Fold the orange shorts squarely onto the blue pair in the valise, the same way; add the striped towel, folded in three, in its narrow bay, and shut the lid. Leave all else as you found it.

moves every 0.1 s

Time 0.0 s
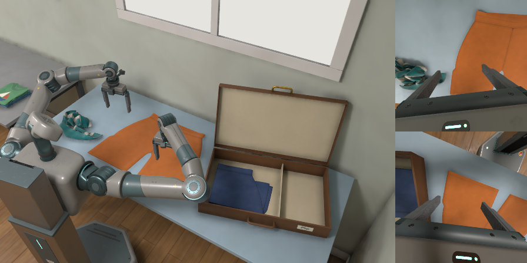C543 R466818532500600500406500534128e498777458 L386811629500600500594500466128e302757622

R499499499500500500497 L499499499500500500496
R497499508501500499500 L495499495
R495499522502501499494e501484517 L489499490499501500496
R492499535503502498500e502478528 L484500485499502500500
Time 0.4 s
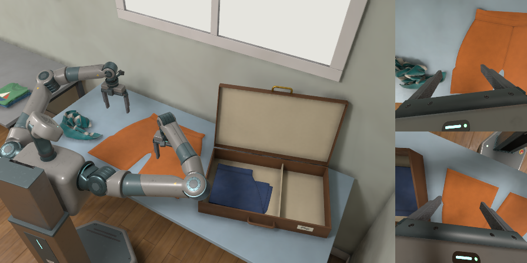C543 R465818534500600501406500534121e498775460 L385811627500600500594500466121e301757622

R490499542504502498497e502478534 L481501482499502500496
R489500544504502498500 L481502481499502501500
R490500544505502498496 L481502481498502501496
R490500545505502498500 L481502480498502501500
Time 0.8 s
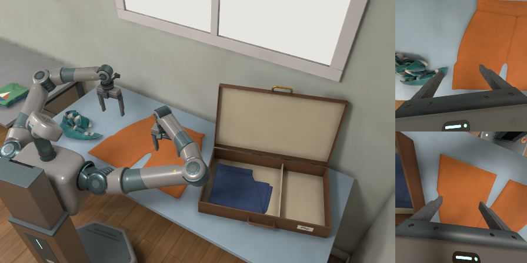C543 R462818551503600505407501537114e498766471 L378812621499600498593500463113e295757623

R490500546505502498496 L480503480498502501495
R489501548505502498500e495475538 L480504480498503501500
R489501548506502498495e493477539 L480505480498503501496
R489502549506502498500e492479540 L480506480498503501500
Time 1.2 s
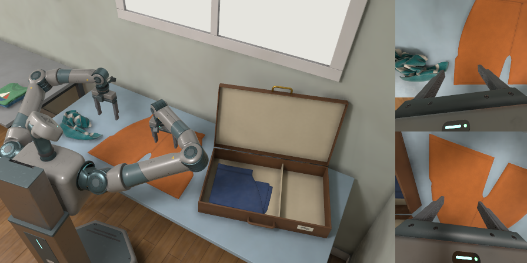C543 R458819567505599510408501539105e496758484 L372814614498600496592500460104e290758624

R489503550506502497496e491481542 L480507480498503501495
R488503551506502497500e489482544 L480508480
R488504552506503497495e488484545 L481509480498502501494
R488504552506503497500e487487545 L481511480498503501500
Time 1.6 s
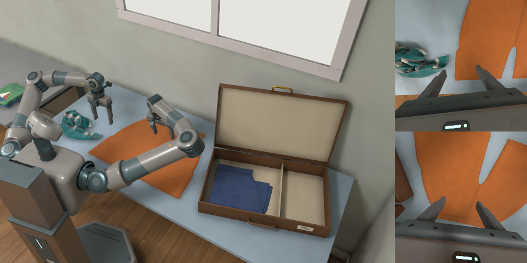C543 R454821584509598516409501542096e492751498 L366817607497600495591501458093e285759624

R487505552506503497495e486489546 L481511480498503501495
R487505553506503497500e484491547 L482512481498503501500
R487505553507503497495e483493546 L482513481497503501495
R487506553507502497500e483496545 L483514482497503501500
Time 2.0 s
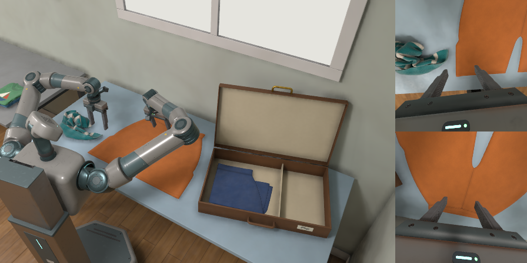C543 R450823602513597522411502545086e487748514 L360822601496600493589500454083e281761625

R487507552507502497495e482497543 L484515482497503501495
R487507551506502497500 L486514483498503501500
R488508550506503497496 L486515484498503501495
R488508549506503497500 L487515486498503501500
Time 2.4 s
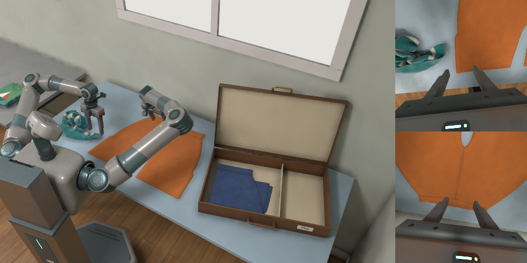C543 R446826619516595527412501548077e480747528 L356827595494599490587500451073e279764626

R488509548506503497495 L488515486498503501495
R488509546506503497500 L490515487498503501500
R488509544506502498496e478505536 L492514488498503501497
R489509541506502498500 L492515489e498508502
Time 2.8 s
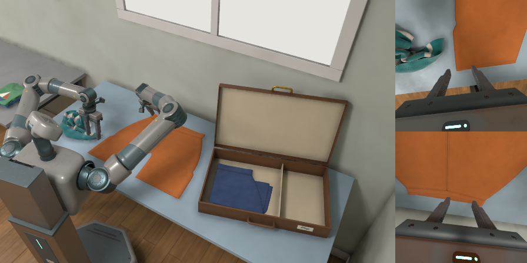C543 R442829633520593532414501551068e472748541 L353831592493599489586500448065e278768627

R489509540505502498496 L493516490499501500497
R489512538504501498500 L493517491
R489515536503501499497 L494519492500500500497
R489519533 L495520493
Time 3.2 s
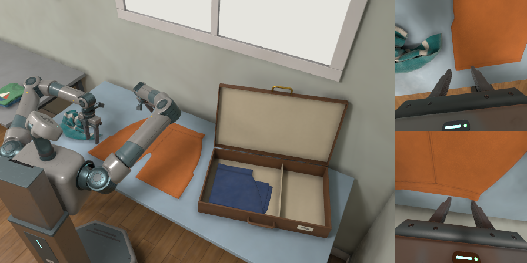C543 R438834648522591535415500552061e465751551 L351838589493599488585500448059e277771627

R490522531501500500496 L496520493500500500497
R490525529 L496520494
R491527528501499500497 L496520494500500500497
R491528527 L497520495
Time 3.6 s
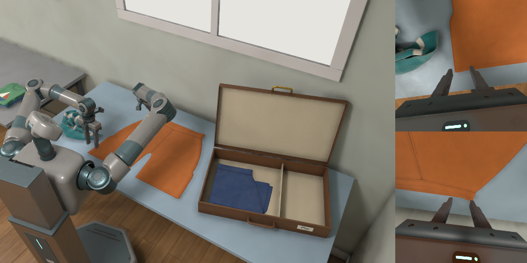C543 R435843658522591536415500552054e459758560 L350845587493599488585500448053e277775628

R491528526 L498520495
R493522520 L498516496
R496512512
hold
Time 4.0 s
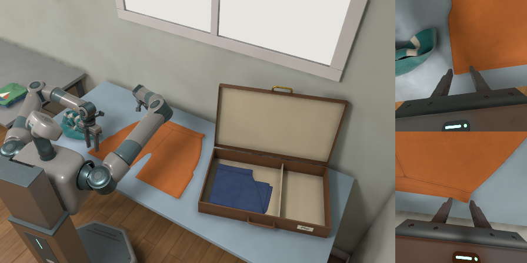C543 R432850665522591536415500552054e454764567 L349850586492599488585500448053e278779629

hold
hold
hold
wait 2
R500498498 L500499498
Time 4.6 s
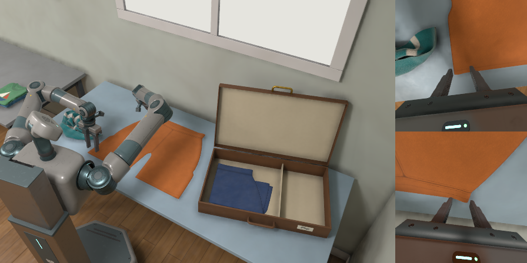C543 R432850665522591536415500552054e454764567 L349850586492599488585500448053e278780629

hold
hold
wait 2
R499501499 L499501499e499499500
R499504498 L499504499
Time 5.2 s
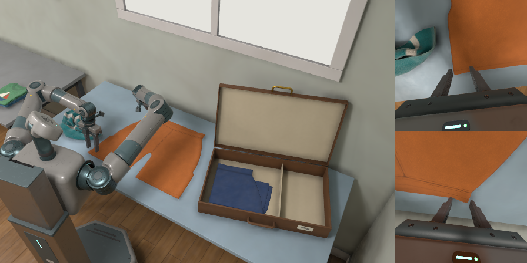C543 R432850665522591537415500552054e454764567 L349851586492599488585500448053e278779629

R499508498 L499508499
R499510498 L500510499
R499510498 L500511499
R499510498 L500510499
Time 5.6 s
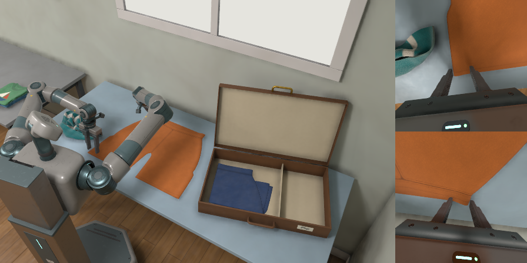C543 R432853665522591536415500552054e454766567 L349854586492599488585500448053e278781629

R499508498 L500509499
R499507499 L500508499
R499505499 L500506500
hold
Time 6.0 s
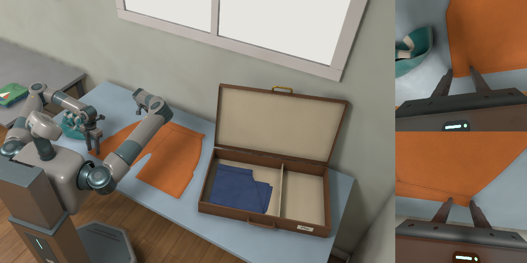C543 R432855664522590537415500552054e454767568 L349857585492599488585500448053e278783629

R500503499499500500497
R500503499499500500496
hold
R499502499500500500503
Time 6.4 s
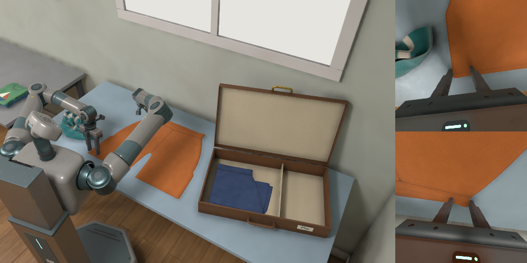C543 R432855664523591536415501552051e454767568 L349857585493599488585500448053e278783629

hold
hold
hold
R501502498500500501493 L501501499501500500494
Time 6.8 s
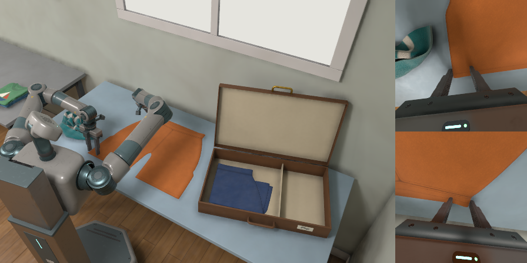C543 R432855664523590536415501552054e454767568 L349857585493599488585500448053e278783629

R502502497500500501490 L502501498501500500490
R503502497 L503501497
R503502497500500501490 L503501496500500501492
R504502496 L503501496
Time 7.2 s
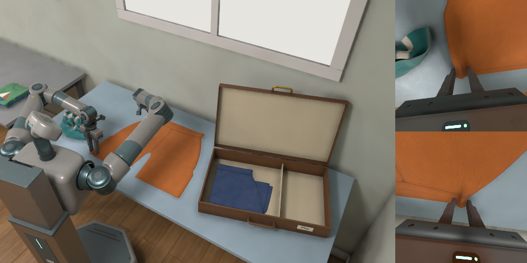C543 R433855664522590536415500552034e455767567 L350857585493599488585500448035e279783629

R504502496500500500496 L503501496500500501494
R505502496 L504501496
R504502496500501500493 L503501496500500500494
R505502496 L504501496
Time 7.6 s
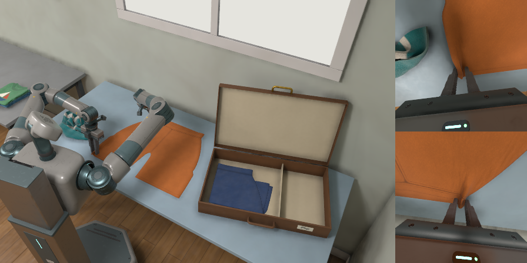C543 R434855663522590537415500552023e456767566 L351857584493599489585500448023e281783629

R504502496500500500495 L503501496500500500495
R505502496 L504501496
R505503497500500500493 L503501496500500500492
R505502496 L504501496
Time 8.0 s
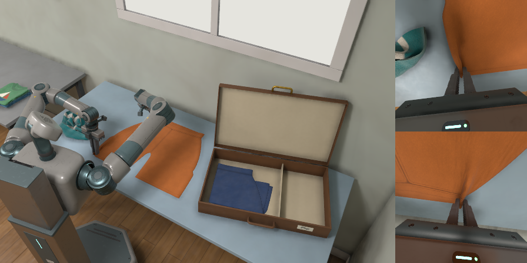C543 R435855662522590537415500552012e457767566 L353857583493599489585500448012e282783629

R505503497499500500494 L503501496499500501494
R505503496499500500494 L504501496499500501494
R505503497e500501500 L503501496
R505503497 L503501497500500500500
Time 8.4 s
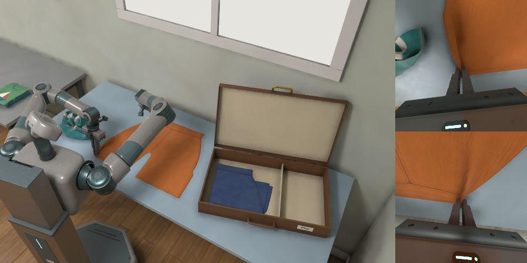C543 R436855662522591536414500552007e458767565 L354857583493599488585500448007e284783629

hold
hold
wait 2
R504499497 L503495496
R505496496 L507489494
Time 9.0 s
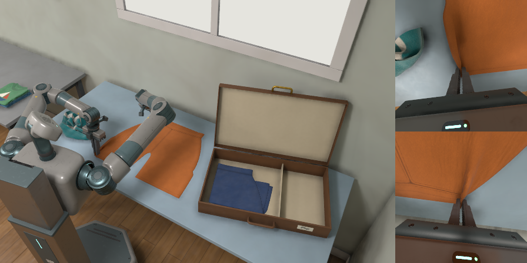C543 R437855661522591536414500552007e458766565 L354856582493599489585500448006e285783629

R507492495 L510483492
R507489494 L511480491500500500490e513485497
R506488494 L511479491e512484497
R506488494 L511479491
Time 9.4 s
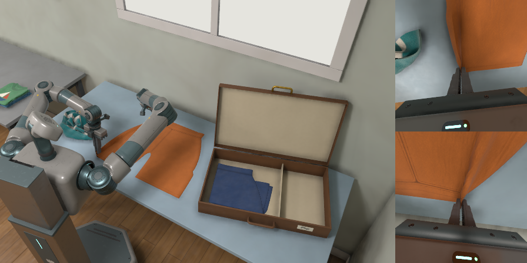C543 R439853660522591536415500552006e460764562 L358851580493599489585500448004e289778629

R506487495 L512478490
R507487495 L512478490
R507487494 L513477490
R508487494 L513477490
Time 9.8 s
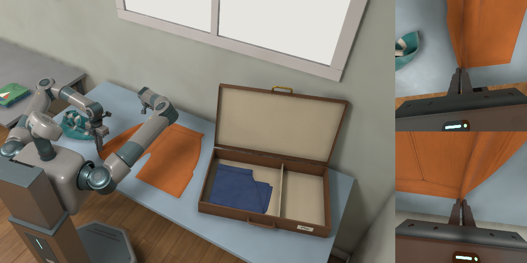C543 R441849658522591536415500552006e462762560 L362843577493599489585500448004e294773627

R508487494 L514476489
R508486494 L515476488
R508486494 L516476488
R509485493 L517475488
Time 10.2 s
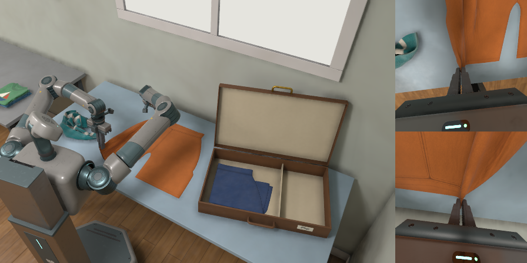C543 R444845657522591536415500552006e464760557 L367836575493599489585500448004e300768625

R509486493 L517475487e519483491
R510486493 L518474487e519482490
R510485493 L519475486e519483490
R510485493 L520475486e521485489
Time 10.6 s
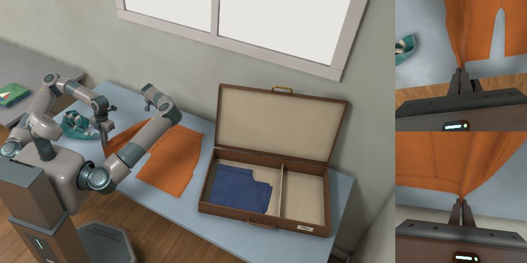C543 R448840654522591536415500552006e466758554 L374827570493599489585500448004e307761622

R510486492 L520476486e521486489
R511487492 L520476485e521487488
R511487492 L520477485e521487487
R511487492 L521478485e521488487
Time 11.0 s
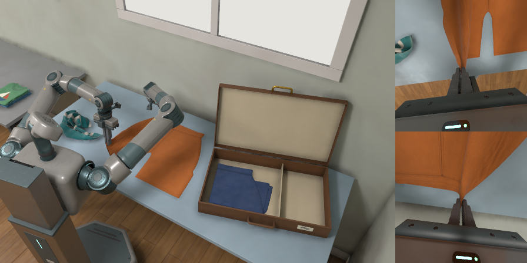C543 R452836652522591536415500552006e469756550 L382819566493599489585500448004e315756618

R511487491 L521479485e522488486
R511488491 L521480485
R510489492 L520480485
R510489492 L519481485500500500500
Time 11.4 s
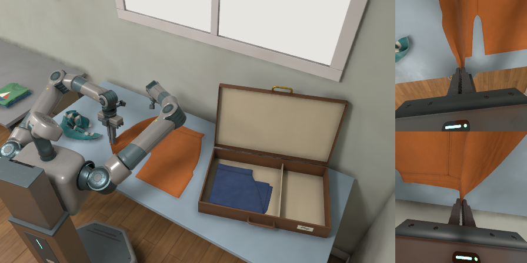C543 R456833650522591536415500552006e471755547 L388813562493599488585500448004e322752613

R510489493501500500500 L519482486
R510489493 L519483486
R510490493 L518483486500500500500
R510491493500500501500 L517484487501500501500
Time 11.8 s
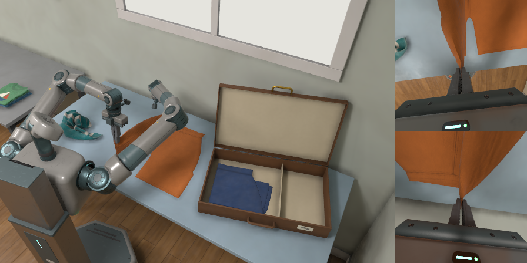C543 R460829647522590537414499552006e474754543 L396807557492599489585501448004e329748608

R509491493e504497492 L516485488
R508491493501500501500 L516485488501500501500
R508491493501501501500 L516485488501500501500
R507491494 L515486488501500502500
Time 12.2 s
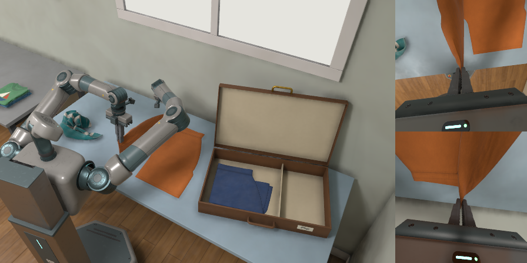C543 R463826645520591537415498552006e476753540 L402802553490599490585503448004e336745602

R507492494501500501500 L515486488
R507492495501500501500 L513487490501500501500
R505494496 L509491493
L504495496
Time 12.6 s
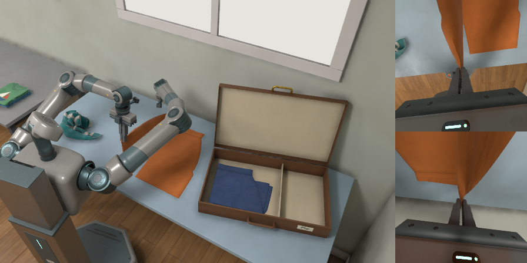C543 R466824643519591538415496552006e478753537 L407798550489599491585505448004e341743596

hold
hold
hold
hold
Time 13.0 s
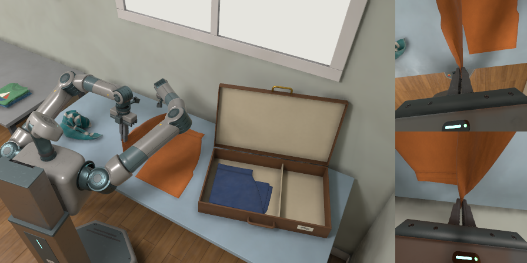C543 R466824643519591538415496552006e478753537 L408797550489599491585505448004e342743596

hold
L498499499
hold
hold
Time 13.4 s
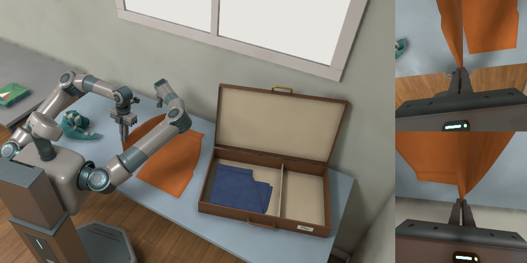C543 R466824643519591538415496552006e478753537 L408798550489599491585505448004e342743596

L498498499
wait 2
L498499499
hold
Le500499499
R498498500
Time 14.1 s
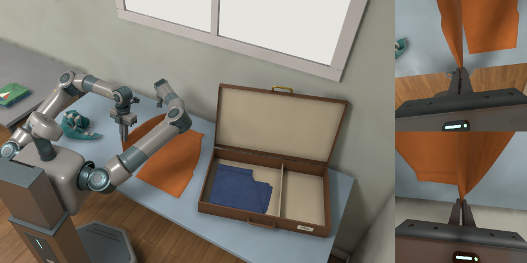C543 R466824643519591538415496552006e478753537 L408797550489599491585505448004e342743596

R497498500 L497499500 B500499500
R496498501 L496499500 B500498500
R496499501 L495499501 B499497500
R496499502 L495499501 B499496500
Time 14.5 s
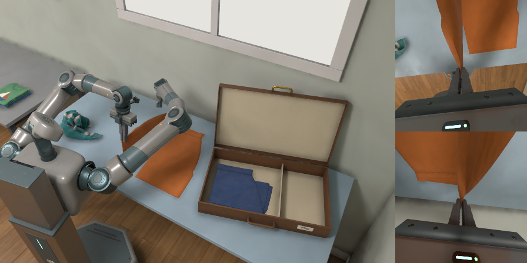C543 R466824643519591538415496552006e478753537 L408797550489599491585505448004e341742596

R495499502 L494499502 B499495500
R494498503 L493499502 B499494500
R493499503 L492499503 B499494500
R492498504 L491499503 B499494500
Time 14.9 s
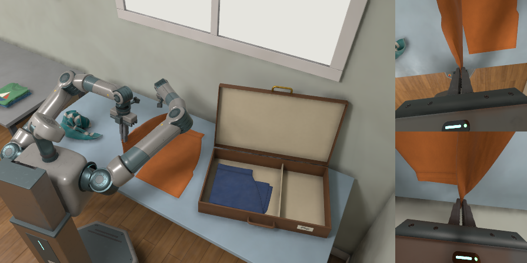C543 R466824643519591538415496552006e479753537 L408798550489599491585505448004e342742596

R490499504 L490498504 B499493500
R489499505 L490499505 B498492500
R489499505 L489499505 B498491500
R489499506 L488499505 B498490500
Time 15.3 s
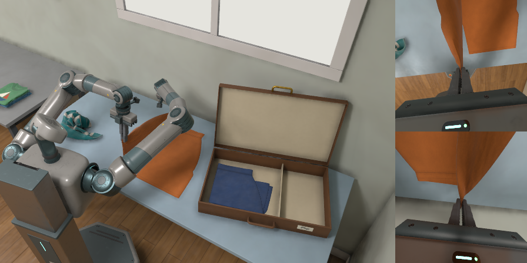C543 R466824643519591537415496552006e480752537 L408797550489599491585505448004e342742596

R488498506 L487498506 B498489500
R487499507 L487499507 B498489500
R486499507 L486499507 B498489500
R486499508 L485499507 B498488500
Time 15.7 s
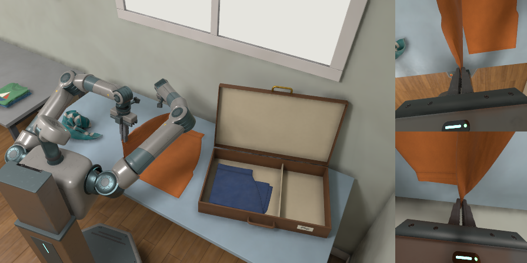C543 R466824643519591537415496552006e482752538 L408797549489599491585505448004e342743597

R485498508 L485499507 B498488500
R485498508 L485499507 B498487500
R484498509 L484499508500500501500e487501509 B497486500
R484498509 L483499509e485500509 B497486500
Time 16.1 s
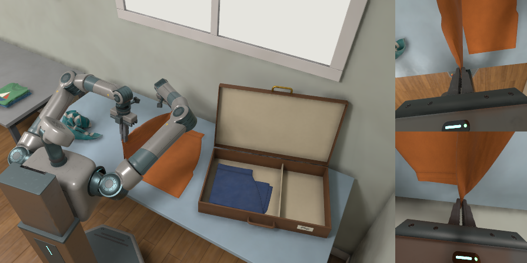C543 R466824643519591537415496552006e484752539 L408797549489599491585505448004e343743597

R483498509 L483499509 B497486500
R482499509 L482498509 B497485500
R482499510e487499514 L481499510 B497484500
R482499510e486499514 L481499510 B497484500
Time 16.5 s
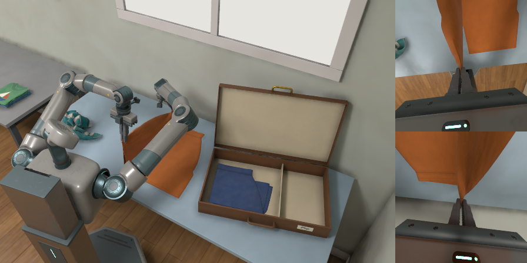C543 R466824643519591537415496552006e486751539 L408797549489599491585505448004e343743596

R482499510e486499514 L481499510 B497484500
R480499511 L480499510 B497484500
R480499511 L480498510 B497484500
R480499511 L480499510 B497483500
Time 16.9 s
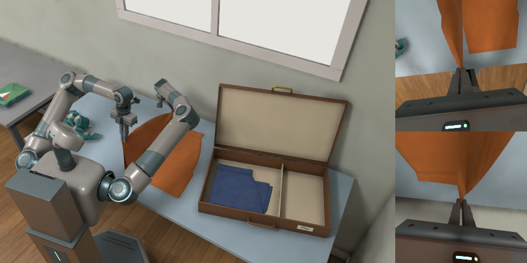C543 R466824643519591537415496552006e487751540 L408797549489599491585505448004e343743596

R480499511 L480499511 B497483500
R480499511 L480499511 B497482500
R480498511 L479499511 B497482500
R480498511 L479499511 B497482500
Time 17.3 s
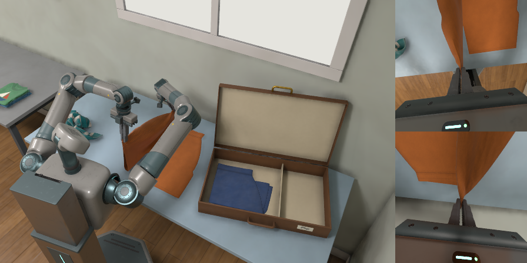C543 R467824643519591537415496552006e489751541 L408797549489599491585505448004e343745595

R480498511 L479499510e478503508 B497483500
R479498512 L479499511 B497483500
R479499511 L479498511 B497483500
R480499511 L480499511 B497482500
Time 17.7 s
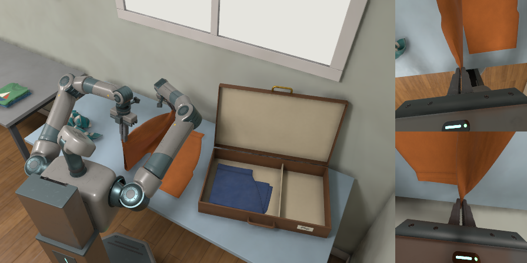C543 R466824643519591538415496552006e490752541 L408797550489599491585505448004e342745593

R480500511 L480499510 B497482500
R481499511 L480499510 B496483500
R480499511 L480499510 B496483500
R480498511 L479499510 B497483500
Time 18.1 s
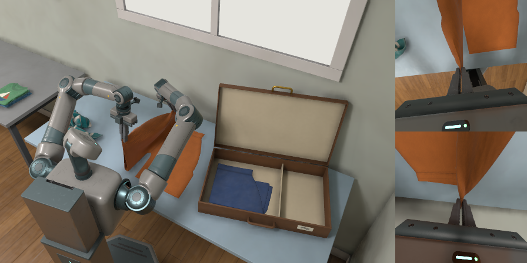C543 R466824643519591537415497552006e490753541 L408797549488599491585505448004e341747592

R480498511 L481499510e478504505 B497483500
R482499511 L481499511 B497484500
R482499510 L481499510 B497484500
R482498509 L481498510 B497484500
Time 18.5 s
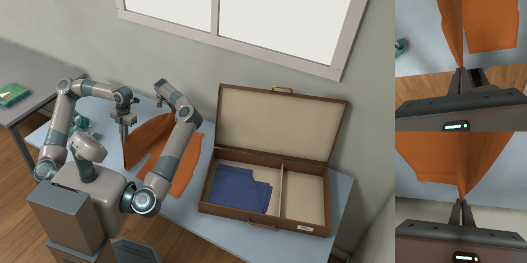C543 R466824643519591537415496552006e491754542 L408797549489599491585505448004e340748589

R482499509e480504511 L482499509 B497484500
R483499509e480504511 L483499509 B497485500
R484499509e481505511 L484499509 B498485500
R484499509e482506510 L484499509 B498486500
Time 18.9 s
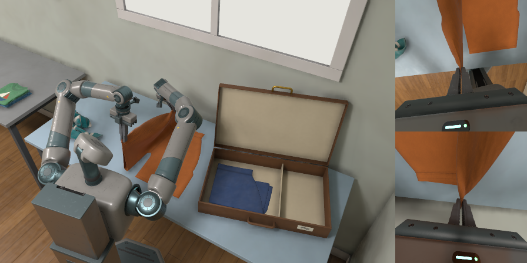C543 R466824643519591537415497552006e490754541 L407797550489599491585505448004e339750587

R484499509 L484499508 B497486500
R485499508 L485499508 B497487500
R485498507 L485499507 B498487500
R487498507 L486499507 B498488500
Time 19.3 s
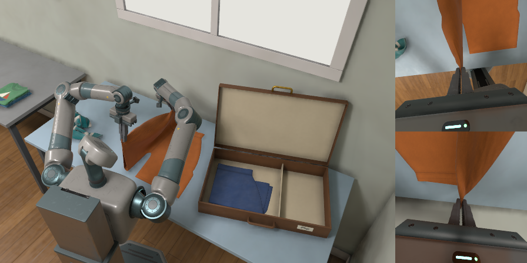C543 R466824643519591538415497552006e490755541 L407797550489599491585505448004e339751585

R488500508 L487500507 B498488500
R488500507 L487499506 B498489500
R488499506 L488498505 B498490500
R489499505 L489498505 B498490500
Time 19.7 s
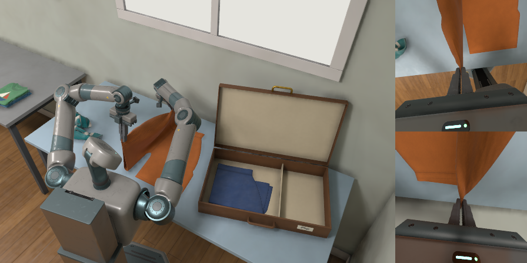C543 R466824643519591537415497552006e489757541 L407797550488599491585505448004e338753582

R490498505 L490499505 B498491500
R491499505 L491499504e489503500 B498492500
R492499504 L491499504e489502499 B498492500
R492499504 L492499503 B499493500
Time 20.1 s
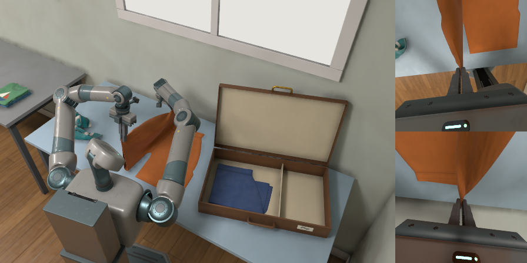C543 R465824643519591537415497552006e488759540 L407797550488599491585505448004e338754580

R493498503 L493499503 B499494500
R494499503 L494499502 B499495500
R494499502 L494499502 B499495500
R496499501 L496498501 B499496500
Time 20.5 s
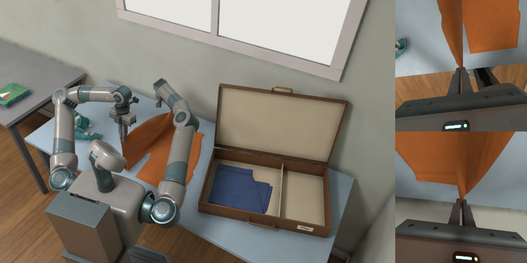C543 R465824644519591537415497552006e487760540 L406797550489599491585505448004e337754579

R497499501 L497499501 B500496500
R498499500 L498499500
R499499500 L498499500 B500498500
hold
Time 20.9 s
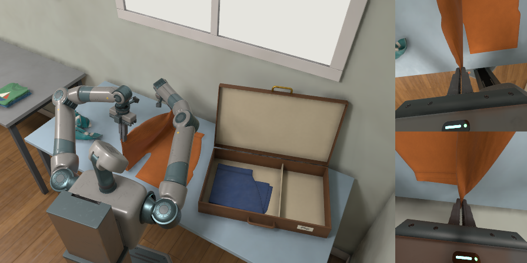C543 R465824644519591538415496552006e487760540 L407797550488599491585505448004e337755578

hold
hold
R500499499
hold
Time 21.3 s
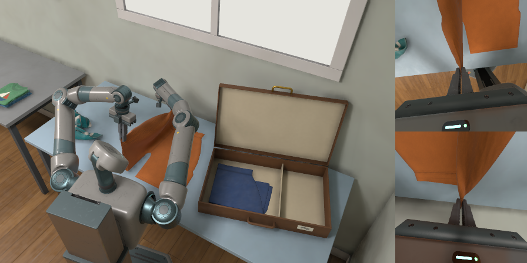C543 R465824644519591538415497552006e486760540 L406797550488599491585505448004e337755578

hold
hold
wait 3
R503500496501500501500 L506499495501500501500e506493498
R506501495 L512500492501500502500e515490498
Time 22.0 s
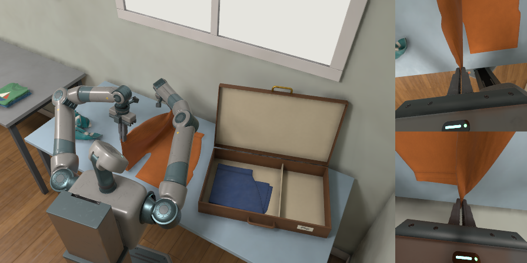C543 R465824644519591538415496552006e487760540 L407797550488599491585505448004e337754578

R509502493501500502500 L518501489502500503500e523488498
R510502493501500502500 L519502488
R510503493502500502500 L519503488502500502500
R509503494502500502500 L517504488502500502500
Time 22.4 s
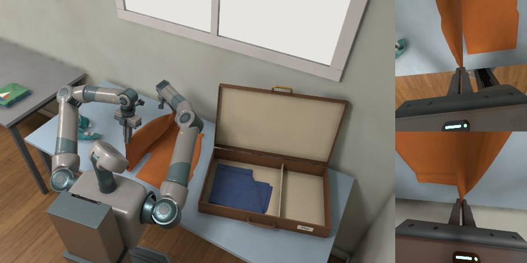C543 R468825642517591539415494552006e492759538 L413798547485599493585509448004e345750577

R509503493502500502500 L517506488502501503500
R509503493 L517507488502500504500
R509504493501500502500 L517510488502500504500
R509505493501500502500 L517512488502500504500
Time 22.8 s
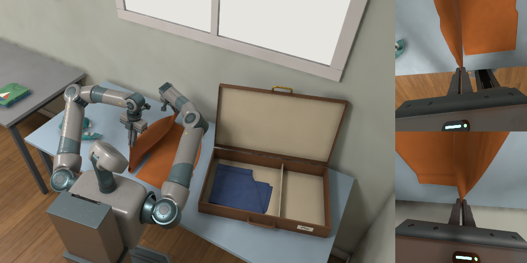C543 R470827640516590540415492552006e498759537 L418800544482598495585513448004e354749577

R510506493502500502500 L517514488502500503500e528500499
R509506493502500502500 L517516487502500503500e528500498
R510506493502500502500 L518516487503500503500
R509507492501500503500 L518516487503500504500
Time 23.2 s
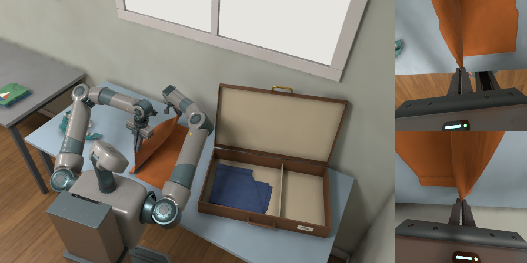C543 R474829639513590542415489552006e504759534 L424806540478597497584518449004e364748577

R510507492501500503500 L519515487503500504500
R510507492501500503500 L519516487503500505500
R510507493502500503500 L519516487503500505500
R510507492502500503500 L519517486503500505500
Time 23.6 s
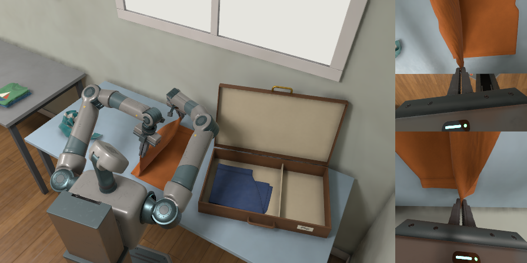C543 R477832636510590543416485552006e510759532 L431812536472596501582525449004e376749575

R511508492502500502500 L519517486503500504500
R510508492502500502500 L519518486503500505500
R510508492502500503500 L519518487503500505500e536505489
R509508492502500503500 L519518487504500505500
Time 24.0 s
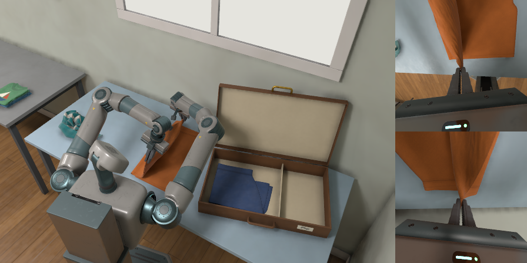C543 R481835634508589545416481551006e516760530 L438818532466594504581532450004e389751572

R510508492502500503500 L519519487504500505500
R509509492502500503500 L518519487504500505500
R509509493502500503500 L518519488503500505500
R509509493502500503500 L517519488503500504500
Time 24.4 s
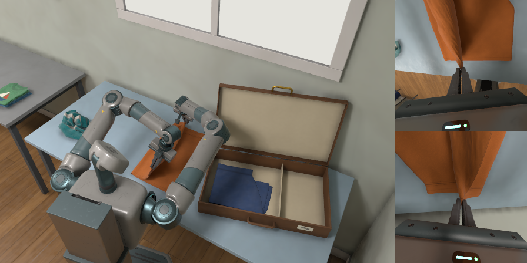C543 R485839632504588547417477551006e522762527 L444825528460591508579539452004e401753568

R509508494 L517519489503500504500
R508508493501500502500 L516520489503500504500
R508508494501500502500 L515520489503500504500
R507509494502500503500 L515519489503500504500
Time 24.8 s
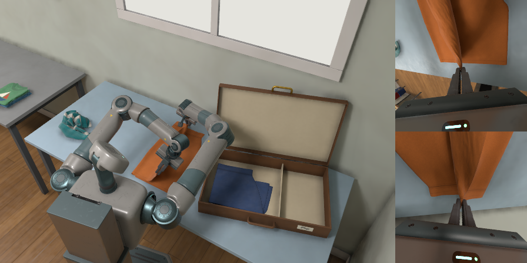C543 R488842630502587548418474550006e527764524 L450832525455589511576545453004e412757564

R507509494 L514519489503500503500
R507509494502500502500 L514518490502500503500
R506508494501500502500 L513518490502500503500e523512486
R506508495501500502500 L512517491502500503500
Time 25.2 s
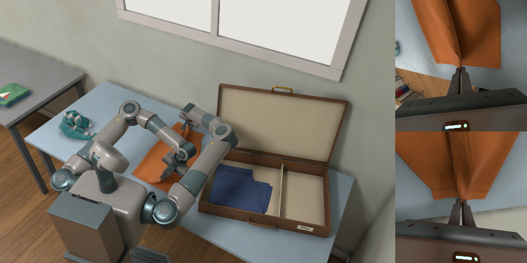C543 R490845628500587550418471550006e531766522 L455837522452587513575549454004e420761559

R507507495501501502500 L512517491502500503500
R506507495 L512517491502500503500
R506507495501500501500e506505496 L512517491502501503500
R505508495501500501500e506505496 L511516492502501502500
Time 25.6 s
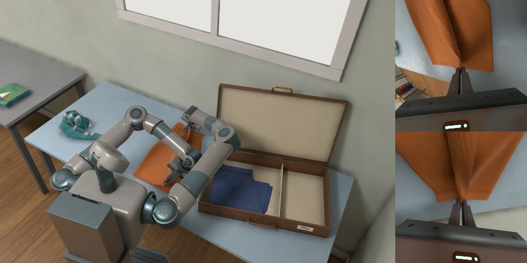C543 R493848627498586551419469550006e534768520 L460843519448584515573553456004e428766554

R505507495502500501500e507506496 L511515492502500502500
R505507495501500501500e507507496 L510515492502500502500e515522491
R505507496501500501500e506507497 L510515492502500502500e514539496
R505507496501500501500 L508514493e510561503
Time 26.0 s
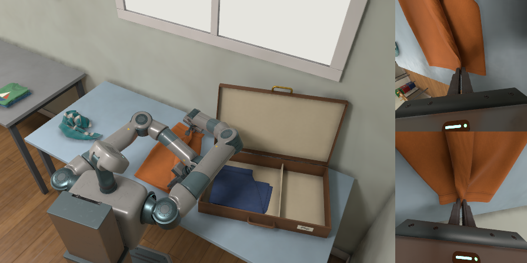C543 R495851625497585552420467549006e537769518 L464850517445582517571556457004e433773551

R503504498501500501500 L505510495501500501500e505556505
Le504537502
R499499499
hold
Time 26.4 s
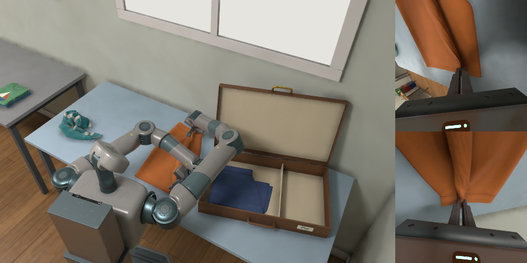C543 R496852625496585552420466549006e538770518 L466852516445581518570557457004e435786552

hold
hold
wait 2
R498498500
hold
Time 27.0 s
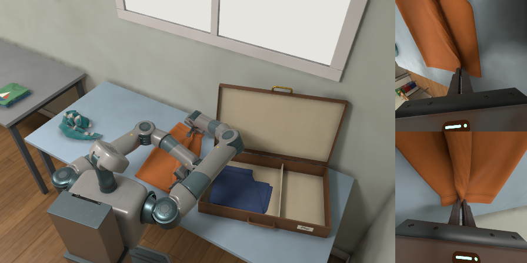C543 R496852625496585552420466549006e538770518 L466852516445581518570557457004e435787552

hold
hold
R499499500500500500507 L499499500500500500510
hold
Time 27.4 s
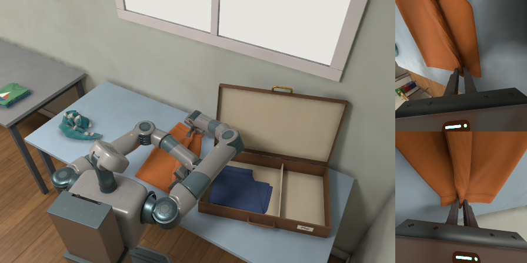C543 R496852625496585552420466549013e538770518 L466852516445581518570557457014e435787552

hold
hold
hold
hold
hold
hold
hold
hold
hold
L499499499
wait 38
R499498499500500500512 L499500499500500500512
R501497498
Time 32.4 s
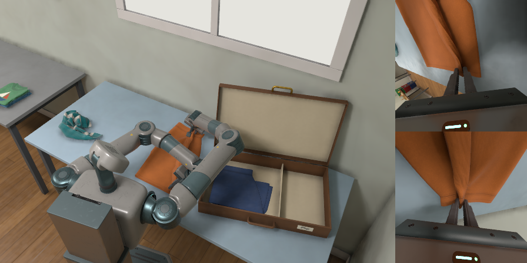C543 R496852625495585552420466549015e538770518 L466852516445581518570557457024e435787552

R502496497
R502496497 L499499500
R501497498
hold
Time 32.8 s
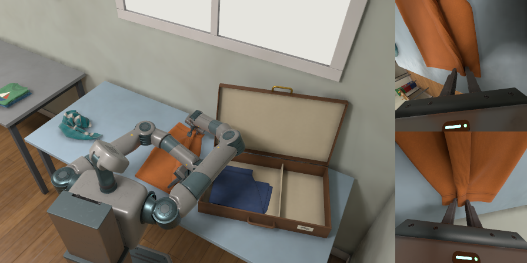C543 R497852624495585552420465549025e539770517 L466853515445581518570557457026e435787552

hold
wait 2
R501499498499500498500 L500499498499500498500e496496503
R502500497498500496500 L501499498497500495500e495493505
R503500496497500495500 L502500497496500493500e491488508
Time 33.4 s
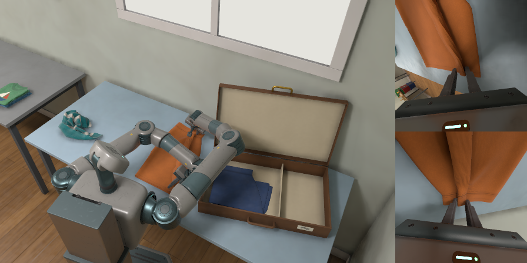C543 R498852624496585552420466549025e538770517 L466853515445582518570556457026e434786552

R504500495497501494500 L503500497495500493500e491487508
R505501495496501494500 L504501496495499492500
R507501494496500494500 L505500495494499492500e490489509
R508501494496500493497 L506501494494500491500e490490509
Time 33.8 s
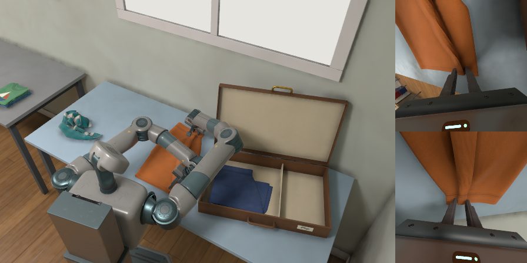C543 R500852623503588548418475551026e536768518 L468853514454588512576546454026e431782555

R509501493496500493509 L507501494494500491500e490488508
R509500492495500493500 L509501493494500490500
R510500492495500493500 L510501493494500490500
R510500492495500492500 L511501492493500490500
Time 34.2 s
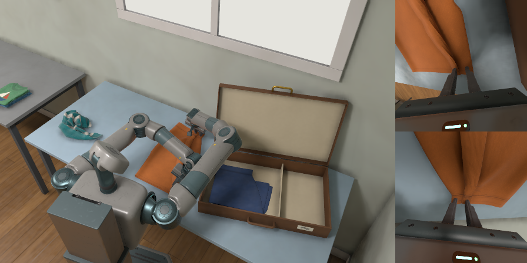C543 R503853620510589544416484552025e535766519 L471853512464593506580534451026e428779558

R510500492495500492500 L512501492493500490500
R509499493496500493500 L512500491494500490500
R509499493496500493500 L512499491495500491500
R509499493496500494500 L512499491495500492500
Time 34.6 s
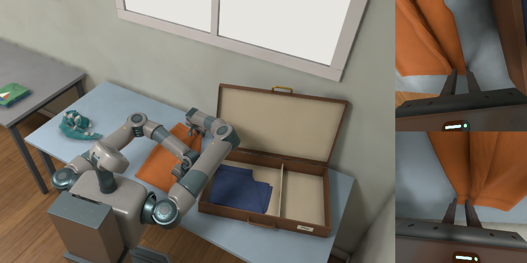C543 R507853618517590539415494552025e533764520 L475854510475597500583522449026e425780560

R508499493496500494500 L512499491495500492500
R508499494496500494500 L511500491495500492500
R506498494497500494500 L510499492495500493500
R504498496 L507499494497500495500
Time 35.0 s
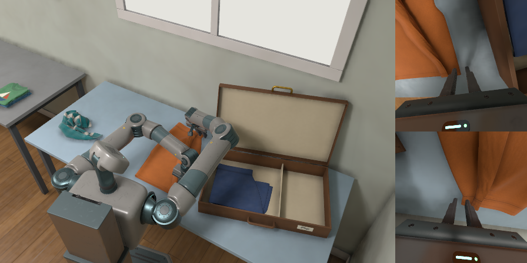C543 R510853616524591535415502552025e531763521 L480854507483598494585511448026e424782562

R502499497499501498500
hold
hold
hold
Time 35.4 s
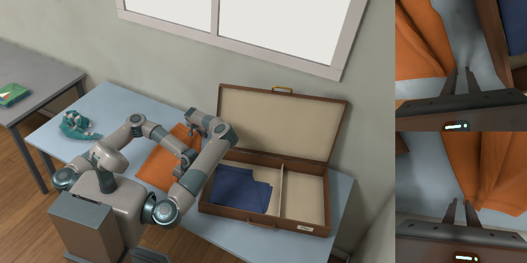C543 R511853616525590534415504553025e530763521 L481854506485599493585509448026e424783562

hold
hold
R497493499499500500500 L497488503500500499500
R496487498498500501500 L495477506500500498503
R495482497 L493469509501500496500
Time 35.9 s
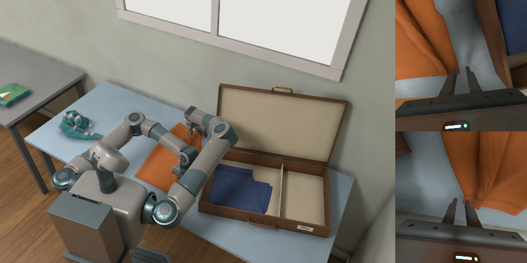C543 R510852616525591533415504553025e530762521 L480851507486599493585508448029e422781563

R494482496498500502497 L492469510501500496500
R493483496498500502500 L490473512501502497500
R493484495497500502500 L489477515501504497505
R492485494497500502500 L486479518501507498500
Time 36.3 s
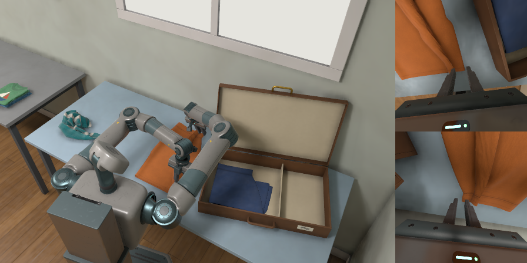C543 R509846614523592531415503553022e530760520 L478842511490599494584505446034e417776566

R490485493496500502500 L484480522501508498500
R489485491496500503500e496492500 L482480524500509498500
R487485489496500503497 L480481527500509498505
R486485486496500504500 L477481531501510498500
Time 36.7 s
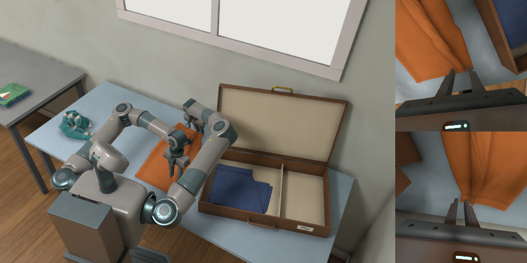C543 R505841611520594527415503553019e529757520 L471835521493600496578503437039e408773571

R484485485496500504500 L475481533501510497503
R483486483496500504500 L473482536501510497500
R482487482496500504500 L471483538501510497503
R482489481496500504500 L470485541501511498500
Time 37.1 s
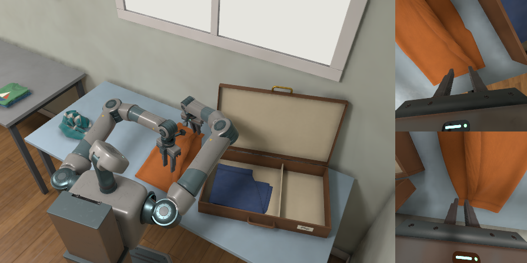C543 R500837606516596523415502553019e530754518 L463829531496600497571501430045e395771577

R482491480495500504497 L470487541501511498503e454500517
R482495480495500504500 L470489542501511498500
R482497480495500504500 L470491541502511498503
R483498481495500504500 L471494540501512498500
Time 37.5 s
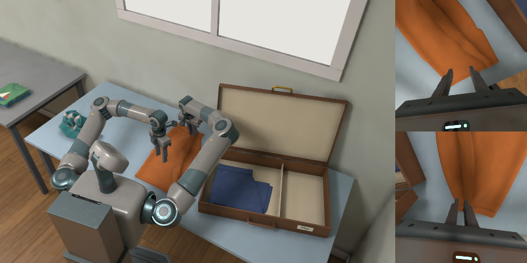C543 R494835599511598517415500553016e530752517 L452825547499600499560500420051e379772582

R483498481495500503500 L473497539501512498500e458503509
R484499481495500503500 L474498538501512499500e460501507
R484499480496500503500 L475498537501513499505
R485499481496500503500 L476499536501513500500
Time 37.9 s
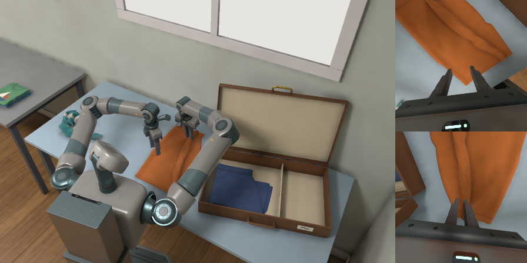C543 R489835594508599512415500552016e531752516 L444825558500600500549500413056e365772585

R486499481496500503500 L477500535500513500500
R486499482496500503500 L478499534500512500500
R486499482496500503500e499499500 L478499533501512500504
R486499482496500502500 L479499531501511500500
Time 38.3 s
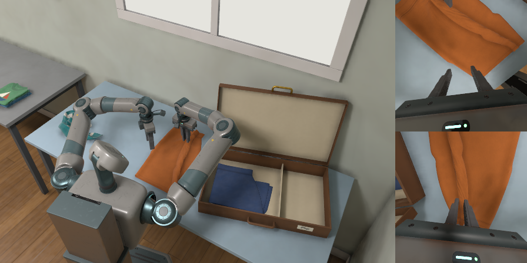C543 R484835587504600507415500553016e532751515 L435825571501600500534499406060e355776586

R487499483496500502500 L480499530501511500500
R488499483496500502500 L480499529500510500500
R488499484496500503500 L481499529500510501504
R489499484496500503500 L482499528501510501500
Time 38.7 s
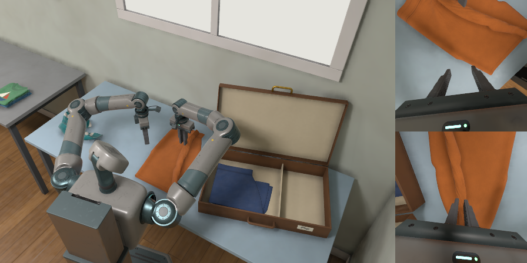C543 R480835581502600503415500552016e532750515 L429825581500600499522499402064e347778586

R489499485 L484499526501509500500
R493500488498500501500 L488500518501507500500
R496499493
hold
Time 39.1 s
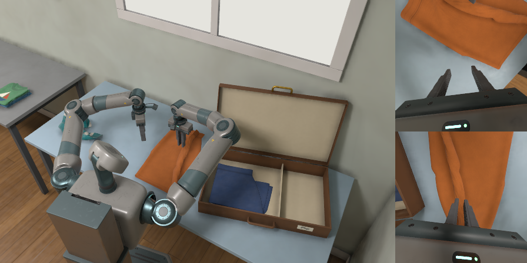C543 R478835578501600500415500553016e532750514 L425825587500600500514500401064e343779585

L500499500
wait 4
R500500499 L501499499
hold
hold
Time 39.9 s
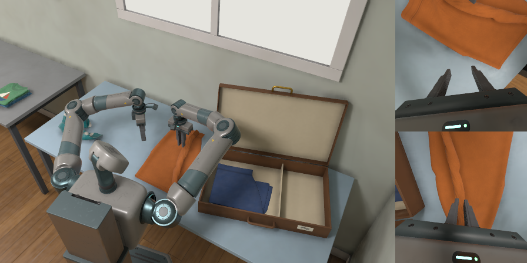C543 R478835578501600500415500552016e532750514 L425825587500600500515500401064e343779585

hold
R500499497500503500500 L500499499500495500500
R501499496500506500503 L500499499499491499500e500498500
R501499495500508500500 L501499499499487499500
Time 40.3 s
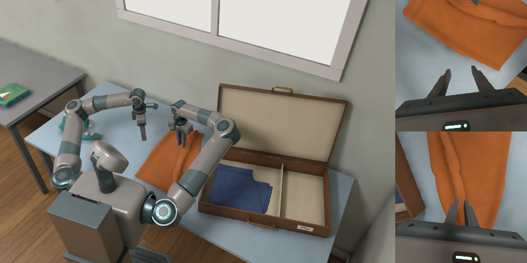C543 R479835578501600500417500556019e532750514 L425825587500600500521500402064e343779585

R501499495500509500500 L500499499499486499500
R501500495500509500500 L501500499499486499500
R501499495500509500504 L501500499498486498500
R501499495500509500500 L501500499498486498500
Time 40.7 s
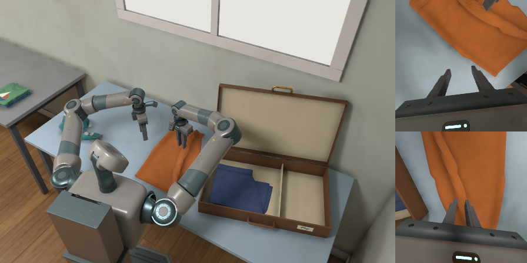C543 R479835576501600500423500563023e533749513 L426825587502600499535498406064e342779585

R501499495500509500500 L500500499499486499497
R500499494500510500500e499497498 L500500499499485499497
R500499494500510500504e498496498 L500500499499485499500
R500499495500510500500 L501500499499484498500
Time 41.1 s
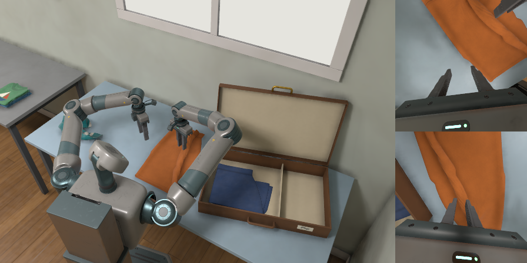C543 R479835575501600500430500572027e533748512 L426826587504600497550496414061e341779585

R500500495500510500503 L501500499499484498500
R500500495500510500500 L501500499498484499500
R500499495500510500503 L501501500498483499500
R499499495500511500500 L501501500498483499500e495498499
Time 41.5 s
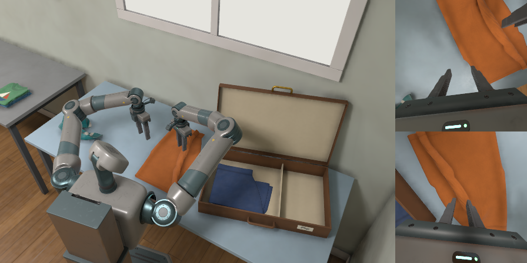C543 R479835573501600500440501580033e533747511 L426826588506600496568493427061e340780585

R499499495500511500500 L500501500499482498500
R498500494500512500500 L501501499499482498500
R498500494500512500505 L501501499498482498500
R498500495501512501500 L502502500498481498500
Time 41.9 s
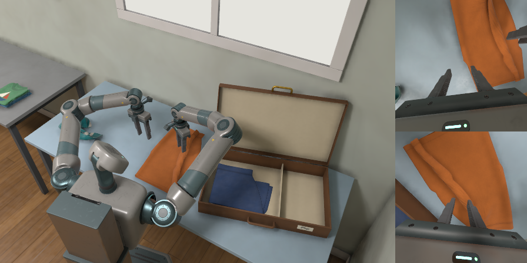C543 R479835572501600500451501587037e533745510 L426827588509600496580491440061e338779585

R498500495501512502500 L501502500498481499500
R497500495501512502500e501497498 L501502500498481499500
R497500494500512502504e501497498 L501502500498481499500
R496500495500512502500e500497499 L501502500499480498500
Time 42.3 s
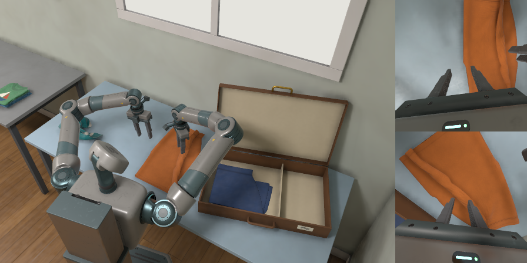C543 R478836570498600500465499594042e533744509 L427828588511599496592488463061e337779585

R495500495501512503503e501499498 L501503500498480498500
R495501495501513503500 L501503499497480498500
R494501495501513503500 L502503499495480498500
R494501495500513502500 L502503498494481499500
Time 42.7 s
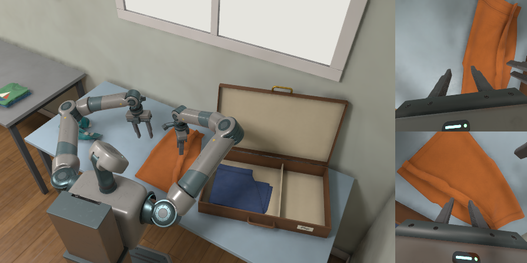C543 R476836569496600502478497597045e534743508 L427829588514599496597485483061e335780584

R494501496500512502500 L502503498494482499500
R495500497 L502502498495488499500
R497500497500504501503 L501501499
R499499498 L500499499499498500500
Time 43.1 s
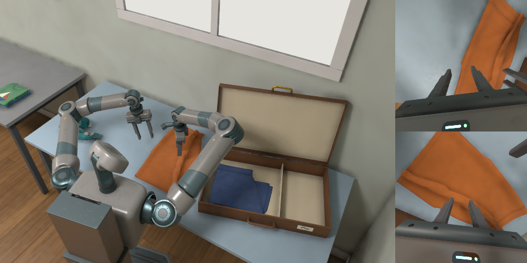C543 R475837568494600502488497599047e534742507 L428830588516598492599484500061e335781584

L500499499
hold
hold
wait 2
R498500498501504501500 L501501499498494499500
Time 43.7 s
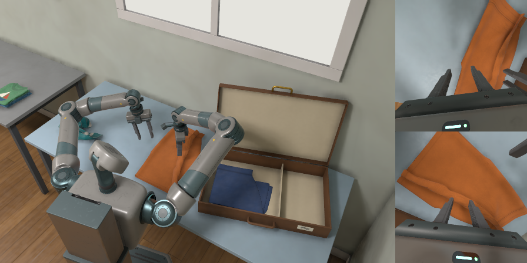C543 R475837568494600502488497599048e534743507 L428830588516598492599484500061e335781584

R496501497501508501504 L502503498495488499500
R494501497501511502500 L503505498493483499500
R493502497500512502500 L504506498493482499500
R493502497500512502500 L505507498493482499500
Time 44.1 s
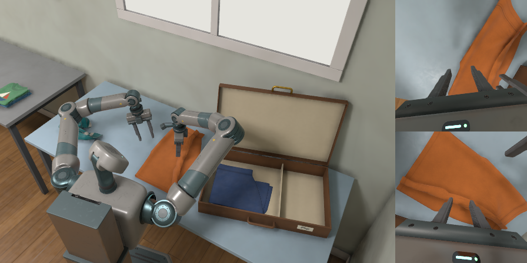C543 R473837568492600504499496600052e534742507 L429832588519598489597483517061e334783584

R493502497500512502504 L505507498493482499500
R494502497501512502500e496496501 L505508498493483499500
R494502498501512502500 L505508498493483499500
R494502499501511502500 L506508497493484498500
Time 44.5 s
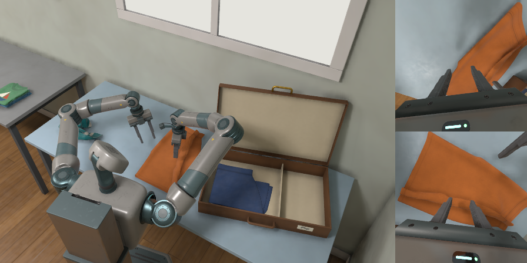C543 R471838567491599505513496599056e533740507 L431834587523596485591484538061e333785585

R494503499500511502504 L505508497493484498500
R494503500500510502500 L506509497494484499500
R494503500500510502500 L506509498494484499500
R494504500500510502500 L506509497494485499500
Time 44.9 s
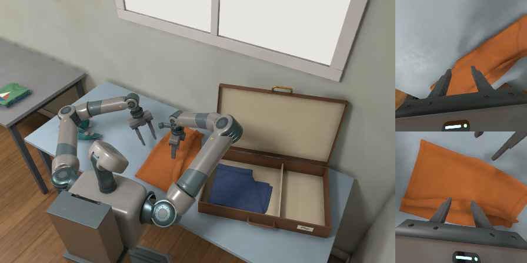C543 R469840567489599506526496597060e532740507 L433838587527595482582487555061e332788584

R494505500500510502500 L506509497494486499500
R494507501500510502500 L506509497494486499500
R493510502500509502500 L506510497494486499500e499507500
R493512502500509502500 L506511496493487499500e498509500
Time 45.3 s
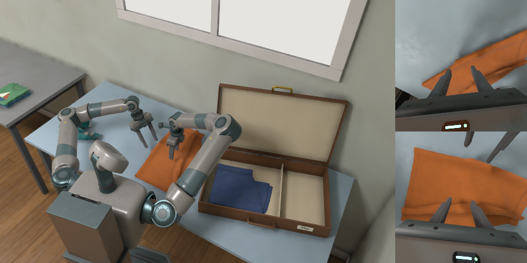C543 R467842568488599508537497593060e531740508 L435841586532593480572490569061e331791584

R492513502500509502500 L507513494493488498500e498510500
R492514502500509502500 L508515493493488498500
R492515502500508502500 L509516493493488498500
R492515502500508502500 L510517493493488498500
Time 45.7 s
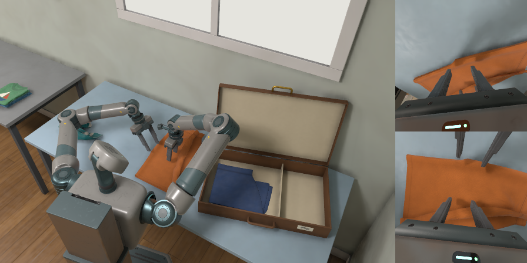C543 R465846569487599508545499589060e529741511 L437845585536591478562495578061e330794584

R492514502500508502500e492504510 L510517493493489499500
R495513501 L507516494495492499500
R497512500 L504513496
R499511499500501500500 L501511498
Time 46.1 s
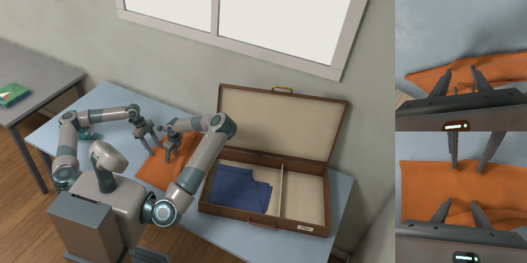C543 R462851569486599509552500585060e527742514 L440851583540588476553500585061e330799584

R500509499e504513506 L500509499500500500497
R500507499e507516505 L500507499
R500505499e509517504 L500506499
R500504499
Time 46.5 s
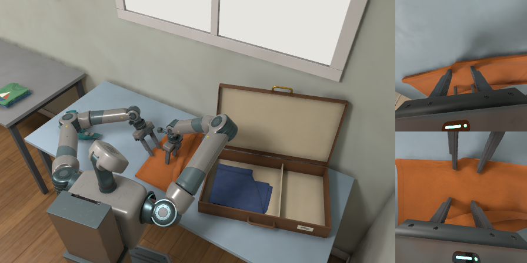C543 R462855569486599509553500585060e528746515 L440854583540588476552500585058e330800584

hold
hold
L500500499500500500503
hold
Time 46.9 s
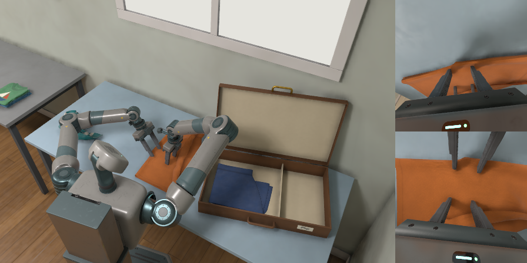C543 R462856569486599509553500585060e529747515 L440855583540588476552500585061e330801584

hold
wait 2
R504500497 L500501500
R507500494
R510500492 L500502499
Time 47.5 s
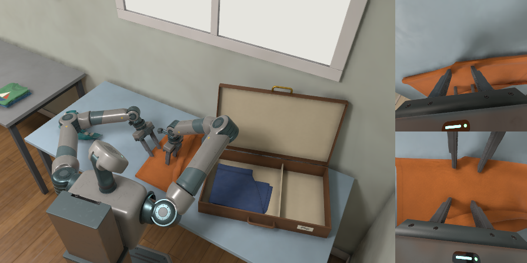C543 R463856569486599509553500585059e530747515 L440855583541588476552500585061e330801584

R511500491
R512500491
R513500491
R514500491
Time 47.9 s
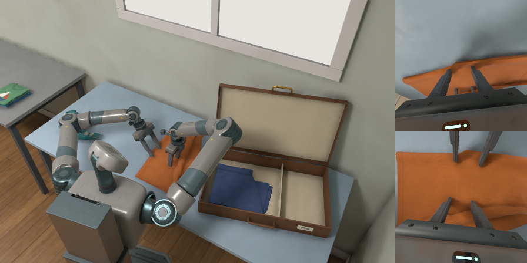C543 R467856566485598509553500585059e533747512 L440855583541588476552499585061e330801584

R514500491
R514499490
R515499490e515508489
R515500489e519514488
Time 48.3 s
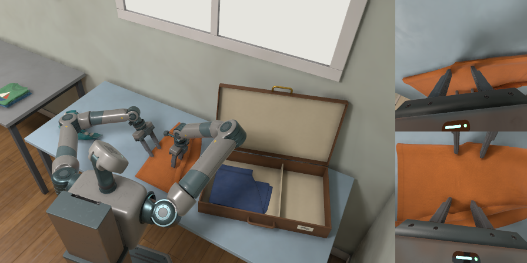C543 R471856564485598509553500585059e537748508 L440855583541588476552499585061e330801584

R516500489
R516500489
R516500489
R515500489
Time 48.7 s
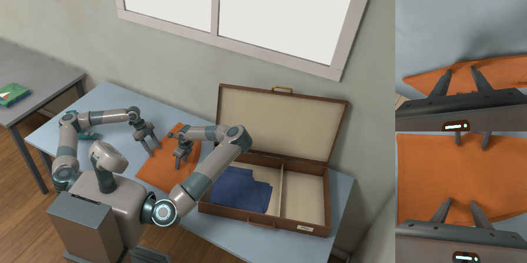C543 R477856561485598509553500585059e544751503 L440855583541588476552499585061e330801584

R515500489
R515499489
R515499490e514510487
R514500490e516514487
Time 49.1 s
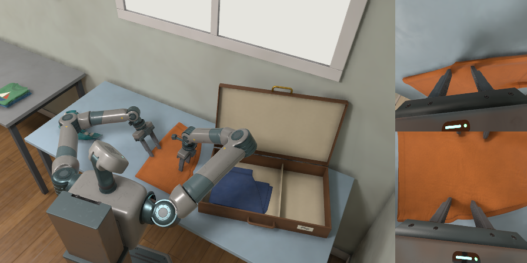C543 R482856557485598509553500585060e548752498 L440855583541588476552499585061e330801584

R513500491e515515488
R512500491e512511489
R511500492
R511500492
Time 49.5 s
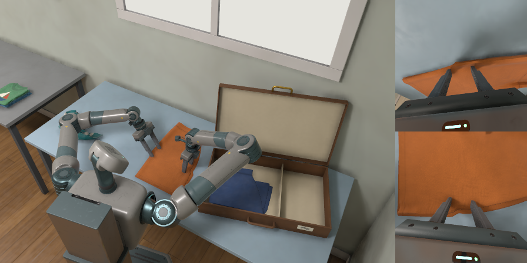C543 R487856554485598509553500585059e553756494 L440855583541588476552499585061e330801584

R511500493
R508499494
hold
hold
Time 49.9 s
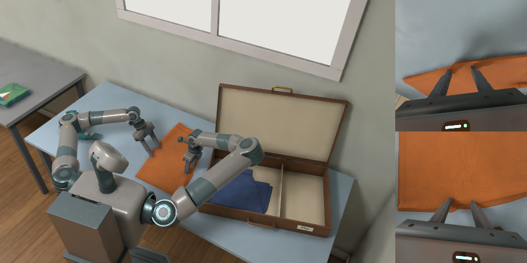C543 R490856552485598509553500585059e555757491 L440855583541588476552499585061e330801584

hold
R499498500 L499499500501500503500
R499496500 L499496500503500505500
R498495500 L499495500505500508500
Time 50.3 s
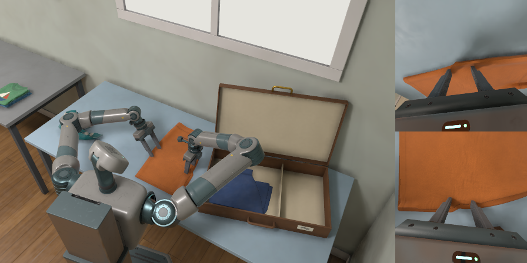C543 R490855552485599509553500585059e555756491 L440855583537590477552500585061e331800584

R498495500 L498494500506500509497
R497496501500500499500 L498496500507500510500
R495498502499500498500 L498498500507500511500
R494499503 L498499501508500513500
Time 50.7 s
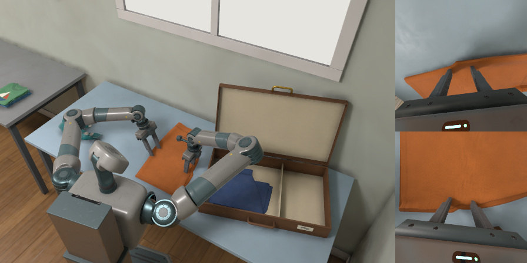C543 R489854553487599509553500585060e554755492 L440854583526595484552500585058e336794585

R494500503499500498500 L498500501509500514500
R496501502499500498500 L497500501509500513500
R498502500 L498500500508500512503
R499503500 L498501500506500508500
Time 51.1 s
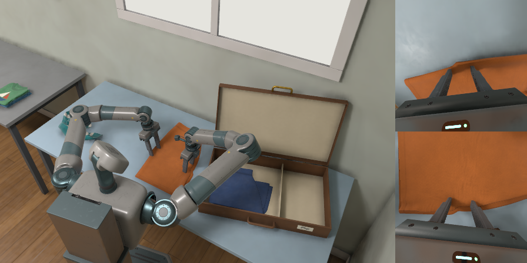C543 R487855554489599507553500585060e552754495 L439854584512599493552500585061e345789587

R499504499 L498503500
R499505499 L499506500501500502497
R499505499 L499507499
L499506499
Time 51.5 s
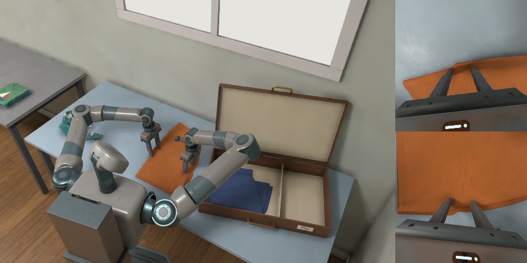C543 R487856554489599507553500585059e552755495 L439856584509599495552500585058e348788587

hold
R499503500
hold
L499502500500500500503
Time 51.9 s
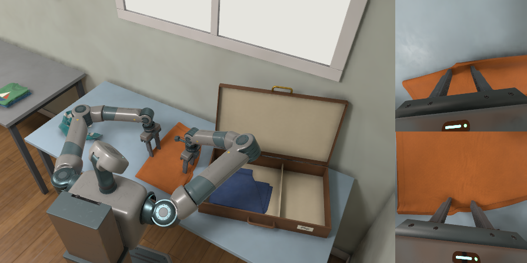C543 R487856554489599507553500585060e552755495 L439856584509599495552500585059e348788587

hold
hold
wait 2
R499503499500500500495 L499502500499500500494
hold
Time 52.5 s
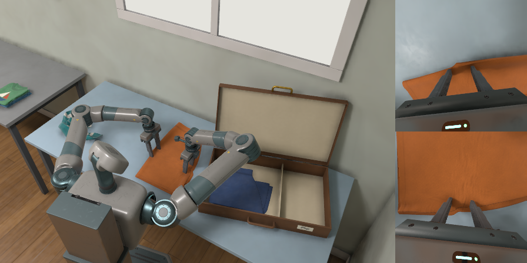C543 R487856554489599507552500585055e551756496 L439856584509599495553499585055e348788587

hold
R500502500
R500502500501500500494 L499502499500499500495
hold
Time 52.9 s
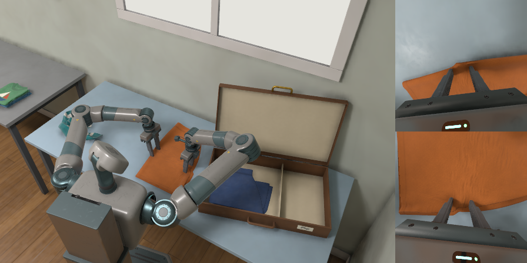C543 R487856554488599507552500585050e551756496 L439856584509599495552499585050e348788587

hold
hold
hold
R500503500500500500494 L498501499499500501494
hold
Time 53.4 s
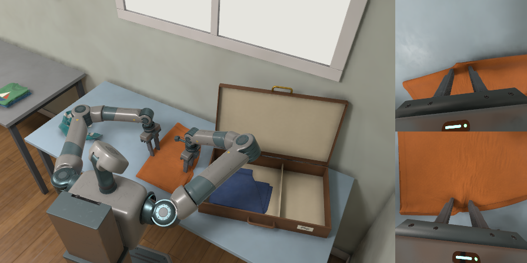C543 R487856554488599507552500585045e552756495 L439856584509599495552499585045e348788587

hold
hold
R500502499501500500495 L499502499499500500495
hold
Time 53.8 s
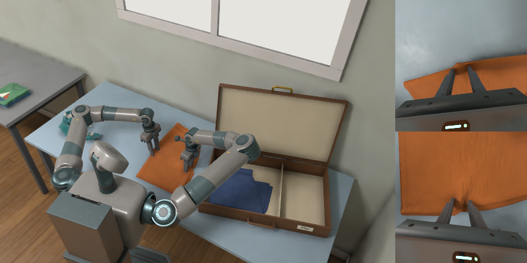C543 R487856554488599507552501585040e552756495 L439856584509599495552500585040e348788587

R500503499501500500494 L499501499499500500494
hold
R500503500500501499494 L499502499500500500494
hold
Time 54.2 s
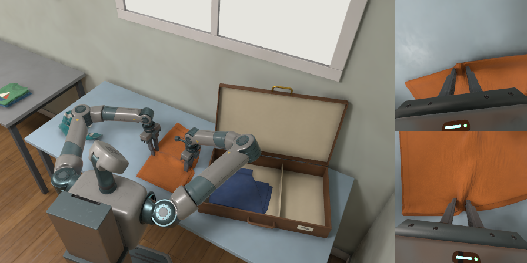C543 R487856554488599507553500585030e552756495 L439856584509599495552500585030e348788587

R500503500500500499494 L499502499500500500494
hold
R500503499501500500494 L499501499499500500494
hold
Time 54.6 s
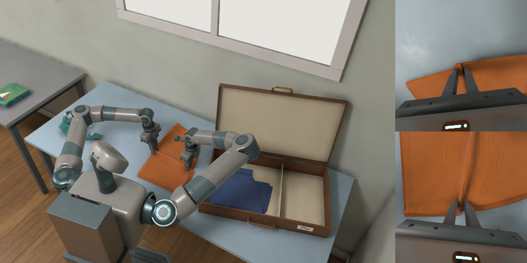C543 R487856554489599507553500585021e551756496 L439856584509599495552499585020e348788587

hold
R500503499500500500500
R500503499500500500493 L499502499500500500494
hold
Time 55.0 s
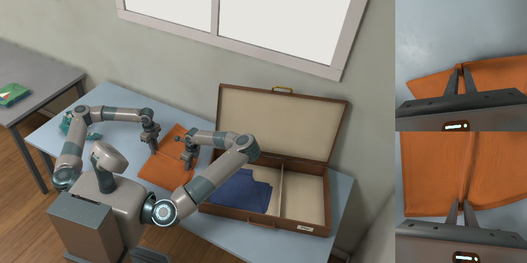C543 R487856554488599507553500585016e552756495 L439856584509599495552500585016e348788587

hold
hold
R501503500500500500492 L499502499499500500492
R501503500500500500492 L499502499499500500492
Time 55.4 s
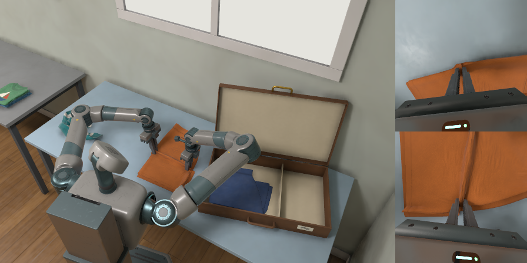C543 R487856554488599507553500585013e552756495 L439856584509599495552499585009e348788587

R500503499500500500494 L499502499500500500495
R500503499500500499494 L500502499500500501495
R500503499500500499494
hold
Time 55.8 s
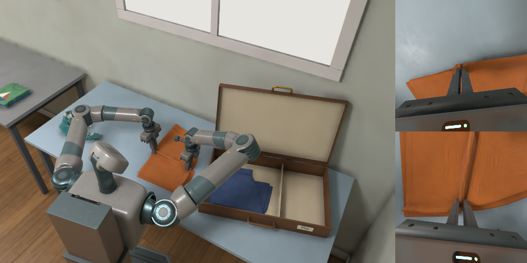C543 R487856554489599507553500585012e552756495 L439856584509599495552500585005e348788587

L499502500
L499502500500500500490
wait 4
R500499499 L499498499
R500495499 L499494499
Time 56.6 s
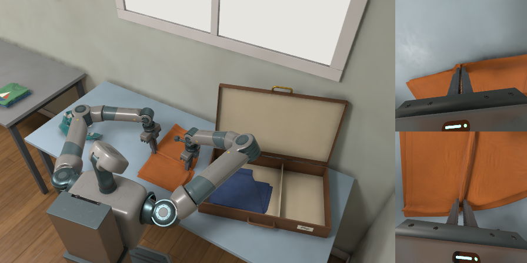C543 R487856554489599507553500585011e552756496 L439856584509599495552500585004e348788587

R500491499e499494498 L499489499e500492500
R500487499500500500495e499492497 L499485499e500490499
R500484499 L499482499e500488499
R500483499 L499482499
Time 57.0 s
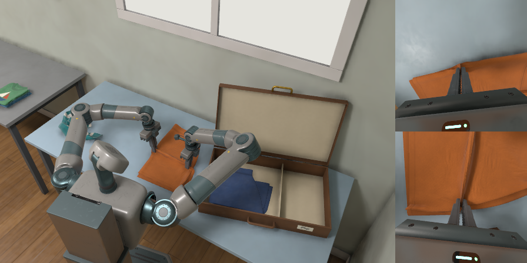C543 R487853554489599507553500585007e551753494 L439853584509599495552500585004e348785587

R500482499 L500481500
R500483499 L500481499
R499484499 L500482499
R499484499 L499483499
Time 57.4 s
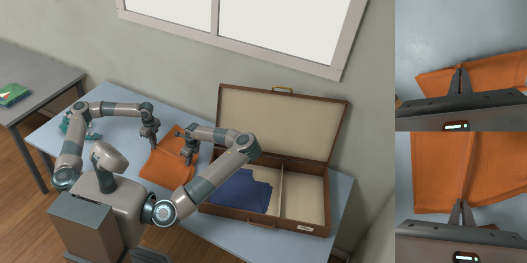C543 R487847554488599507553500585007e551751492 L439846584509599495552500585004e348781586

R499485499 L499485499
R500487499 L499486499
R500491499 L499490499
hold
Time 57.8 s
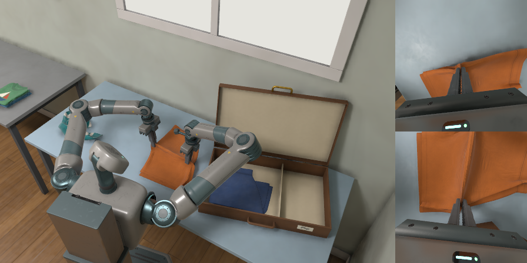C543 R487843554489599507553500585007e551749491 L439842584509599495552500585004e348779586

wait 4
L499499500
L498499500
hold
hold
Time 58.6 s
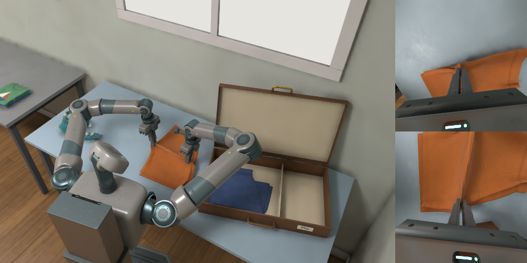C543 R487842554488599507553500585007e551749491 L439841584509599495552500585004e348779586

hold
R499501499 L499502500
R499502499 L498505500500500500526
R499504499 L498509500
R500504499e499501504 L499510499500500499532
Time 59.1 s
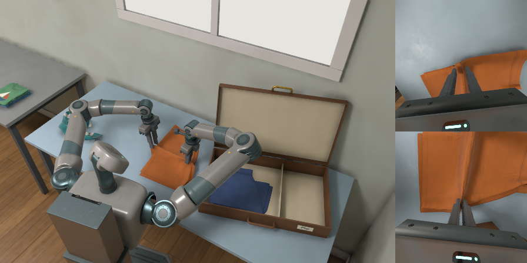C543 R487843554488599507553500585007e551750491 L438843584509599495552500585030e348780586

R500505499e499501504 L500512499
R499505499 L500513499
R499505499 L499517499
R499504500 L499519499
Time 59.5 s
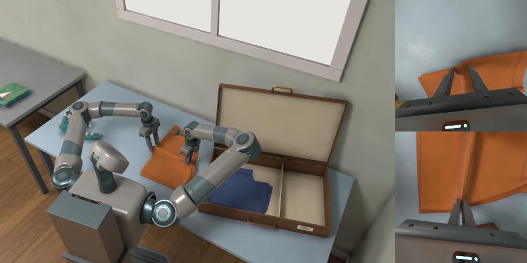C543 R487845554489599507553500585007e551750492 L438847584509599495552500585046e347783586

R500503500 L499519500
R500502499 L499517500
L499514499
R499500499 L500511499
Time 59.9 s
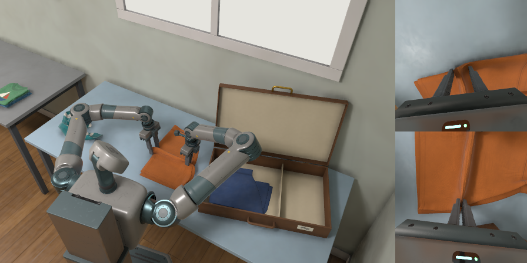C543 R487846554489599507553500585007e551750492 L438854584509599495552500585046e347786587

hold
L500503499
hold
L499500499500500500490
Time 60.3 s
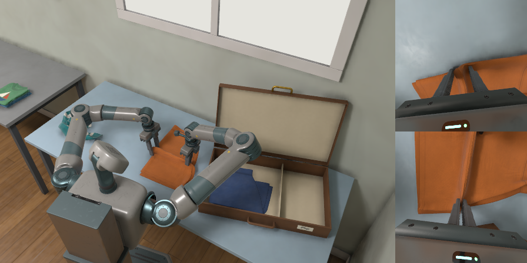C543 R487847554489599507553500585007e551750492 L439855584510599495552499585046e347787587

L499500499500500501490
hold
hold
hold
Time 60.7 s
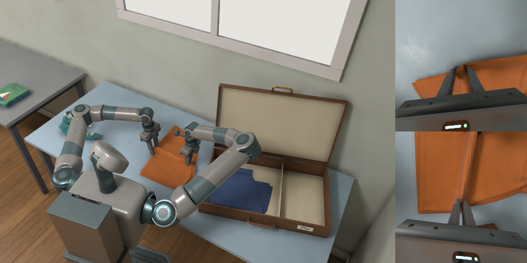C543 R487847554489599507553500585007e551750492 L439855584509599495552500585036e348787587

L499500500500500500493
hold
hold
L499499499
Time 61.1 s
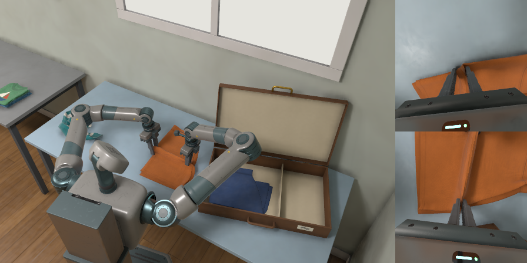C543 R487847554489599507553500585007e551750492 L438855584509599495552500585030e348787587

L499499499500500500491
hold
L499500499500500500490
L499500499500500500490
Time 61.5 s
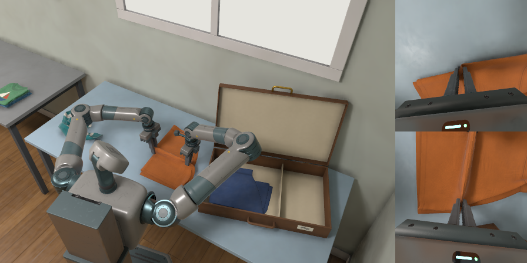C543 R487847554489599507553500585007e551750492 L438855584509599495552500585013e348787587

L499500499500500500493
L499500499500500500493
L499500499500500500495
L499500500500500500495
L499500500500500500495
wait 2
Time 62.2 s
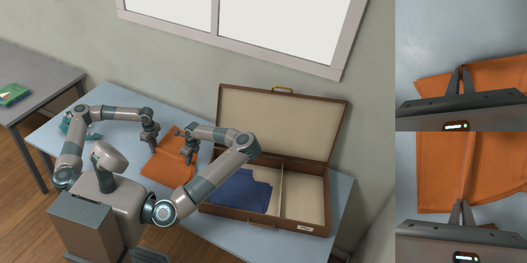C543 R487847554489599507553500585007e551750492 L438855584509599495552500585011e347787587

R499501499500500500522
R499503499500500500538
R499507500
R498509500
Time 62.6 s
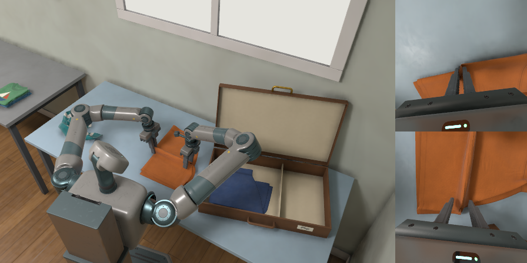C543 R487848554488599507553500585045e551751493 L438855584509599495552500585011e347787587

R497513501
R497514501
R497515500
R499513500
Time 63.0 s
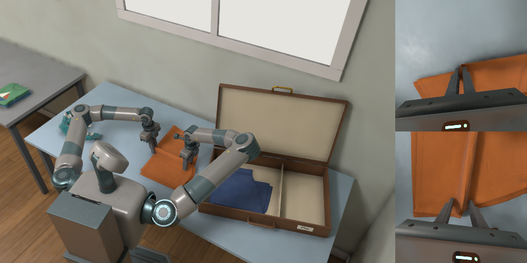C543 R486853554489599507553500585045e551753495 L438855584509599495552500585011e347787587

R499510500
R499508499
hold
hold
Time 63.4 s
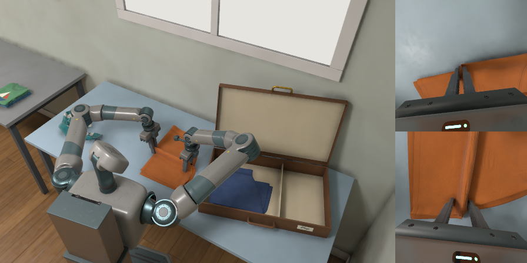C543 R486856554488599507553500585045e551755496 L438855584509599495552500585011e347787587

hold
R500500500500500500491
hold
hold
hold
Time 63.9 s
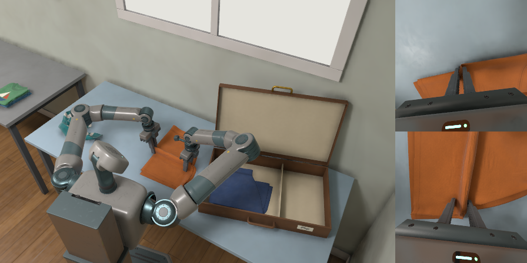C543 R486856554488599507553500585037e551755496 L438855584509599495552500585011e347787587

R500499499500500500492
hold
R499500499500500500492
L500500499
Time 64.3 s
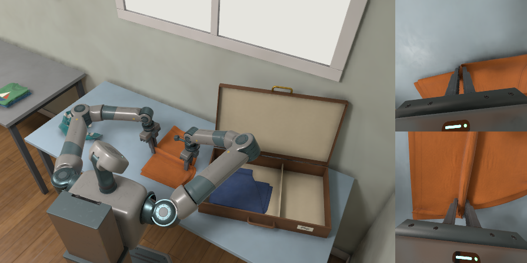C543 R487856554488599507553500585022e551755496 L438855584509599495552500585011e347787587

R499500500501500500490
R499500500501500500490
R500500499500500500493
R500500499500500500493
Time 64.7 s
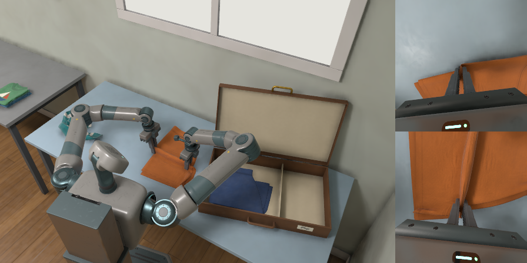C543 R486855554488599507553500585010e551755496 L438855584509599495552500585011e348787587

R500501499500500500495
R500501499500500500495
R500501499500500500495
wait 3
R499493499e497494500 L499492499
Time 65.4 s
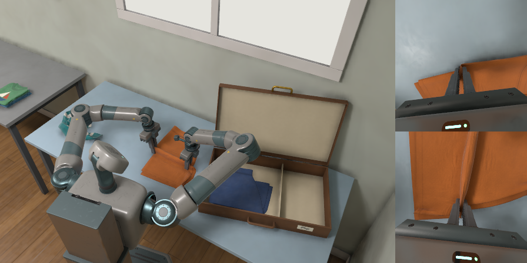C543 R486855554488599507552500585009e551755496 L438855584509599495552500585011e348787587

R499485499 L499484499
R499478499 L499477499
R499474498 L499474499
R500473499 L499472499
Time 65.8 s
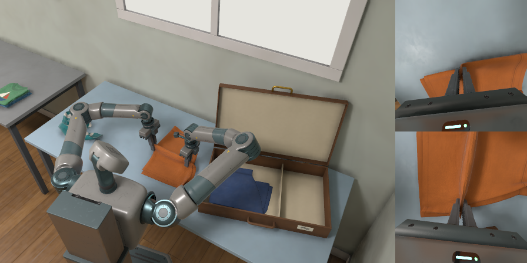C543 R486848554488599507553500585008e551752494 L438848584509599495552500585010e347784586

R499472498 L498472499
R499472499500500499500 L498471499
R499471498501500499500 L498470499501500499500
R498470498 L498470498
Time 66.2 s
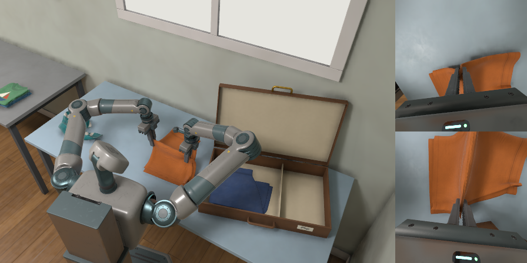C543 R486839554489599508553499585008e551748491 L438839584509599495552499585010e347779586

R498469497502500499500e497484491 L497469498501500499500e498481497
R498468496 L498468497501499499500
R498467496502501499500 L497467497502499499500
R498466495 L497466495502500499500
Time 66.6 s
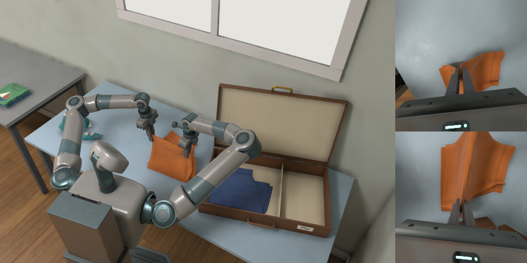C543 R486829553490599510553497585008e550742487 L437828583511599497552497586010e346772585

R497465496502501498500 L497465495502500499500
R497465496502500498500 L497464495502500499500
R497464496502500498500e493483490 L497463495502499498500
R498463496503500498500e493483488 L497463495503499498500
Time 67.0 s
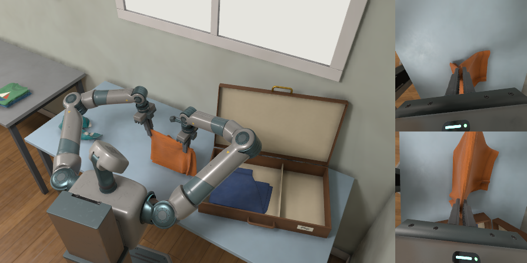C543 R485817552491599512553494584008e548737483 L437816582512599500551494586010e345766583

R498462496504499498500e493483487 L497462495504498498500
R498462496504499497500 L497462495504498497500
R498462496504499497500 L496462495505498497500
R498463497504499497500 L496463495504498497500
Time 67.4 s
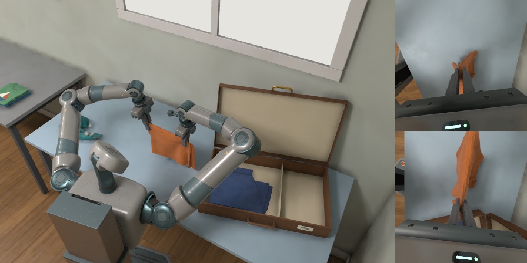C543 R485805551494598517552489585008e546731478 L436804580515599505549488586010e344759581

R498463498505499497500 L496463495504498497500
R498463498505499497500 L496463495504498498500
R498464499505499497500e492486490 L495464495505497498500e496478491
R498465501504498497500e492486492 L495464495505496498500e495477490
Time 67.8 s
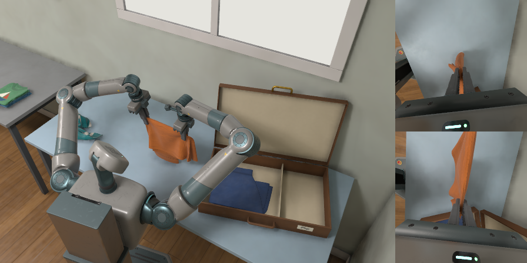C543 R484793551497597522551482584008e544727474 L435792579517598510546483587010e343752578

R498466503505497497500e492488494 L494465496505495497500
R498466505505496497500e493490496 L493466497505495497500
R498468506505496497500e493491497 L493468498505495497500
R497468507505496498500e492491498 L492469499505495497500
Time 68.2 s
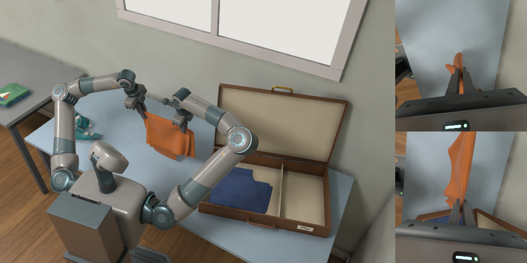C543 R483782553499596527546476585008e542722472 L433781578520597517540476588010e340745574

R496470507505496498500 L491470498505495498500
R495471506505497498500 L490471498505495498500
R494472505505497497500 L490473497504495498500
R493474505504496498500 L489475497504495498500
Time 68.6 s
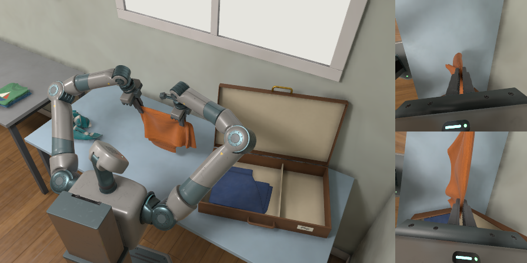C543 R482774555500595532543472586008e539719471 L430773578521595523535471589009e338740571

R492475505504496498500 L488477496504495498500
R490477505504495498500 L486478496504495498500
R489478504504496498500 L486480495503495499500
R491484502 L489485496
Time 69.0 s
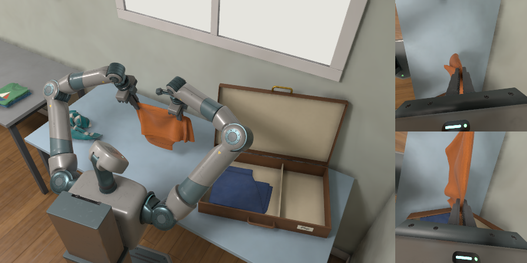C543 R479765557500593536537467586008e536717472 L426765577521594528529466590009e335736568

hold
R498496500501499500500 L497497499
hold
hold
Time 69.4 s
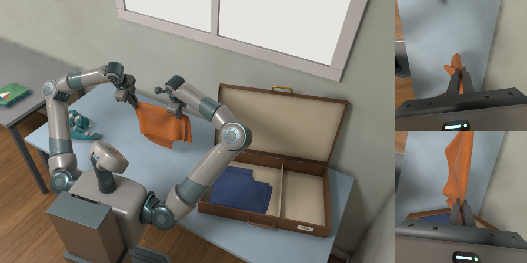C543 R478764557500593537537466587008e536716472 L425764577521594529528466590009e334735567

hold
R499499498500500500500
hold
L500498499
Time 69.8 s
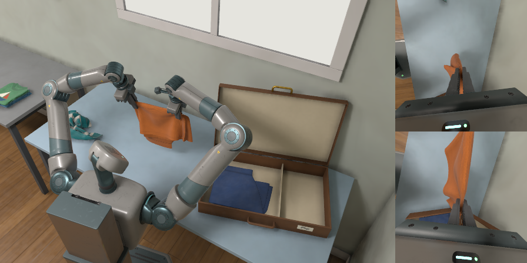C543 R478764557500593537537466587008e536716472 L424764576520594529529466590009e334735567

R500499499
L500498498
hold
L499499498
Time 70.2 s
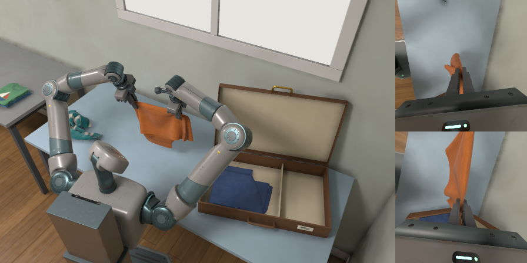C543 R478764557500593537537466587008e536717472 L425764576520594529528466590009e334735567

hold
hold
hold
hold
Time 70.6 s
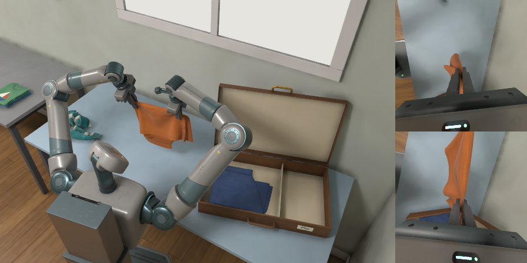C543 R478764557500593537537466587008e536717472 L425764576520594529529466590009e334735567

hold
hold
hold
hold
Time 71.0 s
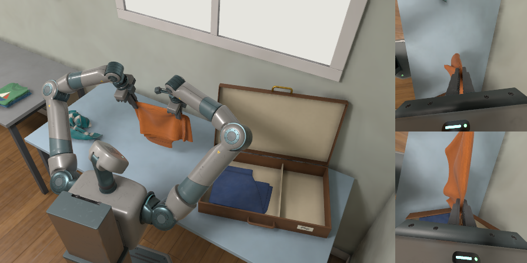C543 R478764557500593537537466587008e536717472 L425764576520594529529466590009e334735567

hold
hold
hold
hold
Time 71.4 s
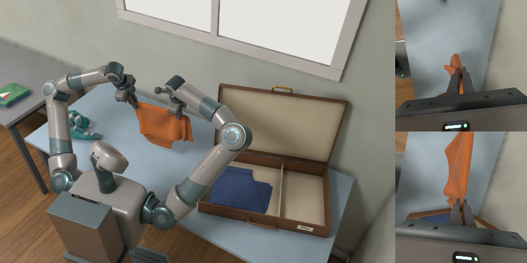C543 R478764557500593537537466587008e536717472 L425764576520594529529466590009e334735567

hold
hold
hold
hold
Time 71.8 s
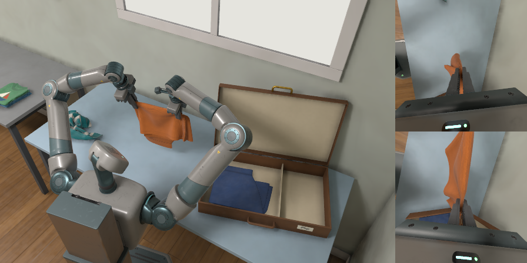C543 R478764557500593537537466587008e536717472 L425764576520594529529466590009e334735567

hold
hold
hold
hold
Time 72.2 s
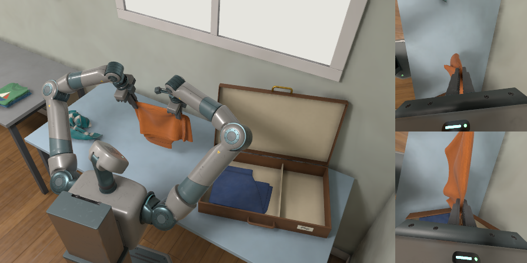C543 R478764557500593537537466587008e536717472 L425764576520594529529466590009e334735567

B499498500
B498492501
B495484502
B493476503
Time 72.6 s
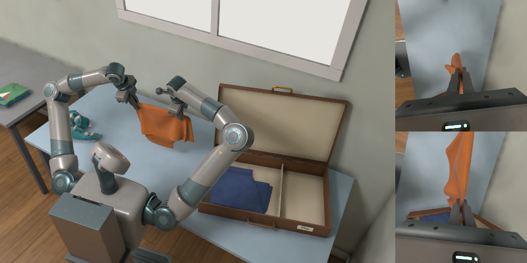C543 R480764555500593536536466587008e538716470 L427764574521594528528466590009e337735565

B490469503
B488462504
B486455505
B485449506
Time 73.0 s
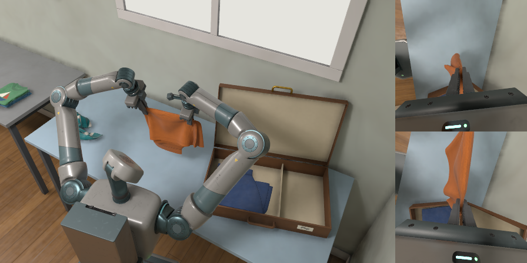C543 R494764545499593537535466587008e551717462 L440764563520594529527466590009e348735554

B483444507
B482440507
B481437507
B480434507
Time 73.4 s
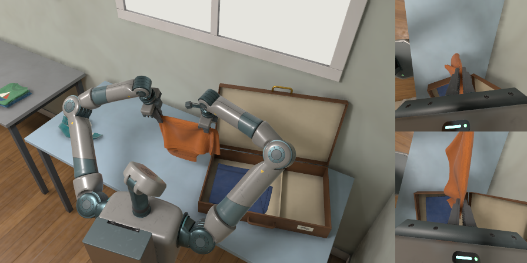C543 R511764533499593537533466588008e572716449 L457764550520594529525466591009e367735537

B479432508
B479430508
B479431508
B480432508
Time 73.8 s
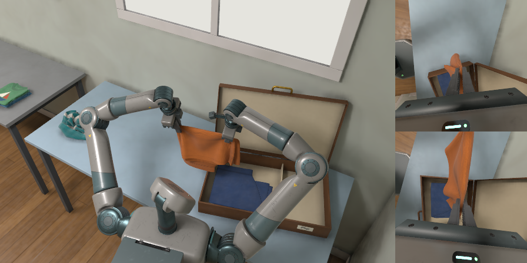C543 R537764515497593537531466589008e596716435 L482764530519594530523466591009e390735518

B480434507
B481436507
B482440507
B483445507
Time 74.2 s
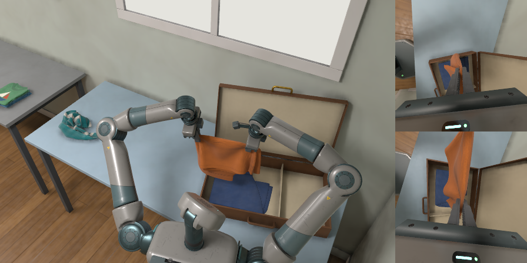C543 R556764503497593537530466589008e620717422 L501764517518594530521466592009e411735501

B485450506
B487456505
B489462504
B490470503
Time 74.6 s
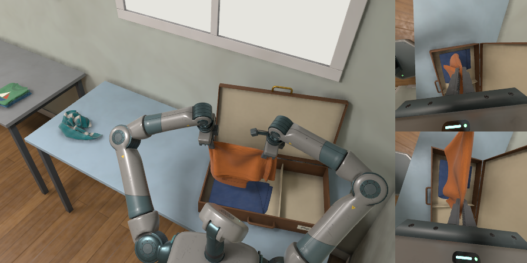C543 R573764492496593537528466590008e636717414 L518764506517594531520466592009e427735489

B492477502
B495485502
B498492501
hold
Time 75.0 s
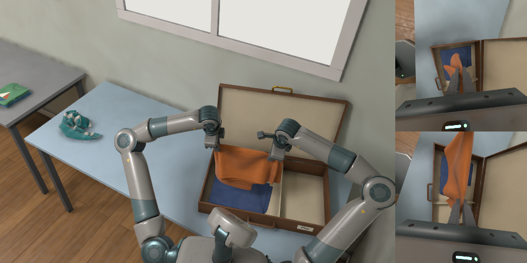C543 R577764489496593537528466590008e643716411 L522764503517594531519466592009e432735485

hold
hold
hold
hold
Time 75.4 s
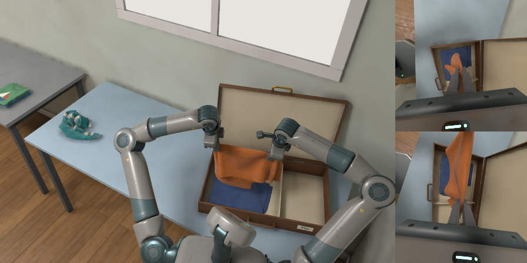C543 R577764489496593536528466590008e643717410 L521764503517594531519466592009e433735485

hold
hold
hold
hold
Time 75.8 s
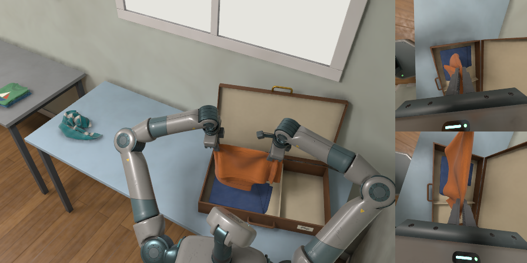C543 R577764490496593536528466590008e643717410 L522764503517594531519466592009e433735485

hold
hold
hold
hold
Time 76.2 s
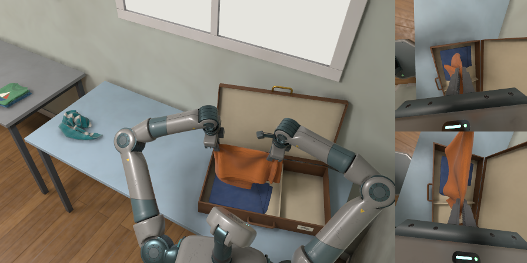C543 R577764489496593536528466590008e643717410 L522764503517594531519466592009e433735485

hold
hold
hold
hold
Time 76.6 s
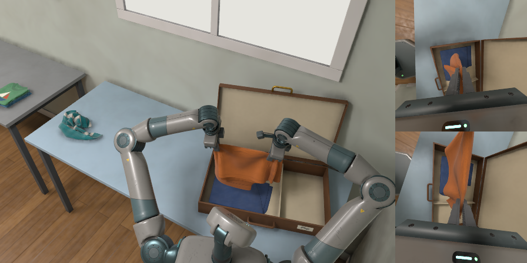C543 R577764489496593536528466590008e643717410 L522764503517594531519466592009e433735485

hold
hold
hold
hold
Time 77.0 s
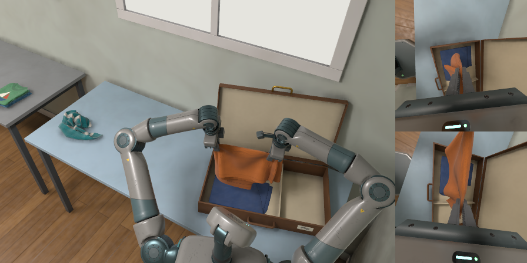C543 R577764489496593536528466590008e643717410 L522764503517594531519466592009e433735485

hold
hold
hold
hold
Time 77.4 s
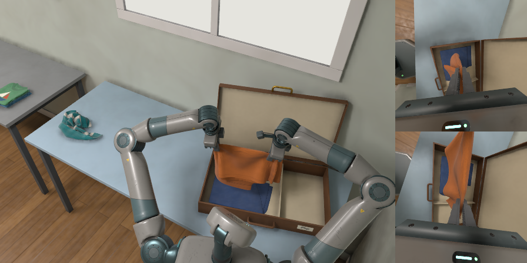C543 R577764489496593536528466590008e643717410 L522764503517594531519466592009e433735485

hold
hold
hold
hold
hold
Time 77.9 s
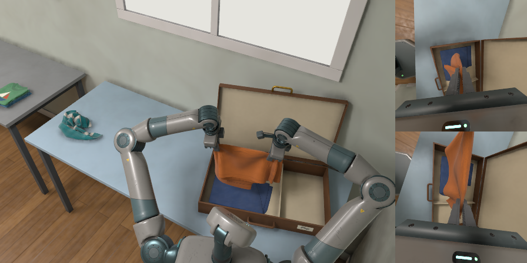C543 R577764489496593536528466590008e643717410 L522764503517594531519466592009e433735485

hold
hold
hold
hold
R502499505 L501499506
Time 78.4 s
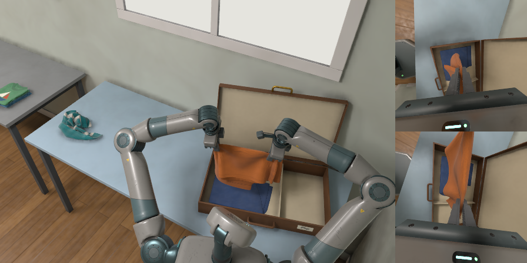C543 R577764490496593536528466590008e643717410 L522764503517594531519466592009e433735485

R504499512501500500500 L503499513501500500500
R505499518 L505499519
R506499521502500500500 L506500521502500499500
R506499521502500499500 L506500521
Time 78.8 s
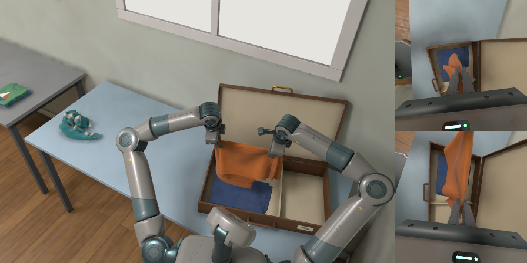C543 R578764495496593537528466590008e642718413 L523764509518593531519466592009e434736486

R506499521 L506499521502500499500
R506499522502500499500 L506499521502499499500
R506499523 L506499523503499499500
R507499524503500500500e495503512 L507500524
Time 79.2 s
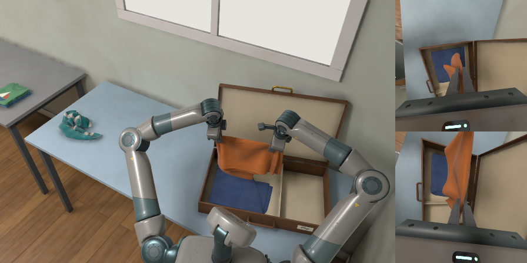C543 R580764503497592538528464589008e641719418 L525764516518593533519464591009e436737488

R507500525 L507500525
R507500525503500499500 L507500525502500500500
R508500526 L507500526503500499500
R508500527503500499500 L508500527503500499500
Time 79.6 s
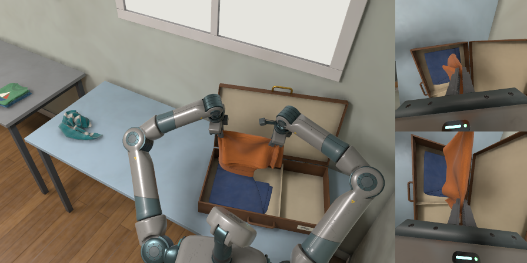C543 R583764513497591541527462588008e639720421 L528765526519592535519462590009e440739490

R508501527 L508501528503500499500
R508501528503501500500 L508501529503500499500
R509501529503501499500 L508502530
R509503531503501499500e492507517 L509503531503499499500
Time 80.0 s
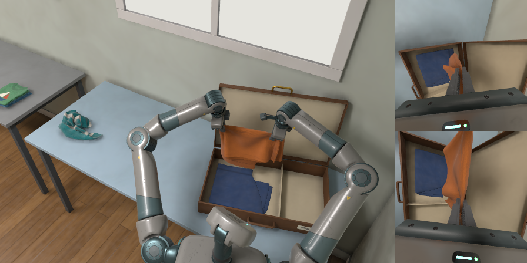C543 R585765523498590543528459587008e637723427 L530765537519591537518459590009e443741492

R509504531503500499500e492507518 L509505532503499499500
R510506531503500499500e492509518 L509506532504500499500
R509508531503500499500e493510519 L509507531
R509509529504501499500 L509508529503500499500
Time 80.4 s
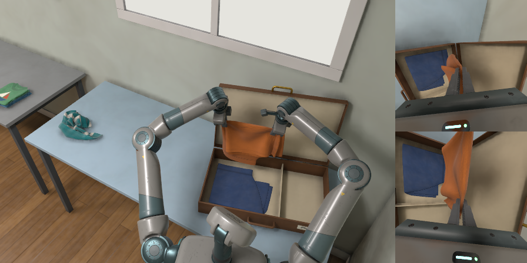C543 R588768534499589545528457586008e634725432 L533768548520590540518457588009e448743494

R508509526 L508509526503499499500
R507510521503501499500 L506510522503499499500
R505511517503500499500 L505510518503500499500
R504512514 L504512514503500499500
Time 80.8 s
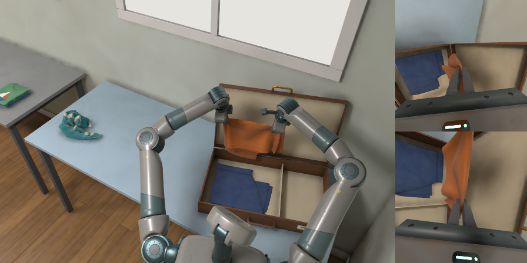C543 R591772542500588548528454584008e633728437 L536772556520588542517454587009e451746496

R503513511503500500500 L503514511503500499500
R503516509 L502516509
R502518507502500500500 L502518508502500499500
R502519506502500499500 L502520507
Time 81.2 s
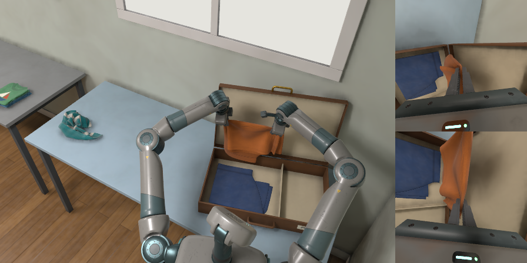C543 R592778545500587550528452583008e634731439 L537778560521587544517452586008e450749497

R501521505 L501522505502500499500
R501522504502500499500 L501522504e496511504
R500521502 L500521502502499500500
R500515501 L500515501
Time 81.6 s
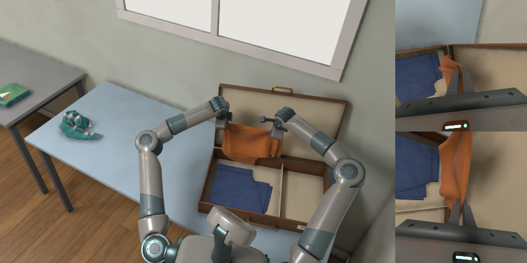C543 R592786547501586551528451582008e636734440 L537786561521586546517451585008e448753498

hold
hold
hold
hold
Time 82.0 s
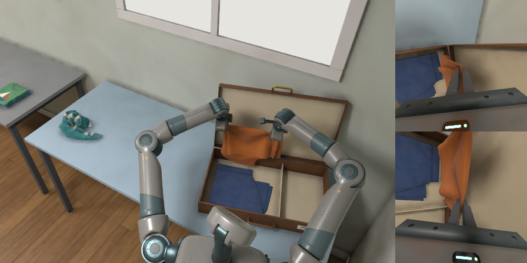C543 R592787547501586551528451582008e636735440 L537787561521586546516450585008e448754499

hold
hold
hold
hold
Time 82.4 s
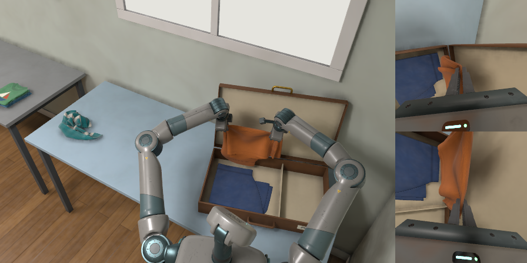C543 R592787547501586551528451582008e636735440 L537787561521586546516450585008e448754499

hold
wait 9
R499504498 L499505498
R499510497 L498511497
R498516496e502504501 L498516496
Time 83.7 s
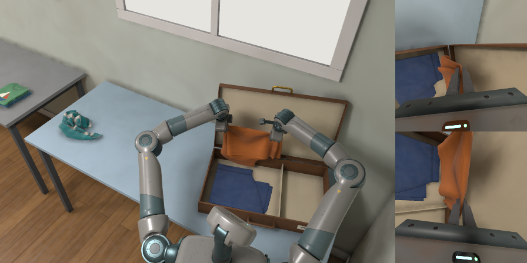C543 R592788547501586551528451582008e637735440 L537788561521586546516450585008e448755499

R498517495 L498516496
R497516494 L497516495
R497515493 L497516493
R497515492 L497516492
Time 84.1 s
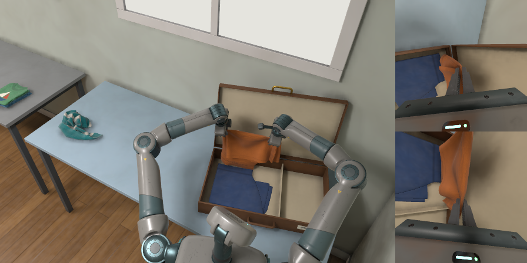C543 R591795546501586551528451582008e638736440 L536795560521586546516450585008e445758500

R497515492 L497516492
R497515490 L497515491
R497515489 L496515490
R496515487 L496515488
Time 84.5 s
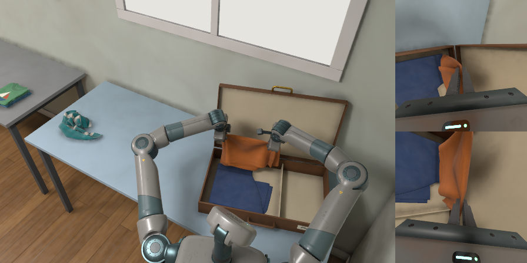C543 R590800543501586551528451582008e640737439 L536800557521586546516450585008e443760500

R495514486 L495515486
R495514484 L495514484
R495514482 L495514482
R495513481 L494513481
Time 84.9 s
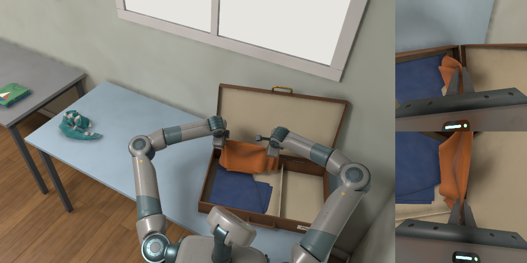C543 R589805539501586551528451582008e642738438 L534805553521586547516450585008e439763500

R495512481e504499495 L494512480
R494510480 L494511480
R494509478 L494510479
R494509476 L493509477
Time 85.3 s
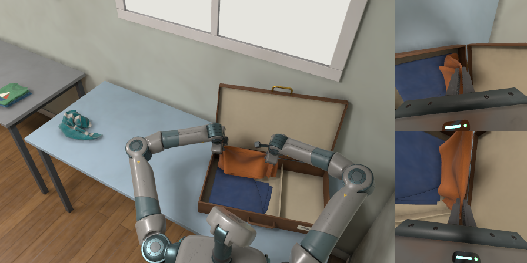C543 R587810532501586551528450582008e644737435 L532810546521586546516450585008e436764500

R494509476 L493508476
R493509476 L494509476
R493509477 L494510477
R494511477 L494512478
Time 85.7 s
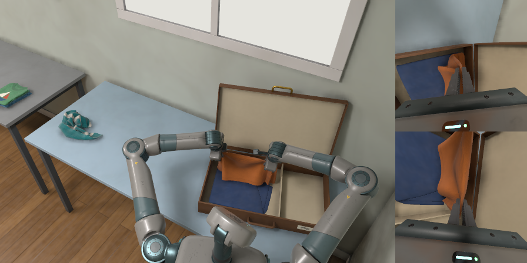C543 R586813525501586551528450582008e646737433 L531813539521586547516450585008e433766499

R494513478 L494513478
R494514478e503501498 L494514478
R494515479e502501499 L494515479
R494516479e502502500 L494516479
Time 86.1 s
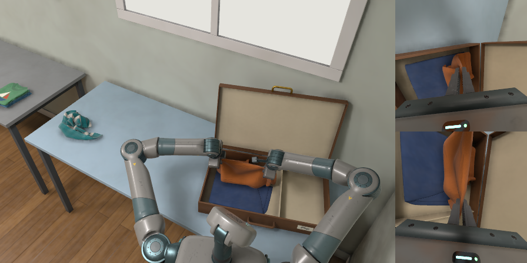C543 R584818517501586552528450582008e647737432 L529818531521586547516450585008e430767499

R494517479e503504501 L494517480
R495516480e503505501 L495516481
R495516481e503505502 L495516481
R495516482e502505502 L495516481
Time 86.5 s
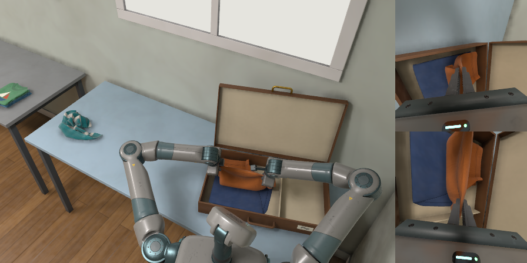C543 R582823511501586551528450582008e648738431 L527823526521586547516450585008e429770499

R495516482501500500500 L495516482501500500500e496507501
R495516482 L495516483e497507501
R496515483 L495516483501500499500e497508501
R496515483501500500500 L496516484e498508501
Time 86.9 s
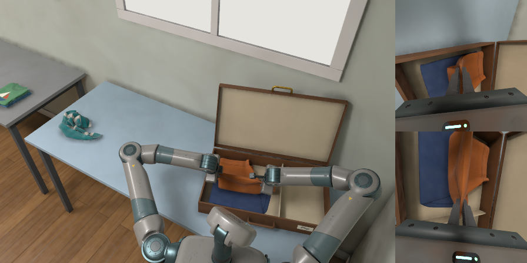C543 R581830505501585552528450582008e649739432 L526830519521585547516449585008e428772499

R495516484 L496516484
R495516484501500500500 L496515485501500500500
R496515485 L495515485
R496514486502500499500 L496514485501500500500
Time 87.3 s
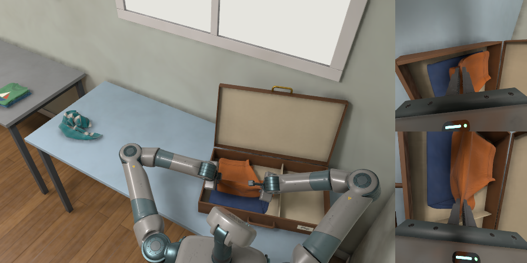C543 R579835500501585553528449581008e649742434 L525835514522585548516448584008e427774500

R496514486 L496514486501500500500
R496514487 L496514487
R496513487501501500500 L496514487501500500500
R497513487e498508508 L496513487
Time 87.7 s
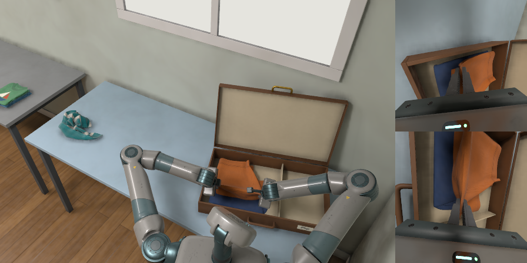C543 R578840496502584554528448580008e649745436 L523840510522584549516448584008e428778500

R496513487501500500500 L497513487501500500500
R497513488 L497513488
R496513488501500500500 L497513488501500499500
R497513488 L497513488
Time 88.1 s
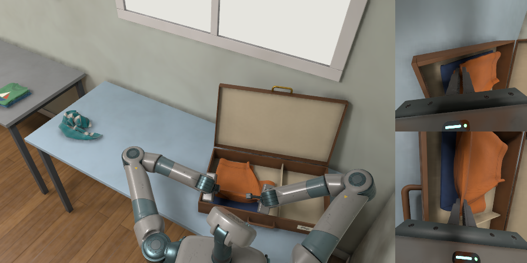C543 R577845492502584555528447580008e649748439 L523845506522584550516447583009e429781501

R497512489501500500500 L497512488
R498508492 L497509492501499500500
hold
L499502498
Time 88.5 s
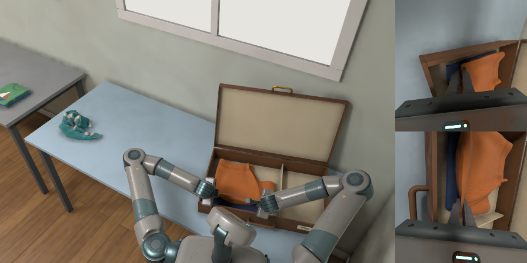C543 R577848489502583556528446579008e649751441 L522848503523583551515445582009e429784502

hold
hold
hold
R498499498 L498499499499500501500
R497497498 L497497499
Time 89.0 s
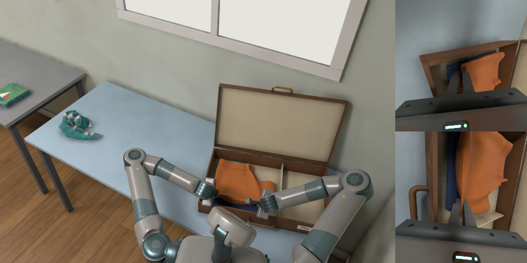C543 R577848489502583556528446579008e649751441 L522848503523583551515445582009e430784502

R495497499 L495497500
R495497500500500500512 L495498500499500500511
R497497502e494496502 L497498502500500500500
R499496504500500500510e496495500 L499496504500500500511
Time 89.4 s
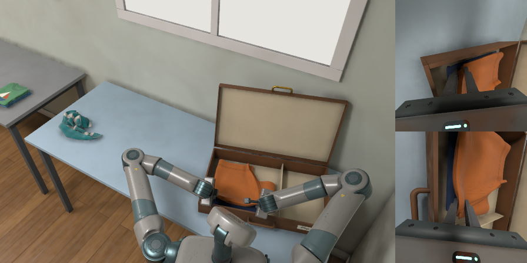C543 R575847489502583556528446579020e647750442 L520848503522583550515446583020e428783501

R501495505e498496498 L501495505
R502495504 L501495505
R501494501 L500494502
R499493498 L499492498
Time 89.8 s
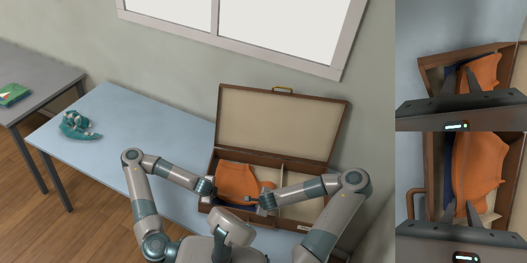C543 R576846491502583556528446579030e647749441 L521846505522583551515446583030e427782501

R498489494499500500500 L498489493499500500500e500488498
R497486490498500500500 L498485489498500501500e499485499
R496482487498500500500 L497482487498501501500e501483497
R496479485497500501500 L497479485497501501500
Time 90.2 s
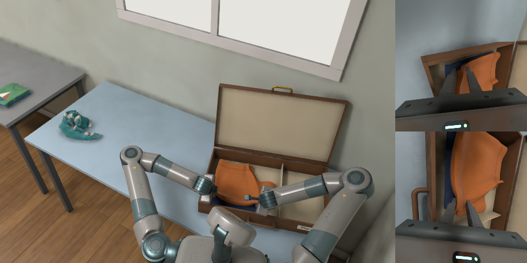C543 R575842488502584554528447580030e647745439 L520842502522584549516447584030e427778500

R496475485496499501500 L496475485497501501500
R497471487495499501500 L496471487495500501500
R499466493492499502500e503475474 L498466493492500502500
R500462501489499503500e503477473 L500462501489501504500
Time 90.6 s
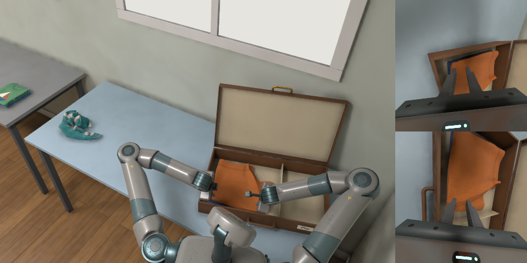C543 R574833484500587549528452583030e648737432 L519833498521587544517452586030e426771498

R503458512487498504500e504483477 L504458511486502504500
R505457520486498504500 L506456519486502504500
R506460525486498504500 L508459525485502503500
R507466526486498504500 L508465526486501503500
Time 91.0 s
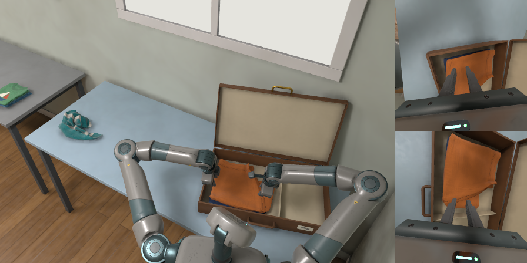C543 R576819490496594535528467590030e649733425 L520819504518594529520468592030e425764496

R505473523488498504500 L507473523488501503500
R505480517490498503500 L505480517491501503500
R502487510 L502487510495501502500
hold
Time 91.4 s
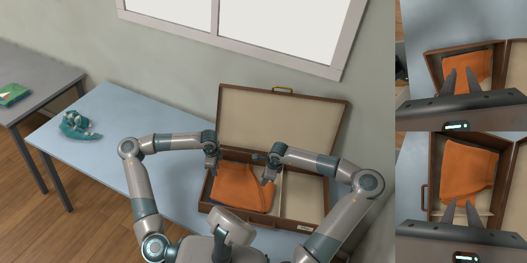C543 R577812496492597523527480594030e648734428 L522812511515597517522480595030e429762497

hold
R500499499500500500500 L500499499500500500500
hold
hold
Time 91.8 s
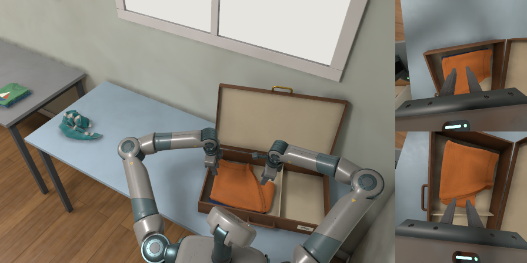C543 R577811497492597522527481594030e648734429 L522811511515598516523481596030e429762497

hold
hold
R499503507501500500497 L497497499500500500503
R498508516501500500494 L494494498499500501505
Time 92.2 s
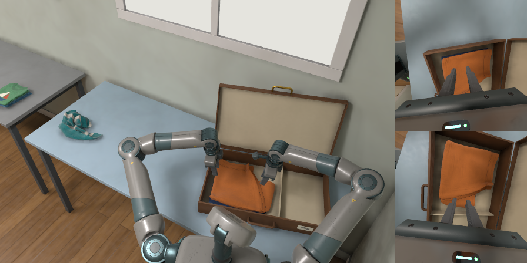C543 R577811498492597522527481594027e648735429 L522811511515598516523481596033e429762497

R497512524502500500500 L492492498498500502500
R497514527502500499496e488507520 L492492497
R496515528502500499500e487507521 L492491497498500502500
R495515529502501499496 L491490496498500502505
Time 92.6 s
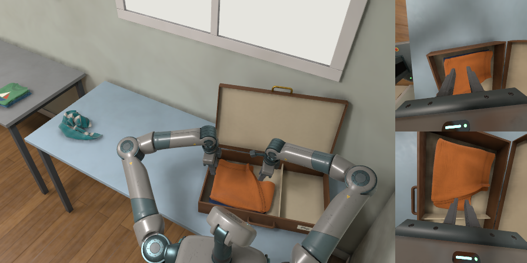C543 R576816506492597524527479594020e644737435 L520809511513598514523484596035e428760496

R495516531503501499500 L490490496498500502500
R494518532503501500496 L490490496498500503503
R493519533503500500500 L490490496498500503500
R492520533503500499497 L489489496497500503504
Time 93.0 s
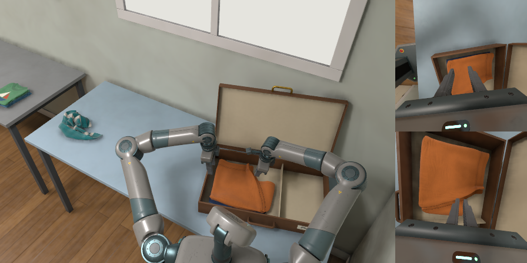C543 R574822517493596526528477593012e640741442 L516806510510599511523487596043e428759495

R491520534503500499500 L489489495497500503500
R490520535503500499500 L488489495497500503503
R488521535503500500500e478516526 L488489495
R488521535503501500500 L489489496498500502503
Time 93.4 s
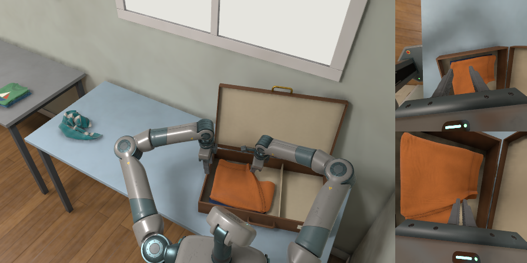C543 R570829529494596528527474593008e633746451 L513802508507599508524491597050e427757494

R487520534503501499500 L489489495497500503500e498493496
R486520532503501499492 L489489495497500503500
R487520529503500499500 L490490495497500503500
R489521525503500500500 L490490495497500503505
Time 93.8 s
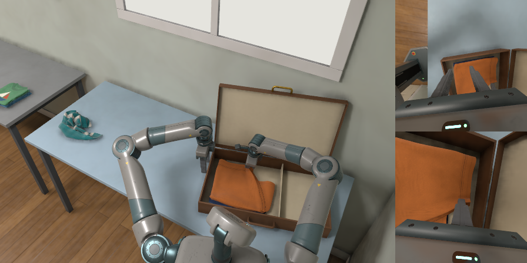C543 R565837540495595531528472592000e625751459 L509799507504600505524495597053e425755493

R492521521503500500500 L491491495
R493522517 L492491495498500503500e499491496
R494523513 L492492495498500502500e498488494
R495524510 L493492495498500502500e498487494
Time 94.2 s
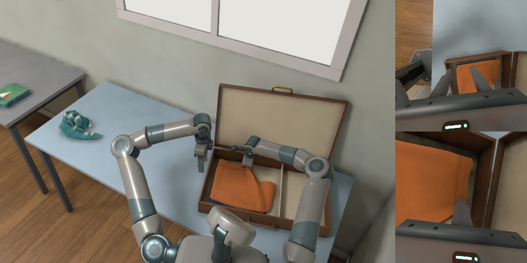C543 R562844547495594533528470591000e620757463 L506796506501600502524498597058e425752491

R499519505 Le499492496
R502513503 L497496498499500501503
R507506499
R511506498
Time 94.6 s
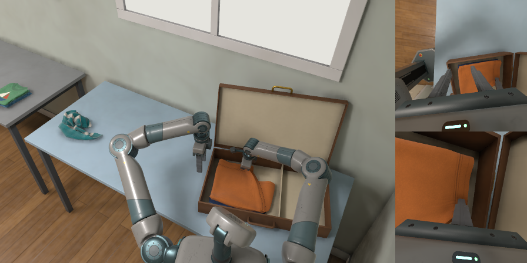C543 R562849549495594533528469591000e619760465 L504795505500600500524500597061e424749490

R516506496 L501500500
R520506495
R522506493
R522506493
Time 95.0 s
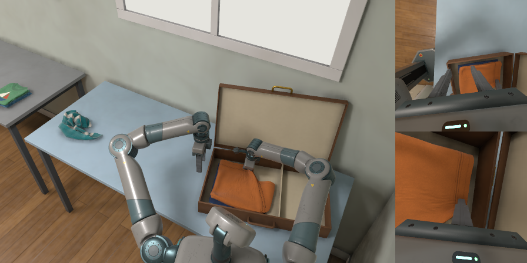C543 R566849548494594534528469591000e623760463 L504795505500600500524500597061e424749490

R521506493
R520506494
R518506494
R517506495
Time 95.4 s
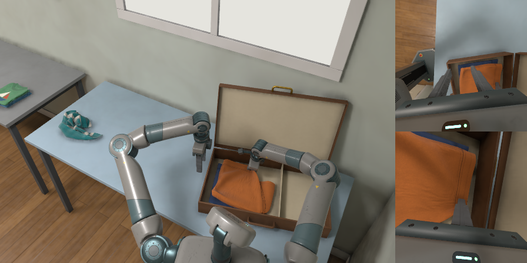C543 R571849547494594534528469591000e628760461 L504795505500600500524500597061e424749490

R514503495
R512499496
R509493496
R506484497
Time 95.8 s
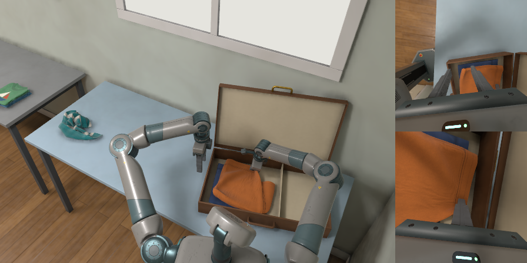C543 R574848546494594534528469591000e630760460 L504795505500600500524500597061e424749490

R504474497e498485495
R503468497e498483494
R502474498e498488496
Re499497499
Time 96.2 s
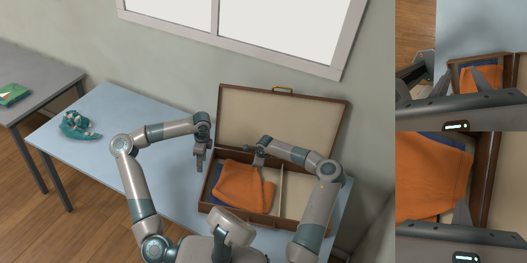C543 R576841545495594533528469591000e630755457 L504795505500600500524500597061e424749490

R501495499
hold
hold
hold
hold
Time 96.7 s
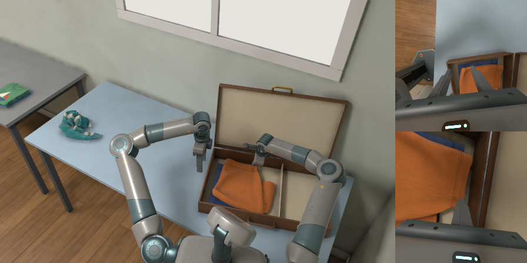C543 R576839545495594533528469591000e630754457 L504795505500600500524500597061e424749490

hold
L501500499
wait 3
R501491495499500499510 L505504502
R502482490498500499512 L509509504
R502474486498500499500 L513514506500501500500
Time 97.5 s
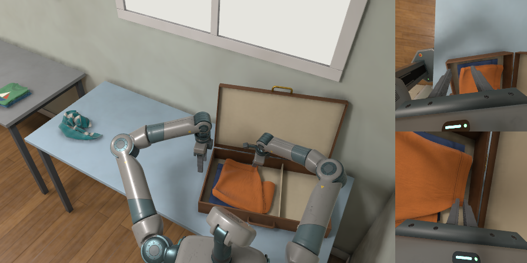C543 R576836544495594532528470591012e630753456 L506796506500600500524500597061e425750491

R503473484497500499507 L514515507500501500503
R503474483497499499500 L515516507500501500500
R504474481496499499505 L515517508500501500500
R505475479496499499500 L515519508
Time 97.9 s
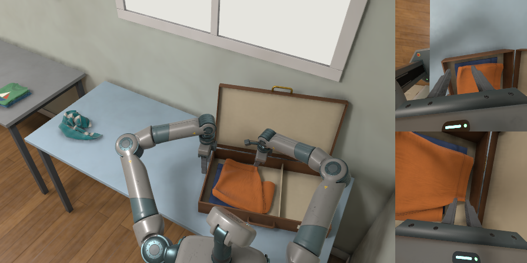C543 R578828539496596529527473592024e632748453 L511802509500600500525500597064e429753494

R505474477496500499504 L515519509500501500503
R506476473495500499500 L515521509500502500500
R506476471495500499505 L515521510
R508476468495500500500e509486484 L515522510
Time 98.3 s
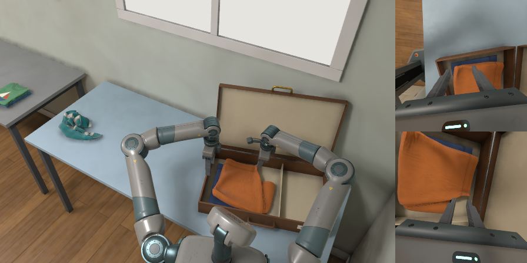C543 R580820531497597524526477594033e634743448 L515809512500600499527501596067e434757497

R508476466495499500505e509485483 L515523510500501500503
R509477464494499499500 L515524510500502500500
R509477462494499499505 L515525510
R509478461494500499500 L514525511500501500500
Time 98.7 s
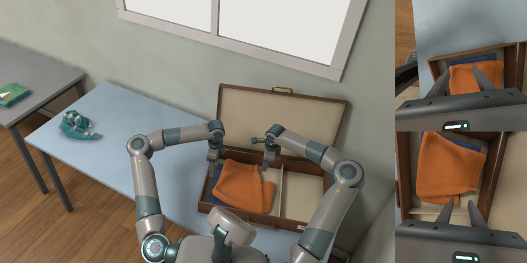C543 R583812520498598518525483595043e638738441 L520817516500600499529501596070e439761499

R509479461494500500505 L514525510500501500500
R509480462494499500500 L513524510499501500500e514512506
R508481463495499499504 L512524510
R507482464495499499500 L511524510500501500500
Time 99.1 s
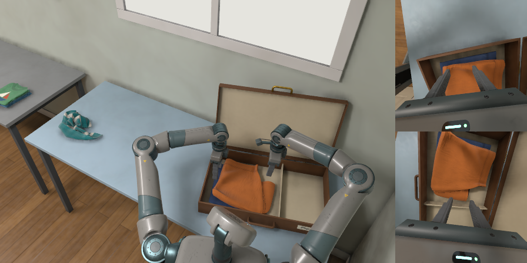C543 R586805507498599512524488596052e643735434 L525826520499600497530503595070e443765502

R505482465495500499503 L510523509500502500500
R504484467494500499500e505491485 L509522508
R503485468494500499500 L509521508
R503486469495500499500 L508521507
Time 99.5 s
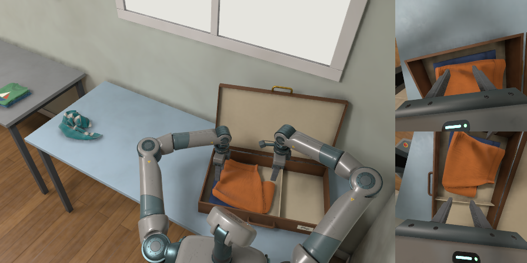C543 R588800496499600507524494597055e646731428 L528834524499600497531503595070e447769504

R502486470495500500505 L507521507500501500500
R502487470495500500500 L507519507
R502489472496500500500 L506519506
R501492480497500499500 L504518504
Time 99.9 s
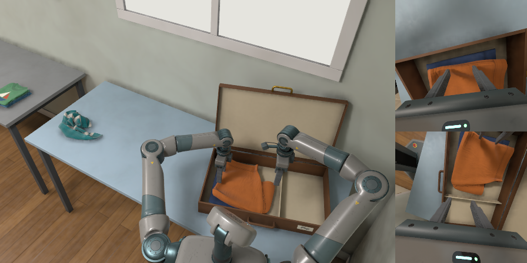C543 R589796486500600502524498597060e648730423 L531841526499600497532504595070e450774505

L502517502
L500516501
L499515500
L499512499
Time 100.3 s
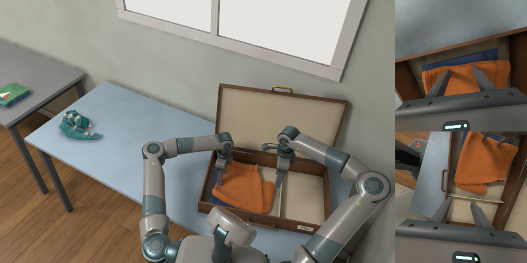C543 R589795484500600500524500597060e648729422 L531847527499600497532503595070e451777505

L499510499
L499507499
L499505499
L499504499
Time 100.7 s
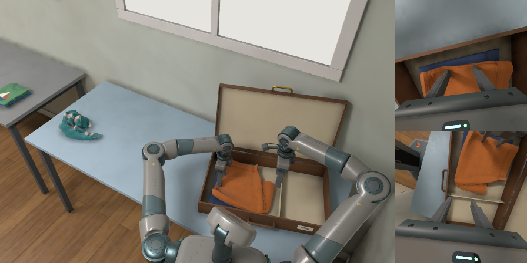C543 R589795484500600500524500597060e648729422 L532849527499600498532503595070e450778506

hold
hold
hold
hold
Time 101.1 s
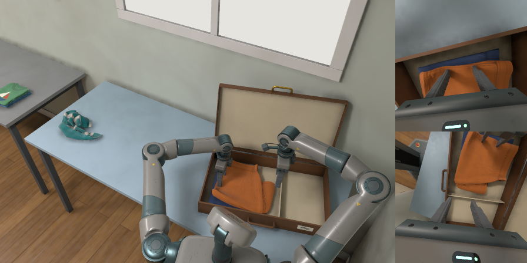C543 R590795484500600500524500597060e648729422 L532850527499600498532503595070e450779506

L499502498499500500500
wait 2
L499501499
L499500499
L497499498
L495499497500499500500
L494500496500498500500
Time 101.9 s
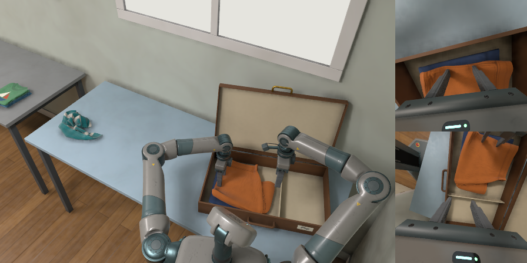C543 R590795484500600500524500597060e648729422 L531849527499600497532503595070e450779506

L493500495500497500500
L493500495
L493500495499498501500
L493500495499498501500
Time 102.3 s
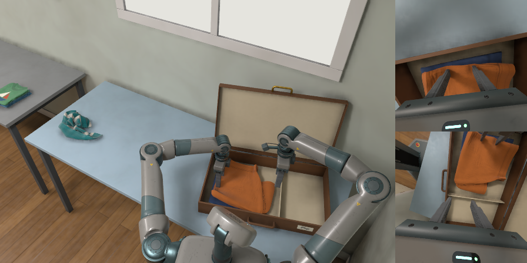C543 R589795484500600500524500597060e648729422 L529849526500600497530503595069e448779505

L493500495500497500500
L493499496500497500500
L493499496
L495499497
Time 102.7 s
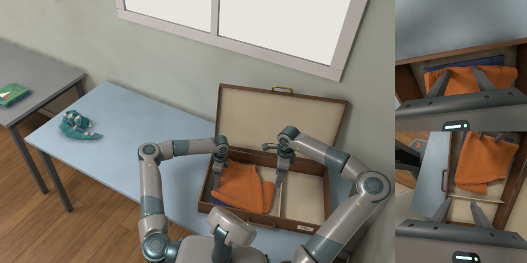C543 R589795484500600500524500597060e648729422 L527849524499600497527503596069e445778505

L497499497500499500500
L498496498
L499491499500499500490
L500483500501500500500
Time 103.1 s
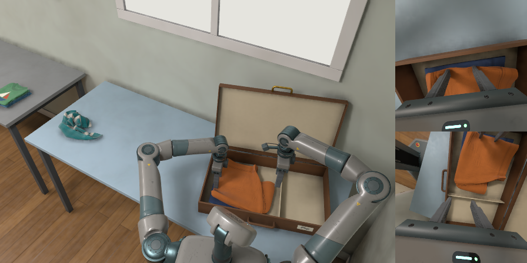C543 R589795484500600500524500597060e648729422 L526849524499600497526503597069e445778505

L502474502503500499490
L507467509506500498490
L513464517509500497481
L518468526511500497500e515481498
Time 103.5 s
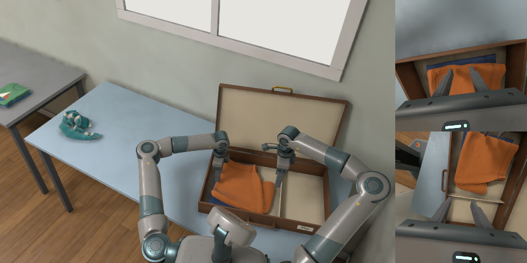C543 R589795484500600500524500597060e648729422 L528839527501600502526498597049e445773504

L520474533512500497500e518485499
L516484528509500498500e515489499
L509491517e508497500
Le504499500
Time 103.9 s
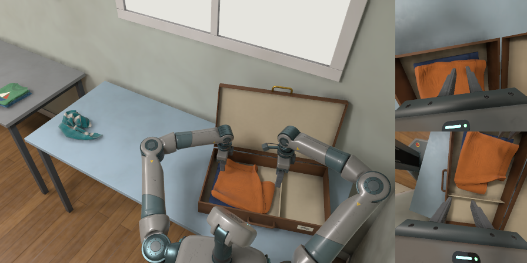C543 R590795484500600500524500597060e648729422 L534833536503599513525487596030e450768504

R499499499
hold
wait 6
L499499500
hold
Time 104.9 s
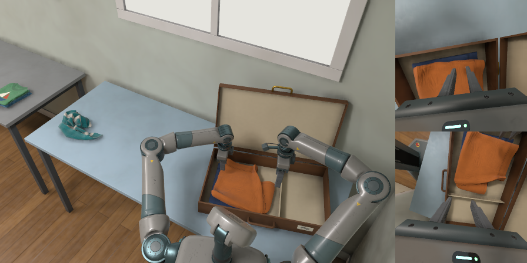C543 R590795484500600500524500597060e648729422 L534832537503599513525486596030e450768504

hold
hold
L500499501501505501500
L501499503501509502500
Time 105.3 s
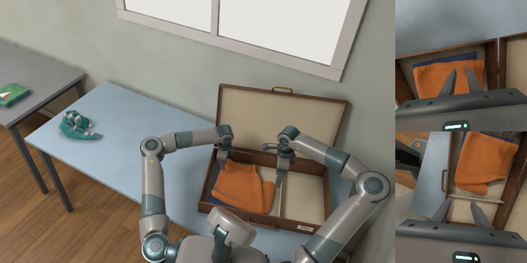C543 R589795484500600500524500597060e648729422 L534832537503599514528486595030e450768504

L501500504501512503500
L502500505500513503503
L502500505500514503500
L502499506501515503500
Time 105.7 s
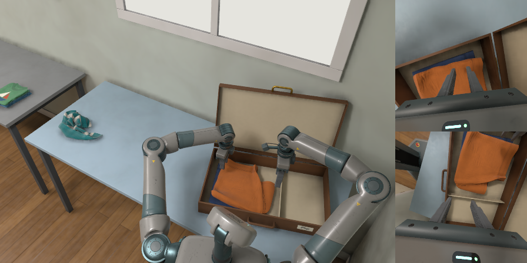C543 R590795484500600500524500597060e648729422 L534833539502599513543487589033e452769504

L502499506501516504500
L502499506501516504500
L502500506501516504500
L502500507501517504503
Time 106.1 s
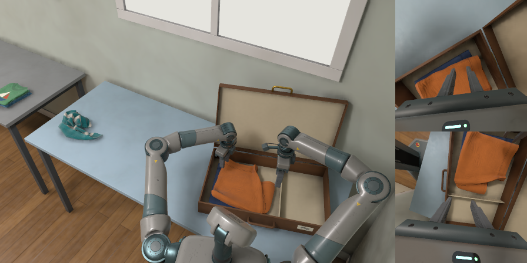C543 R590795484500600500524500597060e648729422 L535833541500599514558489581033e455769504

L502500507501518504500
L502500507501518504500
L502500507501519504500
L502500507501519505503
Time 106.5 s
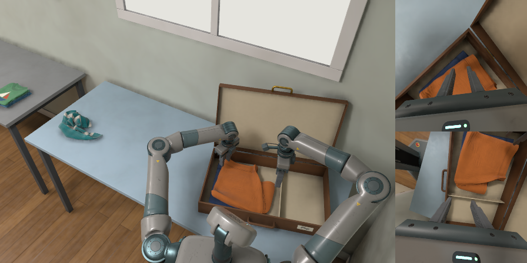C543 R590795484500600500524500597060e648729422 L536833544498599515576492565039e457769505

L502500507501520505500
L502501507501520505500
L502501507502520504500
L502501507502520503500
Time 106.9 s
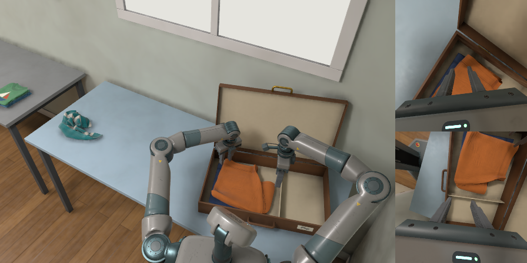C543 R590795484500600500524500597060e648729422 L537834547496599516588495548039e460770505

L502501508502520501500
L502501507501520500503
L502502507501519499500
L502503507501519499500
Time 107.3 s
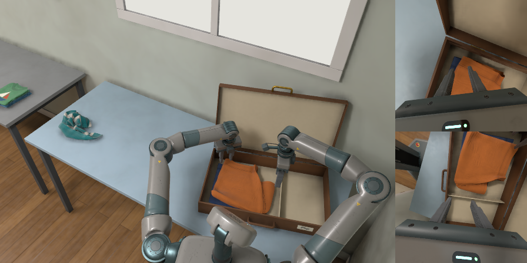C543 R590795484500600500524500597060e648729422 L538834549499598518596496526042e459771505

L502503506501519499500
L501503506501518499500
L501503506501518499500
L501503505501517499500
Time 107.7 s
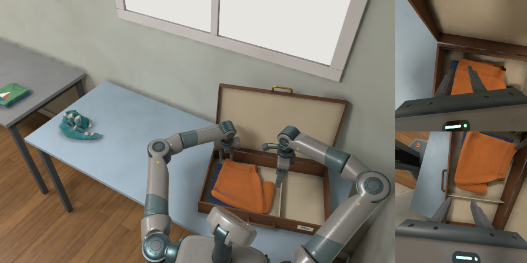C543 R590795484500600500524500597060e648729422 L539836552505598519600494504042e457773505

L500503505501516499500
L500504504501515499503
L500504504501515499500
L500504504501515499500
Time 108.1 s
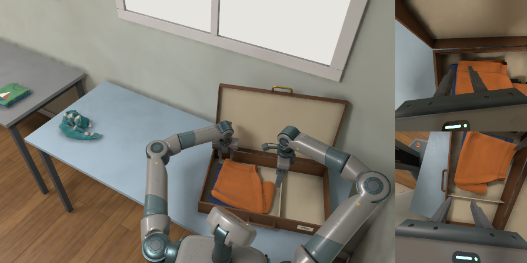C543 R590795484500600500524500597060e648729422 L539838554510598519598494484045e455776506

L500503504501514499500
L500504504501513499500
L500510503501509500500
L500517502500505500500
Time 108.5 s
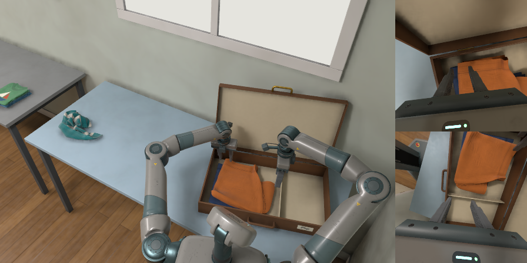C543 R589795484500600500524500597060e648729422 L539840555513598518595493470045e454778506

L500521501
L500521500
L500520500
L499518499e501509501
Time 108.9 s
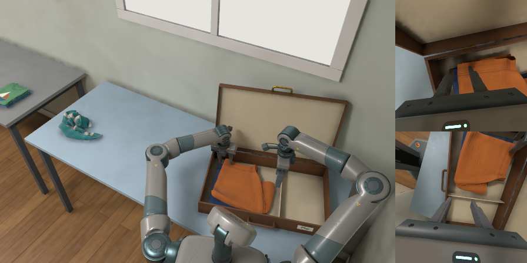C543 R590795484500600500524500597060e648729422 L539848556513598517595493469045e454782506

L499515499e502507501
L499511499
L499507499
hold
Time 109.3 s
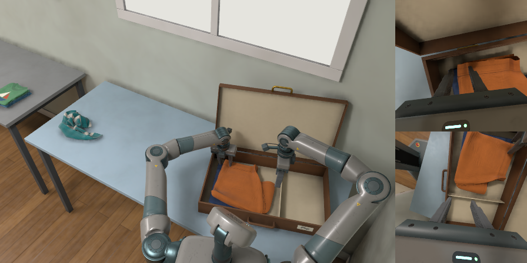C543 R589795484500600500524500597060e648729422 L539850556513597518595492469045e454783507

hold
L499502499
L500500499500500501494
L501500498
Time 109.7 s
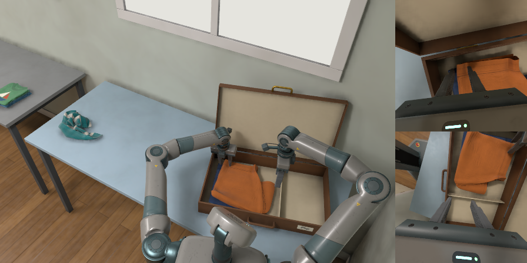C543 R590795484500600500524500597060e648729422 L539850556514598517595492469039e454783507

L502500498501500501492
L503500498
L503500498500500501492
L505501497
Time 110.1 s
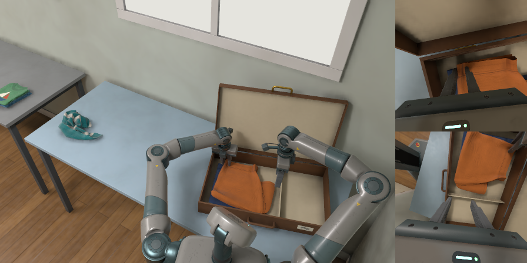C543 R589795484500600500524500597060e648729422 L540850555513597518595493469024e455783507

L505501498500500500493
L505501497
L505501498500500500491
L506501497500500500491
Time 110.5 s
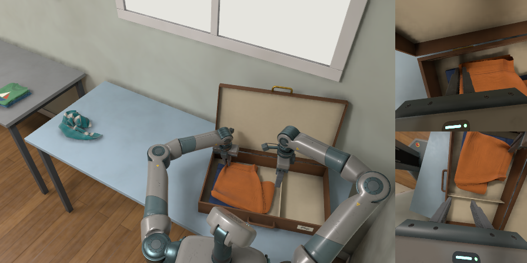C543 R589795484500600500524500597060e648729422 L542849555513598518595493470009e456783507

L506502497500500500495
hold
L502501498
L500499498
L499497498
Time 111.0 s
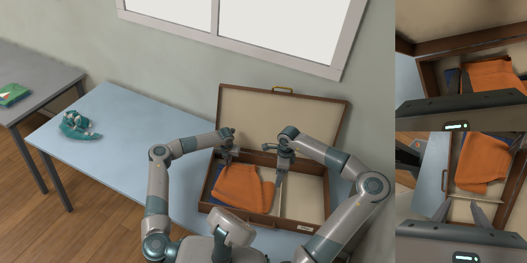C543 R589795484500600500524500597060e648729422 L543849555513597518595493470005e457783507

L496496498
L492496498500499500500
L490497498500498500500
L489498498500497500500
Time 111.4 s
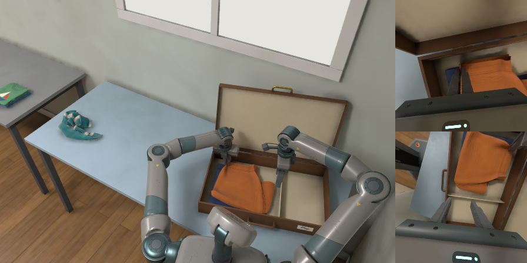C543 R590795484500600500524500597060e648729422 L542848554513597518595493470005e455782507

L489499498500497500500
L488499499500497501500
L489499499500497501500
L490499499
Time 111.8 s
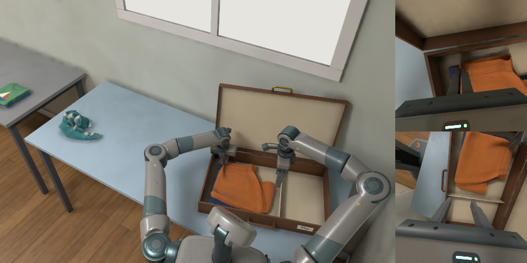C543 R590795484500600500524500597060e648729422 L538848554512598519596493474005e452782506

L493501499500498500500
L495502499
hold
hold
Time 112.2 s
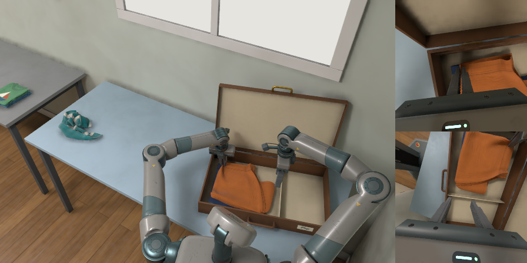C543 R590795484500600500524500597060e648729422 L536849554512597519597493475005e450782506

hold
L497500499
L494499499
L493499500
L493499500
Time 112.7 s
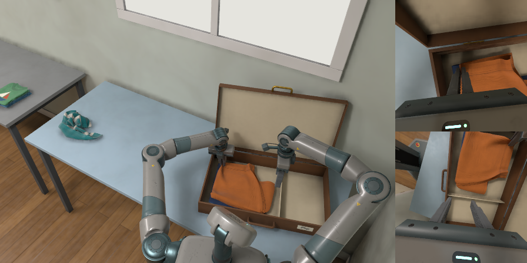C543 R590795484500600500524500597060e648729422 L535849554512597519597493475005e449782506

L495502500
L497505500500500500511
hold
L499504499
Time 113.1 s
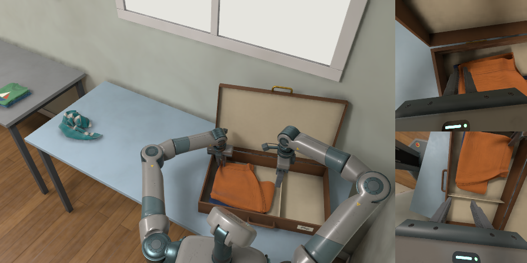C543 R589795484500600500524500597060e648729422 L534850554512598519597493476016e448783506

hold
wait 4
L500501499500501500509
hold
hold
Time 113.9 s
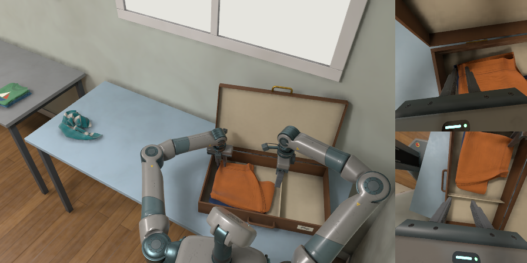C543 R589795484500600500524500597060e648729422 L534850554512598518597493475025e448783506

L500501499
L500501499500500500509
hold
hold
hold
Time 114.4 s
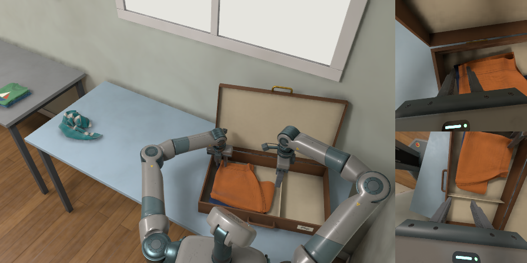C543 R589795484500600500524500597060e648729422 L534850554512598518597492475034e448783506

L500500499500500501506
L499497499
L498492499
L498484499
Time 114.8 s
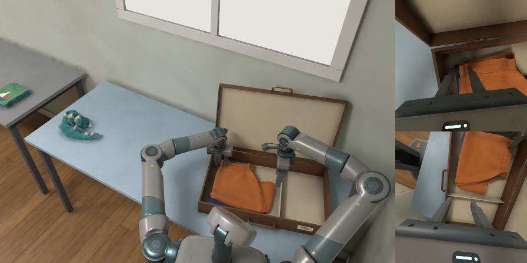C543 R590795484500600500524500597060e648729422 L533849554512598518597493475040e448782506

L497477498500500500504
L498469497
L498465495
L498459491
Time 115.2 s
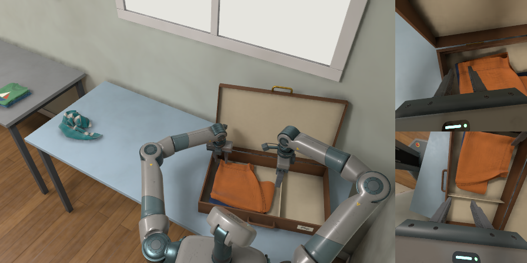C543 R589795484500600500524500597060e648729422 L533840554512598518597493475044e448778505

L498459488
L498469490
L499484494500500500503
hold
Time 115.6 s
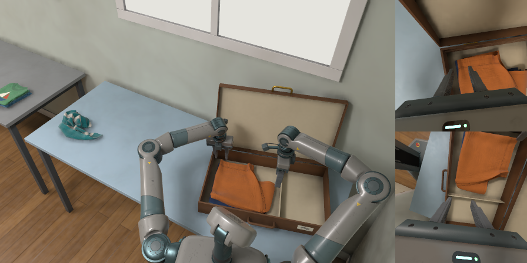C543 R589795484500600500524500597060e648729422 L532830551512598518597493475047e447772504

L500499499
hold
hold
hold
hold
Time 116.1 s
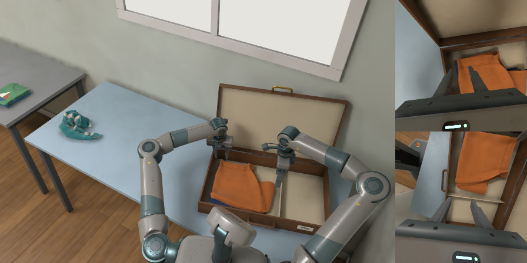C543 R589795484500600500524500597060e648729422 L532830551512598518597493475047e447772504

L498493496500495500500
L496487492499491500500
L495482488498488500500e501486497
L494481487497487501500
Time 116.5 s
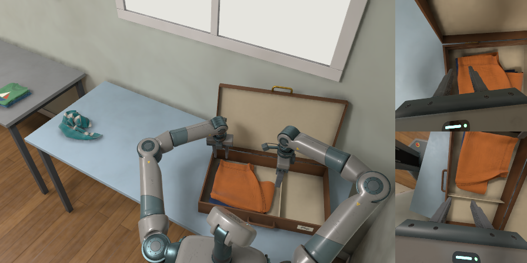C543 R589795484500600500524500597060e648729422 L531826548510598518599493485047e447770504

L495480486497486501500
L495481486497485501503
L494480485497485501500
L493480485497485501500
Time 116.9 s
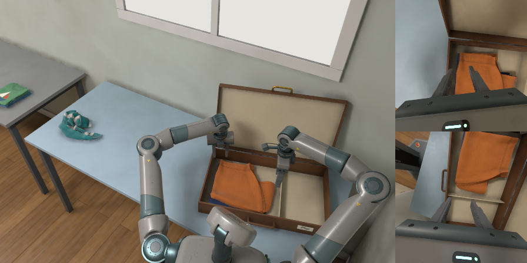C543 R590795484500600500524500597060e648729422 L530819544506599516600494502050e447765502

L493480484497484501500
L493481483497483501500
L493482482497482501500
L492482481497482501503
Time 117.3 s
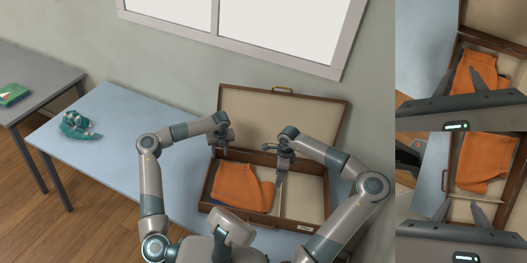C543 R590795484500600500524500597060e648729422 L528813538502599513597495522050e447760501

L492482481497482500500
L491484480497481500500
L490484480497481500500
L490485479497480499500
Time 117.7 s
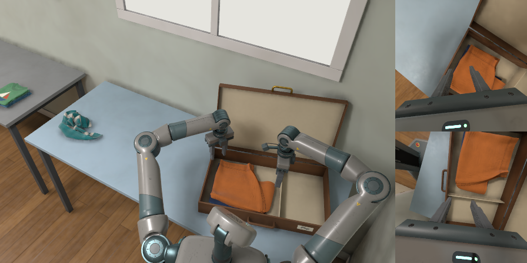C543 R589795484500600500524500597060e648729422 L525809533500599511591496541053e446756499

L489485479498480499500
L489485479498480499500
L488485479498480499500
L487486479497481499500e489488493
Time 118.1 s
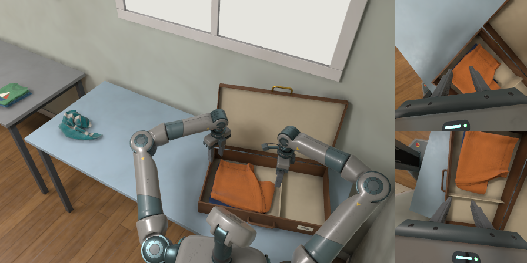C543 R589795484500600500524500597060e648729422 L522803525499600508577496563053e443752497

L486487480498481499500
L486488480498481499500
L486489481498482499500
L487490481498482499503
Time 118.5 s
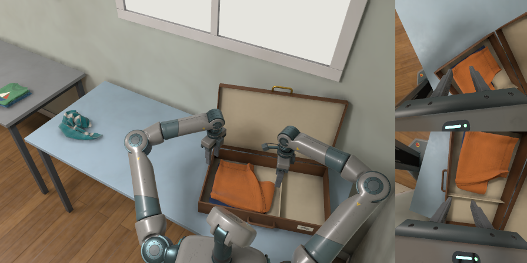C543 R589795484500600500524500597060e648729422 L517800519499600505562497579053e438748494

L486491482497483499500
L487491482498484499500
L487492482498485499500
L487493483498485499500
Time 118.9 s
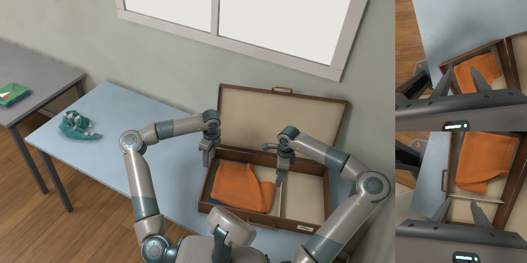C543 R589795484500600500524500597060e648729422 L513797513499600503546498589056e433746492

L487494484498485499500
L487495484498486499500
L487495484498486499500
L488496485498487499500
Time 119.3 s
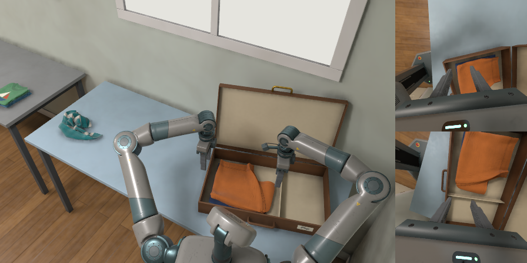C543 R589795484500600500524500597060e648729422 L509796508500600501532499595056e428745489

L492497489499491500500
hold
hold
hold
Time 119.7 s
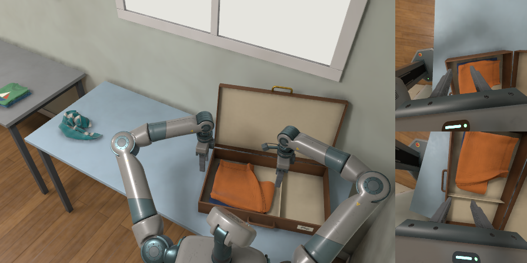C543 R589795484500600500524500597060e648729422 L507795506500600500524500597056e426744488

hold
L499499499
B500501500
B501504499
B501508499
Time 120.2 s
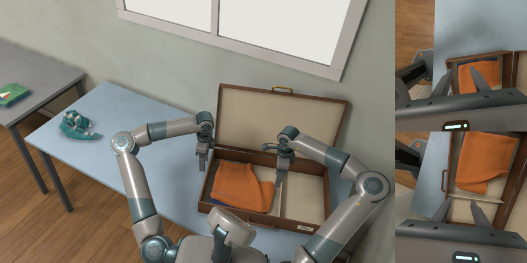C543 R589795484500600500524500597060e648729422 L507795506500600500524500597056e426744489

B502512498
B502517497
B503521497
B504525496
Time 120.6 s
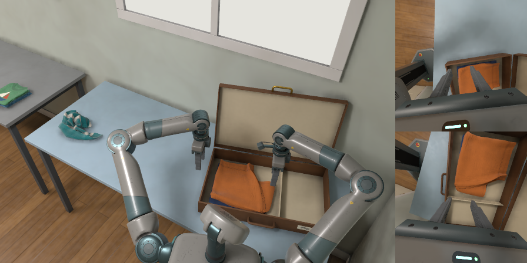C543 R584795486500600500525500597060e642729424 L502795508500600500525500597056e420744492

B505529496
B505533495
B506536494
B506540494
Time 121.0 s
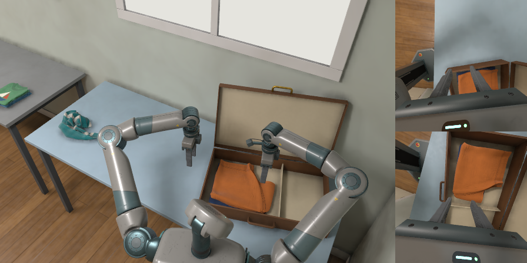C543 R573795490500600500526500596060e630729428 L491795514500600500527500596056e409744499

B507544493
B507547493
B508551492
B508554492
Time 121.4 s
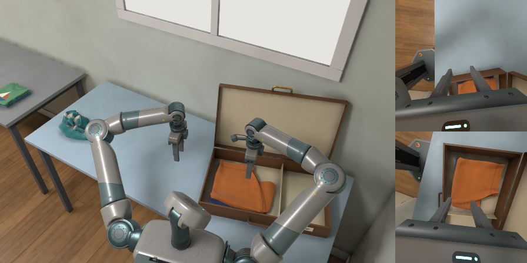C543 R557795497500600500528500596060e612729433 L476795522500600500529500596056e394744509

B509557491
B509559491
B510562490
B510564490
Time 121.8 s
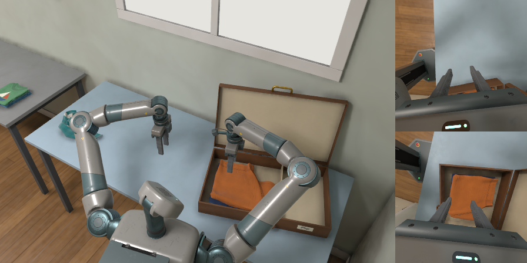C543 R539795505500600500531500595060e591729440 L459795532500600500531500595056e374744522

B511567490
B511569490
B511570489
B511572489
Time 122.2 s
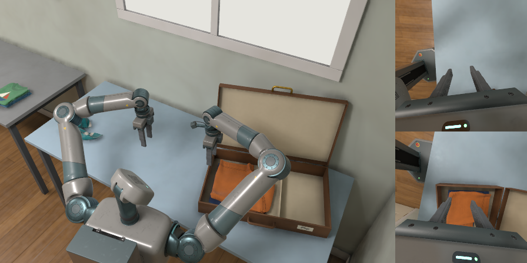C543 R514795517500600500534500594060e566729450 L434795547500600500534500594056e352744538

B512573489
B512574488
B512575488
B512576488
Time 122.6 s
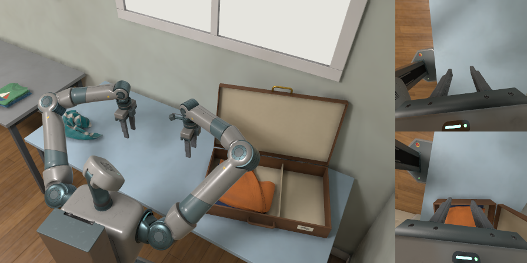C543 R493795528500600500537500593060e539729460 L414795561500600500537500593056e328744556

B513576488
B513576488
B512576489
B512576489
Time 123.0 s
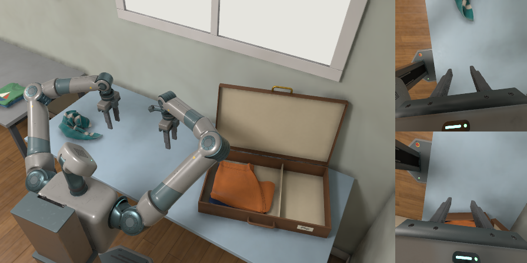C543 R465795544500600500540500591060e512729473 L388795580500600500541500591056e305744576

B512576488
B512575488
B511573489
B511572489
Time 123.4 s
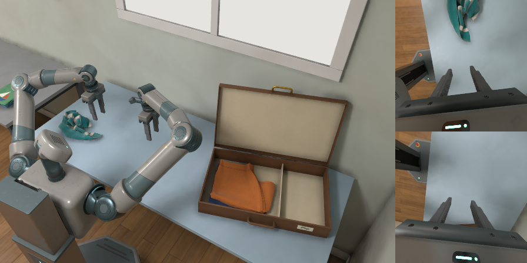C543 R441795558500600500544500590060e486729486 L365795597500600500544500590056e282744596

B511571489
B511569489
B511567490
B511565490
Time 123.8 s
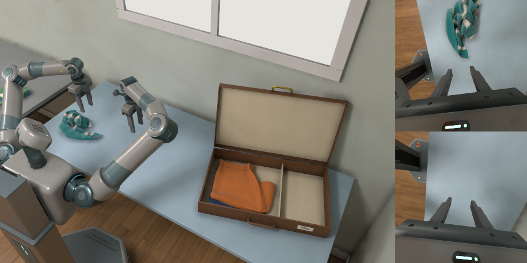C543 R419795573500600500546500589060e462729499 L345795613500600500547500588056e262744615

B510562490
B509559491
B509557491
B509554492
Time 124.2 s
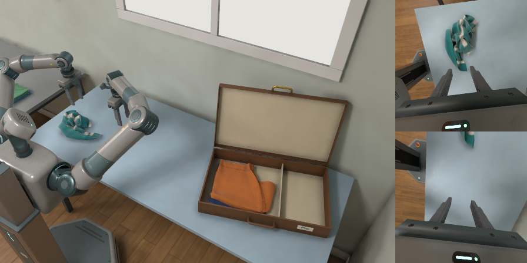C543 R403795584500600500549500587060e441729510 L329795626500600500549500587056e245744633

B508551492
B507548493
B507545493
B506541494
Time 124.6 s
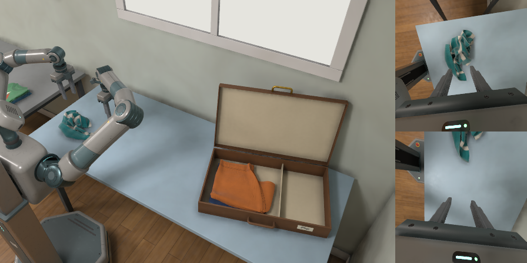C543 R386795596500600500551500586060e425729520 L314795641500600500551500586056e231744647

B506537494
B505533495
B504529495
B504525496
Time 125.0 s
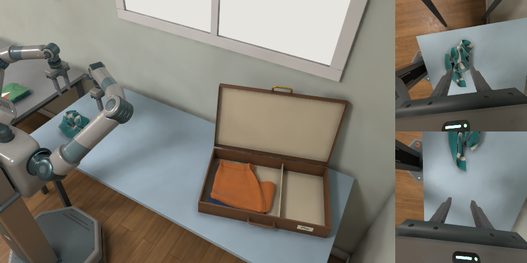C543 R377795603500600500552500585060e414729527 L306795649500600500552500585056e222744657

B503521497
B503517497
B502513498
B501509499
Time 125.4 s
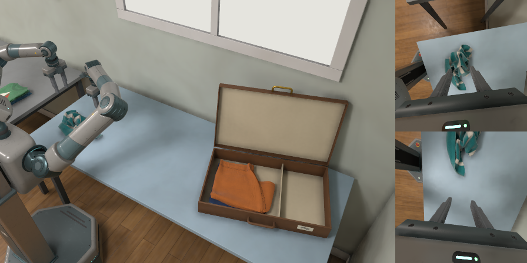C543 R372795608501600500553500585060e408729531 L300795654500600500553500585056e218744663

hold
hold
hold
L501499499
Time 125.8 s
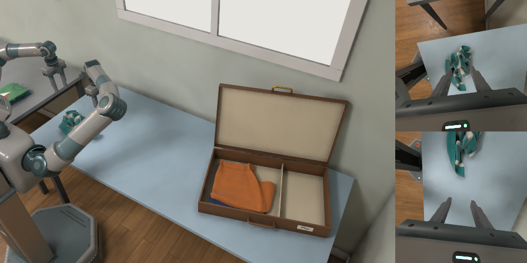C543 R371795608500600500553500585060e407729532 L299795655500600500553500585056e217744663

hold
hold
hold
hold
R499500499500499500500 L500500499
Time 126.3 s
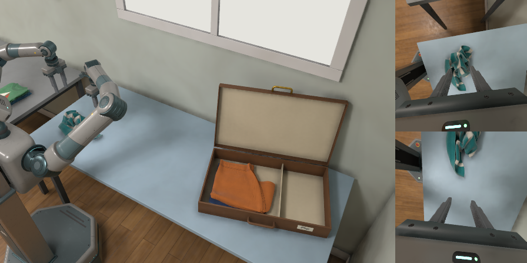C543 R371795609500600500553500585060e407729532 L299795655500600500553500585056e217744663

R497502500500496500500 L501504498498500502500
R495505501500492500497 L502508496497500503497
R494508502500488500500 L502512495495500505500
R493510502500486500500 L502513494495499505500
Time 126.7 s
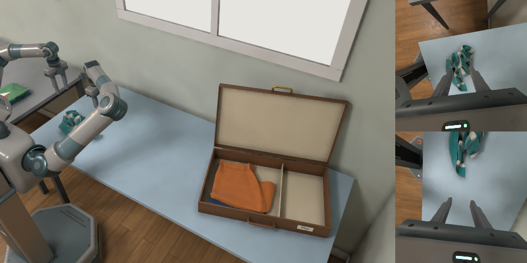C543 R370796609500600500546500589057e408730533 L300797654497600497553504585053e219745664

R492511502500486500500 L502514494494499505500
R492512502500485500500 L502515493494499505500
R492513503500485500500 L502516493494500506500
R492514503500484500497 L502516493494500506497
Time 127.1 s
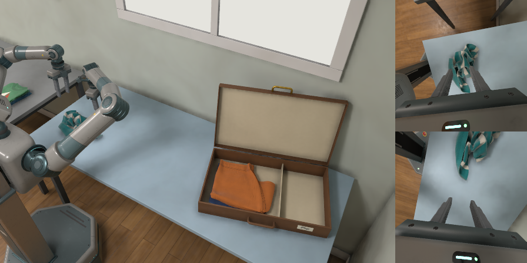C543 R367801610501600500530500595057e409733536 L301803652491599490552514584053e224748665

R491515503500484500500e502509511 L501516493493500506500
R491517503500483500500e502509511 L501517493493499506500
R491518503500482500500e503510511 L500518492493499506500
R491519503500482500500 L499518492493499507497
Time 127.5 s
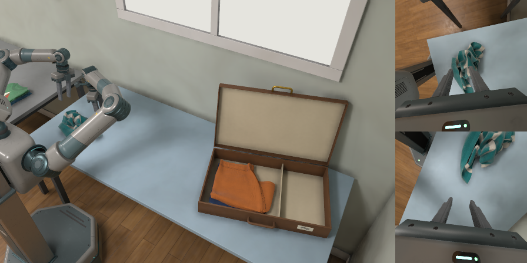C543 R365806611501600500511500599054e409736539 L302809650484597481550524583050e228752667

R491521503500481501500 L499518492493499507500
R491522503500481500496 L498519492493500507500
R491523504500481500500 L497520492493500506500
R491523504501481500500 L496520493494500506500
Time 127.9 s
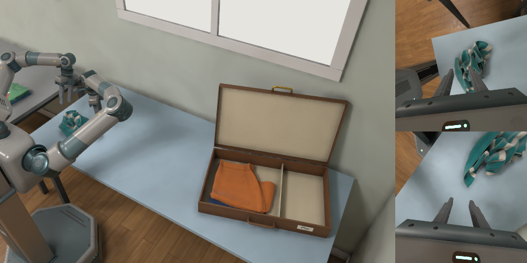C543 R362814613501600500489500599050e411740544 L301815648476593473547535581047e232757669

R490524504500480501500 L496520493494499505500e507514504
R491524504500480500500 L496520492495499504497e507512503
R491524503500481500500 L495520492496499504500
R491524503500481500496e501514514 L494520492496500504500
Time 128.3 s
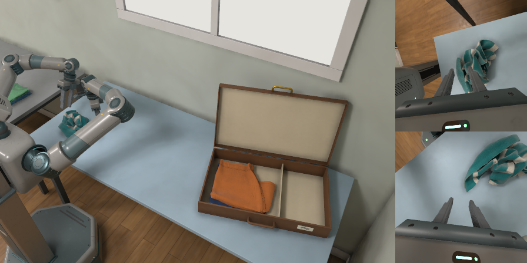C543 R359823614500600500466500594050e412746548 L300822645472590467544543579044e234761670

R491524503501482500500 L494519492496500504500
R492525504500482500500 L494518492496500503500
R493526503500483500500 L494517492496499503500
R493526503500484500500 L493517492496499503497
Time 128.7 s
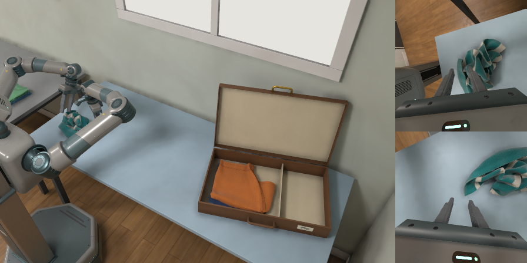C543 R356831615500600500447500585046e412751553 L298829643468587463542548577044e235766671

R493526503501484500500 L493516493496499503500
R494525503500485500497 L493516493497500503500
R494525503500485500500 L493515493497500503500
R495525503500486500500e501517511 L493515493497500503500
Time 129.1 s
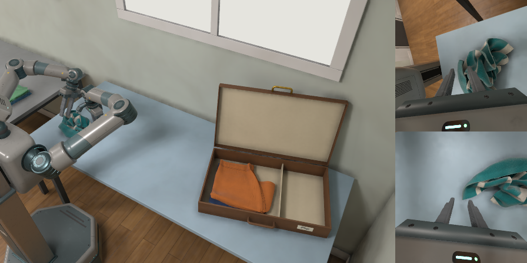C543 R354840617500600500433500574043e412757557 L296835641465584459540553575041e235770672

R495525503501486500500e500515510 L493514493497499503500
R495523502501488500500 L492513493497499502500
R496516501500491500500 L494508495
L496504497499500501500
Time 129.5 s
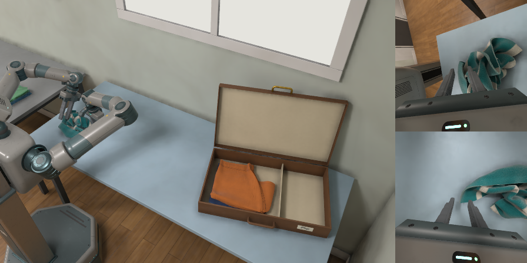C543 R353848618500600500423500563043e412761560 L294839639463582456538557573041e235774673

hold
hold
hold
hold
R499502498 L497500497
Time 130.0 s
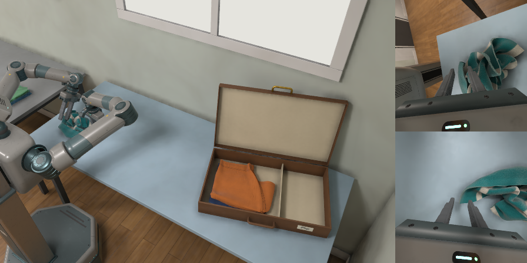C543 R353849618500600500422500562043e412762560 L294840638463581455538557573041e235774673

R498506497 L494501494
R498509497 L493504492
R499510498 L493507492
R499510499 L495510493
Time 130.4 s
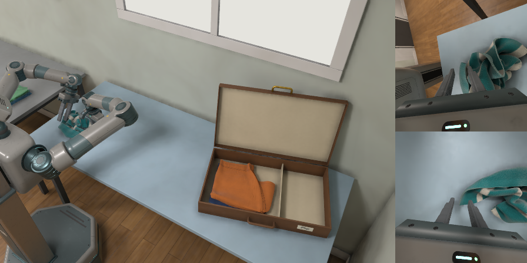C543 R352851617500600500422500562043e412763561 L292841637463581456538557573041e233775673

R500510499 L495512493
R499509499 L495512494
R499509499 L494512494e498504501
R499508499 L494511494
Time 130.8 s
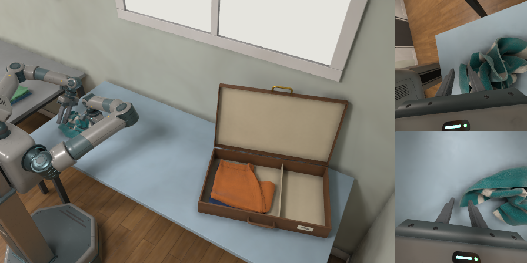C543 R352855617500600500422500562043e412765562 L290845635462581455538557573041e232777674

R500506499 L494510494
R500504499 L495509494
R500503499 L496508494
L497506495
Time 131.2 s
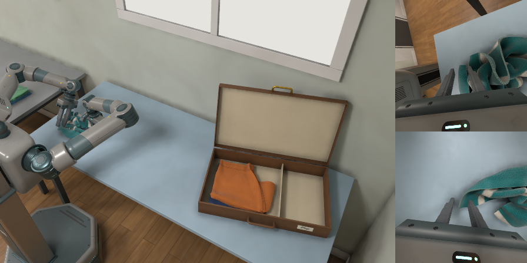C543 R352857617500600500422500562043e413766562 L289848633463581456538557573041e231778674

hold
R500502499
L499501499
hold
hold
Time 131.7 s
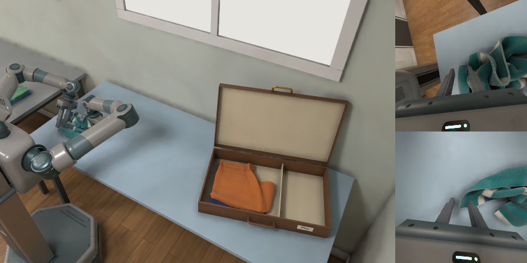C543 R352857617500600500422499562043e413767562 L288849632463582456538557573040e231778674

R499502500500500500493 L500498500
R498502501500500500487 L501496500
R497502501 L502493502
R497502502499500499494 L503490502
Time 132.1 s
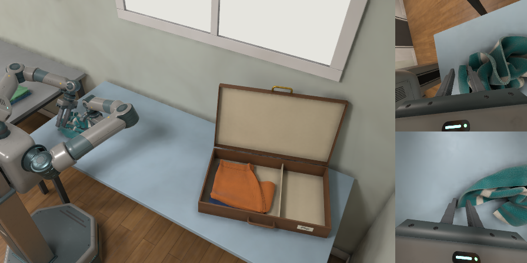C543 R352857618499600501422499562029e413767562 L289848633463581456538557573040e231778674

R496502502 L504488504
R497502502499500499494 L504486504
R496502502 L505485505
R496502502500500500495 L505484505
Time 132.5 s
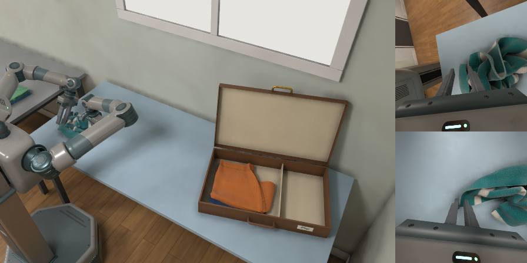C543 R350857619500600500422500562013e412767564 L290844634463581455538557573041e232776674

R496502502 L505483505
R496502502500500500494 L505484504
R495502503500500500494 L504484503
R495502503 L503486502
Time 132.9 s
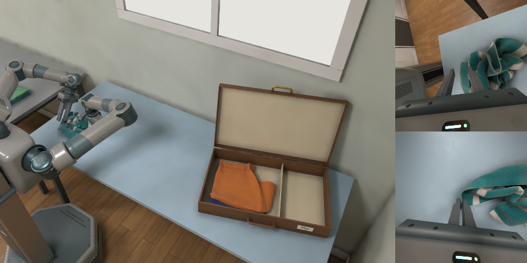C543 R350857620500600500422500562007e411767565 L292839636463581455538557573041e233773673

R496502502 L502488502
L502491501
L501494501
hold
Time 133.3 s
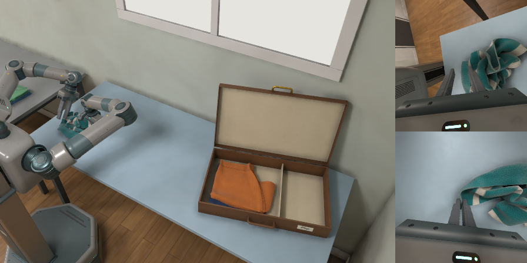C543 R349857620500600500422500562007e410767566 L293836637463581456538557573041e234772673

hold
hold
L497500497502500497500
L494500496505500494503
L492501495507500491500e479492500
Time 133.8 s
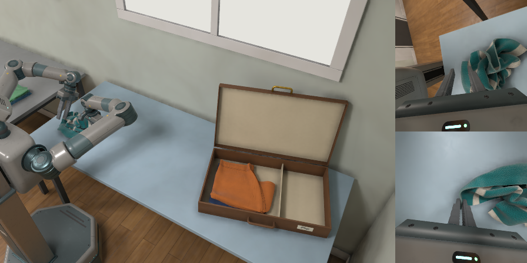C543 R349857620500600500422500562007e410767566 L292836636465583457539555574044e232771673

L491501495508501490500e478490499
L491502494508501489500
L492502495508501489504
L493502495509500488500
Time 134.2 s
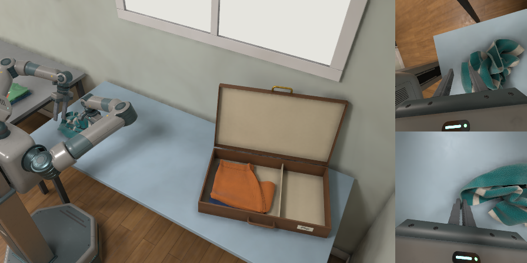C543 R349857620500600500422500562007e410767566 L289837635475591466546542578048e223768672

L494502496509500488500
L496502496510500487500
L497503497509500488503
L498504497507500491500
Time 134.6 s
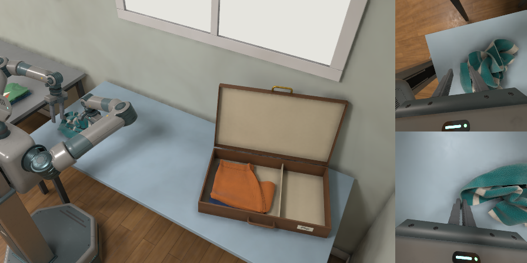C543 R349857620500600500422500562007e410767566 L288838634488597477551526582051e214767671

L498506496
L498508496
L499510497
L498511497
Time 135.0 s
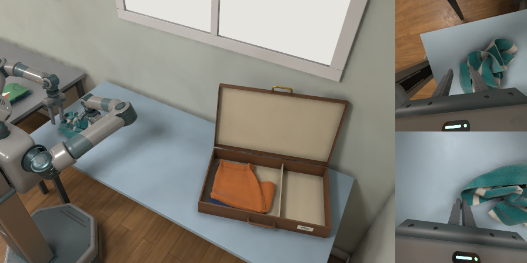C543 R349857620500600500422500562007e410767566 L287840633492598481552521583051e212768671

L499512498
L499514499
L500515499
L500516499e502507502
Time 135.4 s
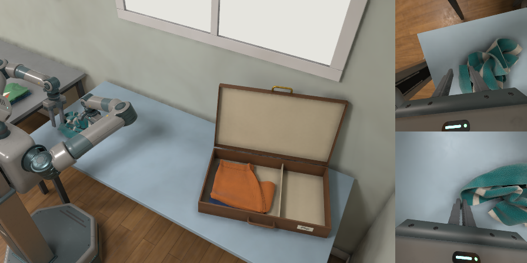C543 R349857620500600500422500562007e410767566 L287845632492598480552521583051e212771672

L500516499
L500515499
L500514499
L500511500
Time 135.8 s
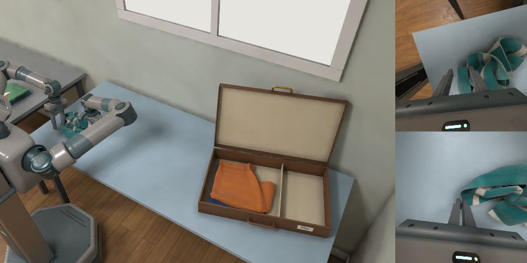C543 R349857620500600500422500562007e410767566 L287850632492598480552521583051e213773673

L500509499
L499506499
L499504499
hold
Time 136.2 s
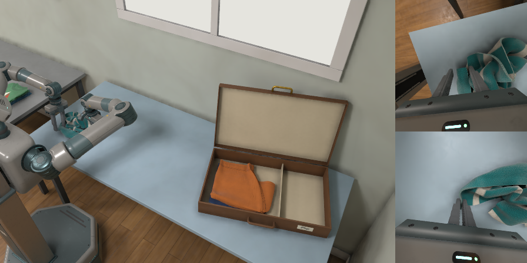C543 R349857620500600500422500562007e410767566 L287853632492598480552521583050e213774673

hold
hold
R499497499500503500500
R499491498500506500500
R499486497500508500500e498488497
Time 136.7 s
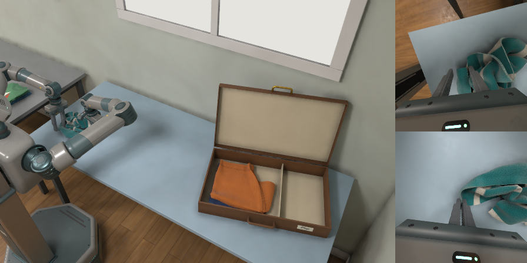C543 R349856620500600500423500564005e410766566 L287853632493598480552521583050e213774673

R500483496500509500500 L500501500500500500503
R500483495500509500500 L499501499500500500503
R500485494500510500500
R499487494500512500500
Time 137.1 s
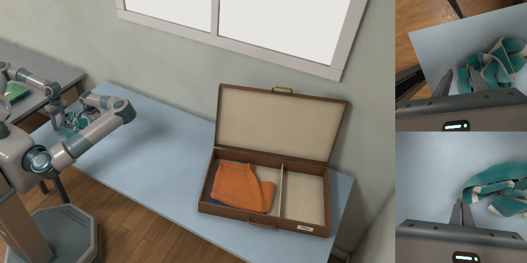C543 R349850619500600500430500572004e410762564 L287853632493598481552520583053e213775673

R499488494500513500500 L500501500500500501500
R498488493500515500500
R498488492500515500500
R498489490500516500500
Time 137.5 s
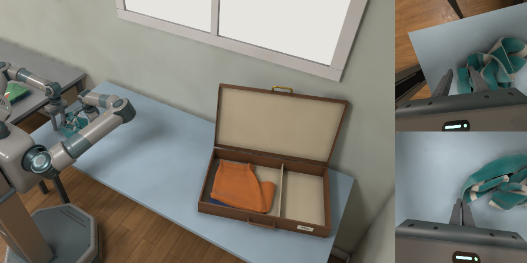C543 R348847617500600500443500582004e410759562 L287853632493598481552520583052e213775673

R498489489500516500500
R498489488499517500500
R497490488499517500500
R497491488500518500500e499488493
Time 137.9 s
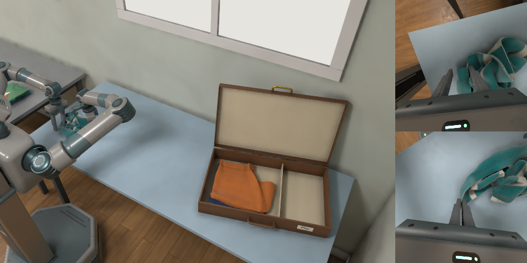C543 R348843613500600500460500592004e410755559 L287853632492598481552520583052e213775673

R496491488500518500500
R496491487500519500500
R496492487500519500500
R496492488500518500500
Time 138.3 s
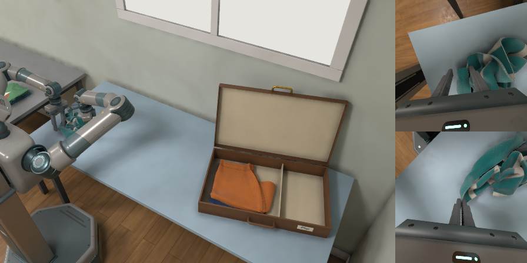C543 R347841610500600500478500598004e410751557 L287853632493598481552520583052e213775673

R496492488500518500500
R496492488500518500500
R496493488500518500500e498489494
R495493489500517501500e497489494
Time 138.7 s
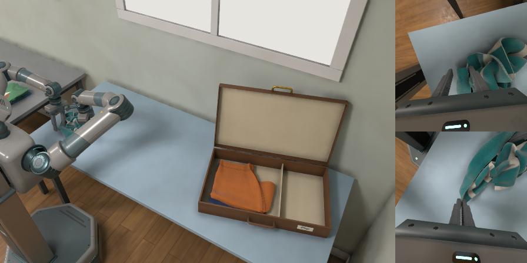C543 R345838605500600500502500600004e409748555 L287853632492598481552520583052e213774673

R495494489500517501500
R495494489499517500500
R496494489499516500500
R496494490500515500500
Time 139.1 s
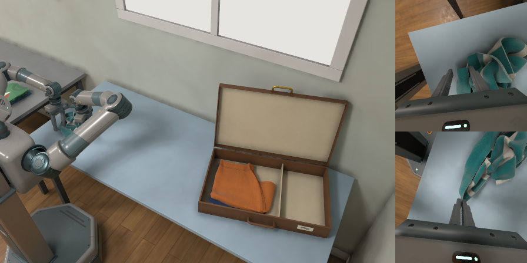C543 R344836602500600500522500598004e408744553 L287853632492598481552520583052e213775673

R496495491500515500500
R496496490500515500500
R496496491500514500500
R496496491500513500500
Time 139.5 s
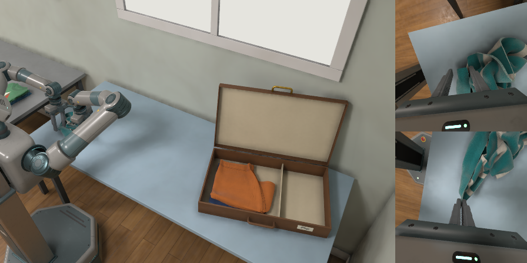C543 R343835599500600500537500593004e408741551 L287853632492598481552520583052e213775673

R496496491500513500500
R496497491500513500495
R496497492500512500500e496492497
R497498494500508500500
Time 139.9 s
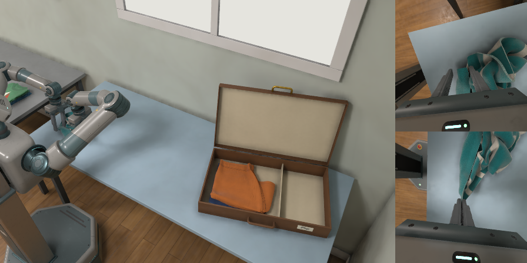C543 R341834596500600500552500585003e407739550 L287853632492598481552520583052e213775673

hold
hold
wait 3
R499498499500501500500 L499500498
R498496499 L499499498
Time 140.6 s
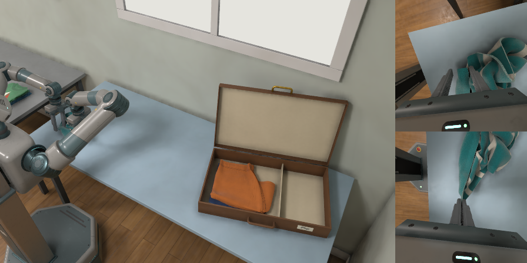C543 R341834595500600500555500584003e406738549 L287853632492598481552520583052e213775673

R497494499 L499498496
R497493499 L498498495
R497493499 L497497493
R497493499 L497497492500500500497
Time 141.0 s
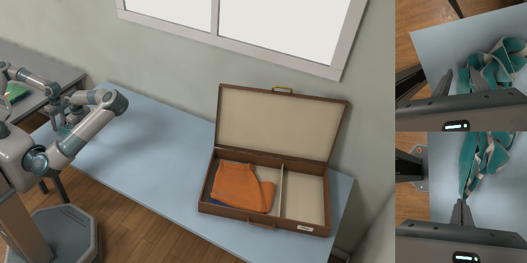C543 R340832595500600500556500583003e405737549 L287852631492598481552520583053e213774673

R496492499 L497496492
R496492499 L497496492500500500495
R496492499 L498495493
R496492499 L498494493500500500496
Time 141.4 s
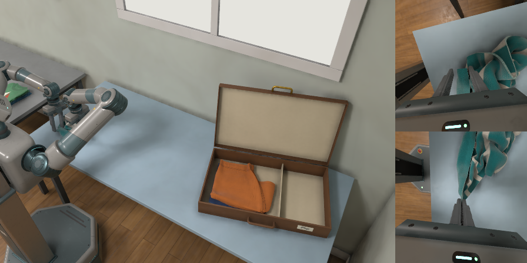C543 R339830595500600500556500583003e405735549 L286851629492598481552520583048e213773673

R496492499 L498493494
R496492498 L497493495500500500496
R497492498 L497493495
R497493498 L498493496
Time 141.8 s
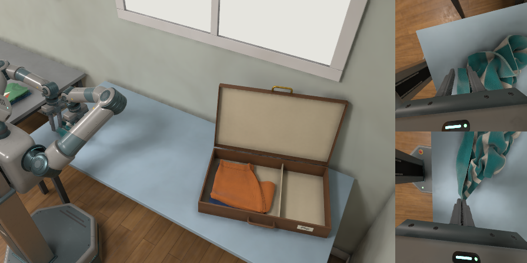C543 R338827595500600500555500583003e404734548 L285849627493598481552520583040e213772673

R498493499 L499493497
R498494499 L499495498
L499497498
hold
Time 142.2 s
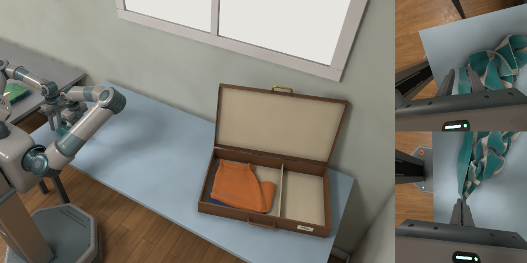C543 R337825595500600500556500583003e403733548 L285848627492598481552520583040e213771672

R499499499
L500499499
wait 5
L501499499
hold
hold
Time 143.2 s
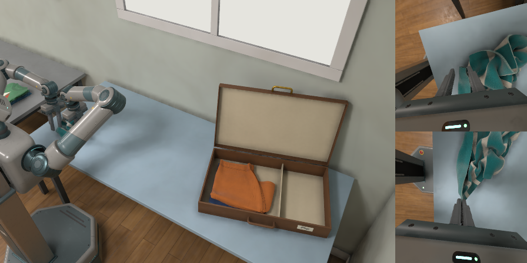C543 R337825595500600500556500583003e403733548 L285847627492598481552520583040e213771672

hold
L501500499
L503501500500500500504
L504503499
L504504498
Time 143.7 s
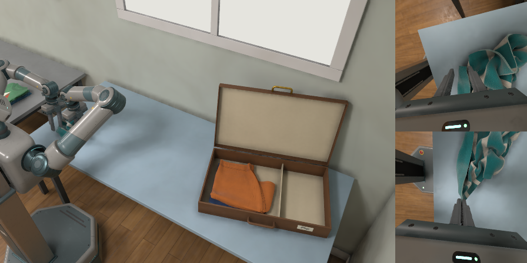C543 R337825595500600500556500583003e403733548 L286848627492598481552521583044e214771672

L502506498
L501508498e503503501
L500509498e502503501
L499508497
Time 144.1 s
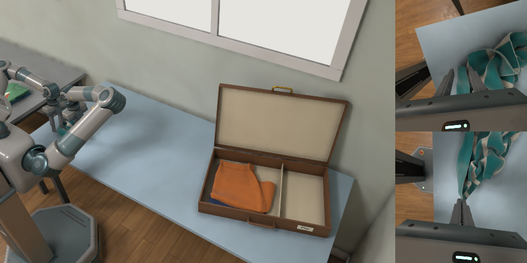C543 R337825595500600500556500583003e403733548 L286851626492598481552521583044e215772673

L500506497
hold
L500501499
hold
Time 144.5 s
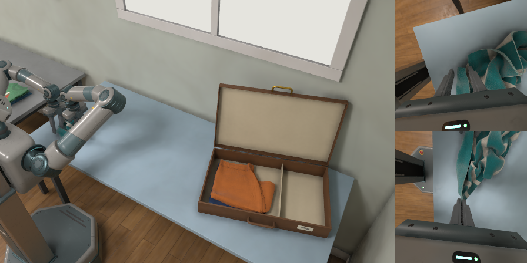C543 R337825595500600500556500583003e403733548 L287852626492598481552520583044e215773673

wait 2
R499500498 L499501498
R498501496 L498502496
R497501495 L497503494
R496502494 L496503492501500499500
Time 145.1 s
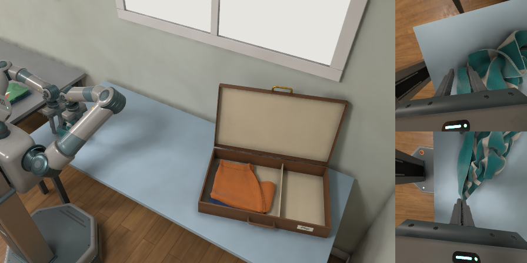C543 R336825594500600500556500583003e403733548 L286853625492598481552520583044e215773673

R496502493 L495503491502500499500
R496502493 L494503490503500498500
R497502493e499498499 L494502490
R496502493 L494502490502500499500
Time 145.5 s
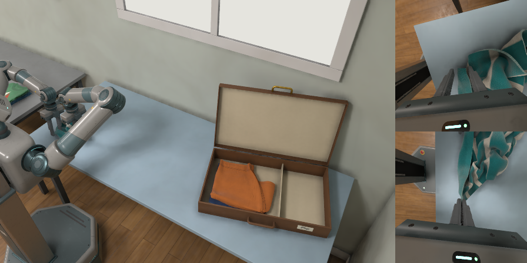C543 R335826592500600500555500583003e403733548 L284854622494599484552517584044e215773673

R496502492 L494501490502500499500
R496503492 L494501490502500499500
R496503492 L494501490
R496503493 L494501490501500500500
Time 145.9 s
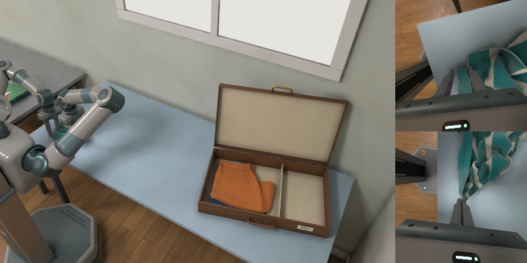C543 R334828590500600500556500583003e402732548 L283854619496599486552514584044e215773673

R496502494 L494501490
R497502494 L494500491
R497502494 L495500492
R497501494 L496500494
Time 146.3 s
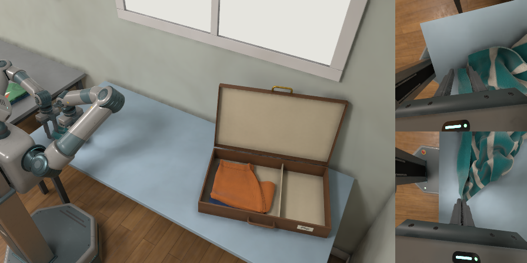C543 R333829588500600500556500583003e402732548 L281854617496599487552513584044e215772673

hold
hold
hold
hold
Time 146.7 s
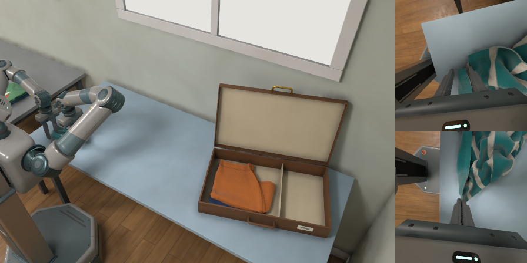C543 R333829587500600500556500583003e402732548 L281854616496599487552513584044e215772673

hold
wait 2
L500500499501500499496
L501499500502500498488
L501499501503500498500
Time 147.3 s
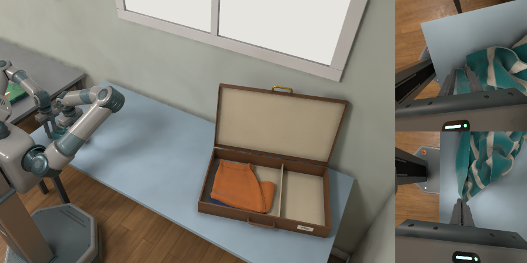C543 R333829587500600500556500583003e402732548 L281854616497599488553511584032e215772673

L502499502503500498493
L503499503503500498500e501495499
L503499503503500498493
L503498503503500498500
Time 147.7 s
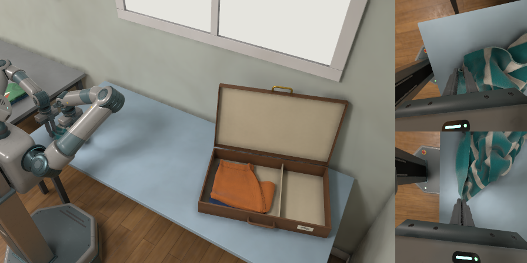C543 R333829587500600500556500583003e402732548 L282854618499600492553507585018e215771672

L502498503503500499494
L502497503
L502498503501500500494
L503498504500500500494
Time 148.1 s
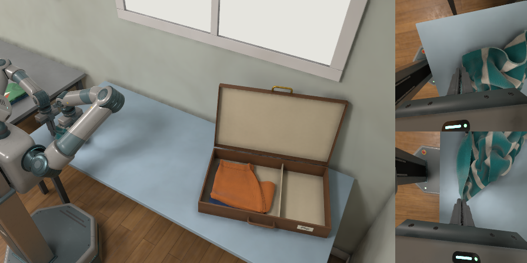C543 R333829587500600500556500583003e402732548 L282853619500600494553505585005e216770672

L503498504
hold
R500500499
R503500498 L500497500
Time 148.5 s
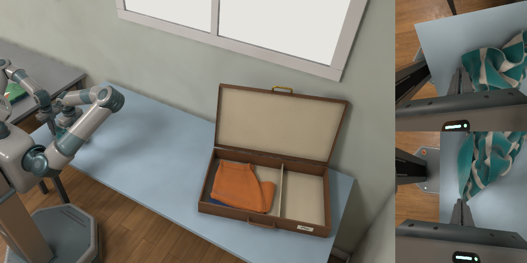C543 R333829587500600500556500583003e402732548 L283853620500600493553506585005e216770672

R505500497 L500495499
R506500497 L500492499
R504501497 L500489499
R503502497 L500486499
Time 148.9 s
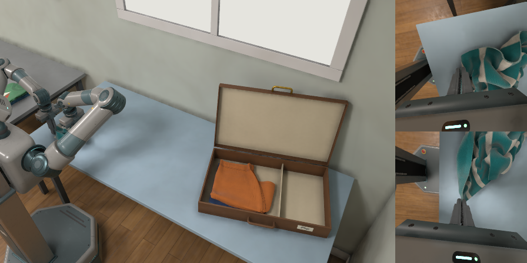C543 R335829587500600500556500583003e403732547 L283850620500600494553505585005e215769672

R502502497 L499484499
R502502497 L499482499
R502502498 L499480499
R502503498 L500480499
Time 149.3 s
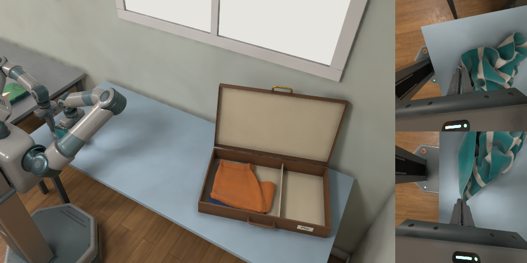C543 R335830586500600500556500583003e404733547 L283845620500600494553505585005e214765671

R502503498 L500483499
L500489499
hold
R500499499
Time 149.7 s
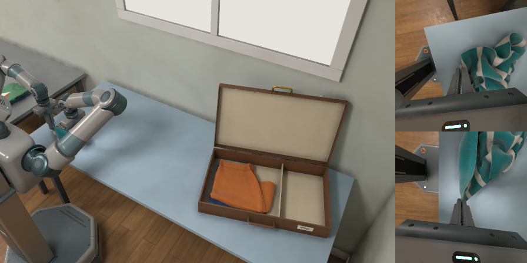C543 R336831586500600500556500583003e405734546 L283841620500600494553505585005e213763670

hold
hold
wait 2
R503495501500499500500 L500493501
R507490503 L501486503501500500500e497489497
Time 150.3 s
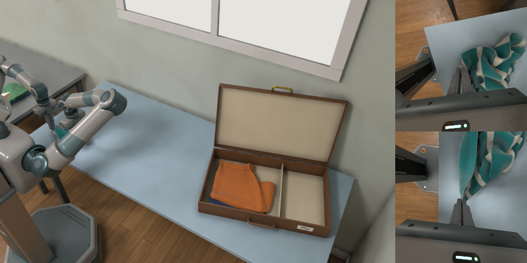C543 R336830586500600500555500583003e405734546 L283841620500600494553506585005e213763670

R510486505 L502480505502500499500
R511485505500499500500 L503479505
R510485506 L503478505502500500500
R510484507500498500500 L503478506502500500500
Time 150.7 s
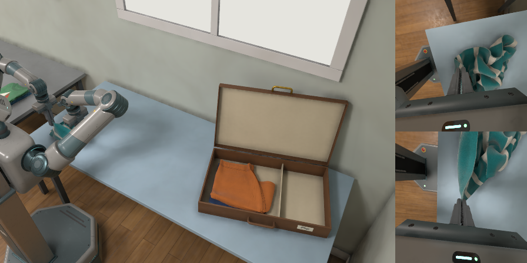C543 R340826588500600500554500584003e407734543 L284834622501600495553504585005e212758669

R510483507e502498490 L503478507503499500500
R511483507 L503478507503500500500
R511482507501499499500 L503477507503500500500
R510481507 L503475508
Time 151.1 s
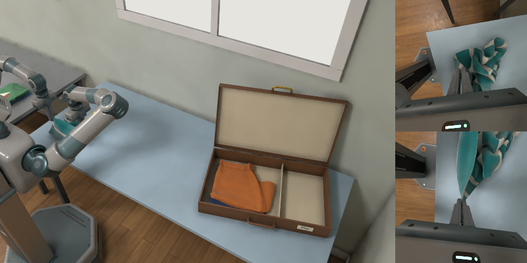C543 R343820591500600500553500585003e408733539 L285827625500600499553501585005e211754667

R510480507 L504475508
R510479508 L505475509501500500500e499488495
R510479508 L506475509
R510478509 L507474510
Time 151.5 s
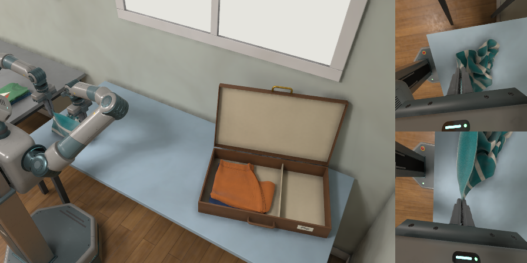C543 R347814594500600500552500585003e408732537 L287819628500600500553500585005e210750665

R511477509 L508473510
R510476509 L509473511
R510476509e497495497 L509473511
R510476509e496494498 L510473511
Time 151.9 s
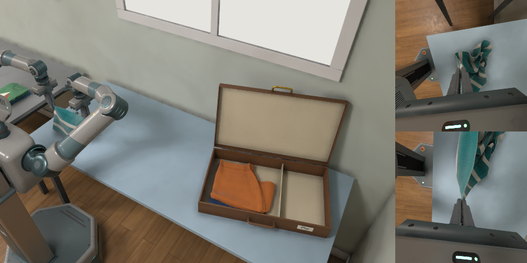C543 R350806597500600500552500585003e408731535 L290810632500600500553500585005e211747664

R510476509e496495499 L510473510
R509475508e496496500 L510473510
R509475508e496496500 L510473510
R509475508e496495501 L509472510
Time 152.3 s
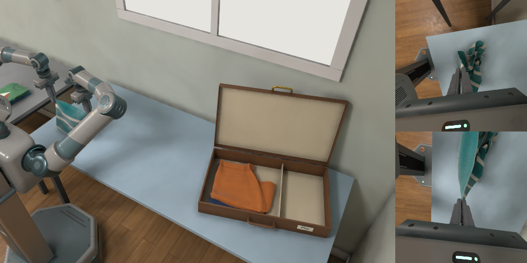C543 R353798601500600500552500585003e407729534 L293801636500600500553500585005e213744662

R508475508e496495502 L508472509
R508476508e495495503 L508473509
R508477508 L508474509
R507477507 L507475509
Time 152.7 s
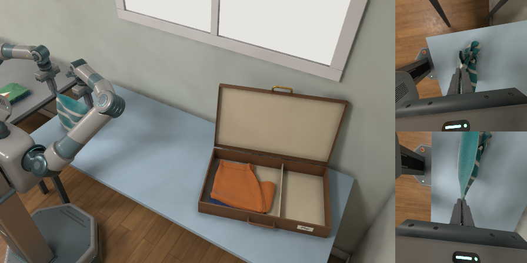C543 R356790604500600500552500585003e405727534 L296792640500600500553500585005e215740661

R507477506 L507475508
R506477506 L506476507e508490494
R506478506 L506476507
R506479506 L506477507
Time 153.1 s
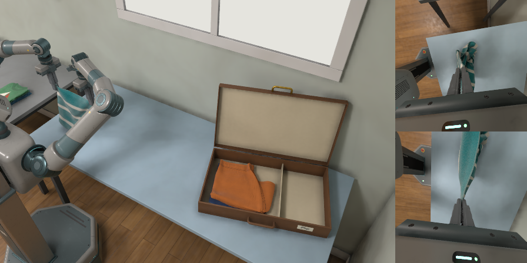C543 R358783606500600500552500585003e404726535 L298785642500600500553500585005e218737659

R506480505 L506477506
R505481505 L506478506
R505481505 L505479505e507486491
R504481505 L505480505e504482488
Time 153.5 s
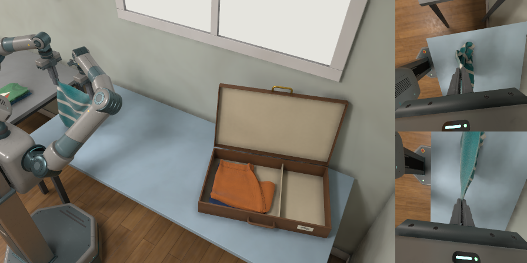C543 R360777608500600500552500585003e402724536 L300777645500600500553500585005e220734657

R504481504 L505480505e505482488
R503482504 L504481505
R502487502 L503486503
R501493501
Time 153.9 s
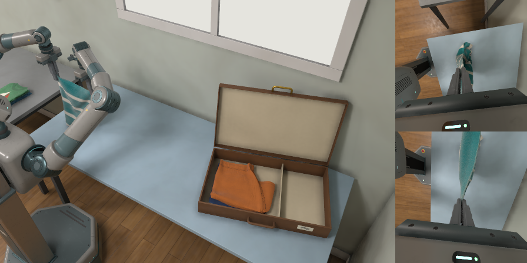C543 R362771610500600501552500585003e400723537 L302771647500600500553500585005e221729654

hold
hold
hold
hold
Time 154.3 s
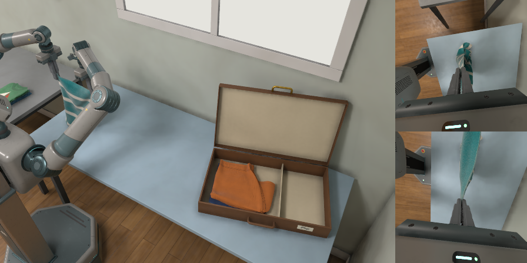C543 R362770610500600501552500585003e400723537 L302770647500600500553500585005e222729654

hold
hold
hold
hold
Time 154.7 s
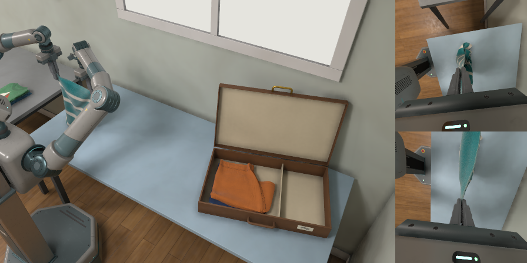C543 R362770610500600501552499585003e400723537 L302770647500600500553500585005e222729654

hold
hold
hold
hold
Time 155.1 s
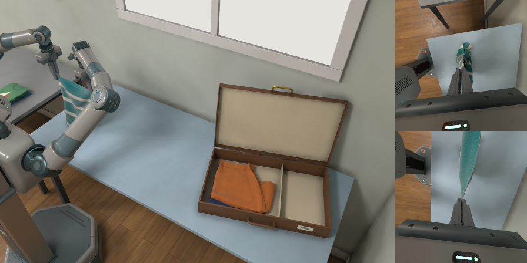C543 R362770610500600501552499585003e400723537 L302770647500600500553500585005e222729654

hold
hold
hold
hold
R500496500 L499495500e502497497
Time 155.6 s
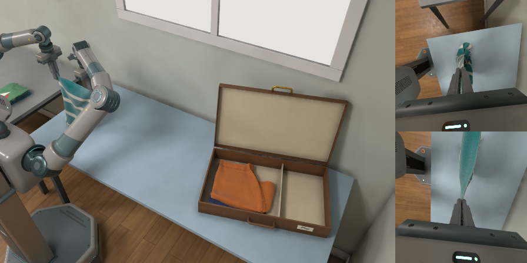C543 R362770610500600501552500585003e400723537 L302770647500600500553500585005e222729654

R502492500e496497502 L500491502e501493494
R503488501e495496502 L500487503e501489491
R503485500 L500486503e502488491
R503485501 L499485503e502488491
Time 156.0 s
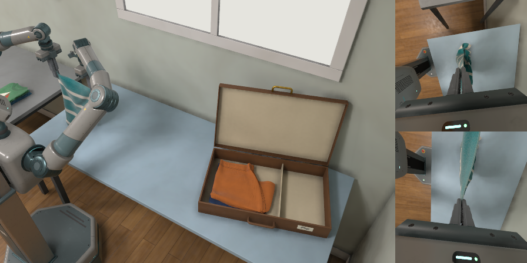C543 R363766611500600500552500585003e399721537 L302766648500600500553500585005e222726651

R503485501 L499485504e502489491
R503486502 L500485504e503489490
R503487501 L500487503e503490491
L500491501e503493494
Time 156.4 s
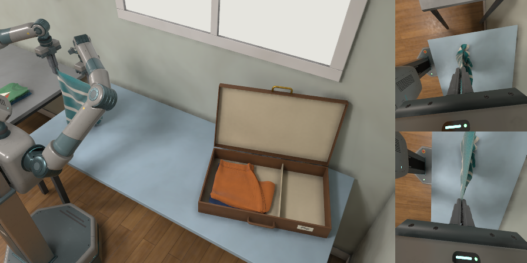C543 R364762612500600501552500585003e397720537 L302762650500600500553500585005e222722648

hold
R500498499
hold
hold
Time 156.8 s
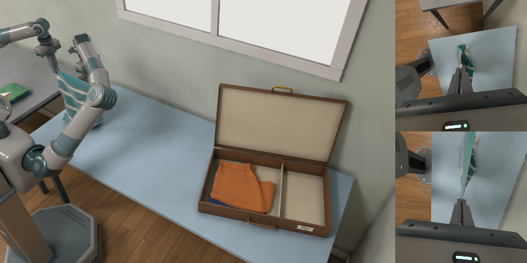C543 R365761612500600501552499585003e397720537 L303761650500600500553500585005e222721647

hold
hold
hold
hold
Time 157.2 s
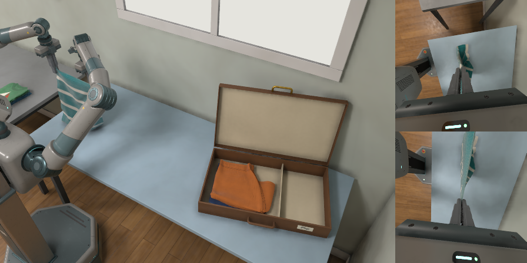C543 R364761612500600501552499585003e397720537 L302761650500600500553500585005e222721647

R499498499 L499498499
R499495499e499497503 L499495499e502497501
R499490499e499492503 L499490499e502492501
R499485499e500486503 L499485499e502486501
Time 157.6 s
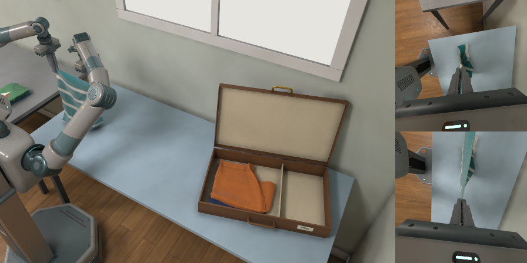C543 R364759612500600501552500585003e397719537 L302759650500600500553500585005e222719647

R499480498e500482503 L499480499e502481501
R499475498e500478503 L499475499e503478501
R500471499e499475503 L499471499e503475500
R500468499e498473504 L500468499e504473500
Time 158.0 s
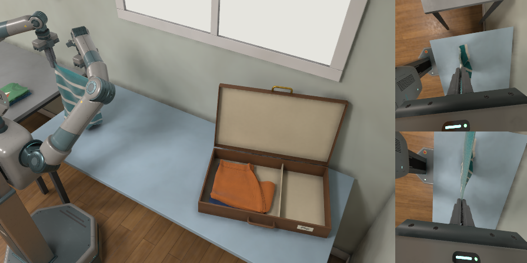C543 R364751612500600501552500585003e397711537 L302751650500600500553500585005e222712646

R500469499e498473503 L500468499e503473500
R499471499e499474503 L499471499e503474500
R499473499e499475503 L499473499e502475501
R499473499e500475503 L499473499e502475501
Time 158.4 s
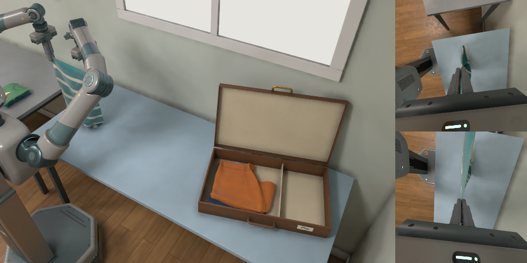C543 R364741612500600500552500585003e396702537 L302741650500600500553500585005e222703646

R499472499e500474503 L499472499e503474501
R499473499e500474503 L499473498e502474501
R499472499e500474503 L499472498e502474501
R499473498e500475503 L499473499e502475501
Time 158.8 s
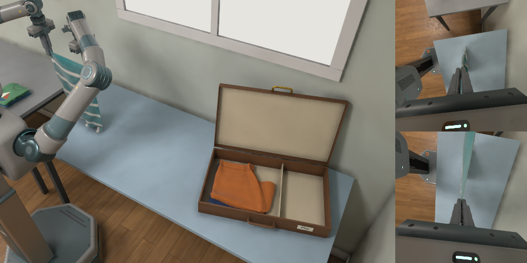C543 R364732612500600501552500585003e396693537 L302732650500600500553500585005e222694646

R500474498e500475503 L499473499e502476501
R500475499e500476503 L499475499e502476501
R500475499e500476503 L499475499e502476502
R499473499e500475503 L499473499e503475501
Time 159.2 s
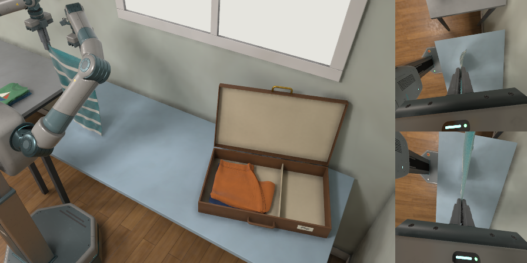C543 R365724612500600500552500585003e396685537 L302724650500600500553500585005e222685646

R499473499e500475503 L499472499e503475501
R499473498e500475503 L499473499e503475501
R499474498e500475503 L499474498e502475501
R499473498e500475503 L499474499e503475501
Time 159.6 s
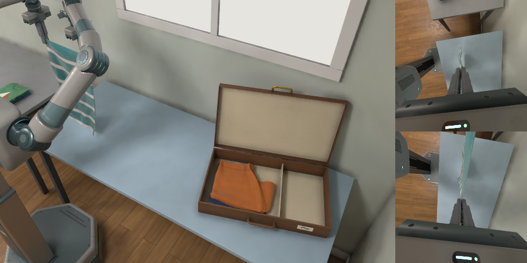C543 R364716612500600500552500585003e396676537 L302716650500600500553500585005e222677646

R499474499e500475503 L499474499e502475501
R500473499e500475503 L499473499e503475501
R500473499e500475503 L499473499e503475501
R499473499e500475503 L499473499e503475501
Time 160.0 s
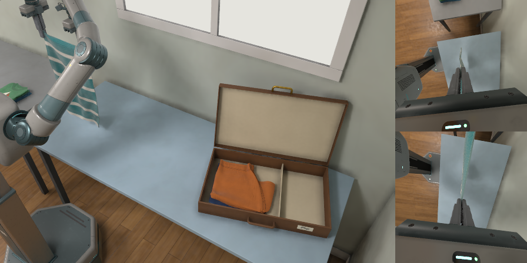C543 R365706612500600500552500585003e396667537 L302706650500600500553500585005e222668646

R499474499e500475503 L500474498e503475502
R499472499e500474503 L500472498e503475501
R499473498e500474503 L499472498e503475501
R499473498e500475503 L499472499e503475501
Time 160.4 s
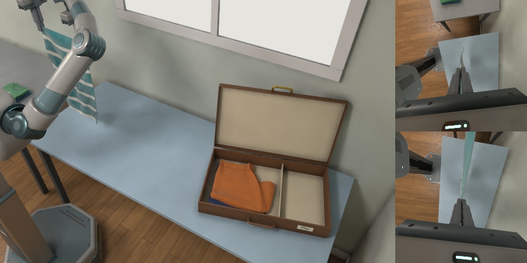C543 R364697612500600500552500585003e396658537 L303697650500600500553500585005e222659646

R499473498e500475503 L499473499e502475501
R499474499e500475503 L499474499e502475501
R500476499e501476503 L499477499e502476502
R499480499e502477503 L499480499e501478503
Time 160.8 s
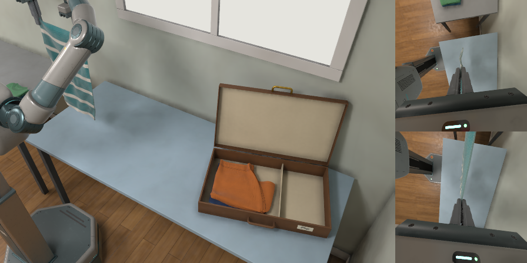C543 R364690612500600501552500585003e396649537 L302690650500600500553500585005e222650646

R499485498e502483503 L499485499e501484503
R499491498e501490503 Le502490502
hold
R500497499
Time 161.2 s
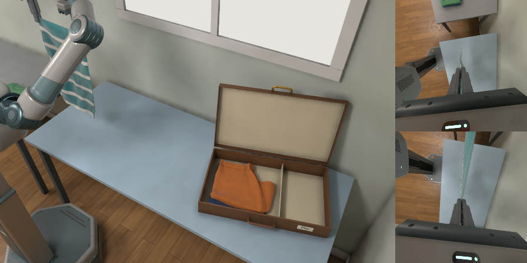C543 R364687612500600500552500585003e397645537 L302687650500600500553500585005e222646647

hold
hold
hold
L499498498
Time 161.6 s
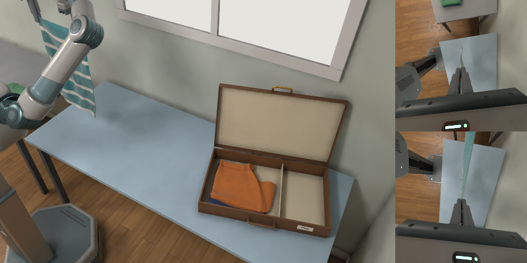C543 R365686612500600501552500585003e397645537 L302687650500600500553500585005e222645647

hold
hold
hold
hold
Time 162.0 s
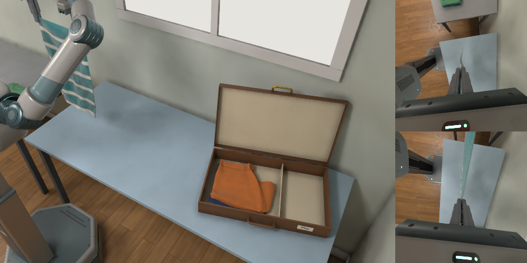C543 R365686612500600501552499585003e397645537 L303686650500600500553500585005e222645646

hold
hold
hold
hold
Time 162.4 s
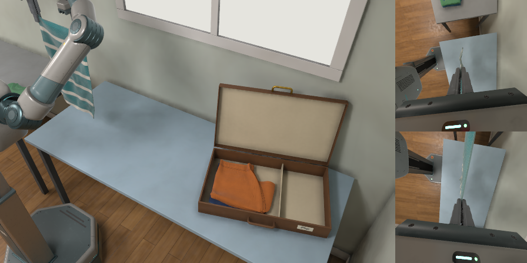C543 R365686612500600501552499585003e397645537 L303686650500600500553500585005e222645646

hold
hold
hold
hold
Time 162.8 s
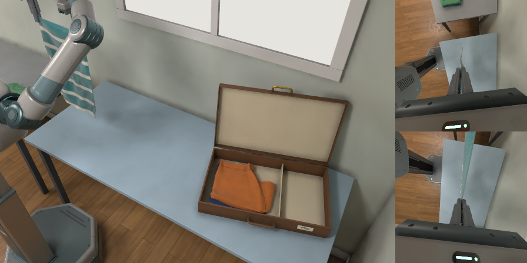C543 R365686612500600501552499585003e397645537 L303686650500600500553500585005e222645646

hold
hold
hold
hold
B500499500
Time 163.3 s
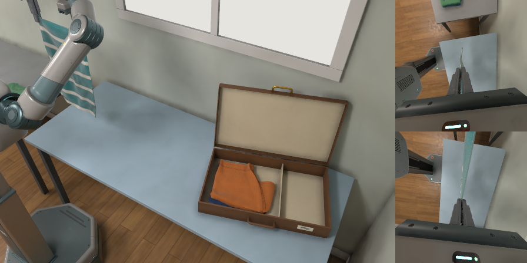C543 R365686612500600501552499585003e397645537 L303686650500600500553500585005e222645646

B501495500
B503487500
B505478500
B506470500
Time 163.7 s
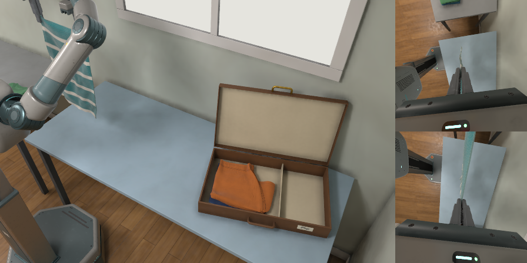C543 R369686610501600500552499585003e402645536 L307686648501600500552500585005e226645645

R506501496500500501500 B508463500
B509456500
B511449500
B512444500
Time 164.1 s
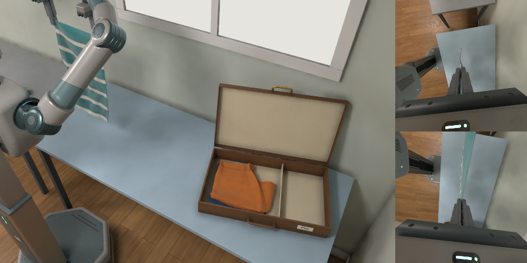C543 R387686604500600500552500585003e419645529 L325686642500600500553500585005e244645638

B513440500
R501499498 B513436500
B514432499
B514430499
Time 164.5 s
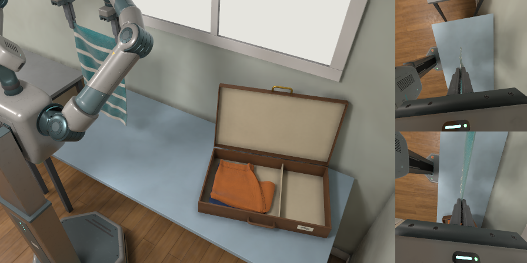C543 R416686593500600500552500585003e445645520 L354686631500600500553500585005e270645629

B515430500
B515430500
B515431500
B514433500
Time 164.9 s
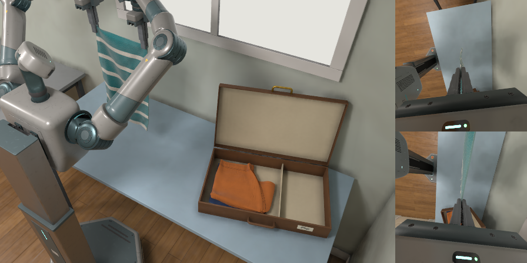C543 R446686583500600500552500585003e474645509 L384686621500600500553500585005e299645618

B513436500
B512439499
B512444500
B511450500
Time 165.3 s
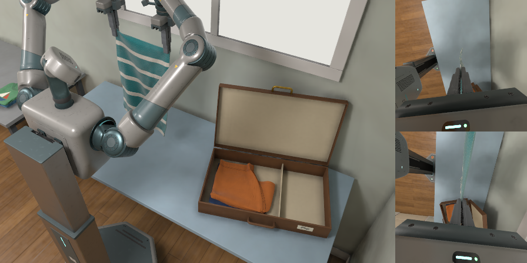C543 R467686574500600500552500585003e499645500 L406686612500600500553500585005e324645609

B509457500
B507464500
L495499501 B506471500
B505479500
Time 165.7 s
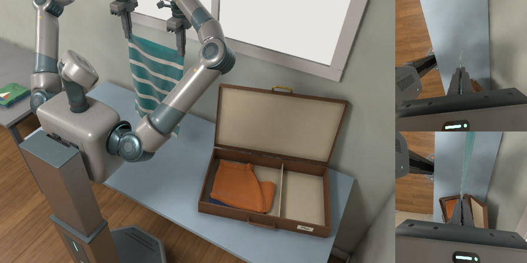C543 R484686568500600500552500585003e514645494 L422686606500600500553500585005e339645604

B503487500
hold
hold
hold
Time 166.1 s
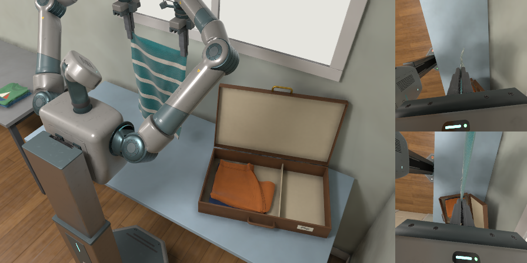C543 R486686568500600500552500585003e518645493 L424686606500600500553500585005e343645602

hold
hold
hold
hold
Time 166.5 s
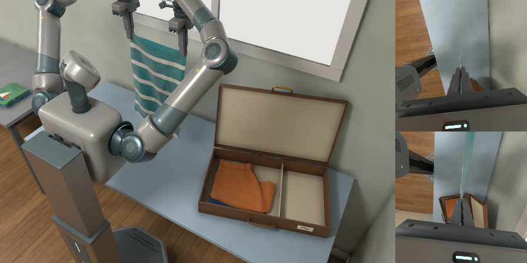C543 R486686568500600500552500585003e518645493 L424686606500600500553500585005e343645602

hold
hold
hold
hold
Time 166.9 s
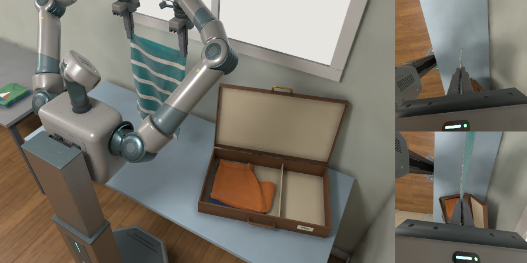C543 R486686568500600500552500585003e518645493 L424686606500600500553500585005e343645602

hold
hold
hold
hold
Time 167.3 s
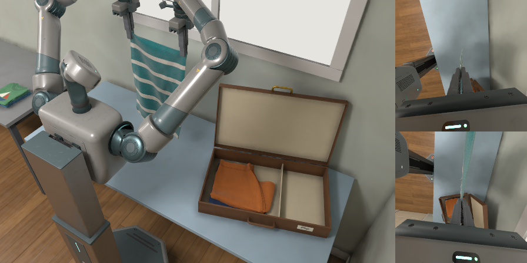C543 R486686568500600500552500585003e518645493 L424686606500600500553500585005e343645602

hold
hold
hold
hold
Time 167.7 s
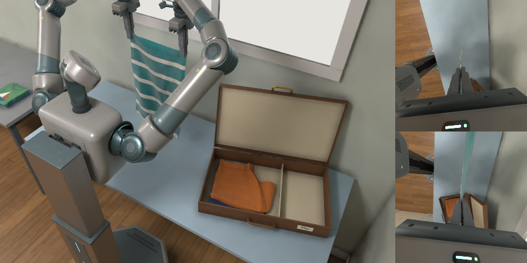C543 R486686568500600500552500585003e518645493 L424686606500600500553500585005e343645602

hold
hold
hold
hold
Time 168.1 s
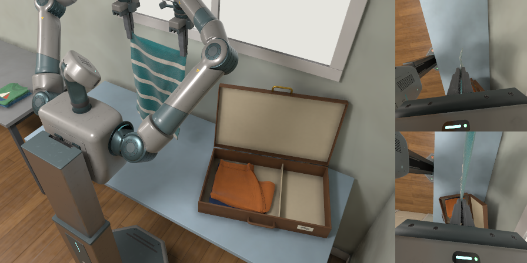C543 R486686568500600500552500585003e518645493 L424686606500600500553500585005e343645602

hold
hold
hold
hold
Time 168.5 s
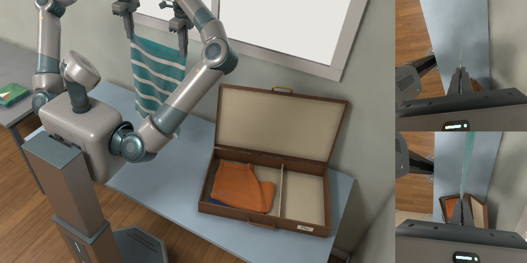C543 R486686568500600500552500585003e518645493 L424686606500600500553500585005e343645602

hold
hold
hold
hold
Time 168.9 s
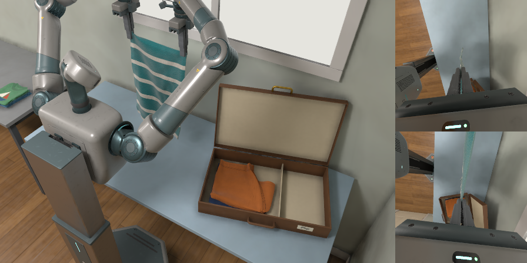C543 R486686568500600500552500585003e518645493 L424686606500600500553500585005e343645602

hold
hold
hold
hold
R499496499 L499502499
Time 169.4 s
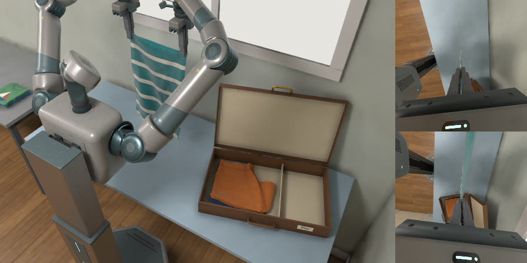C543 R486686568500600500552500585003e518645493 L424686606500600500553500585005e343645602

R499493499 L499505498
R499490499 L499508499
R498490498 L499508499
L499506499
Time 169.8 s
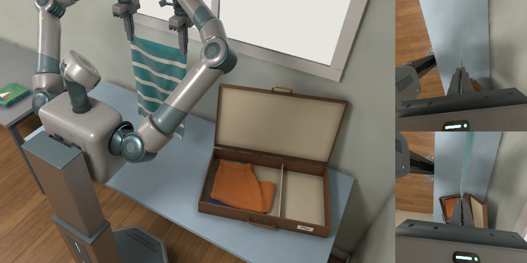C543 R486684568500600500552500585003e517644493 L424689606500600500553500585005e342646603

hold
hold
hold
R500499499
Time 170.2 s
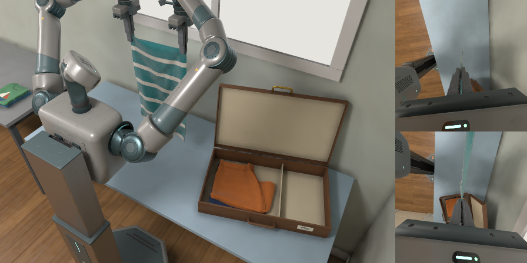C543 R485683568500600500552500585003e517644493 L424690606500600500553500585005e342647604

hold
hold
L498498498
hold
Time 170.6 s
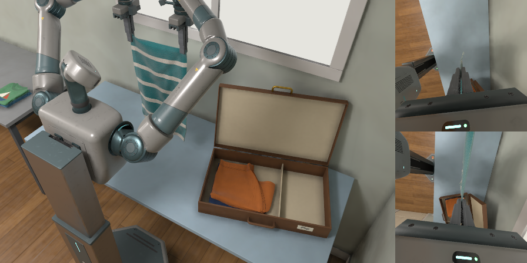C543 R486683568500600500552500585003e517644493 L424690606500600500553500585005e342647604

hold
hold
hold
hold
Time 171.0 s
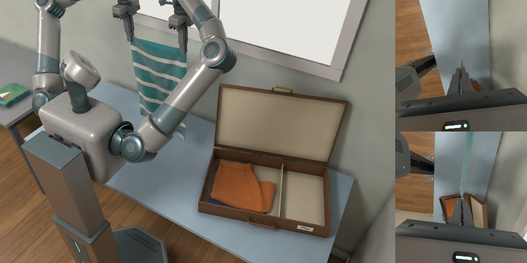C543 R485683568500600500552500585003e517644493 L423689606500600500553500585005e342647603

hold
hold
hold
hold
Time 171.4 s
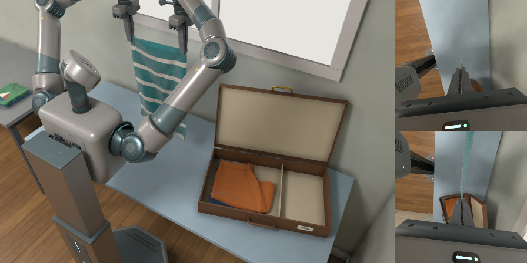C543 R485683568500600500552500585003e517644493 L423689606500600500553500585005e342647603

hold
hold
hold
hold
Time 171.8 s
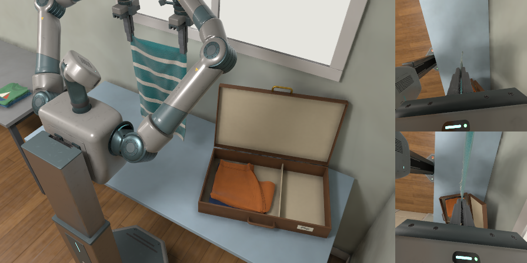C543 R485683568500600500552500585003e517644493 L423689606500600500553500585005e342647603

hold
hold
hold
hold
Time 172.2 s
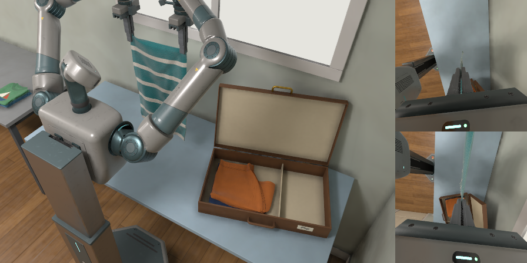C543 R485683568500600500552500585003e517644493 L423689606500600500553500585005e342647603

hold
hold
B500496498
B502486492
B503473485
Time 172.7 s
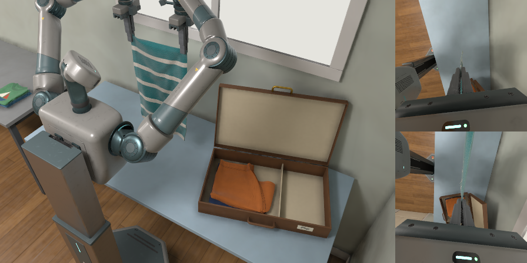C543 R487683567500600500553500585003e519644491 L425689605501600500553500585005e345647603

B504461478
B505451472
B506442468
B506437465
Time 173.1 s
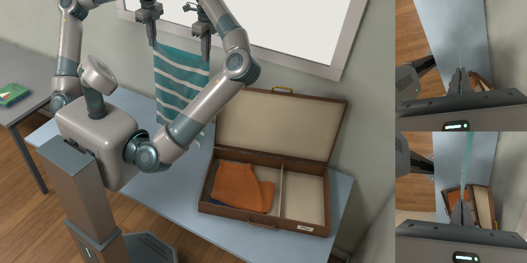C543 R509683552500600500558500581003e538644471 L450689594500600500559500581005e374646597

B506435464
L495499500 B506437464
B506440466
B505446469
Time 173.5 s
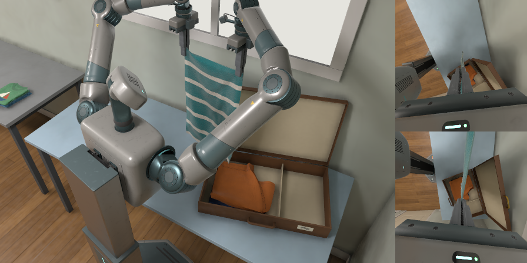C543 R541683525500600500567500574003e560644443 L486689574500600500567500574005e409647585

B504453474
B503464479
B503476486
B502489493
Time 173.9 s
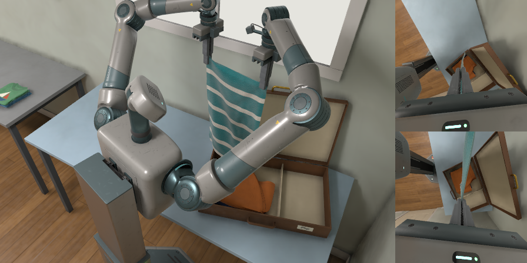C543 R561683504499600501572500569003e572644425 L511689557500600500572500569005e431647576

B503493496
B508488493
B516476488
B523465483
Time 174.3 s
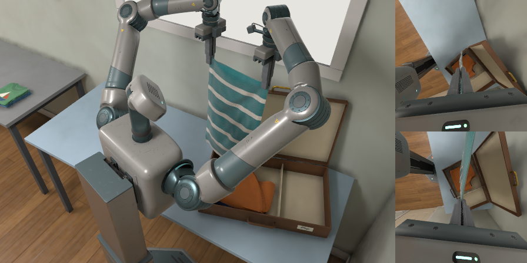C543 R565682502501600500574499568003e578644421 L515689556501600499574500567005e440647574

B528455478
B531449474
R501499496 B533446472
B533446472
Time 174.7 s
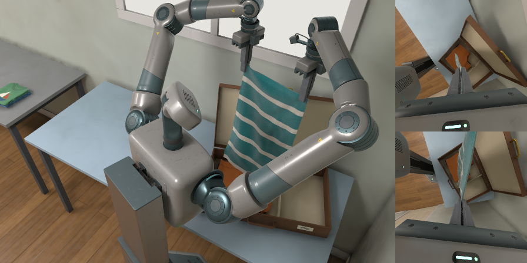C543 R598684483499600501579500562003e600644403 L553690541499600500579500561005e474647567

B532448473
B529453475
B526459478
B521467483
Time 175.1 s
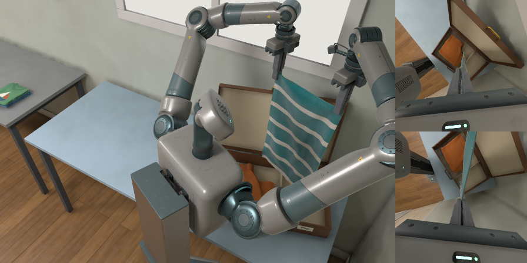C543 R619683468500600500582500557003e619644385 L578689528500600500583500556005e506647558

B514477488
B507489494
hold
hold
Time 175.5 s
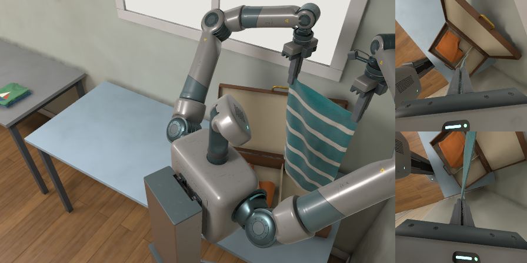C543 R630683459499600501584500554003e625644380 L591689521500600500584500554005e515647555

hold
hold
R506502496500501501500
hold
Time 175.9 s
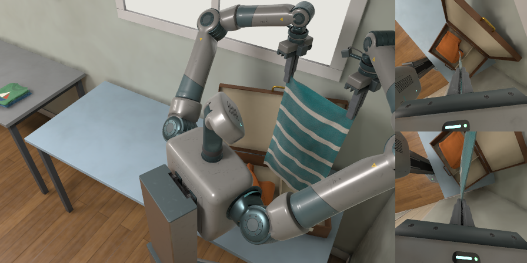C543 R629683461500600500584500554003e625644380 L589689522500600500584500554005e515647555

hold
R496498499
hold
hold
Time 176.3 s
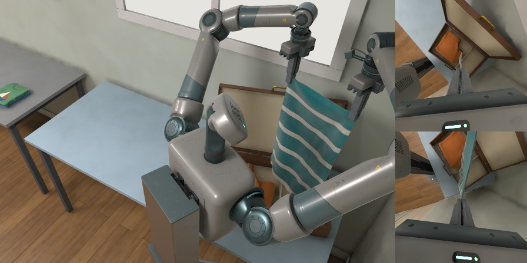C543 R629683460500600500584500554003e625644380 L590689522500600500584500554005e515647555

hold
hold
hold
hold
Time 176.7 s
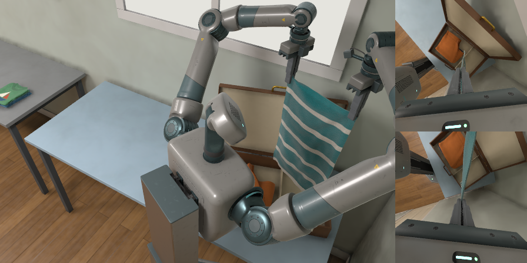C543 R629683461500600500584500554003e625644380 L590689522500600500584500554005e515647555

hold
hold
hold
hold
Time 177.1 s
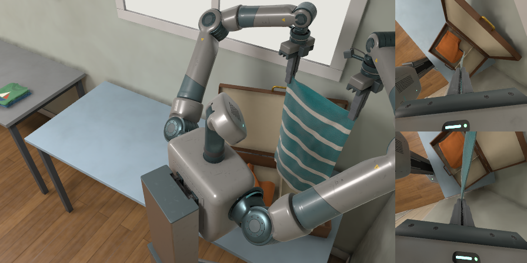C543 R629683460500600500584500554003e625644380 L590689522500600500584500554005e515647555

hold
hold
hold
hold
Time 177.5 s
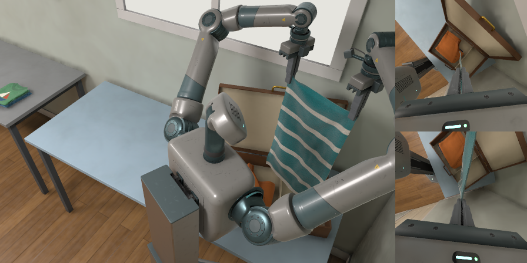C543 R629683461500600500584500554003e625644380 L590689522500600500584500554005e515647555

hold
hold
hold
hold
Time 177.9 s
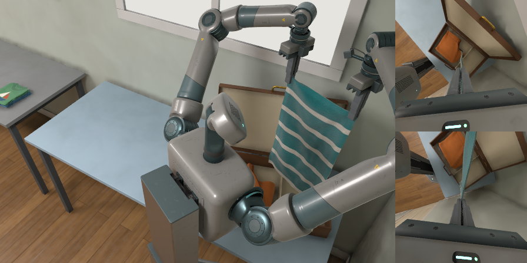C543 R629683461500600500584500554003e625644380 L590689522500600500584500554005e515647555

hold
hold
hold
hold
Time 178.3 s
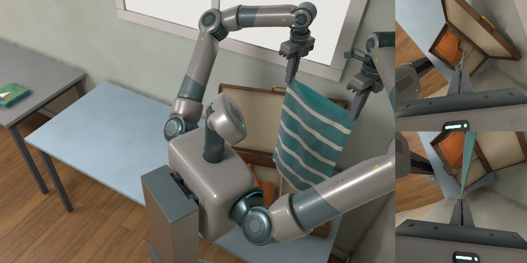C543 R629683461500600500584500554003e625644380 L590689522500600500584500554005e515647555

hold
hold
hold
hold
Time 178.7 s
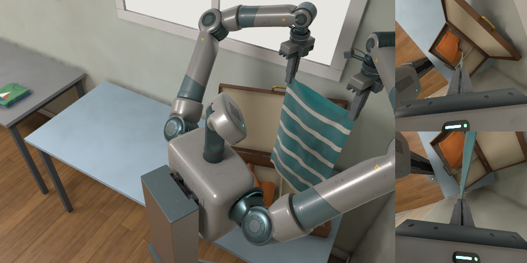C543 R629683461500600500584500554003e625644380 L590689522500600500584500554005e515647555

hold
hold
hold
hold
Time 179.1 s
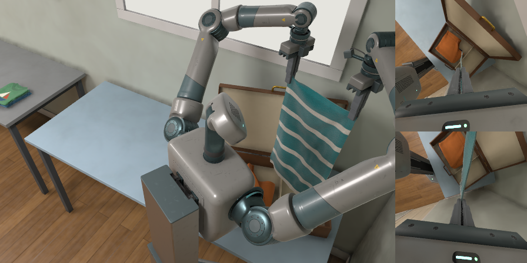C543 R629683461500600500584500554003e625644380 L590689522500600500584500554005e515647555

hold
hold
hold
hold
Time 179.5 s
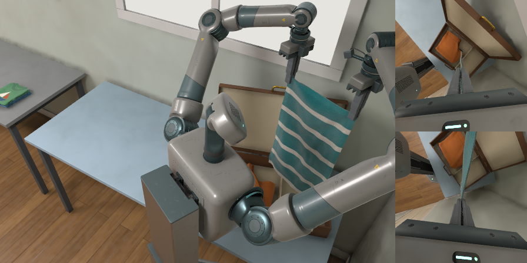C543 R629683461500600500584500554003e625644380 L590689522500600500584500554005e515647555

hold
hold
hold
hold
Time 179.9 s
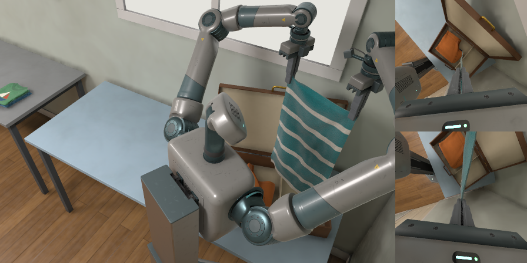C543 R629683461500600500584500554003e625644380 L590689522500600500584500554005e515647555

hold
hold
hold
hold
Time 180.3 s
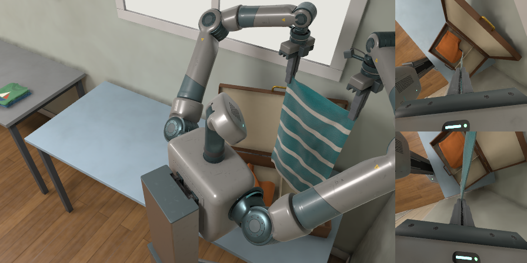C543 R629683461500600500584500554003e625644380 L590689522500600500584500554005e515647555

hold
hold
hold
hold
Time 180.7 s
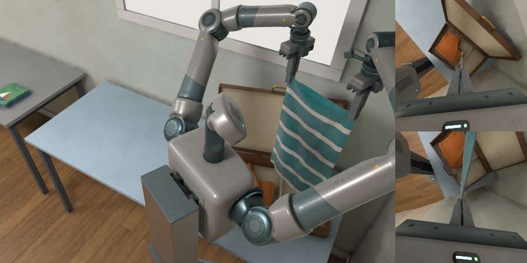C543 R629683461500600500584500554003e625644380 L590689522500600500584500554005e515647555

hold
hold
hold
hold
hold
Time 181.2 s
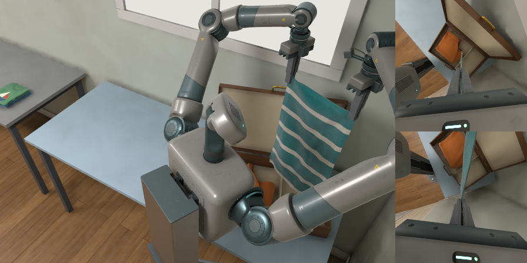C543 R629683461500600500584500554003e625644380 L590689522500600500584500554005e515647555

hold
hold
hold
R498499498500503500500 L504499502501503499500
R498500497500505500500 L511500504502505499500
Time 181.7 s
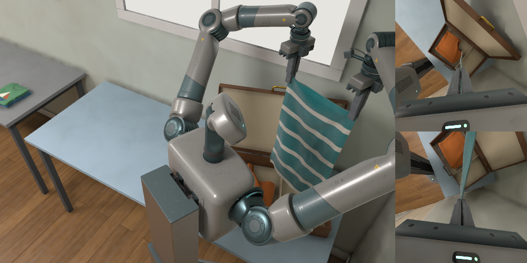C543 R629683460500600500585500553003e625644380 L590689522500600500585500553005e516647555

R499500497500508501500 L516501506503507499500
R499501497500508501500 L518501506503508499500
R499501497500509501500 L519501506503509498500
R499501497499509501500 L519501506503509498500
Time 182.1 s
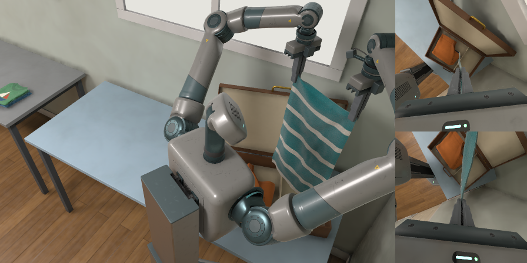C543 R629684460499600500589501545003e625644379 L596690524502600503589497545005e520648554

R498500497499509501500 L518500506503509498500
R498500498499509501500 L519500507503509498500
R498500498500509500500 L520500507503509498500
R498501499500510501500 L521501507504510497500
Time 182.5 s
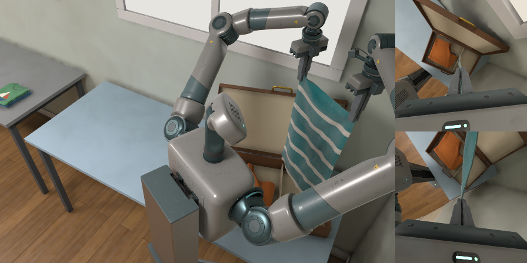C543 R629684459498600499594503534003e624643379 L604690527504600506594494534005e525649553

R498501499500511501500 L522501506504510497500e514503494
R497501499500511501500 L523501506503511497500e514503494
R497500499500511501500 L523500505503511497500e515504493
R497500499500511501500 L524500505503511496500
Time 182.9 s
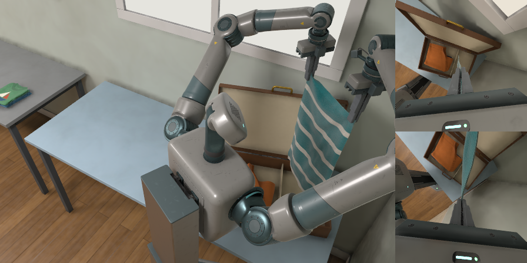C543 R629685459496600499597504522003e624643379 L612691530508599509597490522005e530650551

R497500500500511501500 L525500505503511496500
R497500501500512501500 L525500505503511496500
R497500502500512501500 L526501505503512496500
R497501502500512501500e497496503 L526501504503512496500
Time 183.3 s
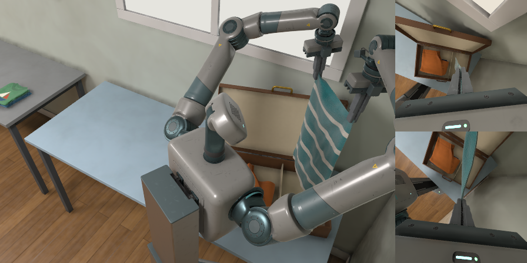C543 R628685459495600500599505509003e623642378 L621691532514598511599485508005e534652549

R497501503500512501500 L526501504503512496500
R496501503500512501500 L526501503503512496500
R496500504500512501500 L527501503503512496500
R497500505500512501500 L528500502503512495500
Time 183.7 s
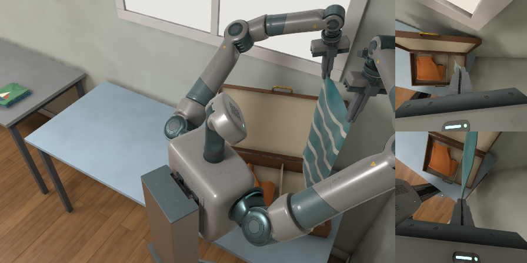C543 R627686461493600500600507495003e622640379 L631692533519597512598481494005e539654548

R497500506500512501500 L528500502502512495500
R497500506501512501500 L527500502502512495500
R497501506501512501500 L526500502502512495500
R497502504501510501500 L523501500502511496500
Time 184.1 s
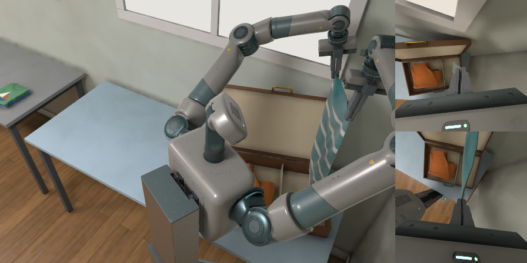C543 R627686463492600502598508481003e621640380 L640692534526596511595477479005e544657546

R500509502500507501500 L519505498502509497500
R503516500 L514511497501506498500
R507525498e509509498 L511520497
R509529497 L509528497
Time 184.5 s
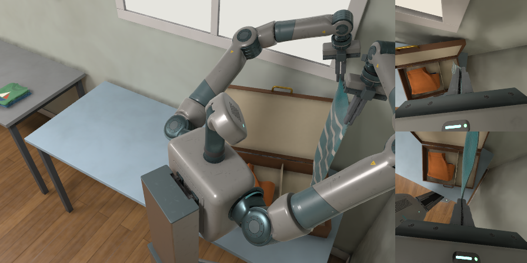C543 R629692463491600502597509477003e622641379 L646697534528595510593475473005e548660545

R509530496 L508531497
R508528497 L507530497
R507525497 L507528497e507512503
R507524497 L508526497
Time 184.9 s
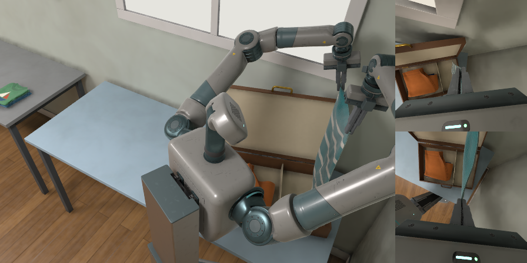C543 R632701462491600502597509477003e626645377 L649706533528595510593475473005e550664547

R508523497 L508525497
R508523497 L508524497
R508521497 L508523497
R507520497 L508521497
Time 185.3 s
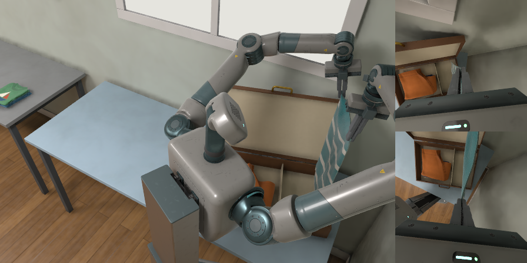C543 R635710461491600502597509477003e629648376 L652716532529595510593475473005e552668548

R504514498 L505515497
hold
hold
hold
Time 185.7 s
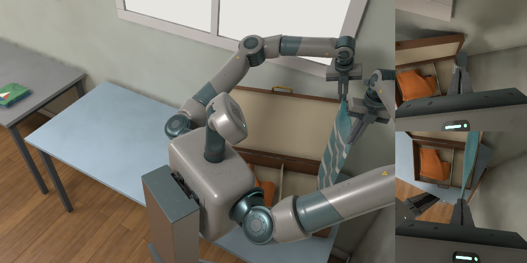C543 R636713461491600502597509477003e631650375 L654719531528595510593475473005e553670548

hold
hold
L498499501
L498499501
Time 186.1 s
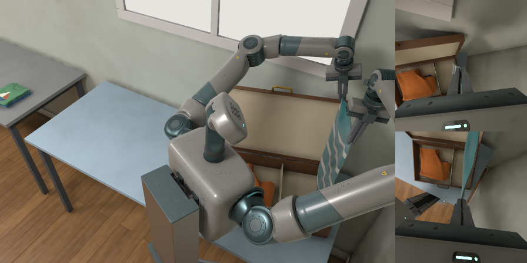C543 R636713461491600502597509477003e631650375 L654719532529595510593475473005e553670548

R498498500 L498499501
hold
hold
R498499500
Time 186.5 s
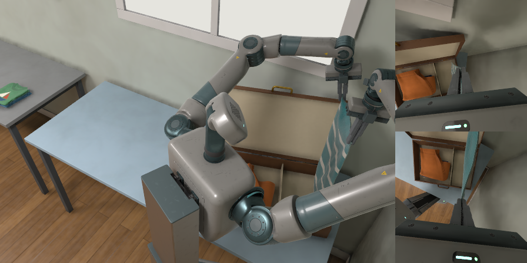C543 R636713461491600502597509477003e631650375 L654719532529595510593475473005e553670548

hold
hold
hold
hold
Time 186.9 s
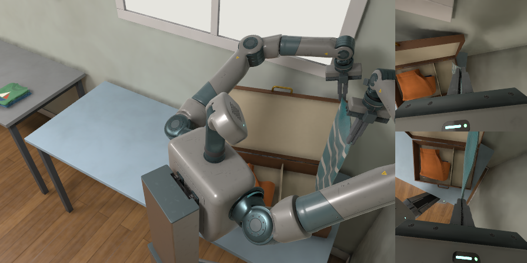C543 R636713461491600502597509477003e631650375 L654719532529595510593475473005e553670548

hold
hold
hold
hold
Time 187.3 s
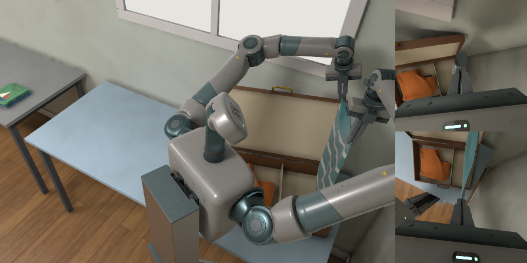C543 R636713461491600502597509477003e631650375 L654719532529595510593475473005e553670548

hold
hold
hold
hold
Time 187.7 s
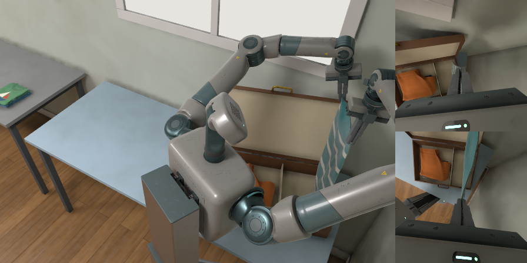C543 R636713461491600502597509477003e631650375 L654719532529595510593475473005e553670548

hold
hold
hold
hold
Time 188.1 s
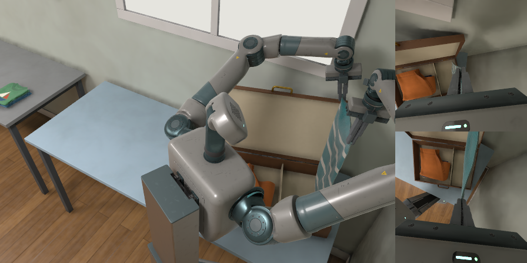C543 R636713461491600502597509477003e631650375 L654719532529595510593475473005e553670548

hold
hold
hold
hold
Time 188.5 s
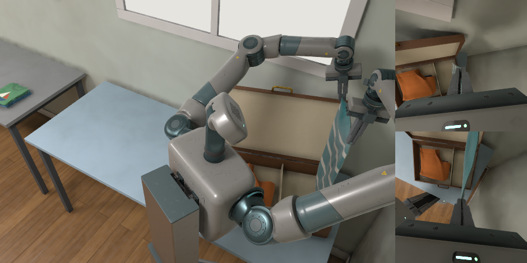C543 R636713461491600502597509477003e631650375 L654719532529595510593475473005e553670548

hold
hold
hold
hold
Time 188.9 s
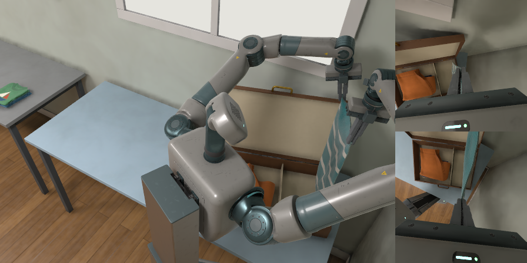C543 R636713461491600502597509477003e631650375 L654719532529595510593475473005e553670548

R504500498 L503500499
R509500497 L509501497
R515502495e503505501 L515502496
R518503494 L518503495
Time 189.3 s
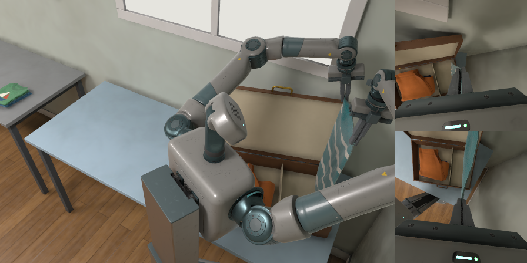C543 R640713460491600502597509477003e631651375 L657720531528595510593475473005e556671546

R519503493 L519503494
R519503493 L519503494
R519503493 L519503494
R518504494 L518503495
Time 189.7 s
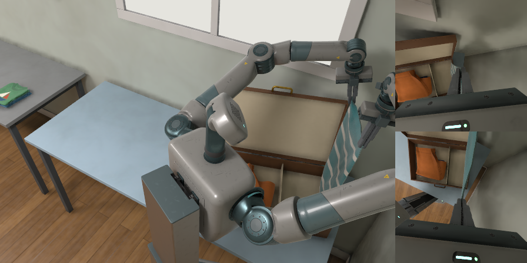C543 R646714458491600502597509477003e633653374 L664721530528595510593475473005e562673540

R517504495 L517504495
R515504496 L514504496
L509502497
L503500499
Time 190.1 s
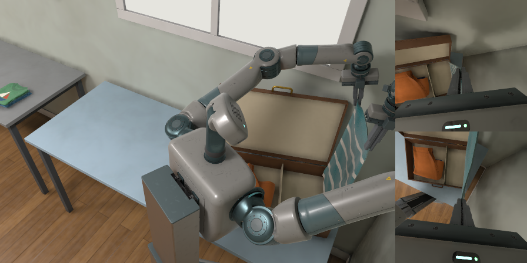C543 R652716457491600502597509477003e634655374 L670723528528595510593475473005e567675534

R499499500
hold
hold
hold
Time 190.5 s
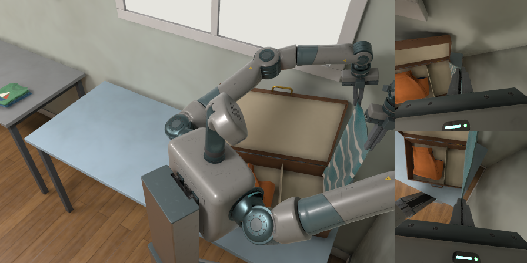C543 R652716457492600502597509477003e634655374 L670722528529595510593475473005e567675534

hold
hold
hold
hold
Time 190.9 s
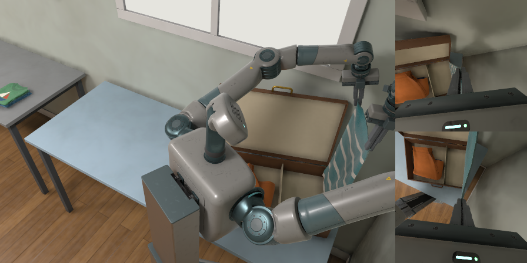C543 R653716457491600502597509477003e634656374 L670723528528595510593475473005e567675534

hold
hold
hold
R494503501 L494503501
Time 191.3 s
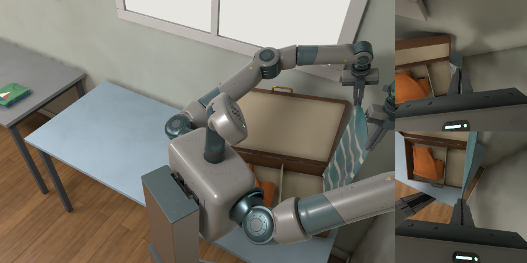C543 R652716457491600502597509477003e634655374 L670722528529595510593475473005e567675534

R490507502 L490507503
R486509504 L486510504
R484508505 L483509505
R482507505 L481508505
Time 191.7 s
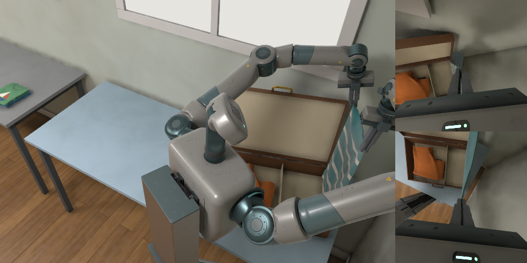C543 R649719458492600502597509476003e635656373 L666726529529595510593475473005e564676539

R481506505 L480506505
R480505505 L480506505
R480506505e499497505 L480506505
R480508505e499497505 L480508505
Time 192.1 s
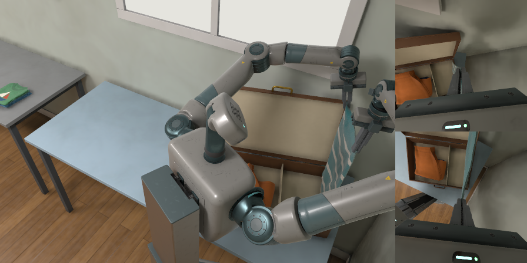C543 R642722459492600502597509477003e634655374 L660728531529595510593475473005e559676545

R480510505 L480510505500500500500
R480512505 L480512505
R480513505 L481513505
R480514505 L481514504
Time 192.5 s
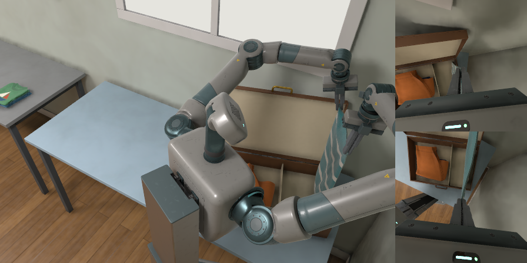C543 R636726461492600502597508476003e634654375 L654733532529595510593475473005e554676551

R481515504 L480515505
R481516504 L480516504
R481516504 L480516505e488505514
R481517505 L481517504
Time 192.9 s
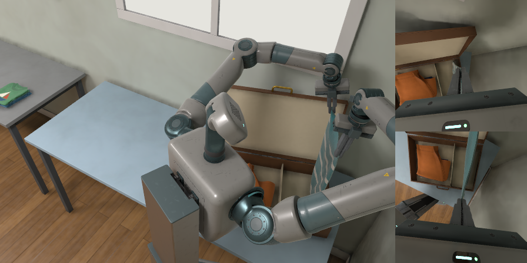C543 R630732462492600502597508477003e634655376 L648738534529595510593475473005e549678557

R480517505 L481517505
R480518504 L481518504
R481518504 L481518504
R481518504e501502511 L481519504
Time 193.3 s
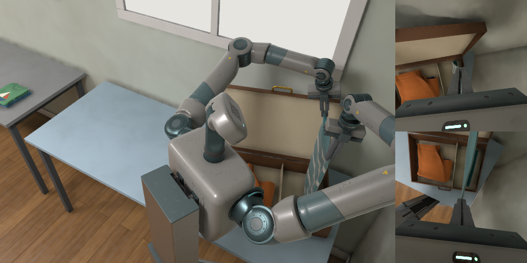C543 R625737464492600502597508477003e635655379 L642744535529595510593475473005e544679562

R481518504e501501512 L481518504
R481517504e501501512 L481518504
R481516504e502502512 L481516505
R482516504e502503512 L481516504
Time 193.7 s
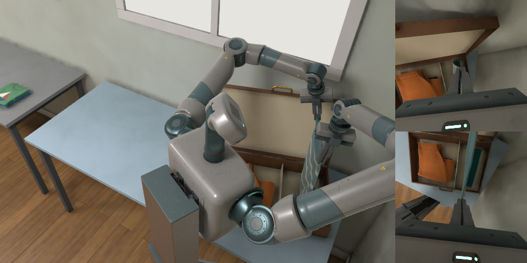C543 R618744465492600502597508476003e634655382 L636751537529595510593475473005e540682566

R482516504e502503513 L482515504
R483515504e502503513 L483515504
R483515503e502503513 L484515504
R484514503e502503513 L484515503
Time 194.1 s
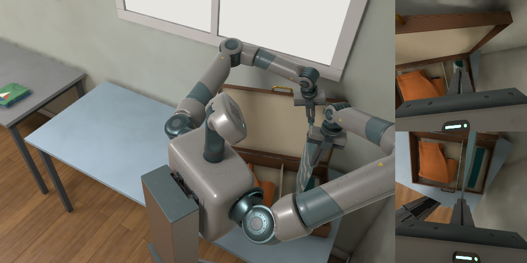C543 R613749467492600502597508476003e634655386 L631756538529595510593475473005e536684570

R484514503e502503513 L484514503
R485513503e502504512 L485513503
R486513503e502504512 L486513503
R486513503e501503512 L486512503
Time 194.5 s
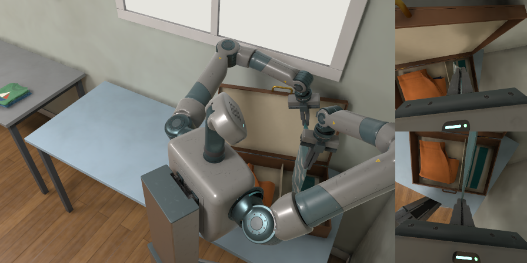C543 R608755468492600502597508476003e634656390 L625761539529595510593475473005e532687572

R486512503e501503513 L486512502
R486512502e501503512 L486512502
R487511502e501503512 L487511502
R491508501e501503508 L491508501
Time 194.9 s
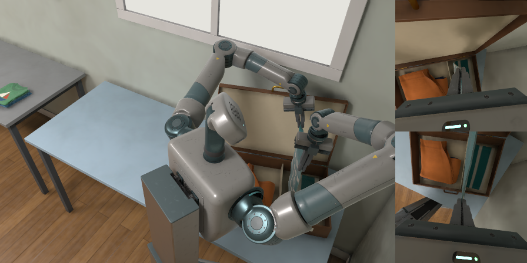C543 R604759469492600502597508476003e634656394 L622765540529595510593475473005e529689575

Re502503504 L495503500
hold
R499499498
hold
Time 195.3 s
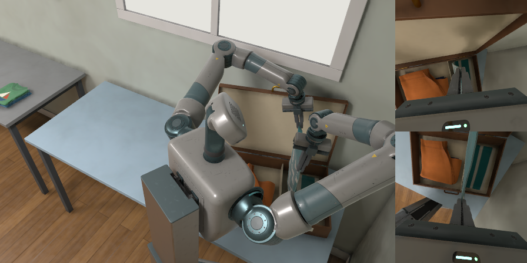C543 R603760469492600502597509476003e634656395 L621766540529595510593475473005e528689575

hold
L499499499
hold
R500499498 L500499498
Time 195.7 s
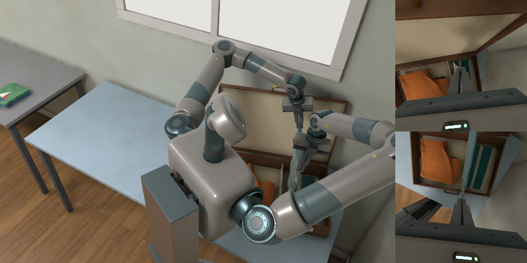C543 R603760469492600502597509476003e634656395 L621766540529595510593475473005e528689575

hold
hold
hold
hold
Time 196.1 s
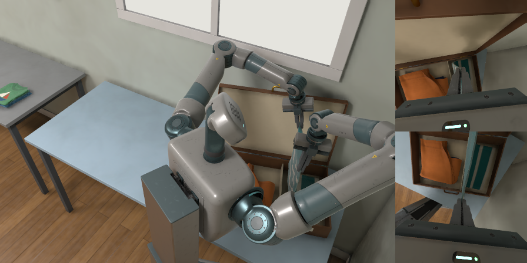C543 R603760469492600502597509476003e634656395 L621766540529595510593475473005e528689575

hold
hold
hold
hold
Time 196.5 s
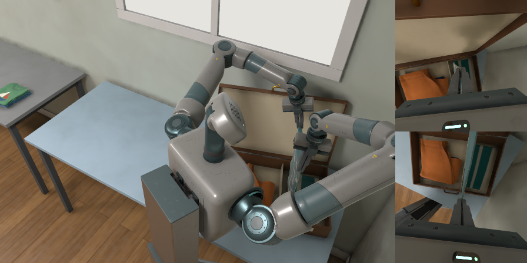C543 R603760469492600502597509476003e634656395 L621766540529595510593475473005e528689575

hold
hold
hold
hold
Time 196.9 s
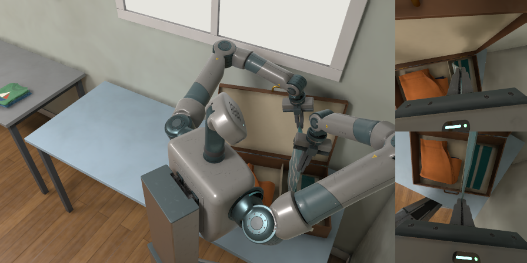C543 R603760469492600502597509476003e634656395 L621766540529595510593475473005e528689575

hold
hold
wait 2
R500499499 L500498499
R504494498 L504494498
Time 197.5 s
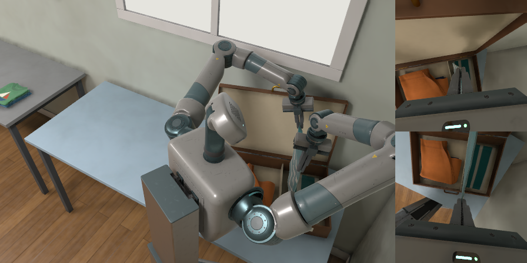C543 R603760469492600502597508476003e634656395 L621766540529595510593475473005e528689575

R509488496 L509488496
R514483495 L514483494
R516481494 L516481494
R517481494 L517480493
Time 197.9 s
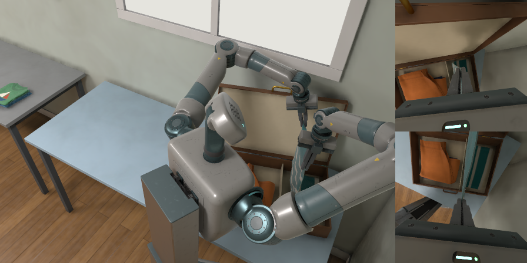C543 R607756468492600502597509476003e635656391 L624763539529595510593475473005e531687573

R518480494 L517480494
R518480494 L518479494
R519479493e500499486 L519479494
R521479493e500499486 L521478493
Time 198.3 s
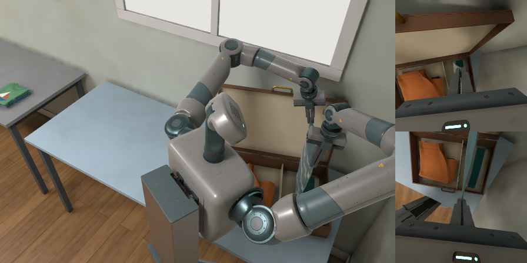C543 R614749466491600502597509476003e635656385 L631755537529595510593475473005e536685569

R522478493e500499487 L522478493
R523478492e501501487 L523477492
R524477492e501501488 L524477492
R524478492e501502489 L525477492
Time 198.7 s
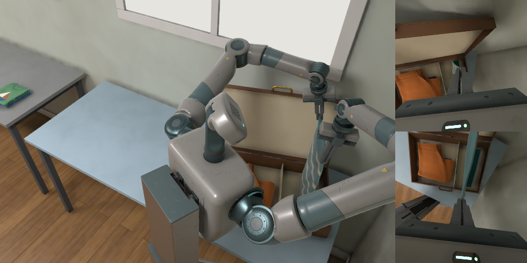C543 R622742464491600502597509477003e635655380 L639748535528595510593475473005e542682564

R525478493e501502491 L525478492
R525478493e501502492 L525478492
R526478493e501502493 L525477493
R525478492e501502494 L525477493
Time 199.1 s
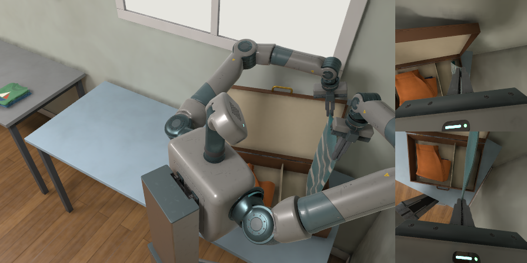C543 R631734462491600502597509477003e635656376 L648741533528595510593475473005e550679557

R525479492e501502496 L525478492
R524481492e501502497 L524482492
R524484493 L524485493
R524489493 L524489493
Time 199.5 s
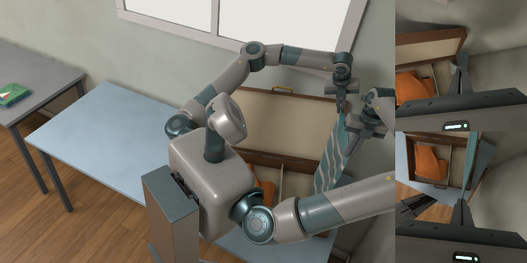C543 R639729460491600502597509477003e635656374 L656735531528595510593475473005e557678549

R524492493 L523492493
R523494494 L523494493
R523495493 L522495494
R522497494 L522496494
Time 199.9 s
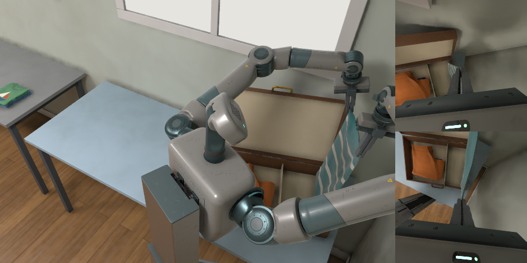C543 R649726458491600502597509477003e636658373 L666733529528595510593475473005e564679541

R521498494 L520497494
R514498496 L514498495
hold
hold
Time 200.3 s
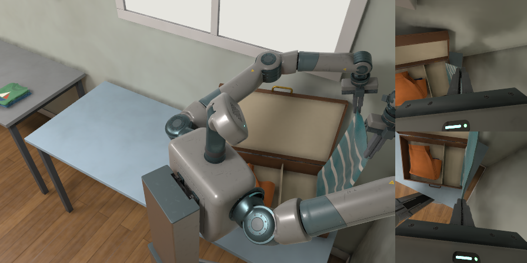C543 R655726456491600502597509477003e637659372 L672732527528595510593475473005e569680535

hold
hold
hold
hold
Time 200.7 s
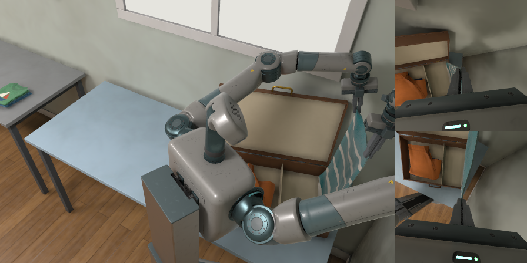C543 R655726456492600502597509477003e637659373 L672732527529595510593475473005e569680535

R498499501 L498499501
hold
hold
hold
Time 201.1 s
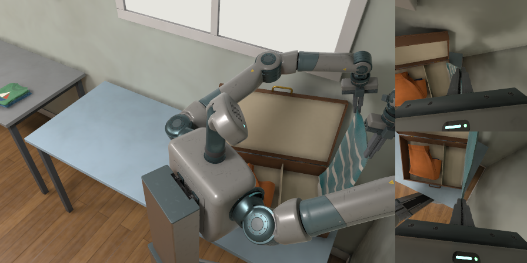C543 R655726456491600502597509477003e637659373 L672732528529595510593475473005e569680535

hold
hold
hold
hold
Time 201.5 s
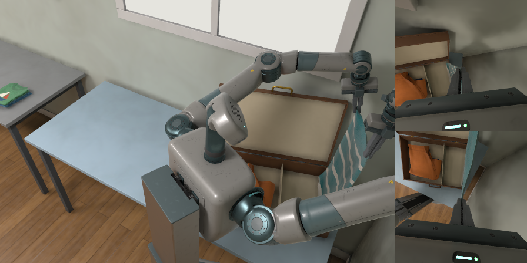C543 R655726456491600502597509477003e637659373 L672732528529595510593475473005e569680535

hold
hold
hold
hold
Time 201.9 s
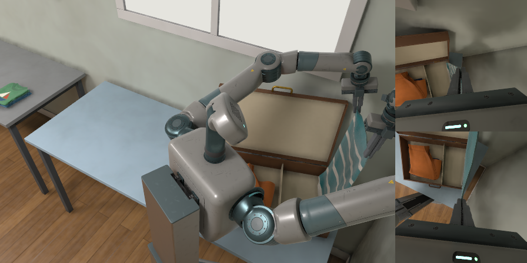C543 R655726456491600502597509477003e637659373 L672732528529595510593475473005e569680535

hold
hold
hold
hold
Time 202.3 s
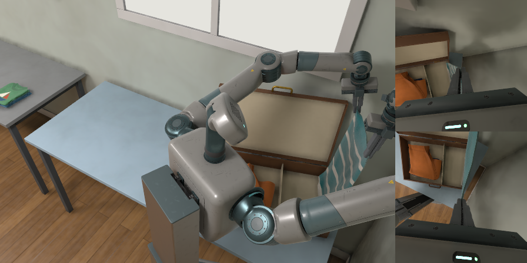C543 R655726456491600502597509477003e637659373 L672732528529595510593475473005e569680535

hold
hold
hold
hold
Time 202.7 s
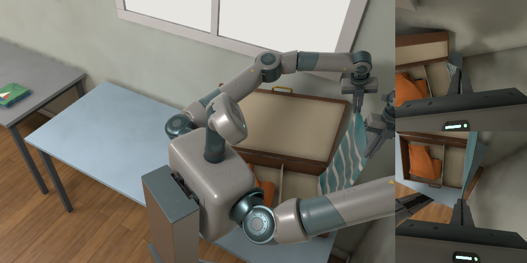C543 R655726456491600502597509477003e637659373 L672732528529595510593475473005e569680535

hold
hold
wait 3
R498495500 L497495500
R497490501 L496490500
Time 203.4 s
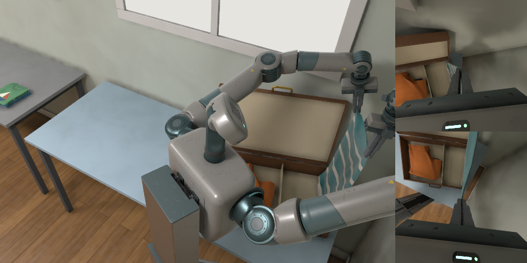C543 R655725456491600502597509477003e637659373 L672731528529595510593475473005e569680535

R495486501 L495486501
R494485501 L494485501
R493485502 L492486502
R492487502 L492487502
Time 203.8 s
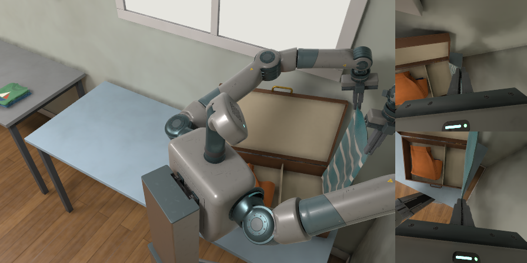C543 R653721457492600502597509477003e636658373 L671727528529595510593475473005e568678535

L494491502
hold
hold
hold
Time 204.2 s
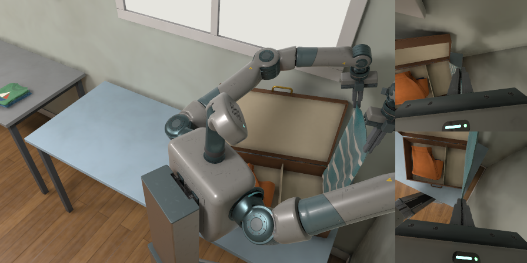C543 R652719457491600502597509477003e635657373 L670726528529595510593475473005e567677535

hold
L497499500
hold
hold
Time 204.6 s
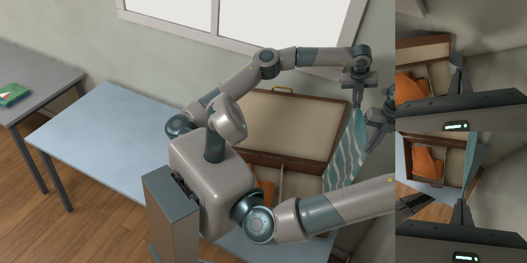C543 R652719457491600502597509477003e635657373 L670726528529595510593475473005e567677535

hold
hold
hold
hold
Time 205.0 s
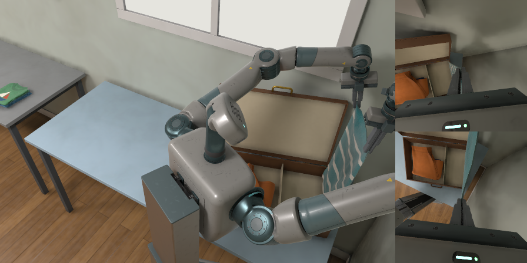C543 R652719457491600502597509477003e635657373 L670726528529595510593475473005e567677535

R496503501e500500504 L495504501
R493508502e501501504 L493508502
R489510503e501501503 L489510503
R486508504 L487508504
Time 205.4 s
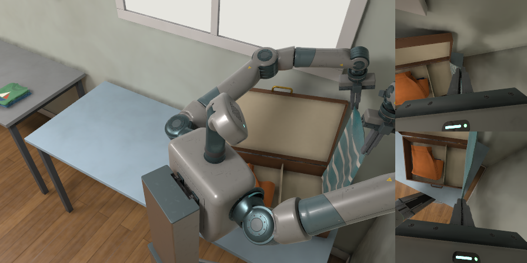C543 R651722457491600502597509477003e635657373 L669728528529595510593475473005e566678538

R484506504 L484506504
R482505504 L482505504
R481505505 L480505504
R481506505 L480506505e488499515
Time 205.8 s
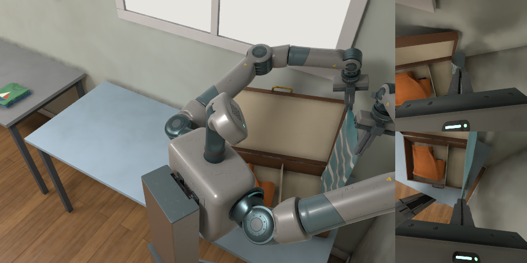C543 R645724459492600502597509477003e635656373 L663730530529595510593475473005e561677543

R481507505 L481508505
R482508505 L482509505
R482510504 L482511504
R483512504 L482512504
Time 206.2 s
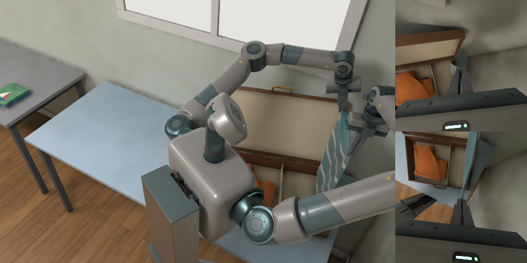C543 R640728460492600502597509477003e635656374 L657734531529595510593475473005e557677549

R483514504 L483514504
R483515504 L483515504
R482516504 L483516505
R482516504e502501508 L482516504
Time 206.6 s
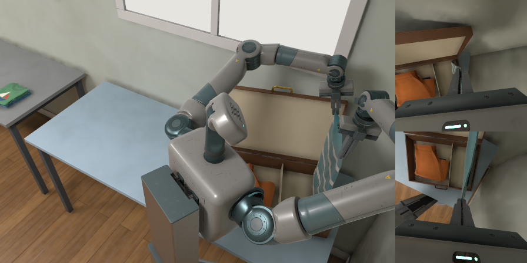C543 R634733461492600502597509477003e635657375 L652739533529595510593475473005e552678554

R482516504e501501508 L482516504
R482516504e502501509 L482516504
R482516505e502503509 L482516505
R482516504e503503509 L482516504
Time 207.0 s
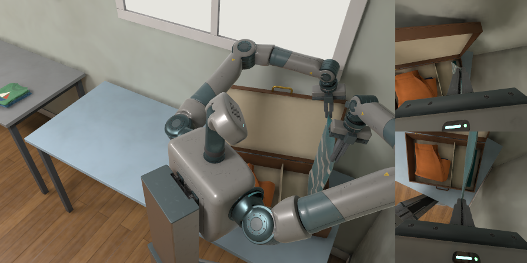C543 R629738463492600502597508476003e635656377 L647744534529595510593475473005e548680559

R482517504e503504510 L482517504
R482517504e503503510 L482517504
R482517504 L482517504
R482516504 L482516504
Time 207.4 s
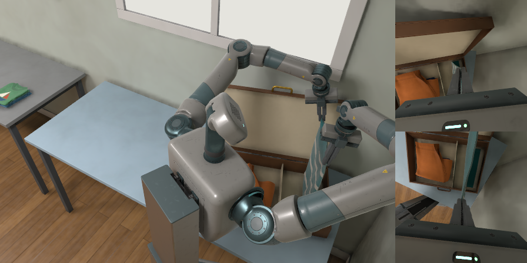C543 R623745464492600502597509477003e636657380 L641751535529595510593475473005e544682563

R483516504 L482516504
R483515504 L483516504
R483515503 L484515504
R484514503 L484514504
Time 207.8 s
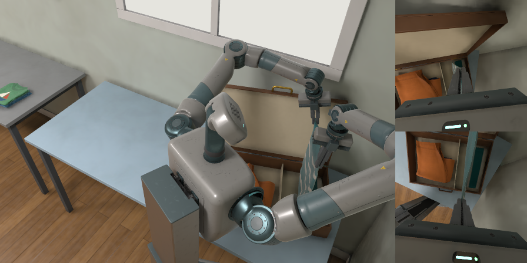C543 R618751466492600502597508476003e636657384 L635757537529595510593475473005e540685567

R484514503 L484514503
R485513503 L484514503
R485513503 L485513503
R485513503 L486513502
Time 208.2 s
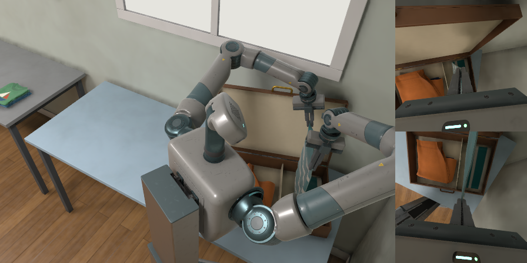C543 R613755467492600502597508476003e636658387 L630762538529595510593475473005e536687570

R486512503 L486512503
R486512502 L486512502
R487511502e500502512 L487511502
R487511502e500501512 L487511502
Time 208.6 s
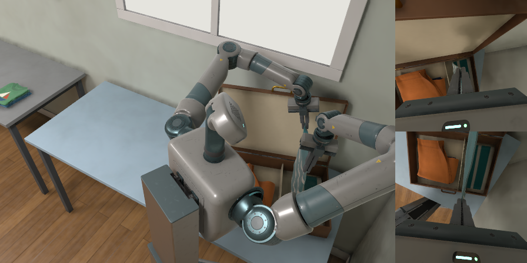C543 R609760468492600502597509476003e636658391 L626766539529595510593475473005e533689573

R487511503e500502512 L487511503
R488510502e501503511 L488510502e494503504
R491507501e501503508 L491507501
Re501502504
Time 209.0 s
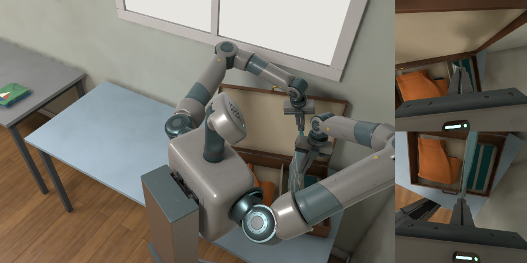C543 R605763469492600502597508476003e635658395 L623770540529595510593475473005e530690574

hold
hold
hold
hold
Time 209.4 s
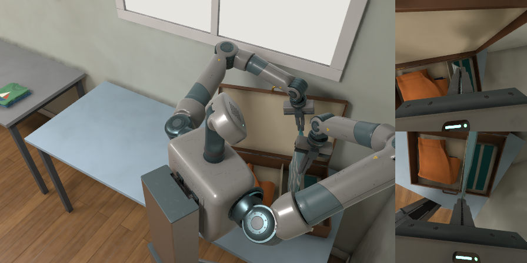C543 R605763469492600502597509476003e635658395 L622770540529595510593475473005e530690574

hold
R500499499 L500499499
hold
hold
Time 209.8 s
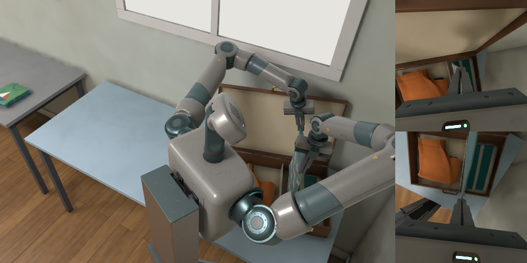C543 R605763469492600502597509476003e635658395 L623770540529595510593475473005e530690574

hold
hold
hold
hold
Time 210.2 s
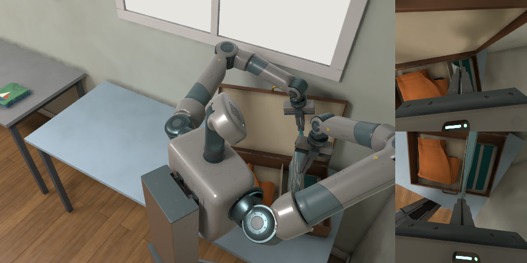C543 R605763469492600502597509476003e635658395 L623770540529595510593475473005e530690574

hold
hold
hold
hold
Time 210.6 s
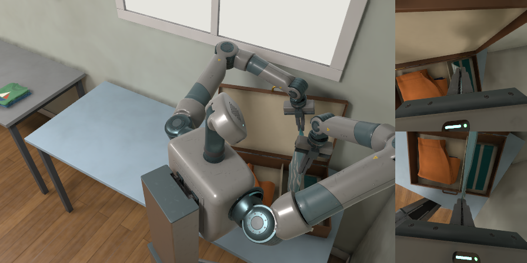C543 R605763469492600502597509476003e635658395 L623770540529595510593475473005e530690574

hold
hold
hold
hold
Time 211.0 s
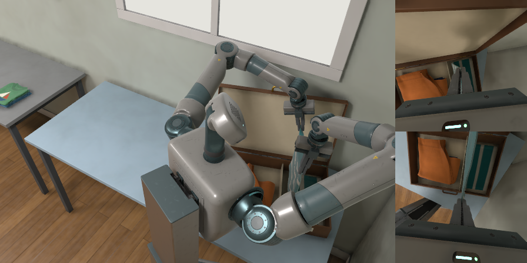C543 R605763469492600502597509476003e635658395 L623770540529595510593475473005e530690574

hold
hold
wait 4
R502504498 L502503498
R505509497 L505508497
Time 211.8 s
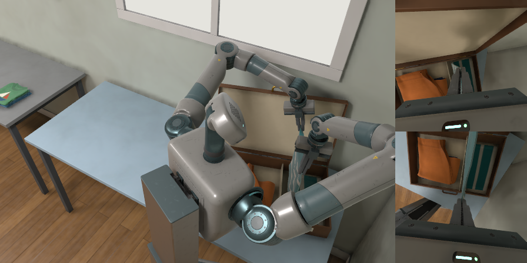C543 R606763469492600502597508476003e636659395 L623770540529595510593475473005e531691574

R508513496 L508512496
R510514496 L510513496
R511513496 L511513496
R511513496 L511513496
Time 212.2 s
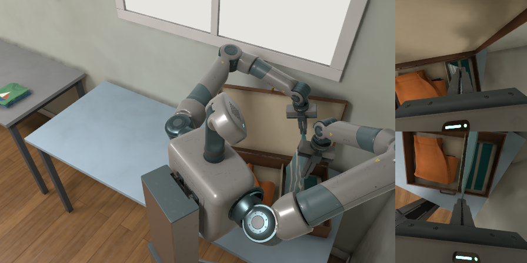C543 R609768468491600502597509476003e638662394 L626774539529595510593475473005e534693573

R512513495 L512512496
R512513495 L512513495
R514513495 L514513495
R515513495 L514513494
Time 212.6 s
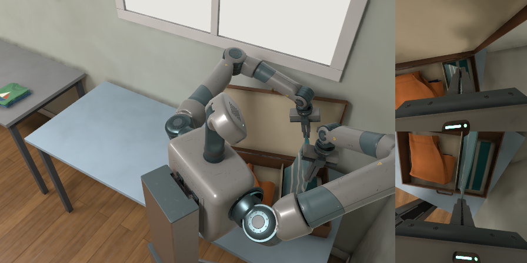C543 R614773466492600502597509476003e640665393 L631780538529595510593475473005e539696571

R515514495e507511497 L515514495
R515515495e507512497 L515515495
R515516495 L515515495
R515516495e512522493 L515516495
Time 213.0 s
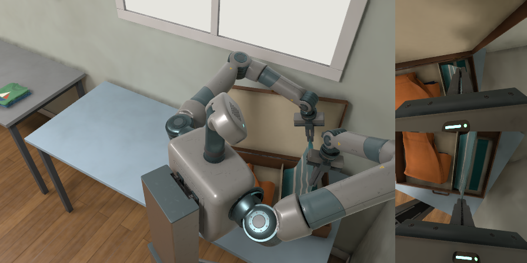C543 R620779465491600502597509476003e642669392 L637785536528595510593475473005e544700569

R516516495e514527491 L516516494
R516516494e513526490 L517516494
R517517494 L517517494
R517517494 L516517495
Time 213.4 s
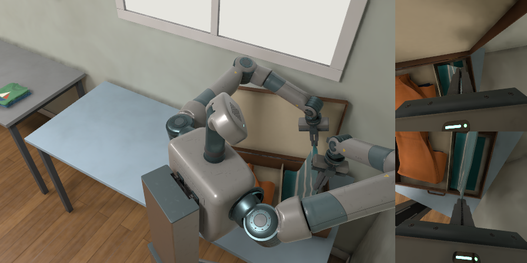C543 R625784464491600502597509476003e646677389 L642790535528595510593475473005e549704566

R516517495 L516516495
R516517495 L516516495
R516517495e509523493 L516516495
R516516495e510528490 L516516495
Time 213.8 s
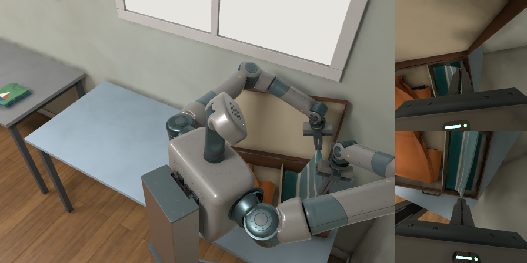C543 R631791462491600502597509476003e649682387 L649797533528595510593475473005e555708562

R516516495 L515516495
R516516495 L515515495
R515515496 L515515495
R513515496 L514515495
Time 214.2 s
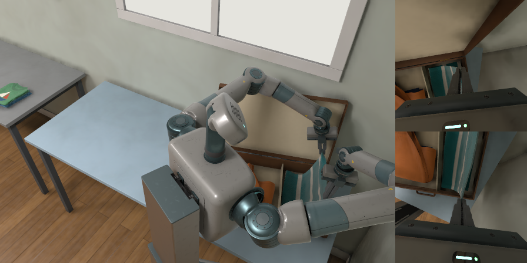C543 R637796461491600502597509476003e651690384 L654803532528595510593475473005e559713558

R513514496 L513514496
R513513496 L513513496
R513513496 L512512497
R512512496 L512512496
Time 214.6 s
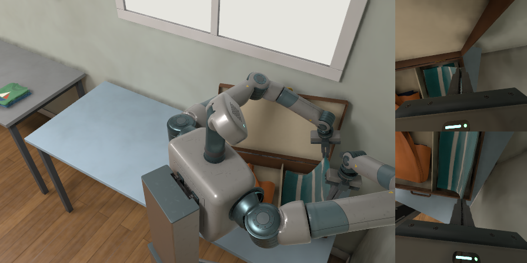C543 R642801459491600502597509477003e652693383 L659807530528595510593475473005e563717554

R511512496 L511512496
R511512496 L511512497
R511512496 L511511497
R510510497e503515498 L510510497
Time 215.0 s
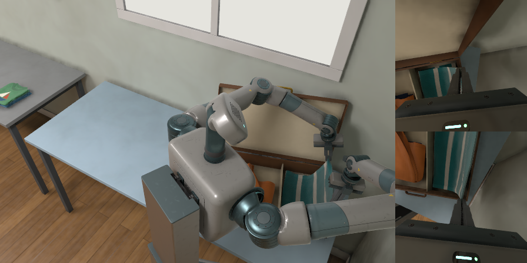C543 R646806458491600502597509476003e653697382 L664812530528595510593475473005e567721550

R506507498 L506507497
hold
hold
hold
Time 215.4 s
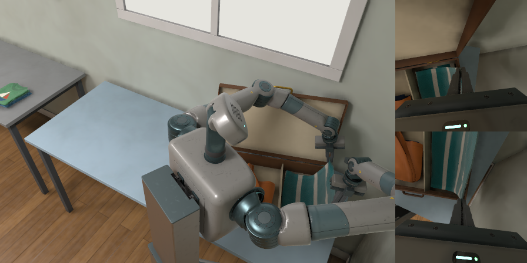C543 R648807458492600502597509477003e653699382 L665813529529595510593475473005e568723548

hold
R499499500
hold
R499499501 L499499502
hold
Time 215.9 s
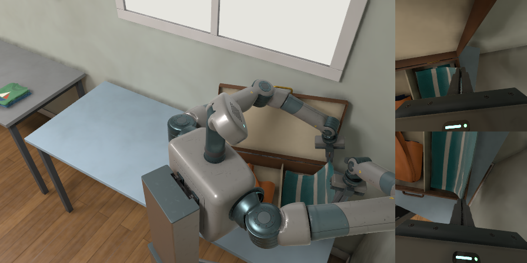C543 R648807458492600502597509476003e653699381 L665813529529595510593475473005e568723548

hold
hold
hold
hold
R493498501 L492499501
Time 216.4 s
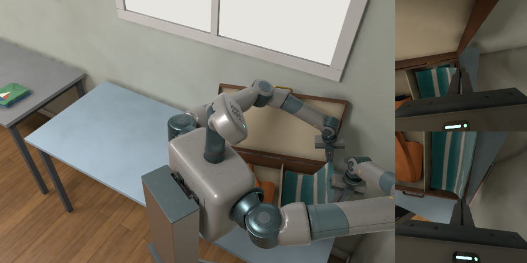C543 R648807458492600502597509476003e653699382 L665814529529595510593475473005e568723548

R487498503 L486499503
R480497505 L480499505
R477496506 L477499506
R476496507 L475499506
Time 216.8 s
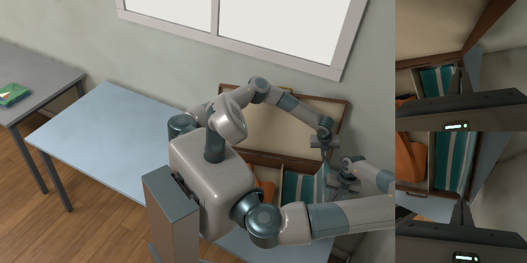C543 R642807459492600502597508476003e653699383 L659814531529595510593475473005e565721552

R476496507 L476499506e488493514
R477497506 L477499506e489495513
R480497505 L480499504
R486498503 L486500503
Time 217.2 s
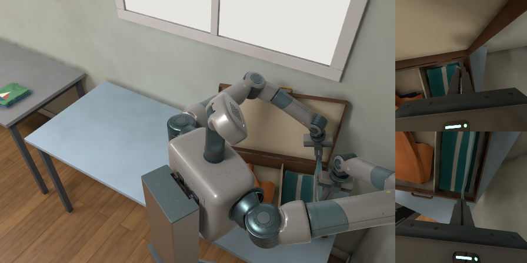C543 R635806461492600502597508476003e653697386 L652814533529595510593475473005e560719558

L492499501
hold
hold
hold
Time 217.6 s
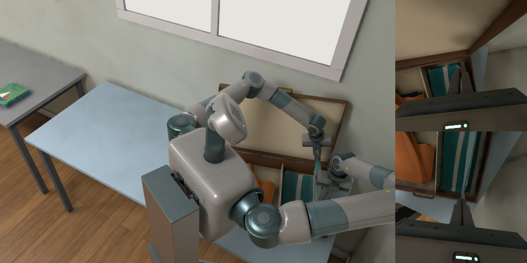C543 R634806462492600502597509476003e653697387 L651814533529595510593475473005e559719559

hold
hold
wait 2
R499498499 L499497500
R499493499e500495501 L499493500e502496498
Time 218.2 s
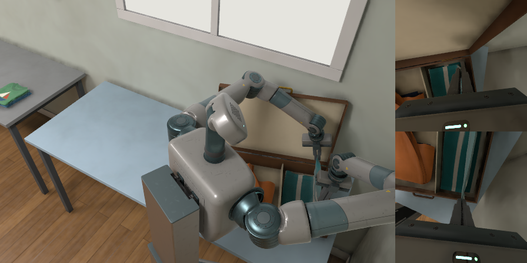C543 R634806462492600502597509476003e653697387 L651814533529595510593475473005e559719559

R499484500e500487501 L499484500e502488498
R498475500e500479501 L499475500e501480498
R498471500e500476501 L498470499e501477499
R498471500e500476501 L498471499e501477499
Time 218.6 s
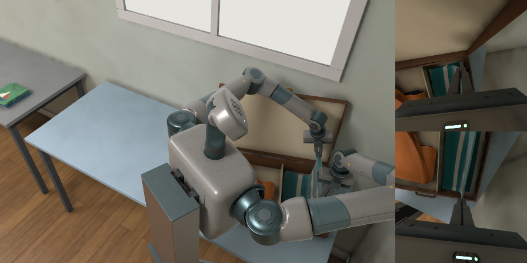C543 R634800462492600502597509477003e653691387 L651808533529595510593475473005e559712559

R499475500e501478501 L498475500e502479498
R499473500e501477501 L499474500e502477498
R499473500e501475501 L499473500e502476498
R499471499e500474501 L499471500e502475498
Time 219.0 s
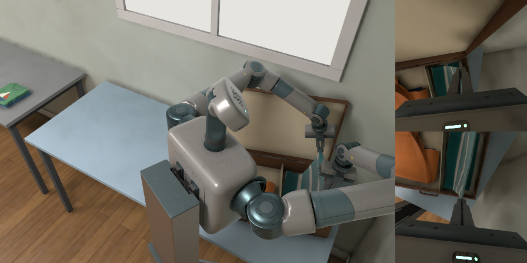C543 R634790462492600502597509476003e653682387 L651798533529595510593475473005e559703559

R498474499e500476501 L498474499e502477498
R498476499e500479502 L498476500e502480498
R498480500e501482503 L499480500e502483498
R499487500e501487504 L499487500e503488497
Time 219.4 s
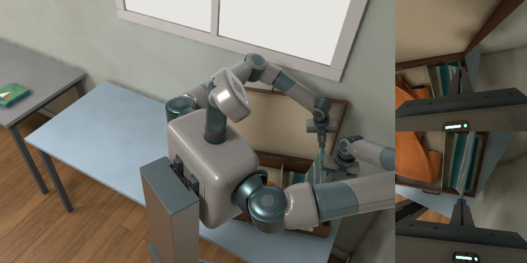C543 R634783461492600502597509476003e653674387 L651791533529595510593475473005e559695559

Re501493504
hold
hold
hold
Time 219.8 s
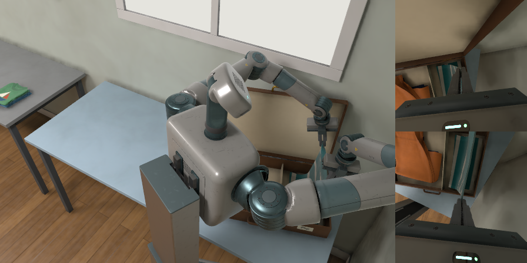C543 R634781462492600502597509476003e653672387 L651789533529595510593475473005e559693559

hold
hold
hold
hold
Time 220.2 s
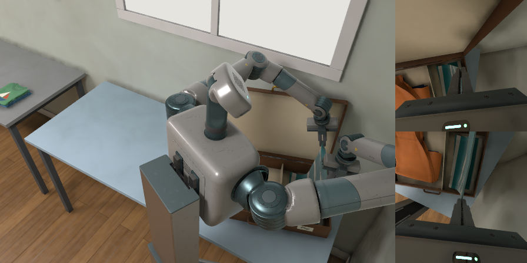C543 R634781461492600502597509476003e653672387 L651789533529595510593475473005e559693559

hold
hold
hold
hold
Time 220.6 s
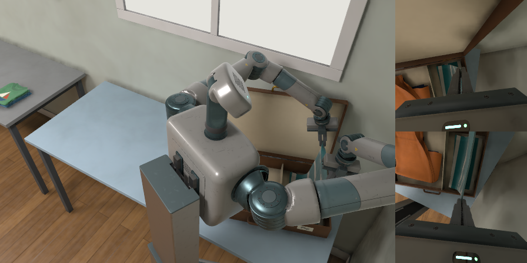C543 R634781461492600502597509476003e653672387 L651789533529595510593475473005e559693559

hold
hold
hold
hold
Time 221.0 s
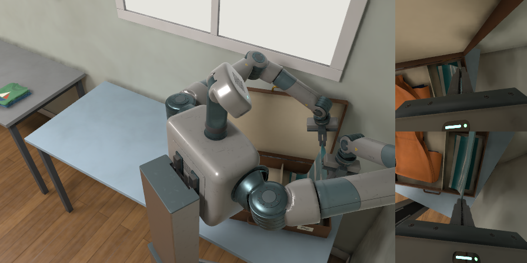C543 R634781461492600502597509476003e653672387 L651789533529595510593475473005e559693559

hold
R494494501 L494494501
R489489503 L490489502
R485484504 L486484503
R483483504 L483483503
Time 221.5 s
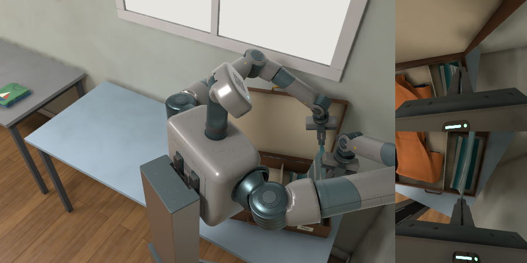C543 R632779462492600502597509477003e652670388 L649787533529595510593475473005e557691560

R482482504 L482482504
R481481505 L481481504
R479481505500500501500 L480481504501500500500
R478480506 L478480505
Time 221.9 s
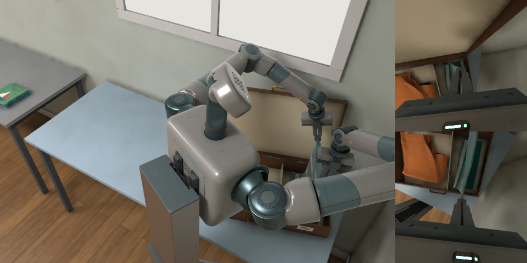C543 R627773463492600502597508476003e651666389 L644781534529595510593475473005e552687565

R478480506 L477481505
R477481505 L477482505
R477482505 L477482505
R477482505 L478483505
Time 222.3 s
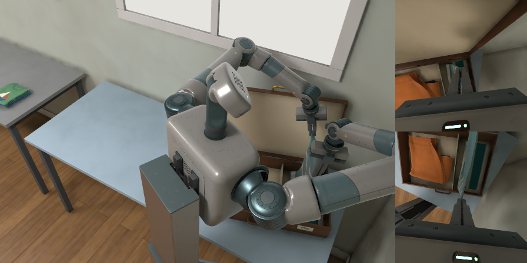C543 R619767465491600502597509477003e650662392 L637775536529595511593475473005e546682569

R479484505e495487511 L479484505
R480485505 L480486504
R481487504 L480488504
R482488504 L482489503
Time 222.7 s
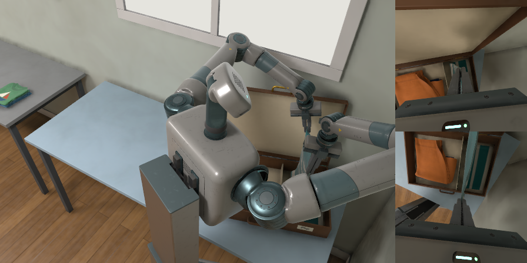C543 R613762467491600502597509477003e648657395 L630770538529595511593475473005e540679572

R487492502 L488492502
R493495501
hold
L499499499
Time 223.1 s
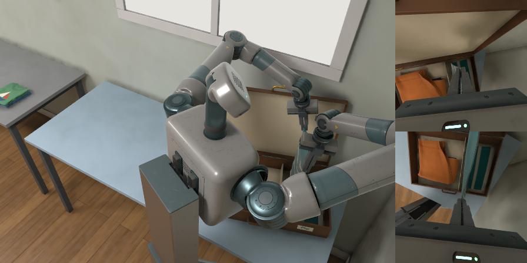C543 R609759468491600502597509477003e647656397 L626768539529595511593475473005e537678574

hold
hold
hold
hold
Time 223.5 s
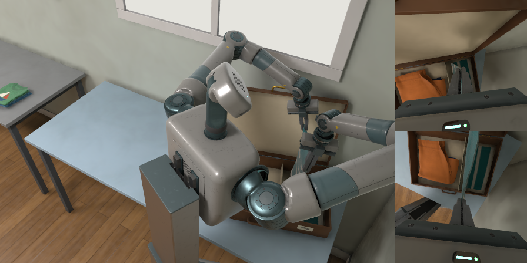C543 R609759468491600502597509477003e647656397 L626768538529595511593475473005e537678574

R498499498 L499499498
R498499498 L499499498
hold
hold
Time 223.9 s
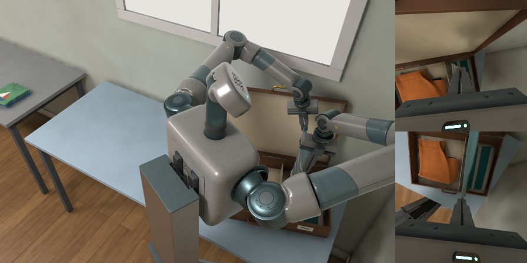C543 R609759468491600502597509477003e647656397 L626768538529595511593475473005e537678574

hold
hold
hold
hold
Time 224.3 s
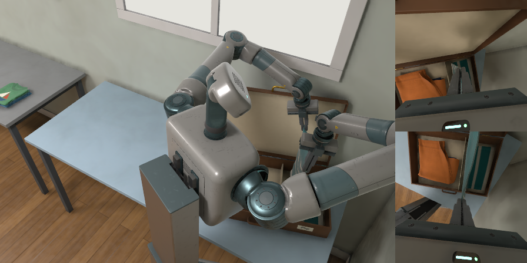C543 R609759468491600502597509477003e647656397 L626768538529595511593475473005e537678574

hold
hold
hold
hold
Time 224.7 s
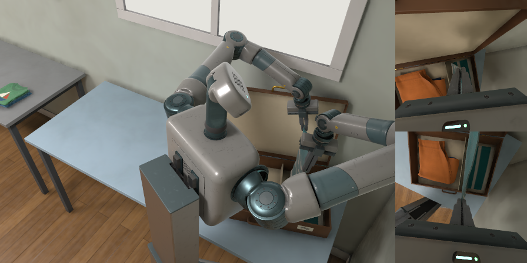C543 R609759468491600502597509477003e647656397 L626768538529595511593475473005e537678574

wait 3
R503503498 L502503498
R506507497 L506507497
R510511496 L509512496
R511513496 L511513496
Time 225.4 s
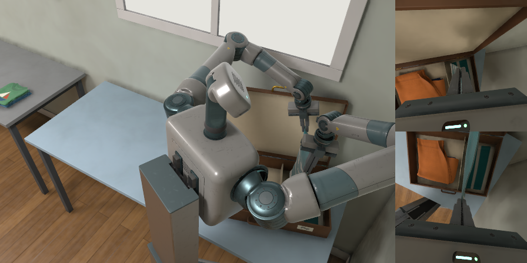C543 R610761468491600502597509477003e648657396 L627770538529595511593475473005e539679573

R513514495 L512514496
R513514495 L513514496
R513514495501500499500 L513515495
R514515495 L514515495
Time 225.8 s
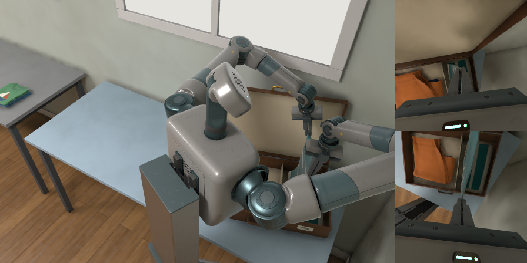C543 R615766466491600502597509477003e649661394 L632775537529595511593475473005e544683570

R515516495 L515516494
R516516495 L516517494
R516517495 L516517495
R516517495e504513496 L516517495
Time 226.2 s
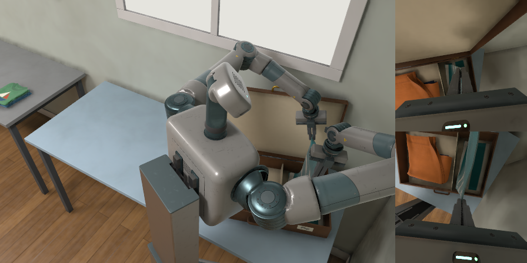C543 R621772465491600502597509477003e651666392 L638781535529595511593475473005e549687567

R515517495e503512498 L515517495500500499500
R515515495 L515516495
R514515495 L514516495
R514514495 L514514496e515511487
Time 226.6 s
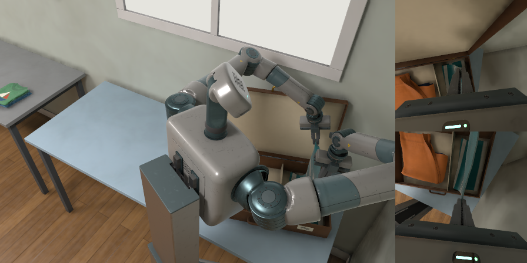C543 R626778464491600502597509477003e652669390 L644787534529595511593475473005e553692564

R514513496 L514513496
R512512496 L513512496
R511512496 L512512495
R510511496 L510510497
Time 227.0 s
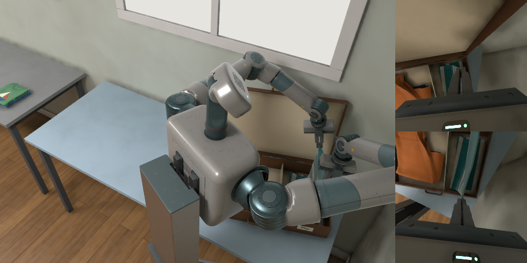C543 R631782462491600502597509477003e653673389 L649792533529595511593475473005e558695560

R507507497 L507507498
hold
hold
hold
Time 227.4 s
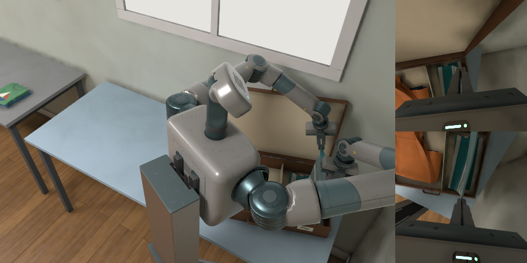C543 R633784462491600503597509477003e653674388 L651794532529595511593475473005e559697558

hold
hold
hold
R499499501
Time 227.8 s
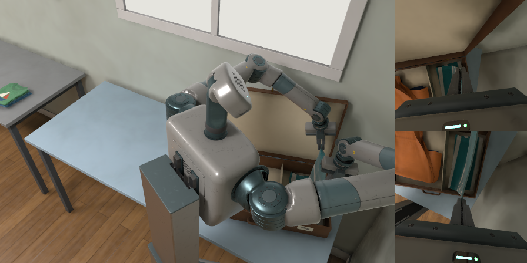C543 R633784462492600503597509477003e653674388 L651794532529595511593474473005e559697558

hold
R499499501
hold
hold
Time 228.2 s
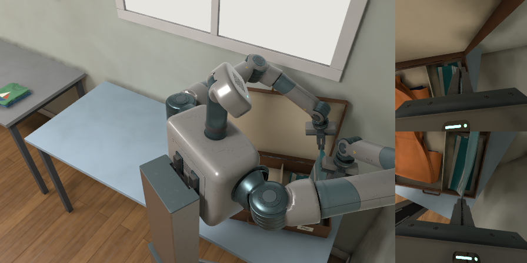C543 R633784462492600503597509477003e653674388 L651794532529595511593474473005e559697558

hold
R495494501 L495493501
R491489502 L492487502
R488484503 L489481504
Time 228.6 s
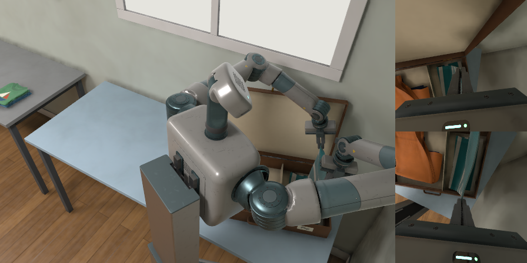C543 R633783462492600503597509477003e653674388 L650793532529595511593474473005e558696559

R486482504 L486480504
R485481504 L485479504
R484481504 L484478504
R483482504e497488507 L483478505
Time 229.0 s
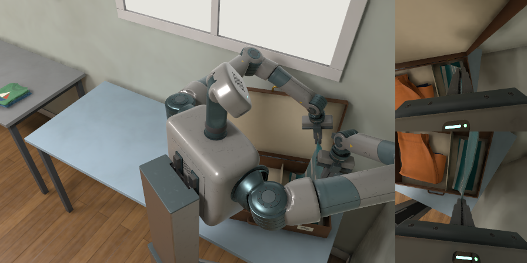C543 R628777464492600503597509477003e652670389 L645786534530595511593474473005e554691563

R481481505e496487510 L482477505
R480481505e496487510 L481477505
R479481505e496488509 L480477505
R479482505 L479478506
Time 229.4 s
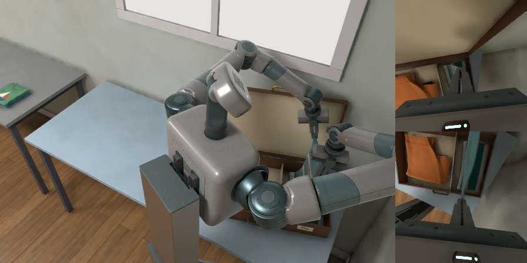C543 R622771465492600503597509477003e651665392 L640779536530595511593474473005e549686567

R479483505 L478480505
R479485505 L479481506
R479485505 L479482505
R480487504 L480483505
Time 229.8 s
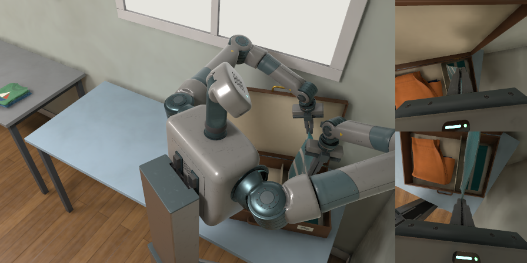C543 R614766467492600503597509477003e649661395 L632772538530595511593474473005e543681571

R480488503 L480484504
R481490503 L480486504
R483490503 L482488504
R487493502 L487491502
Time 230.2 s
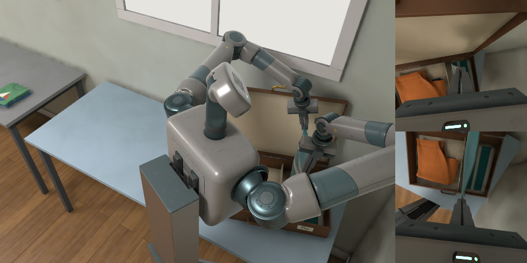C543 R608762468492600503597509477003e648658398 L626767539530595511593474473005e537678574

R493496501
hold
hold
L500499499
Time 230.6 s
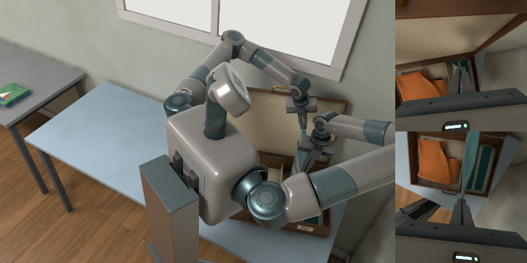C543 R608762469492600502597509477003e647657399 L625767539529595511593474473005e536678575

hold
hold
hold
R499499498
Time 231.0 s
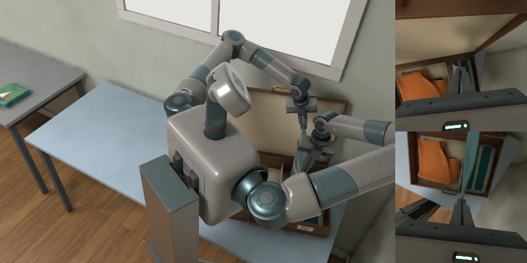C543 R608762469492600503597509477003e647657399 L625767539529595511593474473005e536678575

hold
hold
hold
hold
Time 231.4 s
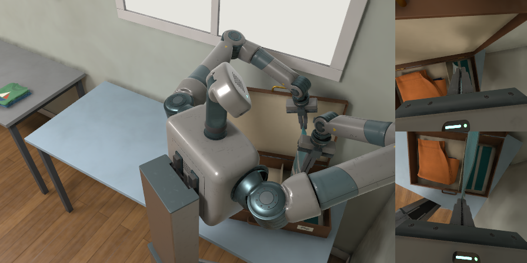C543 R608762468492600503597509477003e647657398 L625767539529595511593474473005e536678575

hold
hold
hold
hold
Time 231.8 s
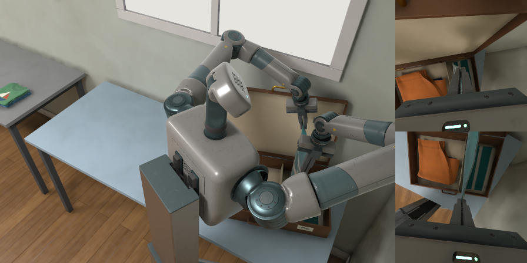C543 R608762468492600503597509477003e647657398 L625767539529595511593474473005e536678575

hold
R502504498 L502503498
R506508497 L506507497
R509511496 L509511496e513506493
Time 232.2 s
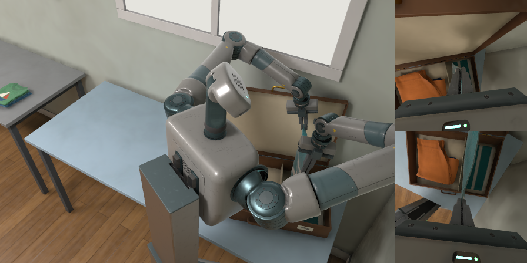C543 R609764468492600502597509477003e648658398 L626768539529595511593474473005e537678574

R511512496 L511512496
R511512496 L512512496
R511513496 L512512496
R512514496e504510496 L512513496
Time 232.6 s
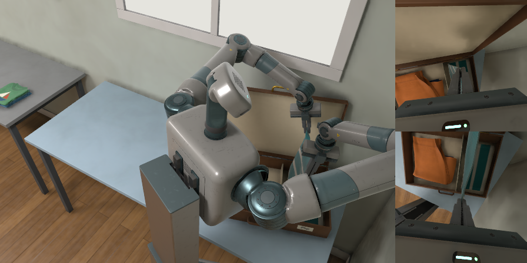C543 R613768467491600502597509477003e649662396 L631773538529595511593475473005e541680572

R513515495 L512514495
R514515495 L514515495
R514516495 L515515495
R515516495 L515516495
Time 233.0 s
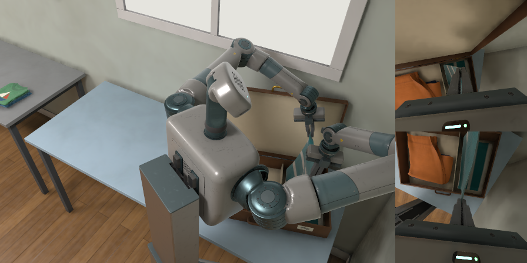C543 R618774466491600502597509477003e650665395 L636778537529595511593475473005e546684569

R516516495 L515516495
R515516495 L515516495
R515516495 L515516495
R514515495 L514515495
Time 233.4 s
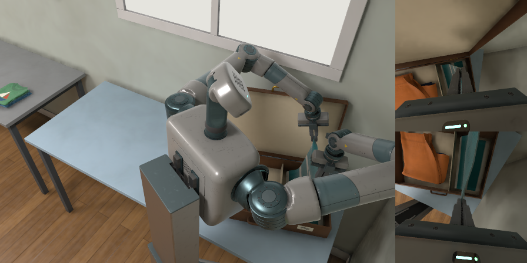C543 R624779465491600502597509477003e652670393 L641784536529595511593475473005e550689566

R514515495 L514514495
R513514495 L513514496
R513514496 L513513496
R512512496 L512512496
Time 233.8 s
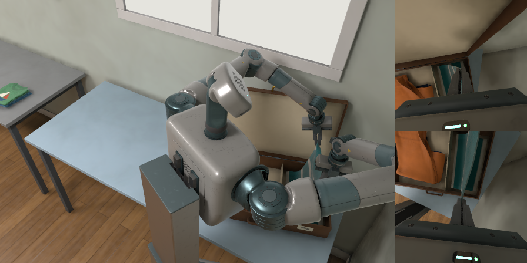C543 R629784463491600502597509477003e653674391 L646789534529595511593475473005e555693563

R512512496 L511511496
R511511497e501508501 L511510496
R510510497 L510509496
R506507498 L507507497
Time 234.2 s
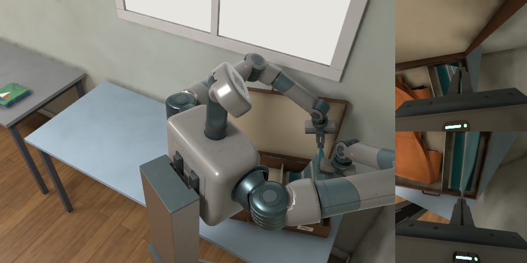C543 R633788462491600503597509477003e653676390 L650793533529595511593475473005e558696559

hold
R500500499
hold
hold
hold
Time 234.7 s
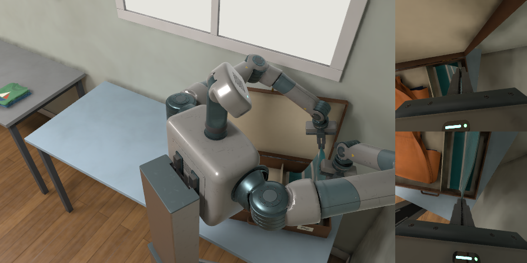C543 R633789462492600503597509477003e653677389 L651794533529595511593474473005e559697558

hold
R499499501
hold
hold
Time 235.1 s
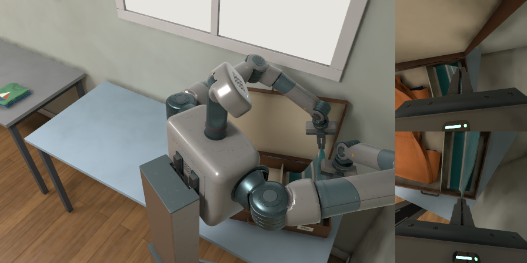C543 R634789462492600503597509477003e653677390 L651794533529595511593474473005e559697558

hold
hold
hold
R503503499 L502502499
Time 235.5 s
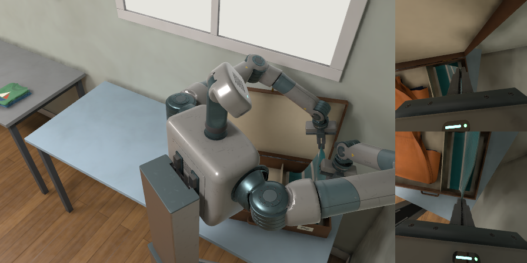C543 R634789462492600503597509477003e653677390 L651794533529595511593474473005e559697558

R507507498 L506506498
R510510497 L509509497
R511511497e503519494 L510510497
R511512497e503523493 L510511497
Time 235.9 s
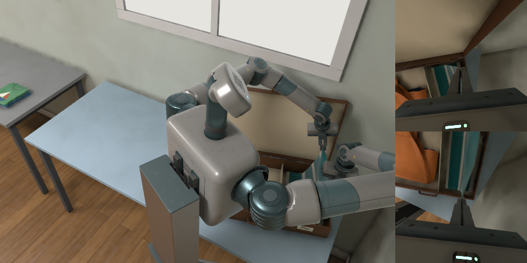C543 R637792462491600502597509477003e654680389 L654796532529595511593475473005e561700556

R511513496e503524492 L509512497
R510514496e502519496 L509512498
R509514497e501514500 L509513497
R510515497 L509514498
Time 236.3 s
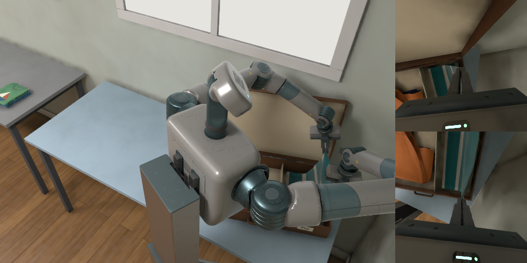C543 R641797461491600503597509477003e655686386 L658801532529595511593475473005e564703552

R510517497 L509516497
R510518498 L510516497
R507519498 L508518497
R500519499499501498500 L505518498
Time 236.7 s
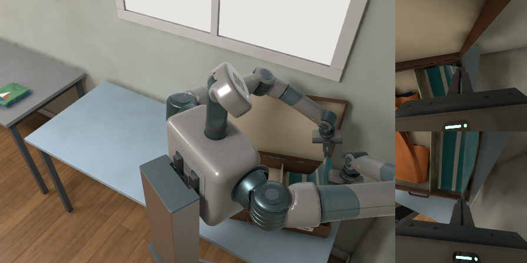C543 R644802460491600503597509477003e655690387 L661806531529595511593475473005e567708548

R493517501499501495500 L500517500500500499500
R487516503498500493500 L492517502500500498500
R483516505498500492500 L486516503500501497500
R482516505498500492500e498521516 L484515505
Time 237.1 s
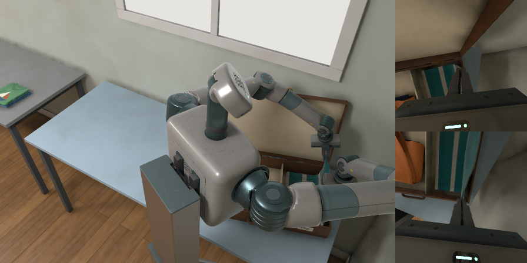C543 R642809460498600501597502476003e655693391 L660813531531595511592473473005e566712548

R482515505498500491500 L483516505500501498500
R484515504498500491500 L484516503500500498500
R485515504498500491500 L485517503500500498500
R484515504498500492500 L486515504500500497500
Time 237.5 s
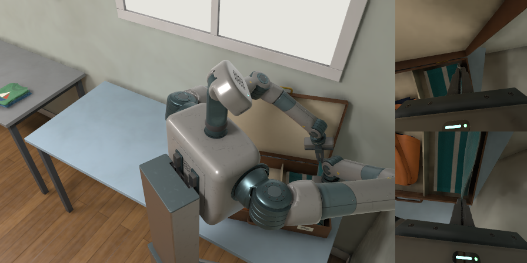C543 R637814462506600499597493477003e654699397 L656818532533594511592471472005e563714551

R484514504498500492500 L485515504
R484514504498500492500 L485515503500501497500
R485514503498500492500e495520520 L486514503500501497500
R486513503498500493500e495526514 L487514503500501497500e492510507
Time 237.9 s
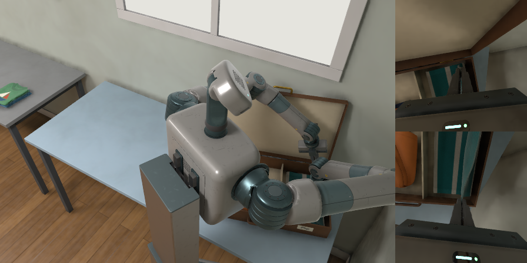C543 R631820463517599496596483477003e652704405 L651824534536593510590468471005e559717554

R487513503498500493500e494527514 L488513503500501497500
R488511503498500494500e493522516 L488511503500501497500
R487512503499500494500e493516518 L488512502500500497500
R488512502499500494500 L488512502500500497500
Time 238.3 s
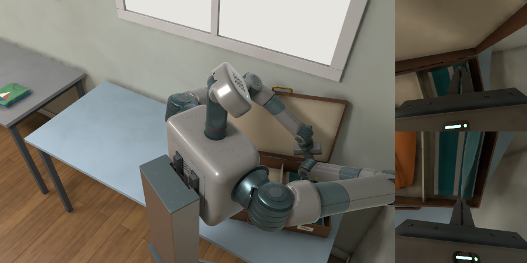C543 R627825464524597494594476477003e650711410 L647829535539591510589465471005e556720557

R488511502499500494500 L488511502500500497500
R488511503499500494500 L489510502500501497500
R489510503499500495500 L490510501
R492507501 L493507501
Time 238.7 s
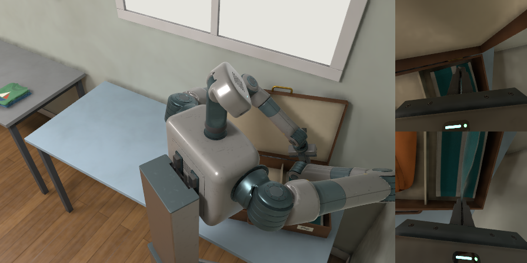C543 R624829465530595493592469478003e647716416 L644833535542590510588462470005e552723559

L496503501500500499500
hold
hold
hold
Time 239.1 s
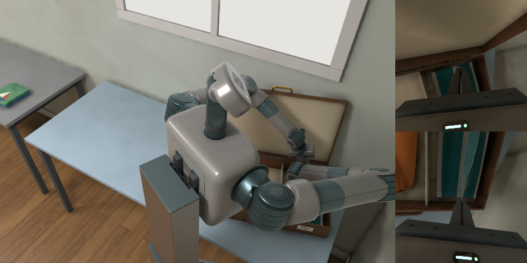C543 R623830465531595493592468478003e646717417 L643834536543590510587462470005e551724560

hold
hold
R499500499
R500500498
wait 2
R499499499
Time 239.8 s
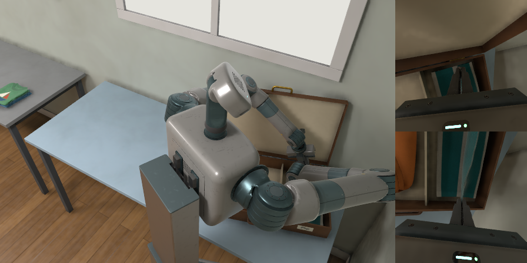C543 R623830465531595493592468478003e646717416 L643834536543590510587462470005e551724560

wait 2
R496502500499500498500 L496502500500500499500
R493505501499500496500 L494505500499501498500
R491508501499500495500 L491507501499501497500
R490509502499500494500 L491508502499501496500
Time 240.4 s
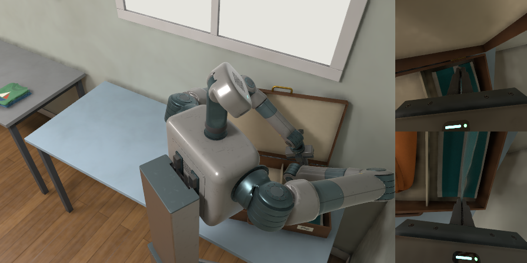C543 R621831465534594492591465478003e645720419 L642835536544589509587460470005e549726561

R490510502498500494500 L490509502499501496500
R489511502498500494500 L490510502499501495500
R488512502498500494500 L490511502499501495500
R489513502499500494500 L489511502499501495500
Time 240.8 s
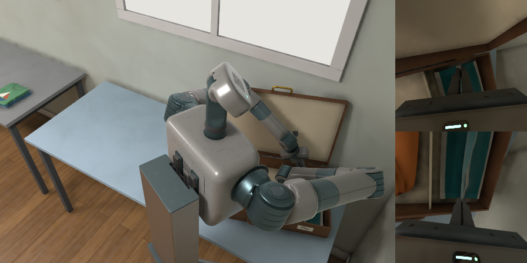C543 R619835466539591491589460479003e641725425 L639839537548587508584456469005e544730563

R488513502499500493500 L489511502499501495500
R488513502499500493500 L489512502499501495500
R488513502498500493500e482516521 L489511502499501495500
R489512502498500493500 L490511502499501495500
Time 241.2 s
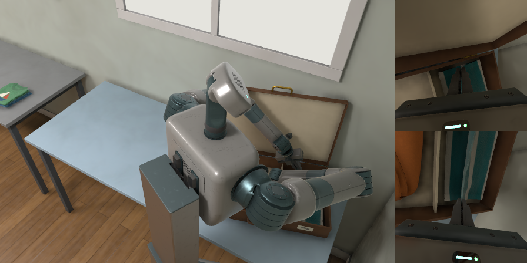C543 R614840467547588489585452479003e635731431 L635843538554584506581450469005e538736564

R490511501498500493500 L490510502499501495500
R490511501499500494500 L491510502499501495500
R491510501499500495500 L492509501499501496500
R492509501499500495500 L493508501499501497500
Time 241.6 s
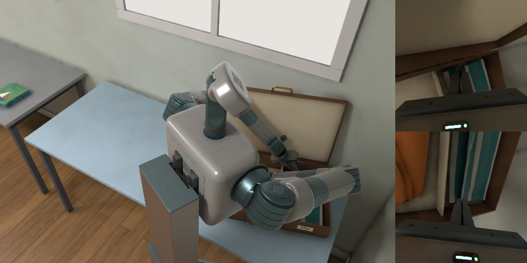C543 R612844468553584488582446480003e629736436 L633847539558581505578446469005e532741565

L495505500
R497502500
L498500498500500499500
hold
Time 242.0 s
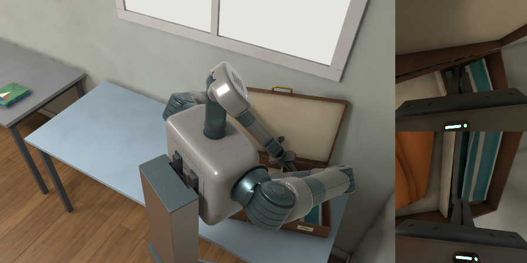C543 R610846468556582487580443480003e627738438 L631849539560580503577444469005e530743565

hold
L500498499
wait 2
L501498498
hold
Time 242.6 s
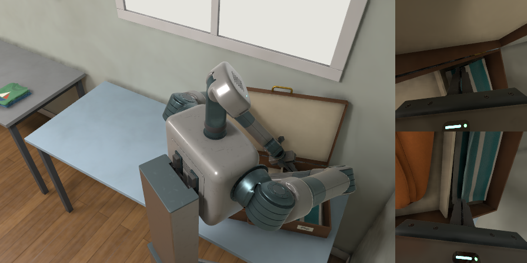C543 R610846468556582487580443481003e627738438 L631848539560580504577444469005e530743565

hold
hold
hold
R500500499500500500514 L500499499500500500512
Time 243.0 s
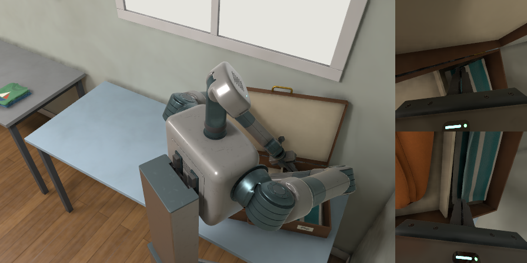C543 R610846468556582487580443480003e627738438 L632848539560580504577444469007e530743565

hold
hold
R499499498
R497497499 L496497499
R493494500 L491494501
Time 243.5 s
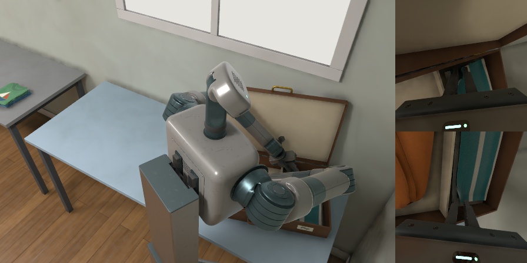C543 R610846468556582487580443481017e627738438 L632848539560580503577444469017e530743565

R489490502 L486491503
R487487502 L484489504
R486485502500500501500 L483487503e491489511
R487483501501500502500 L484485502500500501500e493487511
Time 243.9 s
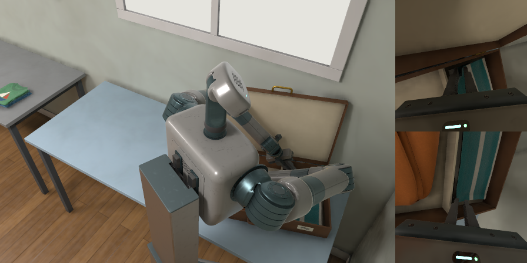C543 R606842469555582487580443481017e626737440 L627845540560580504577444469017e525741569

R489482499501500503500 L485482501e495485511
R491481498501500503500 L486480500501500502500e495484511
R494479496501500504500 L488477499501499503500
R496478495501500506500 L491476497500499504500
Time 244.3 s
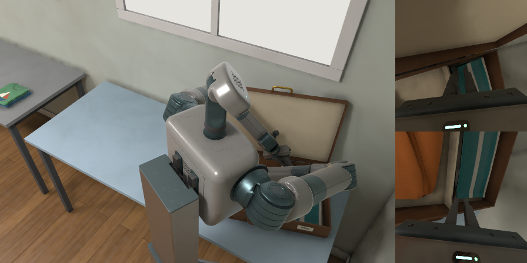C543 R603837469553584488582446480017e628734440 L623840540559581504577445469017e523736573

R499477493502500508500 L494475496500499506500
R501476492502500509500 L497474493500499507500
R502476490503500509500e522475479 L500473491500499508500
R503476491503501509500 L501472490500499508500
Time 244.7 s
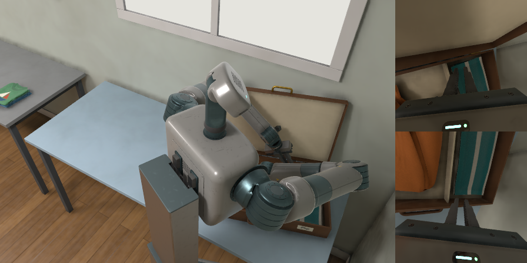C543 R603828467544589490587455479017e635727434 L621831539553585505582451470017e526727575

R503476490502501508500 L501473490500499508500
R504476491502500508500 L501473490500499508500
R505477491502500507500 L503474490500499508500
R505478490502500508500 L504474490500499507500e521473495
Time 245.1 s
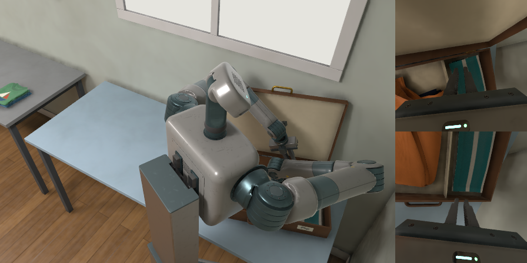C543 R604820464535593492591464478017e642719426 L622822536545589505586459471017e532718575

R506479491502500507500 L505476490499499507500
R506479491502500507500 L506477490499499507500
R506480491501500506500 L506478490499499507500
R506481492501500506500 L507479491500499506500
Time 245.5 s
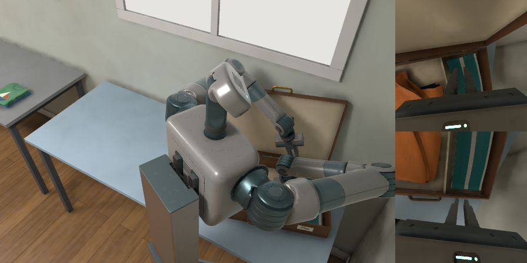C543 R606814462527596494593472477017e647713417 L624814533537593504590465473017e538710573

R506482492501500506500 L507480491500499505500
R507483492502500506500 L507481491500499505500
R507484492502500506500 L507481491500499505500
R507484492502500505500 L508482491500499505500
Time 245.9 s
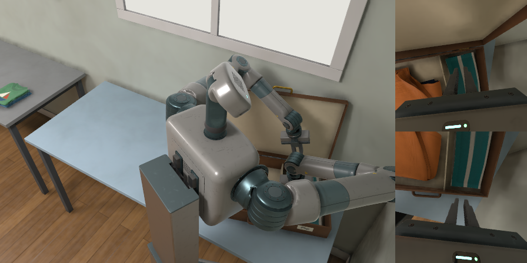C543 R609808459520598496595479477017e651707409 L626808531531595504592471474017e543705571

R505487494501500504500e506486482 L506486493500500504500
Re503491491 L504491496
hold
hold
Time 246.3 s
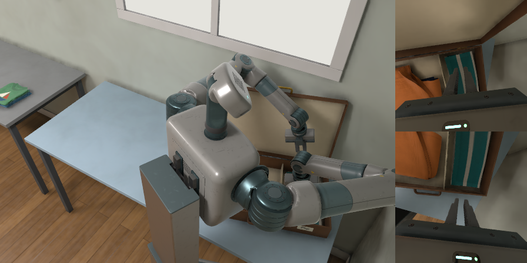C543 R610805458517599496596483477017e652704404 L628805529528596504593474474017e546702569

hold
R499499499
hold
hold
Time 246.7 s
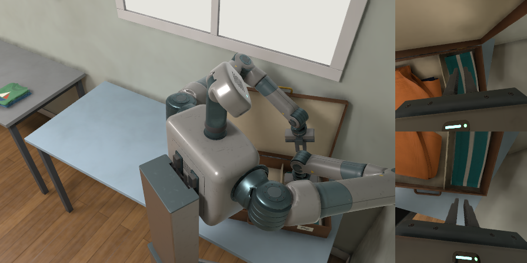C543 R610805458517599496596483477017e652704404 L628805529528596504593474474017e546702569

L498499499
R500499499
hold
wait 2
B499501500
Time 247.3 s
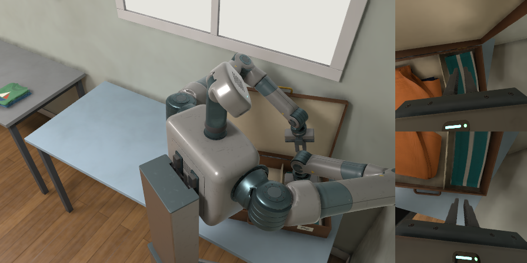C543 R611805458517599496596483477017e652704404 L628805529528596504593474474017e546702569

R499500499 B495506500
B486516500
B476528500
B468537500
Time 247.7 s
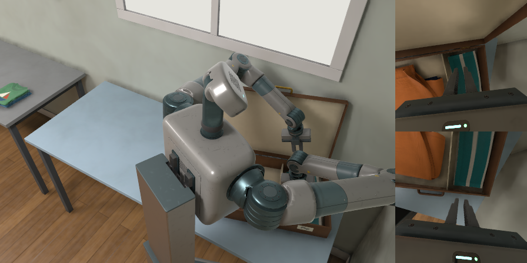C543 R605806459516599497596484477017e644704406 L622805531527596505593475474017e538702571

R492496502 B463543500
B461545500
B463544500
B467539500
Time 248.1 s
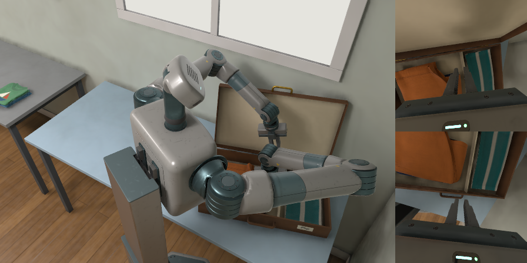C543 R581804467517598496596482477017e621704414 L599804538528596504593474474017e515702579

B474531499
L503501498 B482520500
B492509500
hold
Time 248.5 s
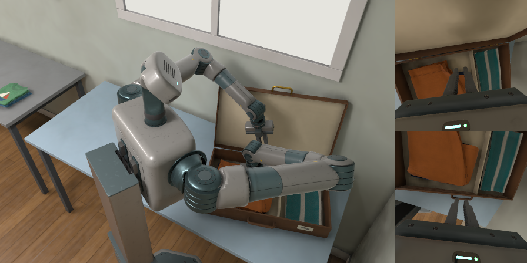C543 R566805471517598496596482477017e609704417 L584805543528596504593474474017e503703582

hold
hold
hold
hold
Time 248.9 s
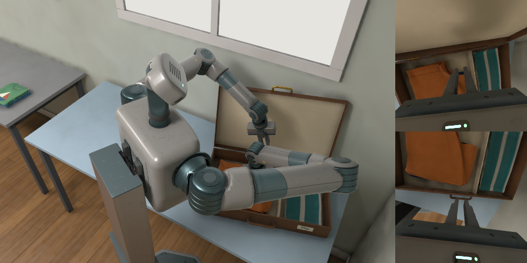C543 R568805470516599496596483476017e609704417 L586805542528596504593474474017e503702582

hold
hold
hold
hold
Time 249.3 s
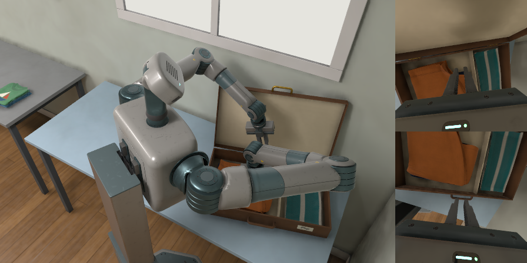C543 R567805471517598496596483477017e609704417 L585805542528596504593474474017e503702582

hold
hold
hold
R501497501500497500500 L487498503499498501500
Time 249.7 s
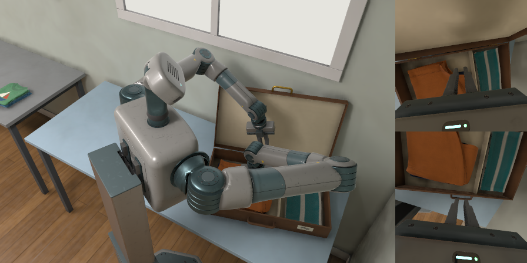C543 R567805471517599496596483477017e609704417 L585805542528596504593474474017e503702582

R504495503500494500500 L475498506499495503503
R507493505500491500500 L465497510498493504500
R507492506500490500503 L462497511498493504500
R507490507500490499500 L460497512498493505500
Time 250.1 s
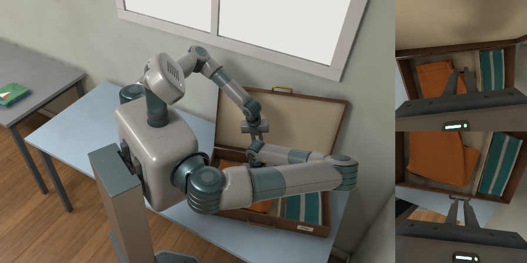C543 R569803472517599498597483485020e609702417 L576804545524597504595477480020e497701586

R507489509500490499500 L458498511498492505500
R508488510500490499500 L457498511498492505500
R508487511500490500500 L455498512498492505503
R508485513500489500500 L453498513498491505500e471494515
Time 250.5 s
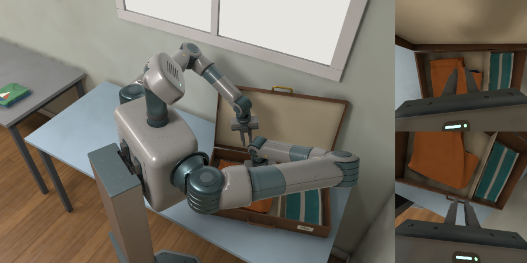C543 R572800476518598499598482496020e609697417 L562804549519598504598481490023e487701592

R508484515500487499500 L451499513498491506500
R508482518500486498500 L448499514498490505500
R509479520501485498503 L446500514498489505504
R511476524501484498500e497478509 L442500515498488504500
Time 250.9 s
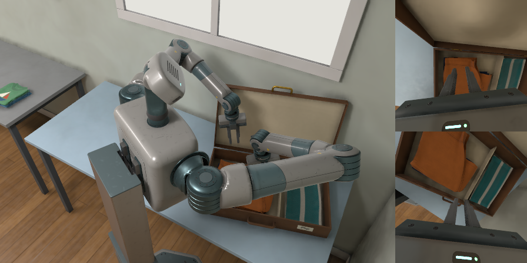C543 R575794482519598502597481512020e609692419 L545804553513599503599487501027e475699597

R512473526501484497500e497476509 L440501516498488504500
R512470529501483497500e495474512 L438501517498488504500
R513468531501483497500 L437500517499487504504
R513467532501483497500 L436501517499487504500e443499509
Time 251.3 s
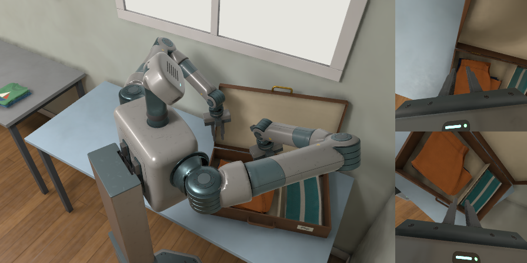C543 R578786490521598506594478528023e607683422 L527804558509600502599490514031e456699601

R513466532501483498500 L435500516498487504500e441497506
R513464532501482497503 L436500516498487504500
R512463532501481497500 L437500516498488504505
R512461532502481497500 L436500517499489503500
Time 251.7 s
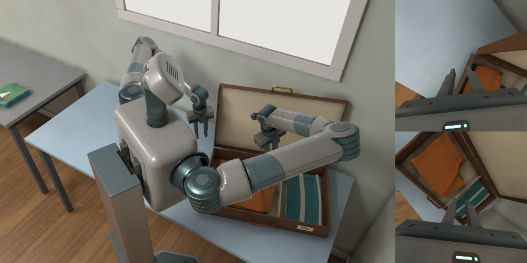C543 R583773503522597512584475549026e605675425 L503804564504600501595495531036e435699602

R511460532502482498500 L434500517500489503500
R511459532503482498500 L435501516500490502500
R510458532503482498500e494481506 L439500515500490502504
R510458532503482497500 L451500512499490502500
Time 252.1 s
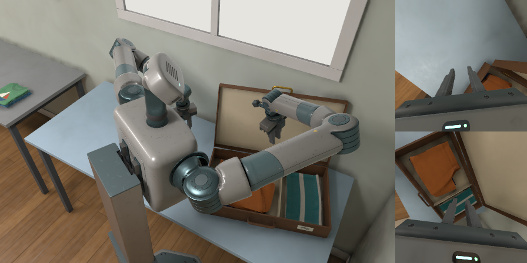C543 R587759515520596519571472565026e604669426 L481805570502600501591498542040e409699598

R510459532502482497503 L463500509499491502500
R510462532502483497500 L478500505500493502500
R511464532502484498500
R510467531503485498500
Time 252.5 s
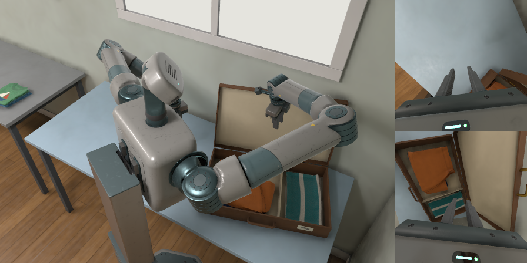C543 R590746526519595525556469577029e601664429 L471805572500600500587500550040e399699594

R510469531503486498500
R508471530503487498500
R507472529503487498500
R507473529504488499500
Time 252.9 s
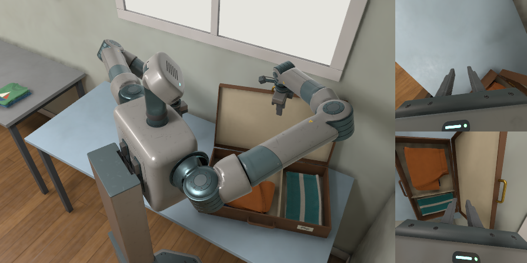C543 R593737537516594531542466584029e599662433 L471805572500600500587500550040e399699594

R508475528504489499500
R508477527504489499500
R507478527503489498500
R507478527503490498500
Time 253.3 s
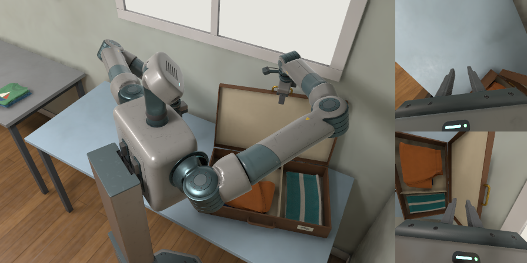C543 R595729547512593536530462588029e598663438 L471805572500600500587500550040e399699594

R506480525503491498500
R504486517503493499500
R502492508
hold
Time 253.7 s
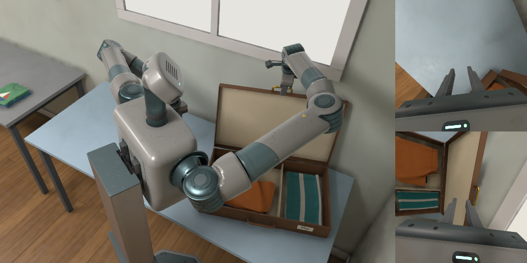C543 R597724554510591539522460589029e596663442 L471805572500600500587500550040e399699594

hold
hold
hold
R501499506
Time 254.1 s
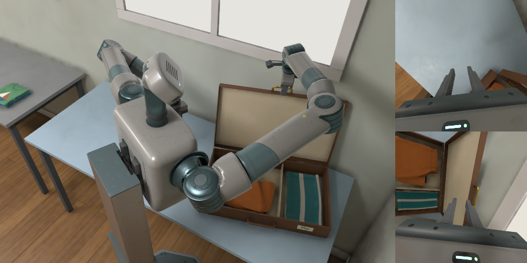C543 R597724554510591540521459589029e596663442 L471805572500600500587500550040e399699594

R503500514
R505501520
R506502523
R507503524
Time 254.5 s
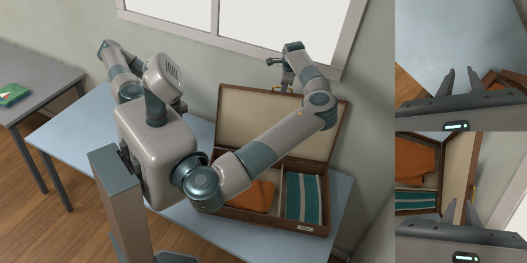C543 R598724560509591540521459589029e593665448 L471805572500600500587500550040e399699594

R507504525
R507506524
R506509523
R506512521
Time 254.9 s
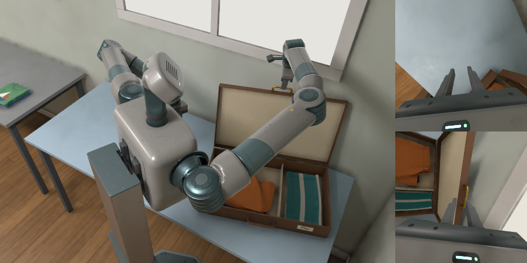C543 R601726570509591539521459589029e588669457 L471805572500600500587500550040e399699594

R505514520
R505516517
R504516514
R502511508
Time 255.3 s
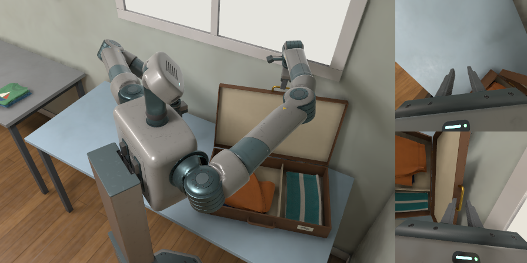C543 R602732577509591540521459589029e583674465 L471805572500600500587500550040e399699594

R501505503
hold
hold
hold
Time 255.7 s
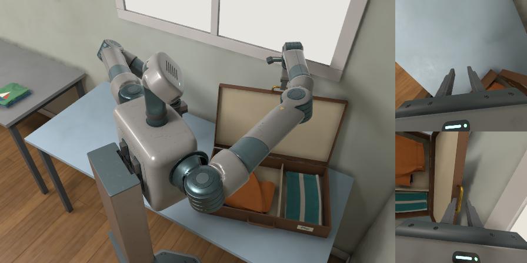C543 R603733578510591540521459589029e582675466 L471805572500600500587500550040e399699594

hold
hold
R499502499500500500497
R500505500500500500495
R500508501
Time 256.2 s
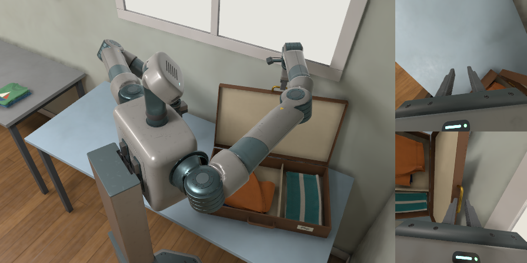C543 R603734578510591540521459589024e581676467 L471805572500600500587500550040e399699594

R500510501
R500511502
R500511502500500500496
R500510502
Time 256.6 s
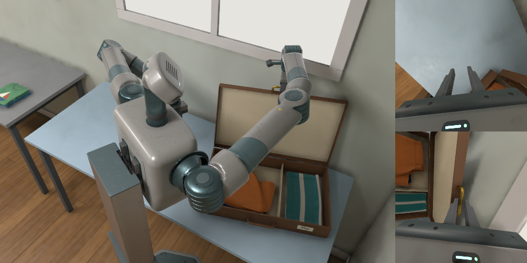C543 R603739580509591540521459589020e580678468 L471805572500600500587500550040e399699594

R500508502
R500505500
hold
R499500498
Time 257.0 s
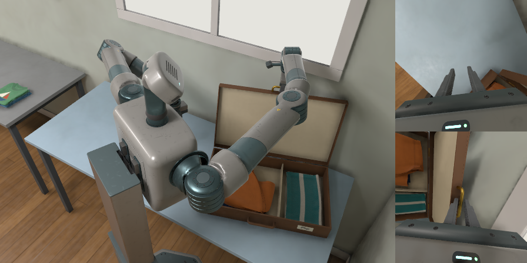C543 R603741581510591540521459589020e579680470 L471805572500600500587500550040e399699594

hold
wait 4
R498498497
hold
hold
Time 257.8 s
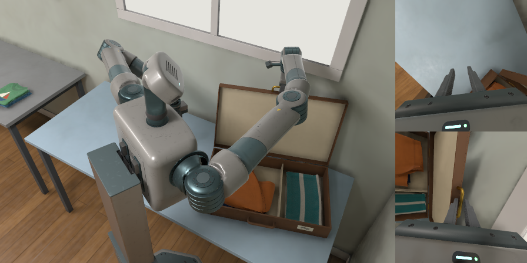C543 R603741581510591540521459589020e579680470 L471805572500600500587500550040e399699594

hold
R499499497500500500480
hold
R500498498
hold
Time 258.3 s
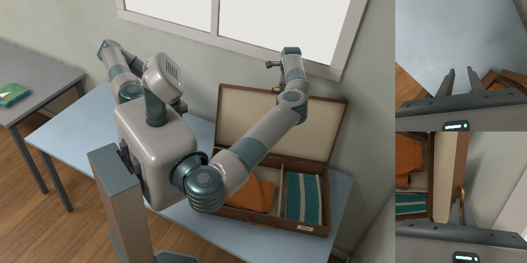C543 R603741580509591539522460589010e579680470 L471805572500600500587500550040e399699594

hold
hold
R498497493
R497496488
R495495483
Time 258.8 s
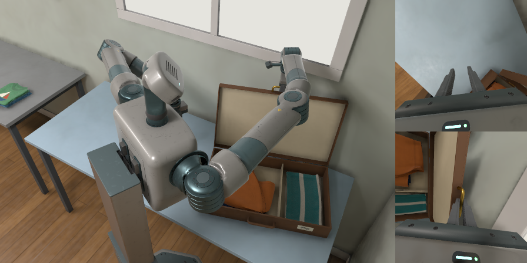C543 R603741580510591540522459589010e581680468 L471805573500600500587500550040e399699594

R494494479
R494494478
R494495477
R494495477e511491483
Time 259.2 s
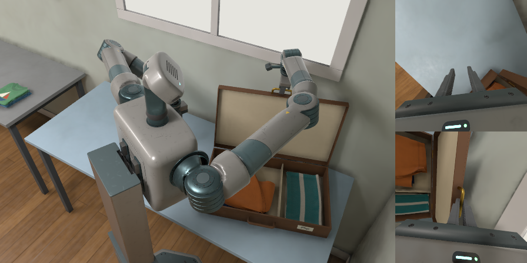C543 R602739574509591540522459588010e587677461 L471805572500600500587500550040e399699594

R493495475e511488482
R493496473e512490479
R492496471
R492497469
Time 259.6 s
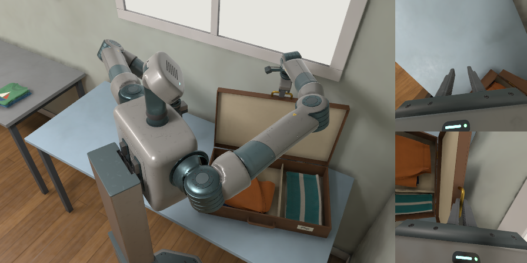C543 R599738566509591540522459588010e592673453 L471805572500600500587500550040e399698594

R491498467
R490499465
R490500463
R489501461
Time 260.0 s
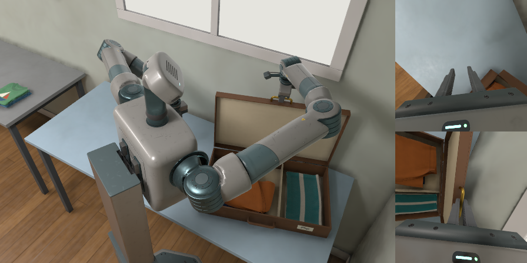C543 R597738555510591540522459588010e597670443 L471805572500600500587500550040e399698594

R489503459
R488505457
R488506456
R488508455
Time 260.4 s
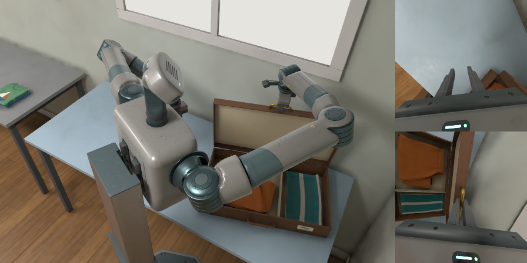C543 R594739542510591540522459588010e602668431 L471805572500600500587500550040e399698594

R488510455
R488512454e508498468
R487514454
R488516454500500499500
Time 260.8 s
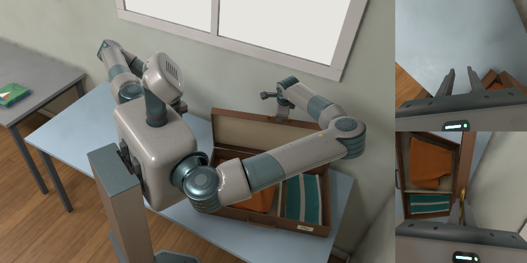C543 R590743527510591540522459588010e606667419 L471805572500600500587500550040e399699594

R488518455501500499500
R488519456502500499500
R488521457503500500500
R489522460503500500500
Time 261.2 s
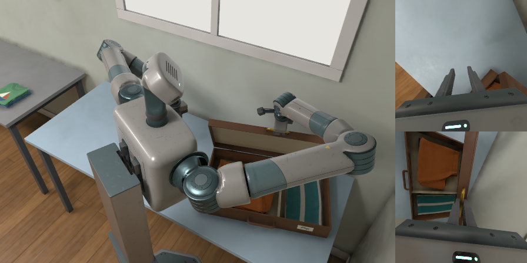C543 R586750512511590543521456587010e609671406 L471805572500600500587500550040e399699594

R489522462503500500500
R490523463503500500500
R491524466503500500500e503519470
R491524468503500500500
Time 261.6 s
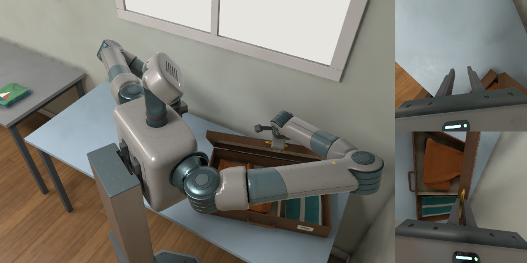C543 R583758500512588546521452585010e611677394 L471805572500600500587500550040e399699594

R492523470503500499500
R492523472503500499500
R493522475503500500500
R494521477503500500500
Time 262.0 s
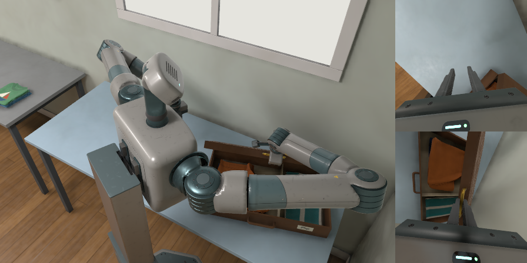C543 R581766491513586550520449583010e611685385 L471805572500600500587500550040e399699594

R494520479503500500500
R495518481
R495518482502500500500
R496516484502500500500e497515484
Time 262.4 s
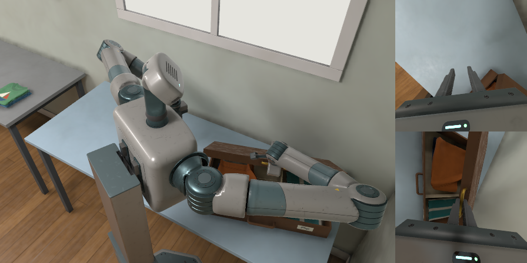C543 R580773485513584552520446582010e611693378 L471805572500600500587500550040e399699594

R496515485502500500500e497514484
R496514487502500500500e497514486
R497513487502500500500e496513487
R497513488502501500500e497512487
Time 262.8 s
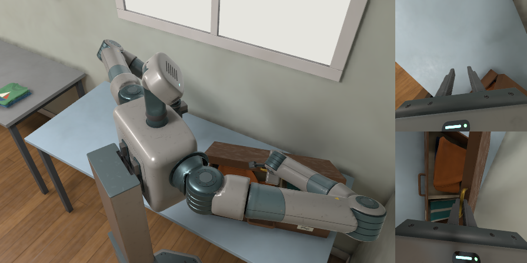C543 R579778481513583555519444580010e610698373 L471805572500600500587500550040e399699594

R497511489
R498508492501501500500
hold
R499501497500500500500
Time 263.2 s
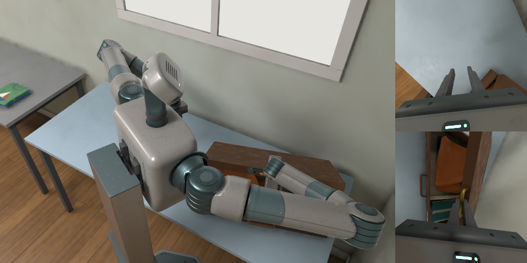C543 R578781478514582556519442579010e609701370 L471805572500600500587500550040e399698594

hold
hold
R499500497
R499501497
R499503496501500500500
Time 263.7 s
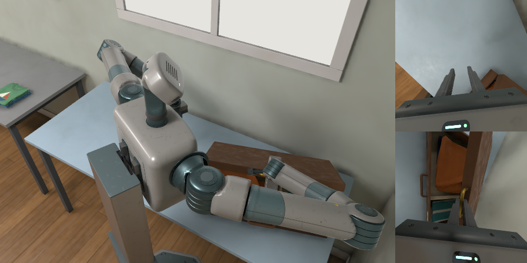C543 R578782478514582556519442579010e609702370 L471805572500600500587500550040e399698594

R499504495
R498506494
R498507493501500500500
R498510491
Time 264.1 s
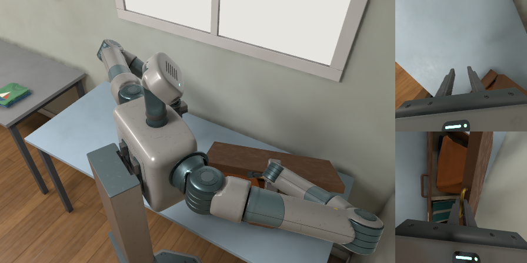C543 R578784477514581557519441579010e608704368 L471805572500600500587500550040e399698594

R497512490502500500500
R497515489502500500500
R497518487503500500500
R496521486503500500500
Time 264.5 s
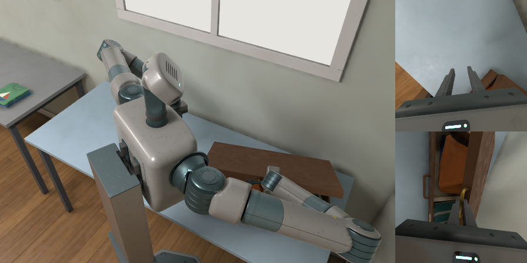C543 R577790473515579560518439577010e606709363 L471805572500600500587500550040e399698594

R496524486503501499500e487529478
R496526486503501499500e483535474
R496528486504500499500e476542469
R497526487504500500500e469546466
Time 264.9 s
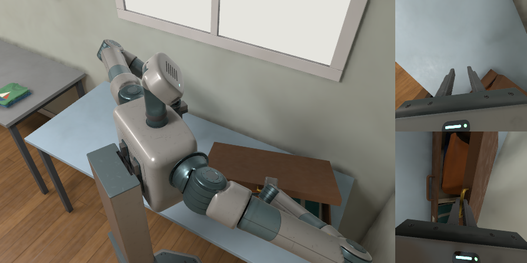C543 R576799469516576563517435574010e601721355 L471805572500600500587500550040e399699594

R497524489503500500500e465548466
R498521490503500500500e462547468
R498521491503501500500e461545471
R498522491503501500500e459543473
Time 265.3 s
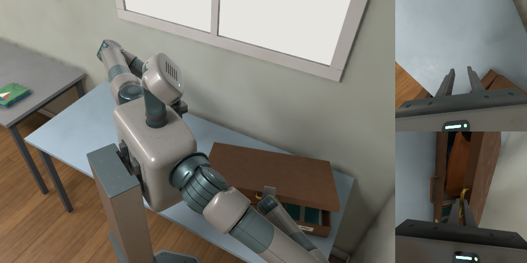C543 R575807466516574566517432572010e589737343 L471805572500600500587500550040e399699594

R498522491503501499500e458540476
R498525491503500499500e455539478
R498527491504500499500e453538480
R499529492504501499500e453536483
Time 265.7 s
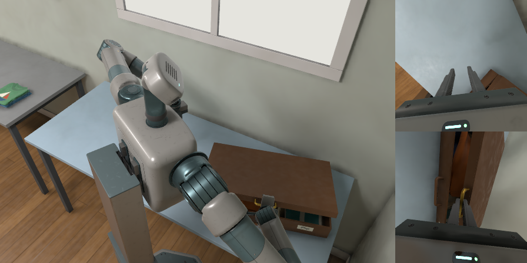C543 R574816464517570569516429569010e574750335 L471805572500600500587500550040e399698594

R499529492504501499500e457531487
R499527493503501499500e462526491
R499525493503501500500e468521493
R500522495503501500500e474517496
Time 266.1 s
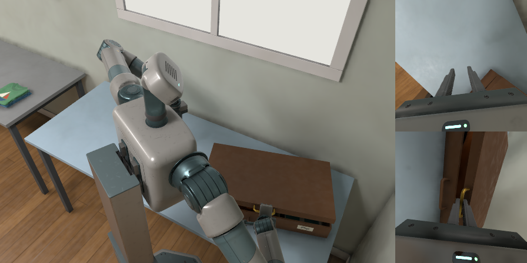C543 R574825462518567572515426565010e560760331 L471805572500600500587500550040e399698594

R500519495e480514498
R500515496502501500500e484511499
R500513496e487509500
R500510497501501500500e488508500
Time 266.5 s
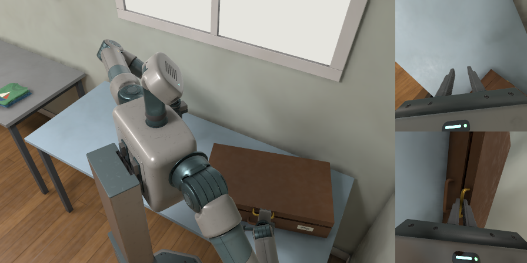C543 R574831462518565574515424563010e554764330 L471805572500600500587500550040e399699594

R500508497501500500500e489507500
R500506497e491506500
R500505497e492505500
hold
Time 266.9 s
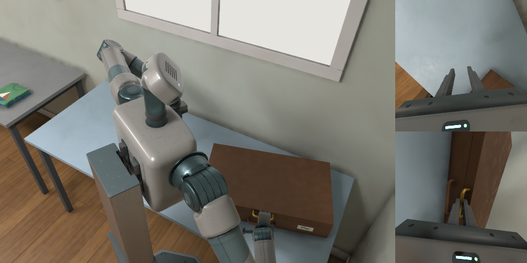C543 R574833462518564575514423563010e550767330 L471805572500600500587500550040e399699594

hold
hold
R500501497
R500502497e495504501
R500504497e492505501
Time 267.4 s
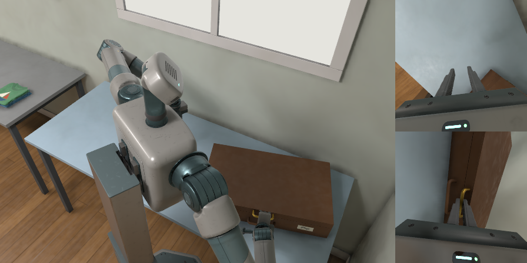C543 R574833462518564575514423562010e549767330 L471805572500600500587500550040e400698594

R500504497500501500500e491506501
R500505497e495504501
Re497503501
hold
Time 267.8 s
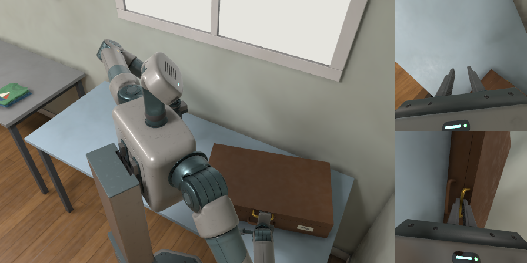C543 R574833462518563575514422561010e547768330 L471805572500600500587500550040e400699594

hold
R500502497498501501510e497503501
R500499497e496503501 L500499498500500500509
Re496503501
hold
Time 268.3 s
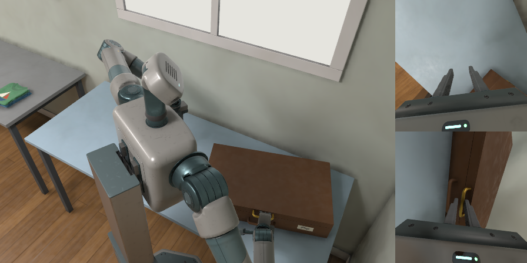C543 R574834461518564574515423563020e546769330 L472805572500600500587500550049e400699594

hold
R499498500 L499499500500500500509
R498496495e495499496 L499499500
R496493489500500500504e489498491 L499499499500500500509
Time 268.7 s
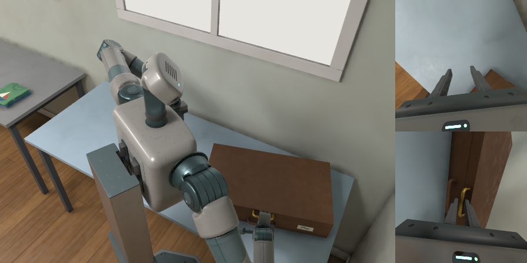C543 R574833461518565574515424563020e545769330 L471805572500600500587500550058e400698594

R495488484e485496486
R495484482500500500515e484494485 L499499498500500500508
R496480481499501502500e486493485
R498479479497502504515e489492487 L500499500500500500509
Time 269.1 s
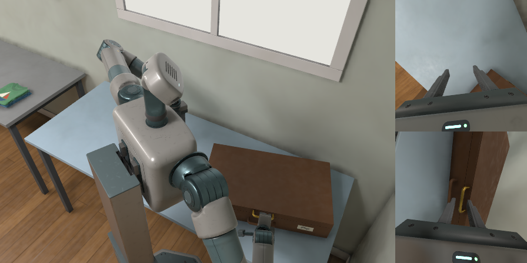C543 R573829455518565574516424563036e540767325 L471805572500600500587500550075e399698594

R501477477494503505500
R503477475493504506516 L500499500500500500509
R506476475492504507500
R509476477492505508517 L500499499500500500509
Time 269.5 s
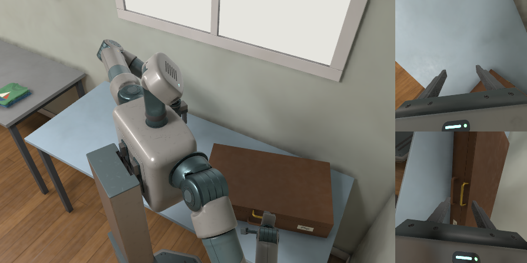C543 R574821447516572568523430568067e541762320 L471805572500600500587500550093e399699594

R512476481491505509500
R514477484491505509516 L499499499500500500509
R516478487491504509500 L499499499
R516480488490504509515 L499499499500500500509
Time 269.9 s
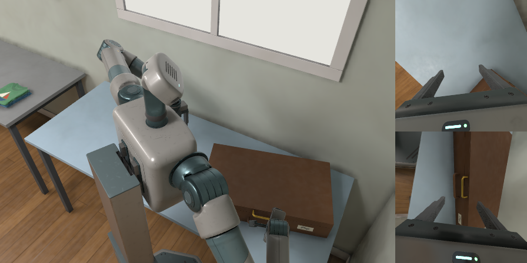C543 R579813442513580559534441573100e550756319 L471805572500600500587500550110e399699594

R516481488490504508500
R516482489491504508513 L499499499500500500509
R517483489492504508500
R516485489493503507500
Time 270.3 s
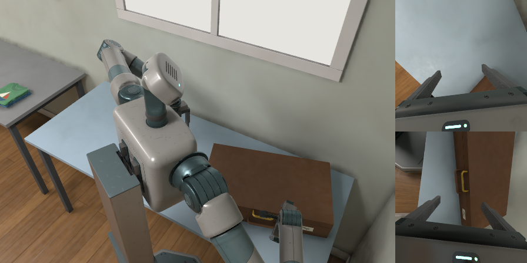C543 R584807438507587549543453577128e560752323 L471805572500600500587500550128e399698594

R511489492495502505500
hold
hold
hold
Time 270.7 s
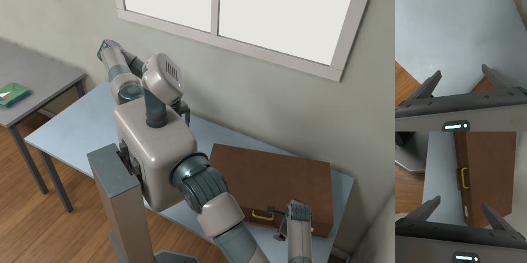C543 R587805437504589545546458578128e563750324 L471805572500600500587500550128e399698594

hold
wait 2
R500501501
hold
hold
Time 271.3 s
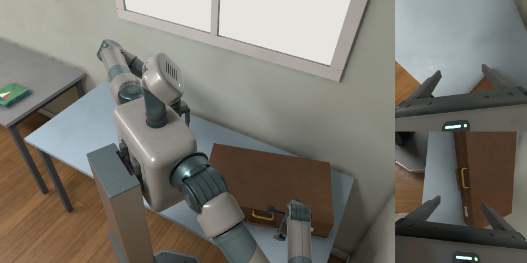C543 R588805437504589545546458578128e563750324 L471805572500600499587500550128e399698594

hold
hold
hold
hold
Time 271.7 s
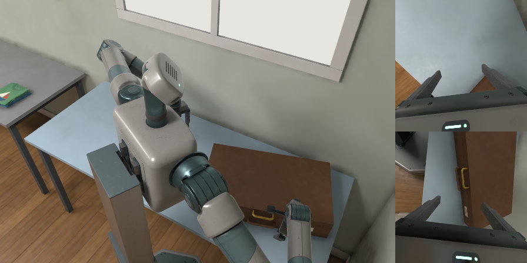C543 R588805437504589545546458578128e563750325 L471805572500600499587500550128e399698594

hold
hold
hold
hold
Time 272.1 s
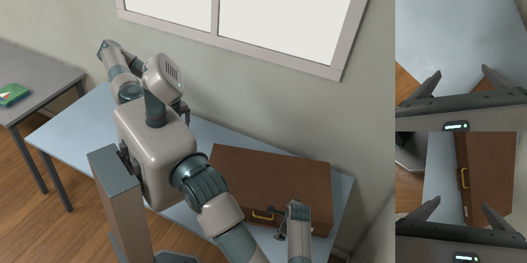C543 R588805437504589545546458578128e563750325 L471805572500600499587500550128e399698594

done
